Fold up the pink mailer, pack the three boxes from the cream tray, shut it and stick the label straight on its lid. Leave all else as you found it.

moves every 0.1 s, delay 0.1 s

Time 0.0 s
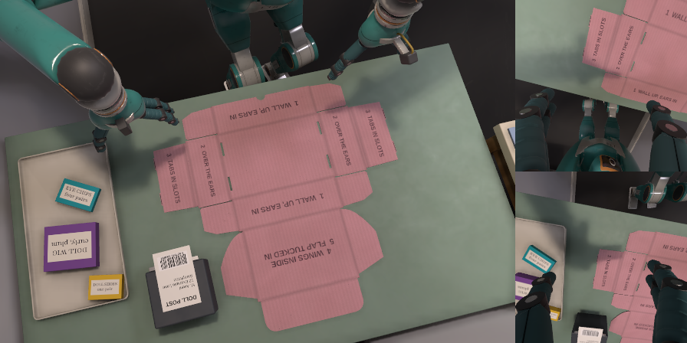C577 R446687311500600499590501544126t500425646i512574647m488574647e396652361 L560682347500600500411500455126t500575645i512426647m488426647e617637392

hold
R500498500 L500497500
R500492500e500498498 L500491500e500501497
R500484501e500493497 L499484500499500500500e500499495
R500477500499500500500e500487498 L500478500e499492497
R500473500e501484497 L500473501e497488498
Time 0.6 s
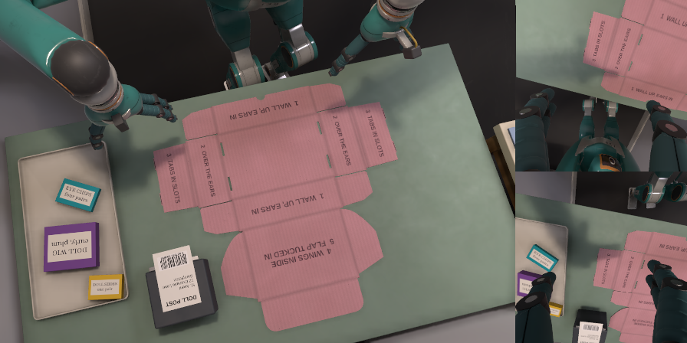C577 R446682311500600499590501544126t500425646i512574647m488574647e396651360 L559677347500600499411500455126t500575645i512426647m488426647e617637391

R500474501e501482498 L500474501e497485499
R500476500e500478501 L500476500e497482501
R500478500500500500500e500477502 L500478500e497482502
R500479500e500478503 L500479500499500499500e497483502
R500481500e499480503 L500482500e497484502
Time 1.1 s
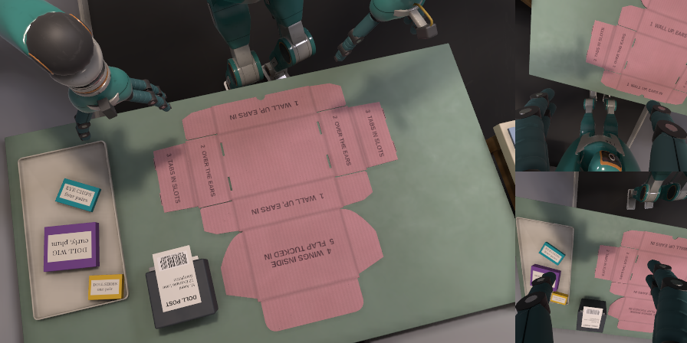C577 R446668311500600498590501544126t500425646i512574647m488574647e396640359 L559663348500600499411500455126t500575645i512426647m488426647e616628391

R500482500e499478504 L499482500e497483503
R500482500499500499500e499476505 L499482500e497483504
R499483501e499476505 L500482501e497483504
R500483500500500500500e500474505 L500483500e497484505
R500485499e501472505 L500486499e496486505
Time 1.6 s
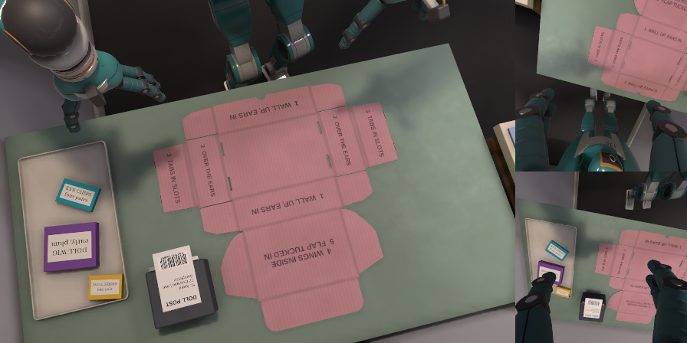C577 R446658312501600498590500544126t500425646i512574647m488574647e396628362 L559653348501600498411500455126t500575645i512426647m488426647e614619393

R500491499501500501500e501470506 L501492499501500501500e496489505
R500498499501500501500e501477505 L501499499502500501500e498496503
R501502499 L501503499
hold
hold
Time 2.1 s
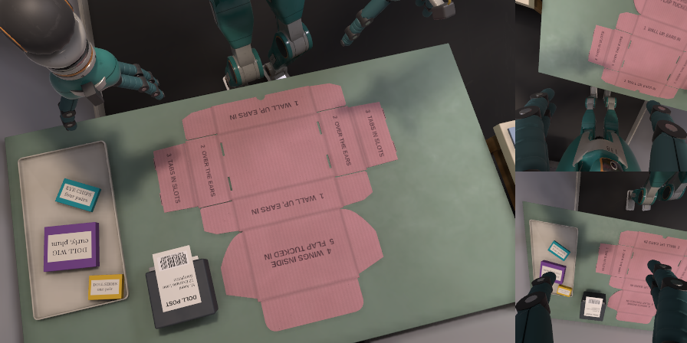C577 R446656311499600499590501544126t500425646i512574647m488574647e397615364 L560651347500600501411500455126t500575645i512426647m488426647e612615394

hold
hold
L500499500 B493501492
B479502476
R498498503 B464503458
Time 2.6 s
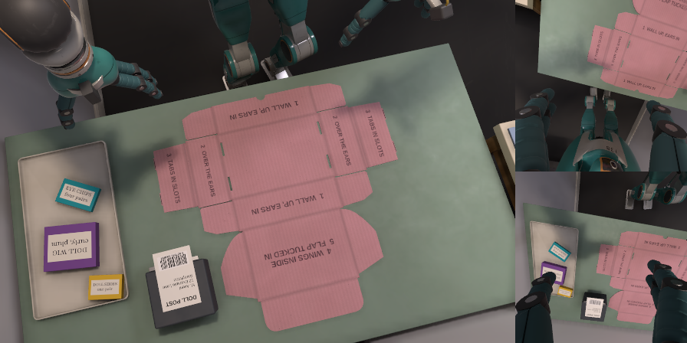C577 R442656315499600500591501542126t500425646i512574647m488574647e393616371 L556651348500600501409500458126t500575645i512426647m488426647e610615395

B453505447
B451505444
B457504451
B470503465
B487502484
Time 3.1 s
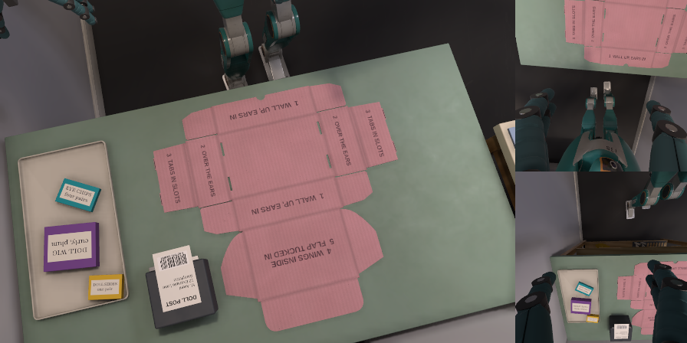C577 R412655352500600499597500525126t500425646i512574647m488574647e376616409 L531650364500600500403500474126t500575645i512426647m488426647e594615398

hold
hold
hold
hold
hold
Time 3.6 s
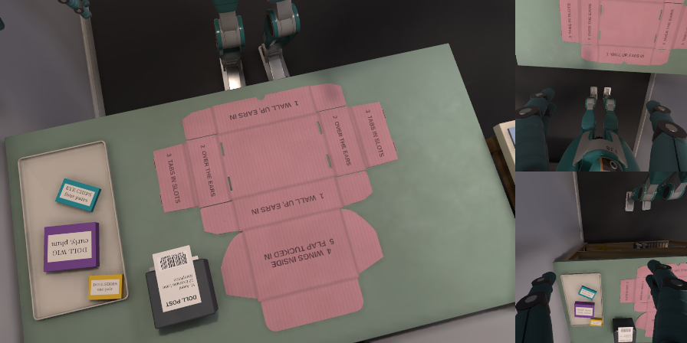C577 R411655353500600499597501524126t500425646i512574647m488574647e374616416 L530651364500600500403500476126t500575645i512426647m488426647e592615399

hold
hold
hold
hold
R514503499503489488500t500503500i500497500m500497500 L505502495512491508500t500497500i500503500m500503500e505496504
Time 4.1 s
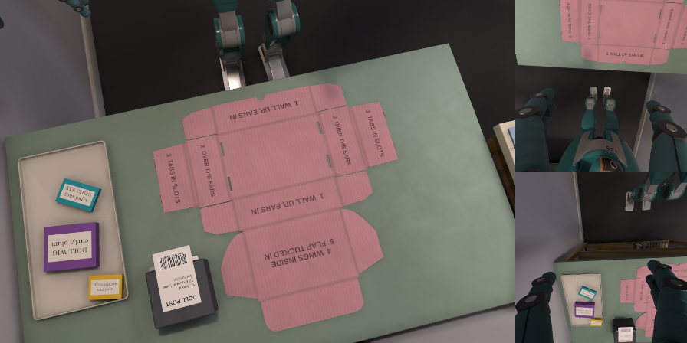C577 R411655353500600499597501524126t500425646i512574647m488574647e374616416 L530650364500600500403500476126t500575645i512426647m488426647e591615399

R528505496505479475500t500512500i500489500m500489500 L511504489523482517500t500488500i500512500m500512500e510499505
R528502494501479469500i500488500m500488500 L514505485526479521500t500488500i500512500m500512500e512512502
R523498493495484466500t500510499i500489499m500489499 L515506485525479522500t500489500i500511500m500511500e513526498
R519496492490489464500t500507499i500490499m500490499 L514506487524479523500t500493500i500511500m500511500
R517495490488493463500t500506500i500489500m500489500 L514507487523480524500t500494500i500511500m500511500
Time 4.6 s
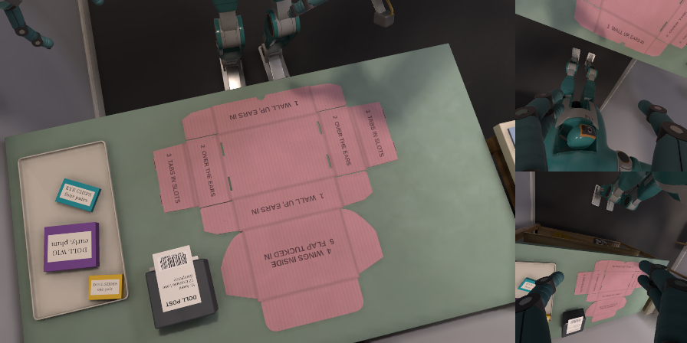C577 R424656351547588505574458552105t500438646i512560647m488560647e373618416 L535653359462586533419486443105t500562646i512439647m488439647e596619400

R516494486485496463500t500506500i500488500m500488500 L515507486521479525500t500495500i500511500m500511500
R516494482484499464500t500506500i500487500m500487500 L516508485520478526500t500494500i500511500m500511500
R516493479483503465500t500507500i500488500m500488500 L515508485518478527500t500493500i500511500m500511500
R516492476482506466500t500508500i500488500m500488500e494522505 L514509485517478527500t500492500i500511500m500511500
R519494473484509469500t500509500i500488500m500488500 L513508487516478526500t500491500i500511500m500511500
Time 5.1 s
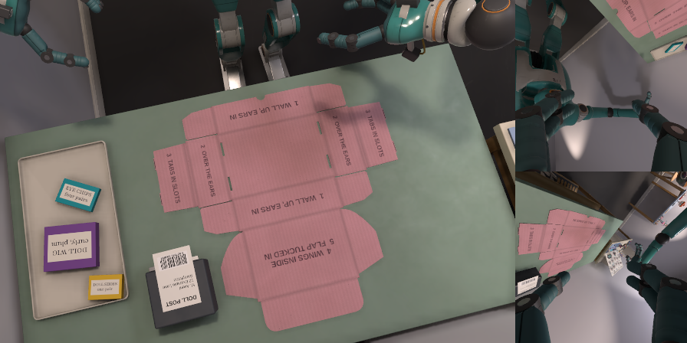C577 R434651341591538487536439571079t500447646i512543646m488543646e367630422 L542656351415542533458483411080t500553646i512456647m488456647e607640403

R523496470487511472500t500509500i500488500m500488500e500528490 L513507487514478524500t500491500i500512500m500512500
R531499467490512476500t500509500i500490500m500490500e504538483 L511509487514479522500t500491500i500512500m500512500e516525514
R539501464493513481500t500509500i500495500m500495500 L510508487514479521500t500492500i500505500m500505500e516536527
R545501460496515485500t500511500i500496500m500496500 L509502487514476519500t500490500i500505500m500505500e517538532
R540514452501522490500t500512500i500498500m500498500 L510517485520474518500t500489500e518540535
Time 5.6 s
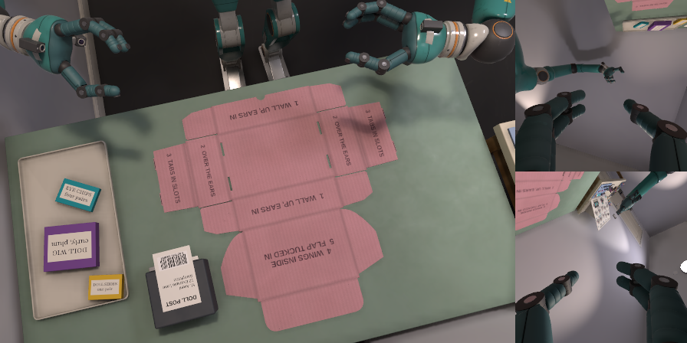C577 R450649323593491463524440576052t500460646i512530647m488530647e369648415 L548659343400496498502501400054t500540646i512470647m488470647e618658415

R535511449503528496500t500505499i500495499m500495499 L510504482519472517500t500498499i500504499m500504499e517523535
R532525451508529503500t500501500i500499500m500499500 L511511480521469513500t500490498i500510498m500510498
R530534455512527508500t500504499i500497499m500497499 L514513478522468509500t500498500i500501500m500501500
R529540461516526513500t500513497i500492498m500492498e525484460 L519514476522467504500t500490498i500505499m500505499
R528546468519524519500t500501500i500501500m500501500e530478456 L526517475521466501500t500499501i500496501m500496501
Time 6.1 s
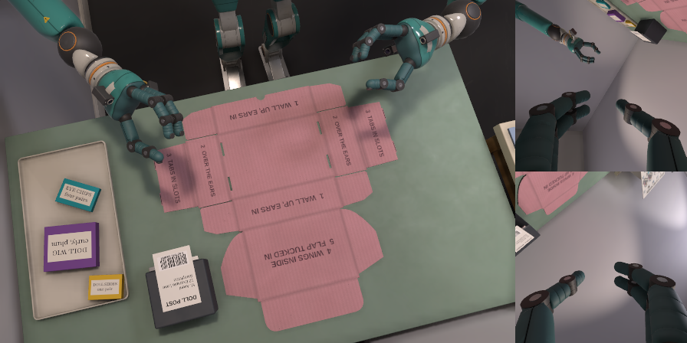C577 R468662295565499424557433548040t500469645i512526646m488526646e380664399 L554664331420485442548542423037t500530645i512476646m488476646e627671433

R528548480521521525500t500500501i500503501m500503501e537480455 L537518475519465498500
R530551491524517528500e545484456 L539523476519465494500t500502501
R527546501525513529500t500499501e550486459 L528522477519466491500e500476484
R520538506523509525500 L515527479521468489500e490479469
R509521505513504514500 L505532482524471487500i500499500m500499500
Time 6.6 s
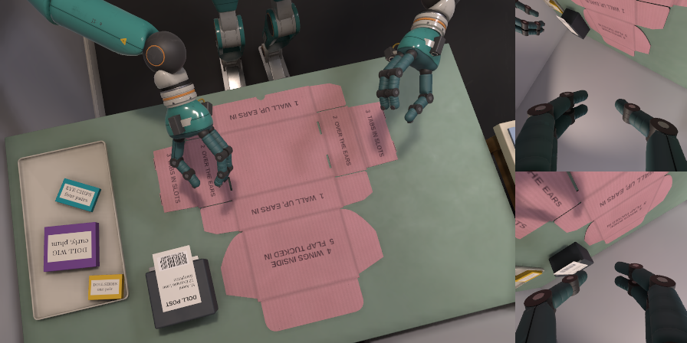C577 R483689288525554420592460501039t500471646i512527647m488527647e402655375 L572676317472518406584553485039t500529646i512473647m488473647e631663435

L503528486526473488500
R498501501501501500500 L506530491529473493500
L507525494526477497500
L505513498514487499500
L502504500504496500500
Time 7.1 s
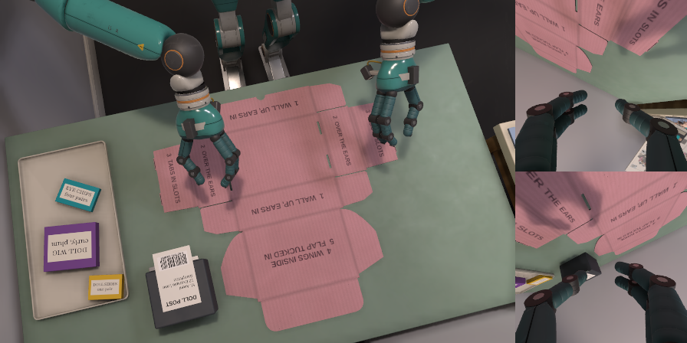C577 R484693289519562424594467496039t500471646i512527647m488527647e408654371 L576692312518560422583534545040t500529646i512472647m488472647e617655413

R500499500
hold
hold
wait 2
R500500499 L501499499
hold
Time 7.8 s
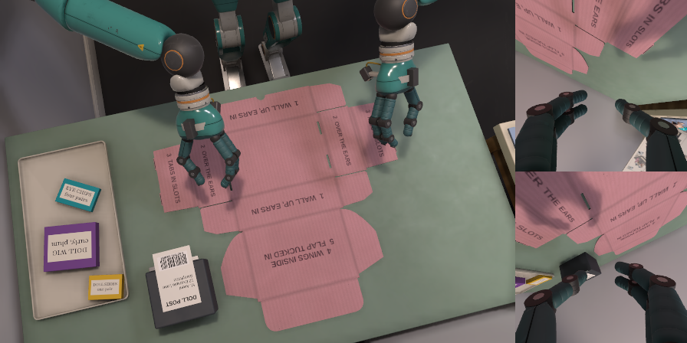C577 R484692289519562424594467496039t500471646i512527647m488527647e408654371 L576692312519561423582533546040t500529646i512472647m488472647e616655412

R500500500
hold
hold
B500496500
B500488500
L498500500 B499481500
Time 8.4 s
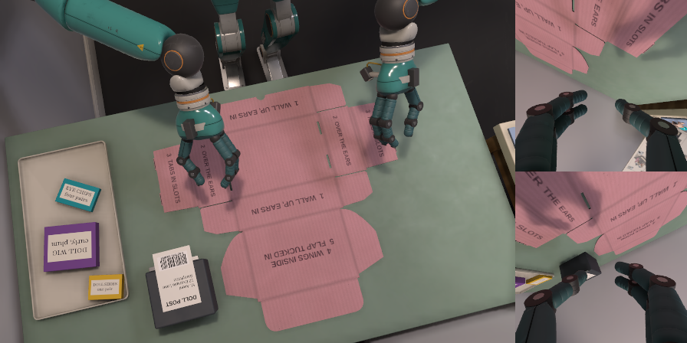C577 R484692289519562424594467496039t500471646i512527647m488527647e408654371 L576692311518561423582534546040t500529646i512472647m488472647e615655412

B499478500
B499481500
B499489500
hold
hold
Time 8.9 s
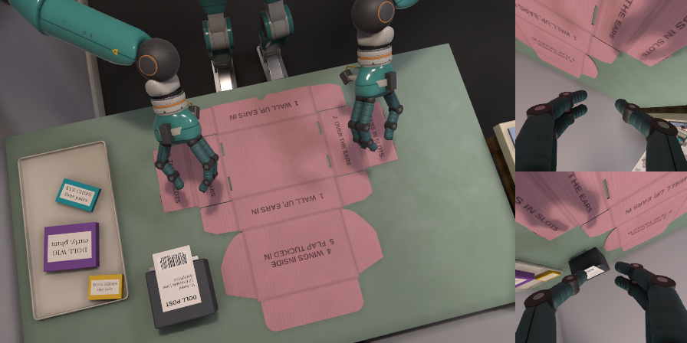C577 R474693287519562424594466496039t500471646i512527647m488527647e398654369 L566692310519561423582533546040t500529646i512472647m488472647e606655410

hold
hold
hold
hold
hold
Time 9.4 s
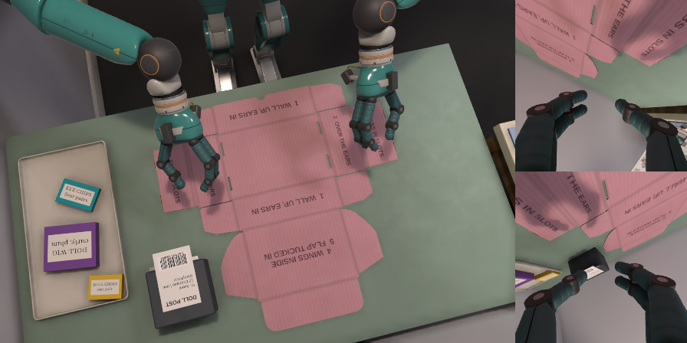C577 R474692287519562424594467496039t500471646i512527647m488527647e399654370 L567692310519561423582533546040t500529646i512472647m488472647e606655410

R503516487 L503516486
R505532474 L505532473
R505539473 L505540472501500500500
R504534479 L504536477
R503533487 L502535486
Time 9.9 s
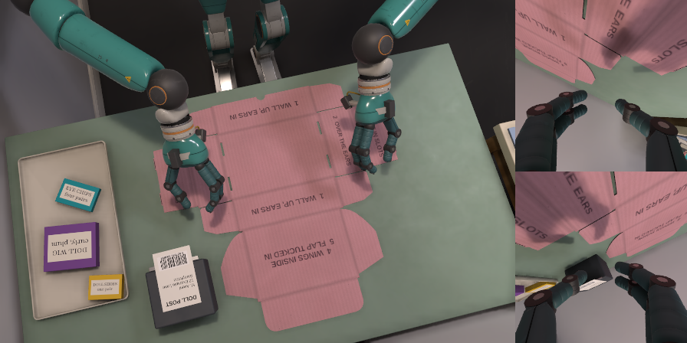C577 R476707277519562424594467496039t500471646i512527647m488527647e407662367 L569707299519562424582533547040t500529646i512472647m488472647e598662406

R502532493 L501533493
R501528497 L501529497
R500522499 L500524499
R499515501 L500516501
R499510503 L499511502
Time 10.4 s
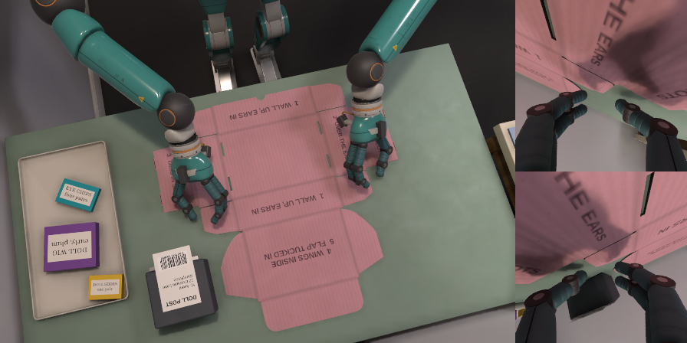C577 R477720275519562424594467496039t500471646i512527647m488527647e411668368 L570721297519562424582533547040t500529646i512472647m488472647e594669405

R500504502 L499505502
Rt500499500
hold
Rt500498500
R502503502 L499503501
R506502507 L498501506t500502501e505497502
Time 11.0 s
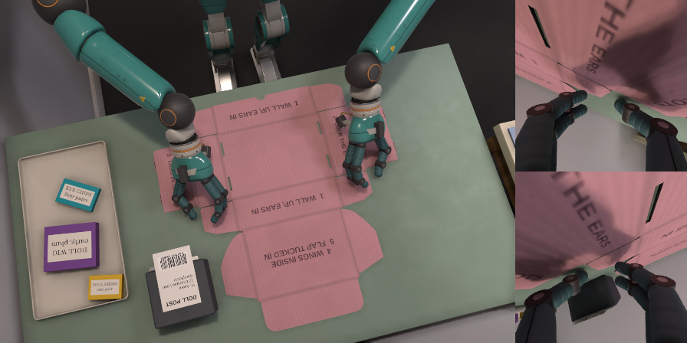C577 R477721275518561423594467496038t500472645i512527647m488527647e411670369 L570722297519561423582533546038t500528645i512472647m488472647e594670406

R511500513t500497501 L497500512
R508500515500500500500 L498499514500499501500t500503501
R503500515 L499499515t500503500
R499500522e487499504 L499500522t500503500
R499501531 L499500530
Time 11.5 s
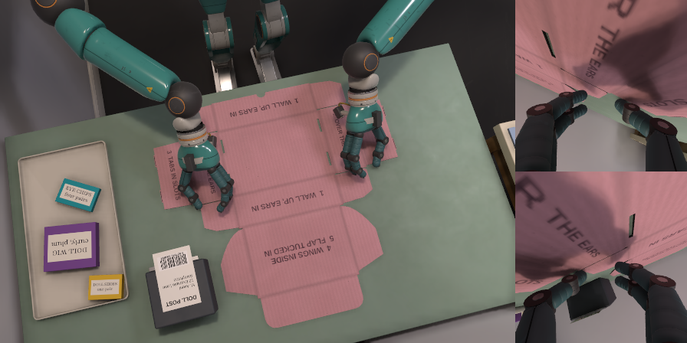C577 R480721282518561423594467496040t500471646i512527647m488527647e410671369 L568721304519561423582533547039t500529646i512472647m488472647e598670408

R500501536 L501500535
R502501537t500499500 L503500536
R503501537 L504500536e520497521
R504501537 L505500537
R506501538 L506500537
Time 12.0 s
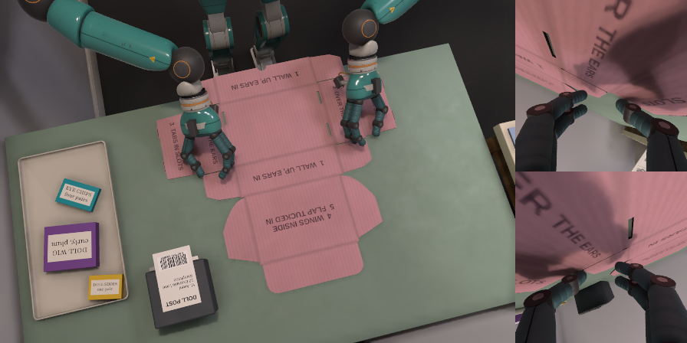C577 R480720301519561423594467496040t500470646i512527647m488527647e402672374 L569721323519561423582533547041t500530646i512472647m488472647e608671419

R507502537501500500500 L507501535t500501500
R507502528 L506501526
R505502517t500500501 L504501516
R502502508t500500501 L502501507t500501500
R501502503t500501500 Lt500500501
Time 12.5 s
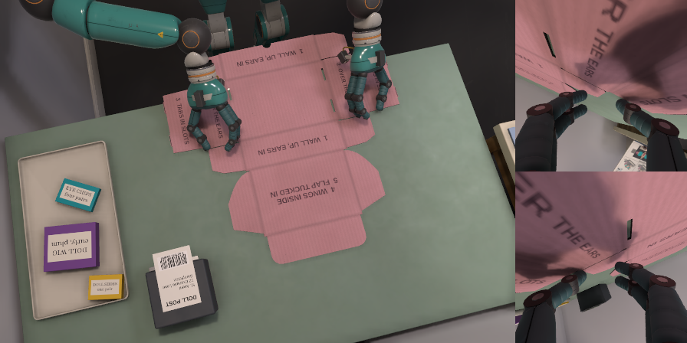C577 R483720316518561423594467496040t500470646i512527647m488527647e400676376 L572721337519561423582533547040t500530645i512472647m488472647e616670429

Lt500500501
Rt500500499
R500499501t500496500i500504500m500504500 L501499498t500496500i500505500m500505500
R494486502501499500500t500486500i500512500m500512500e491487498 L504489492501500502500t500494500
R489473505501497500500t500475499i500520500m500520500e483477499 L509478486502501505500i500505500m500505500
R498474519503491500500t500481499i500517500m500517500e483477500 L516478489505502515500t500494500i500505500m500505500
R513485535506485501500t500491500 L521487496509502525500t500494500i500505500m500505500
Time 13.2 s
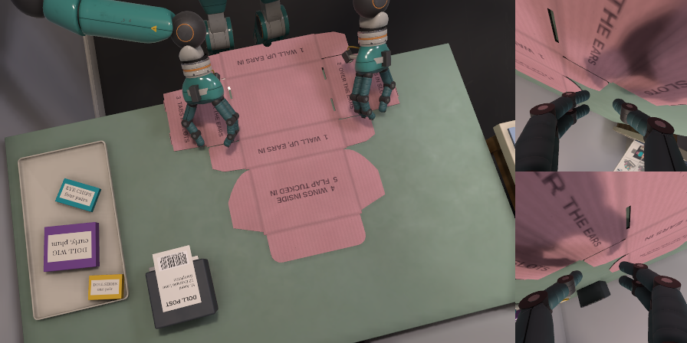C577 R481715317520562424594467498060t500460646i512537647m488537647e396671376 L574717334517563424581535547031t500524646i512476647m488476647e618666429

R520492540506483502500 L521493499510501529500t500494500i500505500m500505500
R521494537506483502500 L518495499509500528500t500494500i500505500m500505500
R520497536506484502500t500501500 L516498500509499527500t500494500i500505500m500505500
R525497544506482502500 L514498497509497528500t500494500i500506500m500506500e502506509
R534497558508478502500 L511499494510495532500t500494500i500506500m500506500e497522505
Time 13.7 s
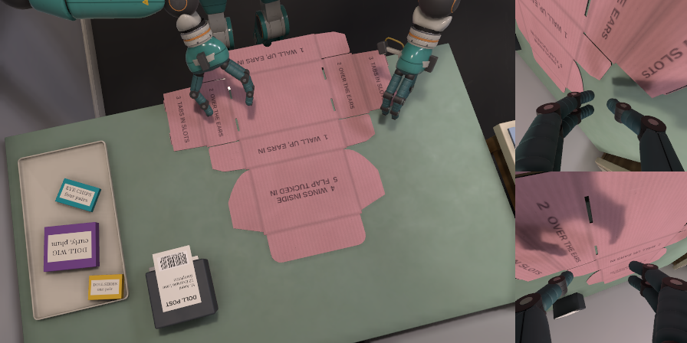C577 R490709337538570440592469523079t500451646i512547647m488547647e393665375 L584712333481574436557562555016t500516646i512483647m488483647e625654437

R539497564508480502500 L508502491511492535500t500494500i500506500m500506500e493526498
R538499562506485502500 L506502487511489533500t500494500i500506500m500506500
R535508553503491501500 L503504483512488532500t500494500i500506500m500506500
R530523544 L502505480512486532500i500506500m500506500
R521530530 L502507478513484531500t500495498i500504499m500504499
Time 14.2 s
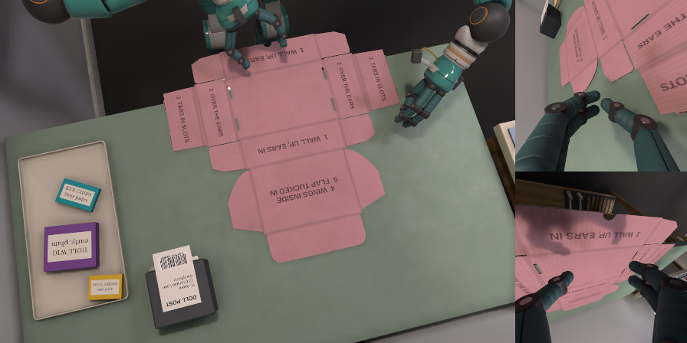C577 R510710370551577461583469547079t500451645i512547647m488547647e409670370 L588712327449564443504568573000t500507646i512491647m488491647e621666435

R509525514 L502508475513482530500t500489494i500509496m500509496
R501519503 L499510471514480529500t500488494i500509496m500509496
R499516500e497505503 L497513469516478528500t500481488i500516492m500516492
R500511500 L490512472514483522500t500485492i500512494m500512494
L479510481508494512500t500493496i500506497m500506497
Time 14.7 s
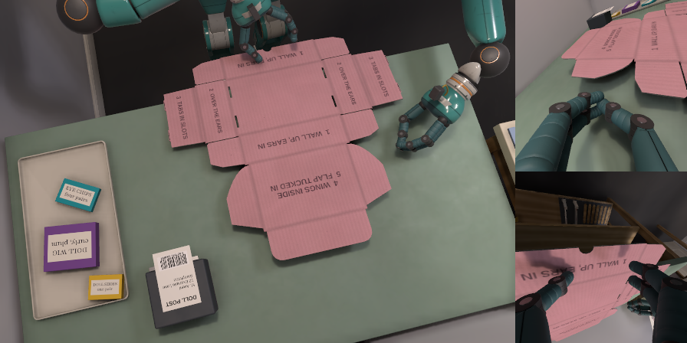C577 R516722378551577462582468547079t500452645i512547647m488547647e416681373 L587717313438546436446533577000t500502644i512496646m488496646e608676422

L470506488504502505500t500499499i500501499m500501499
R499501500 L467503490504504503500t500502500i500499500m500499500
L467501489504505503500t500501500
L467500489504505503500
R500497500t500499500 L474500492504504502500t500499500i500501500m500501500
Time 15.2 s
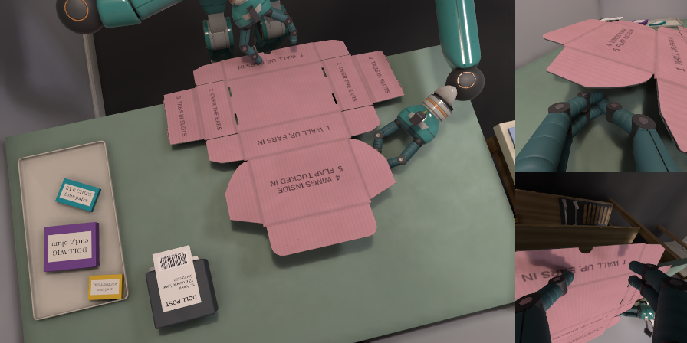C577 R516723378551577462582468547079t500452645i512547647m488547647e416682373 L572720305432543441442516580000t500504644i512495646m488495646e596677410

R500491500 L488500496
R502483495
R504476488 Lt500491496i500507497m500507497
R507478480496499497500 Lt500483490i500513493m500513493
R510486473489497493500 Lt500477485i500519489m500519489
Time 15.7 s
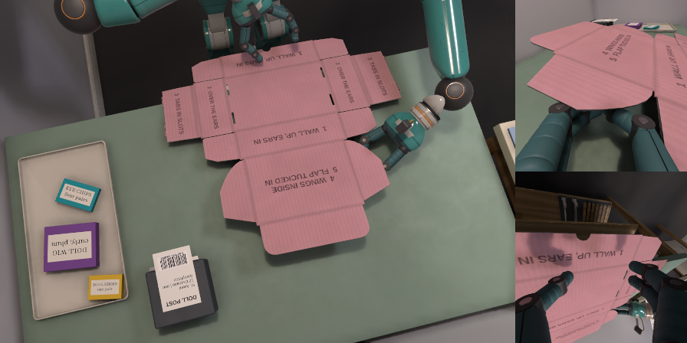C577 R516716375551577462582468547079t500451645i512547647m488547647e417677370 L565720303429544445444512582000t500503644i512496646m488496646e590675405

R513494468484496490500 Lt500477485i500519489m500519489
R515498466481495488500 Lt500478485i500519489m500519489
R513504469484496490500
R508513474492498495500 Lt500482487i500516491m500516491
R505518482 Lt500487491i500511494m500511494
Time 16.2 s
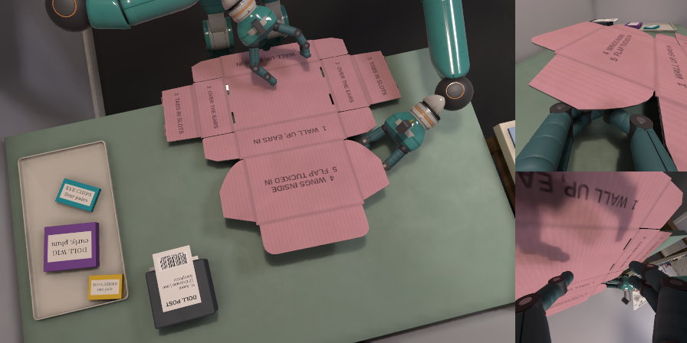C577 R523712358565555448574470560079t500451645i512547647m488547647e412679373 L565720303429544445444512582000t500499642i512498645m488498645e590675405

R502517492 Lt500493496i500506497m500506497
R500515498e500505503 Lt500499499i500501500m500501500
R500516500e500505503
R500515501 Lt500490494i500509496m500509496
Lt500482488i500516491m500516491
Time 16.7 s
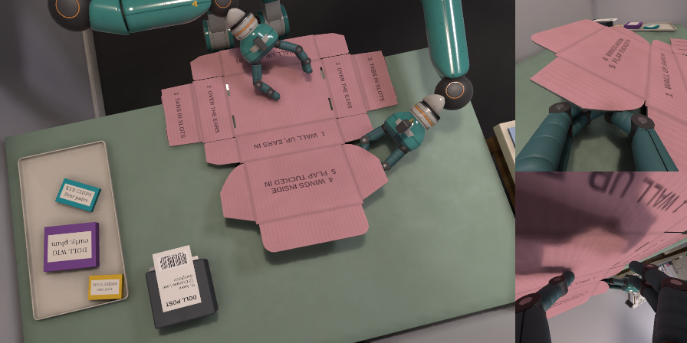C577 R524719353566552446573472562077t500453645i512547647m488547647e412682374 L565720303429544445444513582000t500502643i512496646m488496646e590675405

Rt500497501 Lt500478486i500518490m500518490
Rt500496501 Lt500478485i500518489m500518489
Lt500479486i500518490m500518490
Rt500495501 L499492503496503498500
R500511501t500495501 L494479511489509494500t500482488i500515492m500515492e527500518
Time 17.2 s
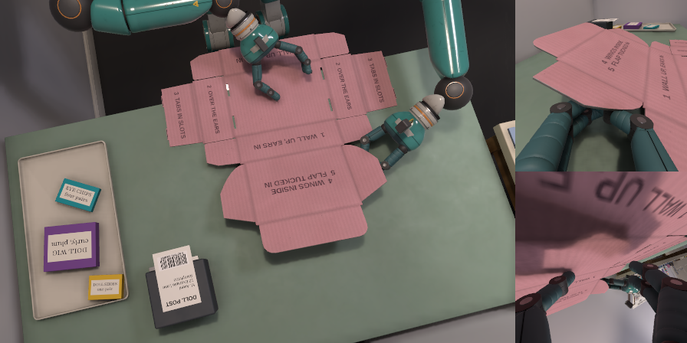C577 R524719353566552445573473562077t500453645i512547647m488547647e412682374 L565720303429544445445513582000t500499642i512499644m488499644e591675407

Rt500494501 L491471517484513491500t500488493i500510495m500510495e532498523
L490473520481515490500t500481486i500517490m500517490e525499520
Rt500494501 L489478519480516489500e518499515
L490483516480517488500t500480486
L491486515480518488500t500480487i500518490
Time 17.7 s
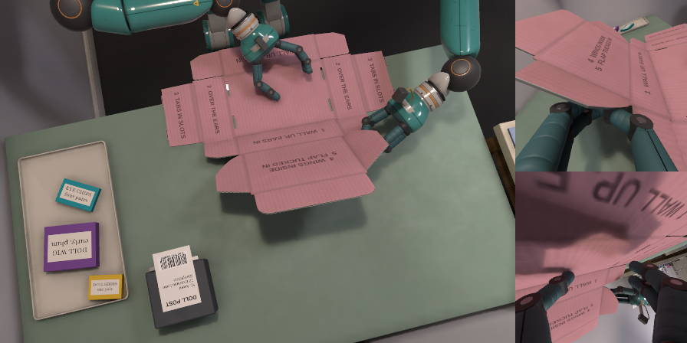C577 R524719353566552445573473562078t500453646i512547647m488547647e412682374 L561707312424541449468545583000t500498641i512498645m488499644e603675415

Rt500494500 L491489515479517488500
Rt500493500 L491491515479517488500
L491492515479517489500
Rt500493500 L490494515479518489500
Rt500493500 L490496516478518489500
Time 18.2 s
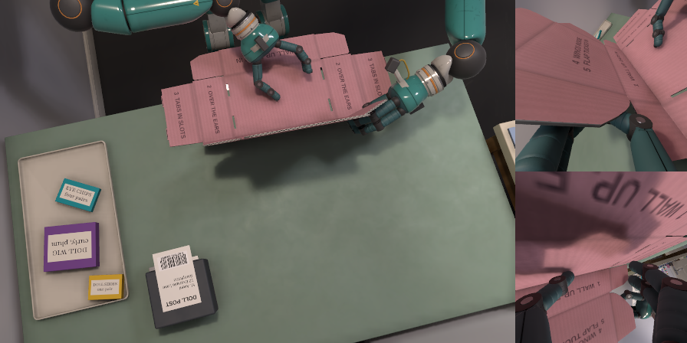C577 R525719354566552445573473562078t500452646i512547647m488547647e412682374 L557701320419541458506577563000t500498642i512499644m488499644e606675419

L489498519478518488500
L488500523481517488500e509499510
Rt500492500 L487502526485515488500
L487508530490512488500
L486515533495509487500
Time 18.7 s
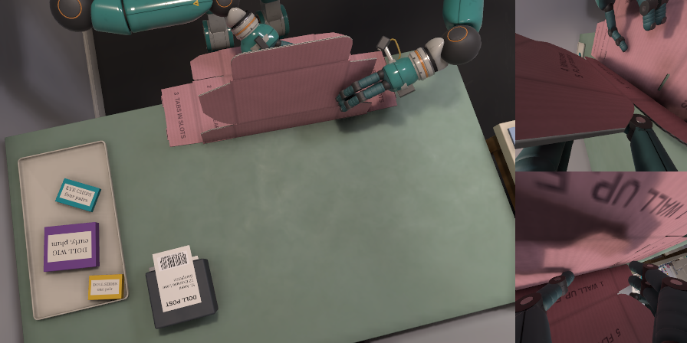C577 R525719354566552445573473562078t500452646i512547647m488547647e412682374 L551699333417546469539588525000t500498642i512499644m488499644e610675424

L485520533501505485500
L486521528504502486500t500479486
L491513515503500491500
L500502501501500498500t500484491i500513494m500513494
Rt500492499 L510491487499501507500t500491494i500508496m500508496
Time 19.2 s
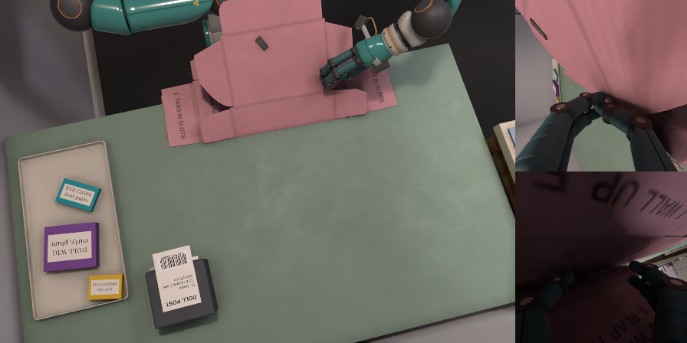C577 R525719354566552445573473562079t500452646i512547647m488547647e412682374 L544708348427564475561577520000t500498642i512499644m488499644e616673430

L521481475497500513500t500497498i500504499m500503499
L531479470498497514500t500503501i500499501m500499501e494502492
L536482473501495512500t500503501i500498501m500498501e496497491
Rt500492500 L538486483502495508500t500505501m500498501e500495496
L539490494502495504500i500498500e506493503
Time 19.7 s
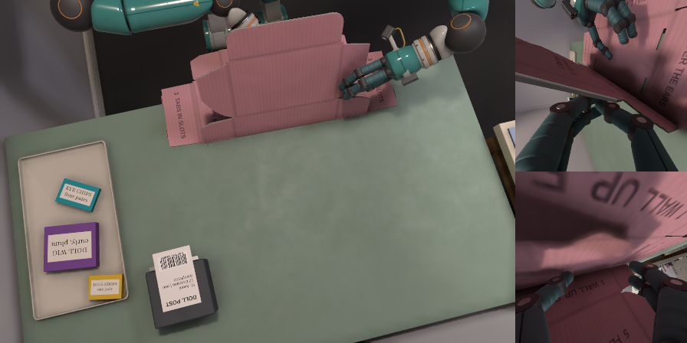C577 R525719354566552445573473563079t500451645i512547647m488547647e412682374 L556699337417549472545587520000t500501643i512496646m488496646e613674427

L540493506501496500500
L539495516500499496500
Rt500492501 L537496527499501491500
L532497532498502489500m500498500
L519499521
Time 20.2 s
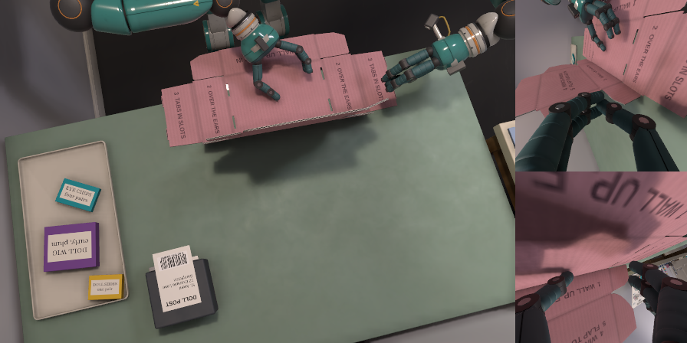C577 R525719354566552445573473563079t500451645i512547647m488547647e412682374 L577695342420552469547586522000t500502643i512496646m488496646e620669435

L506501506
hold
L500501497t500503501m500498501
R498509500t500499500i500495500m500495500 L499501503501500499500t500504501i500497501m500497501
R496496501504502499500t500509500i500488500m500488500 L492504521502500496500t500511502i500490502m500491502e510492522
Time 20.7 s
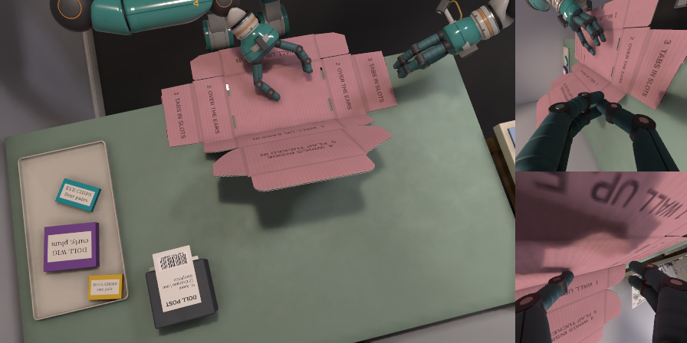C577 R525719354566552445573473563079t500452646i512547647m488547647e412682374 L582694348423556469551583521000t500502643i512496646m488496646e623667440

R493485501506504499500t500510500i500488500m500488500 L485506539502499493500t500523502i500479502m500480502e517483538
R491482497513507501500t500510500i500488500m500488500 L480506546503499493500t500526501i500476501m500476501
R488490492521510505500t500510500i500488500m500488500 L478507544503499494500t500520501
R487497487529511508500t500511500i500488500m500488500 L478509535502500495500t500510500m500490499
R488498484534511509500t500512500i500488500m500488500e506473487 L479510529502500496500i500496499
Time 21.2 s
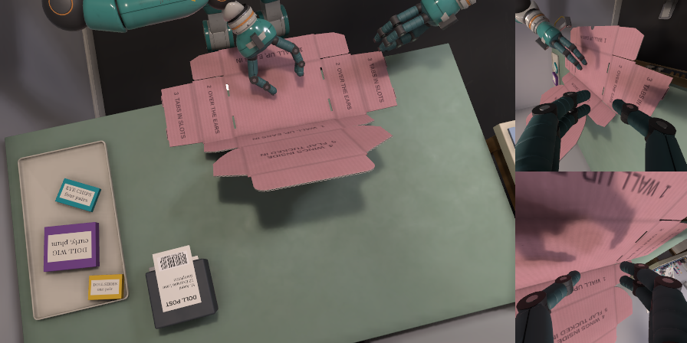C577 R520714352559564450580465549054t500463646i512533647m488533647e412675370 L574697367430565470560576525036t500527645i512474647m488474648e630659457

R488497481536512509500t500513500i500488500m500488500e509482491 L478510527502500497500i500499499
R488499480539512509500t500513500i500488500m500488500e515486491 L476511527502499498500t500499501i500501500
R492500480534509508500t500513500i500489500m500489500 L473512525501499499500i500501500m500501500
R497503481522506505500t500506500i500494500m500494500 L469514522
R500510484510503502500t500506500i500495500m500495500 L465514519500499500500
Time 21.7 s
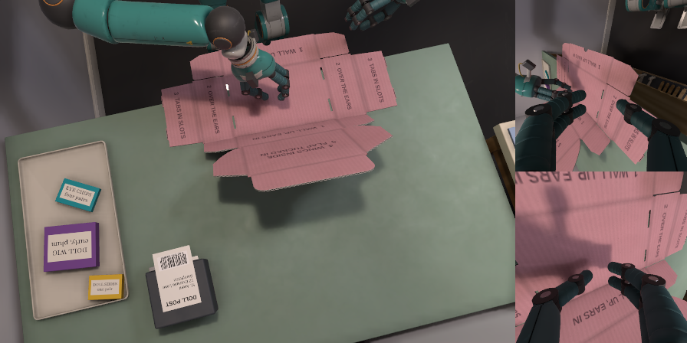C577 R514714342539592492592461506018t500481646i512516647m488516647e418665365 L561703382434570471564572528042t500530645i512471647m488471647e632654465

R501520488503501501500t500504499i500497499m500497499 L460515517t500499500i500501500
R500523493t500508497i500494498m500494498 L457515514
R500519498t500502500i500499500m500499500 L456516510500499500500
R500511500500500500500 L457519506500498500500
R500506500 L460522502500498500500
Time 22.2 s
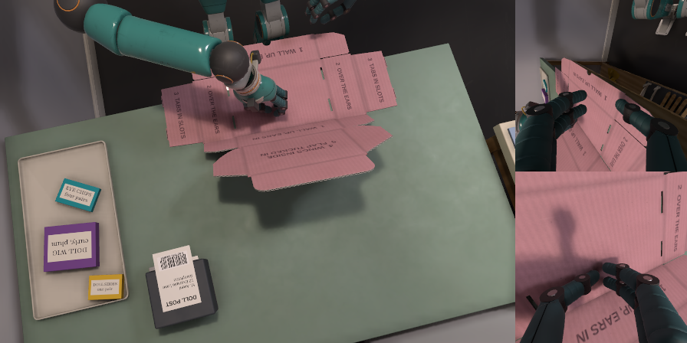C577 R514722337537593500593463500002t500491644i512509646m488509646e423668365 L539711390435570470563572529040t500529646i512472647m488472647e630663460

Rt500495502 L466526496500496500500
Rt500493503 L471531491499492501500
Rt500492503 L480526491499491501500
Rt500492504 L491513496500495501500
Rt500491504
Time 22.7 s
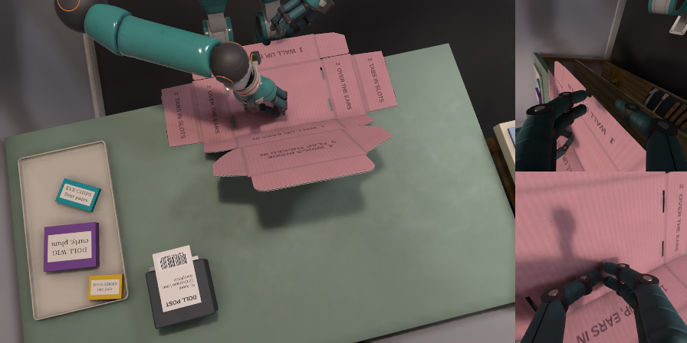C577 R514722337537593500593463500002t500492643i512511647m488511647e423668365 L521725388437569463559573534040t500529646i512472647m488472647e618687454

Rt500490504
Rt500490504
Rt500489505
L500500496500499500500
R499508500t500488505 L499500482500492500500
R499510500 L497499470500486500500
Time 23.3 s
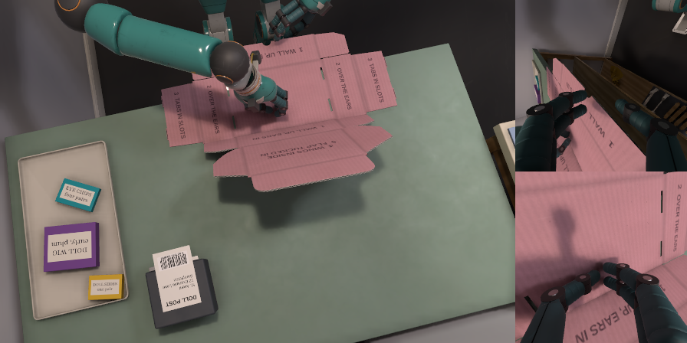C577 R514721337538593500593462500004t500490645i512511647m488511647e423668365 L521726387438569461558573536040t500529646i512472647m488472647e617688454

Rt500488504 L496492477500489500500
Rt500487505 L498483490500495499500
R500510501t500486505 L499473496501500497500
Rt500485505 L500466494502503497500
Rt500484505 L501467488503504496500
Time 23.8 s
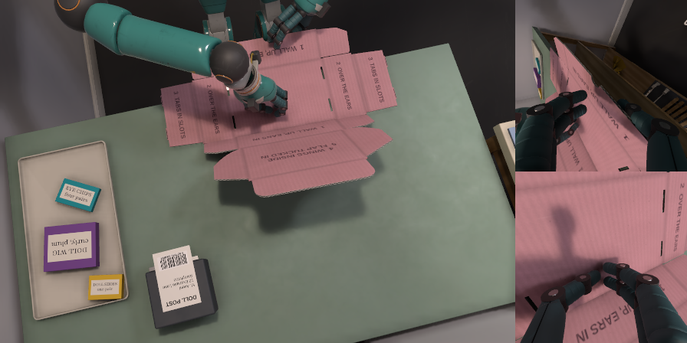C577 R514721337538593499593462500003t500491644i512511647m488511647e423668365 L520718379445570455555571544042t500531646i512472647m488472647e612692447

Rt500483506 L503472481503504496500t500497499
R500513501t500482506 L504478473503504496500t500496499
Rt500481507 L505485468503505495500t500495499
Rt500480507 L505492465503508495500t500493499
L506499464503510495500t500491499
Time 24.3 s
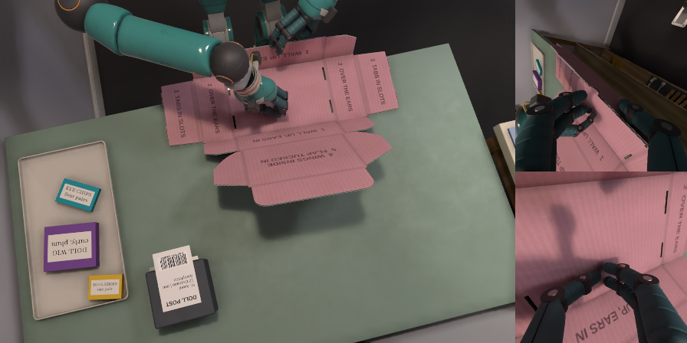C577 R514721336538593499593462500003t500491644i512511647m488511647e423668365 L521706367447577464563564543045t500534646i512472647m488472647e612681431

Rt500480506 L506508466502510495500
L505515470501509496500t500493499
L503513481501506497500t500495499
L501505494500502499500
L500493509498496502500t500499500
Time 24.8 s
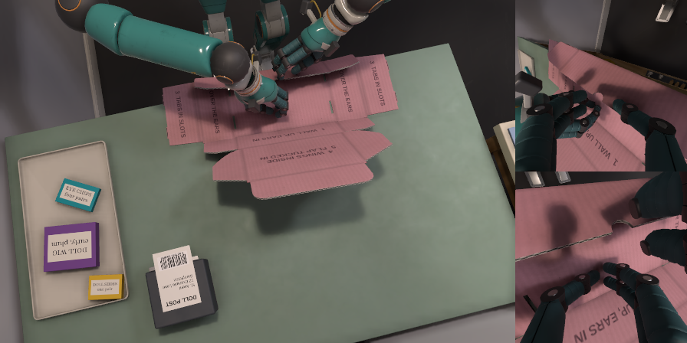C577 R515721336538592499592462500004t500490645i512511647m488511647e423668365 L523710355447581475573558536036t500525645i512472647m488472647e607677420

Rt500480506 L498484521497492503500t500500499
L497481529497491503500t500501500
L499483533498492503500t500502500
L503486535498493503500t500502501
L505489533499495503500t500502501
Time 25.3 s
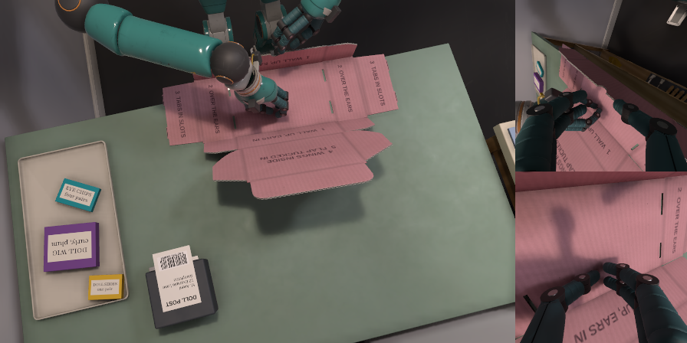C577 R515721336538592499592462500004t500490645i512511647m488511647e423668365 L523701368447577464564564542037t500526645i512472647m488472647e612676427

L504494521499497502500t500502501
Rt500479505 Lt500502500
hold
hold
hold
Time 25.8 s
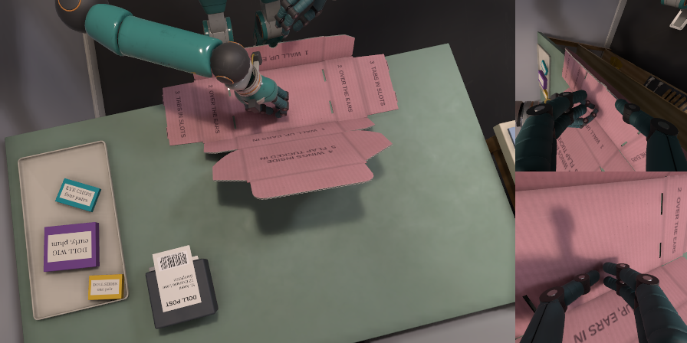C577 R515721336538592499592462500005t500489644i512511647m488511647e423668365 L524699375447575461561566544040t500529645i512472647m488472647e617676434

hold
Rt500480506 L508496506511489508500t500508500i500492500m500492500
L517493513521478517500t500513500i500487500m500487500
L521494515525474520500
L521495514525474519500
L520496512525475519500
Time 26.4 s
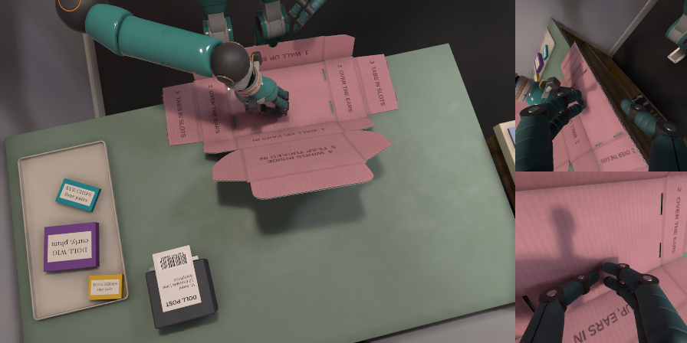C577 R515721336538592499592462500005t500489644i512511647m488511647e423668365 L530696380442573465533561573060t500539645i512462647m488462647e621676443

Rt500481506 L520497511526475519500
L520498509526475518500
L521499507527475517500
L522501504529475517500
L523502503532474518500
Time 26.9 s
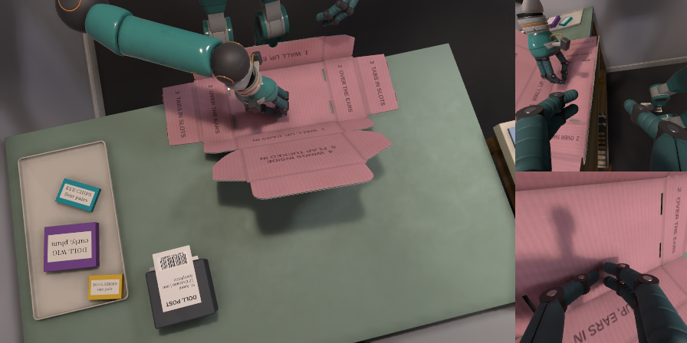C577 R515721336538592499592462500005t500489644i512511647m488511647e423668365 L541694386433568469475519595066t500542645i512459647m488459647e626674459

L525504503535473519500
L527505503537472520500
L527506503538471521500
Rt500481506 L526507503538472521500
L524509502535475519500
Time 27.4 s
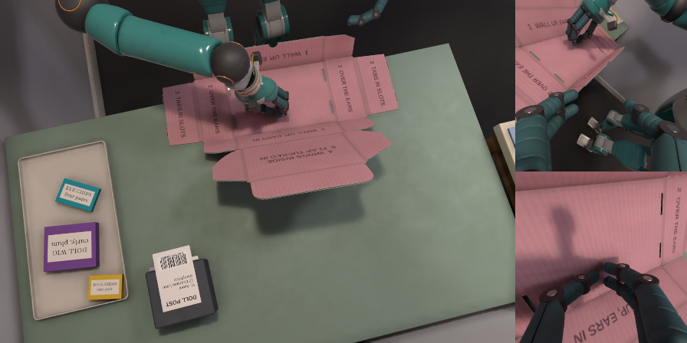C577 R515721336538592499592462500005t500489644i512511647m488511647e423668365 L554696388424559474439447558066t500542645i512459647m488459647e628670472

L520510501530479516500
L515511500522484512500
L508514499515489508500
L491523496508495504500
L475529492503499501500
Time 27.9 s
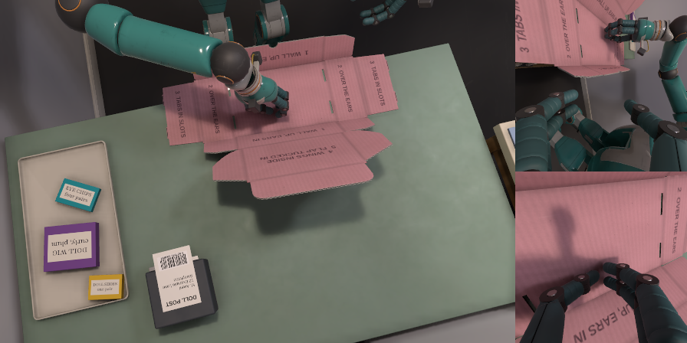C577 R515721336538592499592462500005t500489644i512511647m488511647e423668365 L564701389418550473447415501066t500542645i512459647m488459647e628669478

Rt500482506 L472519488
L479504484
L492493476501500499500
L501488468502500499500
L501487465503500499500
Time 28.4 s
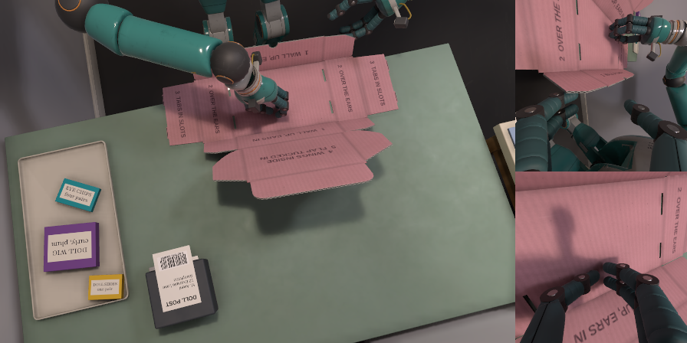C577 R515721336538592499592462500004t500489645i512511647m488511647e423668365 L554708382418551474448415498066t500542645i512459647m488459647e626677468

L495488467503501499500
L486489470504501499500
L478492474504501499500
L472495480502501498500
L469498488499501498500i500502499
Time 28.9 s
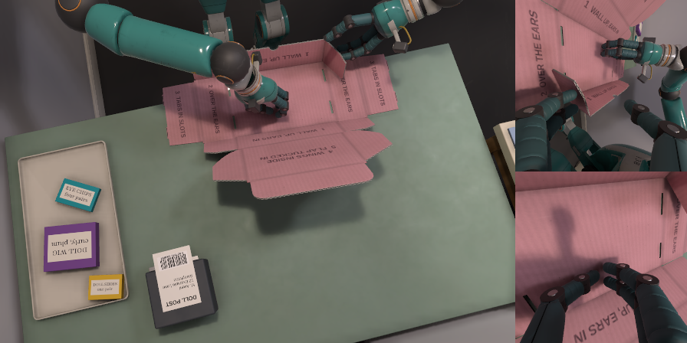C577 R515721336538592499592462500004t500489645i512511647m488511647e423668365 L548702365418553479447416493066t500542645i512458647m488459647e622677447

L467500497497501498500
L467502505496502497500i500501500
L470506513495502497500m500502500
Rt500481505 L475509517496501498500
L485506512m500502500
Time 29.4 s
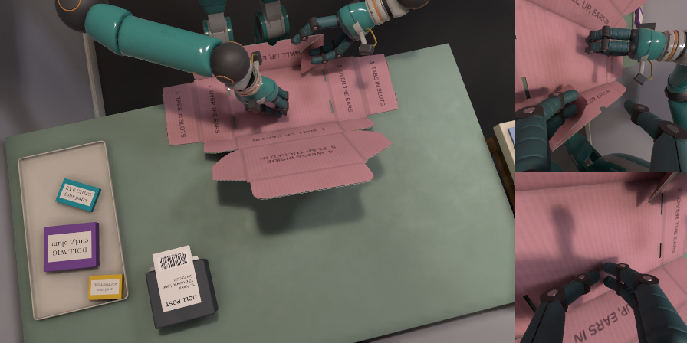C577 R515721336538592499592462500004t500489645i512511647m488511647e423668365 L532702365421557478442418499066t500542645i512459646m488458647e618679440

L499501502
L520495485503499502500
L539489474505498503500
L550487481505498504500
L555491493504499503500m500499500
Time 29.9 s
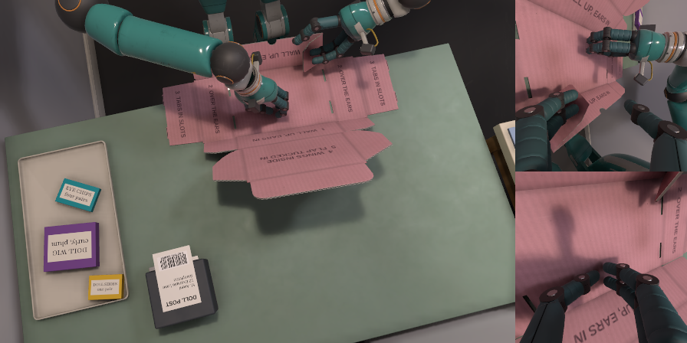C577 R515721336538592499592462500004t500489644i512511647m488511647e423668365 L536701362420556478443418496065t500542645i512459647m488460647e619678440

L557500489496501501500
Rt500481506 L555508477487503499500
L547515466482504498500
L538519458478505498500
L527524453475506497500
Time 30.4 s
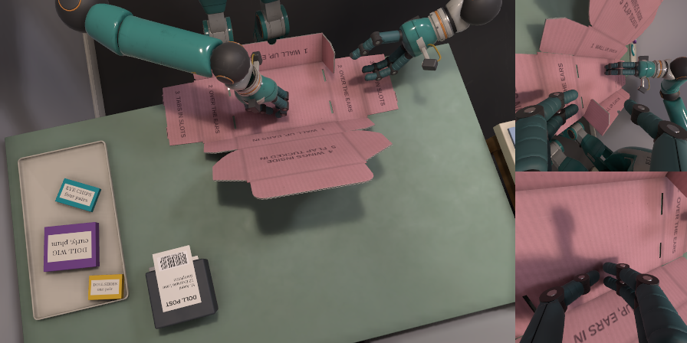C577 R515721336538592499592462500005t500489644i512511647m488511647e423668365 L566702352418551473445417509066t500542645i512459647m488459647e620678442

L518528451473506496500
L501523453479505497500
L484514458489502498500
L475504474495501499500
L475499493
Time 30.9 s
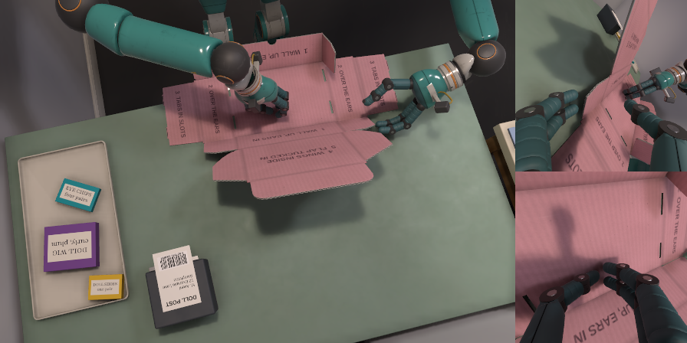C577 R515721336538592499592462500005t500489644i512511647m488511647e423668365 L571713328417542463445429544066t500542645i512459647m488459647e604683422

L482490511500500499500
L489481525e522502528
L489480531500501500500
L485485531500503500500m500501500
L478489523m500502500
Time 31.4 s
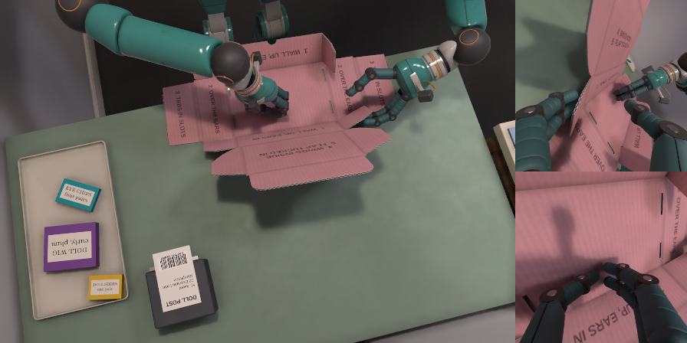C577 R515721336538592499592462500005t500489644i512511647m488511647e423668365 L562706335417543464444431546067t500542645i512459647m488457647e609685431

L472490512m500503500
L468492500502500501500
L467495490503499502500m500504500
Rt500482506 L469501482504499502500i500501500m500501500
L473506477504498502500
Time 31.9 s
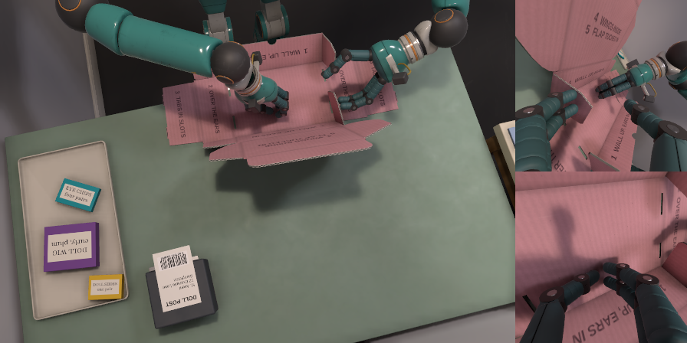C577 R515721336538592499592462500005t500489644i512511647m488511647e423668365 L547702340416543465445429545066t500542645i512458647m488459647e609686432

L479513474504498502500
L485518474504498502500i500501500
L492514482
hold
L507490514498501499500
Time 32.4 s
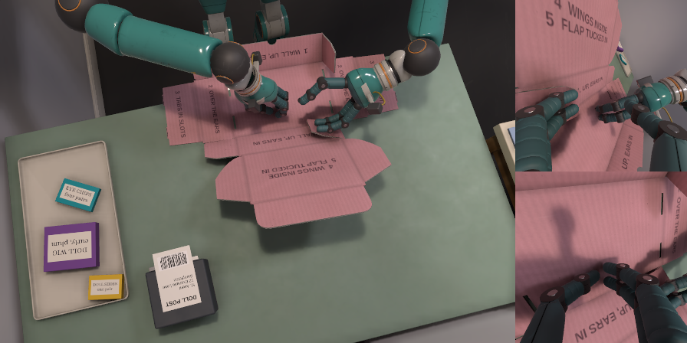C577 R515721336538592499592462500004t500490644i512511647m488511647e423668365 L536707328416542466447424538065t500542645i512460647m488460647e599687421

L516477534496502498500
Rt500481506 L528480537495502498500e533492535
L537490530496502498500e527493532
L543497524495503498500i500499500e520496528
L546502522493506498500e516498526
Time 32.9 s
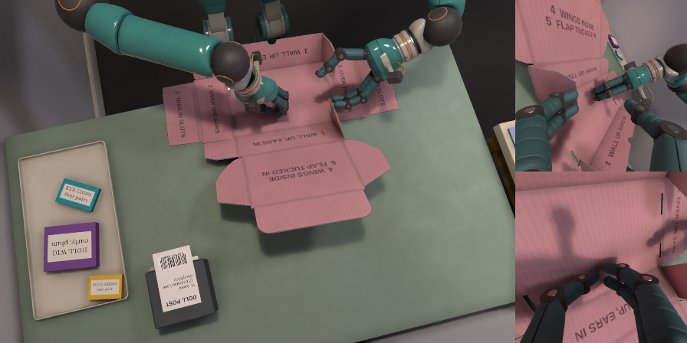C577 R515721336538592499592462500004t500489645i512511647m488511647e423668365 L548700342417543465445429544065t500542645i512460647m488460647e611685434

L544505523486512497500
L539509525479519496500
L525507518483516497500
Rt500481505 L509504506493507499500
hold
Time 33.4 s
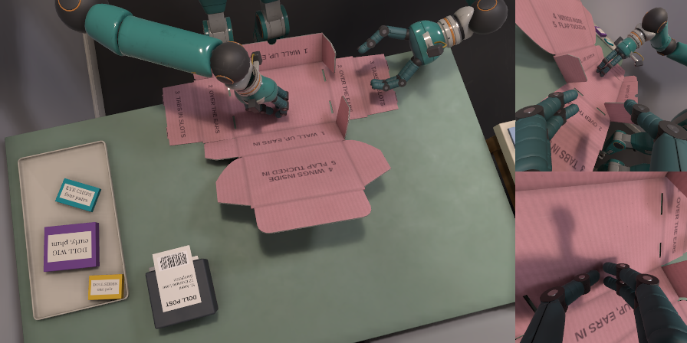C577 R515721336538592499592462500004t500489645i512511647m488511647e423668365 L568702354412539473455447572066t500542645i512459647m488460647e616686444

hold
L500500499500500500500
hold
Lt500502500i500498500m500498500
Lt500515501i500485501m500484501
Lt500537496i500463496m500462496
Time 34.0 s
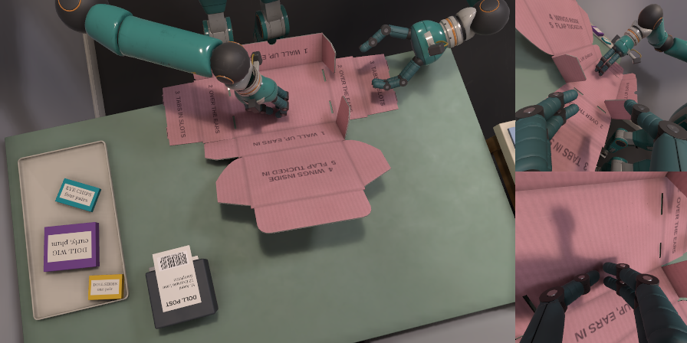C577 R515721336538592499592462500005t500489644i512511647m488511647e423668365 L569702354412539474456448573066t500542645i512459647m488459647e616686444

Lt500549486i500452488m500452488
Lt500546480i500456483m500456483
Li500471485m500470484
Li500483489m500483489
Lt500508493
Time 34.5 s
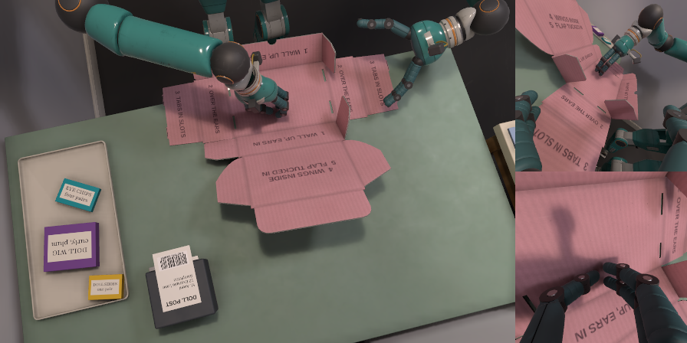C577 R515721336538592499592462500004t500489644i512511647m488511647e423668365 L568702354412539474456448573126t500594633i512406634m488405634e616686444

hold
hold
L499517489488507497500t500501499
R497512502 L499533479476514494500
L495536476474516493500
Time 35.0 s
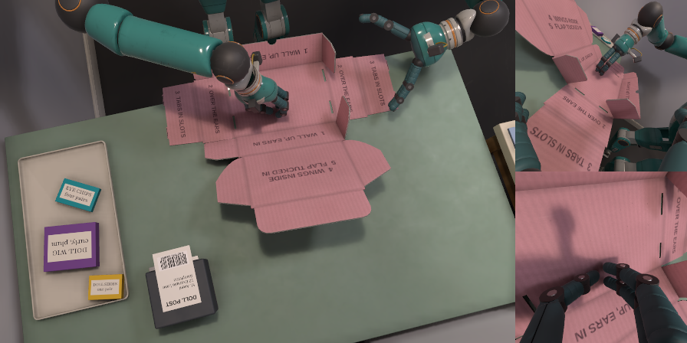C577 R515721336538592499592462500005t500489644i512511647m488511647e423668365 L569705353411539475458455578126t500602626i512399630m488399629e614687442

Rt500481506 L492531477477515494500
L488526480481514495500
L486520483484512496500
L484513486489511497500
L482508487493510498500
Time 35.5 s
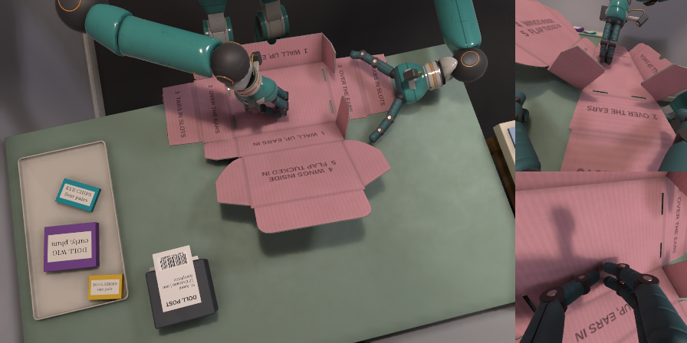C577 R515722336538592499592462500004t500490644i512511647m488511647e423668365 L564720342409539484480494598126t500602626i512399630m488399629e600689423

L477504488497509499500
L473502491500508500500
L475500493501505500500
L479500495
L487500498
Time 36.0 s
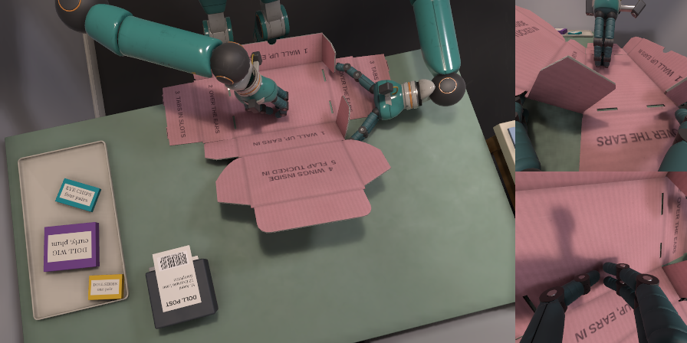C577 R515722336538592499592462500004t500490644i512511647m488511647e423668365 L551722337408539496496500600126t500602626i512399630m488399629e589684411

Rt500480507 L493501501
L498500506500501500500i500498498
L501501511499503500500
L504501514499506500500i500497498
Rt500480506 L505500515499508500500
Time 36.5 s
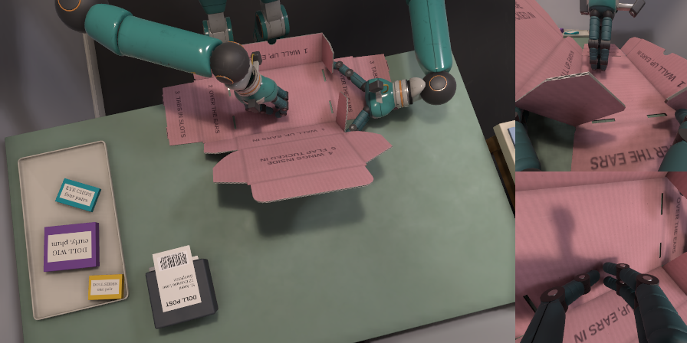C577 R515721336538592499592462500004t500490645i512511647m488511647e423668365 L548723340408539499499500600126t500602626i512399630m488399629e591687414

L505501515498507500500i500497498
L504502515497505500500
L504502516495504500500i500501501e511506515
L503502515494502501500i500503502e512507518
L499502509496496501500i500504503
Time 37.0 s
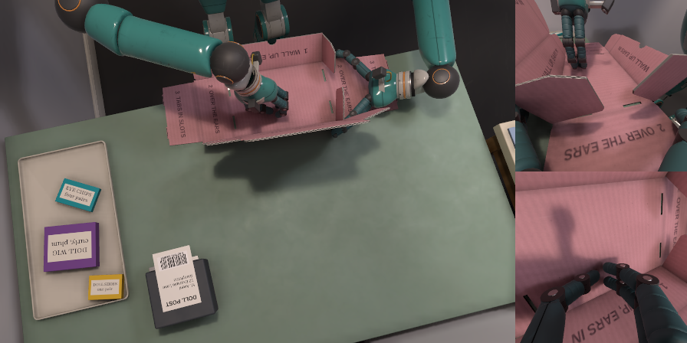C577 R515721336538592499592462500004t500490645i512511647m488511647e423668365 L550723348408540506509506599126t500602626i512394626m488399629e594689418

Rt500480505 L494502503498490500500
L492501500500488500500i500502501
L491499499501488501500
L489496496505486503500
L488494495509485505500i500499499
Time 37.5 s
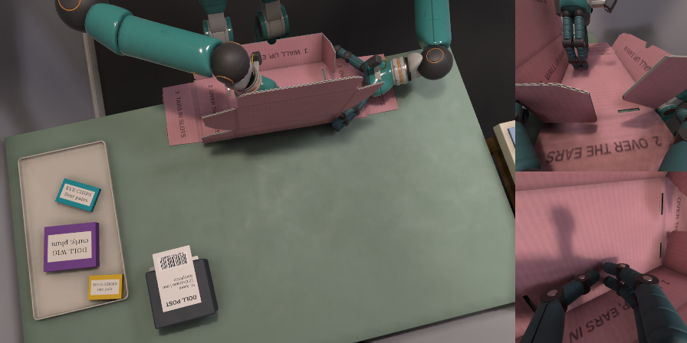C577 R515721336538592499592462500004t500489644i512511647m488511647e423668365 L547723350409539490493509599126t500602626i512400630m488399629e599696431

L492496496506491504500i500497498
hold
Li500497498
Rt500480506
hold
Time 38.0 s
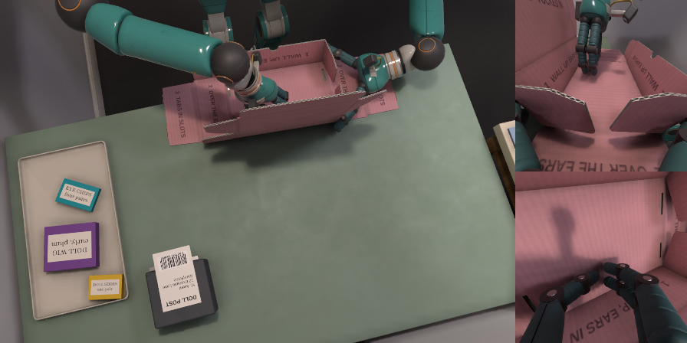C577 R515721336538592499592462500004t500489644i512511647m488511647e423668365 L544721349409536480479500598126t500602625i512396627m488399629e599699435

Li500501501
hold
Li500502502m500506504
L500498499m500513508
L502497499m500513508
L504498499m500512507
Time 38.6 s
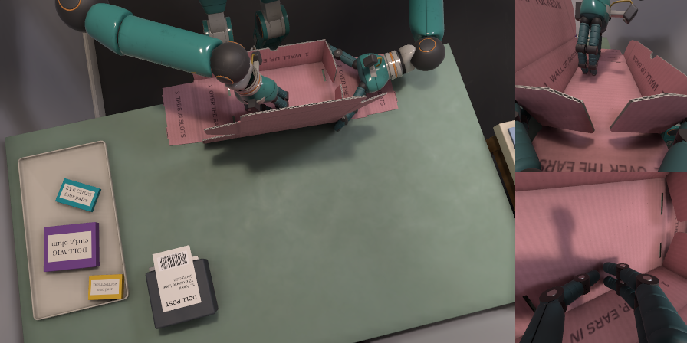C577 R515721336538592499592462500004t500489644i512511647m488511647e423668365 L544721349409536480479500598126t500602625i512396627m488404633e599699435

L504499500t500495504i500505504m500499500
L503500500t500486510i500511508m500505503
Lt500478514i500517511m500512506
Lt500479513i500516511m500516508
Lt500479511i500517509m500520508
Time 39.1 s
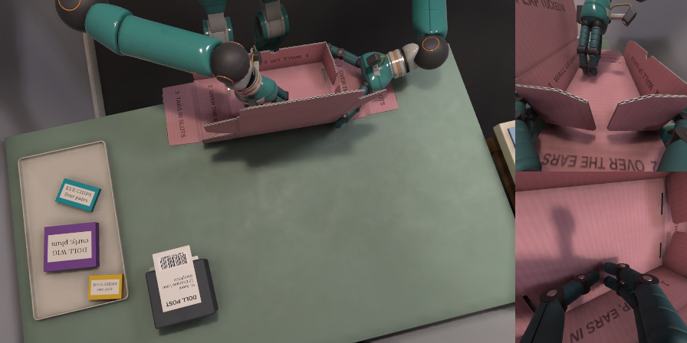C577 R515721336538592499592462500005t500489644i512511647m488511647e423668365 L546720349409536480479500598126t500594632i512404633m488411637e600698435

L499502499t500479510i500518507m500524509
Lt500478510m500524509
Li500513504m500524509
Li500510504m500524509
hold
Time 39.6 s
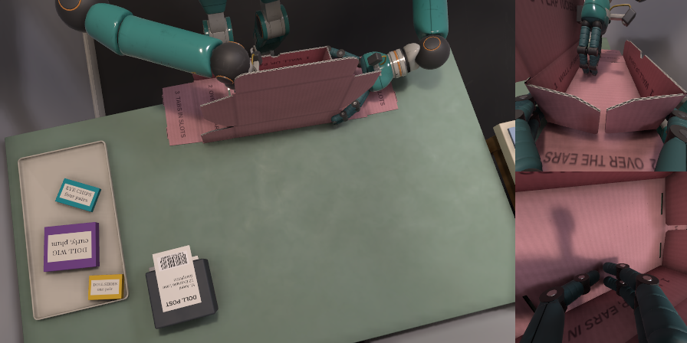C577 R515721336538592499592462500004t500489644i512511647m488511647e423668365 L546720349409536481480500598126t500589635i512416639m488416640e600698435

Lm500525509
R497508503t500475506i500505500m500505500
R496490503t500465504i500514500m500514500
R492469506502502500500t500454500i500522500m500522500
R481452514502507497500t500452493i500526500m500526500 Lm500526509
R470446524504511495500t500488497
R462457526507516493500t500508499 L499502500500499500500t500479509i500509504m500527509
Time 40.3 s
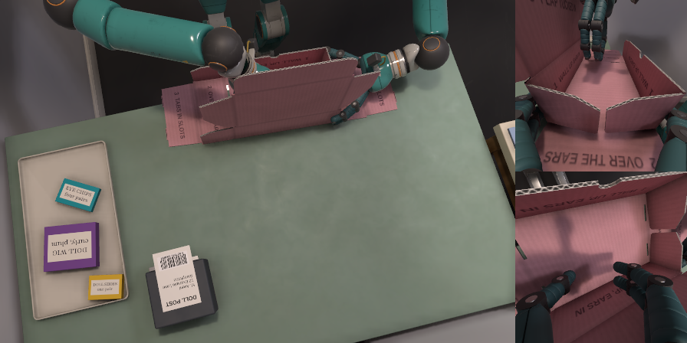C577 R509706341540591499591460493075t500441645i512533647m488533647e412661365 L546720349409536481479500598126t500589636i512415639m488416640e600698435

R460469522510520490500t500518502e444487520
R459481515516526485500t500513501 Lm500528510
R459489510523532480500t500506500
R459494505529535476500i500501500m500501500
R461497501532534474500
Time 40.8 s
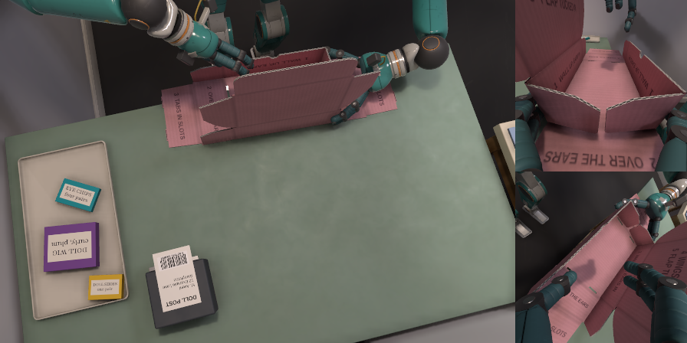C577 R487692350563577499562449441066t500457646i512540647m488540647e380658384 L546720349409536480479500598126t500589635i512415639m488417640e600699435

R465499493533530475500 Lt500480509m500529510
R468502483534525476500
R472503469536519475500
R477503464534514475500 Li500508504m500530510
R488502477520507484500
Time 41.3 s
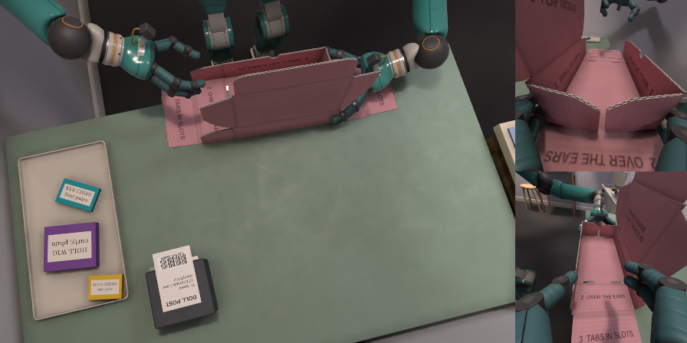C577 R471691343590544500509483402066t500458645i512541647m488541647e369665399 L546720349409536480479501598126t500589635i512415639m488417640e600699435

R498501493507502495500
hold
R501501501 Lt500481509m500531510
hold
hold
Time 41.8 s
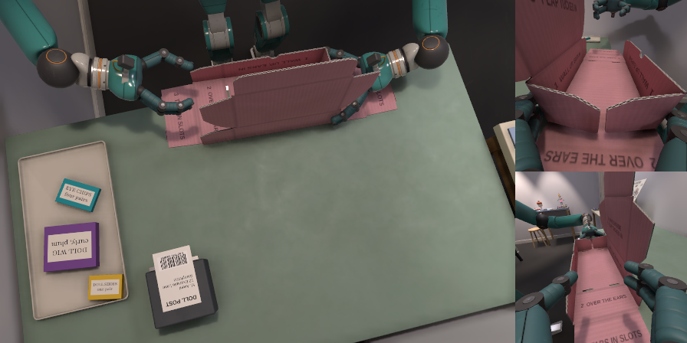C577 R468691337595531501501500400066t500458645i512541647m488541647e372671399 L546720349409536480478501598126t500590635i512416639m488417641e600699435

R500501501
Lt500481509i500507503m500532510
R501501500
hold
R500501500
hold
R498501492
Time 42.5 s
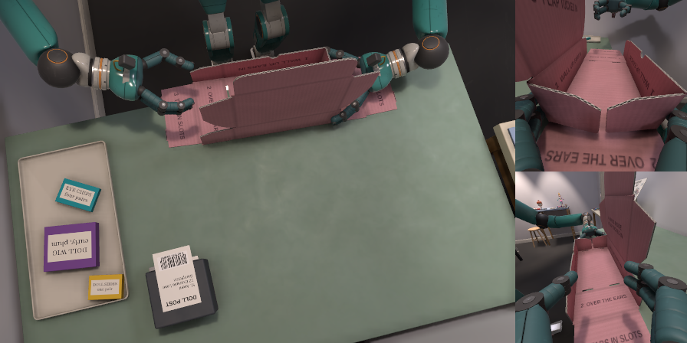C577 R468691337595531501501500400066t500458645i512541647m488541647e372672399 L546720349409536479478501598126t500590635i512416639m488418641e600699435

R495502479
R496502473 Li500505502m500533509
R501501473
R509500476
R517500480499500500500
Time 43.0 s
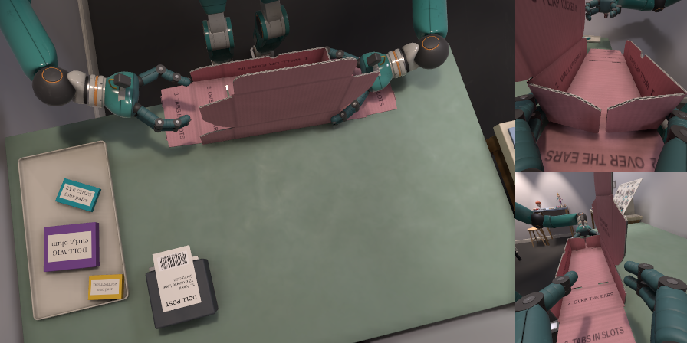C577 R467692327595531501501500400066t500458645i512541647m488541647e378673393 L546720349409536479478501598126t500590635i512416639m488418641e600699436

R523501489
R526500500
R521501512 Lt500481509m500534510
R511501522e490498510
R502503528e483497516
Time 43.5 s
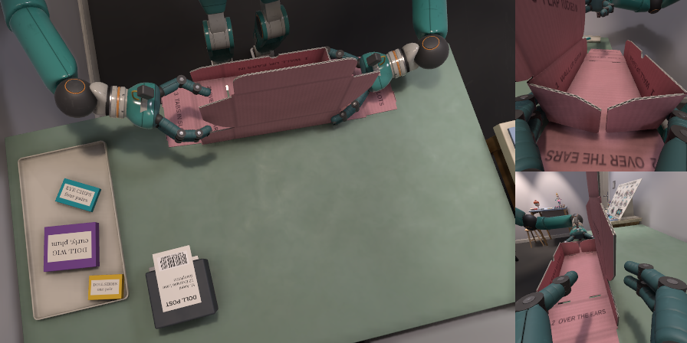C577 R478692324595531501501500400066t500458645i512541647m488541647e384676387 L546720349409536479478501598126t500590635i512417639m488418641e600699436

R497504529e481498519
R498506527
R502504521m500497500
R507503518 Li500503501
R510503517i500498500m500496500
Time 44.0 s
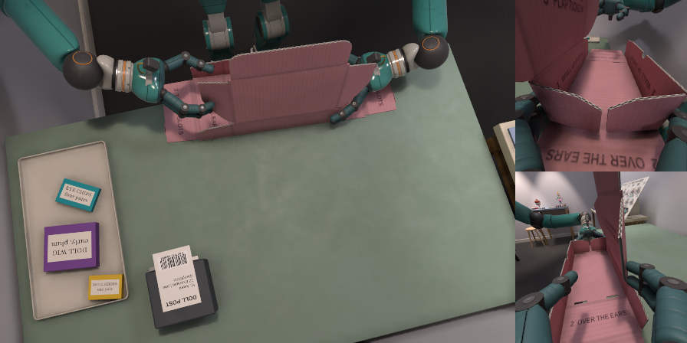C577 R479694338595531500501499400069t500458645i512543647m488544647e376675396 L545720349409536480479501598126t500591634i512417639m488419642e600698435

R514502515501500500500i500497500m500496500
R516501511501501500500m500496500
R518500508500502500500i500495500m500499500
R520499507500502500500m500501500
R521498504500502500500i500494500
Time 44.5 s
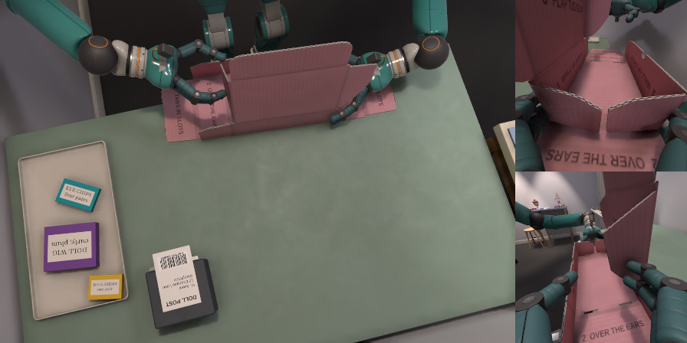C577 R485694344595531498498500400067t500458645i512544646m488540647e375675397 L545720349409536481480501598126t500591634i512417639m488419642e600698435

R521497499500502500500i500494500
R519496495500502500500
R517497493500502500500e509495487 Li500501501m500535509
R516497491500503500500
R515498488500503500500i500500501
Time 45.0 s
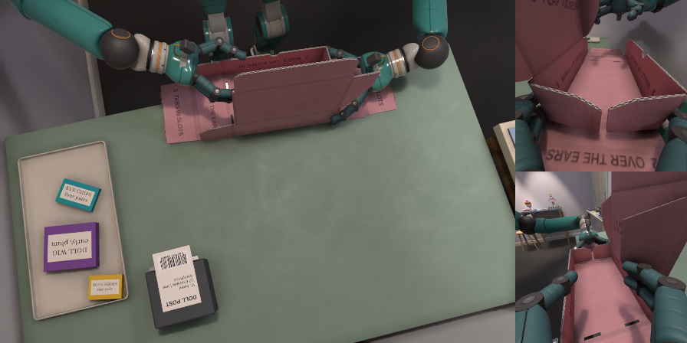C577 R496693344595531494494500400065t500458645i512538646m488541647e379674391 L546720349409536480479501598126t500591634i512417639m488419642e600698435

R516498482500504500500i500502501
R517498475500507500500
R513499479500507500500i500504500
R506500490i500504500 L500503501501501500500
Ri500505500
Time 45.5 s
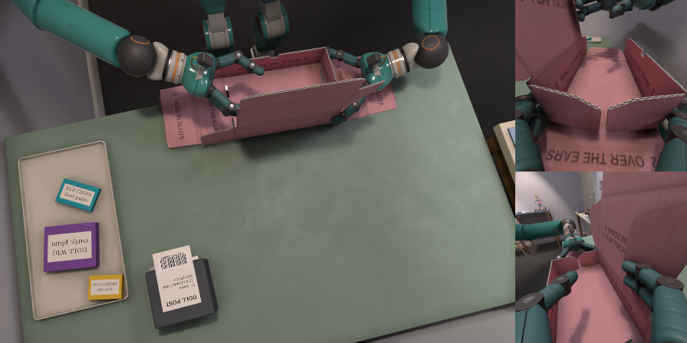C577 R504692334594530485484500401064t500458645i512538647m488540647e386672384 L546720348409536478477501597126t500590635i512416639m488418641e600699436

hold
Ri500505500m500502500
Li500502501m500537510
Ri500505499
R492499511500497500500i500505499m500502500
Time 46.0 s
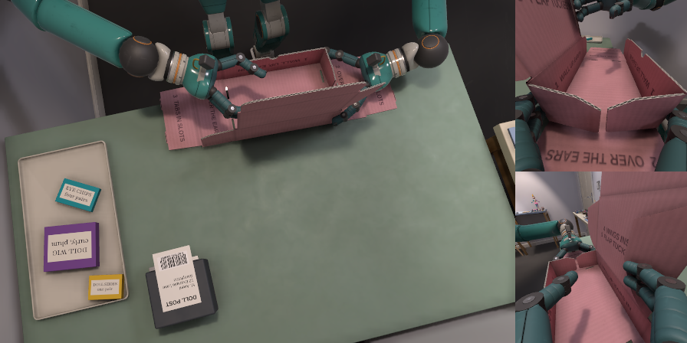C577 R504692334594530484483500401065t500458645i512540647m488540647e386672384 L546720348409536478477501597126t500590635i512415639m488418641e600699436

R479498531500494500500i500505499
R464499534501493501500m500501500
R452500520503494501500i500503500m500499500
R447503499517501502500i500501500e475488524
R446506480535510503500i500498501e482476511
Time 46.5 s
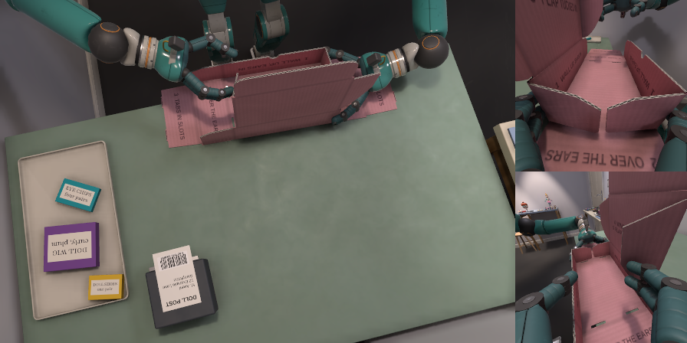C577 R487692345594532493491505401068t500458645i512544646m488542647e375671395 L546720349409536479478501597126t500590635i512415639m488418641e600699436

R451509467546516504500
R459511460548518504500i500497500
R476514455537514503500i500498500
R496517452519508502500
R517520458506503501500
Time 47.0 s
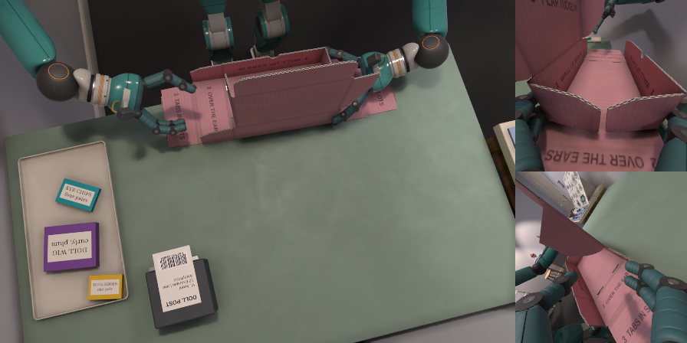C577 R467698325591541497467568435067t500458645i512541646m488541647e374663392 L546720349409536479478501598126t500590635i512415639m488418641e600699436

R533520468
R536517484 Lt500482509m500538510
R528511501e513504492
R513506518500500501500e493498504
R499502532500499500500e479496515
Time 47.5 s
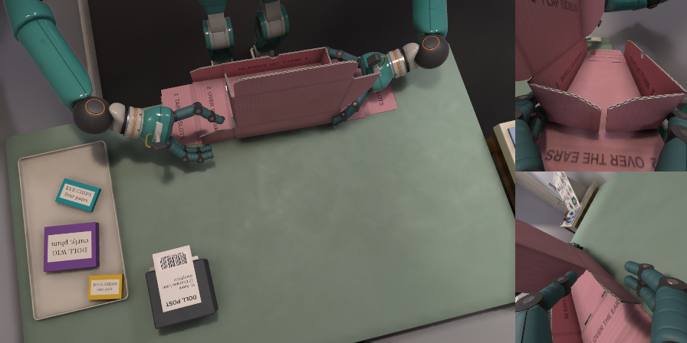C577 R481706316591542497466569437066t500458645i512541647m488541647e390671380 L546720349409536479478501598126t500591635i512416639m488418641e600698436

R496502538500498500500
R503499537500498500500
R513501533500498500500
R522501528
R528501520502500500500
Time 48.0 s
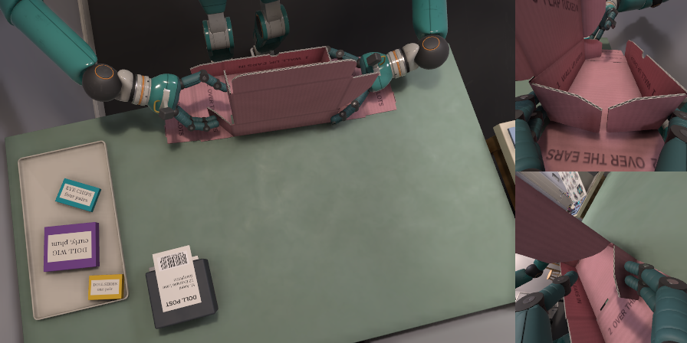C577 R484707334591542499467569435067t500458645i512541647m488542647e380669388 L546720349409536480479501598126t500592634i512416639m488419642e600698435

R533500512504501500500m500498500
R536499503505502500500
R539500495506501500500i500495501
R527499490504501500500
R511500494i500497500
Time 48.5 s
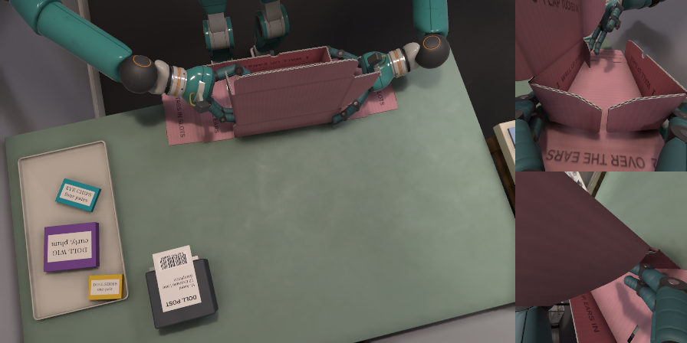C577 R502706337591542500465574442066t500458645i512541647m488541647e388669381 L546720349409536479478501598126t500592634i512416639m488419642e600698436

R501500498 L498502501
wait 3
Ri500501500
hold
R499500499 Li500500499
hold
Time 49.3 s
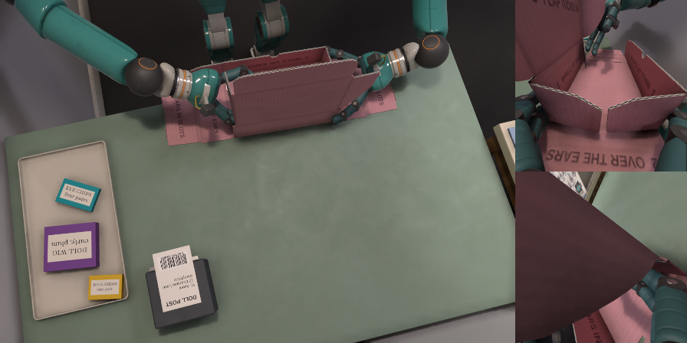C577 R503706336591542500465574442065t500458645i512540647m488541647e390670380 L546720349409536479478501598126t500591634i512416639m488419642e600698436

R500500499i500502500
hold
Lt500483509i500515507m500532509
hold
R494499502i500502500
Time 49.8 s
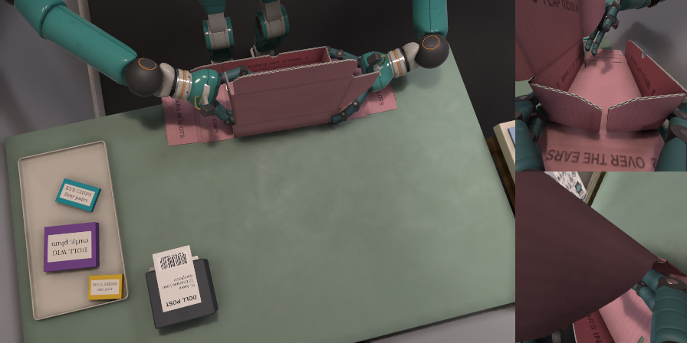C577 R503706336591542500465574442066t500458645i512540646m488541647e390670380 L546720349409536479478501598126t500592634i512419640m488419642e600698436

R473498509497498499500e478494515
R451495514494497499500i500502500 Li500511505m500529508
R439492510497498500500
R437488506504501501500i500500501
R441481512516506503500i500499500 Lt500483509i500513505m500528508
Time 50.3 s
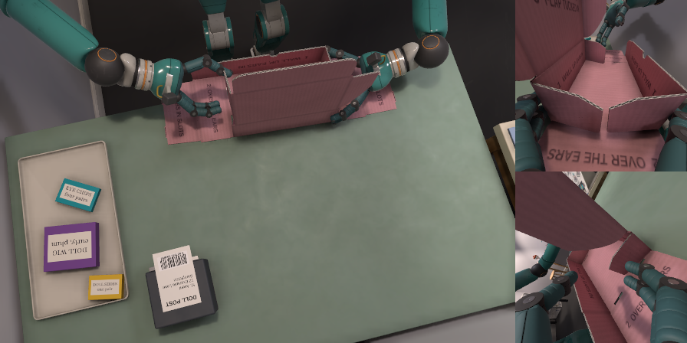C577 R481703340591542499466571439067t500458645i512542646m488541647e377666390 L546720349409536479478501598126t500593633i512419640m488420642e600699436

R448479526528511505500
R462486545536515506500e472457536
R482499555536515506500e480471533 Li500514506m500526508
R507516541523509504500e493498513
R524525518510503501500e504520493
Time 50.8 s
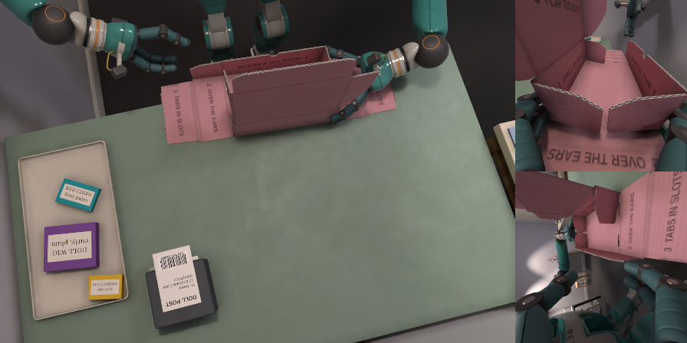C577 R463699362586550505450586494066t500458645i512541647m488541647e361646408 L546720349409536479478501598126t500593633i512420641m488420643e600698436

R529519502e510525483
R525506491e512518482 Lt500483509i500515506m500524507
R517501477500499502500e515516479
R512501465500498503500e518516476
R516502464499498503500 Lt500483509i500516506m500522507
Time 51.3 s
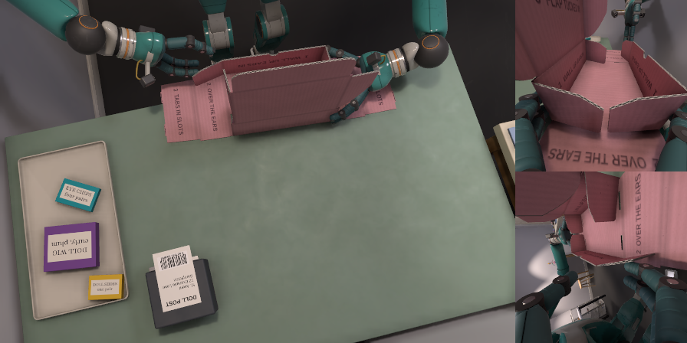C577 R474704357586551507449586496066t500458645i512541647m488541647e367655400 L546720349409536479478501598126t500594633i512421641m488421643e600699436

R523501471499498502500
R530500480499497502500
R534500488499496502500 Lt500483509i500517506m500521506
R535501498496496502500
R534501507493496501500
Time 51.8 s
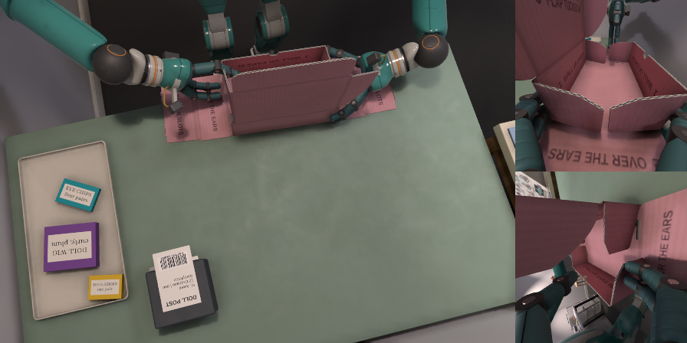C577 R488705345583554511446584492067t500458645i512542646m488541647e380663386 L546720349409536479478501597126t500594632i512421642m488421643e600699436

R532500518492496500500m500499500 Lt500483509i500518506m500519506
R527501522492497500500m500498500
R514500514m500498500
hold
R499500501 Li500519506m500517505
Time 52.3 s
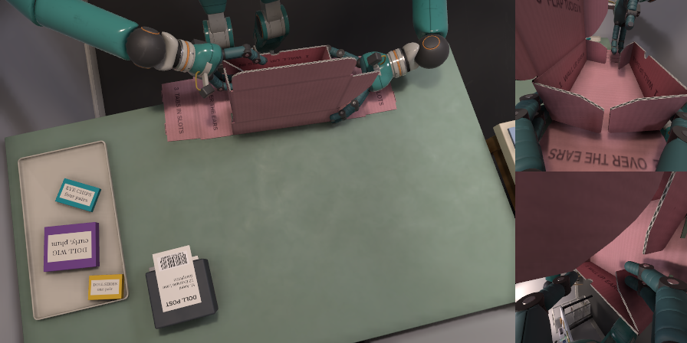C577 R501705352582557509446582480067t500458645i512541646m488542647e386664380 L546720349409536479478501598126t500594632i512422642m488421643e600699436

Rm500498500
R500500500m500498500
hold
R496500496t500505500i500495500m500494500 Lm500515505
R482497483505502499500t500512500i500488500m500488500
R467494473509504499500t500512500i500488500m500488500
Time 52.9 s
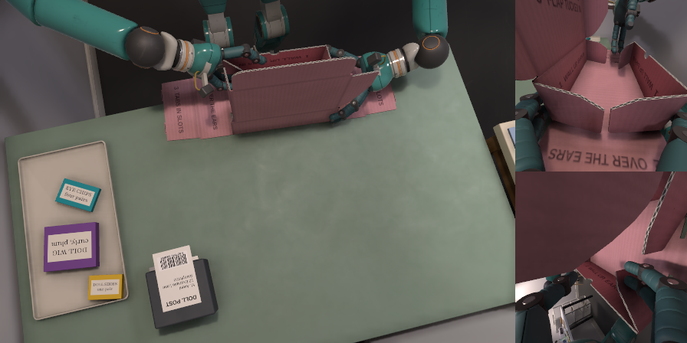C577 R500705352582556509446582480065t500458645i512540646m488541647e386664381 L546720349409536479478501598126t500594632i512422642m488422643e600698436

R455492477509505499500t500503500i500497500m500497500e481490514
R450492487507506497500t500513497i500490498m500489498e473488522
R450497497504511492500t500523492i500482495m500482495e466491534 Li500519507m500513505
R453503504501515488500t500503500i500497500m500497500e463494544
R457504508499516487500t500503500i500496500m500497500
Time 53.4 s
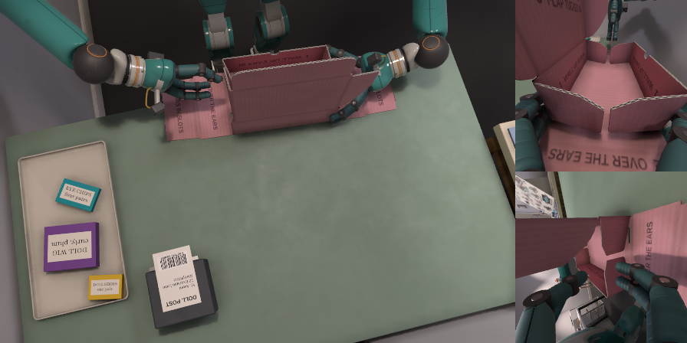C577 R477702343587550506450587497031t500477643i512525645m488525645e374660391 L546720349409536479478501598126t500594632i512422642m488421643e600699436

R462505511499516488500t500488505i500508503m500508503 Lt500478512i500526508m500518506
R466506512499516490500t500493502
R465510515499515493500m500504501e481510550
R463516518499514496500e486519554
R464525521500512498500e492528557
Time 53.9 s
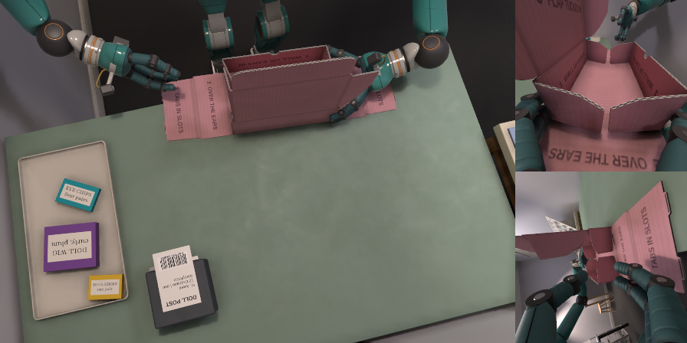C577 R456704348592532478469595507038t500472645i512527647m488527647e359661417 L546720349409535479478501598126t500594632i512422642m488422643e600699436

R466536523500511499500e501539561
R475533519500508500500e506535549
R488517510e505518523 Lt500478512i500527508m500517506
hold
hold
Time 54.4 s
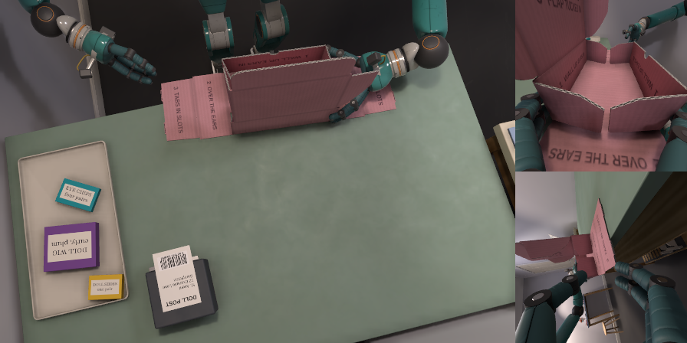C577 R440718357588530462472595512039t500471645i512528647m488528647e359676443 L546720349409536479478501598126t500594632i512422642m488422643e600699436

hold
Lm500515505
R500504502
R499523509500502500500
R497542517501504500500
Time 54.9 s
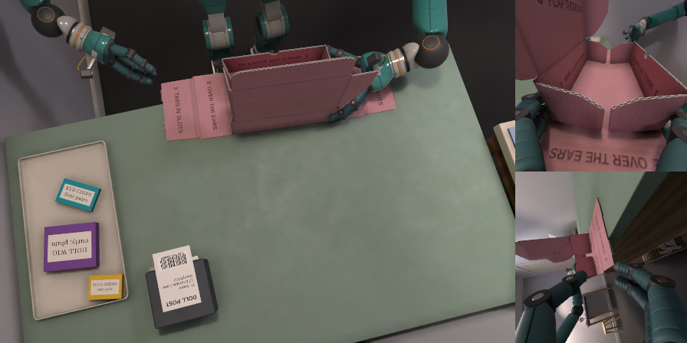C577 R440719358587531462472595512039t500471645i512528647m488528647e359676443 L546720349409536479478501598126t500595632i512423643m488422643e600699436

R497543515501504500500
R500535507500503500500
R508523494
R516514484 Li500528508m500514505
R517505481
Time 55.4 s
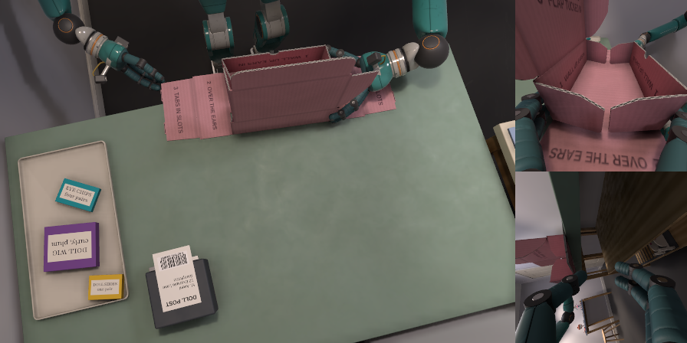C577 R442738360585530458473595514039t500471645i512528647m488528647e366689449 L546720349409536479478501598126t500595632i512423643m488422643e600699436

R514495483500499501500
R508475489500498501500
R505458493501496500500
R507454493501494500500 Lt500477512m500513504
R513458490500492500500e489471472
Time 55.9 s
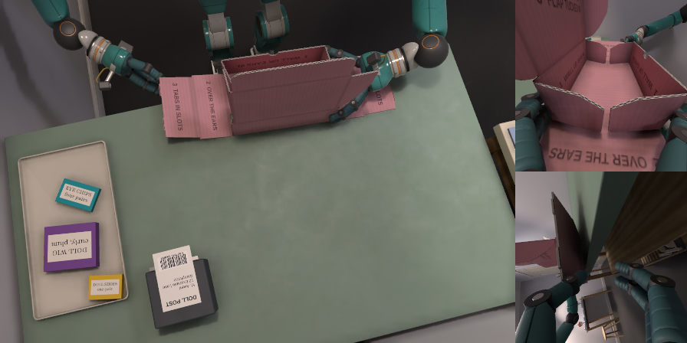C577 R448726354587531462472595513039t500472645i512528647m488528647e364685439 L546720349409536479478501597126t500594632i512422643m488421643e600699436

R519462487500491500500
R523467486500490500500
R528472485500490500500t500498501
R532475484500490500500
R535480483500491500500 Lt500476512i500529508m500512504
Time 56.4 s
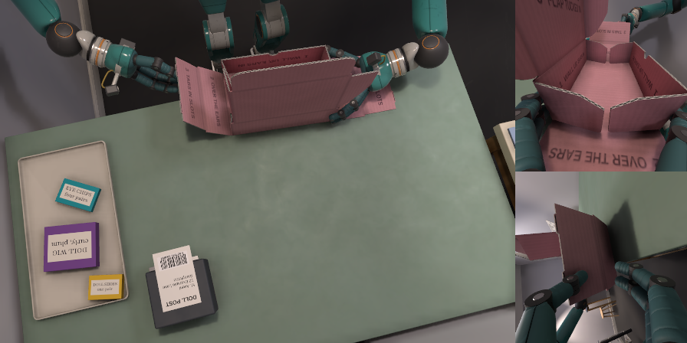C577 R460707347592531478470595507039t500472645i512528647m488528647e362674421 L546720349409536479478501598126t500594632i512422643m488421643e600699436

R536485482500492501500
R538490482500493502500
R537494483500494503500
R523497490500496503500
Rt500499500
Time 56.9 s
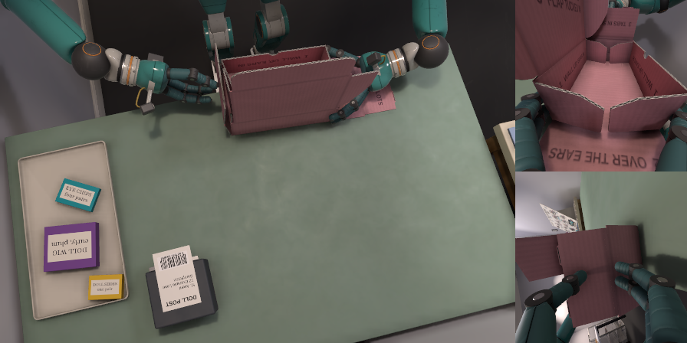C577 R480701339594534491467594503040t500471646i512528647m488528647e373674400 L546720349409536479478501598126t500594633i512422643m488421643e600699436

R500500500
Lm500511504
hold
R501500499499499500500
R505501495490493503500
R510502491480486507500
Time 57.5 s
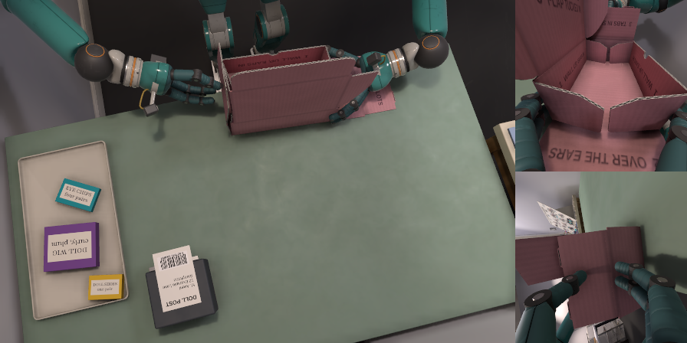C577 R480701338594534492466594502040t500471646i512528647m488528647e375674397 L546720349409536479478501598126t500594633i512422642m488421643e600699436

R512503491478486510500t500500499
R513505494481489512500 Lm500510504
R513507499485495515500
R514508502489501518500t500497502
R514509505490506521500t500494504
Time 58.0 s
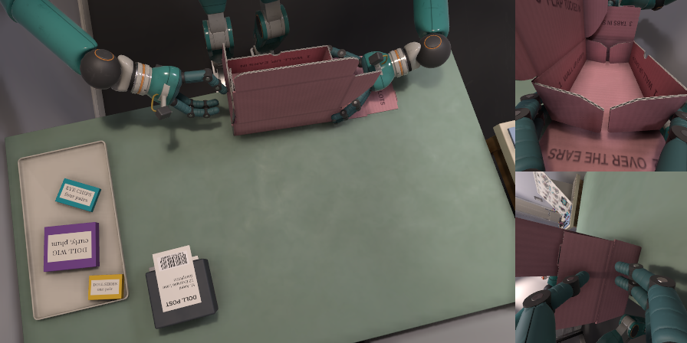C577 R484701334587549495453580464035t500476642i512528647m488528647e380671389 L547720349409536479478501597126t500594633i512422642m488420643e600698436

R514510506489509523500t500489505
R514511507488511522500t500483507
R514511507487511520500t500478507
R512509505491508512500t500473508 Lt500466516i500516506m500523508
R513507504496503505500t500474506
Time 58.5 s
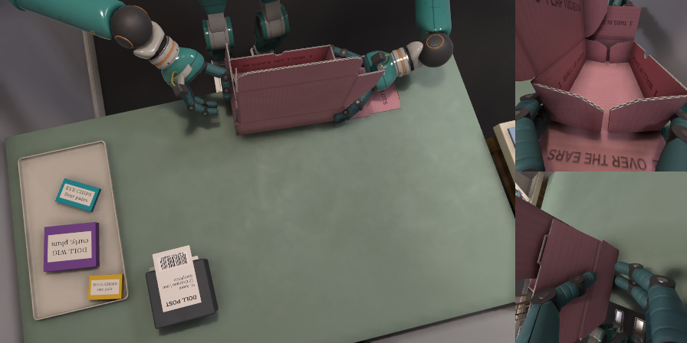C577 R486705335561573470422549461027t500483642i512528647m488528647e382658382 L548720349409536479478501597126t500594632i512421642m488420642e601698436

Rt500472505
Rt500470504
Rt500468504
R513506504t500466503
Rt500465503
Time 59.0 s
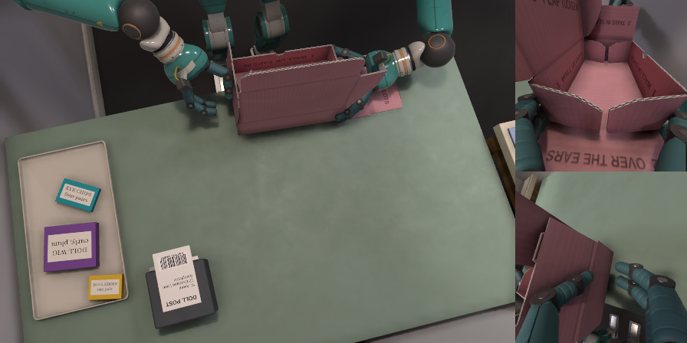C577 R486705335558574466420545461030t500481644i512528647m488528647e382658382 L549720350409536480479501598126t500592634i512419641m488419642e601698436

R514508506497502505500t500463503 L486502497501501501500t500481510i500511505m500514506
R518513508490507513500t500462502 L484503497501503501500t500497502i500502501m500502501
R521518510483512519500t500463502e543547483 L482503498500505501500t500501499i500499500m500499500
R521522509478515519500t500463502e554568490 Lt500502498i500500499m500499499
R518523508481514516500t500463501e552566498 Lt500498501i500502500m500500499
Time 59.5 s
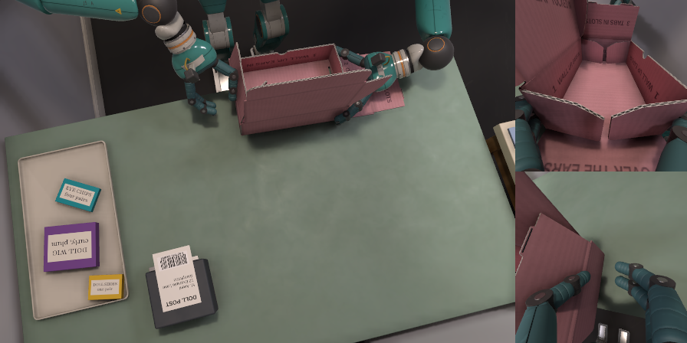C577 R487706335542575449410527465035t500476644i512528647m488528647e389665379 L548720350408536483482500598126t500599629i512413638m488415640e600697434

R501501499500500500500t500464502i500499500m500499500e500500500 L501501499500500500500
R498502497506495497500t500463502e488484499 Lt500494506i500505503
R503501498 L497500496t500493507m500503502
Rt500482499 Lt500491508i500505504
R509500505500499501500t500486500 Lt500489509m500504503
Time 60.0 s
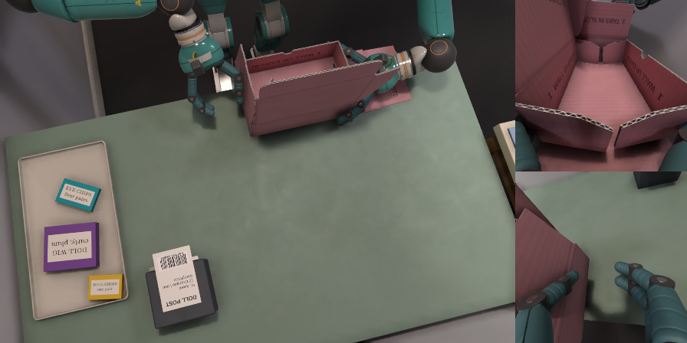C577 R486707334534571438406519470051t500459647i512527647m488527647e392673379 L549721350408536485483500599126t500603625i512411636m488413638e601697434

Rt500488500 Lt500495504i500501501m500502501
Rt500491500 Lt500495504i500503502m500503502
Rt500494500 Lt500496503
Rt500496500
Rt500498500 Li500504503
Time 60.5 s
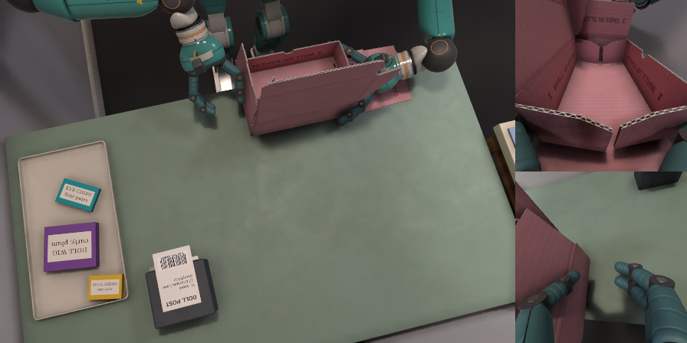C577 R486706334534571438406518470049t500461647i512527647m488527647e393673379 L550721350408536484483500599126t500602625i512410635m488412638e601697434

Rt500499500
Rt500500499 L493500498
Rt500501499
Rt500501499
R503502502t500501500
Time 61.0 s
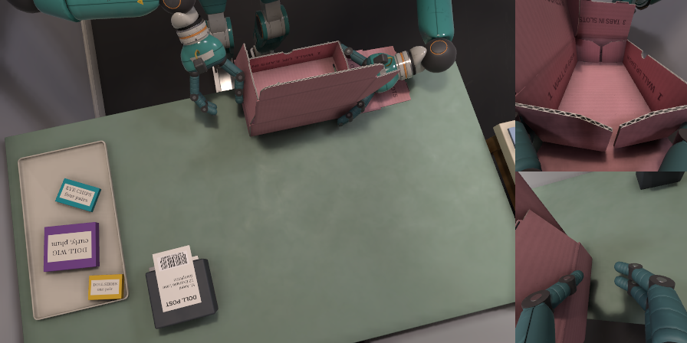C577 R487707334534571438407519469043t500467646i512527647m488527647e393673379 L549721350408536485483500599126t500602625i512409635m488412638e601697434

Rt500501500 Lt500497503i500506504
Rt500501500
hold
Rt500500499 Li500505503
Rt500500499
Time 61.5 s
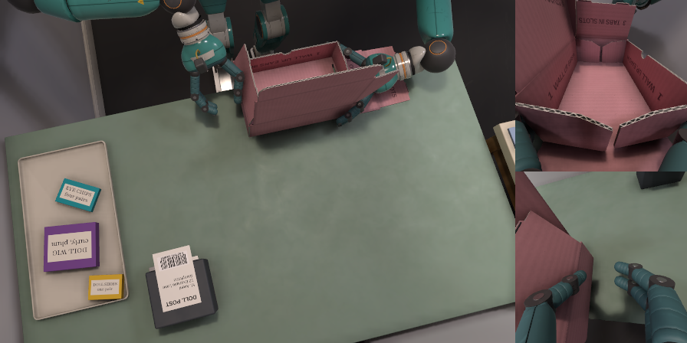C577 R487707335534571438407518469039t500471646i512527647m488527647e393673379 L549721350408536484483500599126t500602625i512410635m488412638e600697434

R501501501 L497500499t500498502i500503502m500502501
R497498499502499500500t500499500e497502504 L499500500t500499500i500501500m500501500
R493495497505496498500e490504510 L502499501t500499500i500499499m500499499
R493496496511491494500e485503513 L504499501t500499500i500497499m500497498
R497498497517486489500e483496511 L504499502t500501500i500495498m500496497
R500497496520482485500e485492508
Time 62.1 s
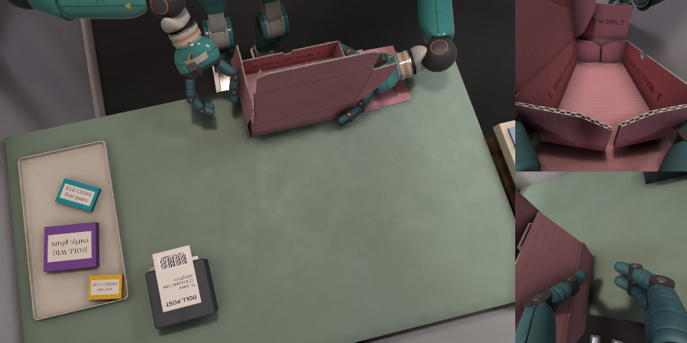C577 R485705334541574448410525464039t500471645i512527647m488527647e389674382 L550721350408536484483500599126t500601626i512409635m488411637e601697434

R502495496521481482500e494504507 L501500500i500498499
R503494497518484480500e502515507
R506494499515487480500
R508493501514489479500t500500501
R510493502512491480500 Lt500499500
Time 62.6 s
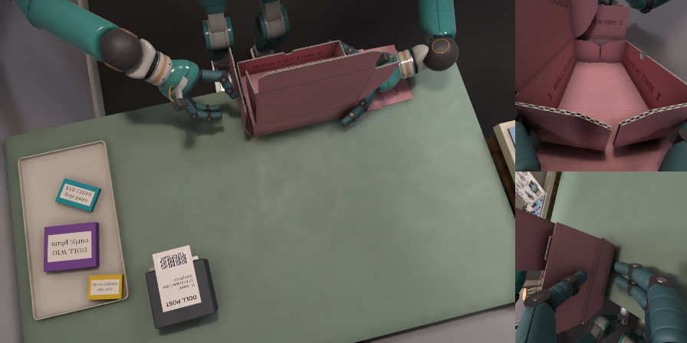C577 R487702332575566490438564455038t500472645i512527647m488527647e387677386 L550720350408536484483500599126t500603625i512404632m488408634e601697435

R506496501507495487500
Lt500499500
R501500501
hold
Rt500500499 Li500501501
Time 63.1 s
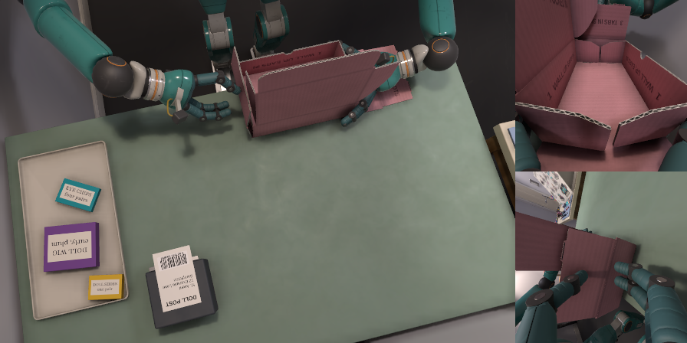C577 R489700333587550503455580459038t500472646i512527647m488527647e391683387 L550720350408536484483500599126t500602626i512404632m488408634e601697435

hold
hold
Rt500499500
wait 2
L501500503500497500500t500501499
L503500505500495500500i500502502
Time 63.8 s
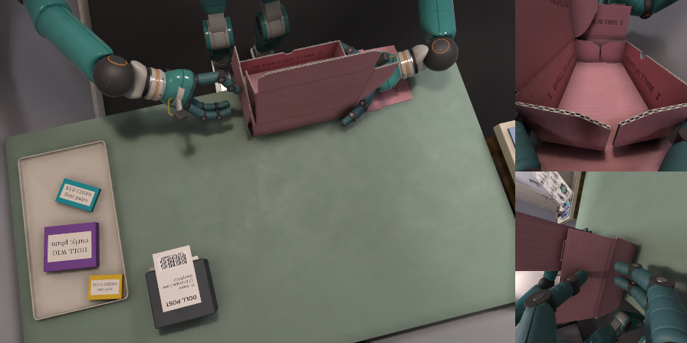C577 R490700333586550503455580459038t500472645i512527647m488527647e391683387 L550720351408536483481500598126t500601626i512403632m488408634e601697436

L505500505500494500500i500502502
L505500504500495500500t500502499
L503500503500497500500i500502501
hold
Rt500499501
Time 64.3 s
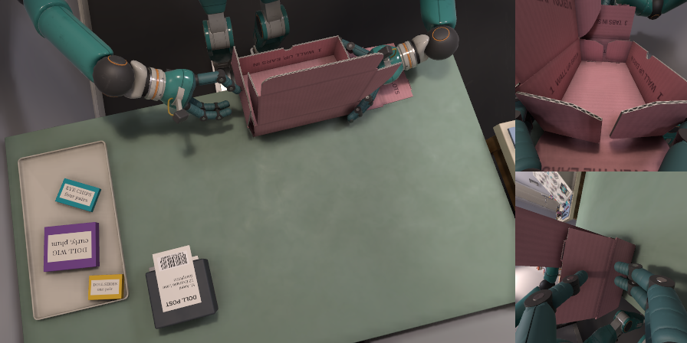C577 R490700333586550503455580459038t500472645i512527647m488527647e391683387 L552720353410536476474500597126t500603625i512405633m488408634e603699441

hold
R503501501 Li500501500
R517504503499499500500
R530506505499498500500 Lt500499500
R526507505497500504500
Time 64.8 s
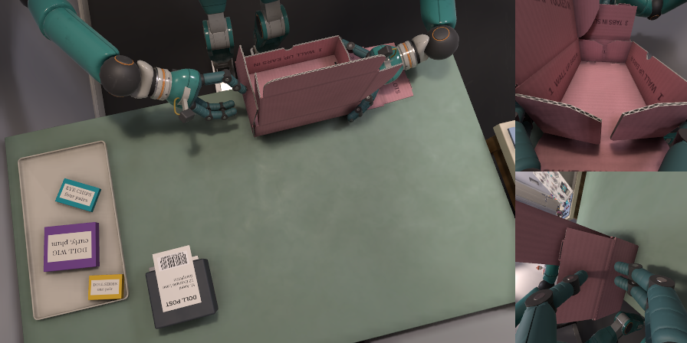C577 R494701334587550504456579458036t500473645i512527647m488527647e392684386 L552720353410536476474500597126t500603625i512405633m488408634e603699441

R519510506494503510500 Li500499500
R510508505490507517500t500497501
R505505504488509520500
R503503502491507514500 Li500502501
hold
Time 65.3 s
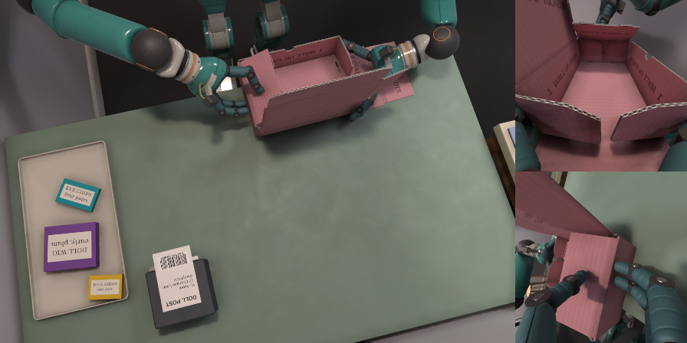C577 R501704336572568488436560453038t500472646i512527647m488527647e395679381 L553720353410536476474500597126t500602625i512402631m488408634e603699442

Rt500499500 Li500503502
hold
hold
R504506501492505510500 Li500503502
R507511501484510518500
R508512501480512519500t500501500
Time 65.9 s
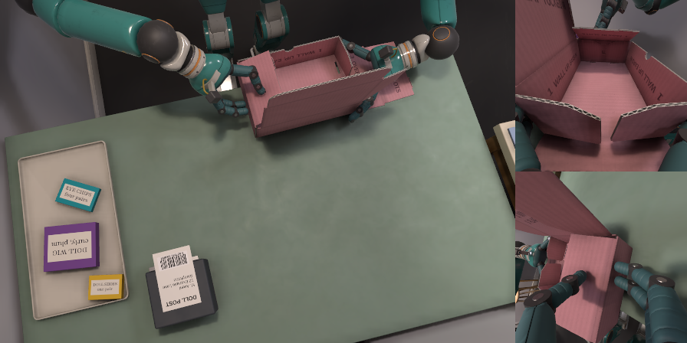C577 R502705336564574477427548452039t500470646i512527647m488527647e398676378 L552720353410536476474500597126t500602625i512404632m488408634e603699442

R507513502478513517500
R505514502477514514500e532532503 Lt500501499
R504513502478514511500t500502500e535545514
R502509502486510507500e524532513
R501503500
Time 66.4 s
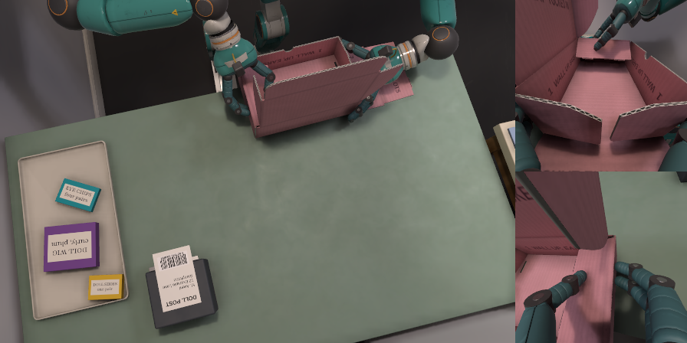C577 R504711336536571439409512461039t500471646i512527647m488527647e411688378 L552720353410536476474500597126t500602626i512404633m488408634e603699442

hold
Rt500501500
hold
R499503499t500506499i500495499m500496499 Lt500502498
R498505498499501501500t500517495i500486496m500487496e501506504 L503500501500500500500
R497508497498502502500t500527490i500478493m500479493e502510506 L506500502500499500500
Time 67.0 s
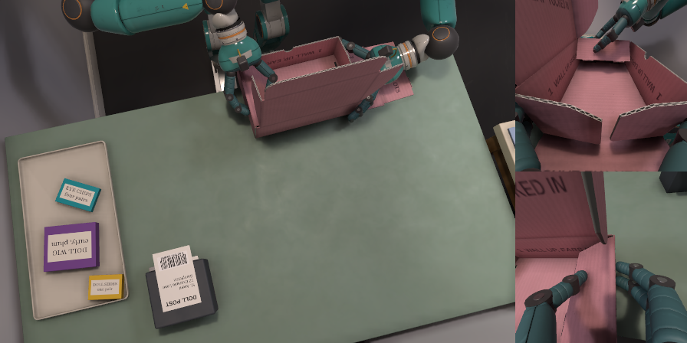C577 R504712336532569435407509464039t500472645i512528647m488528647e413691380 L552720353410536476474500597126t500602626i512404633m488408634e603699442

R496510496499502503500t500528488i500477492m500477493e503511507
R496511497499502503500t500523489i500478492m500478493e503511508 Lt500502499i500499500
R497511497499502502500t500517492i500482494m500482495e502511509
R496514497499502502500e502511510 Li500499499
R494517496500502503500t500519491m500484495e502511510
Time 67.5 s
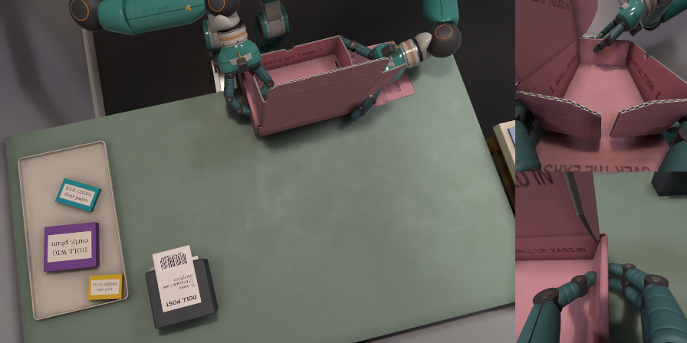C577 R503714335527567431406505468012t500487641i512516643m488515643e415696383 L554720353410536475473500596126t500603625i512404633m488408634e604699443

R494519494500502504500e502511510 Lt500499500
R494520494 Lt500498501
hold
L500500498
hold
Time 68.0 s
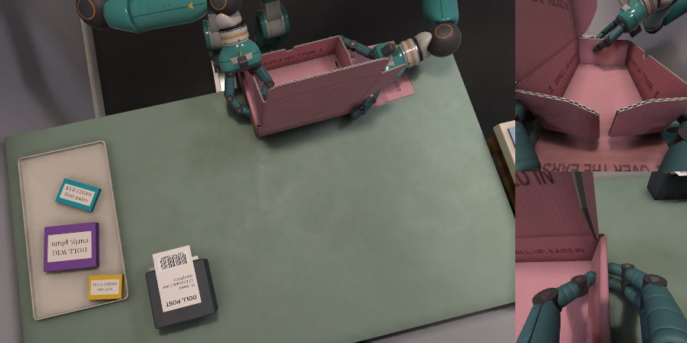C577 R502714335525564428405503469012t500486641i512515644m488515644e417699386 L554720354410536475473500596126t500601626i512405633m488408634e604699443

R493519494503500502500
R493518494503499501500 Li500499500
R493518494503499501500
Li500499500
hold
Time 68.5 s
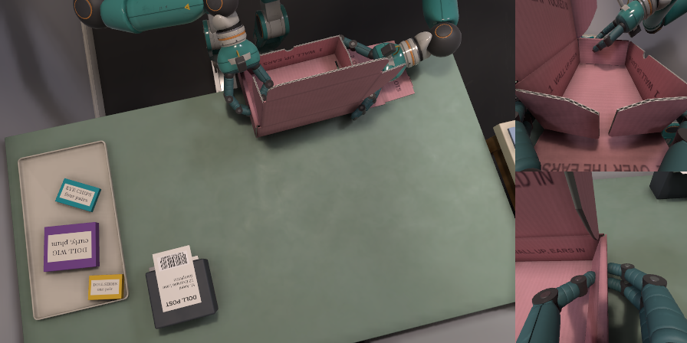C577 R502714335528564429406505467012t500486642i512515644m488514644e415699386 L554720354410536475473500596126t500601626i512403632m488408634e604699443

Li500501500
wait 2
L500501497
L500501496
Li500497499m500498499
Li500495497m500491495
hold
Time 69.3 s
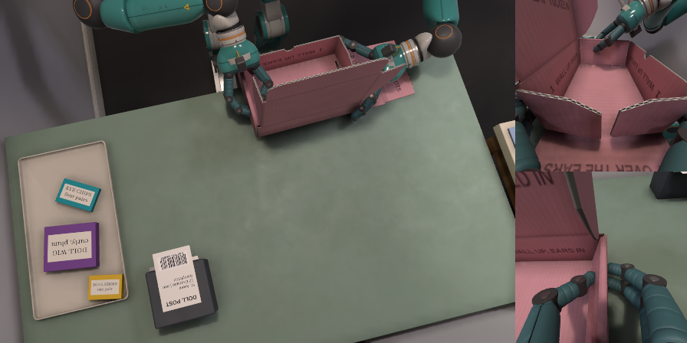C577 R502714335528564429406505467012t500486642i512515644m488514644e415699386 L554720353410536475473500596126t500601626i512403632m488407634e604698442

hold
R493518494504496499500
R492517494505493496500
R493517494504495497500
hold
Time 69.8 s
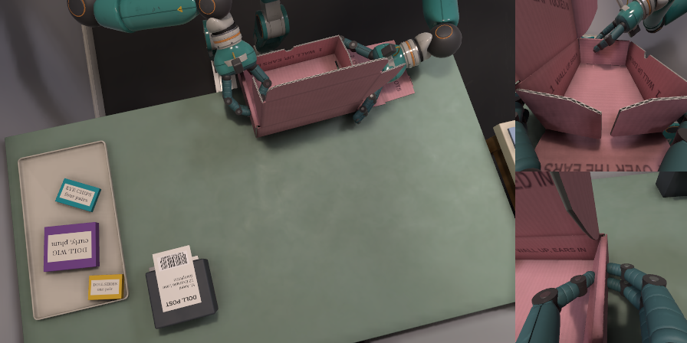C577 R502714334535564432408510462012t500485642i512514643m488513643e411698387 L554720353410536475473500596126t500601626i512400630m488399629e604698442

hold
R494516495503496499500
R494516495504493497500
R494516495504496498500
L500501498
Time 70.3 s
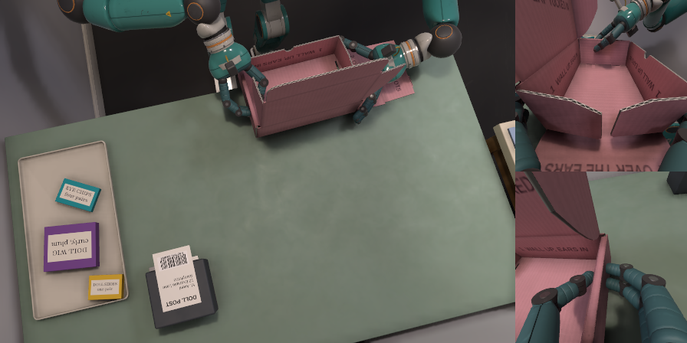C577 R501714334543563436412515456012t500483643i512513643m488512643e406697389 L554720353410536475473500596126t500601626i512400630m488399629e604698442

R496516496502500502500
hold
hold
R497511497501500502500t500512495i500493498m500494498
R498506499501500501500t500501500i500499500m500499500 L500501498500500500500
R499503499500500500500t500499500i500501500m500501500 Lt500499501
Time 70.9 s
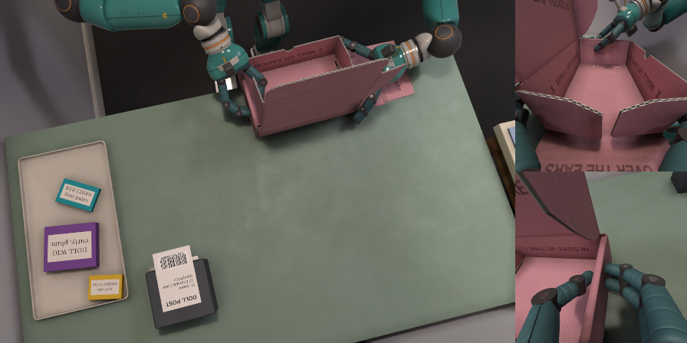C577 R501714334545563436412516455013t500482643i512512643m488512643e405697389 L554720353410536475473500596126t500601626i512400630m488399629e604698442

R500502500t500498500i500503500m500503500 Lt500499501
R502504500500502503500t500497499i500504500m500504500e507500496
R504507500500505506500e515502494
R504510500499507507500i500503500m500503500e519504496 Lt500499501
R504509500499507507500e520505497
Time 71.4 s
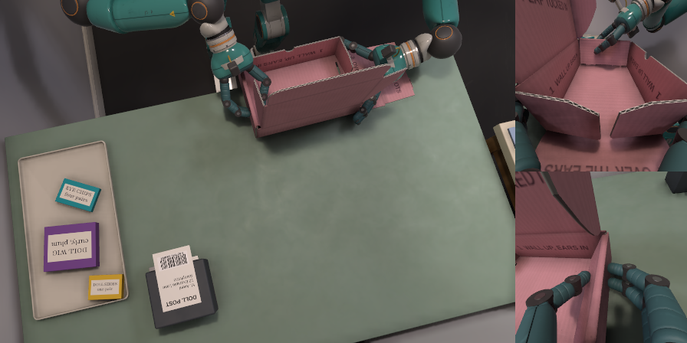C577 R502715334538564433409512460023t500477643i512517643m488517643e409698388 L554720353410536475474501596126t500601626i512400630m488399629e604699442

R504509500500507507500t500501500e521505497
R504509500500506507500e520504497
R503506500i500498499m500498500e512502498
R501505500500501502500e504501500
Rt500502500i500496499m500497500
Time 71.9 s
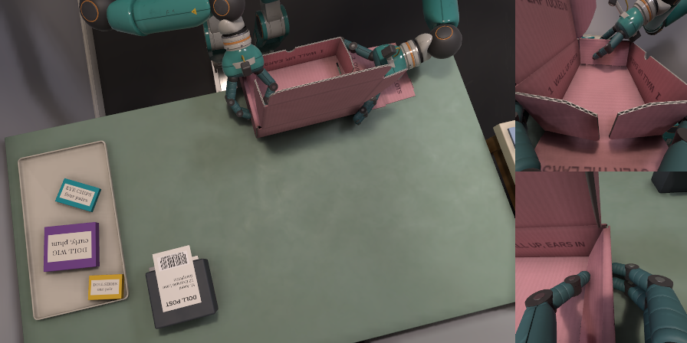C577 R504718334524566429405502469026t500476643i512520643m488519644e418700386 L554720353410536475473501596126t500601627i512400630m488399629e604699442

Rm500496499
Rt500501501i500502502m500502502 Li500499499
R499502500t500511497i500494500m500494500 L500502501
R498502499t500521492i500486497m500486496 L499502501501501500500
R496502498t500524489i500482493m500481493 Li500498499
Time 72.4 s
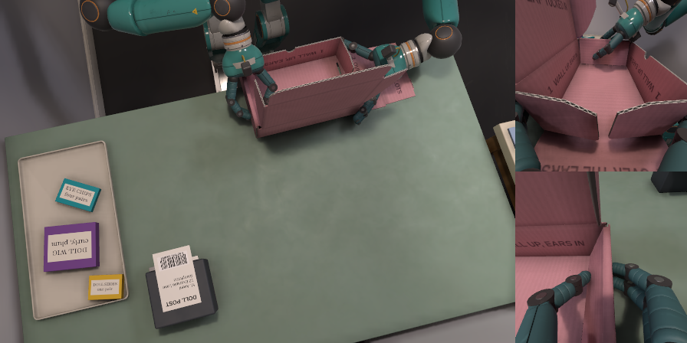C577 R503718334524567429405502469022t500480643i512519644m488519645e418700386 L554720353410536475474500596126t500601627i512400630m488399629e604699442

R496502498500501500500t500518493i500484495m500484495
R496502498500501501500t500514495i500487496m500487496 L500501500
R496502498t500515495i500487496m500487496 Li500501501
R496502498t500519493i500485495m500485495
R496502499t500522490i500483493m500483493 Li500501500
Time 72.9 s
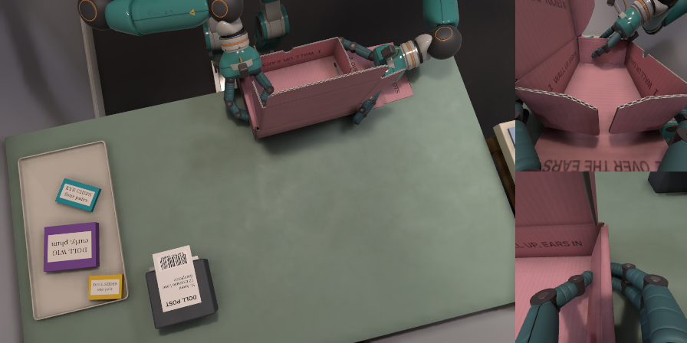C577 R502718333523567429405501470018t500481643i512517645m488516645e417700387 L554721353410536476474500597126t500601627i512399629m488399629e604698442

Rt500523489i500482492m500482492
Rt500524489i500480492m500480492 Lt500501500
hold
R499502500
R499502500501499499500 Li500498499
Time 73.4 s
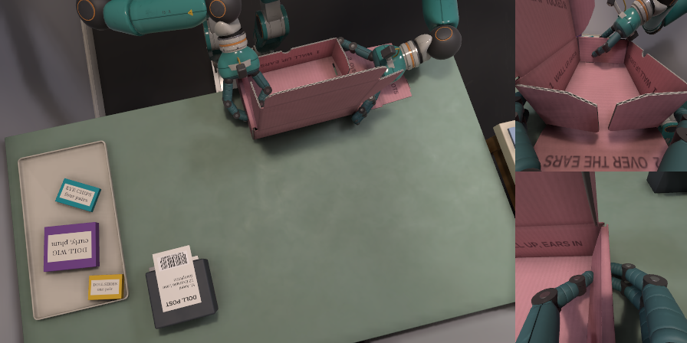C577 R501718333523567429405501470015t500483643i512516645m488515645e416700387 L554721353410536476474500597126t500602627i512401631m488399629e604698442

R499501500501498498500
hold
Rt500521490i500481492m500480491
R501500500500499500500t500514494i500486494m500485494
Rt500510497i500490497m500489496 Lt500499500
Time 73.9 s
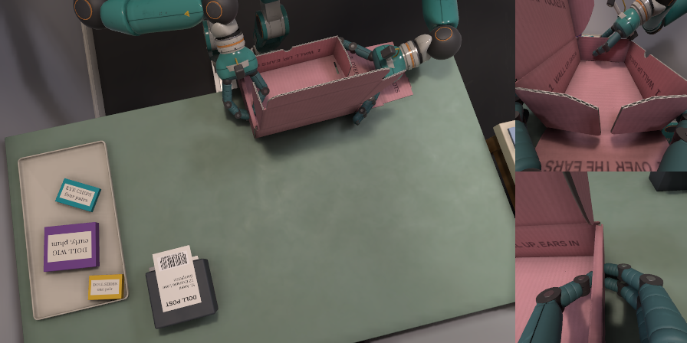C577 R500719333525567430405503468004t500489642i512510643m488510643e415700387 L554721353410536476474500597126t500602627i512399629m488399629e604698442

R500500500
Rt500512495i500489496
Rt500513494i500488495m500488495 L500501501
L500501502
hold
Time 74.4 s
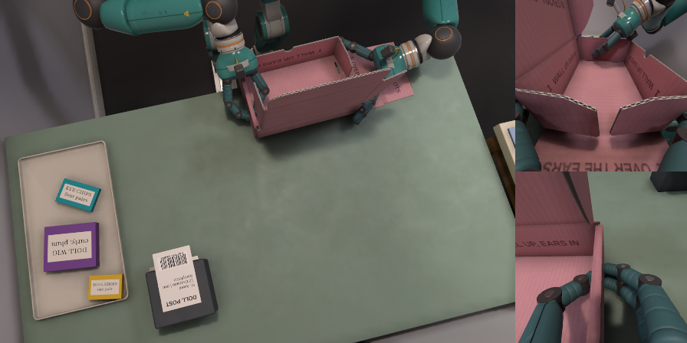C577 R501718333526567430405503468004t500488643i512510644m488509644e415700387 L554721353410536476474500597126t500601627i512399629m488399629e604698442

hold
hold
R501503499499503502500t500512496i500490496m500489496 Lt500499501m500501501
R501505499499505504500t500509497i500492497m500492497 Lt500497502i500502501m500503502
R501510500499504504500t500507498i500493498 Lt500494505i500504503m500505504
R500515500m500492497 Lt500493505i500505504m500506504
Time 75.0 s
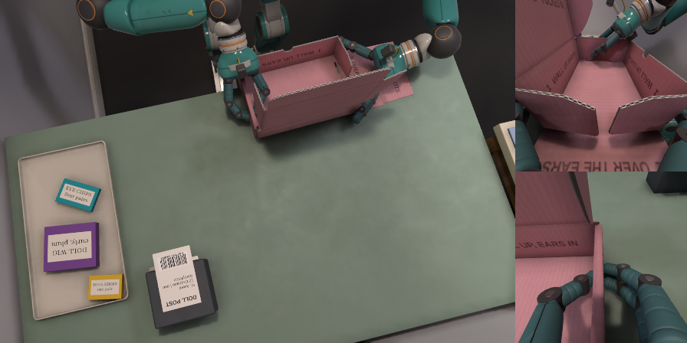C577 R501718333522566428404500471004t500488643i512510644m488510645e417700387 L554721353410536476474500597126t500600627i512399630m488400630e604699442

R500514500 Lt500496503i500503502m500503502
Rt500508497i500495499m500495499e501506505 Lt500502498i500501500m500498498
R500512500t500507497i500496499 Lt500503498
Rm500496499 Lt500504498m500497498
Rt500506498i500496499 Lt500502499
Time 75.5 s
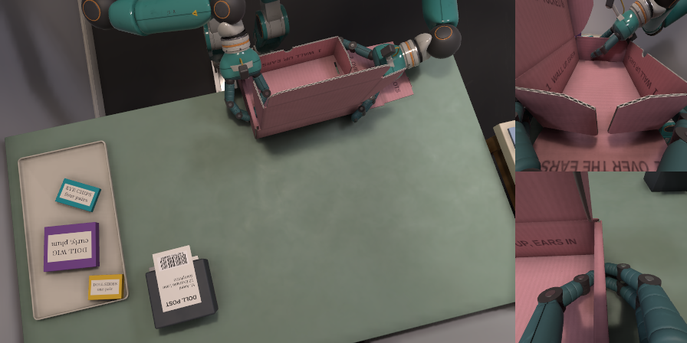C577 R501720333520567429404499473005t500488644i512511645m488510645e419701388 L554721354410536476474500597126t500598629i512402632m488402631e604699442

Lt500499500
R500510499499500500500t500505498 Lt500499500
Ri500496499 L500499498i500498499
Rm500496499
hold
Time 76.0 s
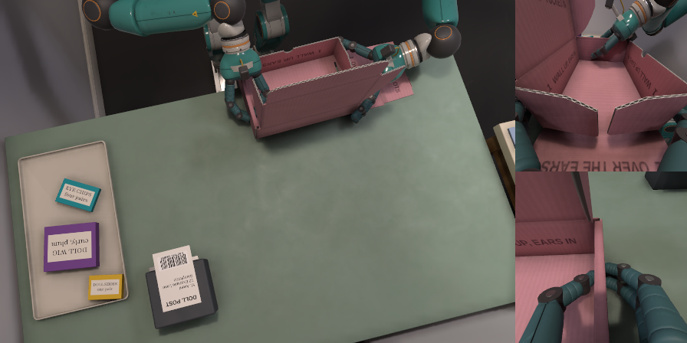C577 R501720333520568429404499472005t500488644i512511645m488511645e419701388 L554721354410536476474500597126t500599628i512402632m488401631e604699442

hold
R499505498t500506498i500495498m500494498 Lt500499501i500501500
R499500498498499499500 Lt500496503i500503502m500503502
R499496497497496496500 Lt500499501i500501500m500501500
R499494497497494494500 Lt500497503i500502502m500503502
R499497499497495495500t500505498i500496499m500496499 Lt500494504i500504503m500505503
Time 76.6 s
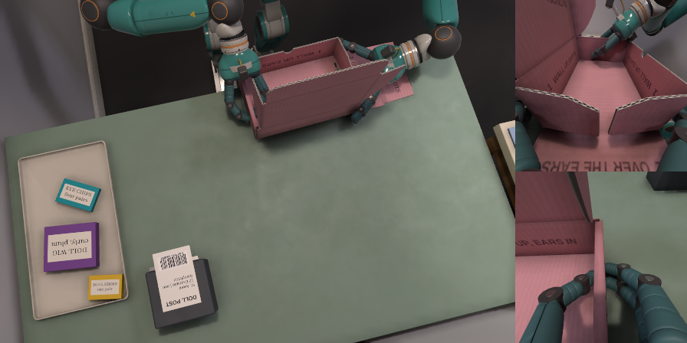C577 R501719332525566429405502469006t500488644i512511645m488511646e415701388 L554721353410536476474500597126t500597630i512403632m488403632e604699442

R499503500t500504498i500497499m500497499 L501500501t500493505i500505504m500506504
R500508501 L506499502t500501499i500500499m500499500
R501511501i500497499 L512496503t500504498i500499499m500497498
R501514501t500505498 L521493506t500506496
R500517501t500506498i500496499m500496499 L525491508500500500500t500502498
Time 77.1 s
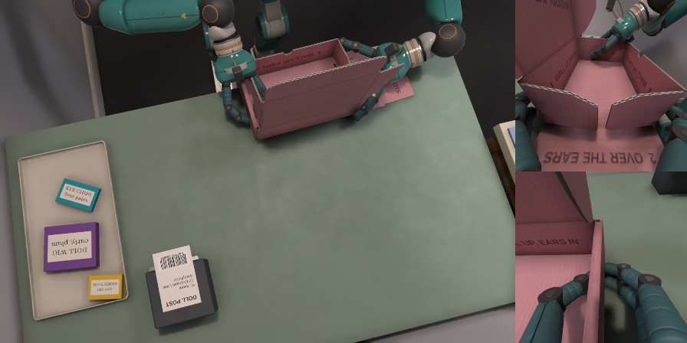C577 R501720332529564429406504466006t500488644i512511646m488511646e413701390 L557719354410536476474500597126t500596631i512404633m488404633e606697443

R500517502i500495499m500495499 L517493505
Rt500507497m500494498 L506498501
Ri500494498 Lt500500501
hold
Rt500506498 L503498499500499500500t500498502i500505502m500504502
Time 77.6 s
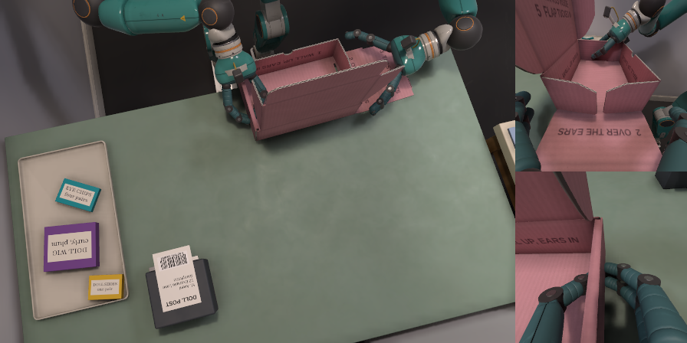C577 R501721332530566431406505465006t500489644i512511646m488511646e413701390 L563717356410536476474500597126t500597630i512403632m488403632e608696445

R500512501e497504506 L516493502500495501500t500489508i500512508m500512508
R500511501 L529488504499490502500t500486510i500512508m500512508
L531485504499489503500t500488509i500512508m500511507
L526483502499491503500t500489507i500512508m500513508
R500511501 L519482500499493502500t500490507i500511507m500511507
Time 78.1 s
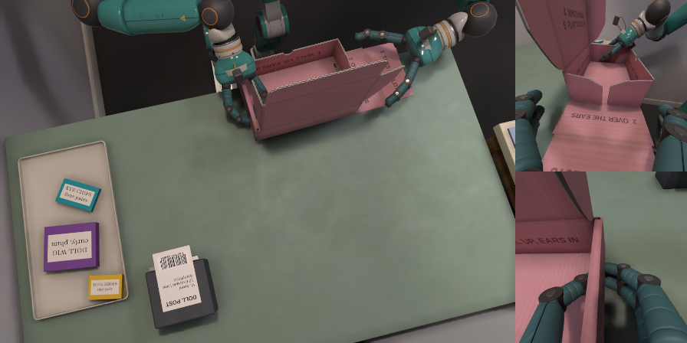C577 R501720332529566431406505465006t500488644i512511646m488511646e413701389 L573712358413533465463500593126t500586639i512415640m488415640e611695452

L513480498499495501500t500498501i500501501m500502501
L507479496500497501500t500501500i500503502m500502501
L501477494t500497501i500503501m500503501
L495475492t500496502
L491475491t500498501m500501500
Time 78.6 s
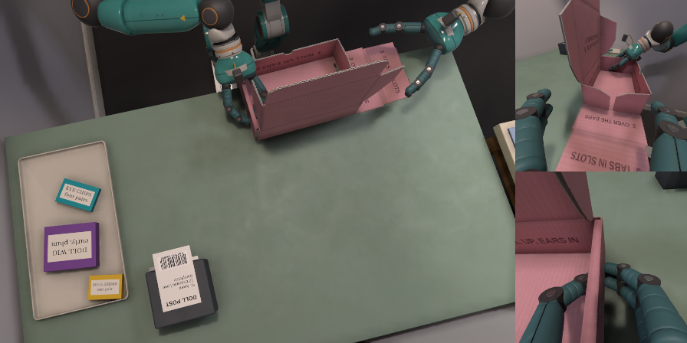C577 R501720332530566431406505465006t500488644i512511646m488511646e413701389 L579701356415531457455500589126t500580643i512423645m488423645e615691454

L493484494t500495502i500506502m500503501
Lt500498501i500500501m500501501
hold
hold
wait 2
L501501499
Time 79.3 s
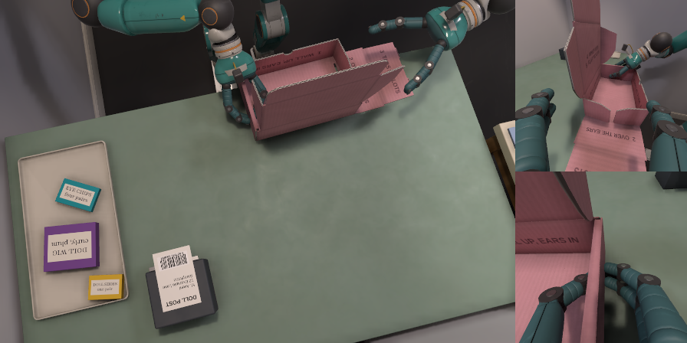C577 R501720332530566431406505465006t500488644i512511646m488511646e413701389 L576694354415531458455500590126t500575645i512425647m488426647e616689452

hold
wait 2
L506501512500499500500t500491500i500509500m500509500
L511500520t500488500i500513500m500512500e508498524
L506501503500499500500t500489500i500511499m500511500e504497506
L495500480t500491500i500509499m500511500
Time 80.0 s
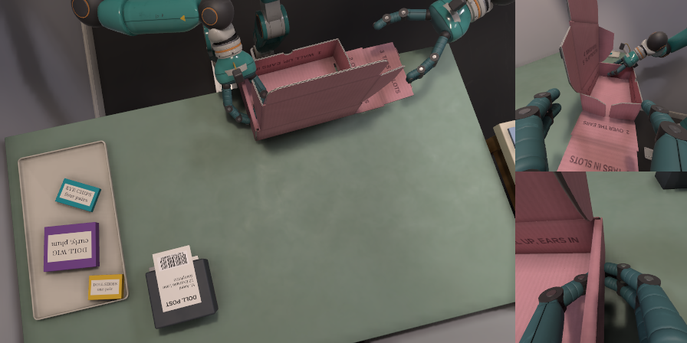C577 R501720332529566431406505465006t500488644i512511646m488511646e413701389 L579694359416531456454500589113t500566646i512436648m488436647e617689457

R500511501 L483500476t500493500i500510499m500511500
L476501485t500494500i500511500m500511500
L477501496t500494500i500512500m500511500
L483501503t500494500i500512500m500511500
L488502510t500493500i500499500m500511500
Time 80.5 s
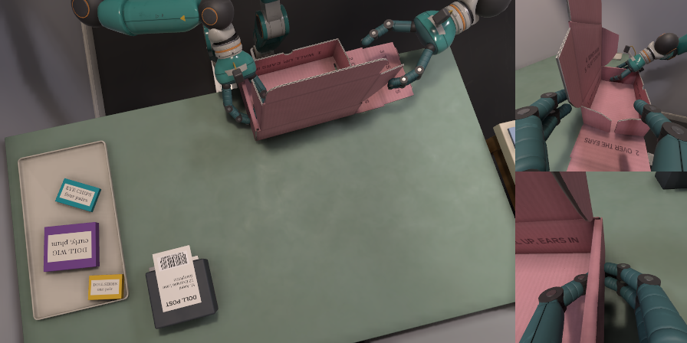C577 R501720332530566431406505465006t500488644i512511646m488511646e413701389 L569694352416531456454501589086t500555646i512451647m488452647e615690451

L491501514t500492500i500497500m500499500
L493501516t500492500
L493501516t500492500
L491501513t500492500
L488501509t500492499m500501500
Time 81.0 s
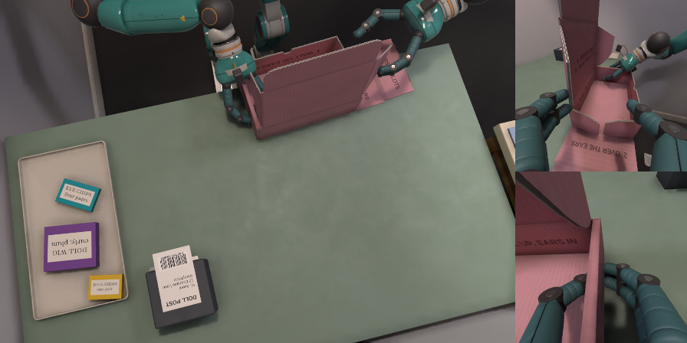C577 R501720332530566431407506464006t500487645i512510646m488510646e413701389 L565694360416531456454500589080t500544646i512447646m488449647e616692458

L484501504500500501500t500493499i500501500m500501500
L481501501t500497500i500501500m500501500
L481499497500499500500t500501500
L481498494500497500500t500498500i500505501m500503500
L482498490500497500500t500495499i500509501m500506500
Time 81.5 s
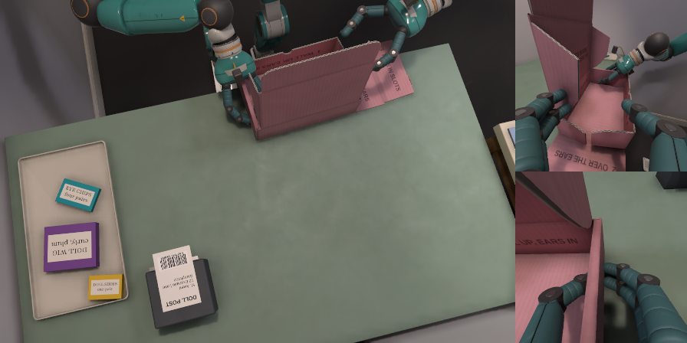C577 R501720332530566431407505464006t500488645i512510646m488510646e413701389 L557694361417531454452500588075t500538646i512443646m488449647e615694460

L483498487500498500500t500493499i500510501m500506500
R500511501497502500500 L485498484500498500500t500493499i500511501m500506500
L487498482500498500500t500493499i500512501m500507500
L489500481500498500500t500493499i500511500m500508500
L491501478500497500500i500510500m500508500
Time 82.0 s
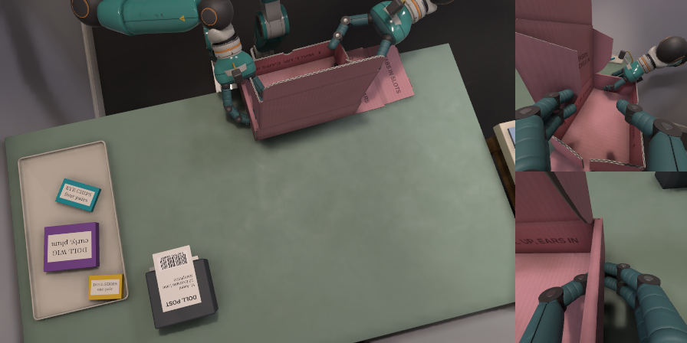C577 R500720332530566431406505465006t500488644i512511646m488510646e413701389 L549693353419531450447500585056t500529644i512455647m488458647e613694454

L495501472500494500500i500508499m500508499
L498499468500492500500t500509502i500506500m500504500
R501510501 L500500478i500504501
L501500491500498500500i500502501
L501501497
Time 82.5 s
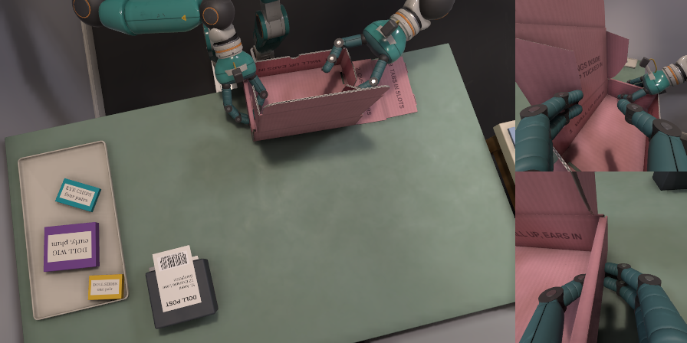C577 R500721332529564429406505466006t500488644i512511646m488509645e413702390 L547693341424530443440500580050t500533645i512467646m488465646e609694445

hold
Li500498501
hold
L501501503t500495500i500504500m500504500
L503500521501503500500m500505500
L507499540501507500500t500495500m500505500
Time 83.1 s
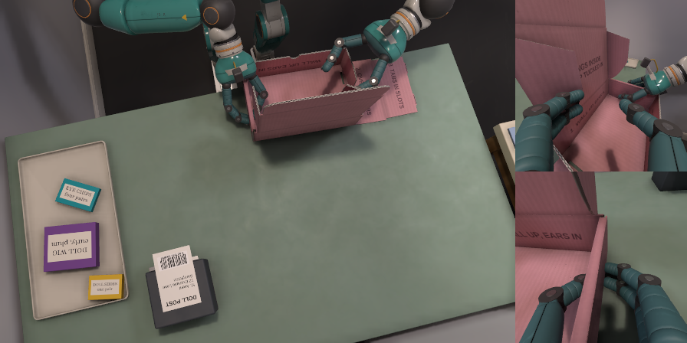C577 R500721332528564429406505467006t500488644i512511646m488509645e413702390 L548692343424530443440500580049t500533646i512469647m488467647e609694445

L520500545501507500500t500499500i500501500m500501500
L533503541502505501500t500496499i500503500m500503500
L543507535509500505500t500492498i500506499m500505499e514490539
L548511531518495510500t500499500i500501500m500503500e514486537
R500508501500498500500 L550515528526492513500i500499500m500501500
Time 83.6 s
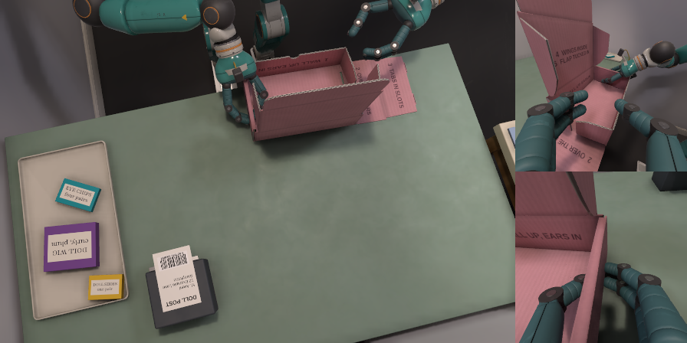C577 R501721332529564429406505467006t500488644i512511646m488510645e413702390 L563694365419532450444489582036t500526645i512475646m488472646e617692465

R500508501500496500500t500508497i500493498m500496500 L547518525530490516500
R499508500500495500500 L538518520529489516500i500498500
R499508500500494500500 L530517516526489516500
R499508500500494500500 L525517514524488516500
R499508500501495500500 L522518513523487515500
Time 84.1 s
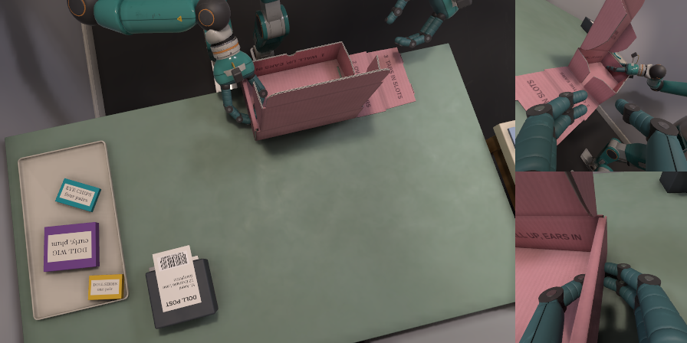C577 R501721332534564431409504460006t500488645i512511646m488509646e411701390 L585703377420533450442436551039t500529646i512473646m488472646e621685479

L519518512522486516500
R499508500 L517519511521485516500
R499508500500499501500 L515520509520483516500
L512520508520482517500
L507520506519481518500
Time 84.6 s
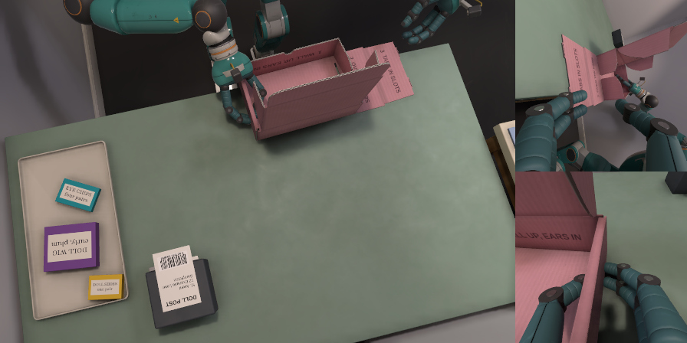C577 R501721332536564432410504457005t500488645i512511646m488509645e409700390 L595713383426531440459409504040t500529646i512472646m488472646e621683489

L504519504518481516500e498496516
L502512501511488509500e500495509
L501504500504496503500
hold
hold
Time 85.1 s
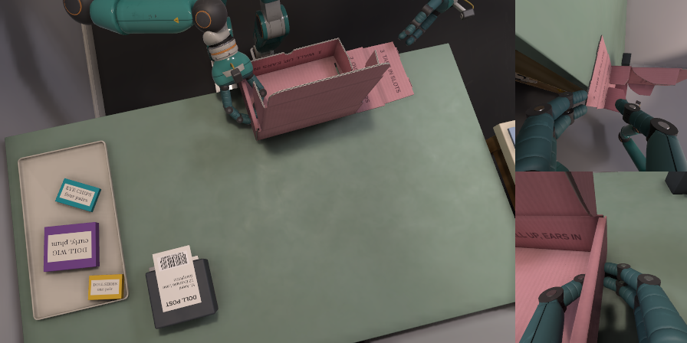C577 R501721332536564432410504457005t500488645i512511646m488509646e409700390 L597719384434531431479405478040t500529646i512472646m488472646e620682495

L495522514500497500500
L490541527500493500500
L489543525500493500500
L492533513500495499500
L493524497500497500500
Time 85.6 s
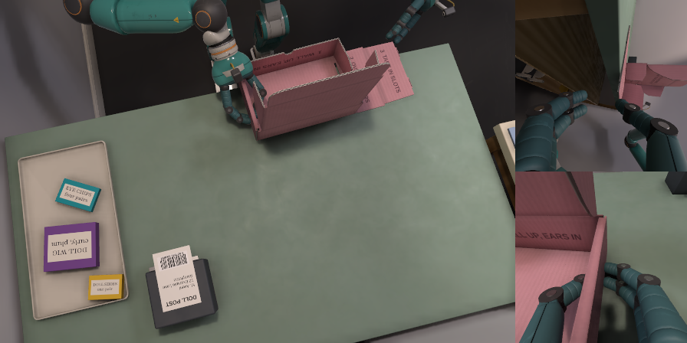C577 R501721332536564432410504457005t500488645i512511646m488509646e409700390 L593734393440531426481405476040t500529646i512472646m488472646e613688504

L493516483
L492508476
L493499476
L496479483500502499500
L498460491500504499500e521475496
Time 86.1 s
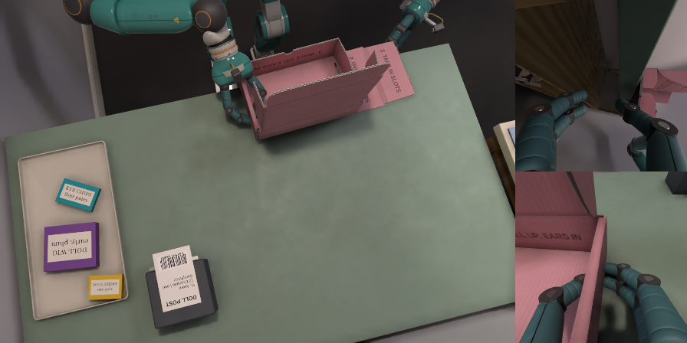C577 R501721332536564432410504457005t500488645i512511646m488509646e409700390 L589736384440531426481405476040t500529646i512472646m488472646e612693497

L496454491501506500500e523471493
L493458487501507500500e520476485
L489461481500509500500e518481477
L484465477500511500500e515486469
Ri500492497m500499500 L480470474500511500500e512490464
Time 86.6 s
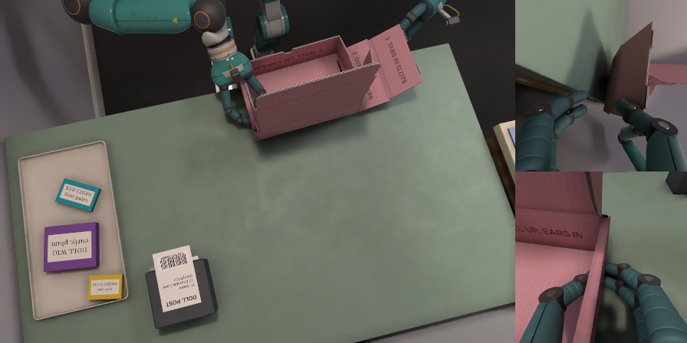C577 R501721332537563432410505456005t500488645i512511646m488508645e408700390 L585715377432531434477405478040t500529646i512472646m488472646e621682491

L479475471500510500500
L476481469500509500500
L474484467500508500500
L472490466501508499500
L473494468502507497500
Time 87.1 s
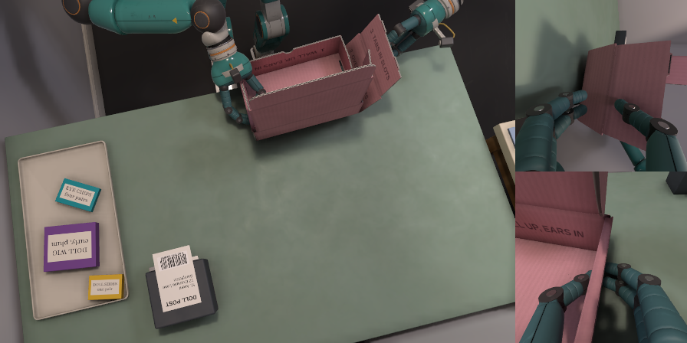C577 R501721332537563432410505456006t500487645i512512646m488509646e408700390 L572703361421531447474405483039t500528645i512472646m488472646e624680469

L483497480t500502500
L494499493
hold
hold
hold
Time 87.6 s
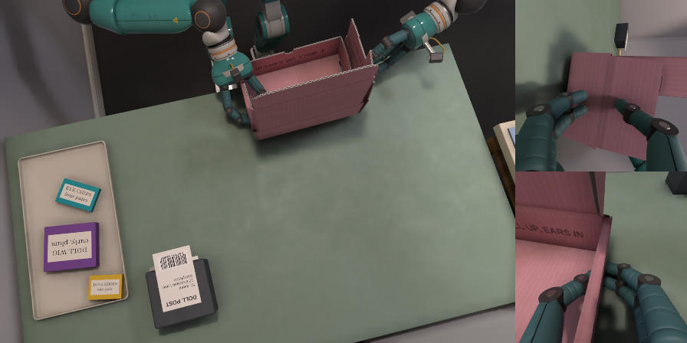C577 R501721332536563432410504456006t500487645i512512646m488509645e409700390 L566702355420534451471406482039t500529645i512472646m488472646e623680457

hold
L497501491493508492500
L494502483486516484500
L492502482485516481500
L491503486487512482500t500501501
L489505491491507483500
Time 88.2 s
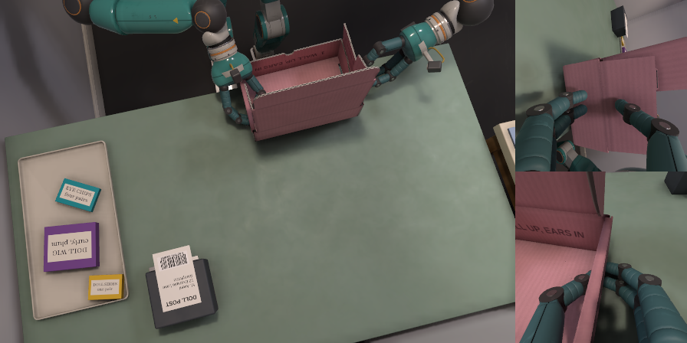C577 R500721332536564431410504457006t500489645i512513646m488509645e409700390 L565702349419543460450414507038t500528644i512472646m488472646e621679448

L487508494496501482500
L485509496499495478500t500506502
L484509497500490475500t500508503
L486508498498488475500t500509503
Rt500505497i500487495m500495499 L489508500497489476500t500508502
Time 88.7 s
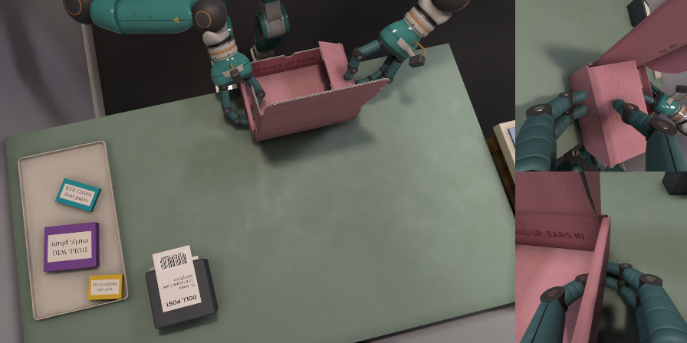C577 R500721332535564431409503458006t500490644i512514646m488511646e409700390 L560706347443568454421440508038t500528645i512472646m488472646e624669443

L493508501495488477500t500505501
L494509501493488478500
Ri500489496 L494510500490487479500
L495511498488486480500t500499500e479536488
L497512498489487482500t500498500e473548492
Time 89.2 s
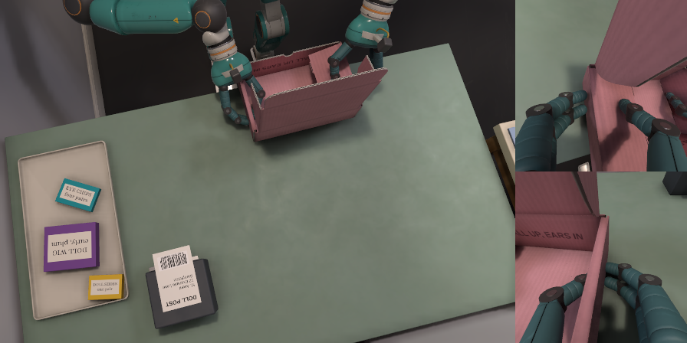C577 R500721332535564431410503457006t500489644i512513646m488511646e409700390 L557710347486575436403477494045t500534647i512472646m488472646e621668436

L499514498491488485500t500497499e470549496
L500519497494490488500t500496499e472542499
L502522496497492491500t500496499e476533501
L503516497t500496499e485519502
L502508499501498498500t500496500e494507501
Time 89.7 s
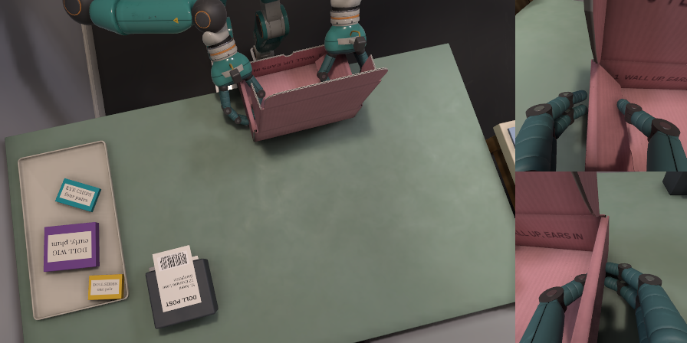C577 R500721332535564431410503457006t500489644i512512646m488511646e409700390 L556718346514567427402497479042t500531646i512472646m488472646e607690434

Lt500496500
hold
L502502499500500500500
hold
hold
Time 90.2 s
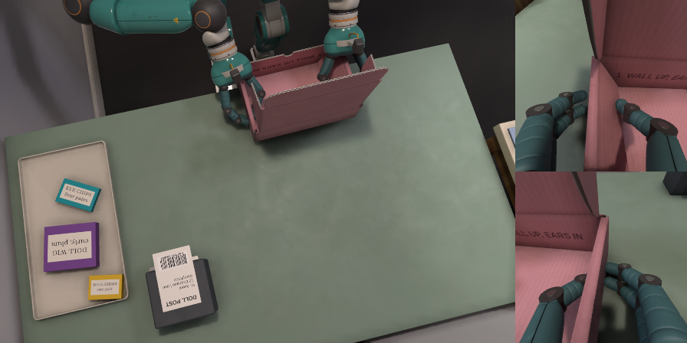C577 R500721332535564431410503457006t500489644i512512646m488511646e409700390 L557719346515567427403497478040t500529646i512472646m488472646e606692434

L502502499i500501500m500501500
L503502499500499499500t500499500i500505500m500505500e496507503
L504502499e494510504
L504503499m500505500e495509505
L504502499500499500500i500504500m500505500e495507504
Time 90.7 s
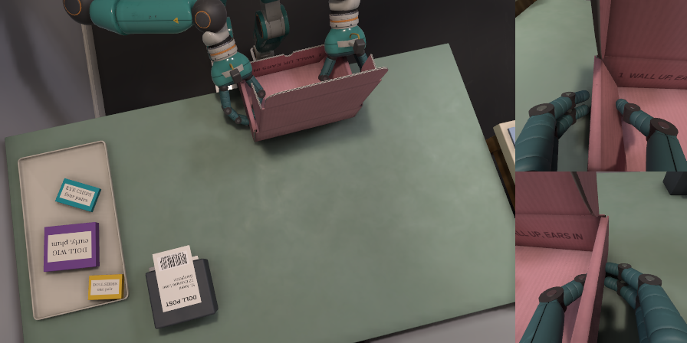C577 R500721332535564431410503457006t500489644i512512646m488511646e409700390 L558719346516567427403498477036t500530646i512476646m488476646e605694436

L504502499i500504500m500505500e495507504
L504502500501499499500i500504500m500505500e495507504
L504502500501499499500i500504500m500505500e495507503
Li500504500m500505500
L502502499500499500500i500504500m500505500
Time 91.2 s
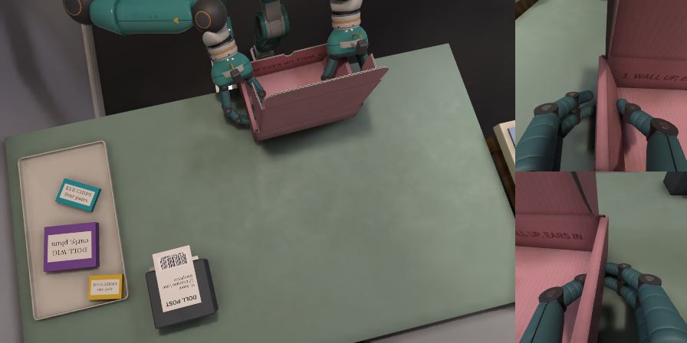C577 R500721332535564431410503457006t500488644i512512646m488511646e409700390 L559720346517567428403499476031t500530646i512481646m488483646e602698438

L501501499i500504500m500505500
Li500504500m500505500
L501501499499501501500i500504500m500505500
L501500499499503502500i500504500m500501500
L501500500i500504500m500500499
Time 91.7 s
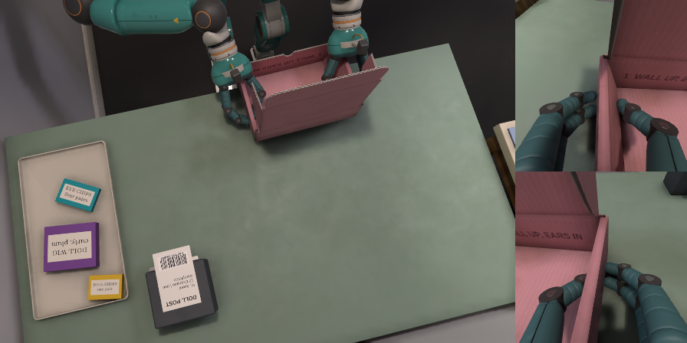C577 R500721332535564431410503457006t500488644i512512646m488511646e409700390 L559720346515567427403497477026t500530646i512487646m488488647e603698439

Lt500498499i500505500
Lt500494498i500503499m500505498
Lt500482494i500511495m500513495
L500500499500501501500t500471489i500519490m500521491
Rm500497500 L500500499499505504500t500470488i500521489m500522490
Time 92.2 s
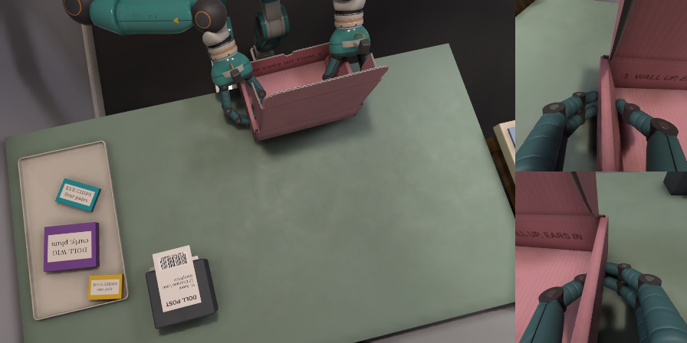C577 R500721332535564431410503457006t500488644i512512646m488511646e409700390 L560720346515567427403497478020t500527645i512490646m488490646e603698439

L501499500498508507500t500473489i500521489m500522490
hold
Lm500521490
L497500499500501501500i500518491
Lt500482491i500517491
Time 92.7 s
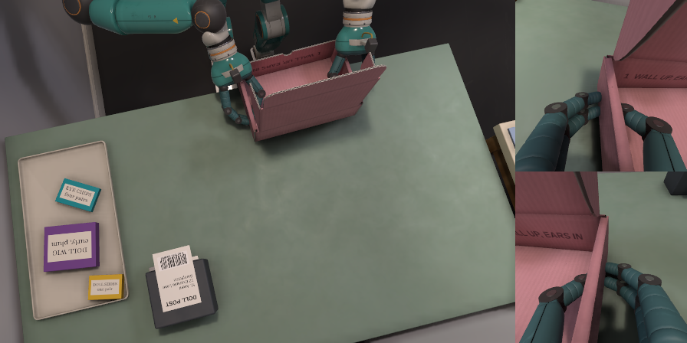C577 R500721332536563431410504457006t500488644i512512646m488510646e408700390 L561719346506566425402491484004t500516642i512495644m488495644e607697443

Lt500482492i500519491m500521490
hold
L496501499500500500500t500484493i500515493m500517492
L495501499501496496500t500489495i500511495m500513494
L494501499502492493500t500492497i500509496m500511495
L494501498502492493500t500494498i500507497m500509496
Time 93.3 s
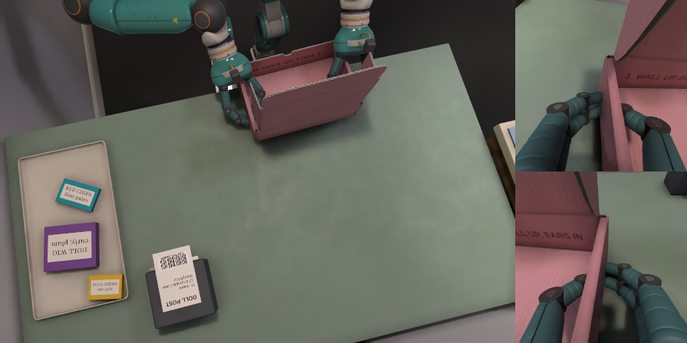C577 R500721332536563431410504457006t500489644i512512646m488510646e408700390 L561720346514567427402497478005t500517643i512495645m488495645e604698440

L495503498501494495500t500496499i500508497m500508497e483509490
L496504499t500498500e486510498
L496506499500499500500t500499500m500510496e490510503
L496510499i500508497m500509496
Ri500489495 L496513499t500499500i500507497
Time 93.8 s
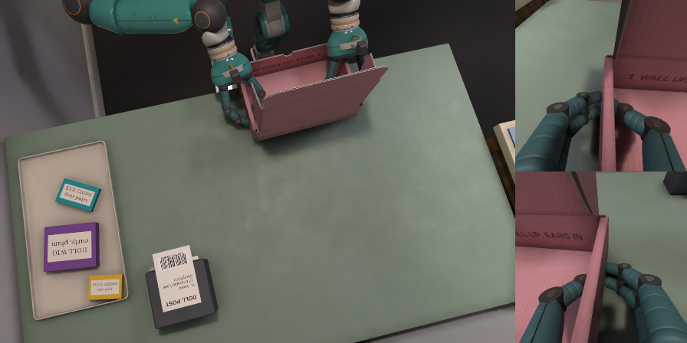C577 R500721332535563431410503457006t500489644i512512646m488510646e409700390 L560720346522566428404501472006t500517643i512495645m488495645e599701439

L496512500
Lt500497499i500504498m500506498
hold
hold
R501502501t500508497i500487495m500496500 L498503500t500496498i500506497m500507497
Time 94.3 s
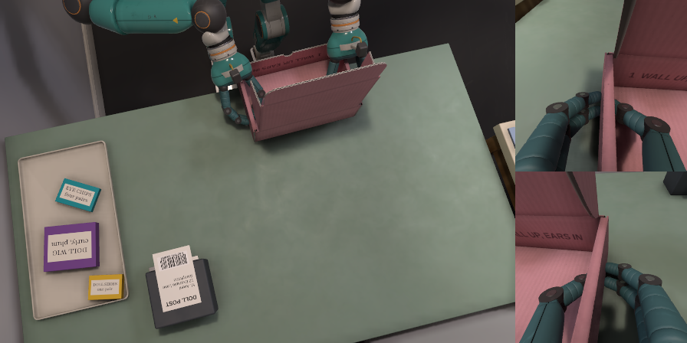C577 R500721332535563431410503457006t500489644i512512646m488510646e409700390 L560721346521568429404501473006t500517643i512494645m488494646e598702439

R500497501500500500500t500511496i500485494m500494499 L499497500499500500500t500494498i500508497m500510496
R500493500t500511495i500485493 L499493500t500493497
R501490500m500493498e499494496 L499490500498500499500t500491497i500510497m500512496
Rm500493497
hold
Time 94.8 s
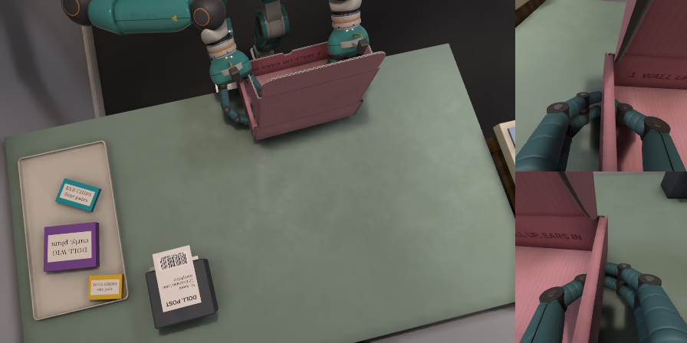C577 R500718332535563431410503457005t500489644i512511645m488510646e409699389 L560718346521567429404501473005t500517643i512495645m488495646e598702438

R501501501500499500500 Lt500490496m500511495
Li500509496
B501500501
B508498506
L499501500 B520495516
B535493528
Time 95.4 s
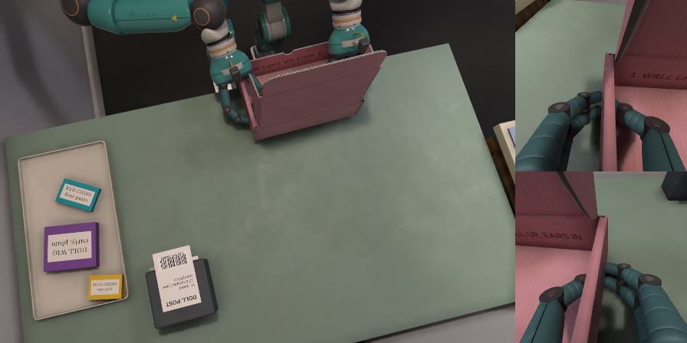C577 R501718331535563431410503456005t500489644i512511645m488510646e409698387 L561718346521567429404501472005t500517644i512495646m488495646e599701438

B547491537
B555489544
B558488547
B556489546
B551490541
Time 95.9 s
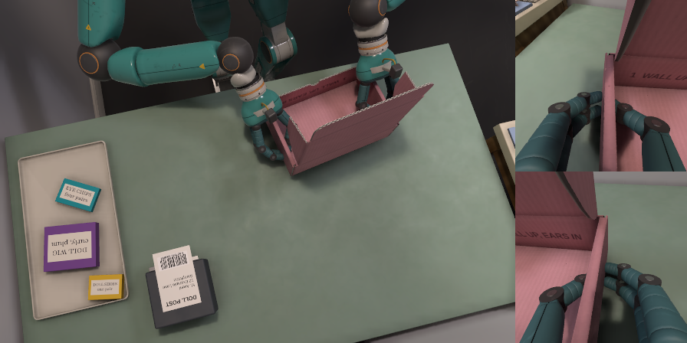C577 R522718308545563437417503444005t500489644i512511645m488510646e423698350 L580718331531567433409501459005t500517644i512495646m488495646e604701428

B542492534
B530494525
B516497514
hold
hold
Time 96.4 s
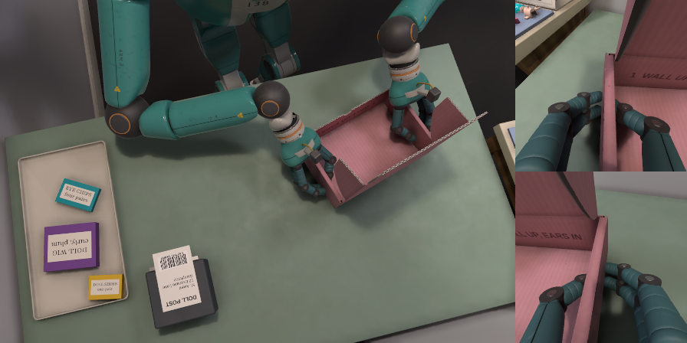C577 R542719291552564443424503435005t500489644i512511645m488510646e439698323 L596719321539567437414501449005t500517644i512495646m488495646e609701421

hold
hold
hold
hold
hold
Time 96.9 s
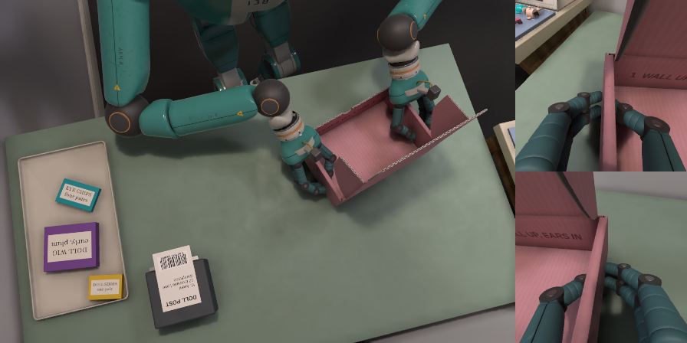C577 R541718292552563443424503435005t500489644i512511645m488510646e438698323 L596719322539567437414501449005t500517644i512495646m488495646e609701421

R492500493500501500500 L492500491
R484500485 L485500482500501500500
R481499483500501500500 L481499478500502500500
R481499483500501500500t500512494i500487494m500493497e481491497 L481499479t500495498i500506497m500507496e489499477
R482501484500501500500e481491498 L482501479500501501500t500494498m500508496e489498477
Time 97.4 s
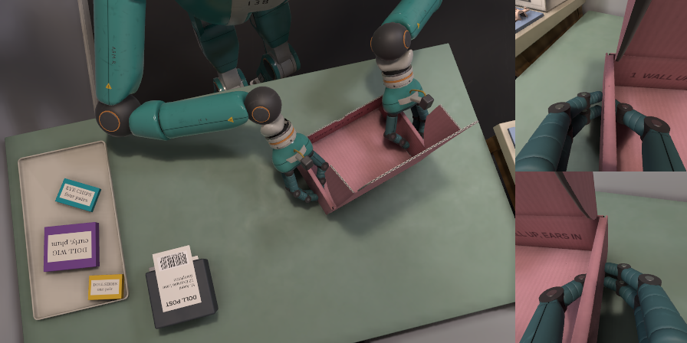C577 R536718287551563442423503436005t500488644i512511645m488510646e433697323 L591718316538567436414501450005t500517644i512495646m488495646e605702414

R483504485501501500500e483493500 L483504480500501501500t500492498i500507497m500509496
R490507491e490498502 L488507488500501500500t500490496i500508496m500510495
R497508497e496502503 L495508496500501500500i500509496m500511495
R501506501e499502502 L499506500
Re500501501 L500503501
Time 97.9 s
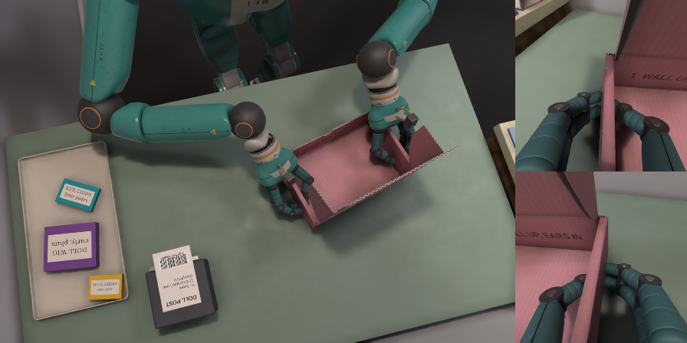C577 R529721280550564441422503438005t500489644i512512645m488510646e426694323 L584721308537567436413501451005t500517644i512495646m488495646e601702407

hold
hold
R501500501t500506498i500493498m500496499
R500499500500500500500t500501500i500499500m500500501
Rt500498500i500501500m500502500
R499496502500501500500t500497500i500503500m500503500
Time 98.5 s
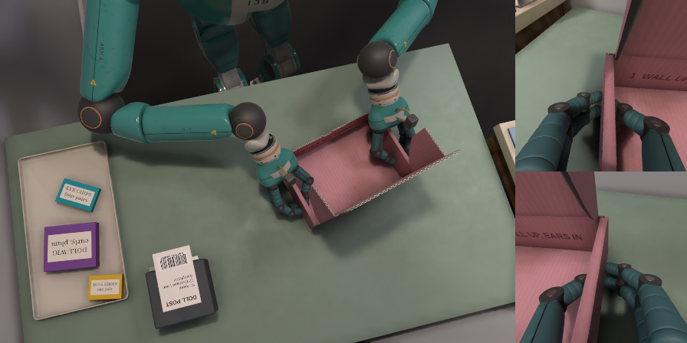C577 R529721280549564441422503438006t500488645i512512646m488510646e426694323 L584721308536568436413501451005t500517644i512495646m488495646e601702407

R493477512505506502500t500496499i500504499m500504499e507494492
R486458522511510504500t500492500i500508500m500510500e513489486
R479454523518503502500t500484500i500516500m500517500e500486490
R474458520524492497500t500477501i500523501m500524501
R473465514523485496500t500472501i500528501m500528501 Lt500493498i500505498m500508497
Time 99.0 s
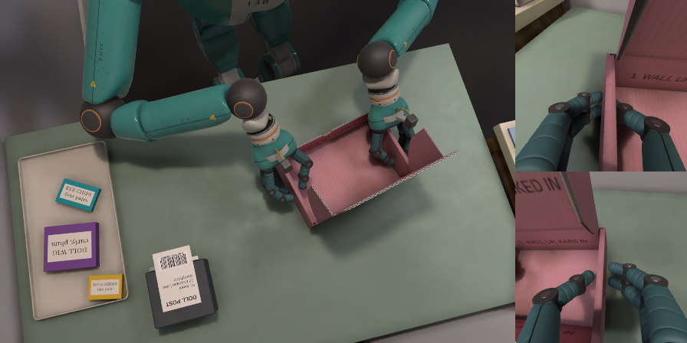C577 R523707288543574449417510445024t500479645i512521646m488520646e428690319 L584721308536568436413501452005t500517644i512496646m488496646e601702407

R476475505514482500500t500471500i500529500m500529500 Lt500494498m500507497
R479483498502476504500t500470500i500530500m500529499 Lt500492497i500506497m500508496
R481488495492467507500t500471499i500529499m500526499 Lt500491496i500507496m500510495
R482490493485459509500t500479500m500522499 Lt500489496i500508496
R482492492481453510500t500488499 Lm500510495
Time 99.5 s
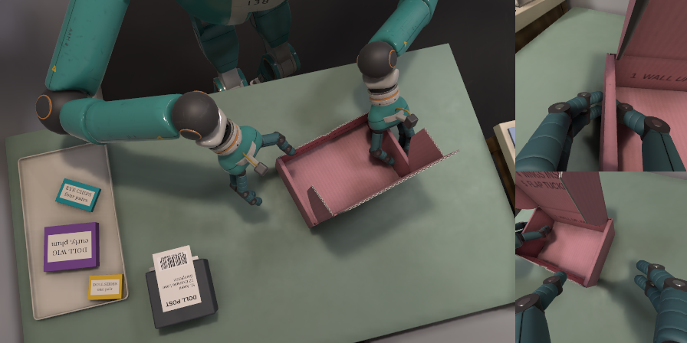C577 R511694291553583481445517418108t500437646i512563647m488561647e414678318 L584721308536568436413501451005t500518644i512496646m488496646e601702407

R482495491479451511500t500496500 Lt500488496i500509496m500511495
R482497490479452511500m500501500
R482498490480454511500
R483499490481454510500
R484500490481453511500
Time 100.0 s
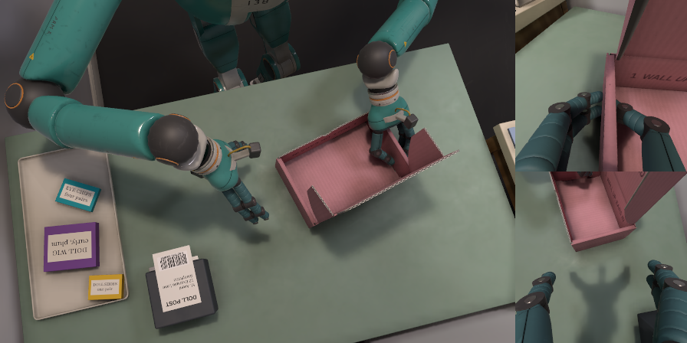C577 R501692287546589493528478407126t500425646i512574646m488574646e409666316 L584721308536568436413501451005t500517644i512496646m488496646e601702407

R484500490480452511500
R482500490480453511500
R481500490482457511500
R479500488485464510500
R476500486490474509500
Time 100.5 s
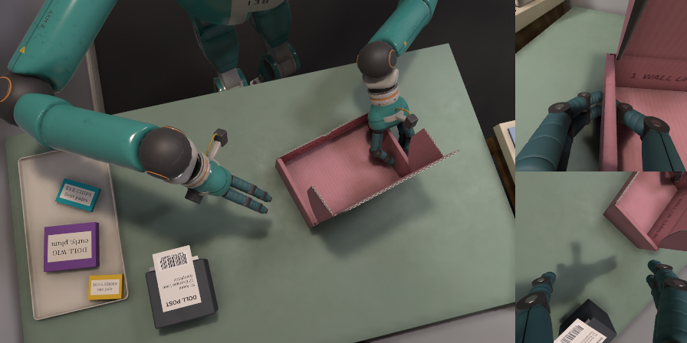C577 R491692282532595493591468473126t500425646i512574646m488574646e407659315 L584721308536568436413501451005t500517644i512496646m488496646e601702407

R470501486494483508500
R462501485497489508500
R452501485499492508500
R443501485500494508500
R436502484500495508500
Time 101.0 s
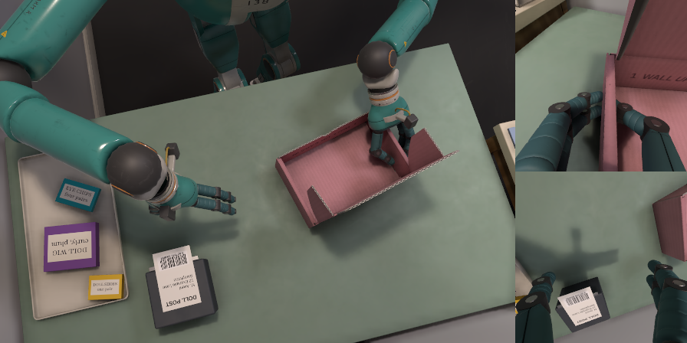C577 R472692274519598491598482507126t500425646i512574646m488574646e400651319 L584721308536568436413501451005t500517644i512496646m488496646e601702407

R433502484500495507500e477480521
R432503485501496507500e480484521
R433504485502497507500e486486516
R437505484501498506500
R441513484502500505500 Lt500492497i500506498m500508497
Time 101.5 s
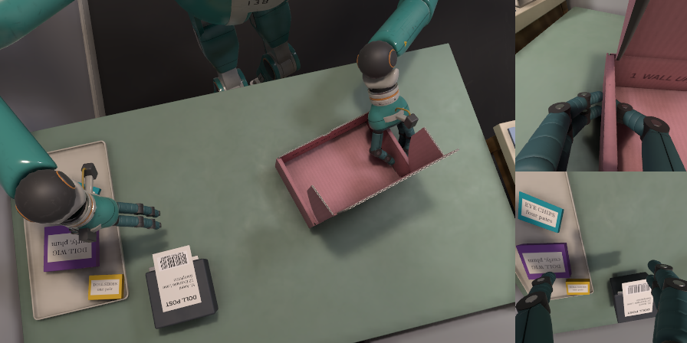C577 R435694265506600493599495515126t500425646i512574646m488574646e388640330 L584721308536568436413501451005t500517644i512496646m488496646e601702407

R445517483503502504500 Lm500509496
R447528484505503503500 Lt500490496i500508497m500510496
R458528487504503502500 Lt500488495i500509496m500511495
R480515494
R496503499500501501500
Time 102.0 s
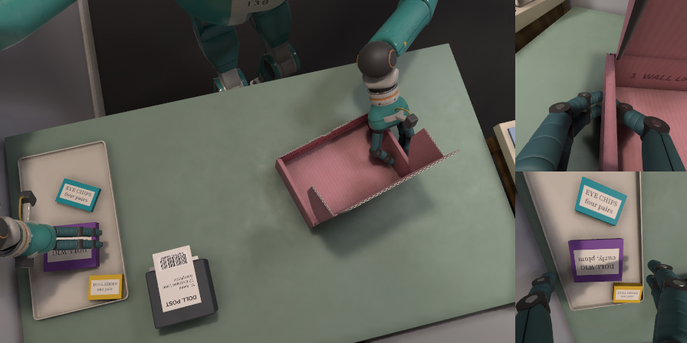C577 R406705257501600500599499512126t500425646i512574646m488574646e388645330 L584721308536568436413501451005t500517644i512496646m488496646e601703407

R501500500
hold
hold
R502516499t500504500i500498500m500498500
R503531499t500505502i500496502m500496502
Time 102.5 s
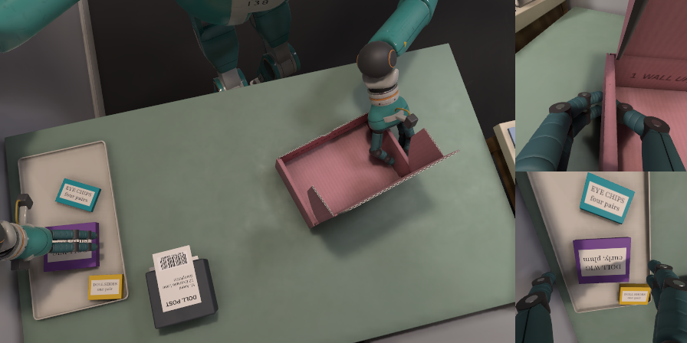C577 R405706257500600500599500511126t500425646i512574646m488574646e388647329 L584721308536568436413501451005t500517644i512496646m488496646e601702407

R502532499t500503500i500496500m500496500
R501524499t500501501i500497501m500498501
R501519500t500505501i500495501m500496501
R500514500t500499500i500501500m500501500
R500507500t500503501i500497501m500497501
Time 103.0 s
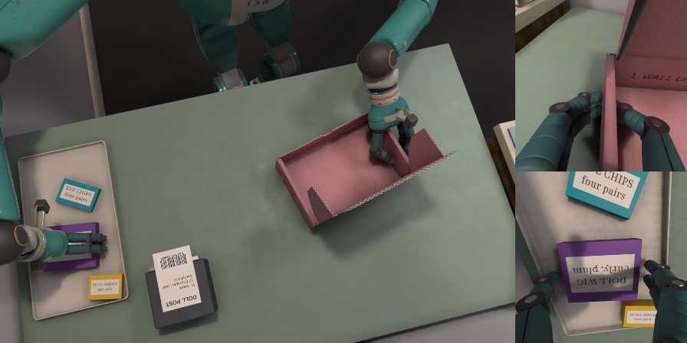C577 R405720256500600500599500511123t500429647i512569647m488570648e390654329 L584721308536568436413501451004t500517644i512496646m488496646e601703407

R500502500t500498499i500501499m500502499
Rt500503500i500497500m500498500
Rt500507501i500495501m500495501
Rt500499499i500501499m500501499
Ri500503499m500501499
Rt500495498
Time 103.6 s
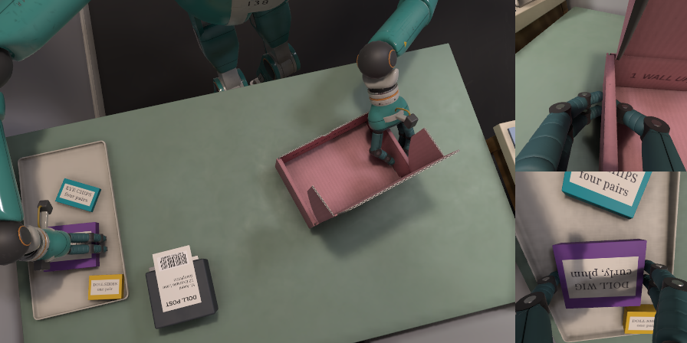C577 R405722256500600500599500511114t500435648i512565648m488566648e390655329 L584721308536568436413501451004t500517644i512496646m488496646e601702407

R500499500m500501499
hold
hold
hold
R500503499
R499504499
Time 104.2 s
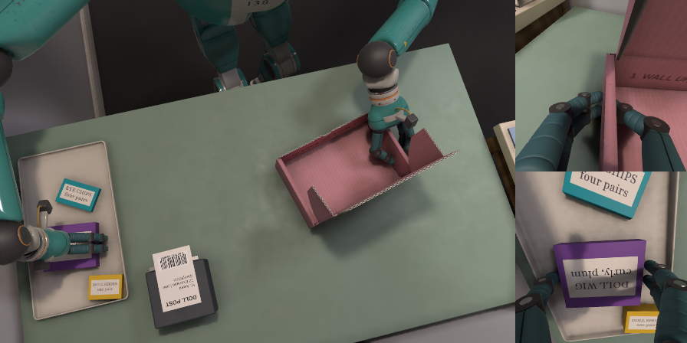C577 R405722256500600500599500511122t500430646i512569647m488569647e390655329 L584721308536568436413501451004t500517644i512496646m488496646e601702407

R500503500500501500500
R500501500
R500501500
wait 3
R500503500
R500504500
R500504500
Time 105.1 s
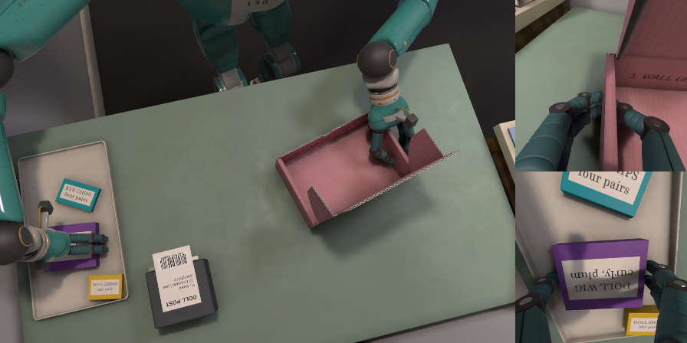C577 R405723256500600500599500510123t500430646i512569647m488569646e390656329 L584721308536568436413501451004t500517644i512496646m488496646e601702407

hold
Rm500500501
hold
Rt500505500i500496500m500495500
R500501500i500495500m500495500
R500498500i500495500
Rt500504500i500494500m500494500
Rt500503500i500495500m500494500
Ri500495500m500495500
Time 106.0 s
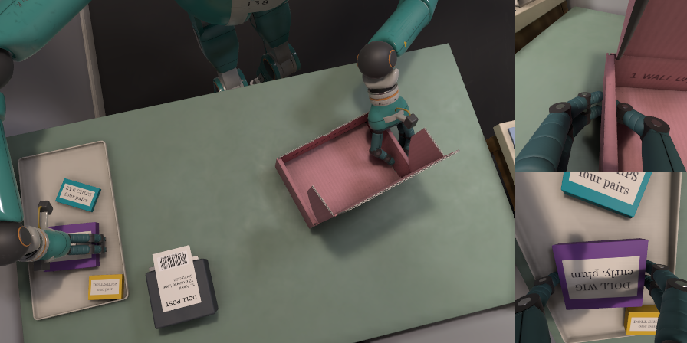C577 R405722256500600500599500510113t500434645i512564646m488565647e390655329 L584721308536568436413501451004t500517644i512496646m488496646e601703407

Rt500503500i500494500m500495500
Rt500499500i500499500m500499500
Rt500503502i500497501m500497501
Rt500508502i500495501m500495501
Rt500512502i500492501m500492501
hold
Rt500511501i500490501m500490501
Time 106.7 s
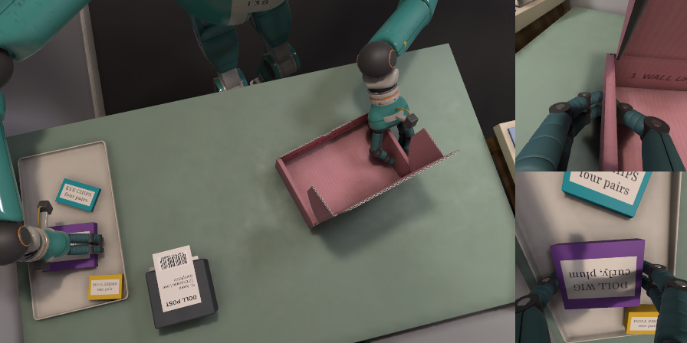C577 R405722256500600500599500510105t500437646i512559647m488559647e390655329 L584721308536568436413501451004t500517644i512496646m488496646e601702407

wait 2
R500492500
R500482500
R501468500
R505458501
R523453507498498499500
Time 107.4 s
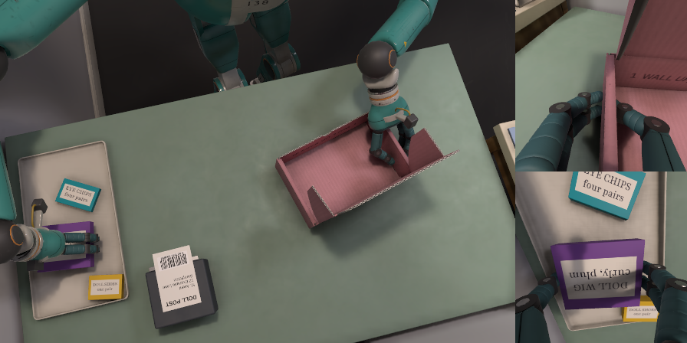C577 R405715256500600500599500510104t500437646i512559647m488559647e389651329 L584721308536568436413501451004t500517644i512496646m488496646e601703407

R545455514496497498500e494469507
R561468519495496498500
R568482520495495497500
R570495520496494497500 Lt500493498i500506498m500507497
R570499519495493497500 Lt500491497i500507497m500508496
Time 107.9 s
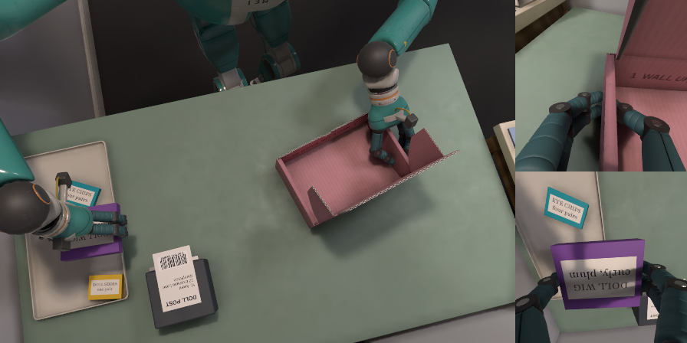C577 R430695264503600492599498516104t500437646i512559647m488559647e387640331 L584721308536568436413501451004t500517644i512496646m488496646e601702407

R571500519495492498500 Lt500490496i500508496m500510496
R572501520495492498500 Lt500488495i500509495m500511495
R573501520495492498500
R572500522496492498500 Lt500487495i500510496m500511495
R571500523496492499500
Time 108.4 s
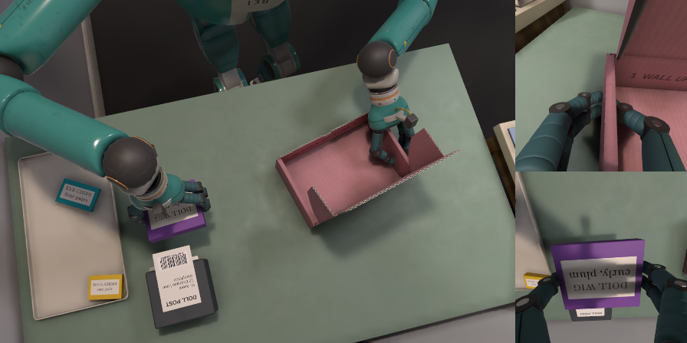C577 R469695275508598484595498530104t500437646i512559647m488559647e400652319 L584721308536568436413501451004t500518644i512496646m488496646e601702407

R569500525497493500500
R570500529498493500500e556507475
R570500532498493500500e557493477
R567500532498494500500e559487481
R565500529499495500500e562490487
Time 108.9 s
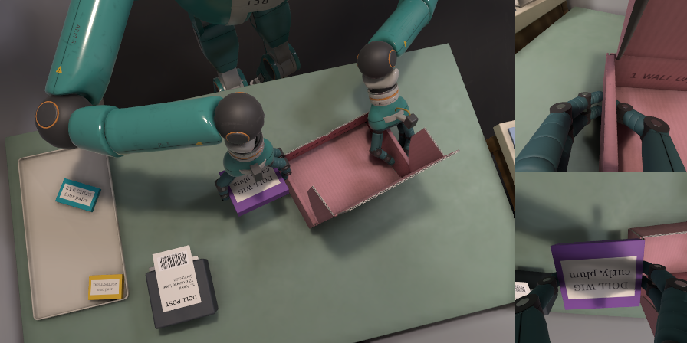C577 R508695290510597479590499543104t500437646i512559647m488559647e430659304 L584721308536568436413501451004t500518644i512496646m488496646e601702407

R562502522501497500500e563498494
R558505514503498501500
R548511505505499502500
R536517499507500503500
R521529496509500504500
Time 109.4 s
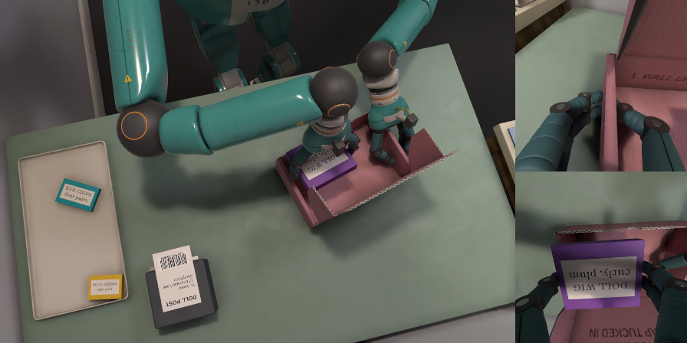C577 R540697300509598483588500548104t500437646i512559647m488559647e463657302 L584721308536568436413501451004t500518644i512496646m488496646e601702407

R511538495510500505500
R504542496509500505500
R502538497506500503500
R500529499503500501500
R500519500
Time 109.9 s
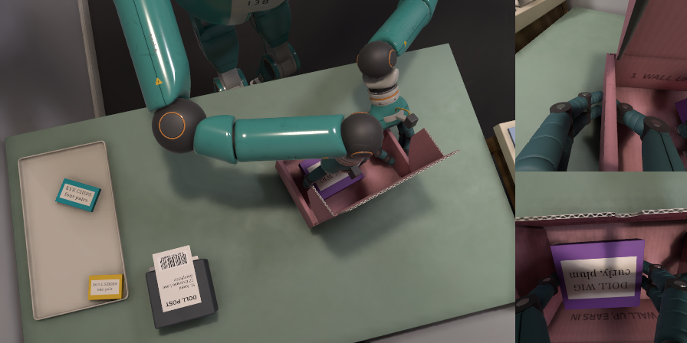C577 R546717298500600499588500548104t500437646i512559647m488559647e472665306 L584721308536568436413501451004t500518644i512496646m488496646e601702407

R500509500
hold
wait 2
R500500499t500508501i500493501m500493501
Rt500503500i500498500m500498500
Rt500499500i500501500m500501500
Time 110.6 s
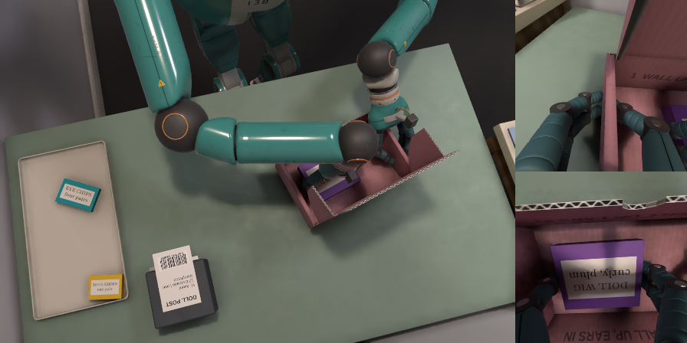C577 R547722298500600500588500548105t500437645i512559647m488559647e472668306 L584721308536568436413501451004t500518644i512496646m488496646e601702407

Rt500498500i500502500m500502500
Rt500497500i500503500m500503500
Rt500496500i500504500m500504500
Rt500493500i500510500m500510500
hold
hold
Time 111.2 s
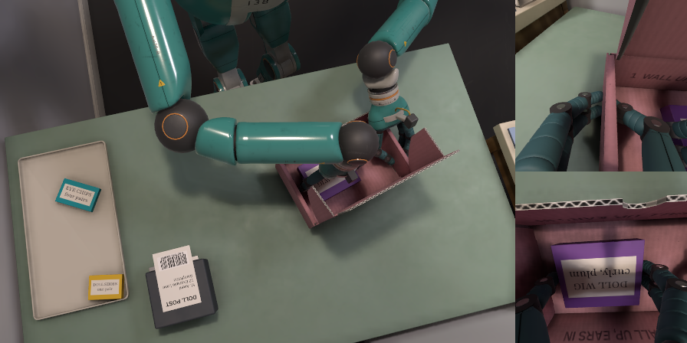C577 R547722298500600500588500548117t500431645i512565647m488565647e472668306 L584721308536568436413501451004t500518644i512496646m488496646e601702407

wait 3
R500500500
hold
R500497500
R500485500
R499470500499500500500
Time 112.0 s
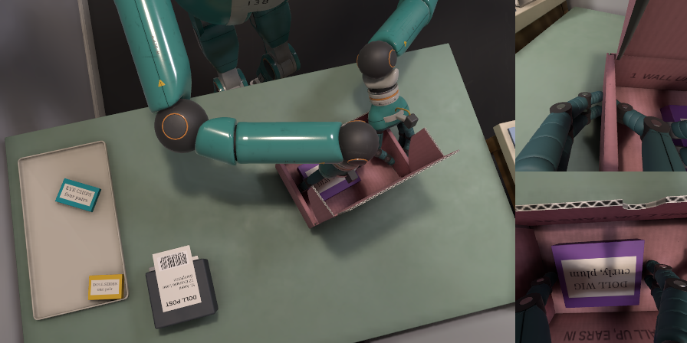C577 R546721298500600500588500548126t500427645i512571646m488571646e472667306 L584721308536568436413501451004t500518644i512496646m488496646e601702407

R496452503492500496500
R493443506486500493500
R494460505490500494500
R497487502497500498500
hold
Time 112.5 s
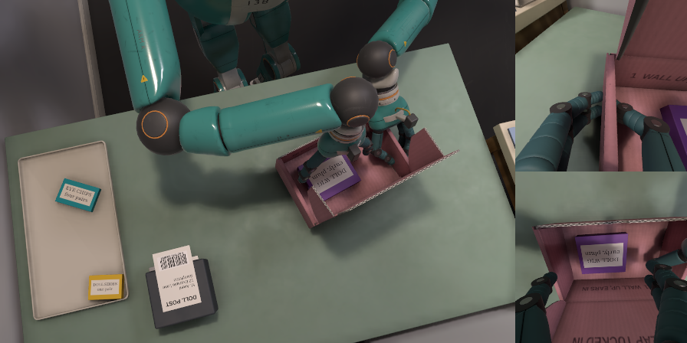C577 R544699300508599486588500548126t500427645i512571646m488571646e467658303 L584721308536568436413501451004t500518644i512496646m488496646e601702407

hold
hold
hold
R470493498496500498500t500510500i500491500m500491500e467495494
R439486495493499496500t500513500i500487500m500487500
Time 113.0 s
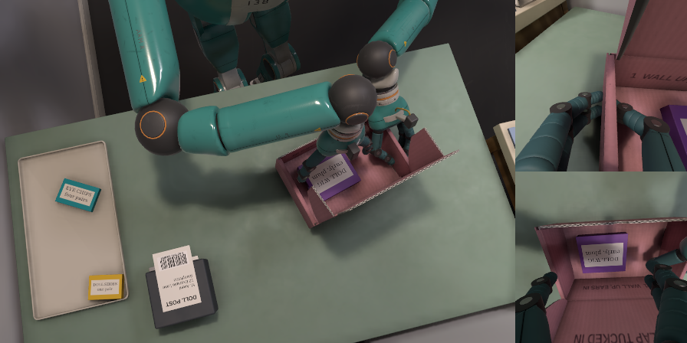C577 R543698300508599485588500548126t500427645i512571646m488571646e467658303 L584721308536568436413501451004t500518644i512496646m488496646e601702407

R426490485495497498500t500512500i500488500m500488500
R430497475498494501500t500508500i500488500m500489500
R432500469500490503500t500506500i500489500m500488500
R433500469501487504500t500505500i500495500m500495500
R432500472501486504500t500506500i500495500m500495500
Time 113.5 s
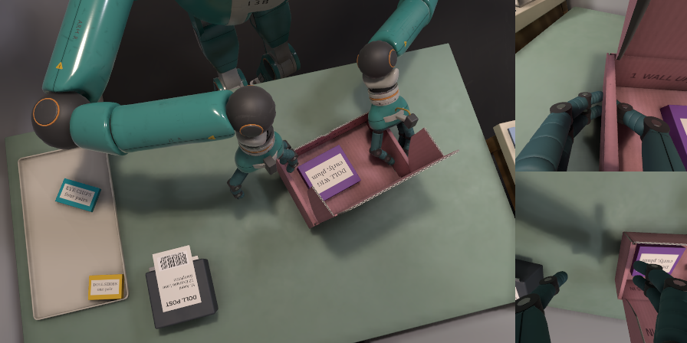C577 R505695288511597479582503558092t500443646i512552647m488552647e429653303 L584721308536568436413501451004t500518644i512496646m488496646e601702407

R432499477501486504500t500505500i500499500m500499500
R430499486501485504500t500499500i500496500m500496500
R427500495502483504500t500499500i500498500m500498500
R425500502503482505500t500499500i500499500m500499500
R424499506504483505500t500506500i500496500m500497500
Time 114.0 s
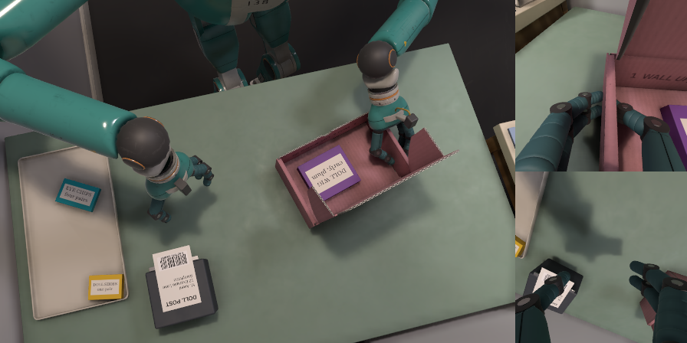C577 R466695280509598485561507579086t500446646i512548647m488549647e397636321 L584721308536568436413501451004t500518644i512496646m488496646e601702407

R424498508504484505500t500504500i500499500m500499500
R425499508504484505500t500504500i500497500m500497500e497440542
R427502505504486505500t500501500i500501500m500501500e501461531
R430508502505488504500
R432523502505490504500i500502500
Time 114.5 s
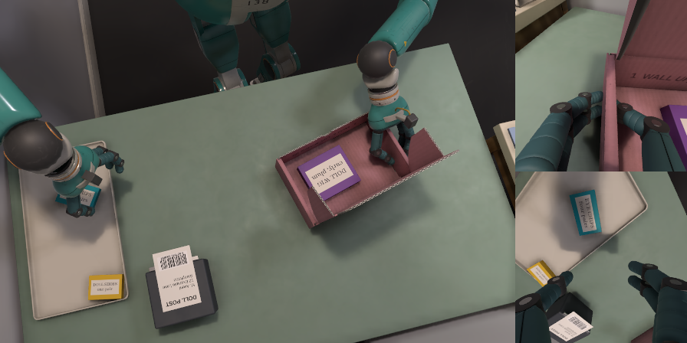C577 R426696284503600494536504593079t500451646i512547647m488547647e390605344 L584721308536568436413501451004t500518644i512496646m488496646e601702407

R439532501505492503500
R463523501503495502500
R487509500
hold
hold
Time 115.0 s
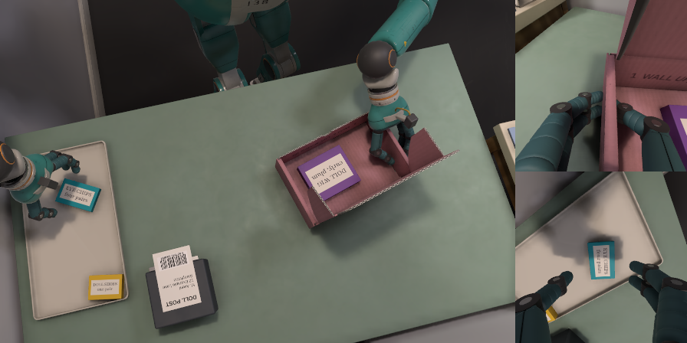C577 R405706285500600500527500596081t500451646i512548647m488548647e389605345 L584721308536568436413501451004t500518644i512496646m488496646e601702407

hold
R501500500
Li500510495m500510496
R502500500
hold
hold
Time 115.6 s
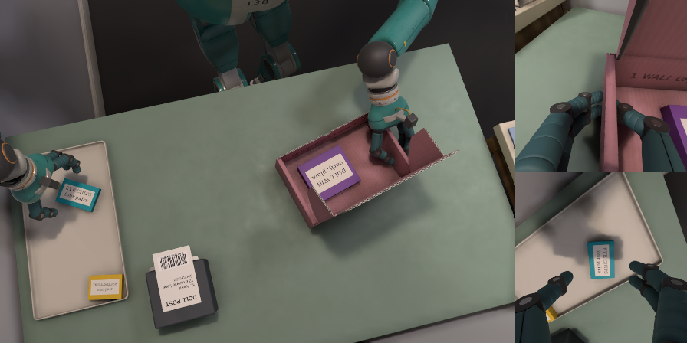C577 R405706285500600500526500596081t500451646i512548647m488548647e389605345 L584721308536568436413501451004t500518644i512496646m488496647e601702407

hold
R500517500t500505500i500495500m500495500
R500533501501500500500
R500535500i500495500m500495500
R500527499t500503500i500496500m500496500
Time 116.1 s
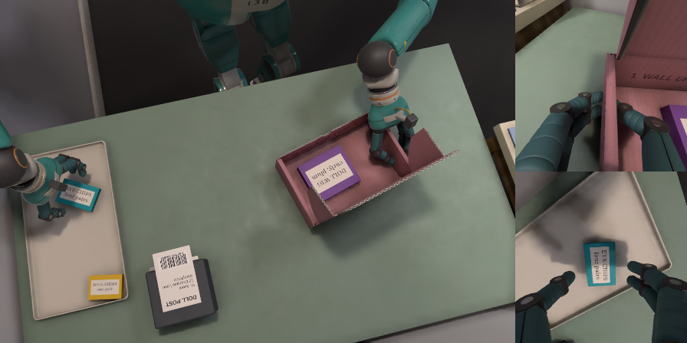C577 R405715285500600501526499596073t500454646i512544647m488544647e388609342 L584721308536568436413501451004t500518644i512497646m488496647e601702407

R500520500
R500515501t500498500i500499500m500499500
R500508500t500502500i500496500m500496500
Ri500499500m500499500
Rt500504500i500497500m500497500
Rt500507500i500495500m500494500
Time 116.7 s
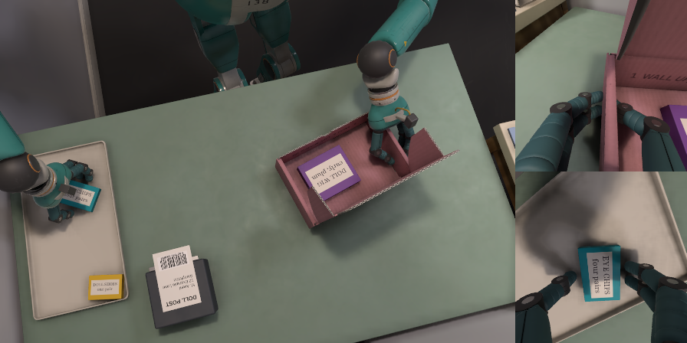C577 R406723285500600500526500596068t500456646i512541647m488542646e388615339 L584721308536568436413501451004t500518644i512497646m488496647e601702407

Rt500509499i500494499m500492499
R500500500t500511499i500492499m500491499
R500498500t500511498i500492499m500491499
Rt500510499i500492500m500492500
R500498500t500509499i500492500m500491500
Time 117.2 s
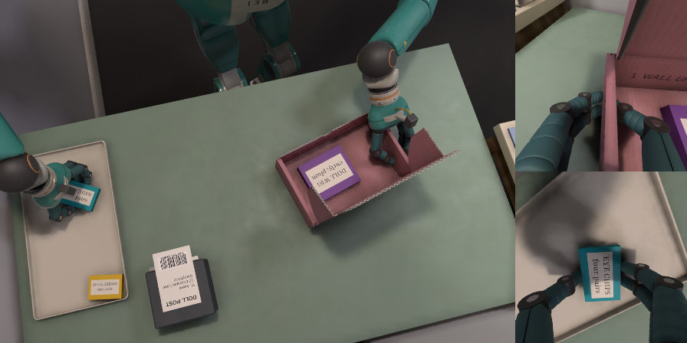C577 R405722285500600500527500596052t500466645i512534646m488534646e388615339 L584721308536568436413501451004t500518644i512497646m488496647e601702407

R500499500i500492499
Rt500509499i500491499m500491499
hold
Ri500492499
hold
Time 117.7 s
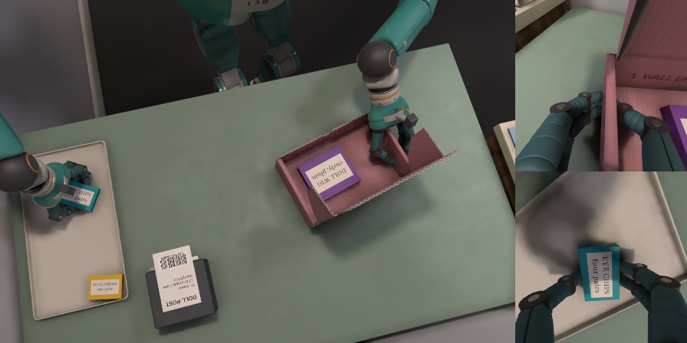C577 R405722285500600500527500596050t500465645i512532646m488532647e388615339 L584721308536568436413501451004t500518644i512497646m488496647e601702407

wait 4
R499500500
hold
hold
hold
R500493499
R500484499
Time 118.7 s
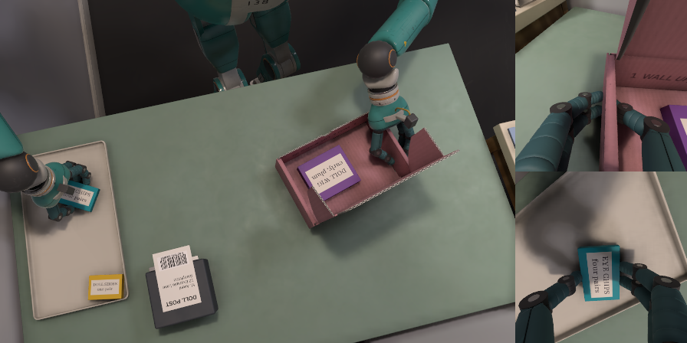C577 R405722285500600501527499596050t500465645i512532646m488532647e388615339 L584721308536568436413501451004t500518644i512497646m488496647e601702407

R501471500
R504461500
R520456500499502499500
R539457499497505498500
R557467499496508497500
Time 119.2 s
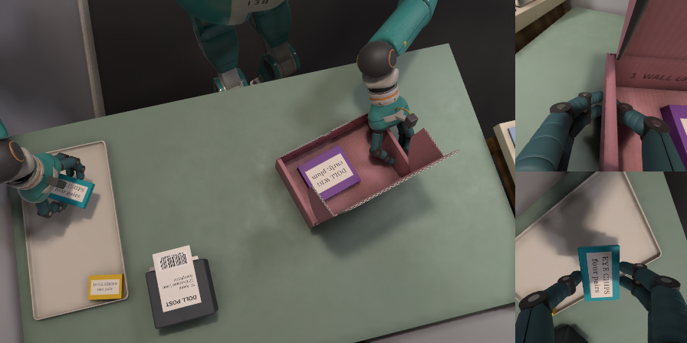C577 R414701285501600498530502595050t500465645i512532646m488532647e389604346 L584721308536568436413501451004t500518644i512497646m488496647e601702407

R567479498496510497500
R570491495496511497500
R570499493496513496500
R571502492496515495500
R572501491496516495500
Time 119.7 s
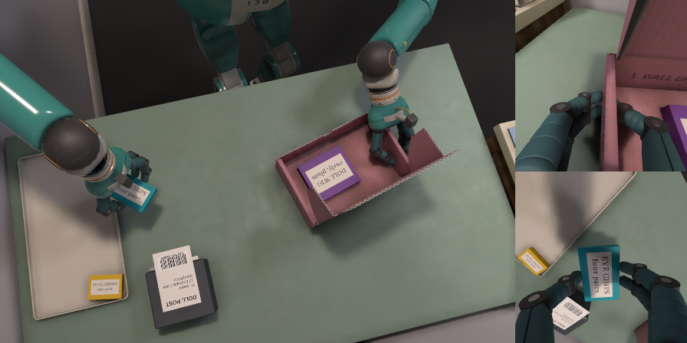C577 R447695283506599490548506588050t500465645i512532646m488532647e389613338 L584721308536568436413501451004t500518644i512497646m488496647e601702407

R573501493496517495500e529562453
R572501497496517495500
R570500505497516496500
R567501512499515496500
R566501520499514496500
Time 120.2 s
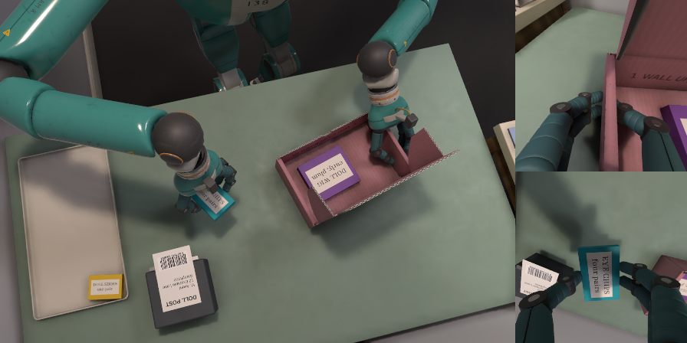C577 R490695283510598481575505566050t500465645i512532646m488532647e412648310 L584721308536568436413501451004t500518644i512497646m488496647e601702407

R565501526500514496500
R565500530500513496500
R565500531500511497500
R561501527501507498500e564504492
R556503520502504500500e557493496
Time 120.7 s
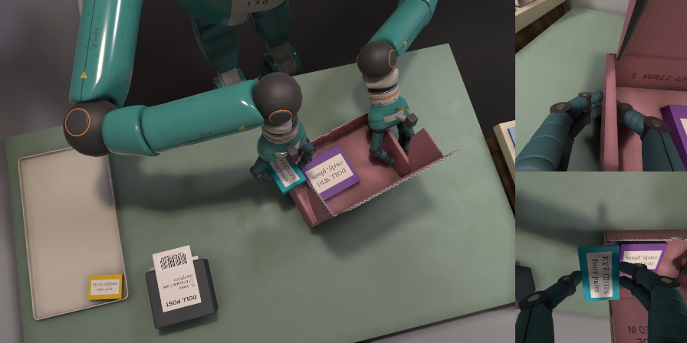C577 R522695297511597479587501550050t500465645i512532646m488532647e440656302 L584721308536568436413501451004t500518644i512497646m488496647e601702407

R552507510503501501500e553494500
R547514503506500503500
R531522497509500504500
R516529495511500505500
R507535495510500505500
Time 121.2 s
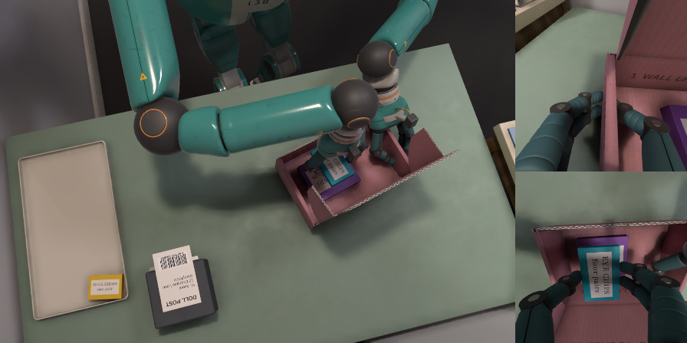C577 R545702300505599490588500548050t500465645i512532646m488532647e467656302 L584721308536568436413501451004t500518644i512497646m488496647e601702407

R504535496508500504500
R501527498
R500518500
R500509500500500500500
hold
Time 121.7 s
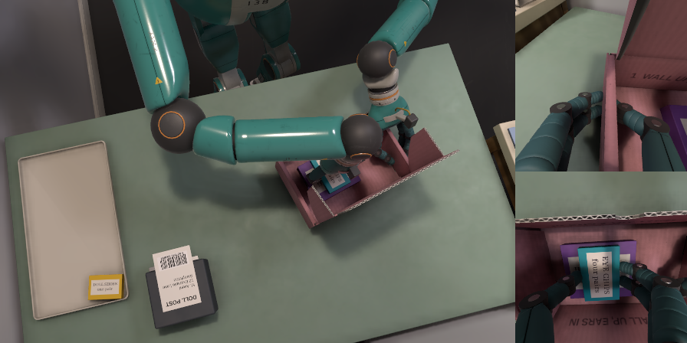C577 R546717299500600500588500548050t500465645i512532646m488532647e472663305 L584721308536568436413501451004t500518644i512497646m488496647e601702407

hold
Rt500508499i500495499m500495499
Rt500503500i500498500m500498500
Rt500499500i500501500m500501500
Rt500498500i500502500m500502500
Rt500497500i500504500m500504500
Rt500496500i500505500m500505500
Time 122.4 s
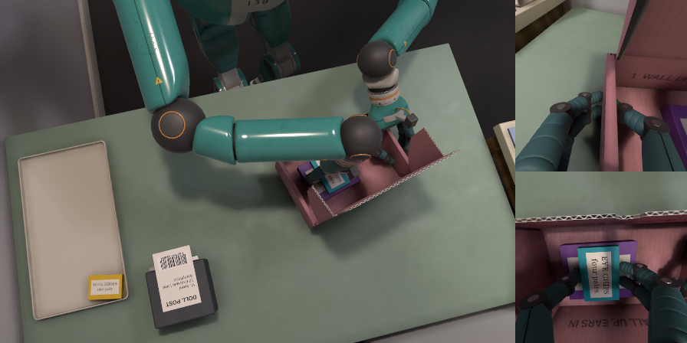C577 R546717299500600500588500548054t500463646i512533646m488533646e472663305 L584721308536568436413501451004t500518644i512497646m488496647e601702407

Rt500488500i500515500m500515500
R500500500t500491500i500516500m500516500
Ri500516500m500516500
Ri500511499m500511499
Rm500507500
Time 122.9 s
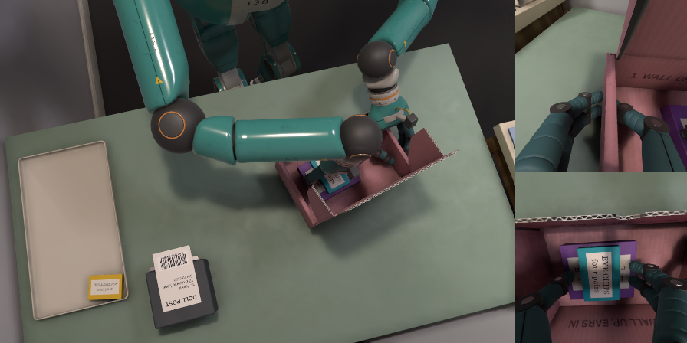C577 R546717299500600500588500548081t500453646i512551646m488550646e472663305 L584721308536568436413501451004t500518644i512497646m488496647e601702407

Ri500499500m500502500
R500497499i500495501m500495501
R500486499i500494501m500493501
R499473500499500499500i500495500m500494500
R492460504491500495500i500497500
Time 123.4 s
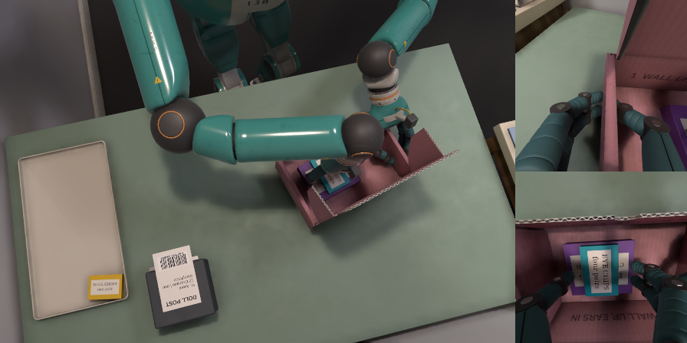C577 R546713299500600500588500548079t500453646i512549647m488549647e472662305 L584721308536568436413501451004t500518644i512497646m488496647e601702407

R481453507484500492500
R458463501486500492500
R438480493492499495500
R431493483496495499500e425488501
R434499476499491502500
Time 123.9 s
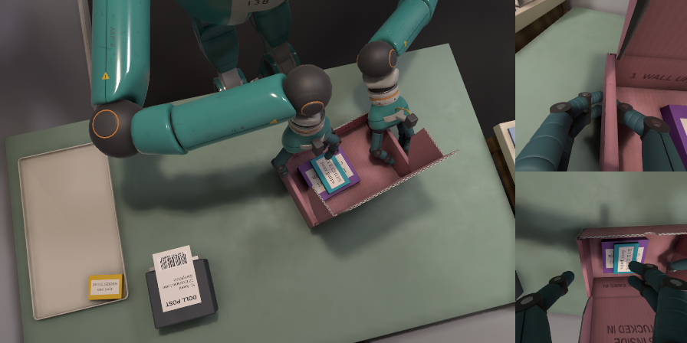C577 R526695298512597479587500549077t500452646i512546647m488546646e450655300 L584721308536568436413501451004t500518644i512497646m488496647e601702407

R436501472500487504500
R437502470500483505500
R438500467500481505500
R440500465501481505500
R441500463501478505500
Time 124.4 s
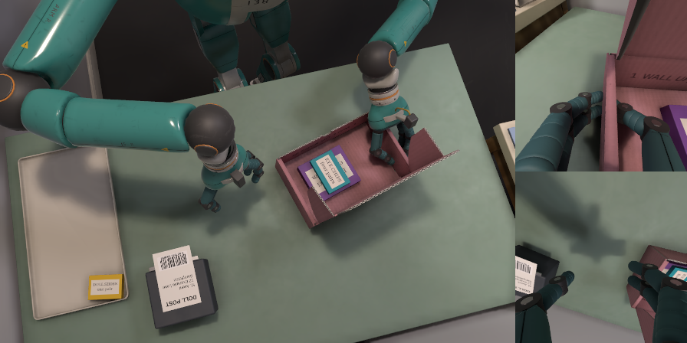C577 R491695282511598481569507572077t500452646i512546647m488546646e415645309 L584721308536568436413501451004t500518644i512497646m488496647e601702407

R442500461502476505500
R443500458503475506500
R444500457503474506500
R446500458503475506500
R446501459504477506500
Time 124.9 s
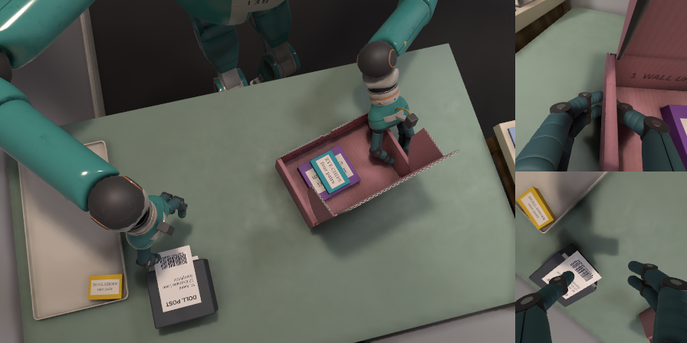C577 R459695260507599490530508595077t500452646i512546647m488546646e401638317 L584721308536568436413501451004t500518644i512497646m488496647e601702407

R448505460504481505500
R450511462503484504500e514507489
R455520467503487504500
R460527470503489504500
R470525477502492503500
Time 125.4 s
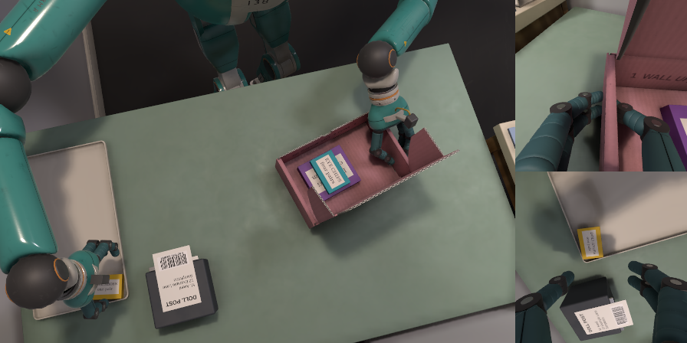C577 R432701240502600499499501600077t500452646i512546647m488546646e407642313 L584721308536568436413501451004t500518644i512497646m488496647e601702407

R486513489501496502500
hold
hold
R501501500
hold
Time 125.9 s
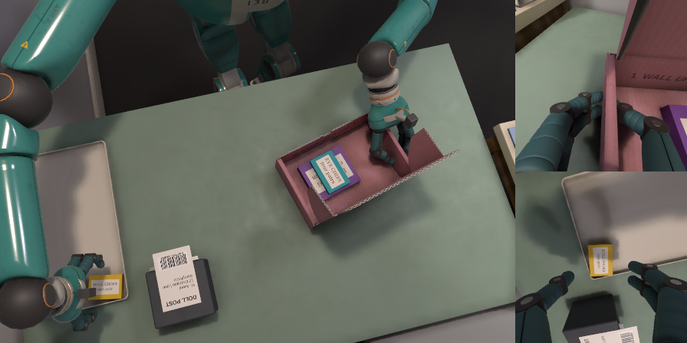C577 R426706236500600500494500600077t500452646i512546647m488546646e413646309 L584721308536568436413501451004t500518644i512497646m488496647e601702407

hold
R501501499
hold
hold
hold
R501510502t500503500i500495500m500495500
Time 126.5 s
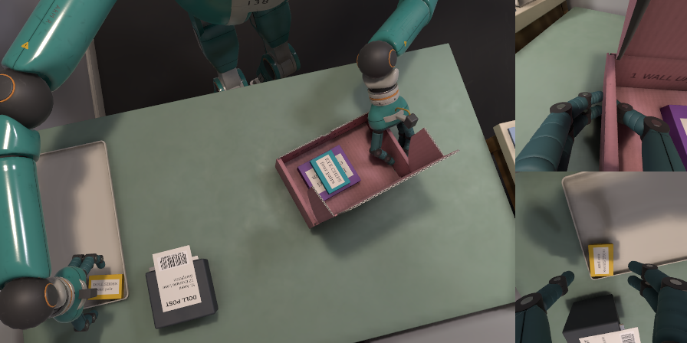C577 R426706236500600500494500600077t500452646i512546647m488546646e414646309 L584721308536568436413501451004t500518644i512497646m488496647e601702407

R502520503
R502524503i500495500m500495500
R502523503500500499500t500503500i500496500m500496500
R501519502t500503500 Lm500511495
R500513501t500504500
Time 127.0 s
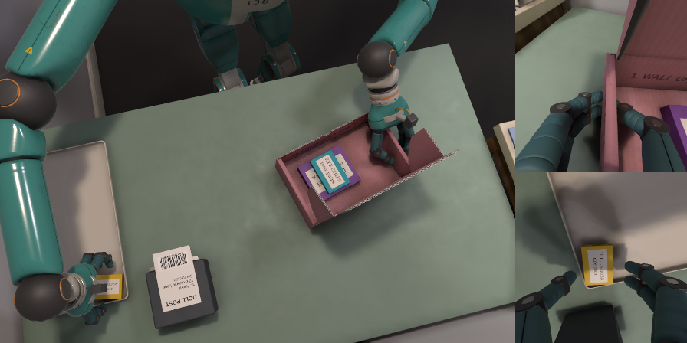C577 R427717237500600501494499600068t500456646i512541647m488541646e413650310 L584721308536568436413501451004t500518644i512497646m488496647e601702407

R499507502t500502500i500498500m500497500
R499503505t500506500i500494500m500494500
R499502507t500502500i500498500m500499500
R498502508t500501500i500501500m500501500
R497502509
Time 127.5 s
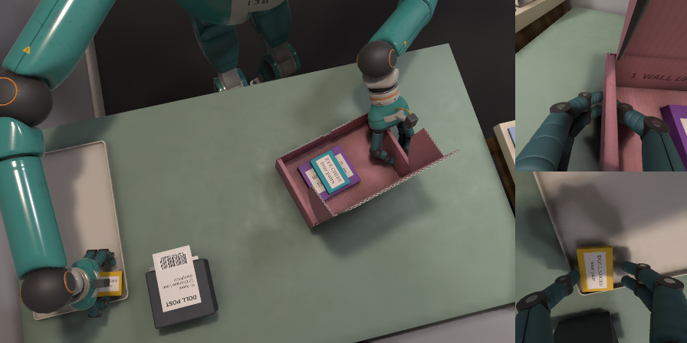C577 R426720240500600500494500600059t500461646i512537647m488537646e410652311 L584721308536568436413501451004t500518644i512497646m488496647e601702407

R497501508i500502500
R497501503
R498502498
R499504496
R499506497
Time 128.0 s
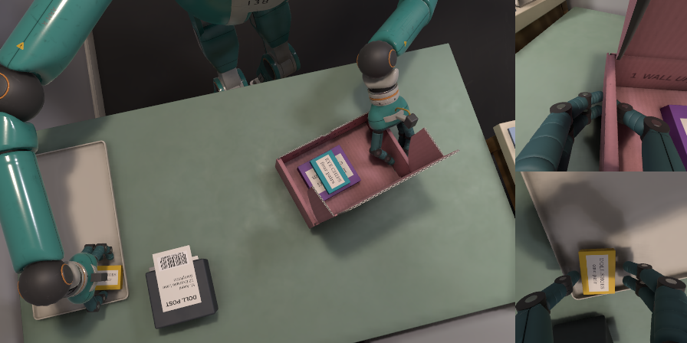C577 R425720241501600500494500600062t500460646i512539647m488539646e407651313 L584721308536568436413501451004t500518644i512497646m488496647e601702407

R499507499
R499505500
R500503500
Rt500499500
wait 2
R500500499t500505500i500495500m500495500
R500498498
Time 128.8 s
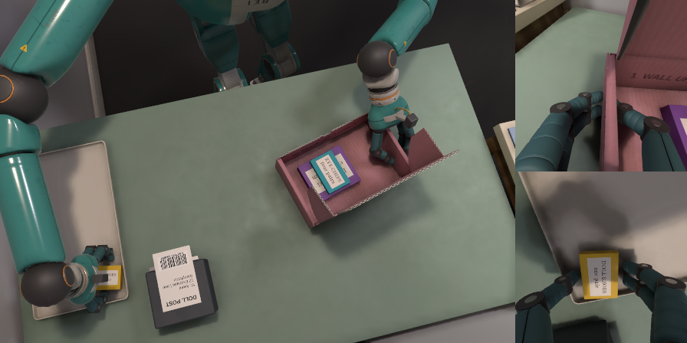C577 R425722241501600500494500600062t500460646i512539647m488539646e408652313 L584721308536568436413501451004t500518644i512497646m488496647e601702407

Ri500495500
Rt500505500i500495500m500495500
Rt500505500i500495500m500495500
Rt500505500i500495500m500495500
Rt500501500i500499500m500495500
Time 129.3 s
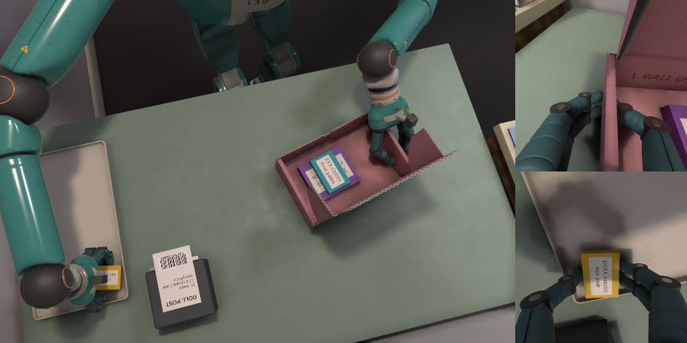C577 R425722241500600500494500600048t500467646i512532647m488532646e409652313 L584721308536568436413501451004t500518644i512497646m488496647e601702407

Rt500503499i500498500m500499500
Rt500507498i500496499m500496499
Rt500511497i500493498m500494498
Rt500511498i500492499m500493499
Ri500492499m500493499
hold
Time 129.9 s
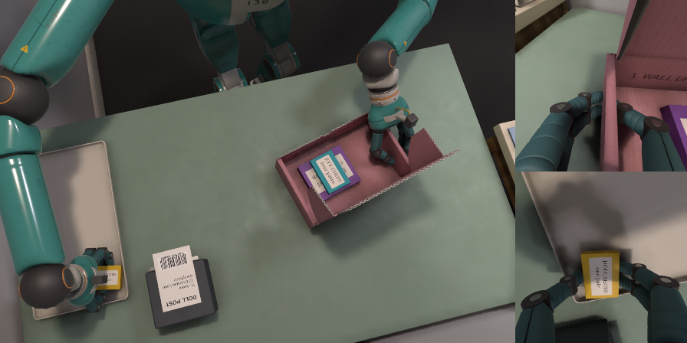C577 R425722241501600500494500600045t500469645i512531647m488531646e409652313 L584721308536568436413501451004t500518644i512497646m488496647e601702407

Rm500492498
hold
hold
R500493500
R500484500
R500470499
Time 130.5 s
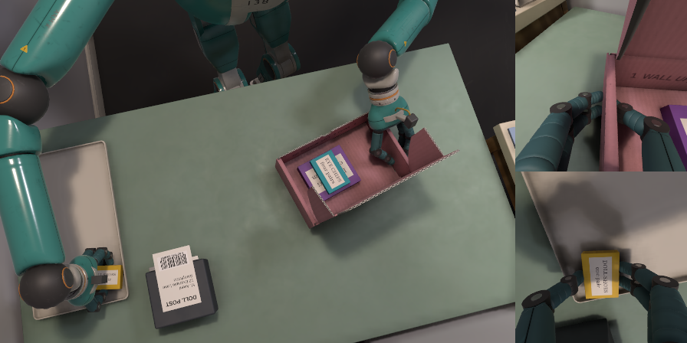C577 R425721241500600500494500600045t500469645i512531647m488531646e408652313 L584721308536568436413501451004t500518644i512497646m488496647e601702407

R503460501500501500500
R517455511498504499500e487473506
R535457521497508498500
R549468531496512498500
R558480537496516497500
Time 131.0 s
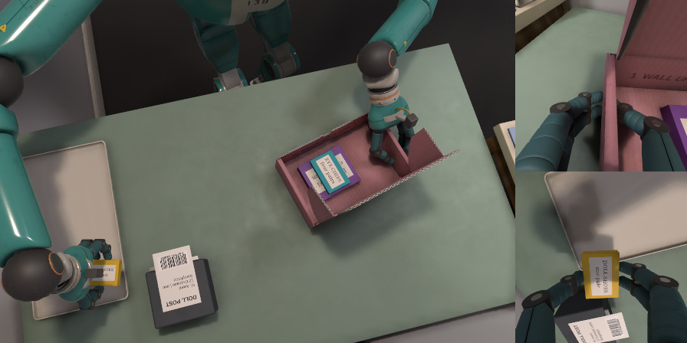C577 R432700245502600497500503600045t500469645i512531647m488531646e403640316 L584721308536568436413501451004t500518644i512497646m488496647e601702407

R559491538496519495500
R559498538496522494500
R559501538497524493500
R561501538497526493500e512506490
R562501538497526493500
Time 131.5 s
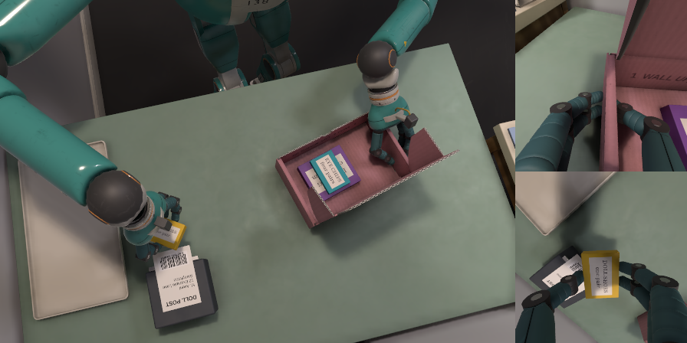C577 R464695265507599487537509593045t500469645i512531647m488531646e400637318 L584721308536568436413501451004t500518644i512497646m488496647e601702407

R562501538498525494500
R562500536500524494500
R563500534500522494500
R565500532501520495500
R567500531501518496500
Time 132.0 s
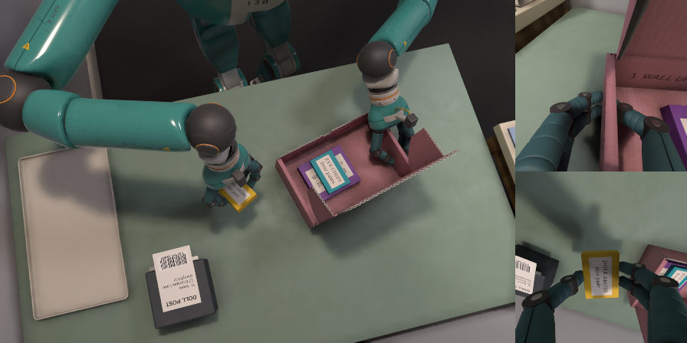C577 R498694285511597480574505567045t500469645i512531647m488531646e418647307 L584721308536568436413501451004t500518644i512497646m488496647e601702407

R565500528501515497500
R561501525501510497500
R557504517502505499500e560504498
R554508509504502502500
R542515501507500504500
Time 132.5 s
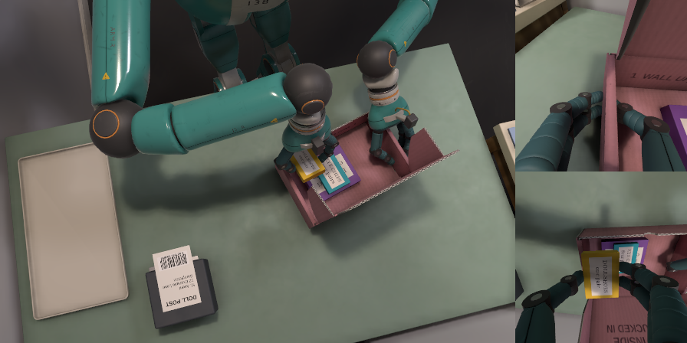C577 R532695300511597480588500548045t500469645i512531647m488531646e454654300 L584721308536568436413501451004t500518644i512497646m488496647e601702407

R528522496510500505500
R515530493512500505500
R507534495511500505500
R503529497507500503500
R501518499
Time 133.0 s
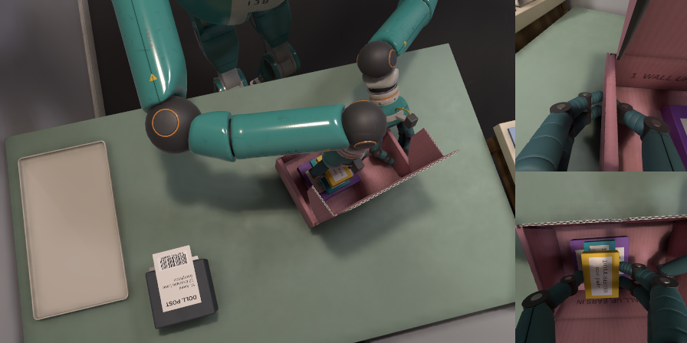C577 R546708299501600498588500548045t500469645i512531647m488531646e472659304 L584721308536568436413501451004t500518644i512497646m488496647e601702407

R499509500
hold
R500500499
hold
Rt500507498i500494498m500495499
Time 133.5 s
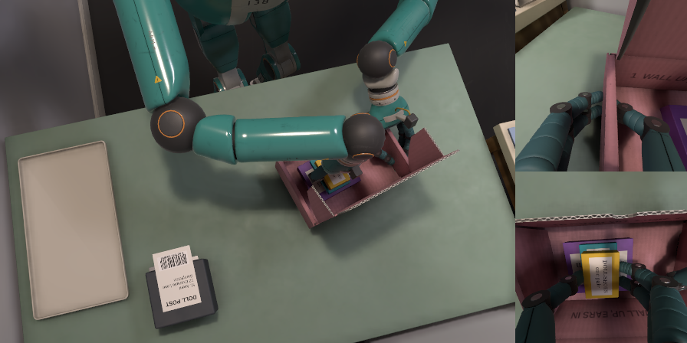C577 R547713299500600501588499548045t500469645i512531647m488531646e472662305 L584721308536568436413501451004t500518644i512497646m488496647e601702407

Rt500502500i500498500m500498500
Rt500499500i500501500m500501500
Rt500498500i500502500m500502500
Rt500497500i500504500m500504500
R500500500t500496500i500505500m500504500
Rt500488500i500511500m500512500
Rt500486500i500513500m500513500
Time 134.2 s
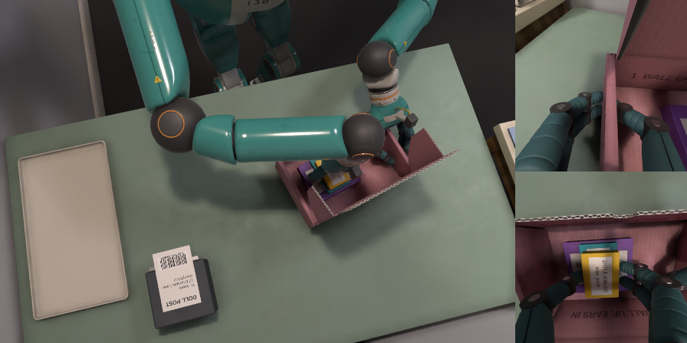C577 R547713299501600501588499548052t500465646i512535647m488534646e472662305 L584721308536568436413501451004t500518644i512497646m488496647e601702407

Rm500511500
hold
hold
hold
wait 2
R500497500
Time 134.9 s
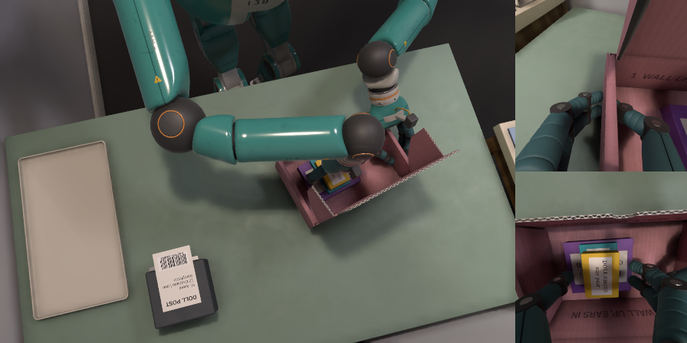C577 R547713299501600501588499548079t500451646i512547647m488547646e472662305 L584721308536568436413501451004t500518644i512497646m488496647e601702407

R500485500
R500472501498501499500
R496465507490505494500
R491463515482509489500
R489463518480514486500
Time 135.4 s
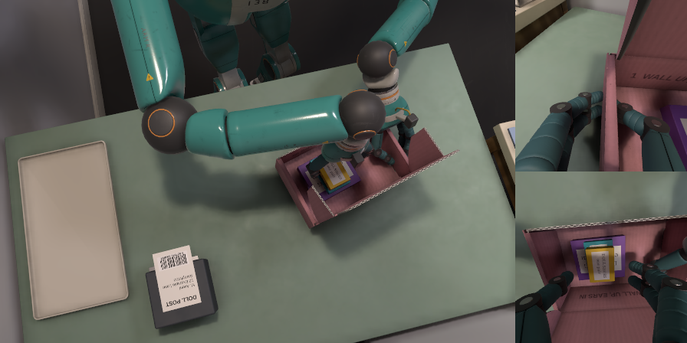C577 R545701301506599490590499543079t500451646i512547647m488547646e470657303 L584721308536568436413501452004t500518644i512497646m488496647e601702407

R492464514486526484500e485480494
R496466509494536481500e490471494
R499468504500539478500e491477496
R499471500503539476500e490492498
R499472498505538472500
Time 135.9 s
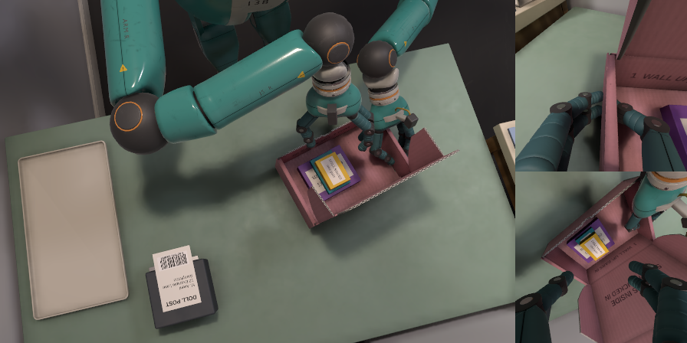C577 R543681306525590464595470490079t500451646i512547647m488547646e461647300 L584721308536568436413501451004t500518644i512497646m488496647e601702407

R498475498507537469500
R498479496508537465500
R498483496507534466500
R499490497504521479500
hold
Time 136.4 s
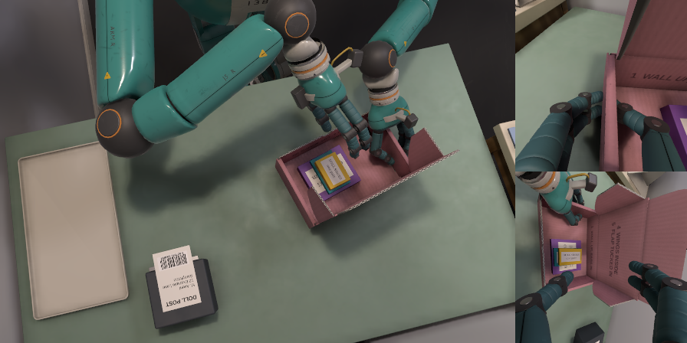C577 R542669304547573451536433435079t500451646i512547647m488547646e453654300 L584721308536568436413501451004t500518644i512497646m488496647e601702407

hold
hold
R511483481495500498500 Lt500484493i500511494m500513493
R522467463489500495500 Lt500478490i500516491m500518490
R525469460488500494500 Li500517491m500519490
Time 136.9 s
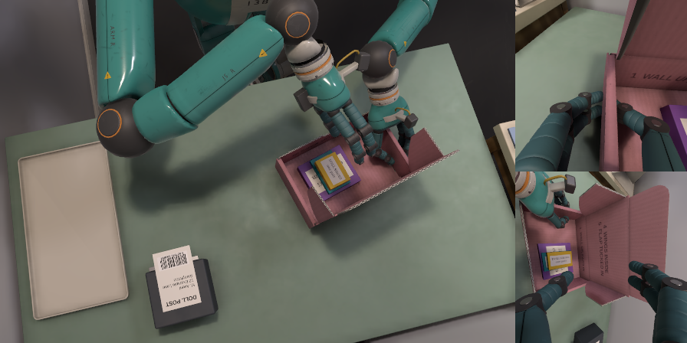C577 R545663298549569446533429438079t500451646i512547647m488547646e454653300 L584721308536568436413501451004t500518644i512497646m488497647e601702407

R521481465489499494500 Lt500477489m500519490
R517495470489499494500e498501500
R514508475490500495500
R511521480492500495500
R508528485492500495500
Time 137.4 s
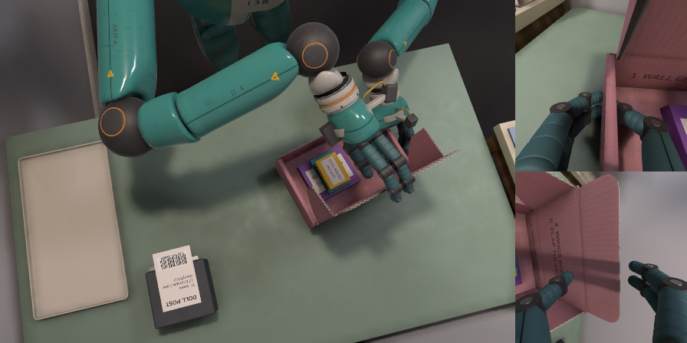C577 R555658281555552435526415454079t500451646i512547647m488547646e455651300 L584721308536568436413501451003t500517644i512497646m488497646e601702407

R503523493487500493500
R500514500483500491500
R498509505480499489500
R497508506479499488500
R497509506479500488500e489528510
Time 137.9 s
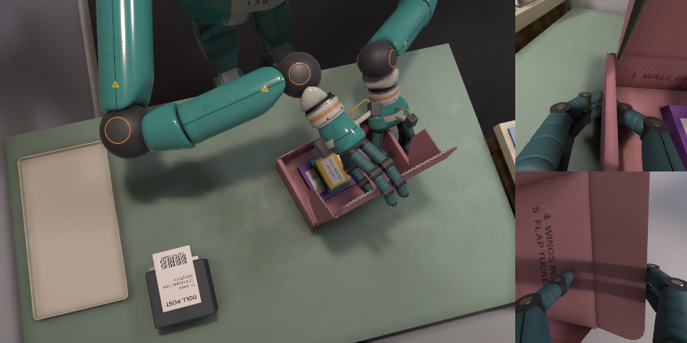C577 R556666279561522424511403480081t500451645i512549647m488549646e450665303 L584721308536568436413501451004t500517644i512497646m488497646e601702407

R497510505478500488500
R497515506478500488500i500497500
R495520506478500488500i500496500m500497501
R495527507481500490500i500495500m500496501e495530517
R496533508487500494500t500498500i500497500m500497501e497524515
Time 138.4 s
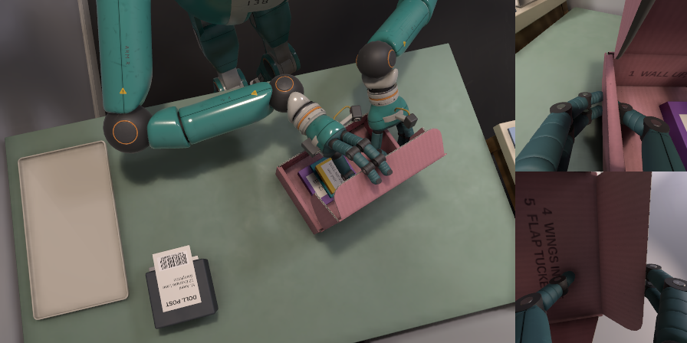C577 R554671283561479424490402518082t500453646i512551646m488551646e445681310 L584721308536567436413501451003t500518644i512497646m488497646e601702407

R495533510501500501500t500504500i500495501m500494501e495515510
R495529511512500507500t500510500i500492501m500491501e494506505
R496518506511501507500t500514499i500488500m500488500
Rt500514499i500485500m500485500
R501504499t500492500i500498500m500498500
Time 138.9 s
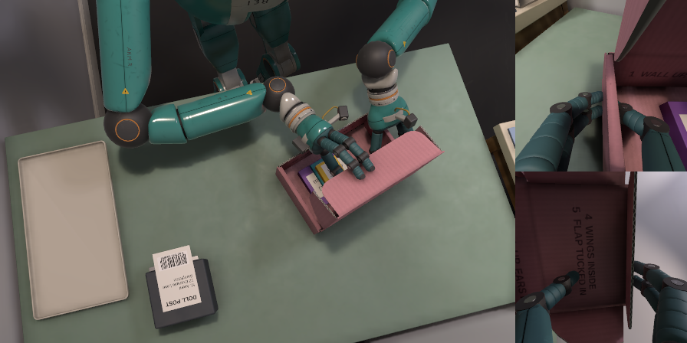C577 R551684288562485423493401513065t500464645i512546646m488546647e443688314 L584721308537567436413501451003t500518644i512497646m488497646e601702407

hold
Ri500503500m500503499
R501501499501500500500t500494500i500501500
Ri500499500
Rm500497500
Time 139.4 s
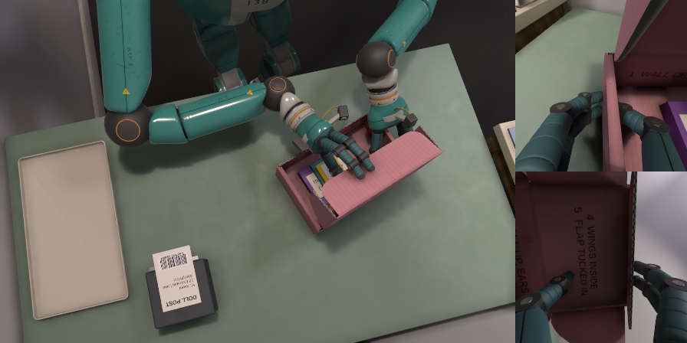C577 R551684288562486423493401513082t500452646i512551646m488551646e443688314 L584721308536567436413501451003t500518644i512497646m488497646e601702407

Ri500496500m500496500
R498499501501499501500t500493500i500502501m500502501 Lt500483493i500512494m500513494
R490487510503497503500t500492500i500505501m500504501 Lt500495498i500504498m500504498
R484476517506495504500i500506501m500505501 Lt500501500i500499500m500499500
R488474514509496505500i500504500m500503500e489477488 Lt500502500i500498500m500498500
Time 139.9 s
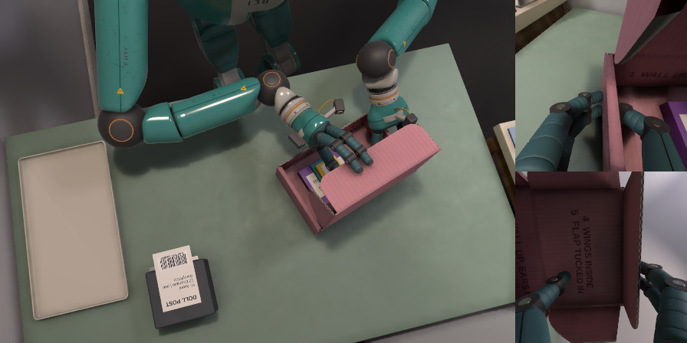C577 R549680291565489425495401510092t500446646i512555647m488554647e440686314 L584721308536567436413501451005t500519645i512496646m488497647e601702407

R496479507512499508500m500501500e502475486 L499497502500500501500t500503500i500497500m500496500
R501482504516500511500i500499500e512474485 L492483509500502504500t500504500i500495500m500495500
R503484504519500512500m500499500e517471484 L486470516499504508500t500515500i500478500m500479500
R505488504521500513500i500498500e521471486 L488472518498504514500t500512501i500482500m500480500
R506491503522501514500e523473489 L494481515497504519500t500507501i500484500
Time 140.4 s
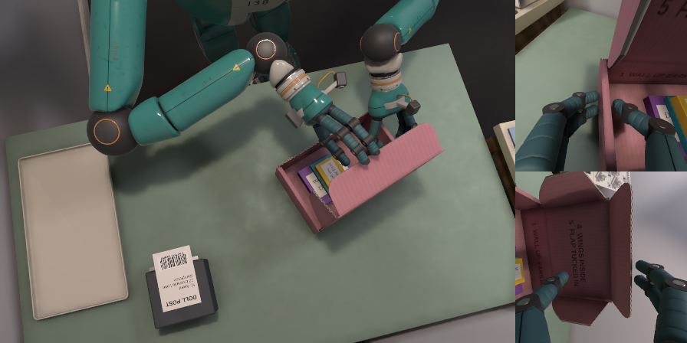C577 R547670295566522428512402482096t500444646i512557647m488556647e441673306 L580713313528570434411492455026t500528645i512485646m488486647e602702408

R508495502521501513500e524476491 L499488513496503526500t500499500
R510498500520500513500 L502492512496501532500t500495500
R514499496520500513500 L504494512495500536500
R517498493519500512500 L503496511494500538500
R520500491519500512500 L501502510494500539500
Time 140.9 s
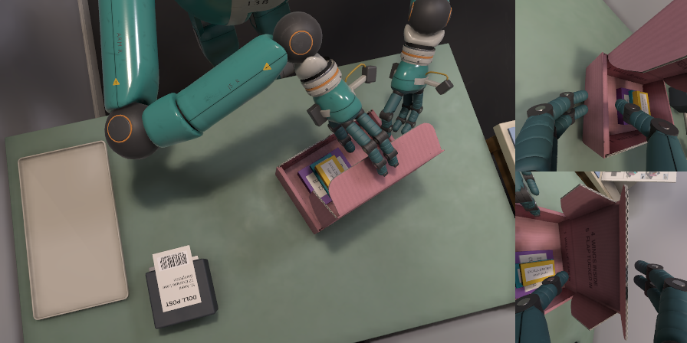C577 R553669295555562444534422448095t500444646i512556647m488556647e454660301 L579707320486568428429442460038t500528645i512473646m488474647e604706422

R520500490517501511500 L499503509494500539500
R512500494510500506500 L498506508495501535500
R503500499503500502500 L498508506495501528500
L498510504497500516500
L498512501
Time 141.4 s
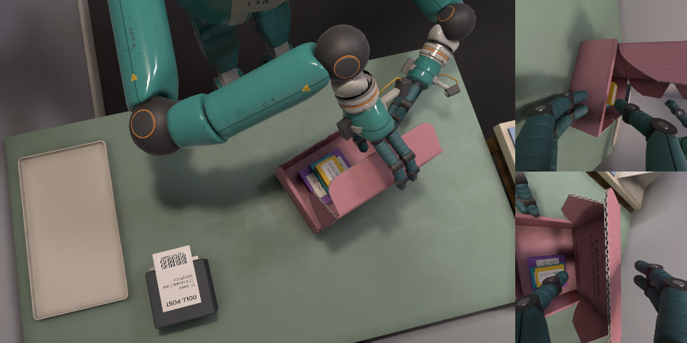C577 R559669293546578458543439433095t500444646i512556647m488556647e466654301 L578709324451540422478408467037t500528645i512473646m488474647e594715436

R500501499 L499516500
L499518500
L499512500
hold
Lt500493499
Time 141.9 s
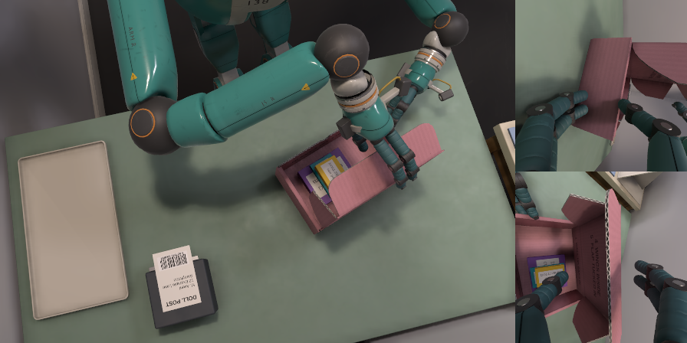C577 R559669293546578458543439434095t500444646i512556647m488556647e466654302 L578715324451538422480407468043t500534646i512473646m488474647e590717439

Lt500491499
Lt500490499
Lt500489499
R500499499 Lt500488499
Lt500487498
Lt500487498
Lt500486498
Lt500486497
Lt500485497
R506508504503500501500 Lt500485497
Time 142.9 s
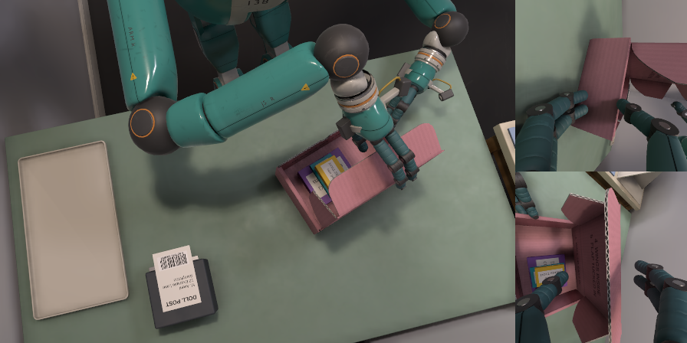C577 R559669292546578458543438434095t500444646i512556647m488556647e466654301 L578714324450537421480407469041t500531646i512473646m488474647e590717439

R515519512506500503500 Lt500485497
R515522518508500504500 Lt500484497
R506515521508500504500
R494508524508500505500 Lt500484496
R486505529510500506500e502500501 Lt500484496
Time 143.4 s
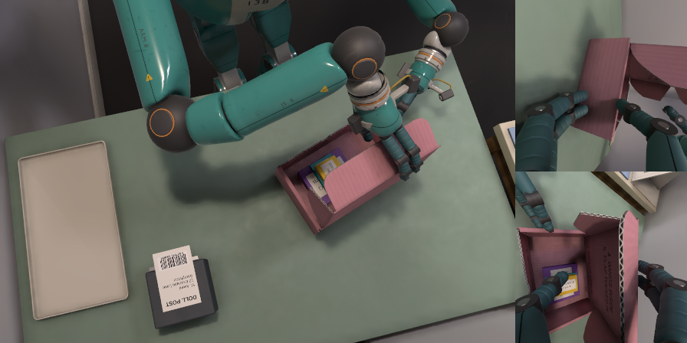C577 R564677300542584466545448428095t500444646i512556647m488556647e472657303 L578714324450537421480407469039t500530646i512473646m488474647e590717439

R483506530514500508500i500499500e500493499 L499507500t500484496
R483507528518500512500e500485497 Lt500484496
R484509524521500514500i500497500m500498500e501482497 Lt500484496
R487511518522500514500m500497500e501483497
R493516506521500513500e503492500
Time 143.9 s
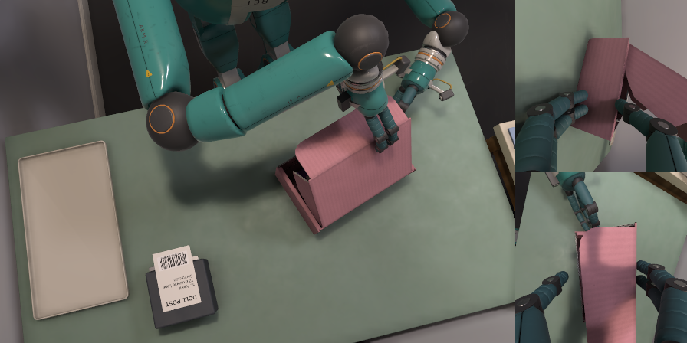C577 R554681317524597496552483416096t500444646i512556647m488558646e473651303 L578714324450537421480407469038t500529646i512473646m488474647e590717439

R500523493517500511500i500498500e508504503 Lt500483495
R503520490511500507500i500499500m500497501
R501511495505500503500i500501500
Ri500501500m500497501 L499508500
Lt500485496
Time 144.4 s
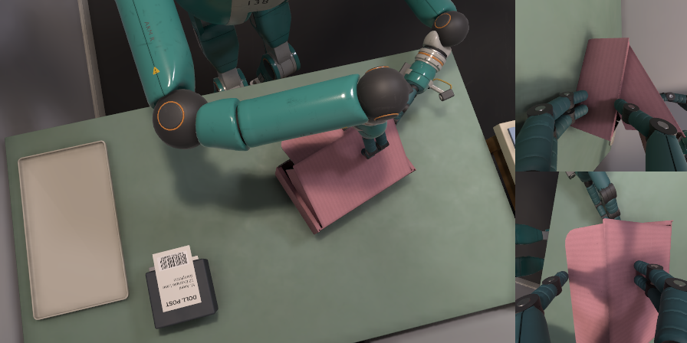C577 R553689316510598517553509416095t500444646i512555647m488556646e476652304 L578714324450537421480407469036t500527645i512473646m488474647e590717439

Ri500499500
R501501500t500509500i500491500m500490500 Lt500487497
R502501502t500512500i500488500m500488500 L498506500
R503501502i500488500m500488500 Lt500488497
R502501500t500507500i500488500m500487500
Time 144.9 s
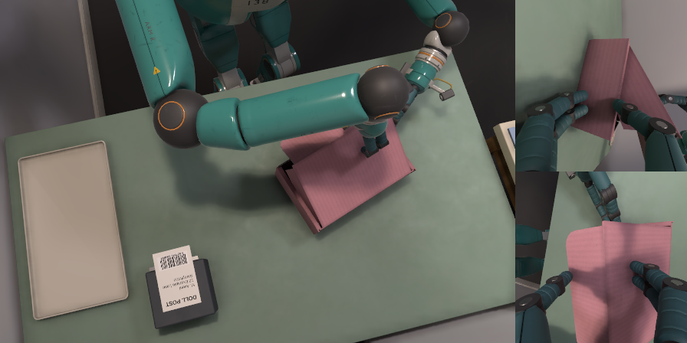C577 R554689316511598516553508416077t500454646i512545647m488550646e476652304 L578714324450537421480407469035t500525645i512473646m488474647e590717439

R501501498500499499500i500488500m500487500 Lt500489497
R501502498498499498500t500503500i500489500m500488500 Lt500490498
R501504498495500496500t500505500i500495500m500488500
R501507499491501494500t500507500i500495500m500489500 Lt500491498
R501507499489500494500t500509500m500495500 L498506499502501499500
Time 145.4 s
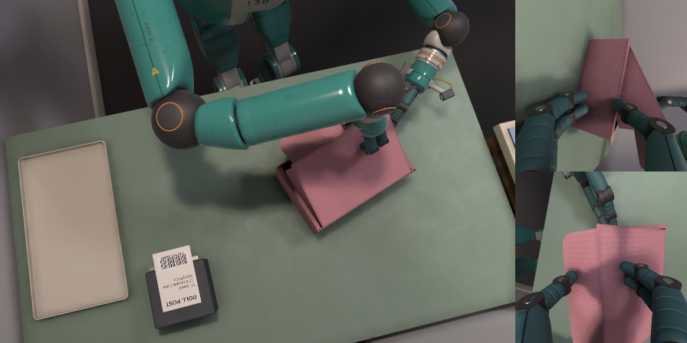C577 R555690315515598511554501416061t500459646i512534647m488539646e475653303 L578714324451537421480407469035t500525645i512473646m488474647e590717439

R501505498490500494500t500505500m500499500 Lt500491498
R501504497492500495500t500501500m500499500 Lt500492498
R501505496494500496500t500504499i500496499m500496500
R502505496493500495500t500506499i500495499m500494500 Lt500493498
R502504496492500494500i500495499
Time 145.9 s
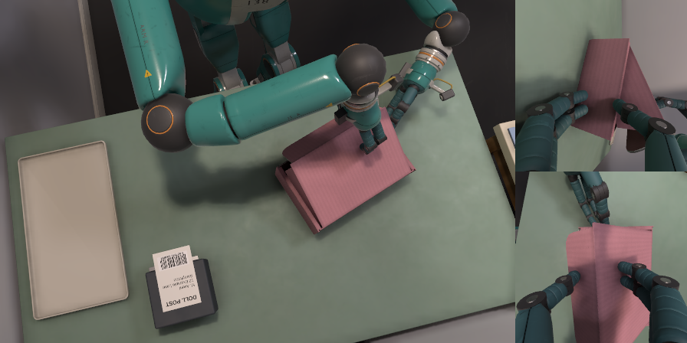C577 R555692315525597495553482417054t500462646i512531646m488534647e471654303 L578714324450537422480407469035t500525645i512473646m488474647e590717439

R502504496492500495500t500506499
R502504496492500496500i500498500 Lt500494499
R502504497492500495500
R502505497491500494500
R501508498490500493500t500502501i500505501m500501500 Lt500494499
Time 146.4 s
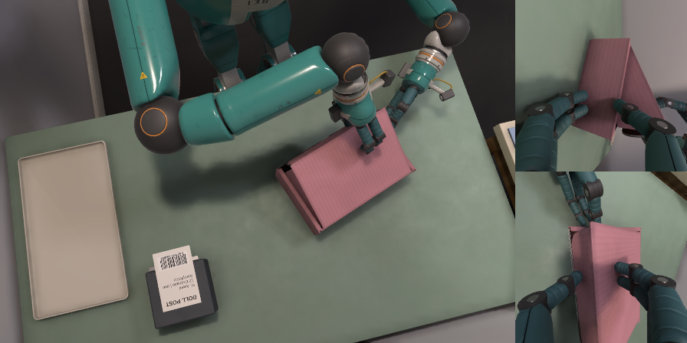C577 R556693313534592480550465421046t500465645i512527646m488530647e467656302 L578714324450537422480407469036t500526645i512473646m488474647e590717439

R500510499489500493500t500502501
R500509500492501495500t500503501 Lt500494499
hold
R501502499499500499500t500504500
Rt500504500 Lt500494498
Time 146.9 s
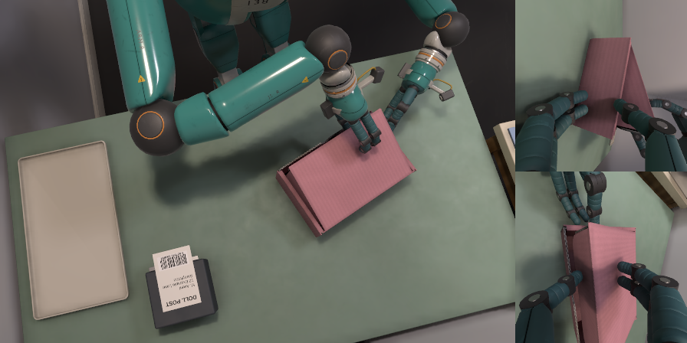C577 R556696313541586469547451426049t500465646i512531647m488531647e465659302 L578714324450537422480407468037t500527646i512473646m488474647e590717439

Rt500504500
R500500499t500504500 L500500499500500500500
Rt500504500 Lt500494499
R501501499 L500501500t500496499
hold
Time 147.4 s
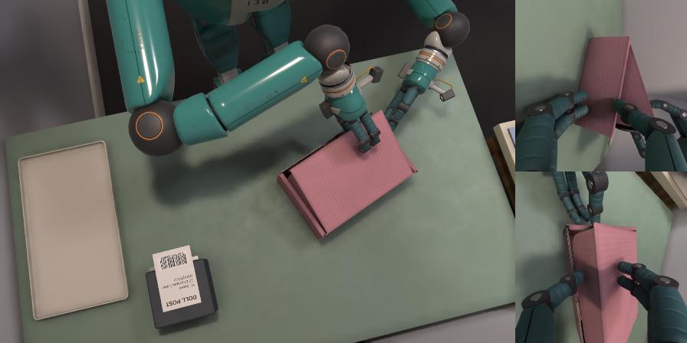C577 R556696313541586469547451426047t500468646i512531647m488531647e464659302 L578714324450537421481407469034t500525645i512473646m488474647e590717439

Lt500498499
R501502500 L499503500501501499500t500498500
R500506501499500500500 L497506500502501498500t500499500
R499510503 L496507500503502498500
R499510503504500502500t500501499 Lt500498500
R497508504508500504500 L497502501502501499500
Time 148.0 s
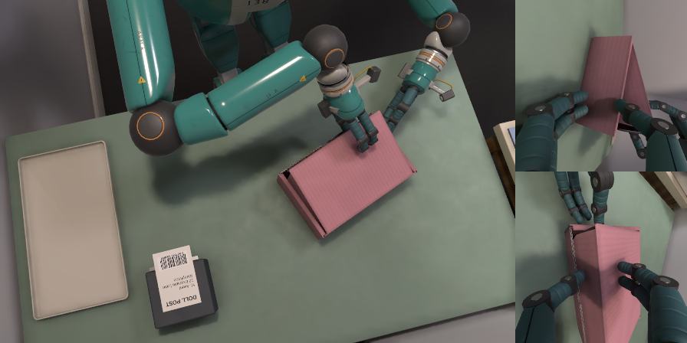C577 R555698314541586468547451427047t500469646i512531647m488533647e464660303 L578715324450538422479408468038t500529645i512473646m488474647e591717439

R492508507508500505500t500500499 L499493503t500495499
R488510509507500505500t500499500 L502485504
R484511508506500504500t500498501m500496500 L506480505500502497500t500498500
R484513506506500504500m500495500 L507480505498505493500t500502500
R487514504506500504500m500494500 L509481504496510487500
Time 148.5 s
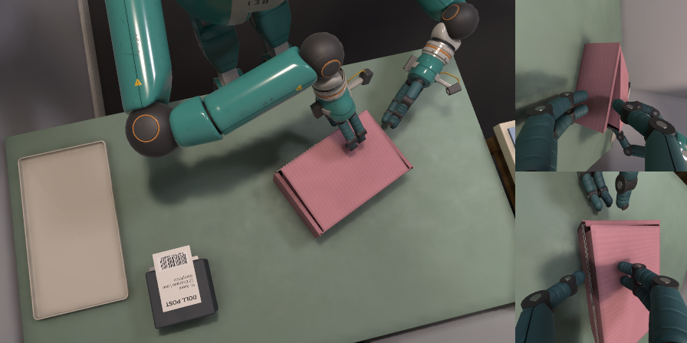C577 R549703318534592479550464421048t500468645i512531647m488535647e462662303 L580709326450541424475409468034t500525645i512473646m488474647e594715438

R491512503504500503500 L510482504495515481500t500503500
R495509502m500495499 L511482505494520475500
R499505501 L511482505493525470500
L513483504491530465500
L512486503492527468500
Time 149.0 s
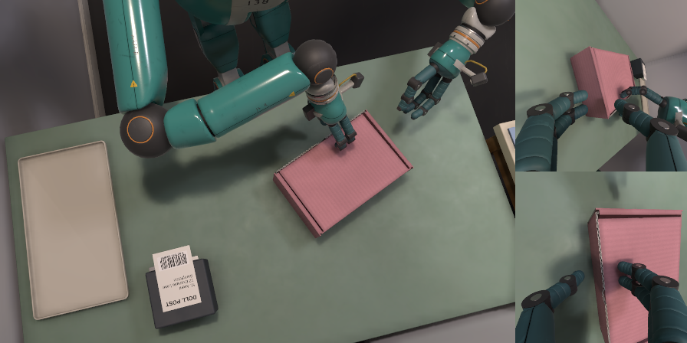C577 R546707319531593483551468420048t500467646i512531647m488533646e459664303 L585699329446556437431428495037t500528645i512473646m488474647e610703433

Rm500495500 L507493501495515482500
hold
Rm500495500 L500500500
hold
Rm500494500
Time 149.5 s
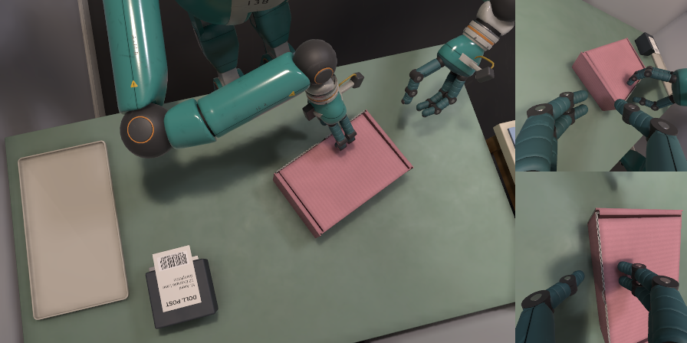C577 R546707319531593483551468420048t500467646i512531647m488533646e459665303 L588696330448565444417446514037t500528645i512473646m488474647e617695428

hold
L499500500
Rm500494500
hold
Rm500493500
hold
R499501501t500503500i500497500 L500500498501500500500t500498500i500502500m500503500
R498483501t500506500i500495500 L499497482510499496500t500496500i500505500m500505500
R496459500i500495500m500494500 L499493461522497491500m500505500
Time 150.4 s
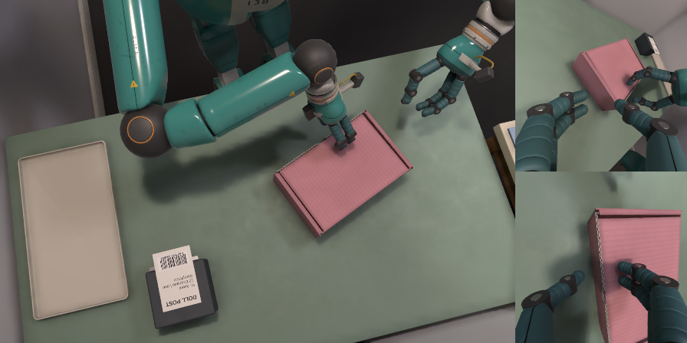C577 R546706320531594483551469420045t500468646i512530647m488531647e459663303 L588696329449566445417446513036t500527645i512474646m488475647e618692423

R483453487t500506500i500495500m500494500 L499489450527495489500t500496500i500505500m500505500
R465466473501500500500t500502500i500499500m500499500e461475494 L498490450528495489500t500496500i500505500m500505500
R451478463t500510497i500493498m500492498e441480498 L498492465520496491500t500496500i500505500m500505500
R443485457t500505499i500497499m500497499e431483505 L499495485508498495500t500496500i500505500m500505500
R441493458499501499500t500510497i500492498m500492498e429486513 Lt500496500i500505500m500505500
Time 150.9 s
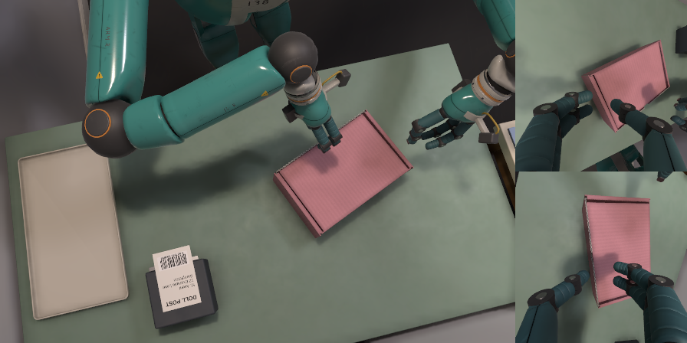C577 R532688309531594484551469420032t500475646i512525647m488524647e444653300 L587692308465590475409461487024t500521645i512481646m488481647e615671390

R444497462497501498500t500497501i500500501m500501501e433486520 Lt500496500i500505500m500505500
R444500464493502497500e434482527 Lt500496500i500505500m500505500
R443503466489503495500 Lt500496500i500505500m500505500
R442505469486504494500 Lt500496500i500505500m500505500
R442504471483505493500 Lt500496500i500505500m500505500
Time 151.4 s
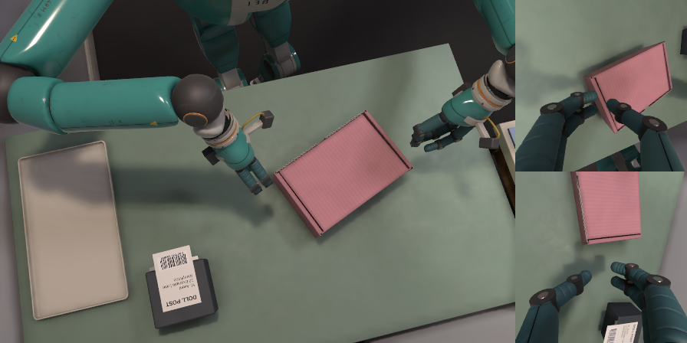C577 R501687288535590473547458422028t500477645i512522647m488522647e406643313 L588692308466591476409462486011t500516645i512487646m488488647e614671390

R449504477483505492500 Lt500496501i500505500m500505500
R462504484486504494500 Lt500496501i500505500m500505500
R472504488489503495500 Lt500496500i500504500
R475504488489503495500 Lt500494500i500503500
R474504489489503495500 Lt500496499i500502499m500503499
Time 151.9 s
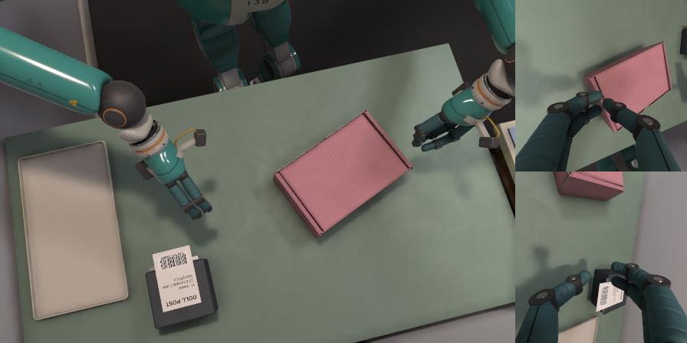C577 R477689276542574448535434434029t500477645i512522647m488522647e389616336 L588692308466591476409462486000t500510646i512494647m488495647e614671390

R474505490490503495500 Lt500489495i500508496m500509496
R476505491490503495500 Lt500482490i500515493m500515493
R478505492489503495500 Lt500480488i500516492m500516491
R479505492489503495500 Lt500488494i500510496m500510495
R479505491490502496500 Lt500495498i500504499m500504498
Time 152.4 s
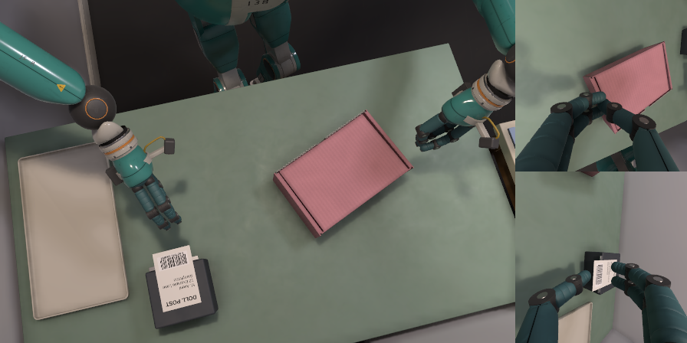C577 R463691271545559433525419446029t500477645i512522647m488522647e388609342 L588692308466591476409462486000t500503644i512499645m488499645e614671390

R478505492490502496500 Lt500502501i500499501m500499501
R484504494492502496500 Lt500501500m500499500
R493502497 Lt500501500m500499500
hold
Lt500499499
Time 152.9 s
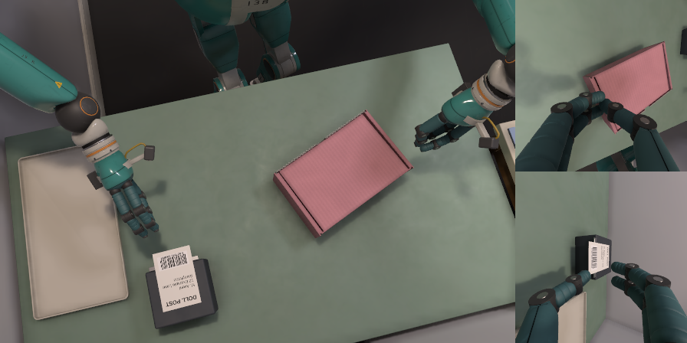C577 R454693267546545424518411458029t500477645i512522647m488522647e387612343 L588692308466591476409462486000t500506645i512497646m488497646e614671390

Lm500501499
R503509497496500499500t500502500i500498500m500498500 Lm500501500
R507526491490499498500t500505499i500496499m500496499
R510534487487499497500t500502500i500498500m500498500 Lm500501500
R510531485488499497500t500499500i500501500m500501500
R510521485492500498500i500501500m500502500
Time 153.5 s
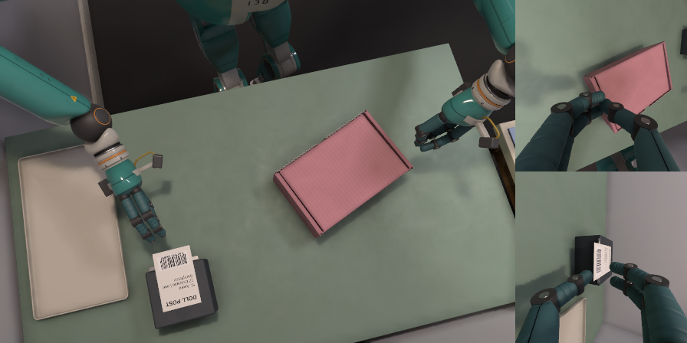C577 R457702264548534419515406469023t500480645i512520646m488520646e387624335 L588692308466591476409462486000t500506644i512497646m488497646e614671390

R511512485495500499500i500501500m500501500
R511505483 Lt500498500
R510503482499500500500
R508502486
hold
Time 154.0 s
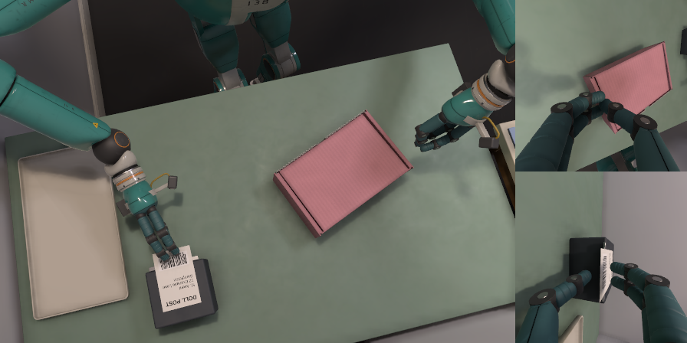C577 R463708255549526416513403478027t500477645i512521646m488521646e390637328 L588692308466591476409462486000t500506645i512497646m488497646e614671390

Lt500499499
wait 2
R500500500 Li500501499
Rt500504500i500496500m500496500
Lt500498500
Rt500504500i500496500m500496500
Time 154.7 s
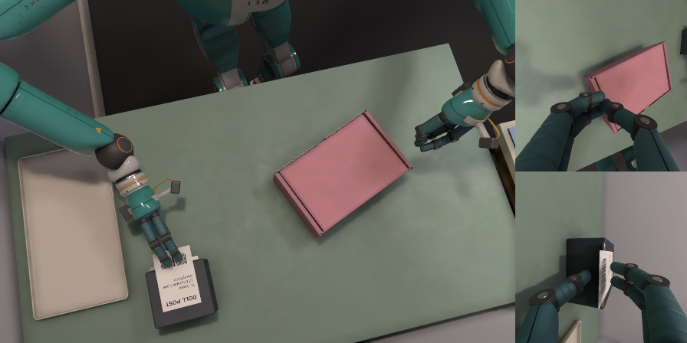C577 R463708253548526416513403478026t500478645i512520646m488521646e391638327 L588692308466591476409462486000t500506644i512497646m488497646e614671390

Rt500504500i500496500m500495500
Rt500504500i500496500
Rt500504500i500496500m500495500
Rt500504500i500495500m500495500
Rt500504500i500495500m500495500
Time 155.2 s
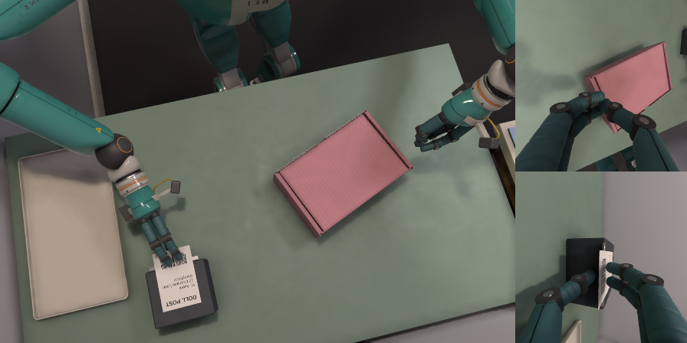C577 R464708253549526416513403478013t500484645i512514646m488514646e391638327 L588692308466591476409462486000t500505645i512497646m488497646e614671390

Rt500504500i500495500m500495500
Rt500504500i500495500m500495500
Rt500504500i500495500m500495500
Rt500504500i500500499m500501500
Rt500504501i500501500m500501500
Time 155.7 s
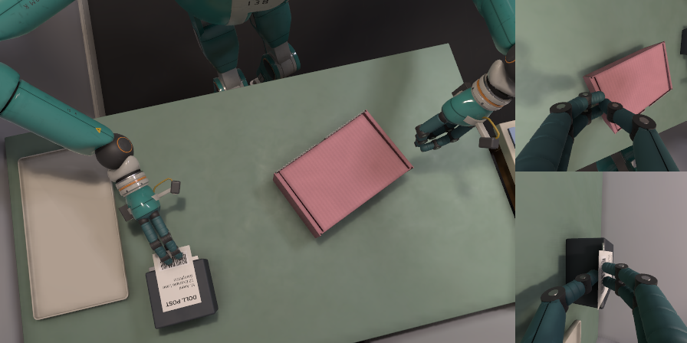C577 R464708253549526416513403478002t500490645i512509647m488509647e391638327 L588692308466591476409462486000t500505645i512497646m488497646e614671390

Rt500499500i500498499m500498499
Rt500502498i500494498m500494498
Rt500506496i500491497m500491497
Rt500508496i500491497m500490496
hold
Rm500492497
R499498501
R499491501
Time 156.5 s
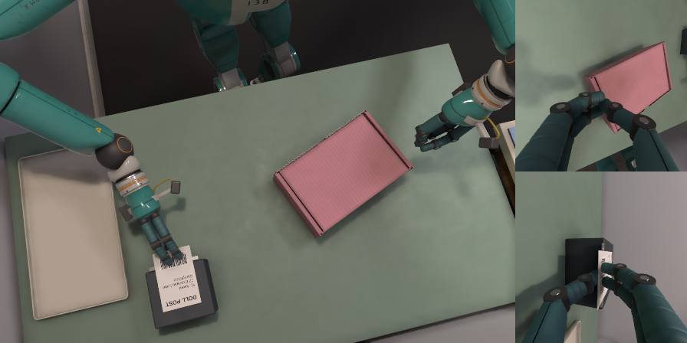C577 R464708253549525416513403478000t500493644i512507646m488507647e390638327 L588692308466591476409462486000t500505645i512497646m488497646e614671390

R498481502
R497470506
R497464509
R499466512
R502475513
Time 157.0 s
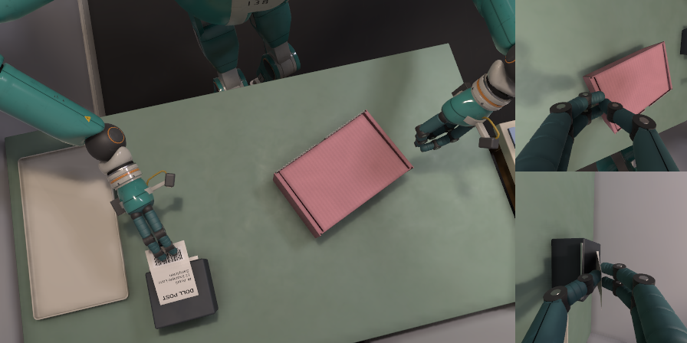C577 R463696255549526416513403478000t500493644i512506646m488505646e388628331 L588692308466591476409462486000t500505645i512497646m488497646e614671390

R509486512
R517495512500499499500
R524499515500497499500
R530499519500496500500
R537499522500495500500
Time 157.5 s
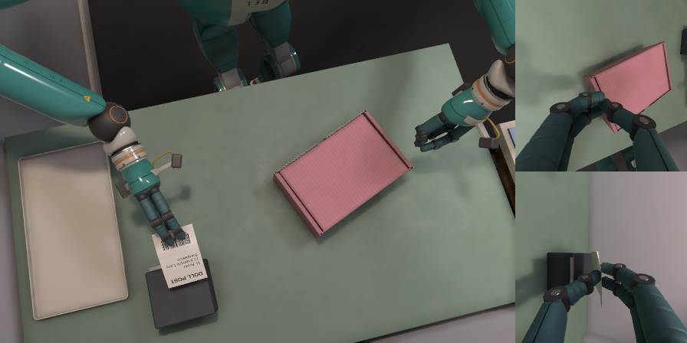C577 R469689263550526417513403478000t500493644i512506646m488505646e388624333 L588692308466591476409462486000t500505645i512497646m488497646e614671390

R543499524500494500500e510517483
R550500527500494500500
R557500529500493500500
R563501531500492501500
R570500533500491500500e542541465
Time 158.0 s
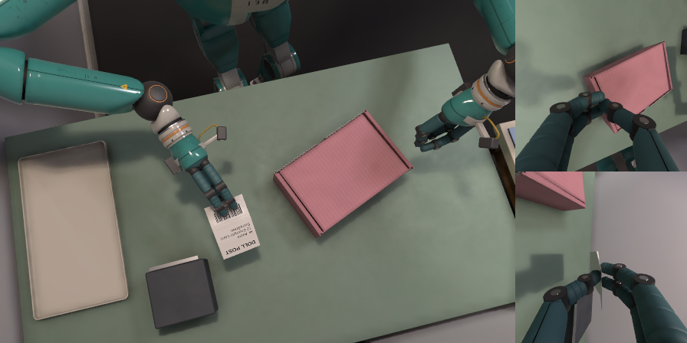C577 R494689277559526423515403479000t500493644i512506646m488505646e395637323 L588692308466591476409462486000t500505645i512497646m488497646e614671389

R578500534500490500500e557542464
R585500534500489500500e571541466
R592501535500489500500e583538472
R581501531500490500500e576528483
R544498518500494500500
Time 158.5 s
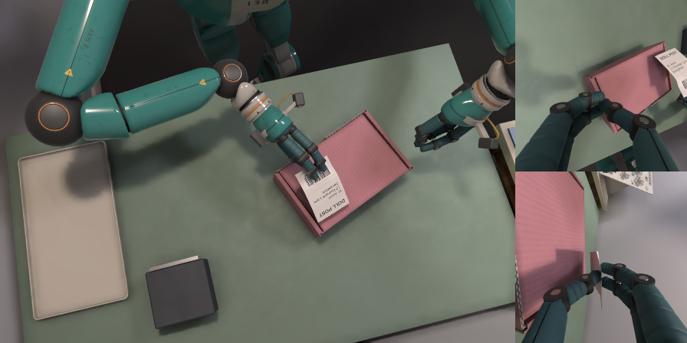C577 R538689295572526435519403483000t500493644i512506646m488505646e429659305 L588692308466591476409462486000t500505645i512497646m488497646e614671389

R511500506
hold
hold
hold
hold
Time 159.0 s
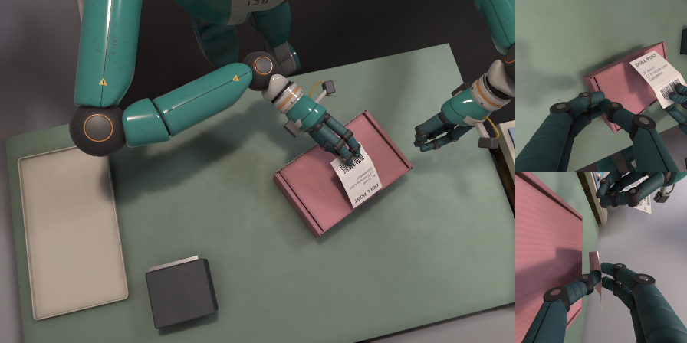C577 R549688300575526439520403484000t500493644i512506646m488505646e439662303 L587692308466591476409462486000t500505645i512497646m488497646e614670390

hold
hold
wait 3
Ri500493497m500495498
hold
hold
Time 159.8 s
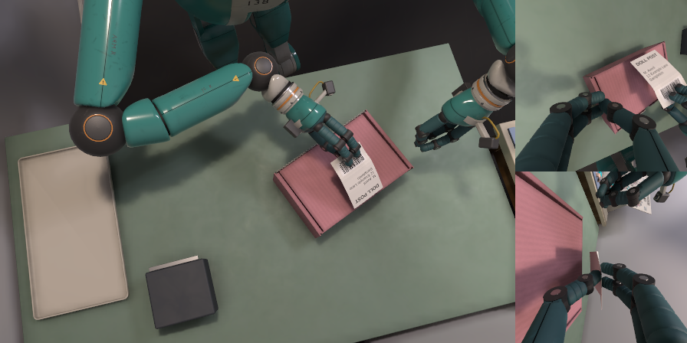C577 R549688300575526439520403484000t500493644i512506646m488506646e439662303 L588692308466591476409462486000t500505645i512497646m488497646e614670390

hold
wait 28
Ri500492496
hold
R498504502501500501500 L491500494501500498500
R495511507503501503500 L475501485503499496500
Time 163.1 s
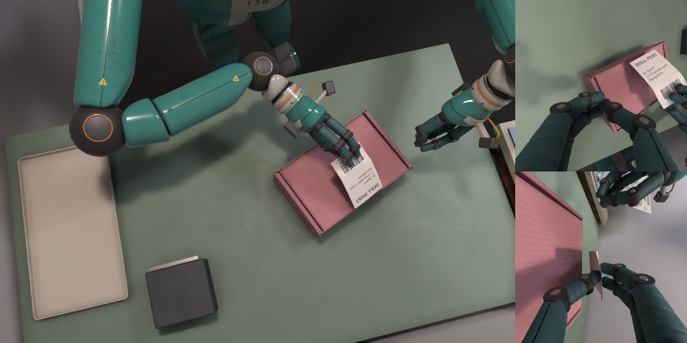C577 R549689300575526439520403484000t500493644i512506646m488506646e439662303 L587692308466591476408462486000t500505645i512497646m488497646e614670390

R493515509505502504500 L464501478505499494500
R493515509507501504500 L462502476506500492500
R495513508508501505500 L464503477506500491500
R495512507508501506500 L465506478506500490500
R496511506509500506500e502491497 L466511478507500490500
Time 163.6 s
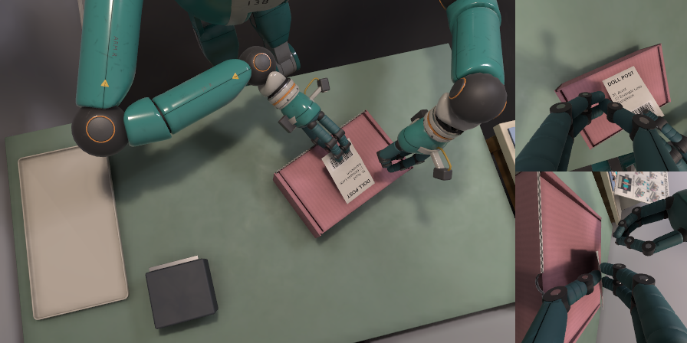C577 R546696305571539441527408472000t500493644i512506646m488506646e439664304 L569693296479597485404476483000t500505645i512497646m488497646e601664374

R496510504510500507500 L467517478508500489500
R497508503508500506500 L475521483506500491500
R499503501504500503500 L487521492502500495500
L497521499
L500521501
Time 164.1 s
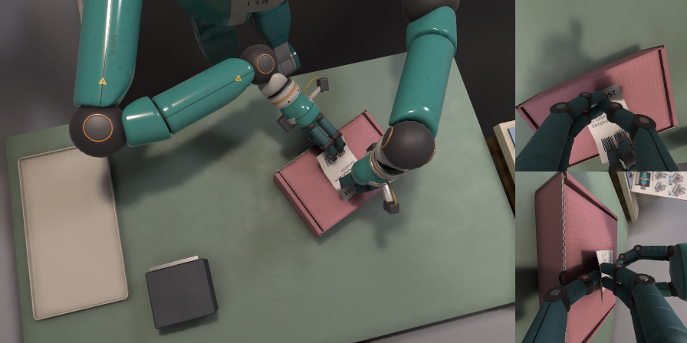C577 R545701307567552447535415461000t500493644i512506646m488506646e440660302 L557705288493600495402493481000t500505645i512497646m488497646e581659362

R500500500 L499516500
L499515500t500491495i500508497m500507497
Lt500482490i500514493m500514493
Lt500479487i500517491m500517491
Rt500506497i500494497m500496498 L501514500501499500500m500516492
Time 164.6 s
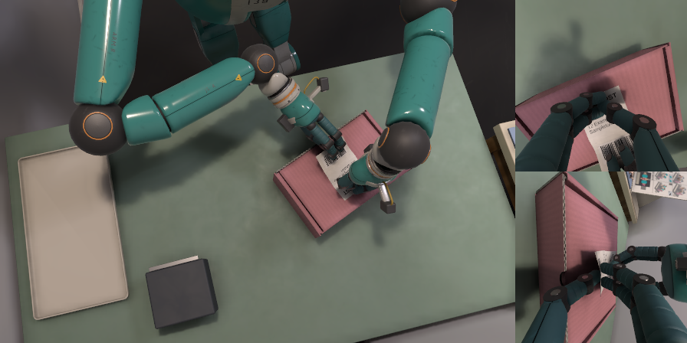C577 R545701307567552447535415461000t500493645i512506646m488505646e440660302 L556705288493600494402492482000t500503643i512499644m488499644e581660362

hold
Rt500507497i500493497
Rt500504498i500496498m500498499 L503511501
Rt500500501i500499500m500499500 L503508501
R501498499t500498500i500501500m500501500 L503507501
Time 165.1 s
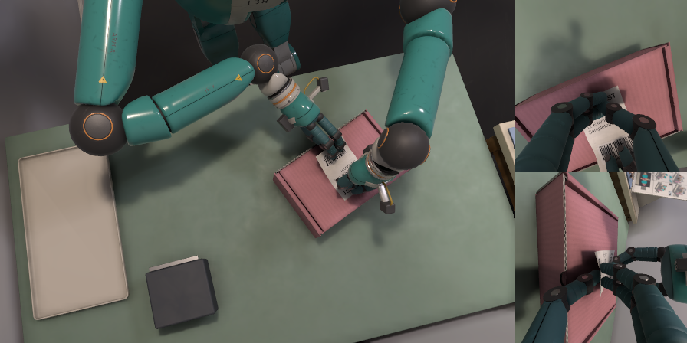C577 R545701307567552447535415461000t500492645i512506646m488506646e440660302 L556706288493600494402492481000t500502642i512500644m488500644e580660362

R501497499t500497500i500503500m500503500
R501496499t500496500i500504500m500505500
R500495499t500491500i500509500m500510500
R500495500t500490500m500509500
R499497502t500491499i500507500
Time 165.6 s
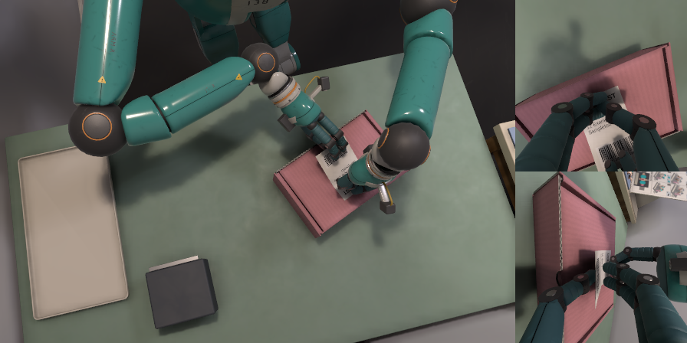C577 R545699306567552447535415461011t500484646i512512646m488512646e440659302 L556706288493600494402492481000t500502642i512500644m488500644e581660362

R498499503t500495499
R497499504
R496499505501500501500t500500499 L502507500
R496499505t500502499
R496498507
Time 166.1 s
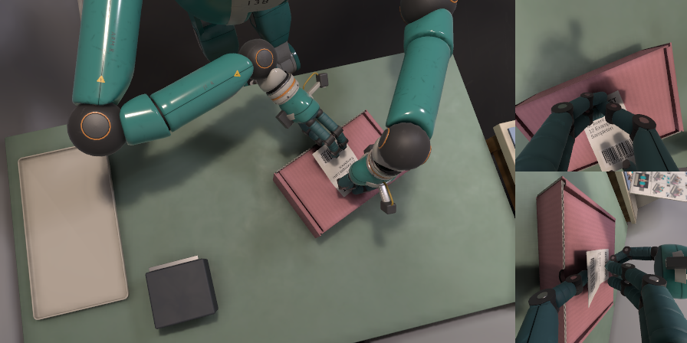C577 R544698308567552447536415461023t500477645i512517646m488517646e440659302 L557706288493600494402492481000t500502642i512500644m488501644e581660362

R494497509502500500500t500503499
R492496511502500501500t500504499
R491496512502500501500
R493496510t500504500
R497499504501500501500e501495499
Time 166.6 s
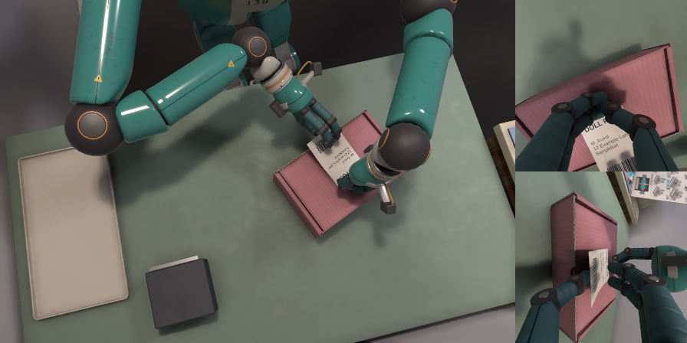C577 R540696314566554448536416459020t500481645i512517646m488517646e439659302 L557706288493600494402492481000t500502642i512500644m488501644e580660362

Rt500502501
hold
R500501499
hold
Rt500499500
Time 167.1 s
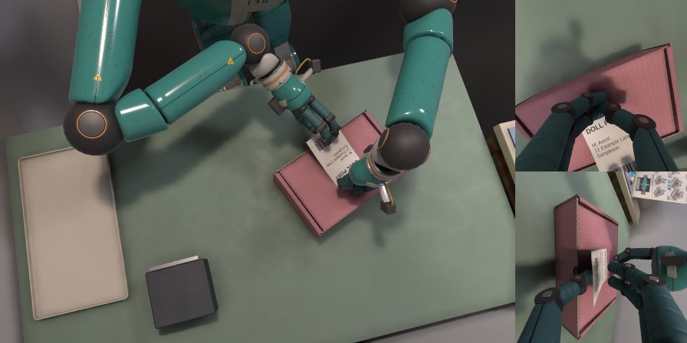C577 R540696314566555449537417459018t500482645i512517646m488517646e439657302 L557706288493600494402492481000t500502642i512500644m488501644e580660362

hold
R501501498
Rt500499500
R500501499
Rt500499500
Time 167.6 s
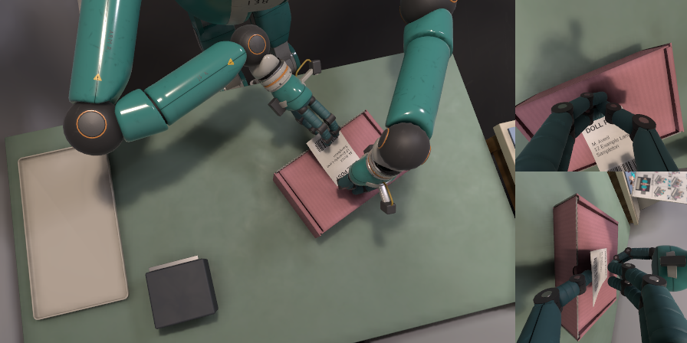C577 R540696313566555449537417459019t500481645i512517646m488517646e439657302 L557706288493600494402492481000t500502642i512500644m488501644e580660362

hold
hold
Ri500497500m500496500 L501496500t500483490i500514493m500513493
Ri500496500 L500486500500499500500t500498498i500499500m500498500
Rm500496500 L500482499t500528505i500476505m500475505
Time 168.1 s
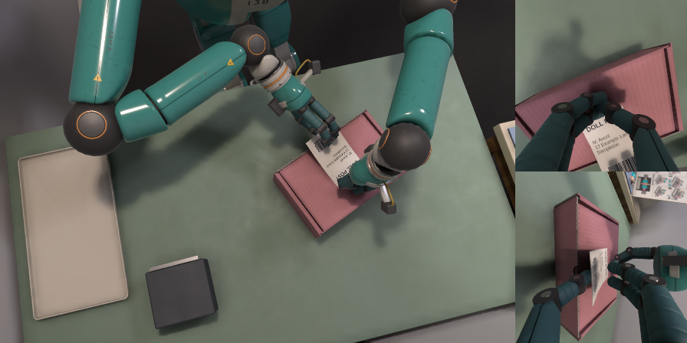C577 R540696313566555449537417458019t500480646i512516646m488515646e439658302 L557704288493600495402492480000t500502643i512500644m488501644e580660362

Ri500496500m500495500 L501487499500498501500t500544504i500452503m500452503
Ri500496500m500495500 L501492499500496501500t500548503i500456503m500456503
R500501500i500496500 L501493499500494501500t500532499
Ri500496500m500495500 L502493499501493501500t500516498i500483497m500482498
R501499499499500499500i500496500m500495500 L503494499501492501500m500490498
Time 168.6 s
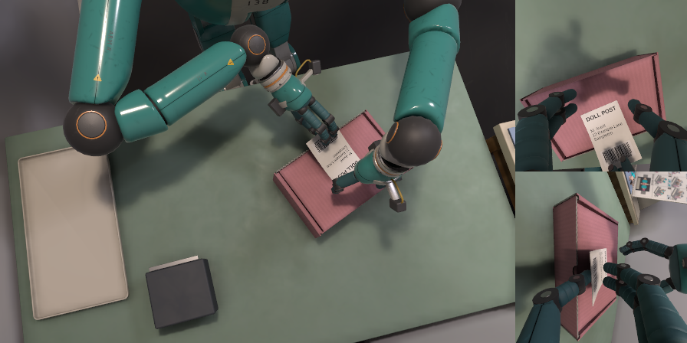C577 R540696313566555449537417459013t500480646i512511646m488509646e439657302 L557698288492599494404491473078t500550646i512455649m488455648e581657362

R506493492495500497500i500496500m500495500 L503495499500491501500i500494498
R512487484491500494500i500496500 L504496500501490501500
R516487479489500492500t500501500i500501500m500499500 L505498500501488501500
R516490478488500492500t500504499i500499499m500498499 L505498499501487502500
R517493477488499492500t500508498i500497498m500496498e503508501 L506499500501486502500
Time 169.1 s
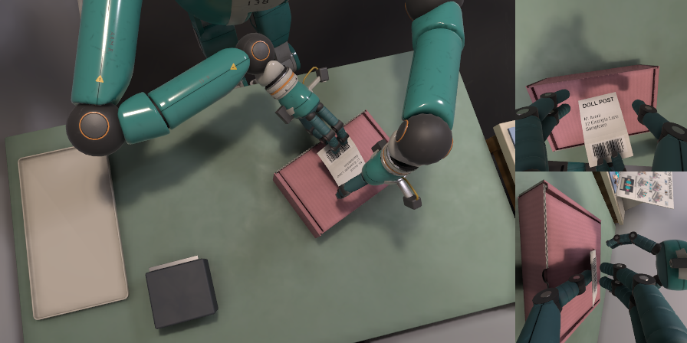C577 R546690305571538441527408473007t500481645i512507646m488504646e440660302 L560695287491599493413489453090t500554646i512448646m488447647e581655362

R516496478488500492500t500509497i500494498m500494497e503509501 L506499500501486501500
R510499486492500494500t500507497i500495498e502507502 L504501500501491501500
Rt500506498i500495499m500495498e500503501
hold
hold
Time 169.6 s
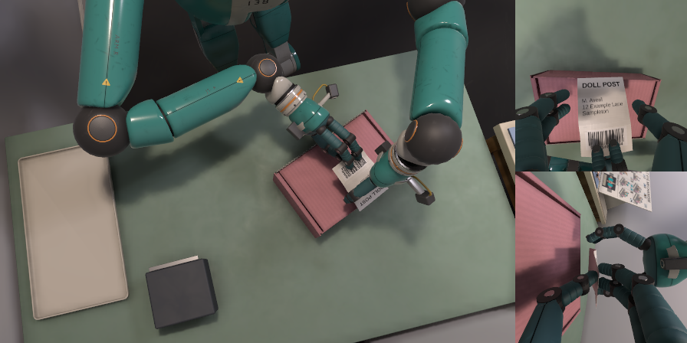C577 R551689299574526438520403484000t500488644i512503645m488501645e441662303 L561695287490599493420488441090t500554646i512447646m488447647e582655362

Ri500495498
Rt500506498m500495498
hold
R501500500
hold
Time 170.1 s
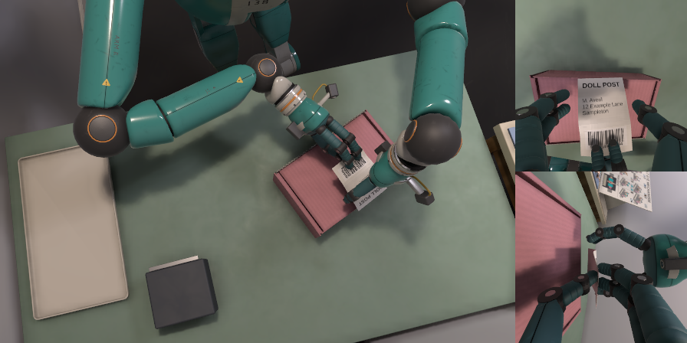C577 R551689299574526438520403484000t500488644i512503645m488500645e441662303 L561695287490599493420488441090t500554646i512447646m488447647e582656362

hold
Ri500495498
hold
R499502502501502501500
R497505505502505501500
R496508507503505502500
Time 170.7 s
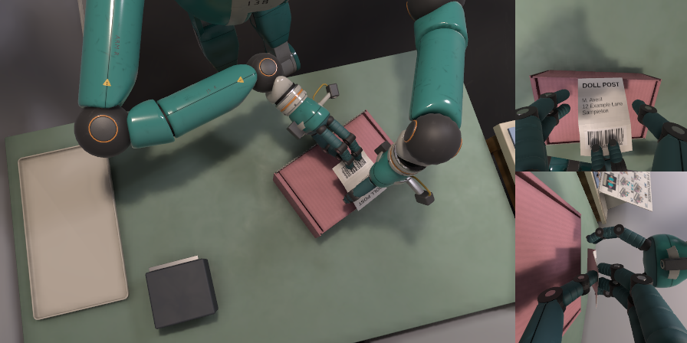C577 R550689299573526437520404483000t500488644i512503645m488500645e442662303 L561695287490599493420488441090t500554646i512447646m488447647e582656362

R495511508504503503500
R495512508505501503500 L494500497
R495512507505500503500 L483501492
R495511506506500504500 L476502490
R495512505508500505500 L476504490
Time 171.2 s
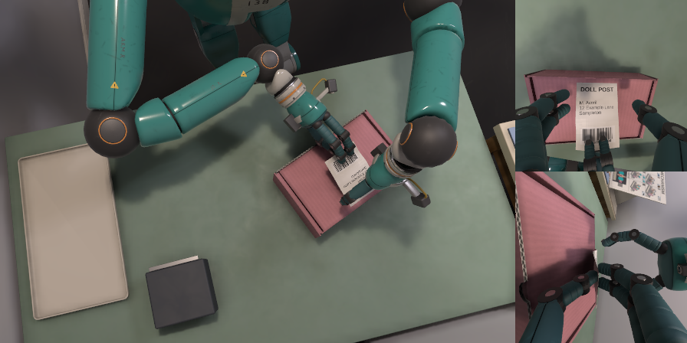C577 R548695303569534436523406475000t500488644i512503645m488500645e443666303 L558695286490599493420488441090t500554646i512447646m488447647e579655361

R496511505509500505500e500492498 L479508490499501500500
R496510505510500506500 L482514492
R497507503509500505500 L488516494
R499503501 L495516497
R500501500501500501500 L499514499
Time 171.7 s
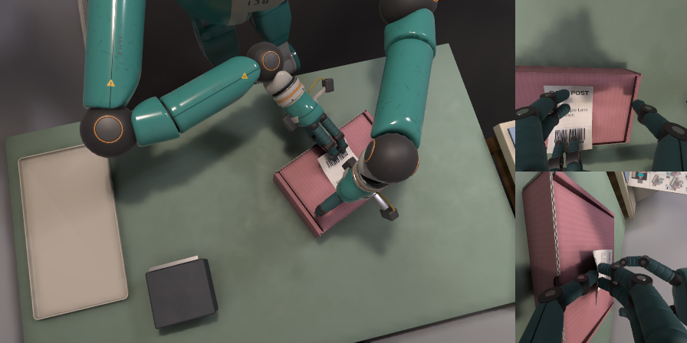C577 R546701306565551443532414460000t500488644i512503645m488500645e443663303 L548701281490599493419488442090t500554646i512447646m488447647e568653358

L500514500
L500513500
hold
Li500499502m500500501
hold
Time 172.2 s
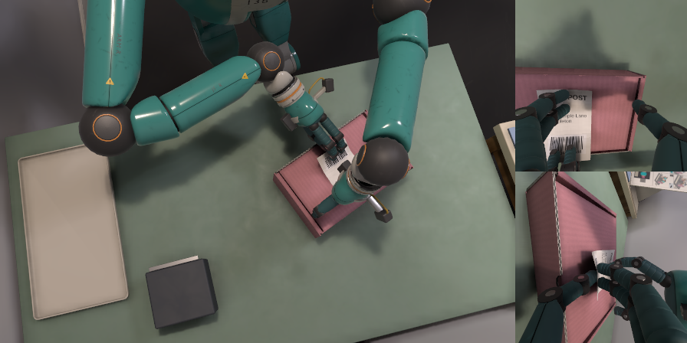C577 R546701306564552443533415459000t500488644i512502645m488501645e443663303 L547704281492599493419490443090t500554646i512447645m488447646e566653358

hold
Lm500500501
R501499499
R501498498 Li500499502
hold
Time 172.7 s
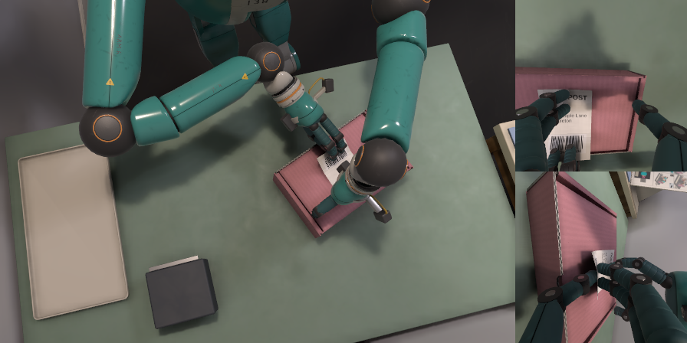C577 R546701306564552443533415459000t500488644i512502645m488501645e443663303 L547704281493600493419491442090t500554646i512447646m488447646e565653357

hold
hold
Rt500503499i500498499m500497499 L501513500
R501499499t500499500i500499500m500499500 L501515500
R501498499t500498500i500502500m500502500
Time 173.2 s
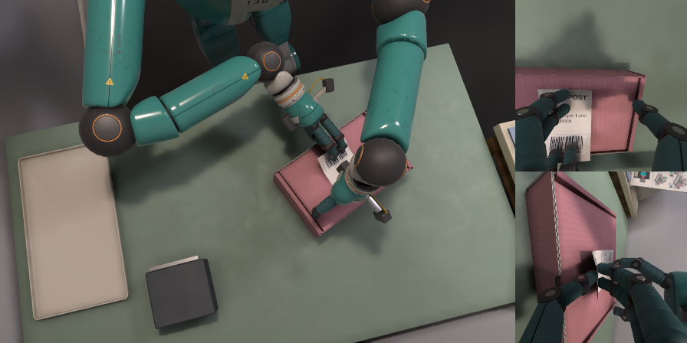C577 R546700306564552443533415459000t500488644i512502645m488501645e443662303 L547703281494600493419491443090t500554646i512447646m488447647e565653357

R501497499t500497500i500503500m500503500
R501496498t500496500i500505500m500505500
R501496499t500493501i500512501m500512501
R500497500t500492501i500512501m500513501 Li500498502
R499498501t500492500m500511501
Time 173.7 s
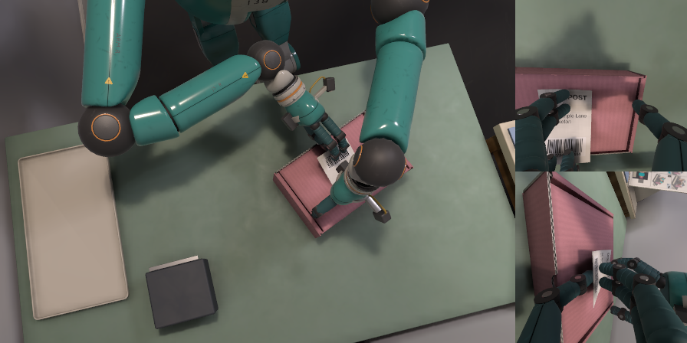C577 R546699306564552443533415459011t500481645i512509646m488508646e443661302 L547704281494600493419491443090t500554646i512447646m488447647e565653357

R499499502t500494500
R498499503i500503501
Rm500502500
hold
Rt500501499 Lm500500501
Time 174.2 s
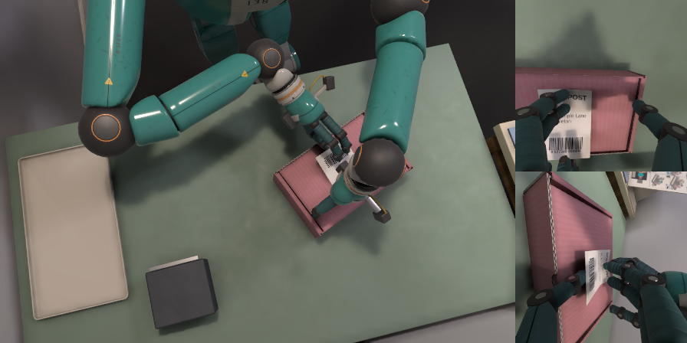C577 R545698306564551443533415460027t500473646i512517647m488516646e443661302 L547704281494600493419491442090t500554646i512447647m488447647e565653357

Rt500502499
Rt500503499
Rt500503499 Li500498501
Rt500503499
Rt500503499
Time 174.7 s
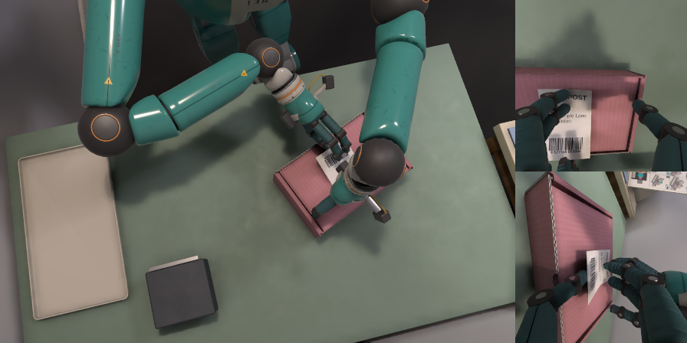C577 R545698306564551443533415460026t500475646i512517647m488517646e443661302 L547703281494600493419491442090t500554646i512447647m488447647e565653357

hold
hold
R499500501501500501500
R498499502t500502500 Lm500499500
R498499503
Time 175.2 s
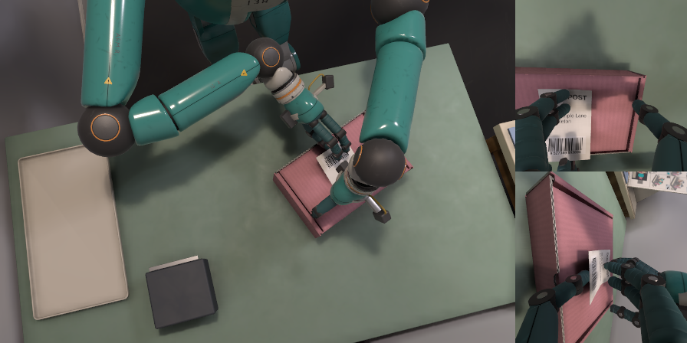C577 R545698306564552443533415459024t500477645i512517647m488517646e443661302 L547703281494600493419491443090t500554646i512447647m488447647e565653357

R497499504
R497499504
R497499504 Lm500501500
Lm500501500
hold
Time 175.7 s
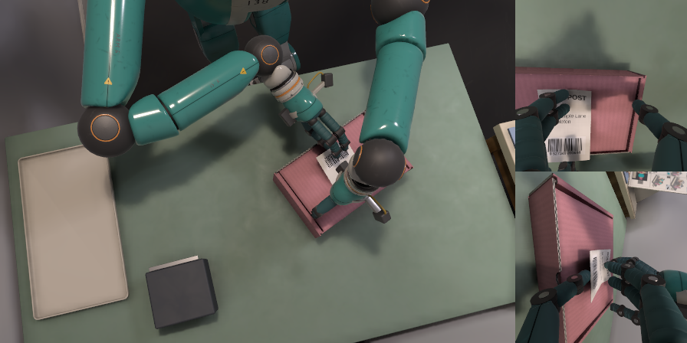C577 R544698308564552443533415459023t500478646i512517647m488517646e443661302 L547704281494600493419491442090t500554646i512446646m488447647e565653357

Rt500502500
R501501499501500500500t500503500
hold
hold
hold
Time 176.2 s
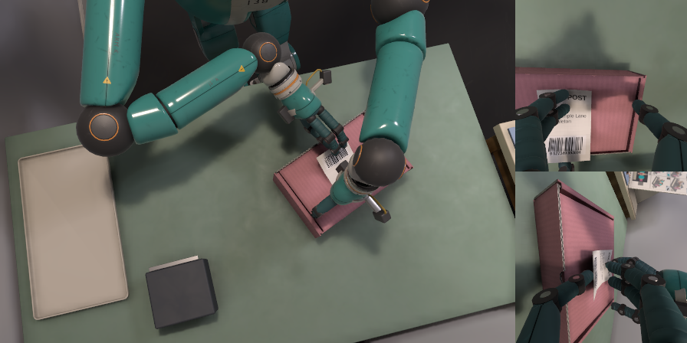C577 R544697309564553444533415458019t500481645i512517647m488517646e443661302 L547704281494600493419491443090t500554646i512447646m488447646e565653357

R498501501 L501514500499499504500
R496500505 L501513500498499503500
R494499508 L501509501497500503500i500499501
R492499506500502500500 L501504501496500503500e519513505
R482496492500512501500e500499500 L501497501
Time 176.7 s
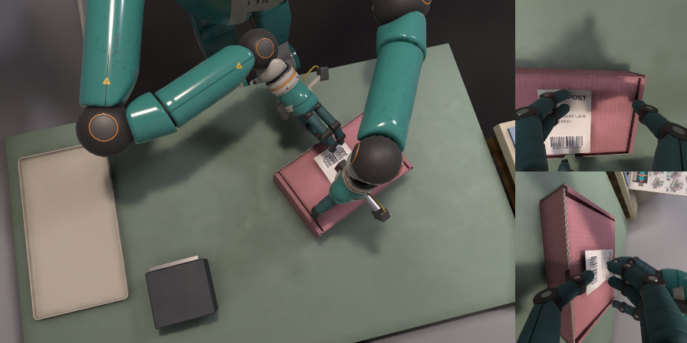C577 R542697311564553444533415458019t500481645i512517647m488517646e442662303 L547704281496600491419491443090t500554646i512447647m488447646e567655358

R472493478500521501500e499497500 L499490503
R466492472499523500500e492496500 L494487509499500502500i500501500
R462496472500521500500e484496501 L490492515
R460496473500518500500e478493502 L489497516
R460497474500516500500e474491504 L490502514
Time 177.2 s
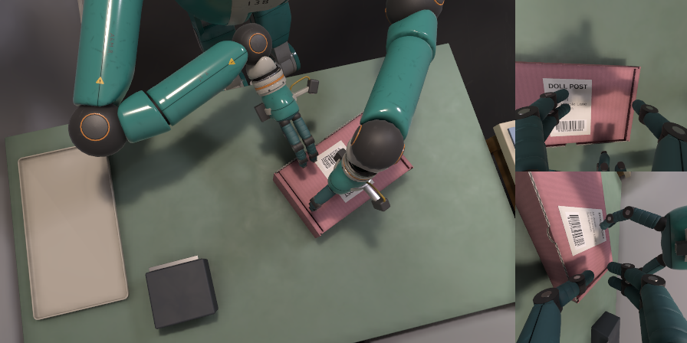C577 R526694300543553427518416450019t500481645i512517647m488517646e438660303 L545699285494599488419488443090t500554646i512446647m488447647e573657360

R459498474500515501500e470489506 L494510509
R456498474500513501500e465485508 L498515504
R454499475500510500500e458481512 L499517501
R456501478500507500500e457479516 L499515500500500500500
R472500487 L499510499
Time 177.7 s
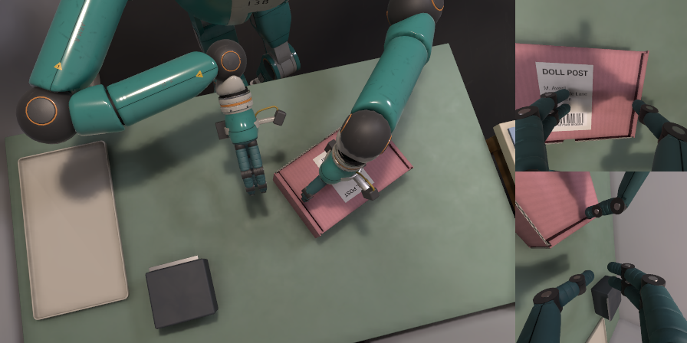C577 R500692284522553418505415447019t500481645i512517647m488517646e415650309 L542704289494599489419488443090t500554646i512447647m488447646e575663362

L500508500i500501500
R501502499 L500500500
L498492502i500501500m500500501
L494488508
L490490514
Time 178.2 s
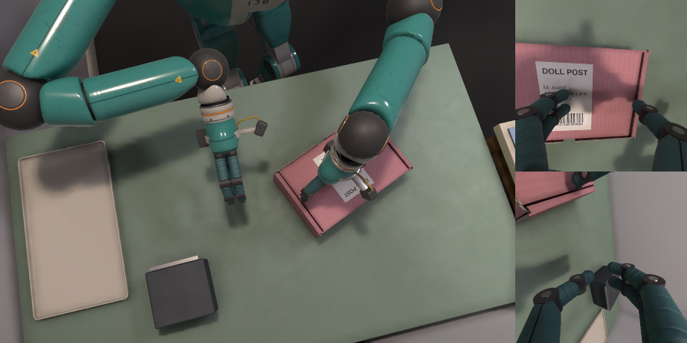C577 R495692282520553418504416447019t500481645i512517647m488517646e412649310 L541703289494599489419489443090t500554646i512447647m488447647e575662361

L489498516
L490503514
L494509508
L497512503
L499513501
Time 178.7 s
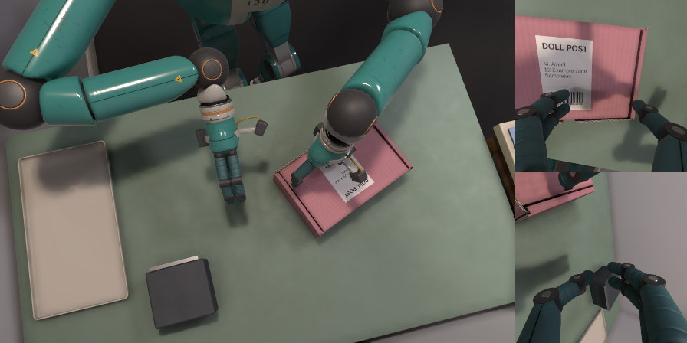C577 R495692282520553418504415447019t500481645i512517647m488517646e412648310 L536702296494599488419488443090t500554646i512447647m488447647e577667364

L500512500
L500510500
hold
R500501499
Li500499500
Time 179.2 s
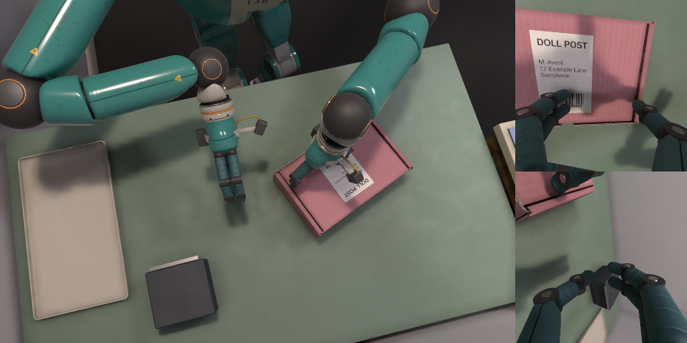C577 R495692282520553418504415447019t500481645i512517647m488517646e413649310 L536704296495599489419489443090t500554646i512448646m488447646e576668364

hold
hold
R500501499
hold
hold
Lm500499502
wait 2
L501504500500499503500
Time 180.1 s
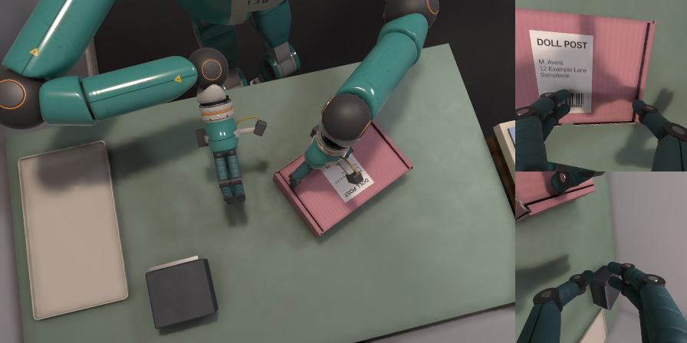C577 R495692282520553418504415447019t500481645i512517647m488517646e412649310 L536704296495599490419490443090t500554646i512447646m488447646e576667363

L501499499501499504500
L503493496
L506488492
L512489484m500500499
L516495477m500501499
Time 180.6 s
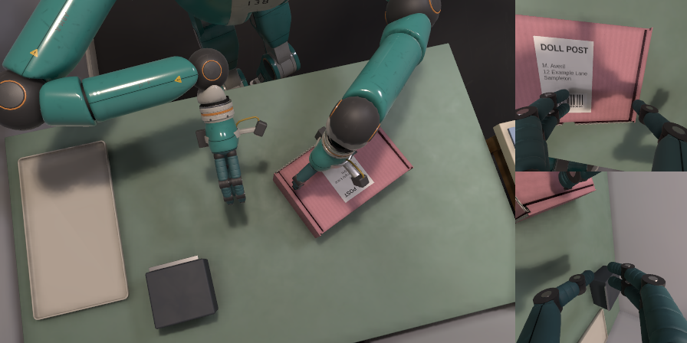C577 R495692282520553418504415447019t500481645i512517647m488517646e412649310 L538701294492599491419488442090t500554646i512447647m488446648e576665363

L516501477
L512505482
L507509489
L503511496
L501513499
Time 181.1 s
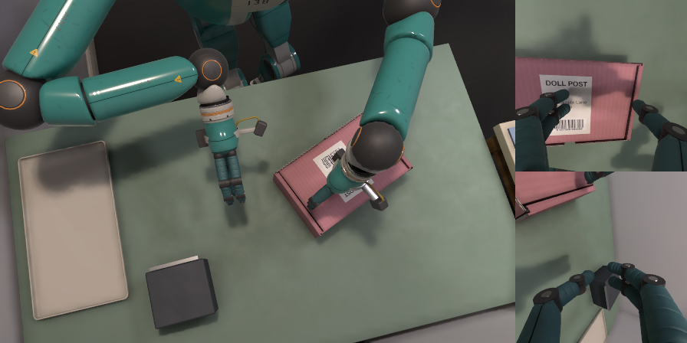C577 R495692282520553418504415447019t500481645i512517647m488517646e412649310 L545702284492599491420488442090t500554646i512447647m488447647e572658360

L500512500
L500512500
L500511500i500501501
hold
hold
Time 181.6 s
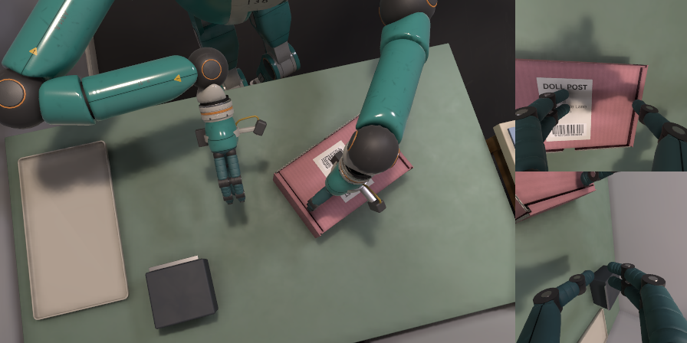C577 R495692282520553418504415447019t500481645i512517647m488517646e412649310 L545704284494599491419490442090t500554646i512447646m488447646e570658360

R498498498t500496500i500505500m500504500 L503489502499500501500e511497501
R496497496t500487500i500513500m500513500 L507470505499500500500e516489500
R496496496t500479500i500521500m500521500e494500504 L514464510
R496496498t500480500i500520500m500520500e494503504 L519475516
R495498497e493502505 L526484522
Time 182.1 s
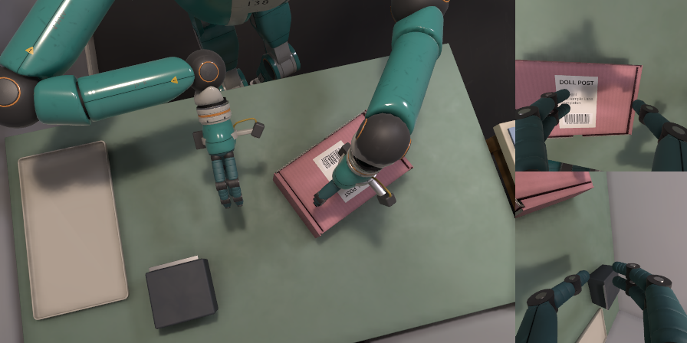C577 R494691281520553418504415447039t500471645i512527647m488527647e410648311 L548694287495599490419490442090t500554646i512448647m488447647e576655360

R495498496e494500505 L532487528
R496497497 L540488535e546506524
R496498498 L546492541e558495532
R496497497 L552493547e567481543
R495498497 L558496553e568474554
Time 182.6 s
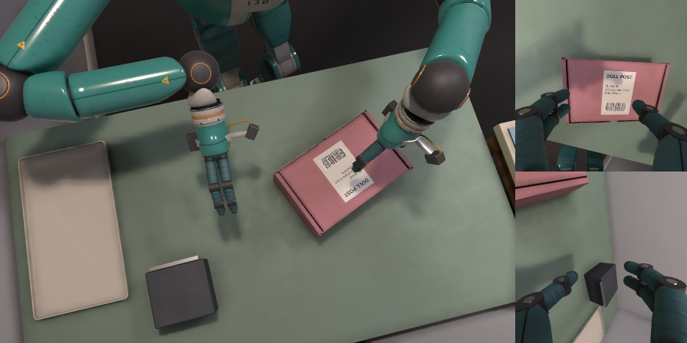C577 R491690279520553418504415447066t500458645i512541647m488540646e407647313 L567687303495599490419489442090t500554646i512448647m488447647e600657371

R495498497 L565497559e561481565
R495498497 L565498560e548492568
L541499538e526497544
R499500499 L514500513501500500500
hold
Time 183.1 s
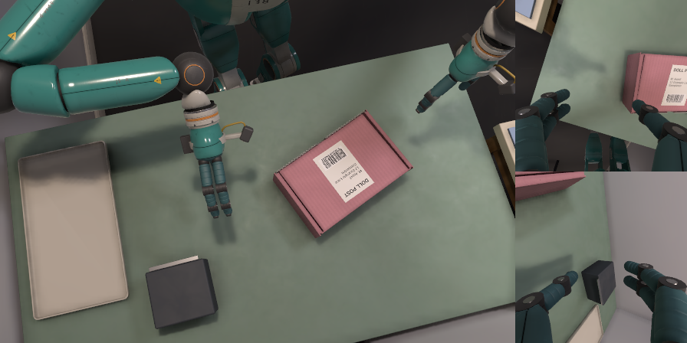C577 R489688278520553417504415447066t500458645i512541647m488540646e404644315 L597685331494599489419489442090t500554646i512448647m488447647e628650402

hold
hold
hold
L501501500
hold
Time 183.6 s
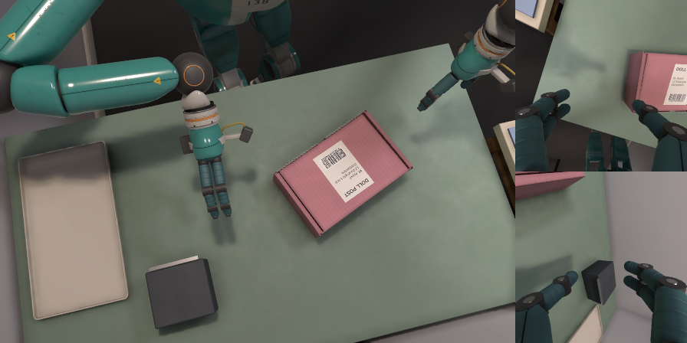C577 R489688278520553417504415447066t500458645i512541647m488540646e404644315 L597685332494599490419490442090t500554646i512448647m488447647e628650402

hold
hold
hold
hold
hold
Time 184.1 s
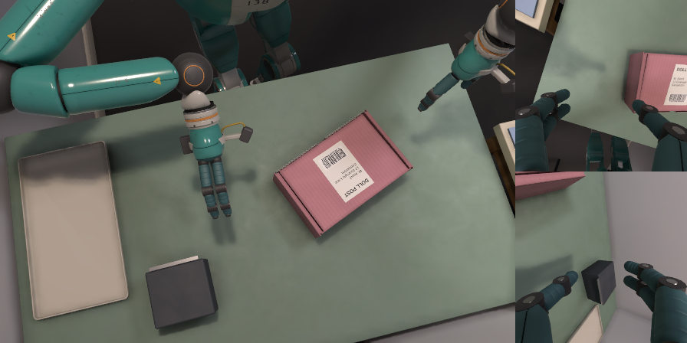C577 R489689278520553417504415447066t500458645i512541647m488540646e404644315 L597685332494599490419490442090t500554646i512448647m488447647e628650402

hold
hold
hold
hold
hold
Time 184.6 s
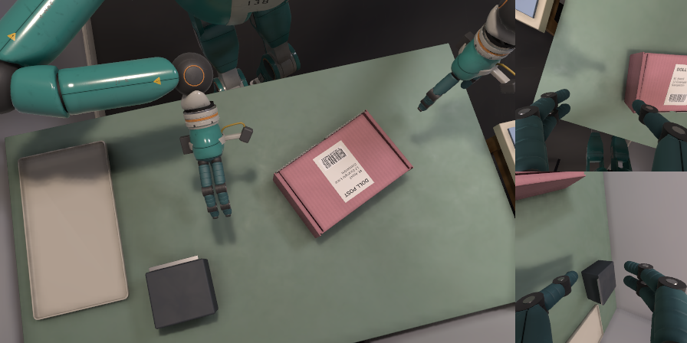C577 R489689278520553418504415447066t500458645i512541647m488540646e404644315 L597685332494599491419490442090t500554646i512448647m488447647e628650402

done
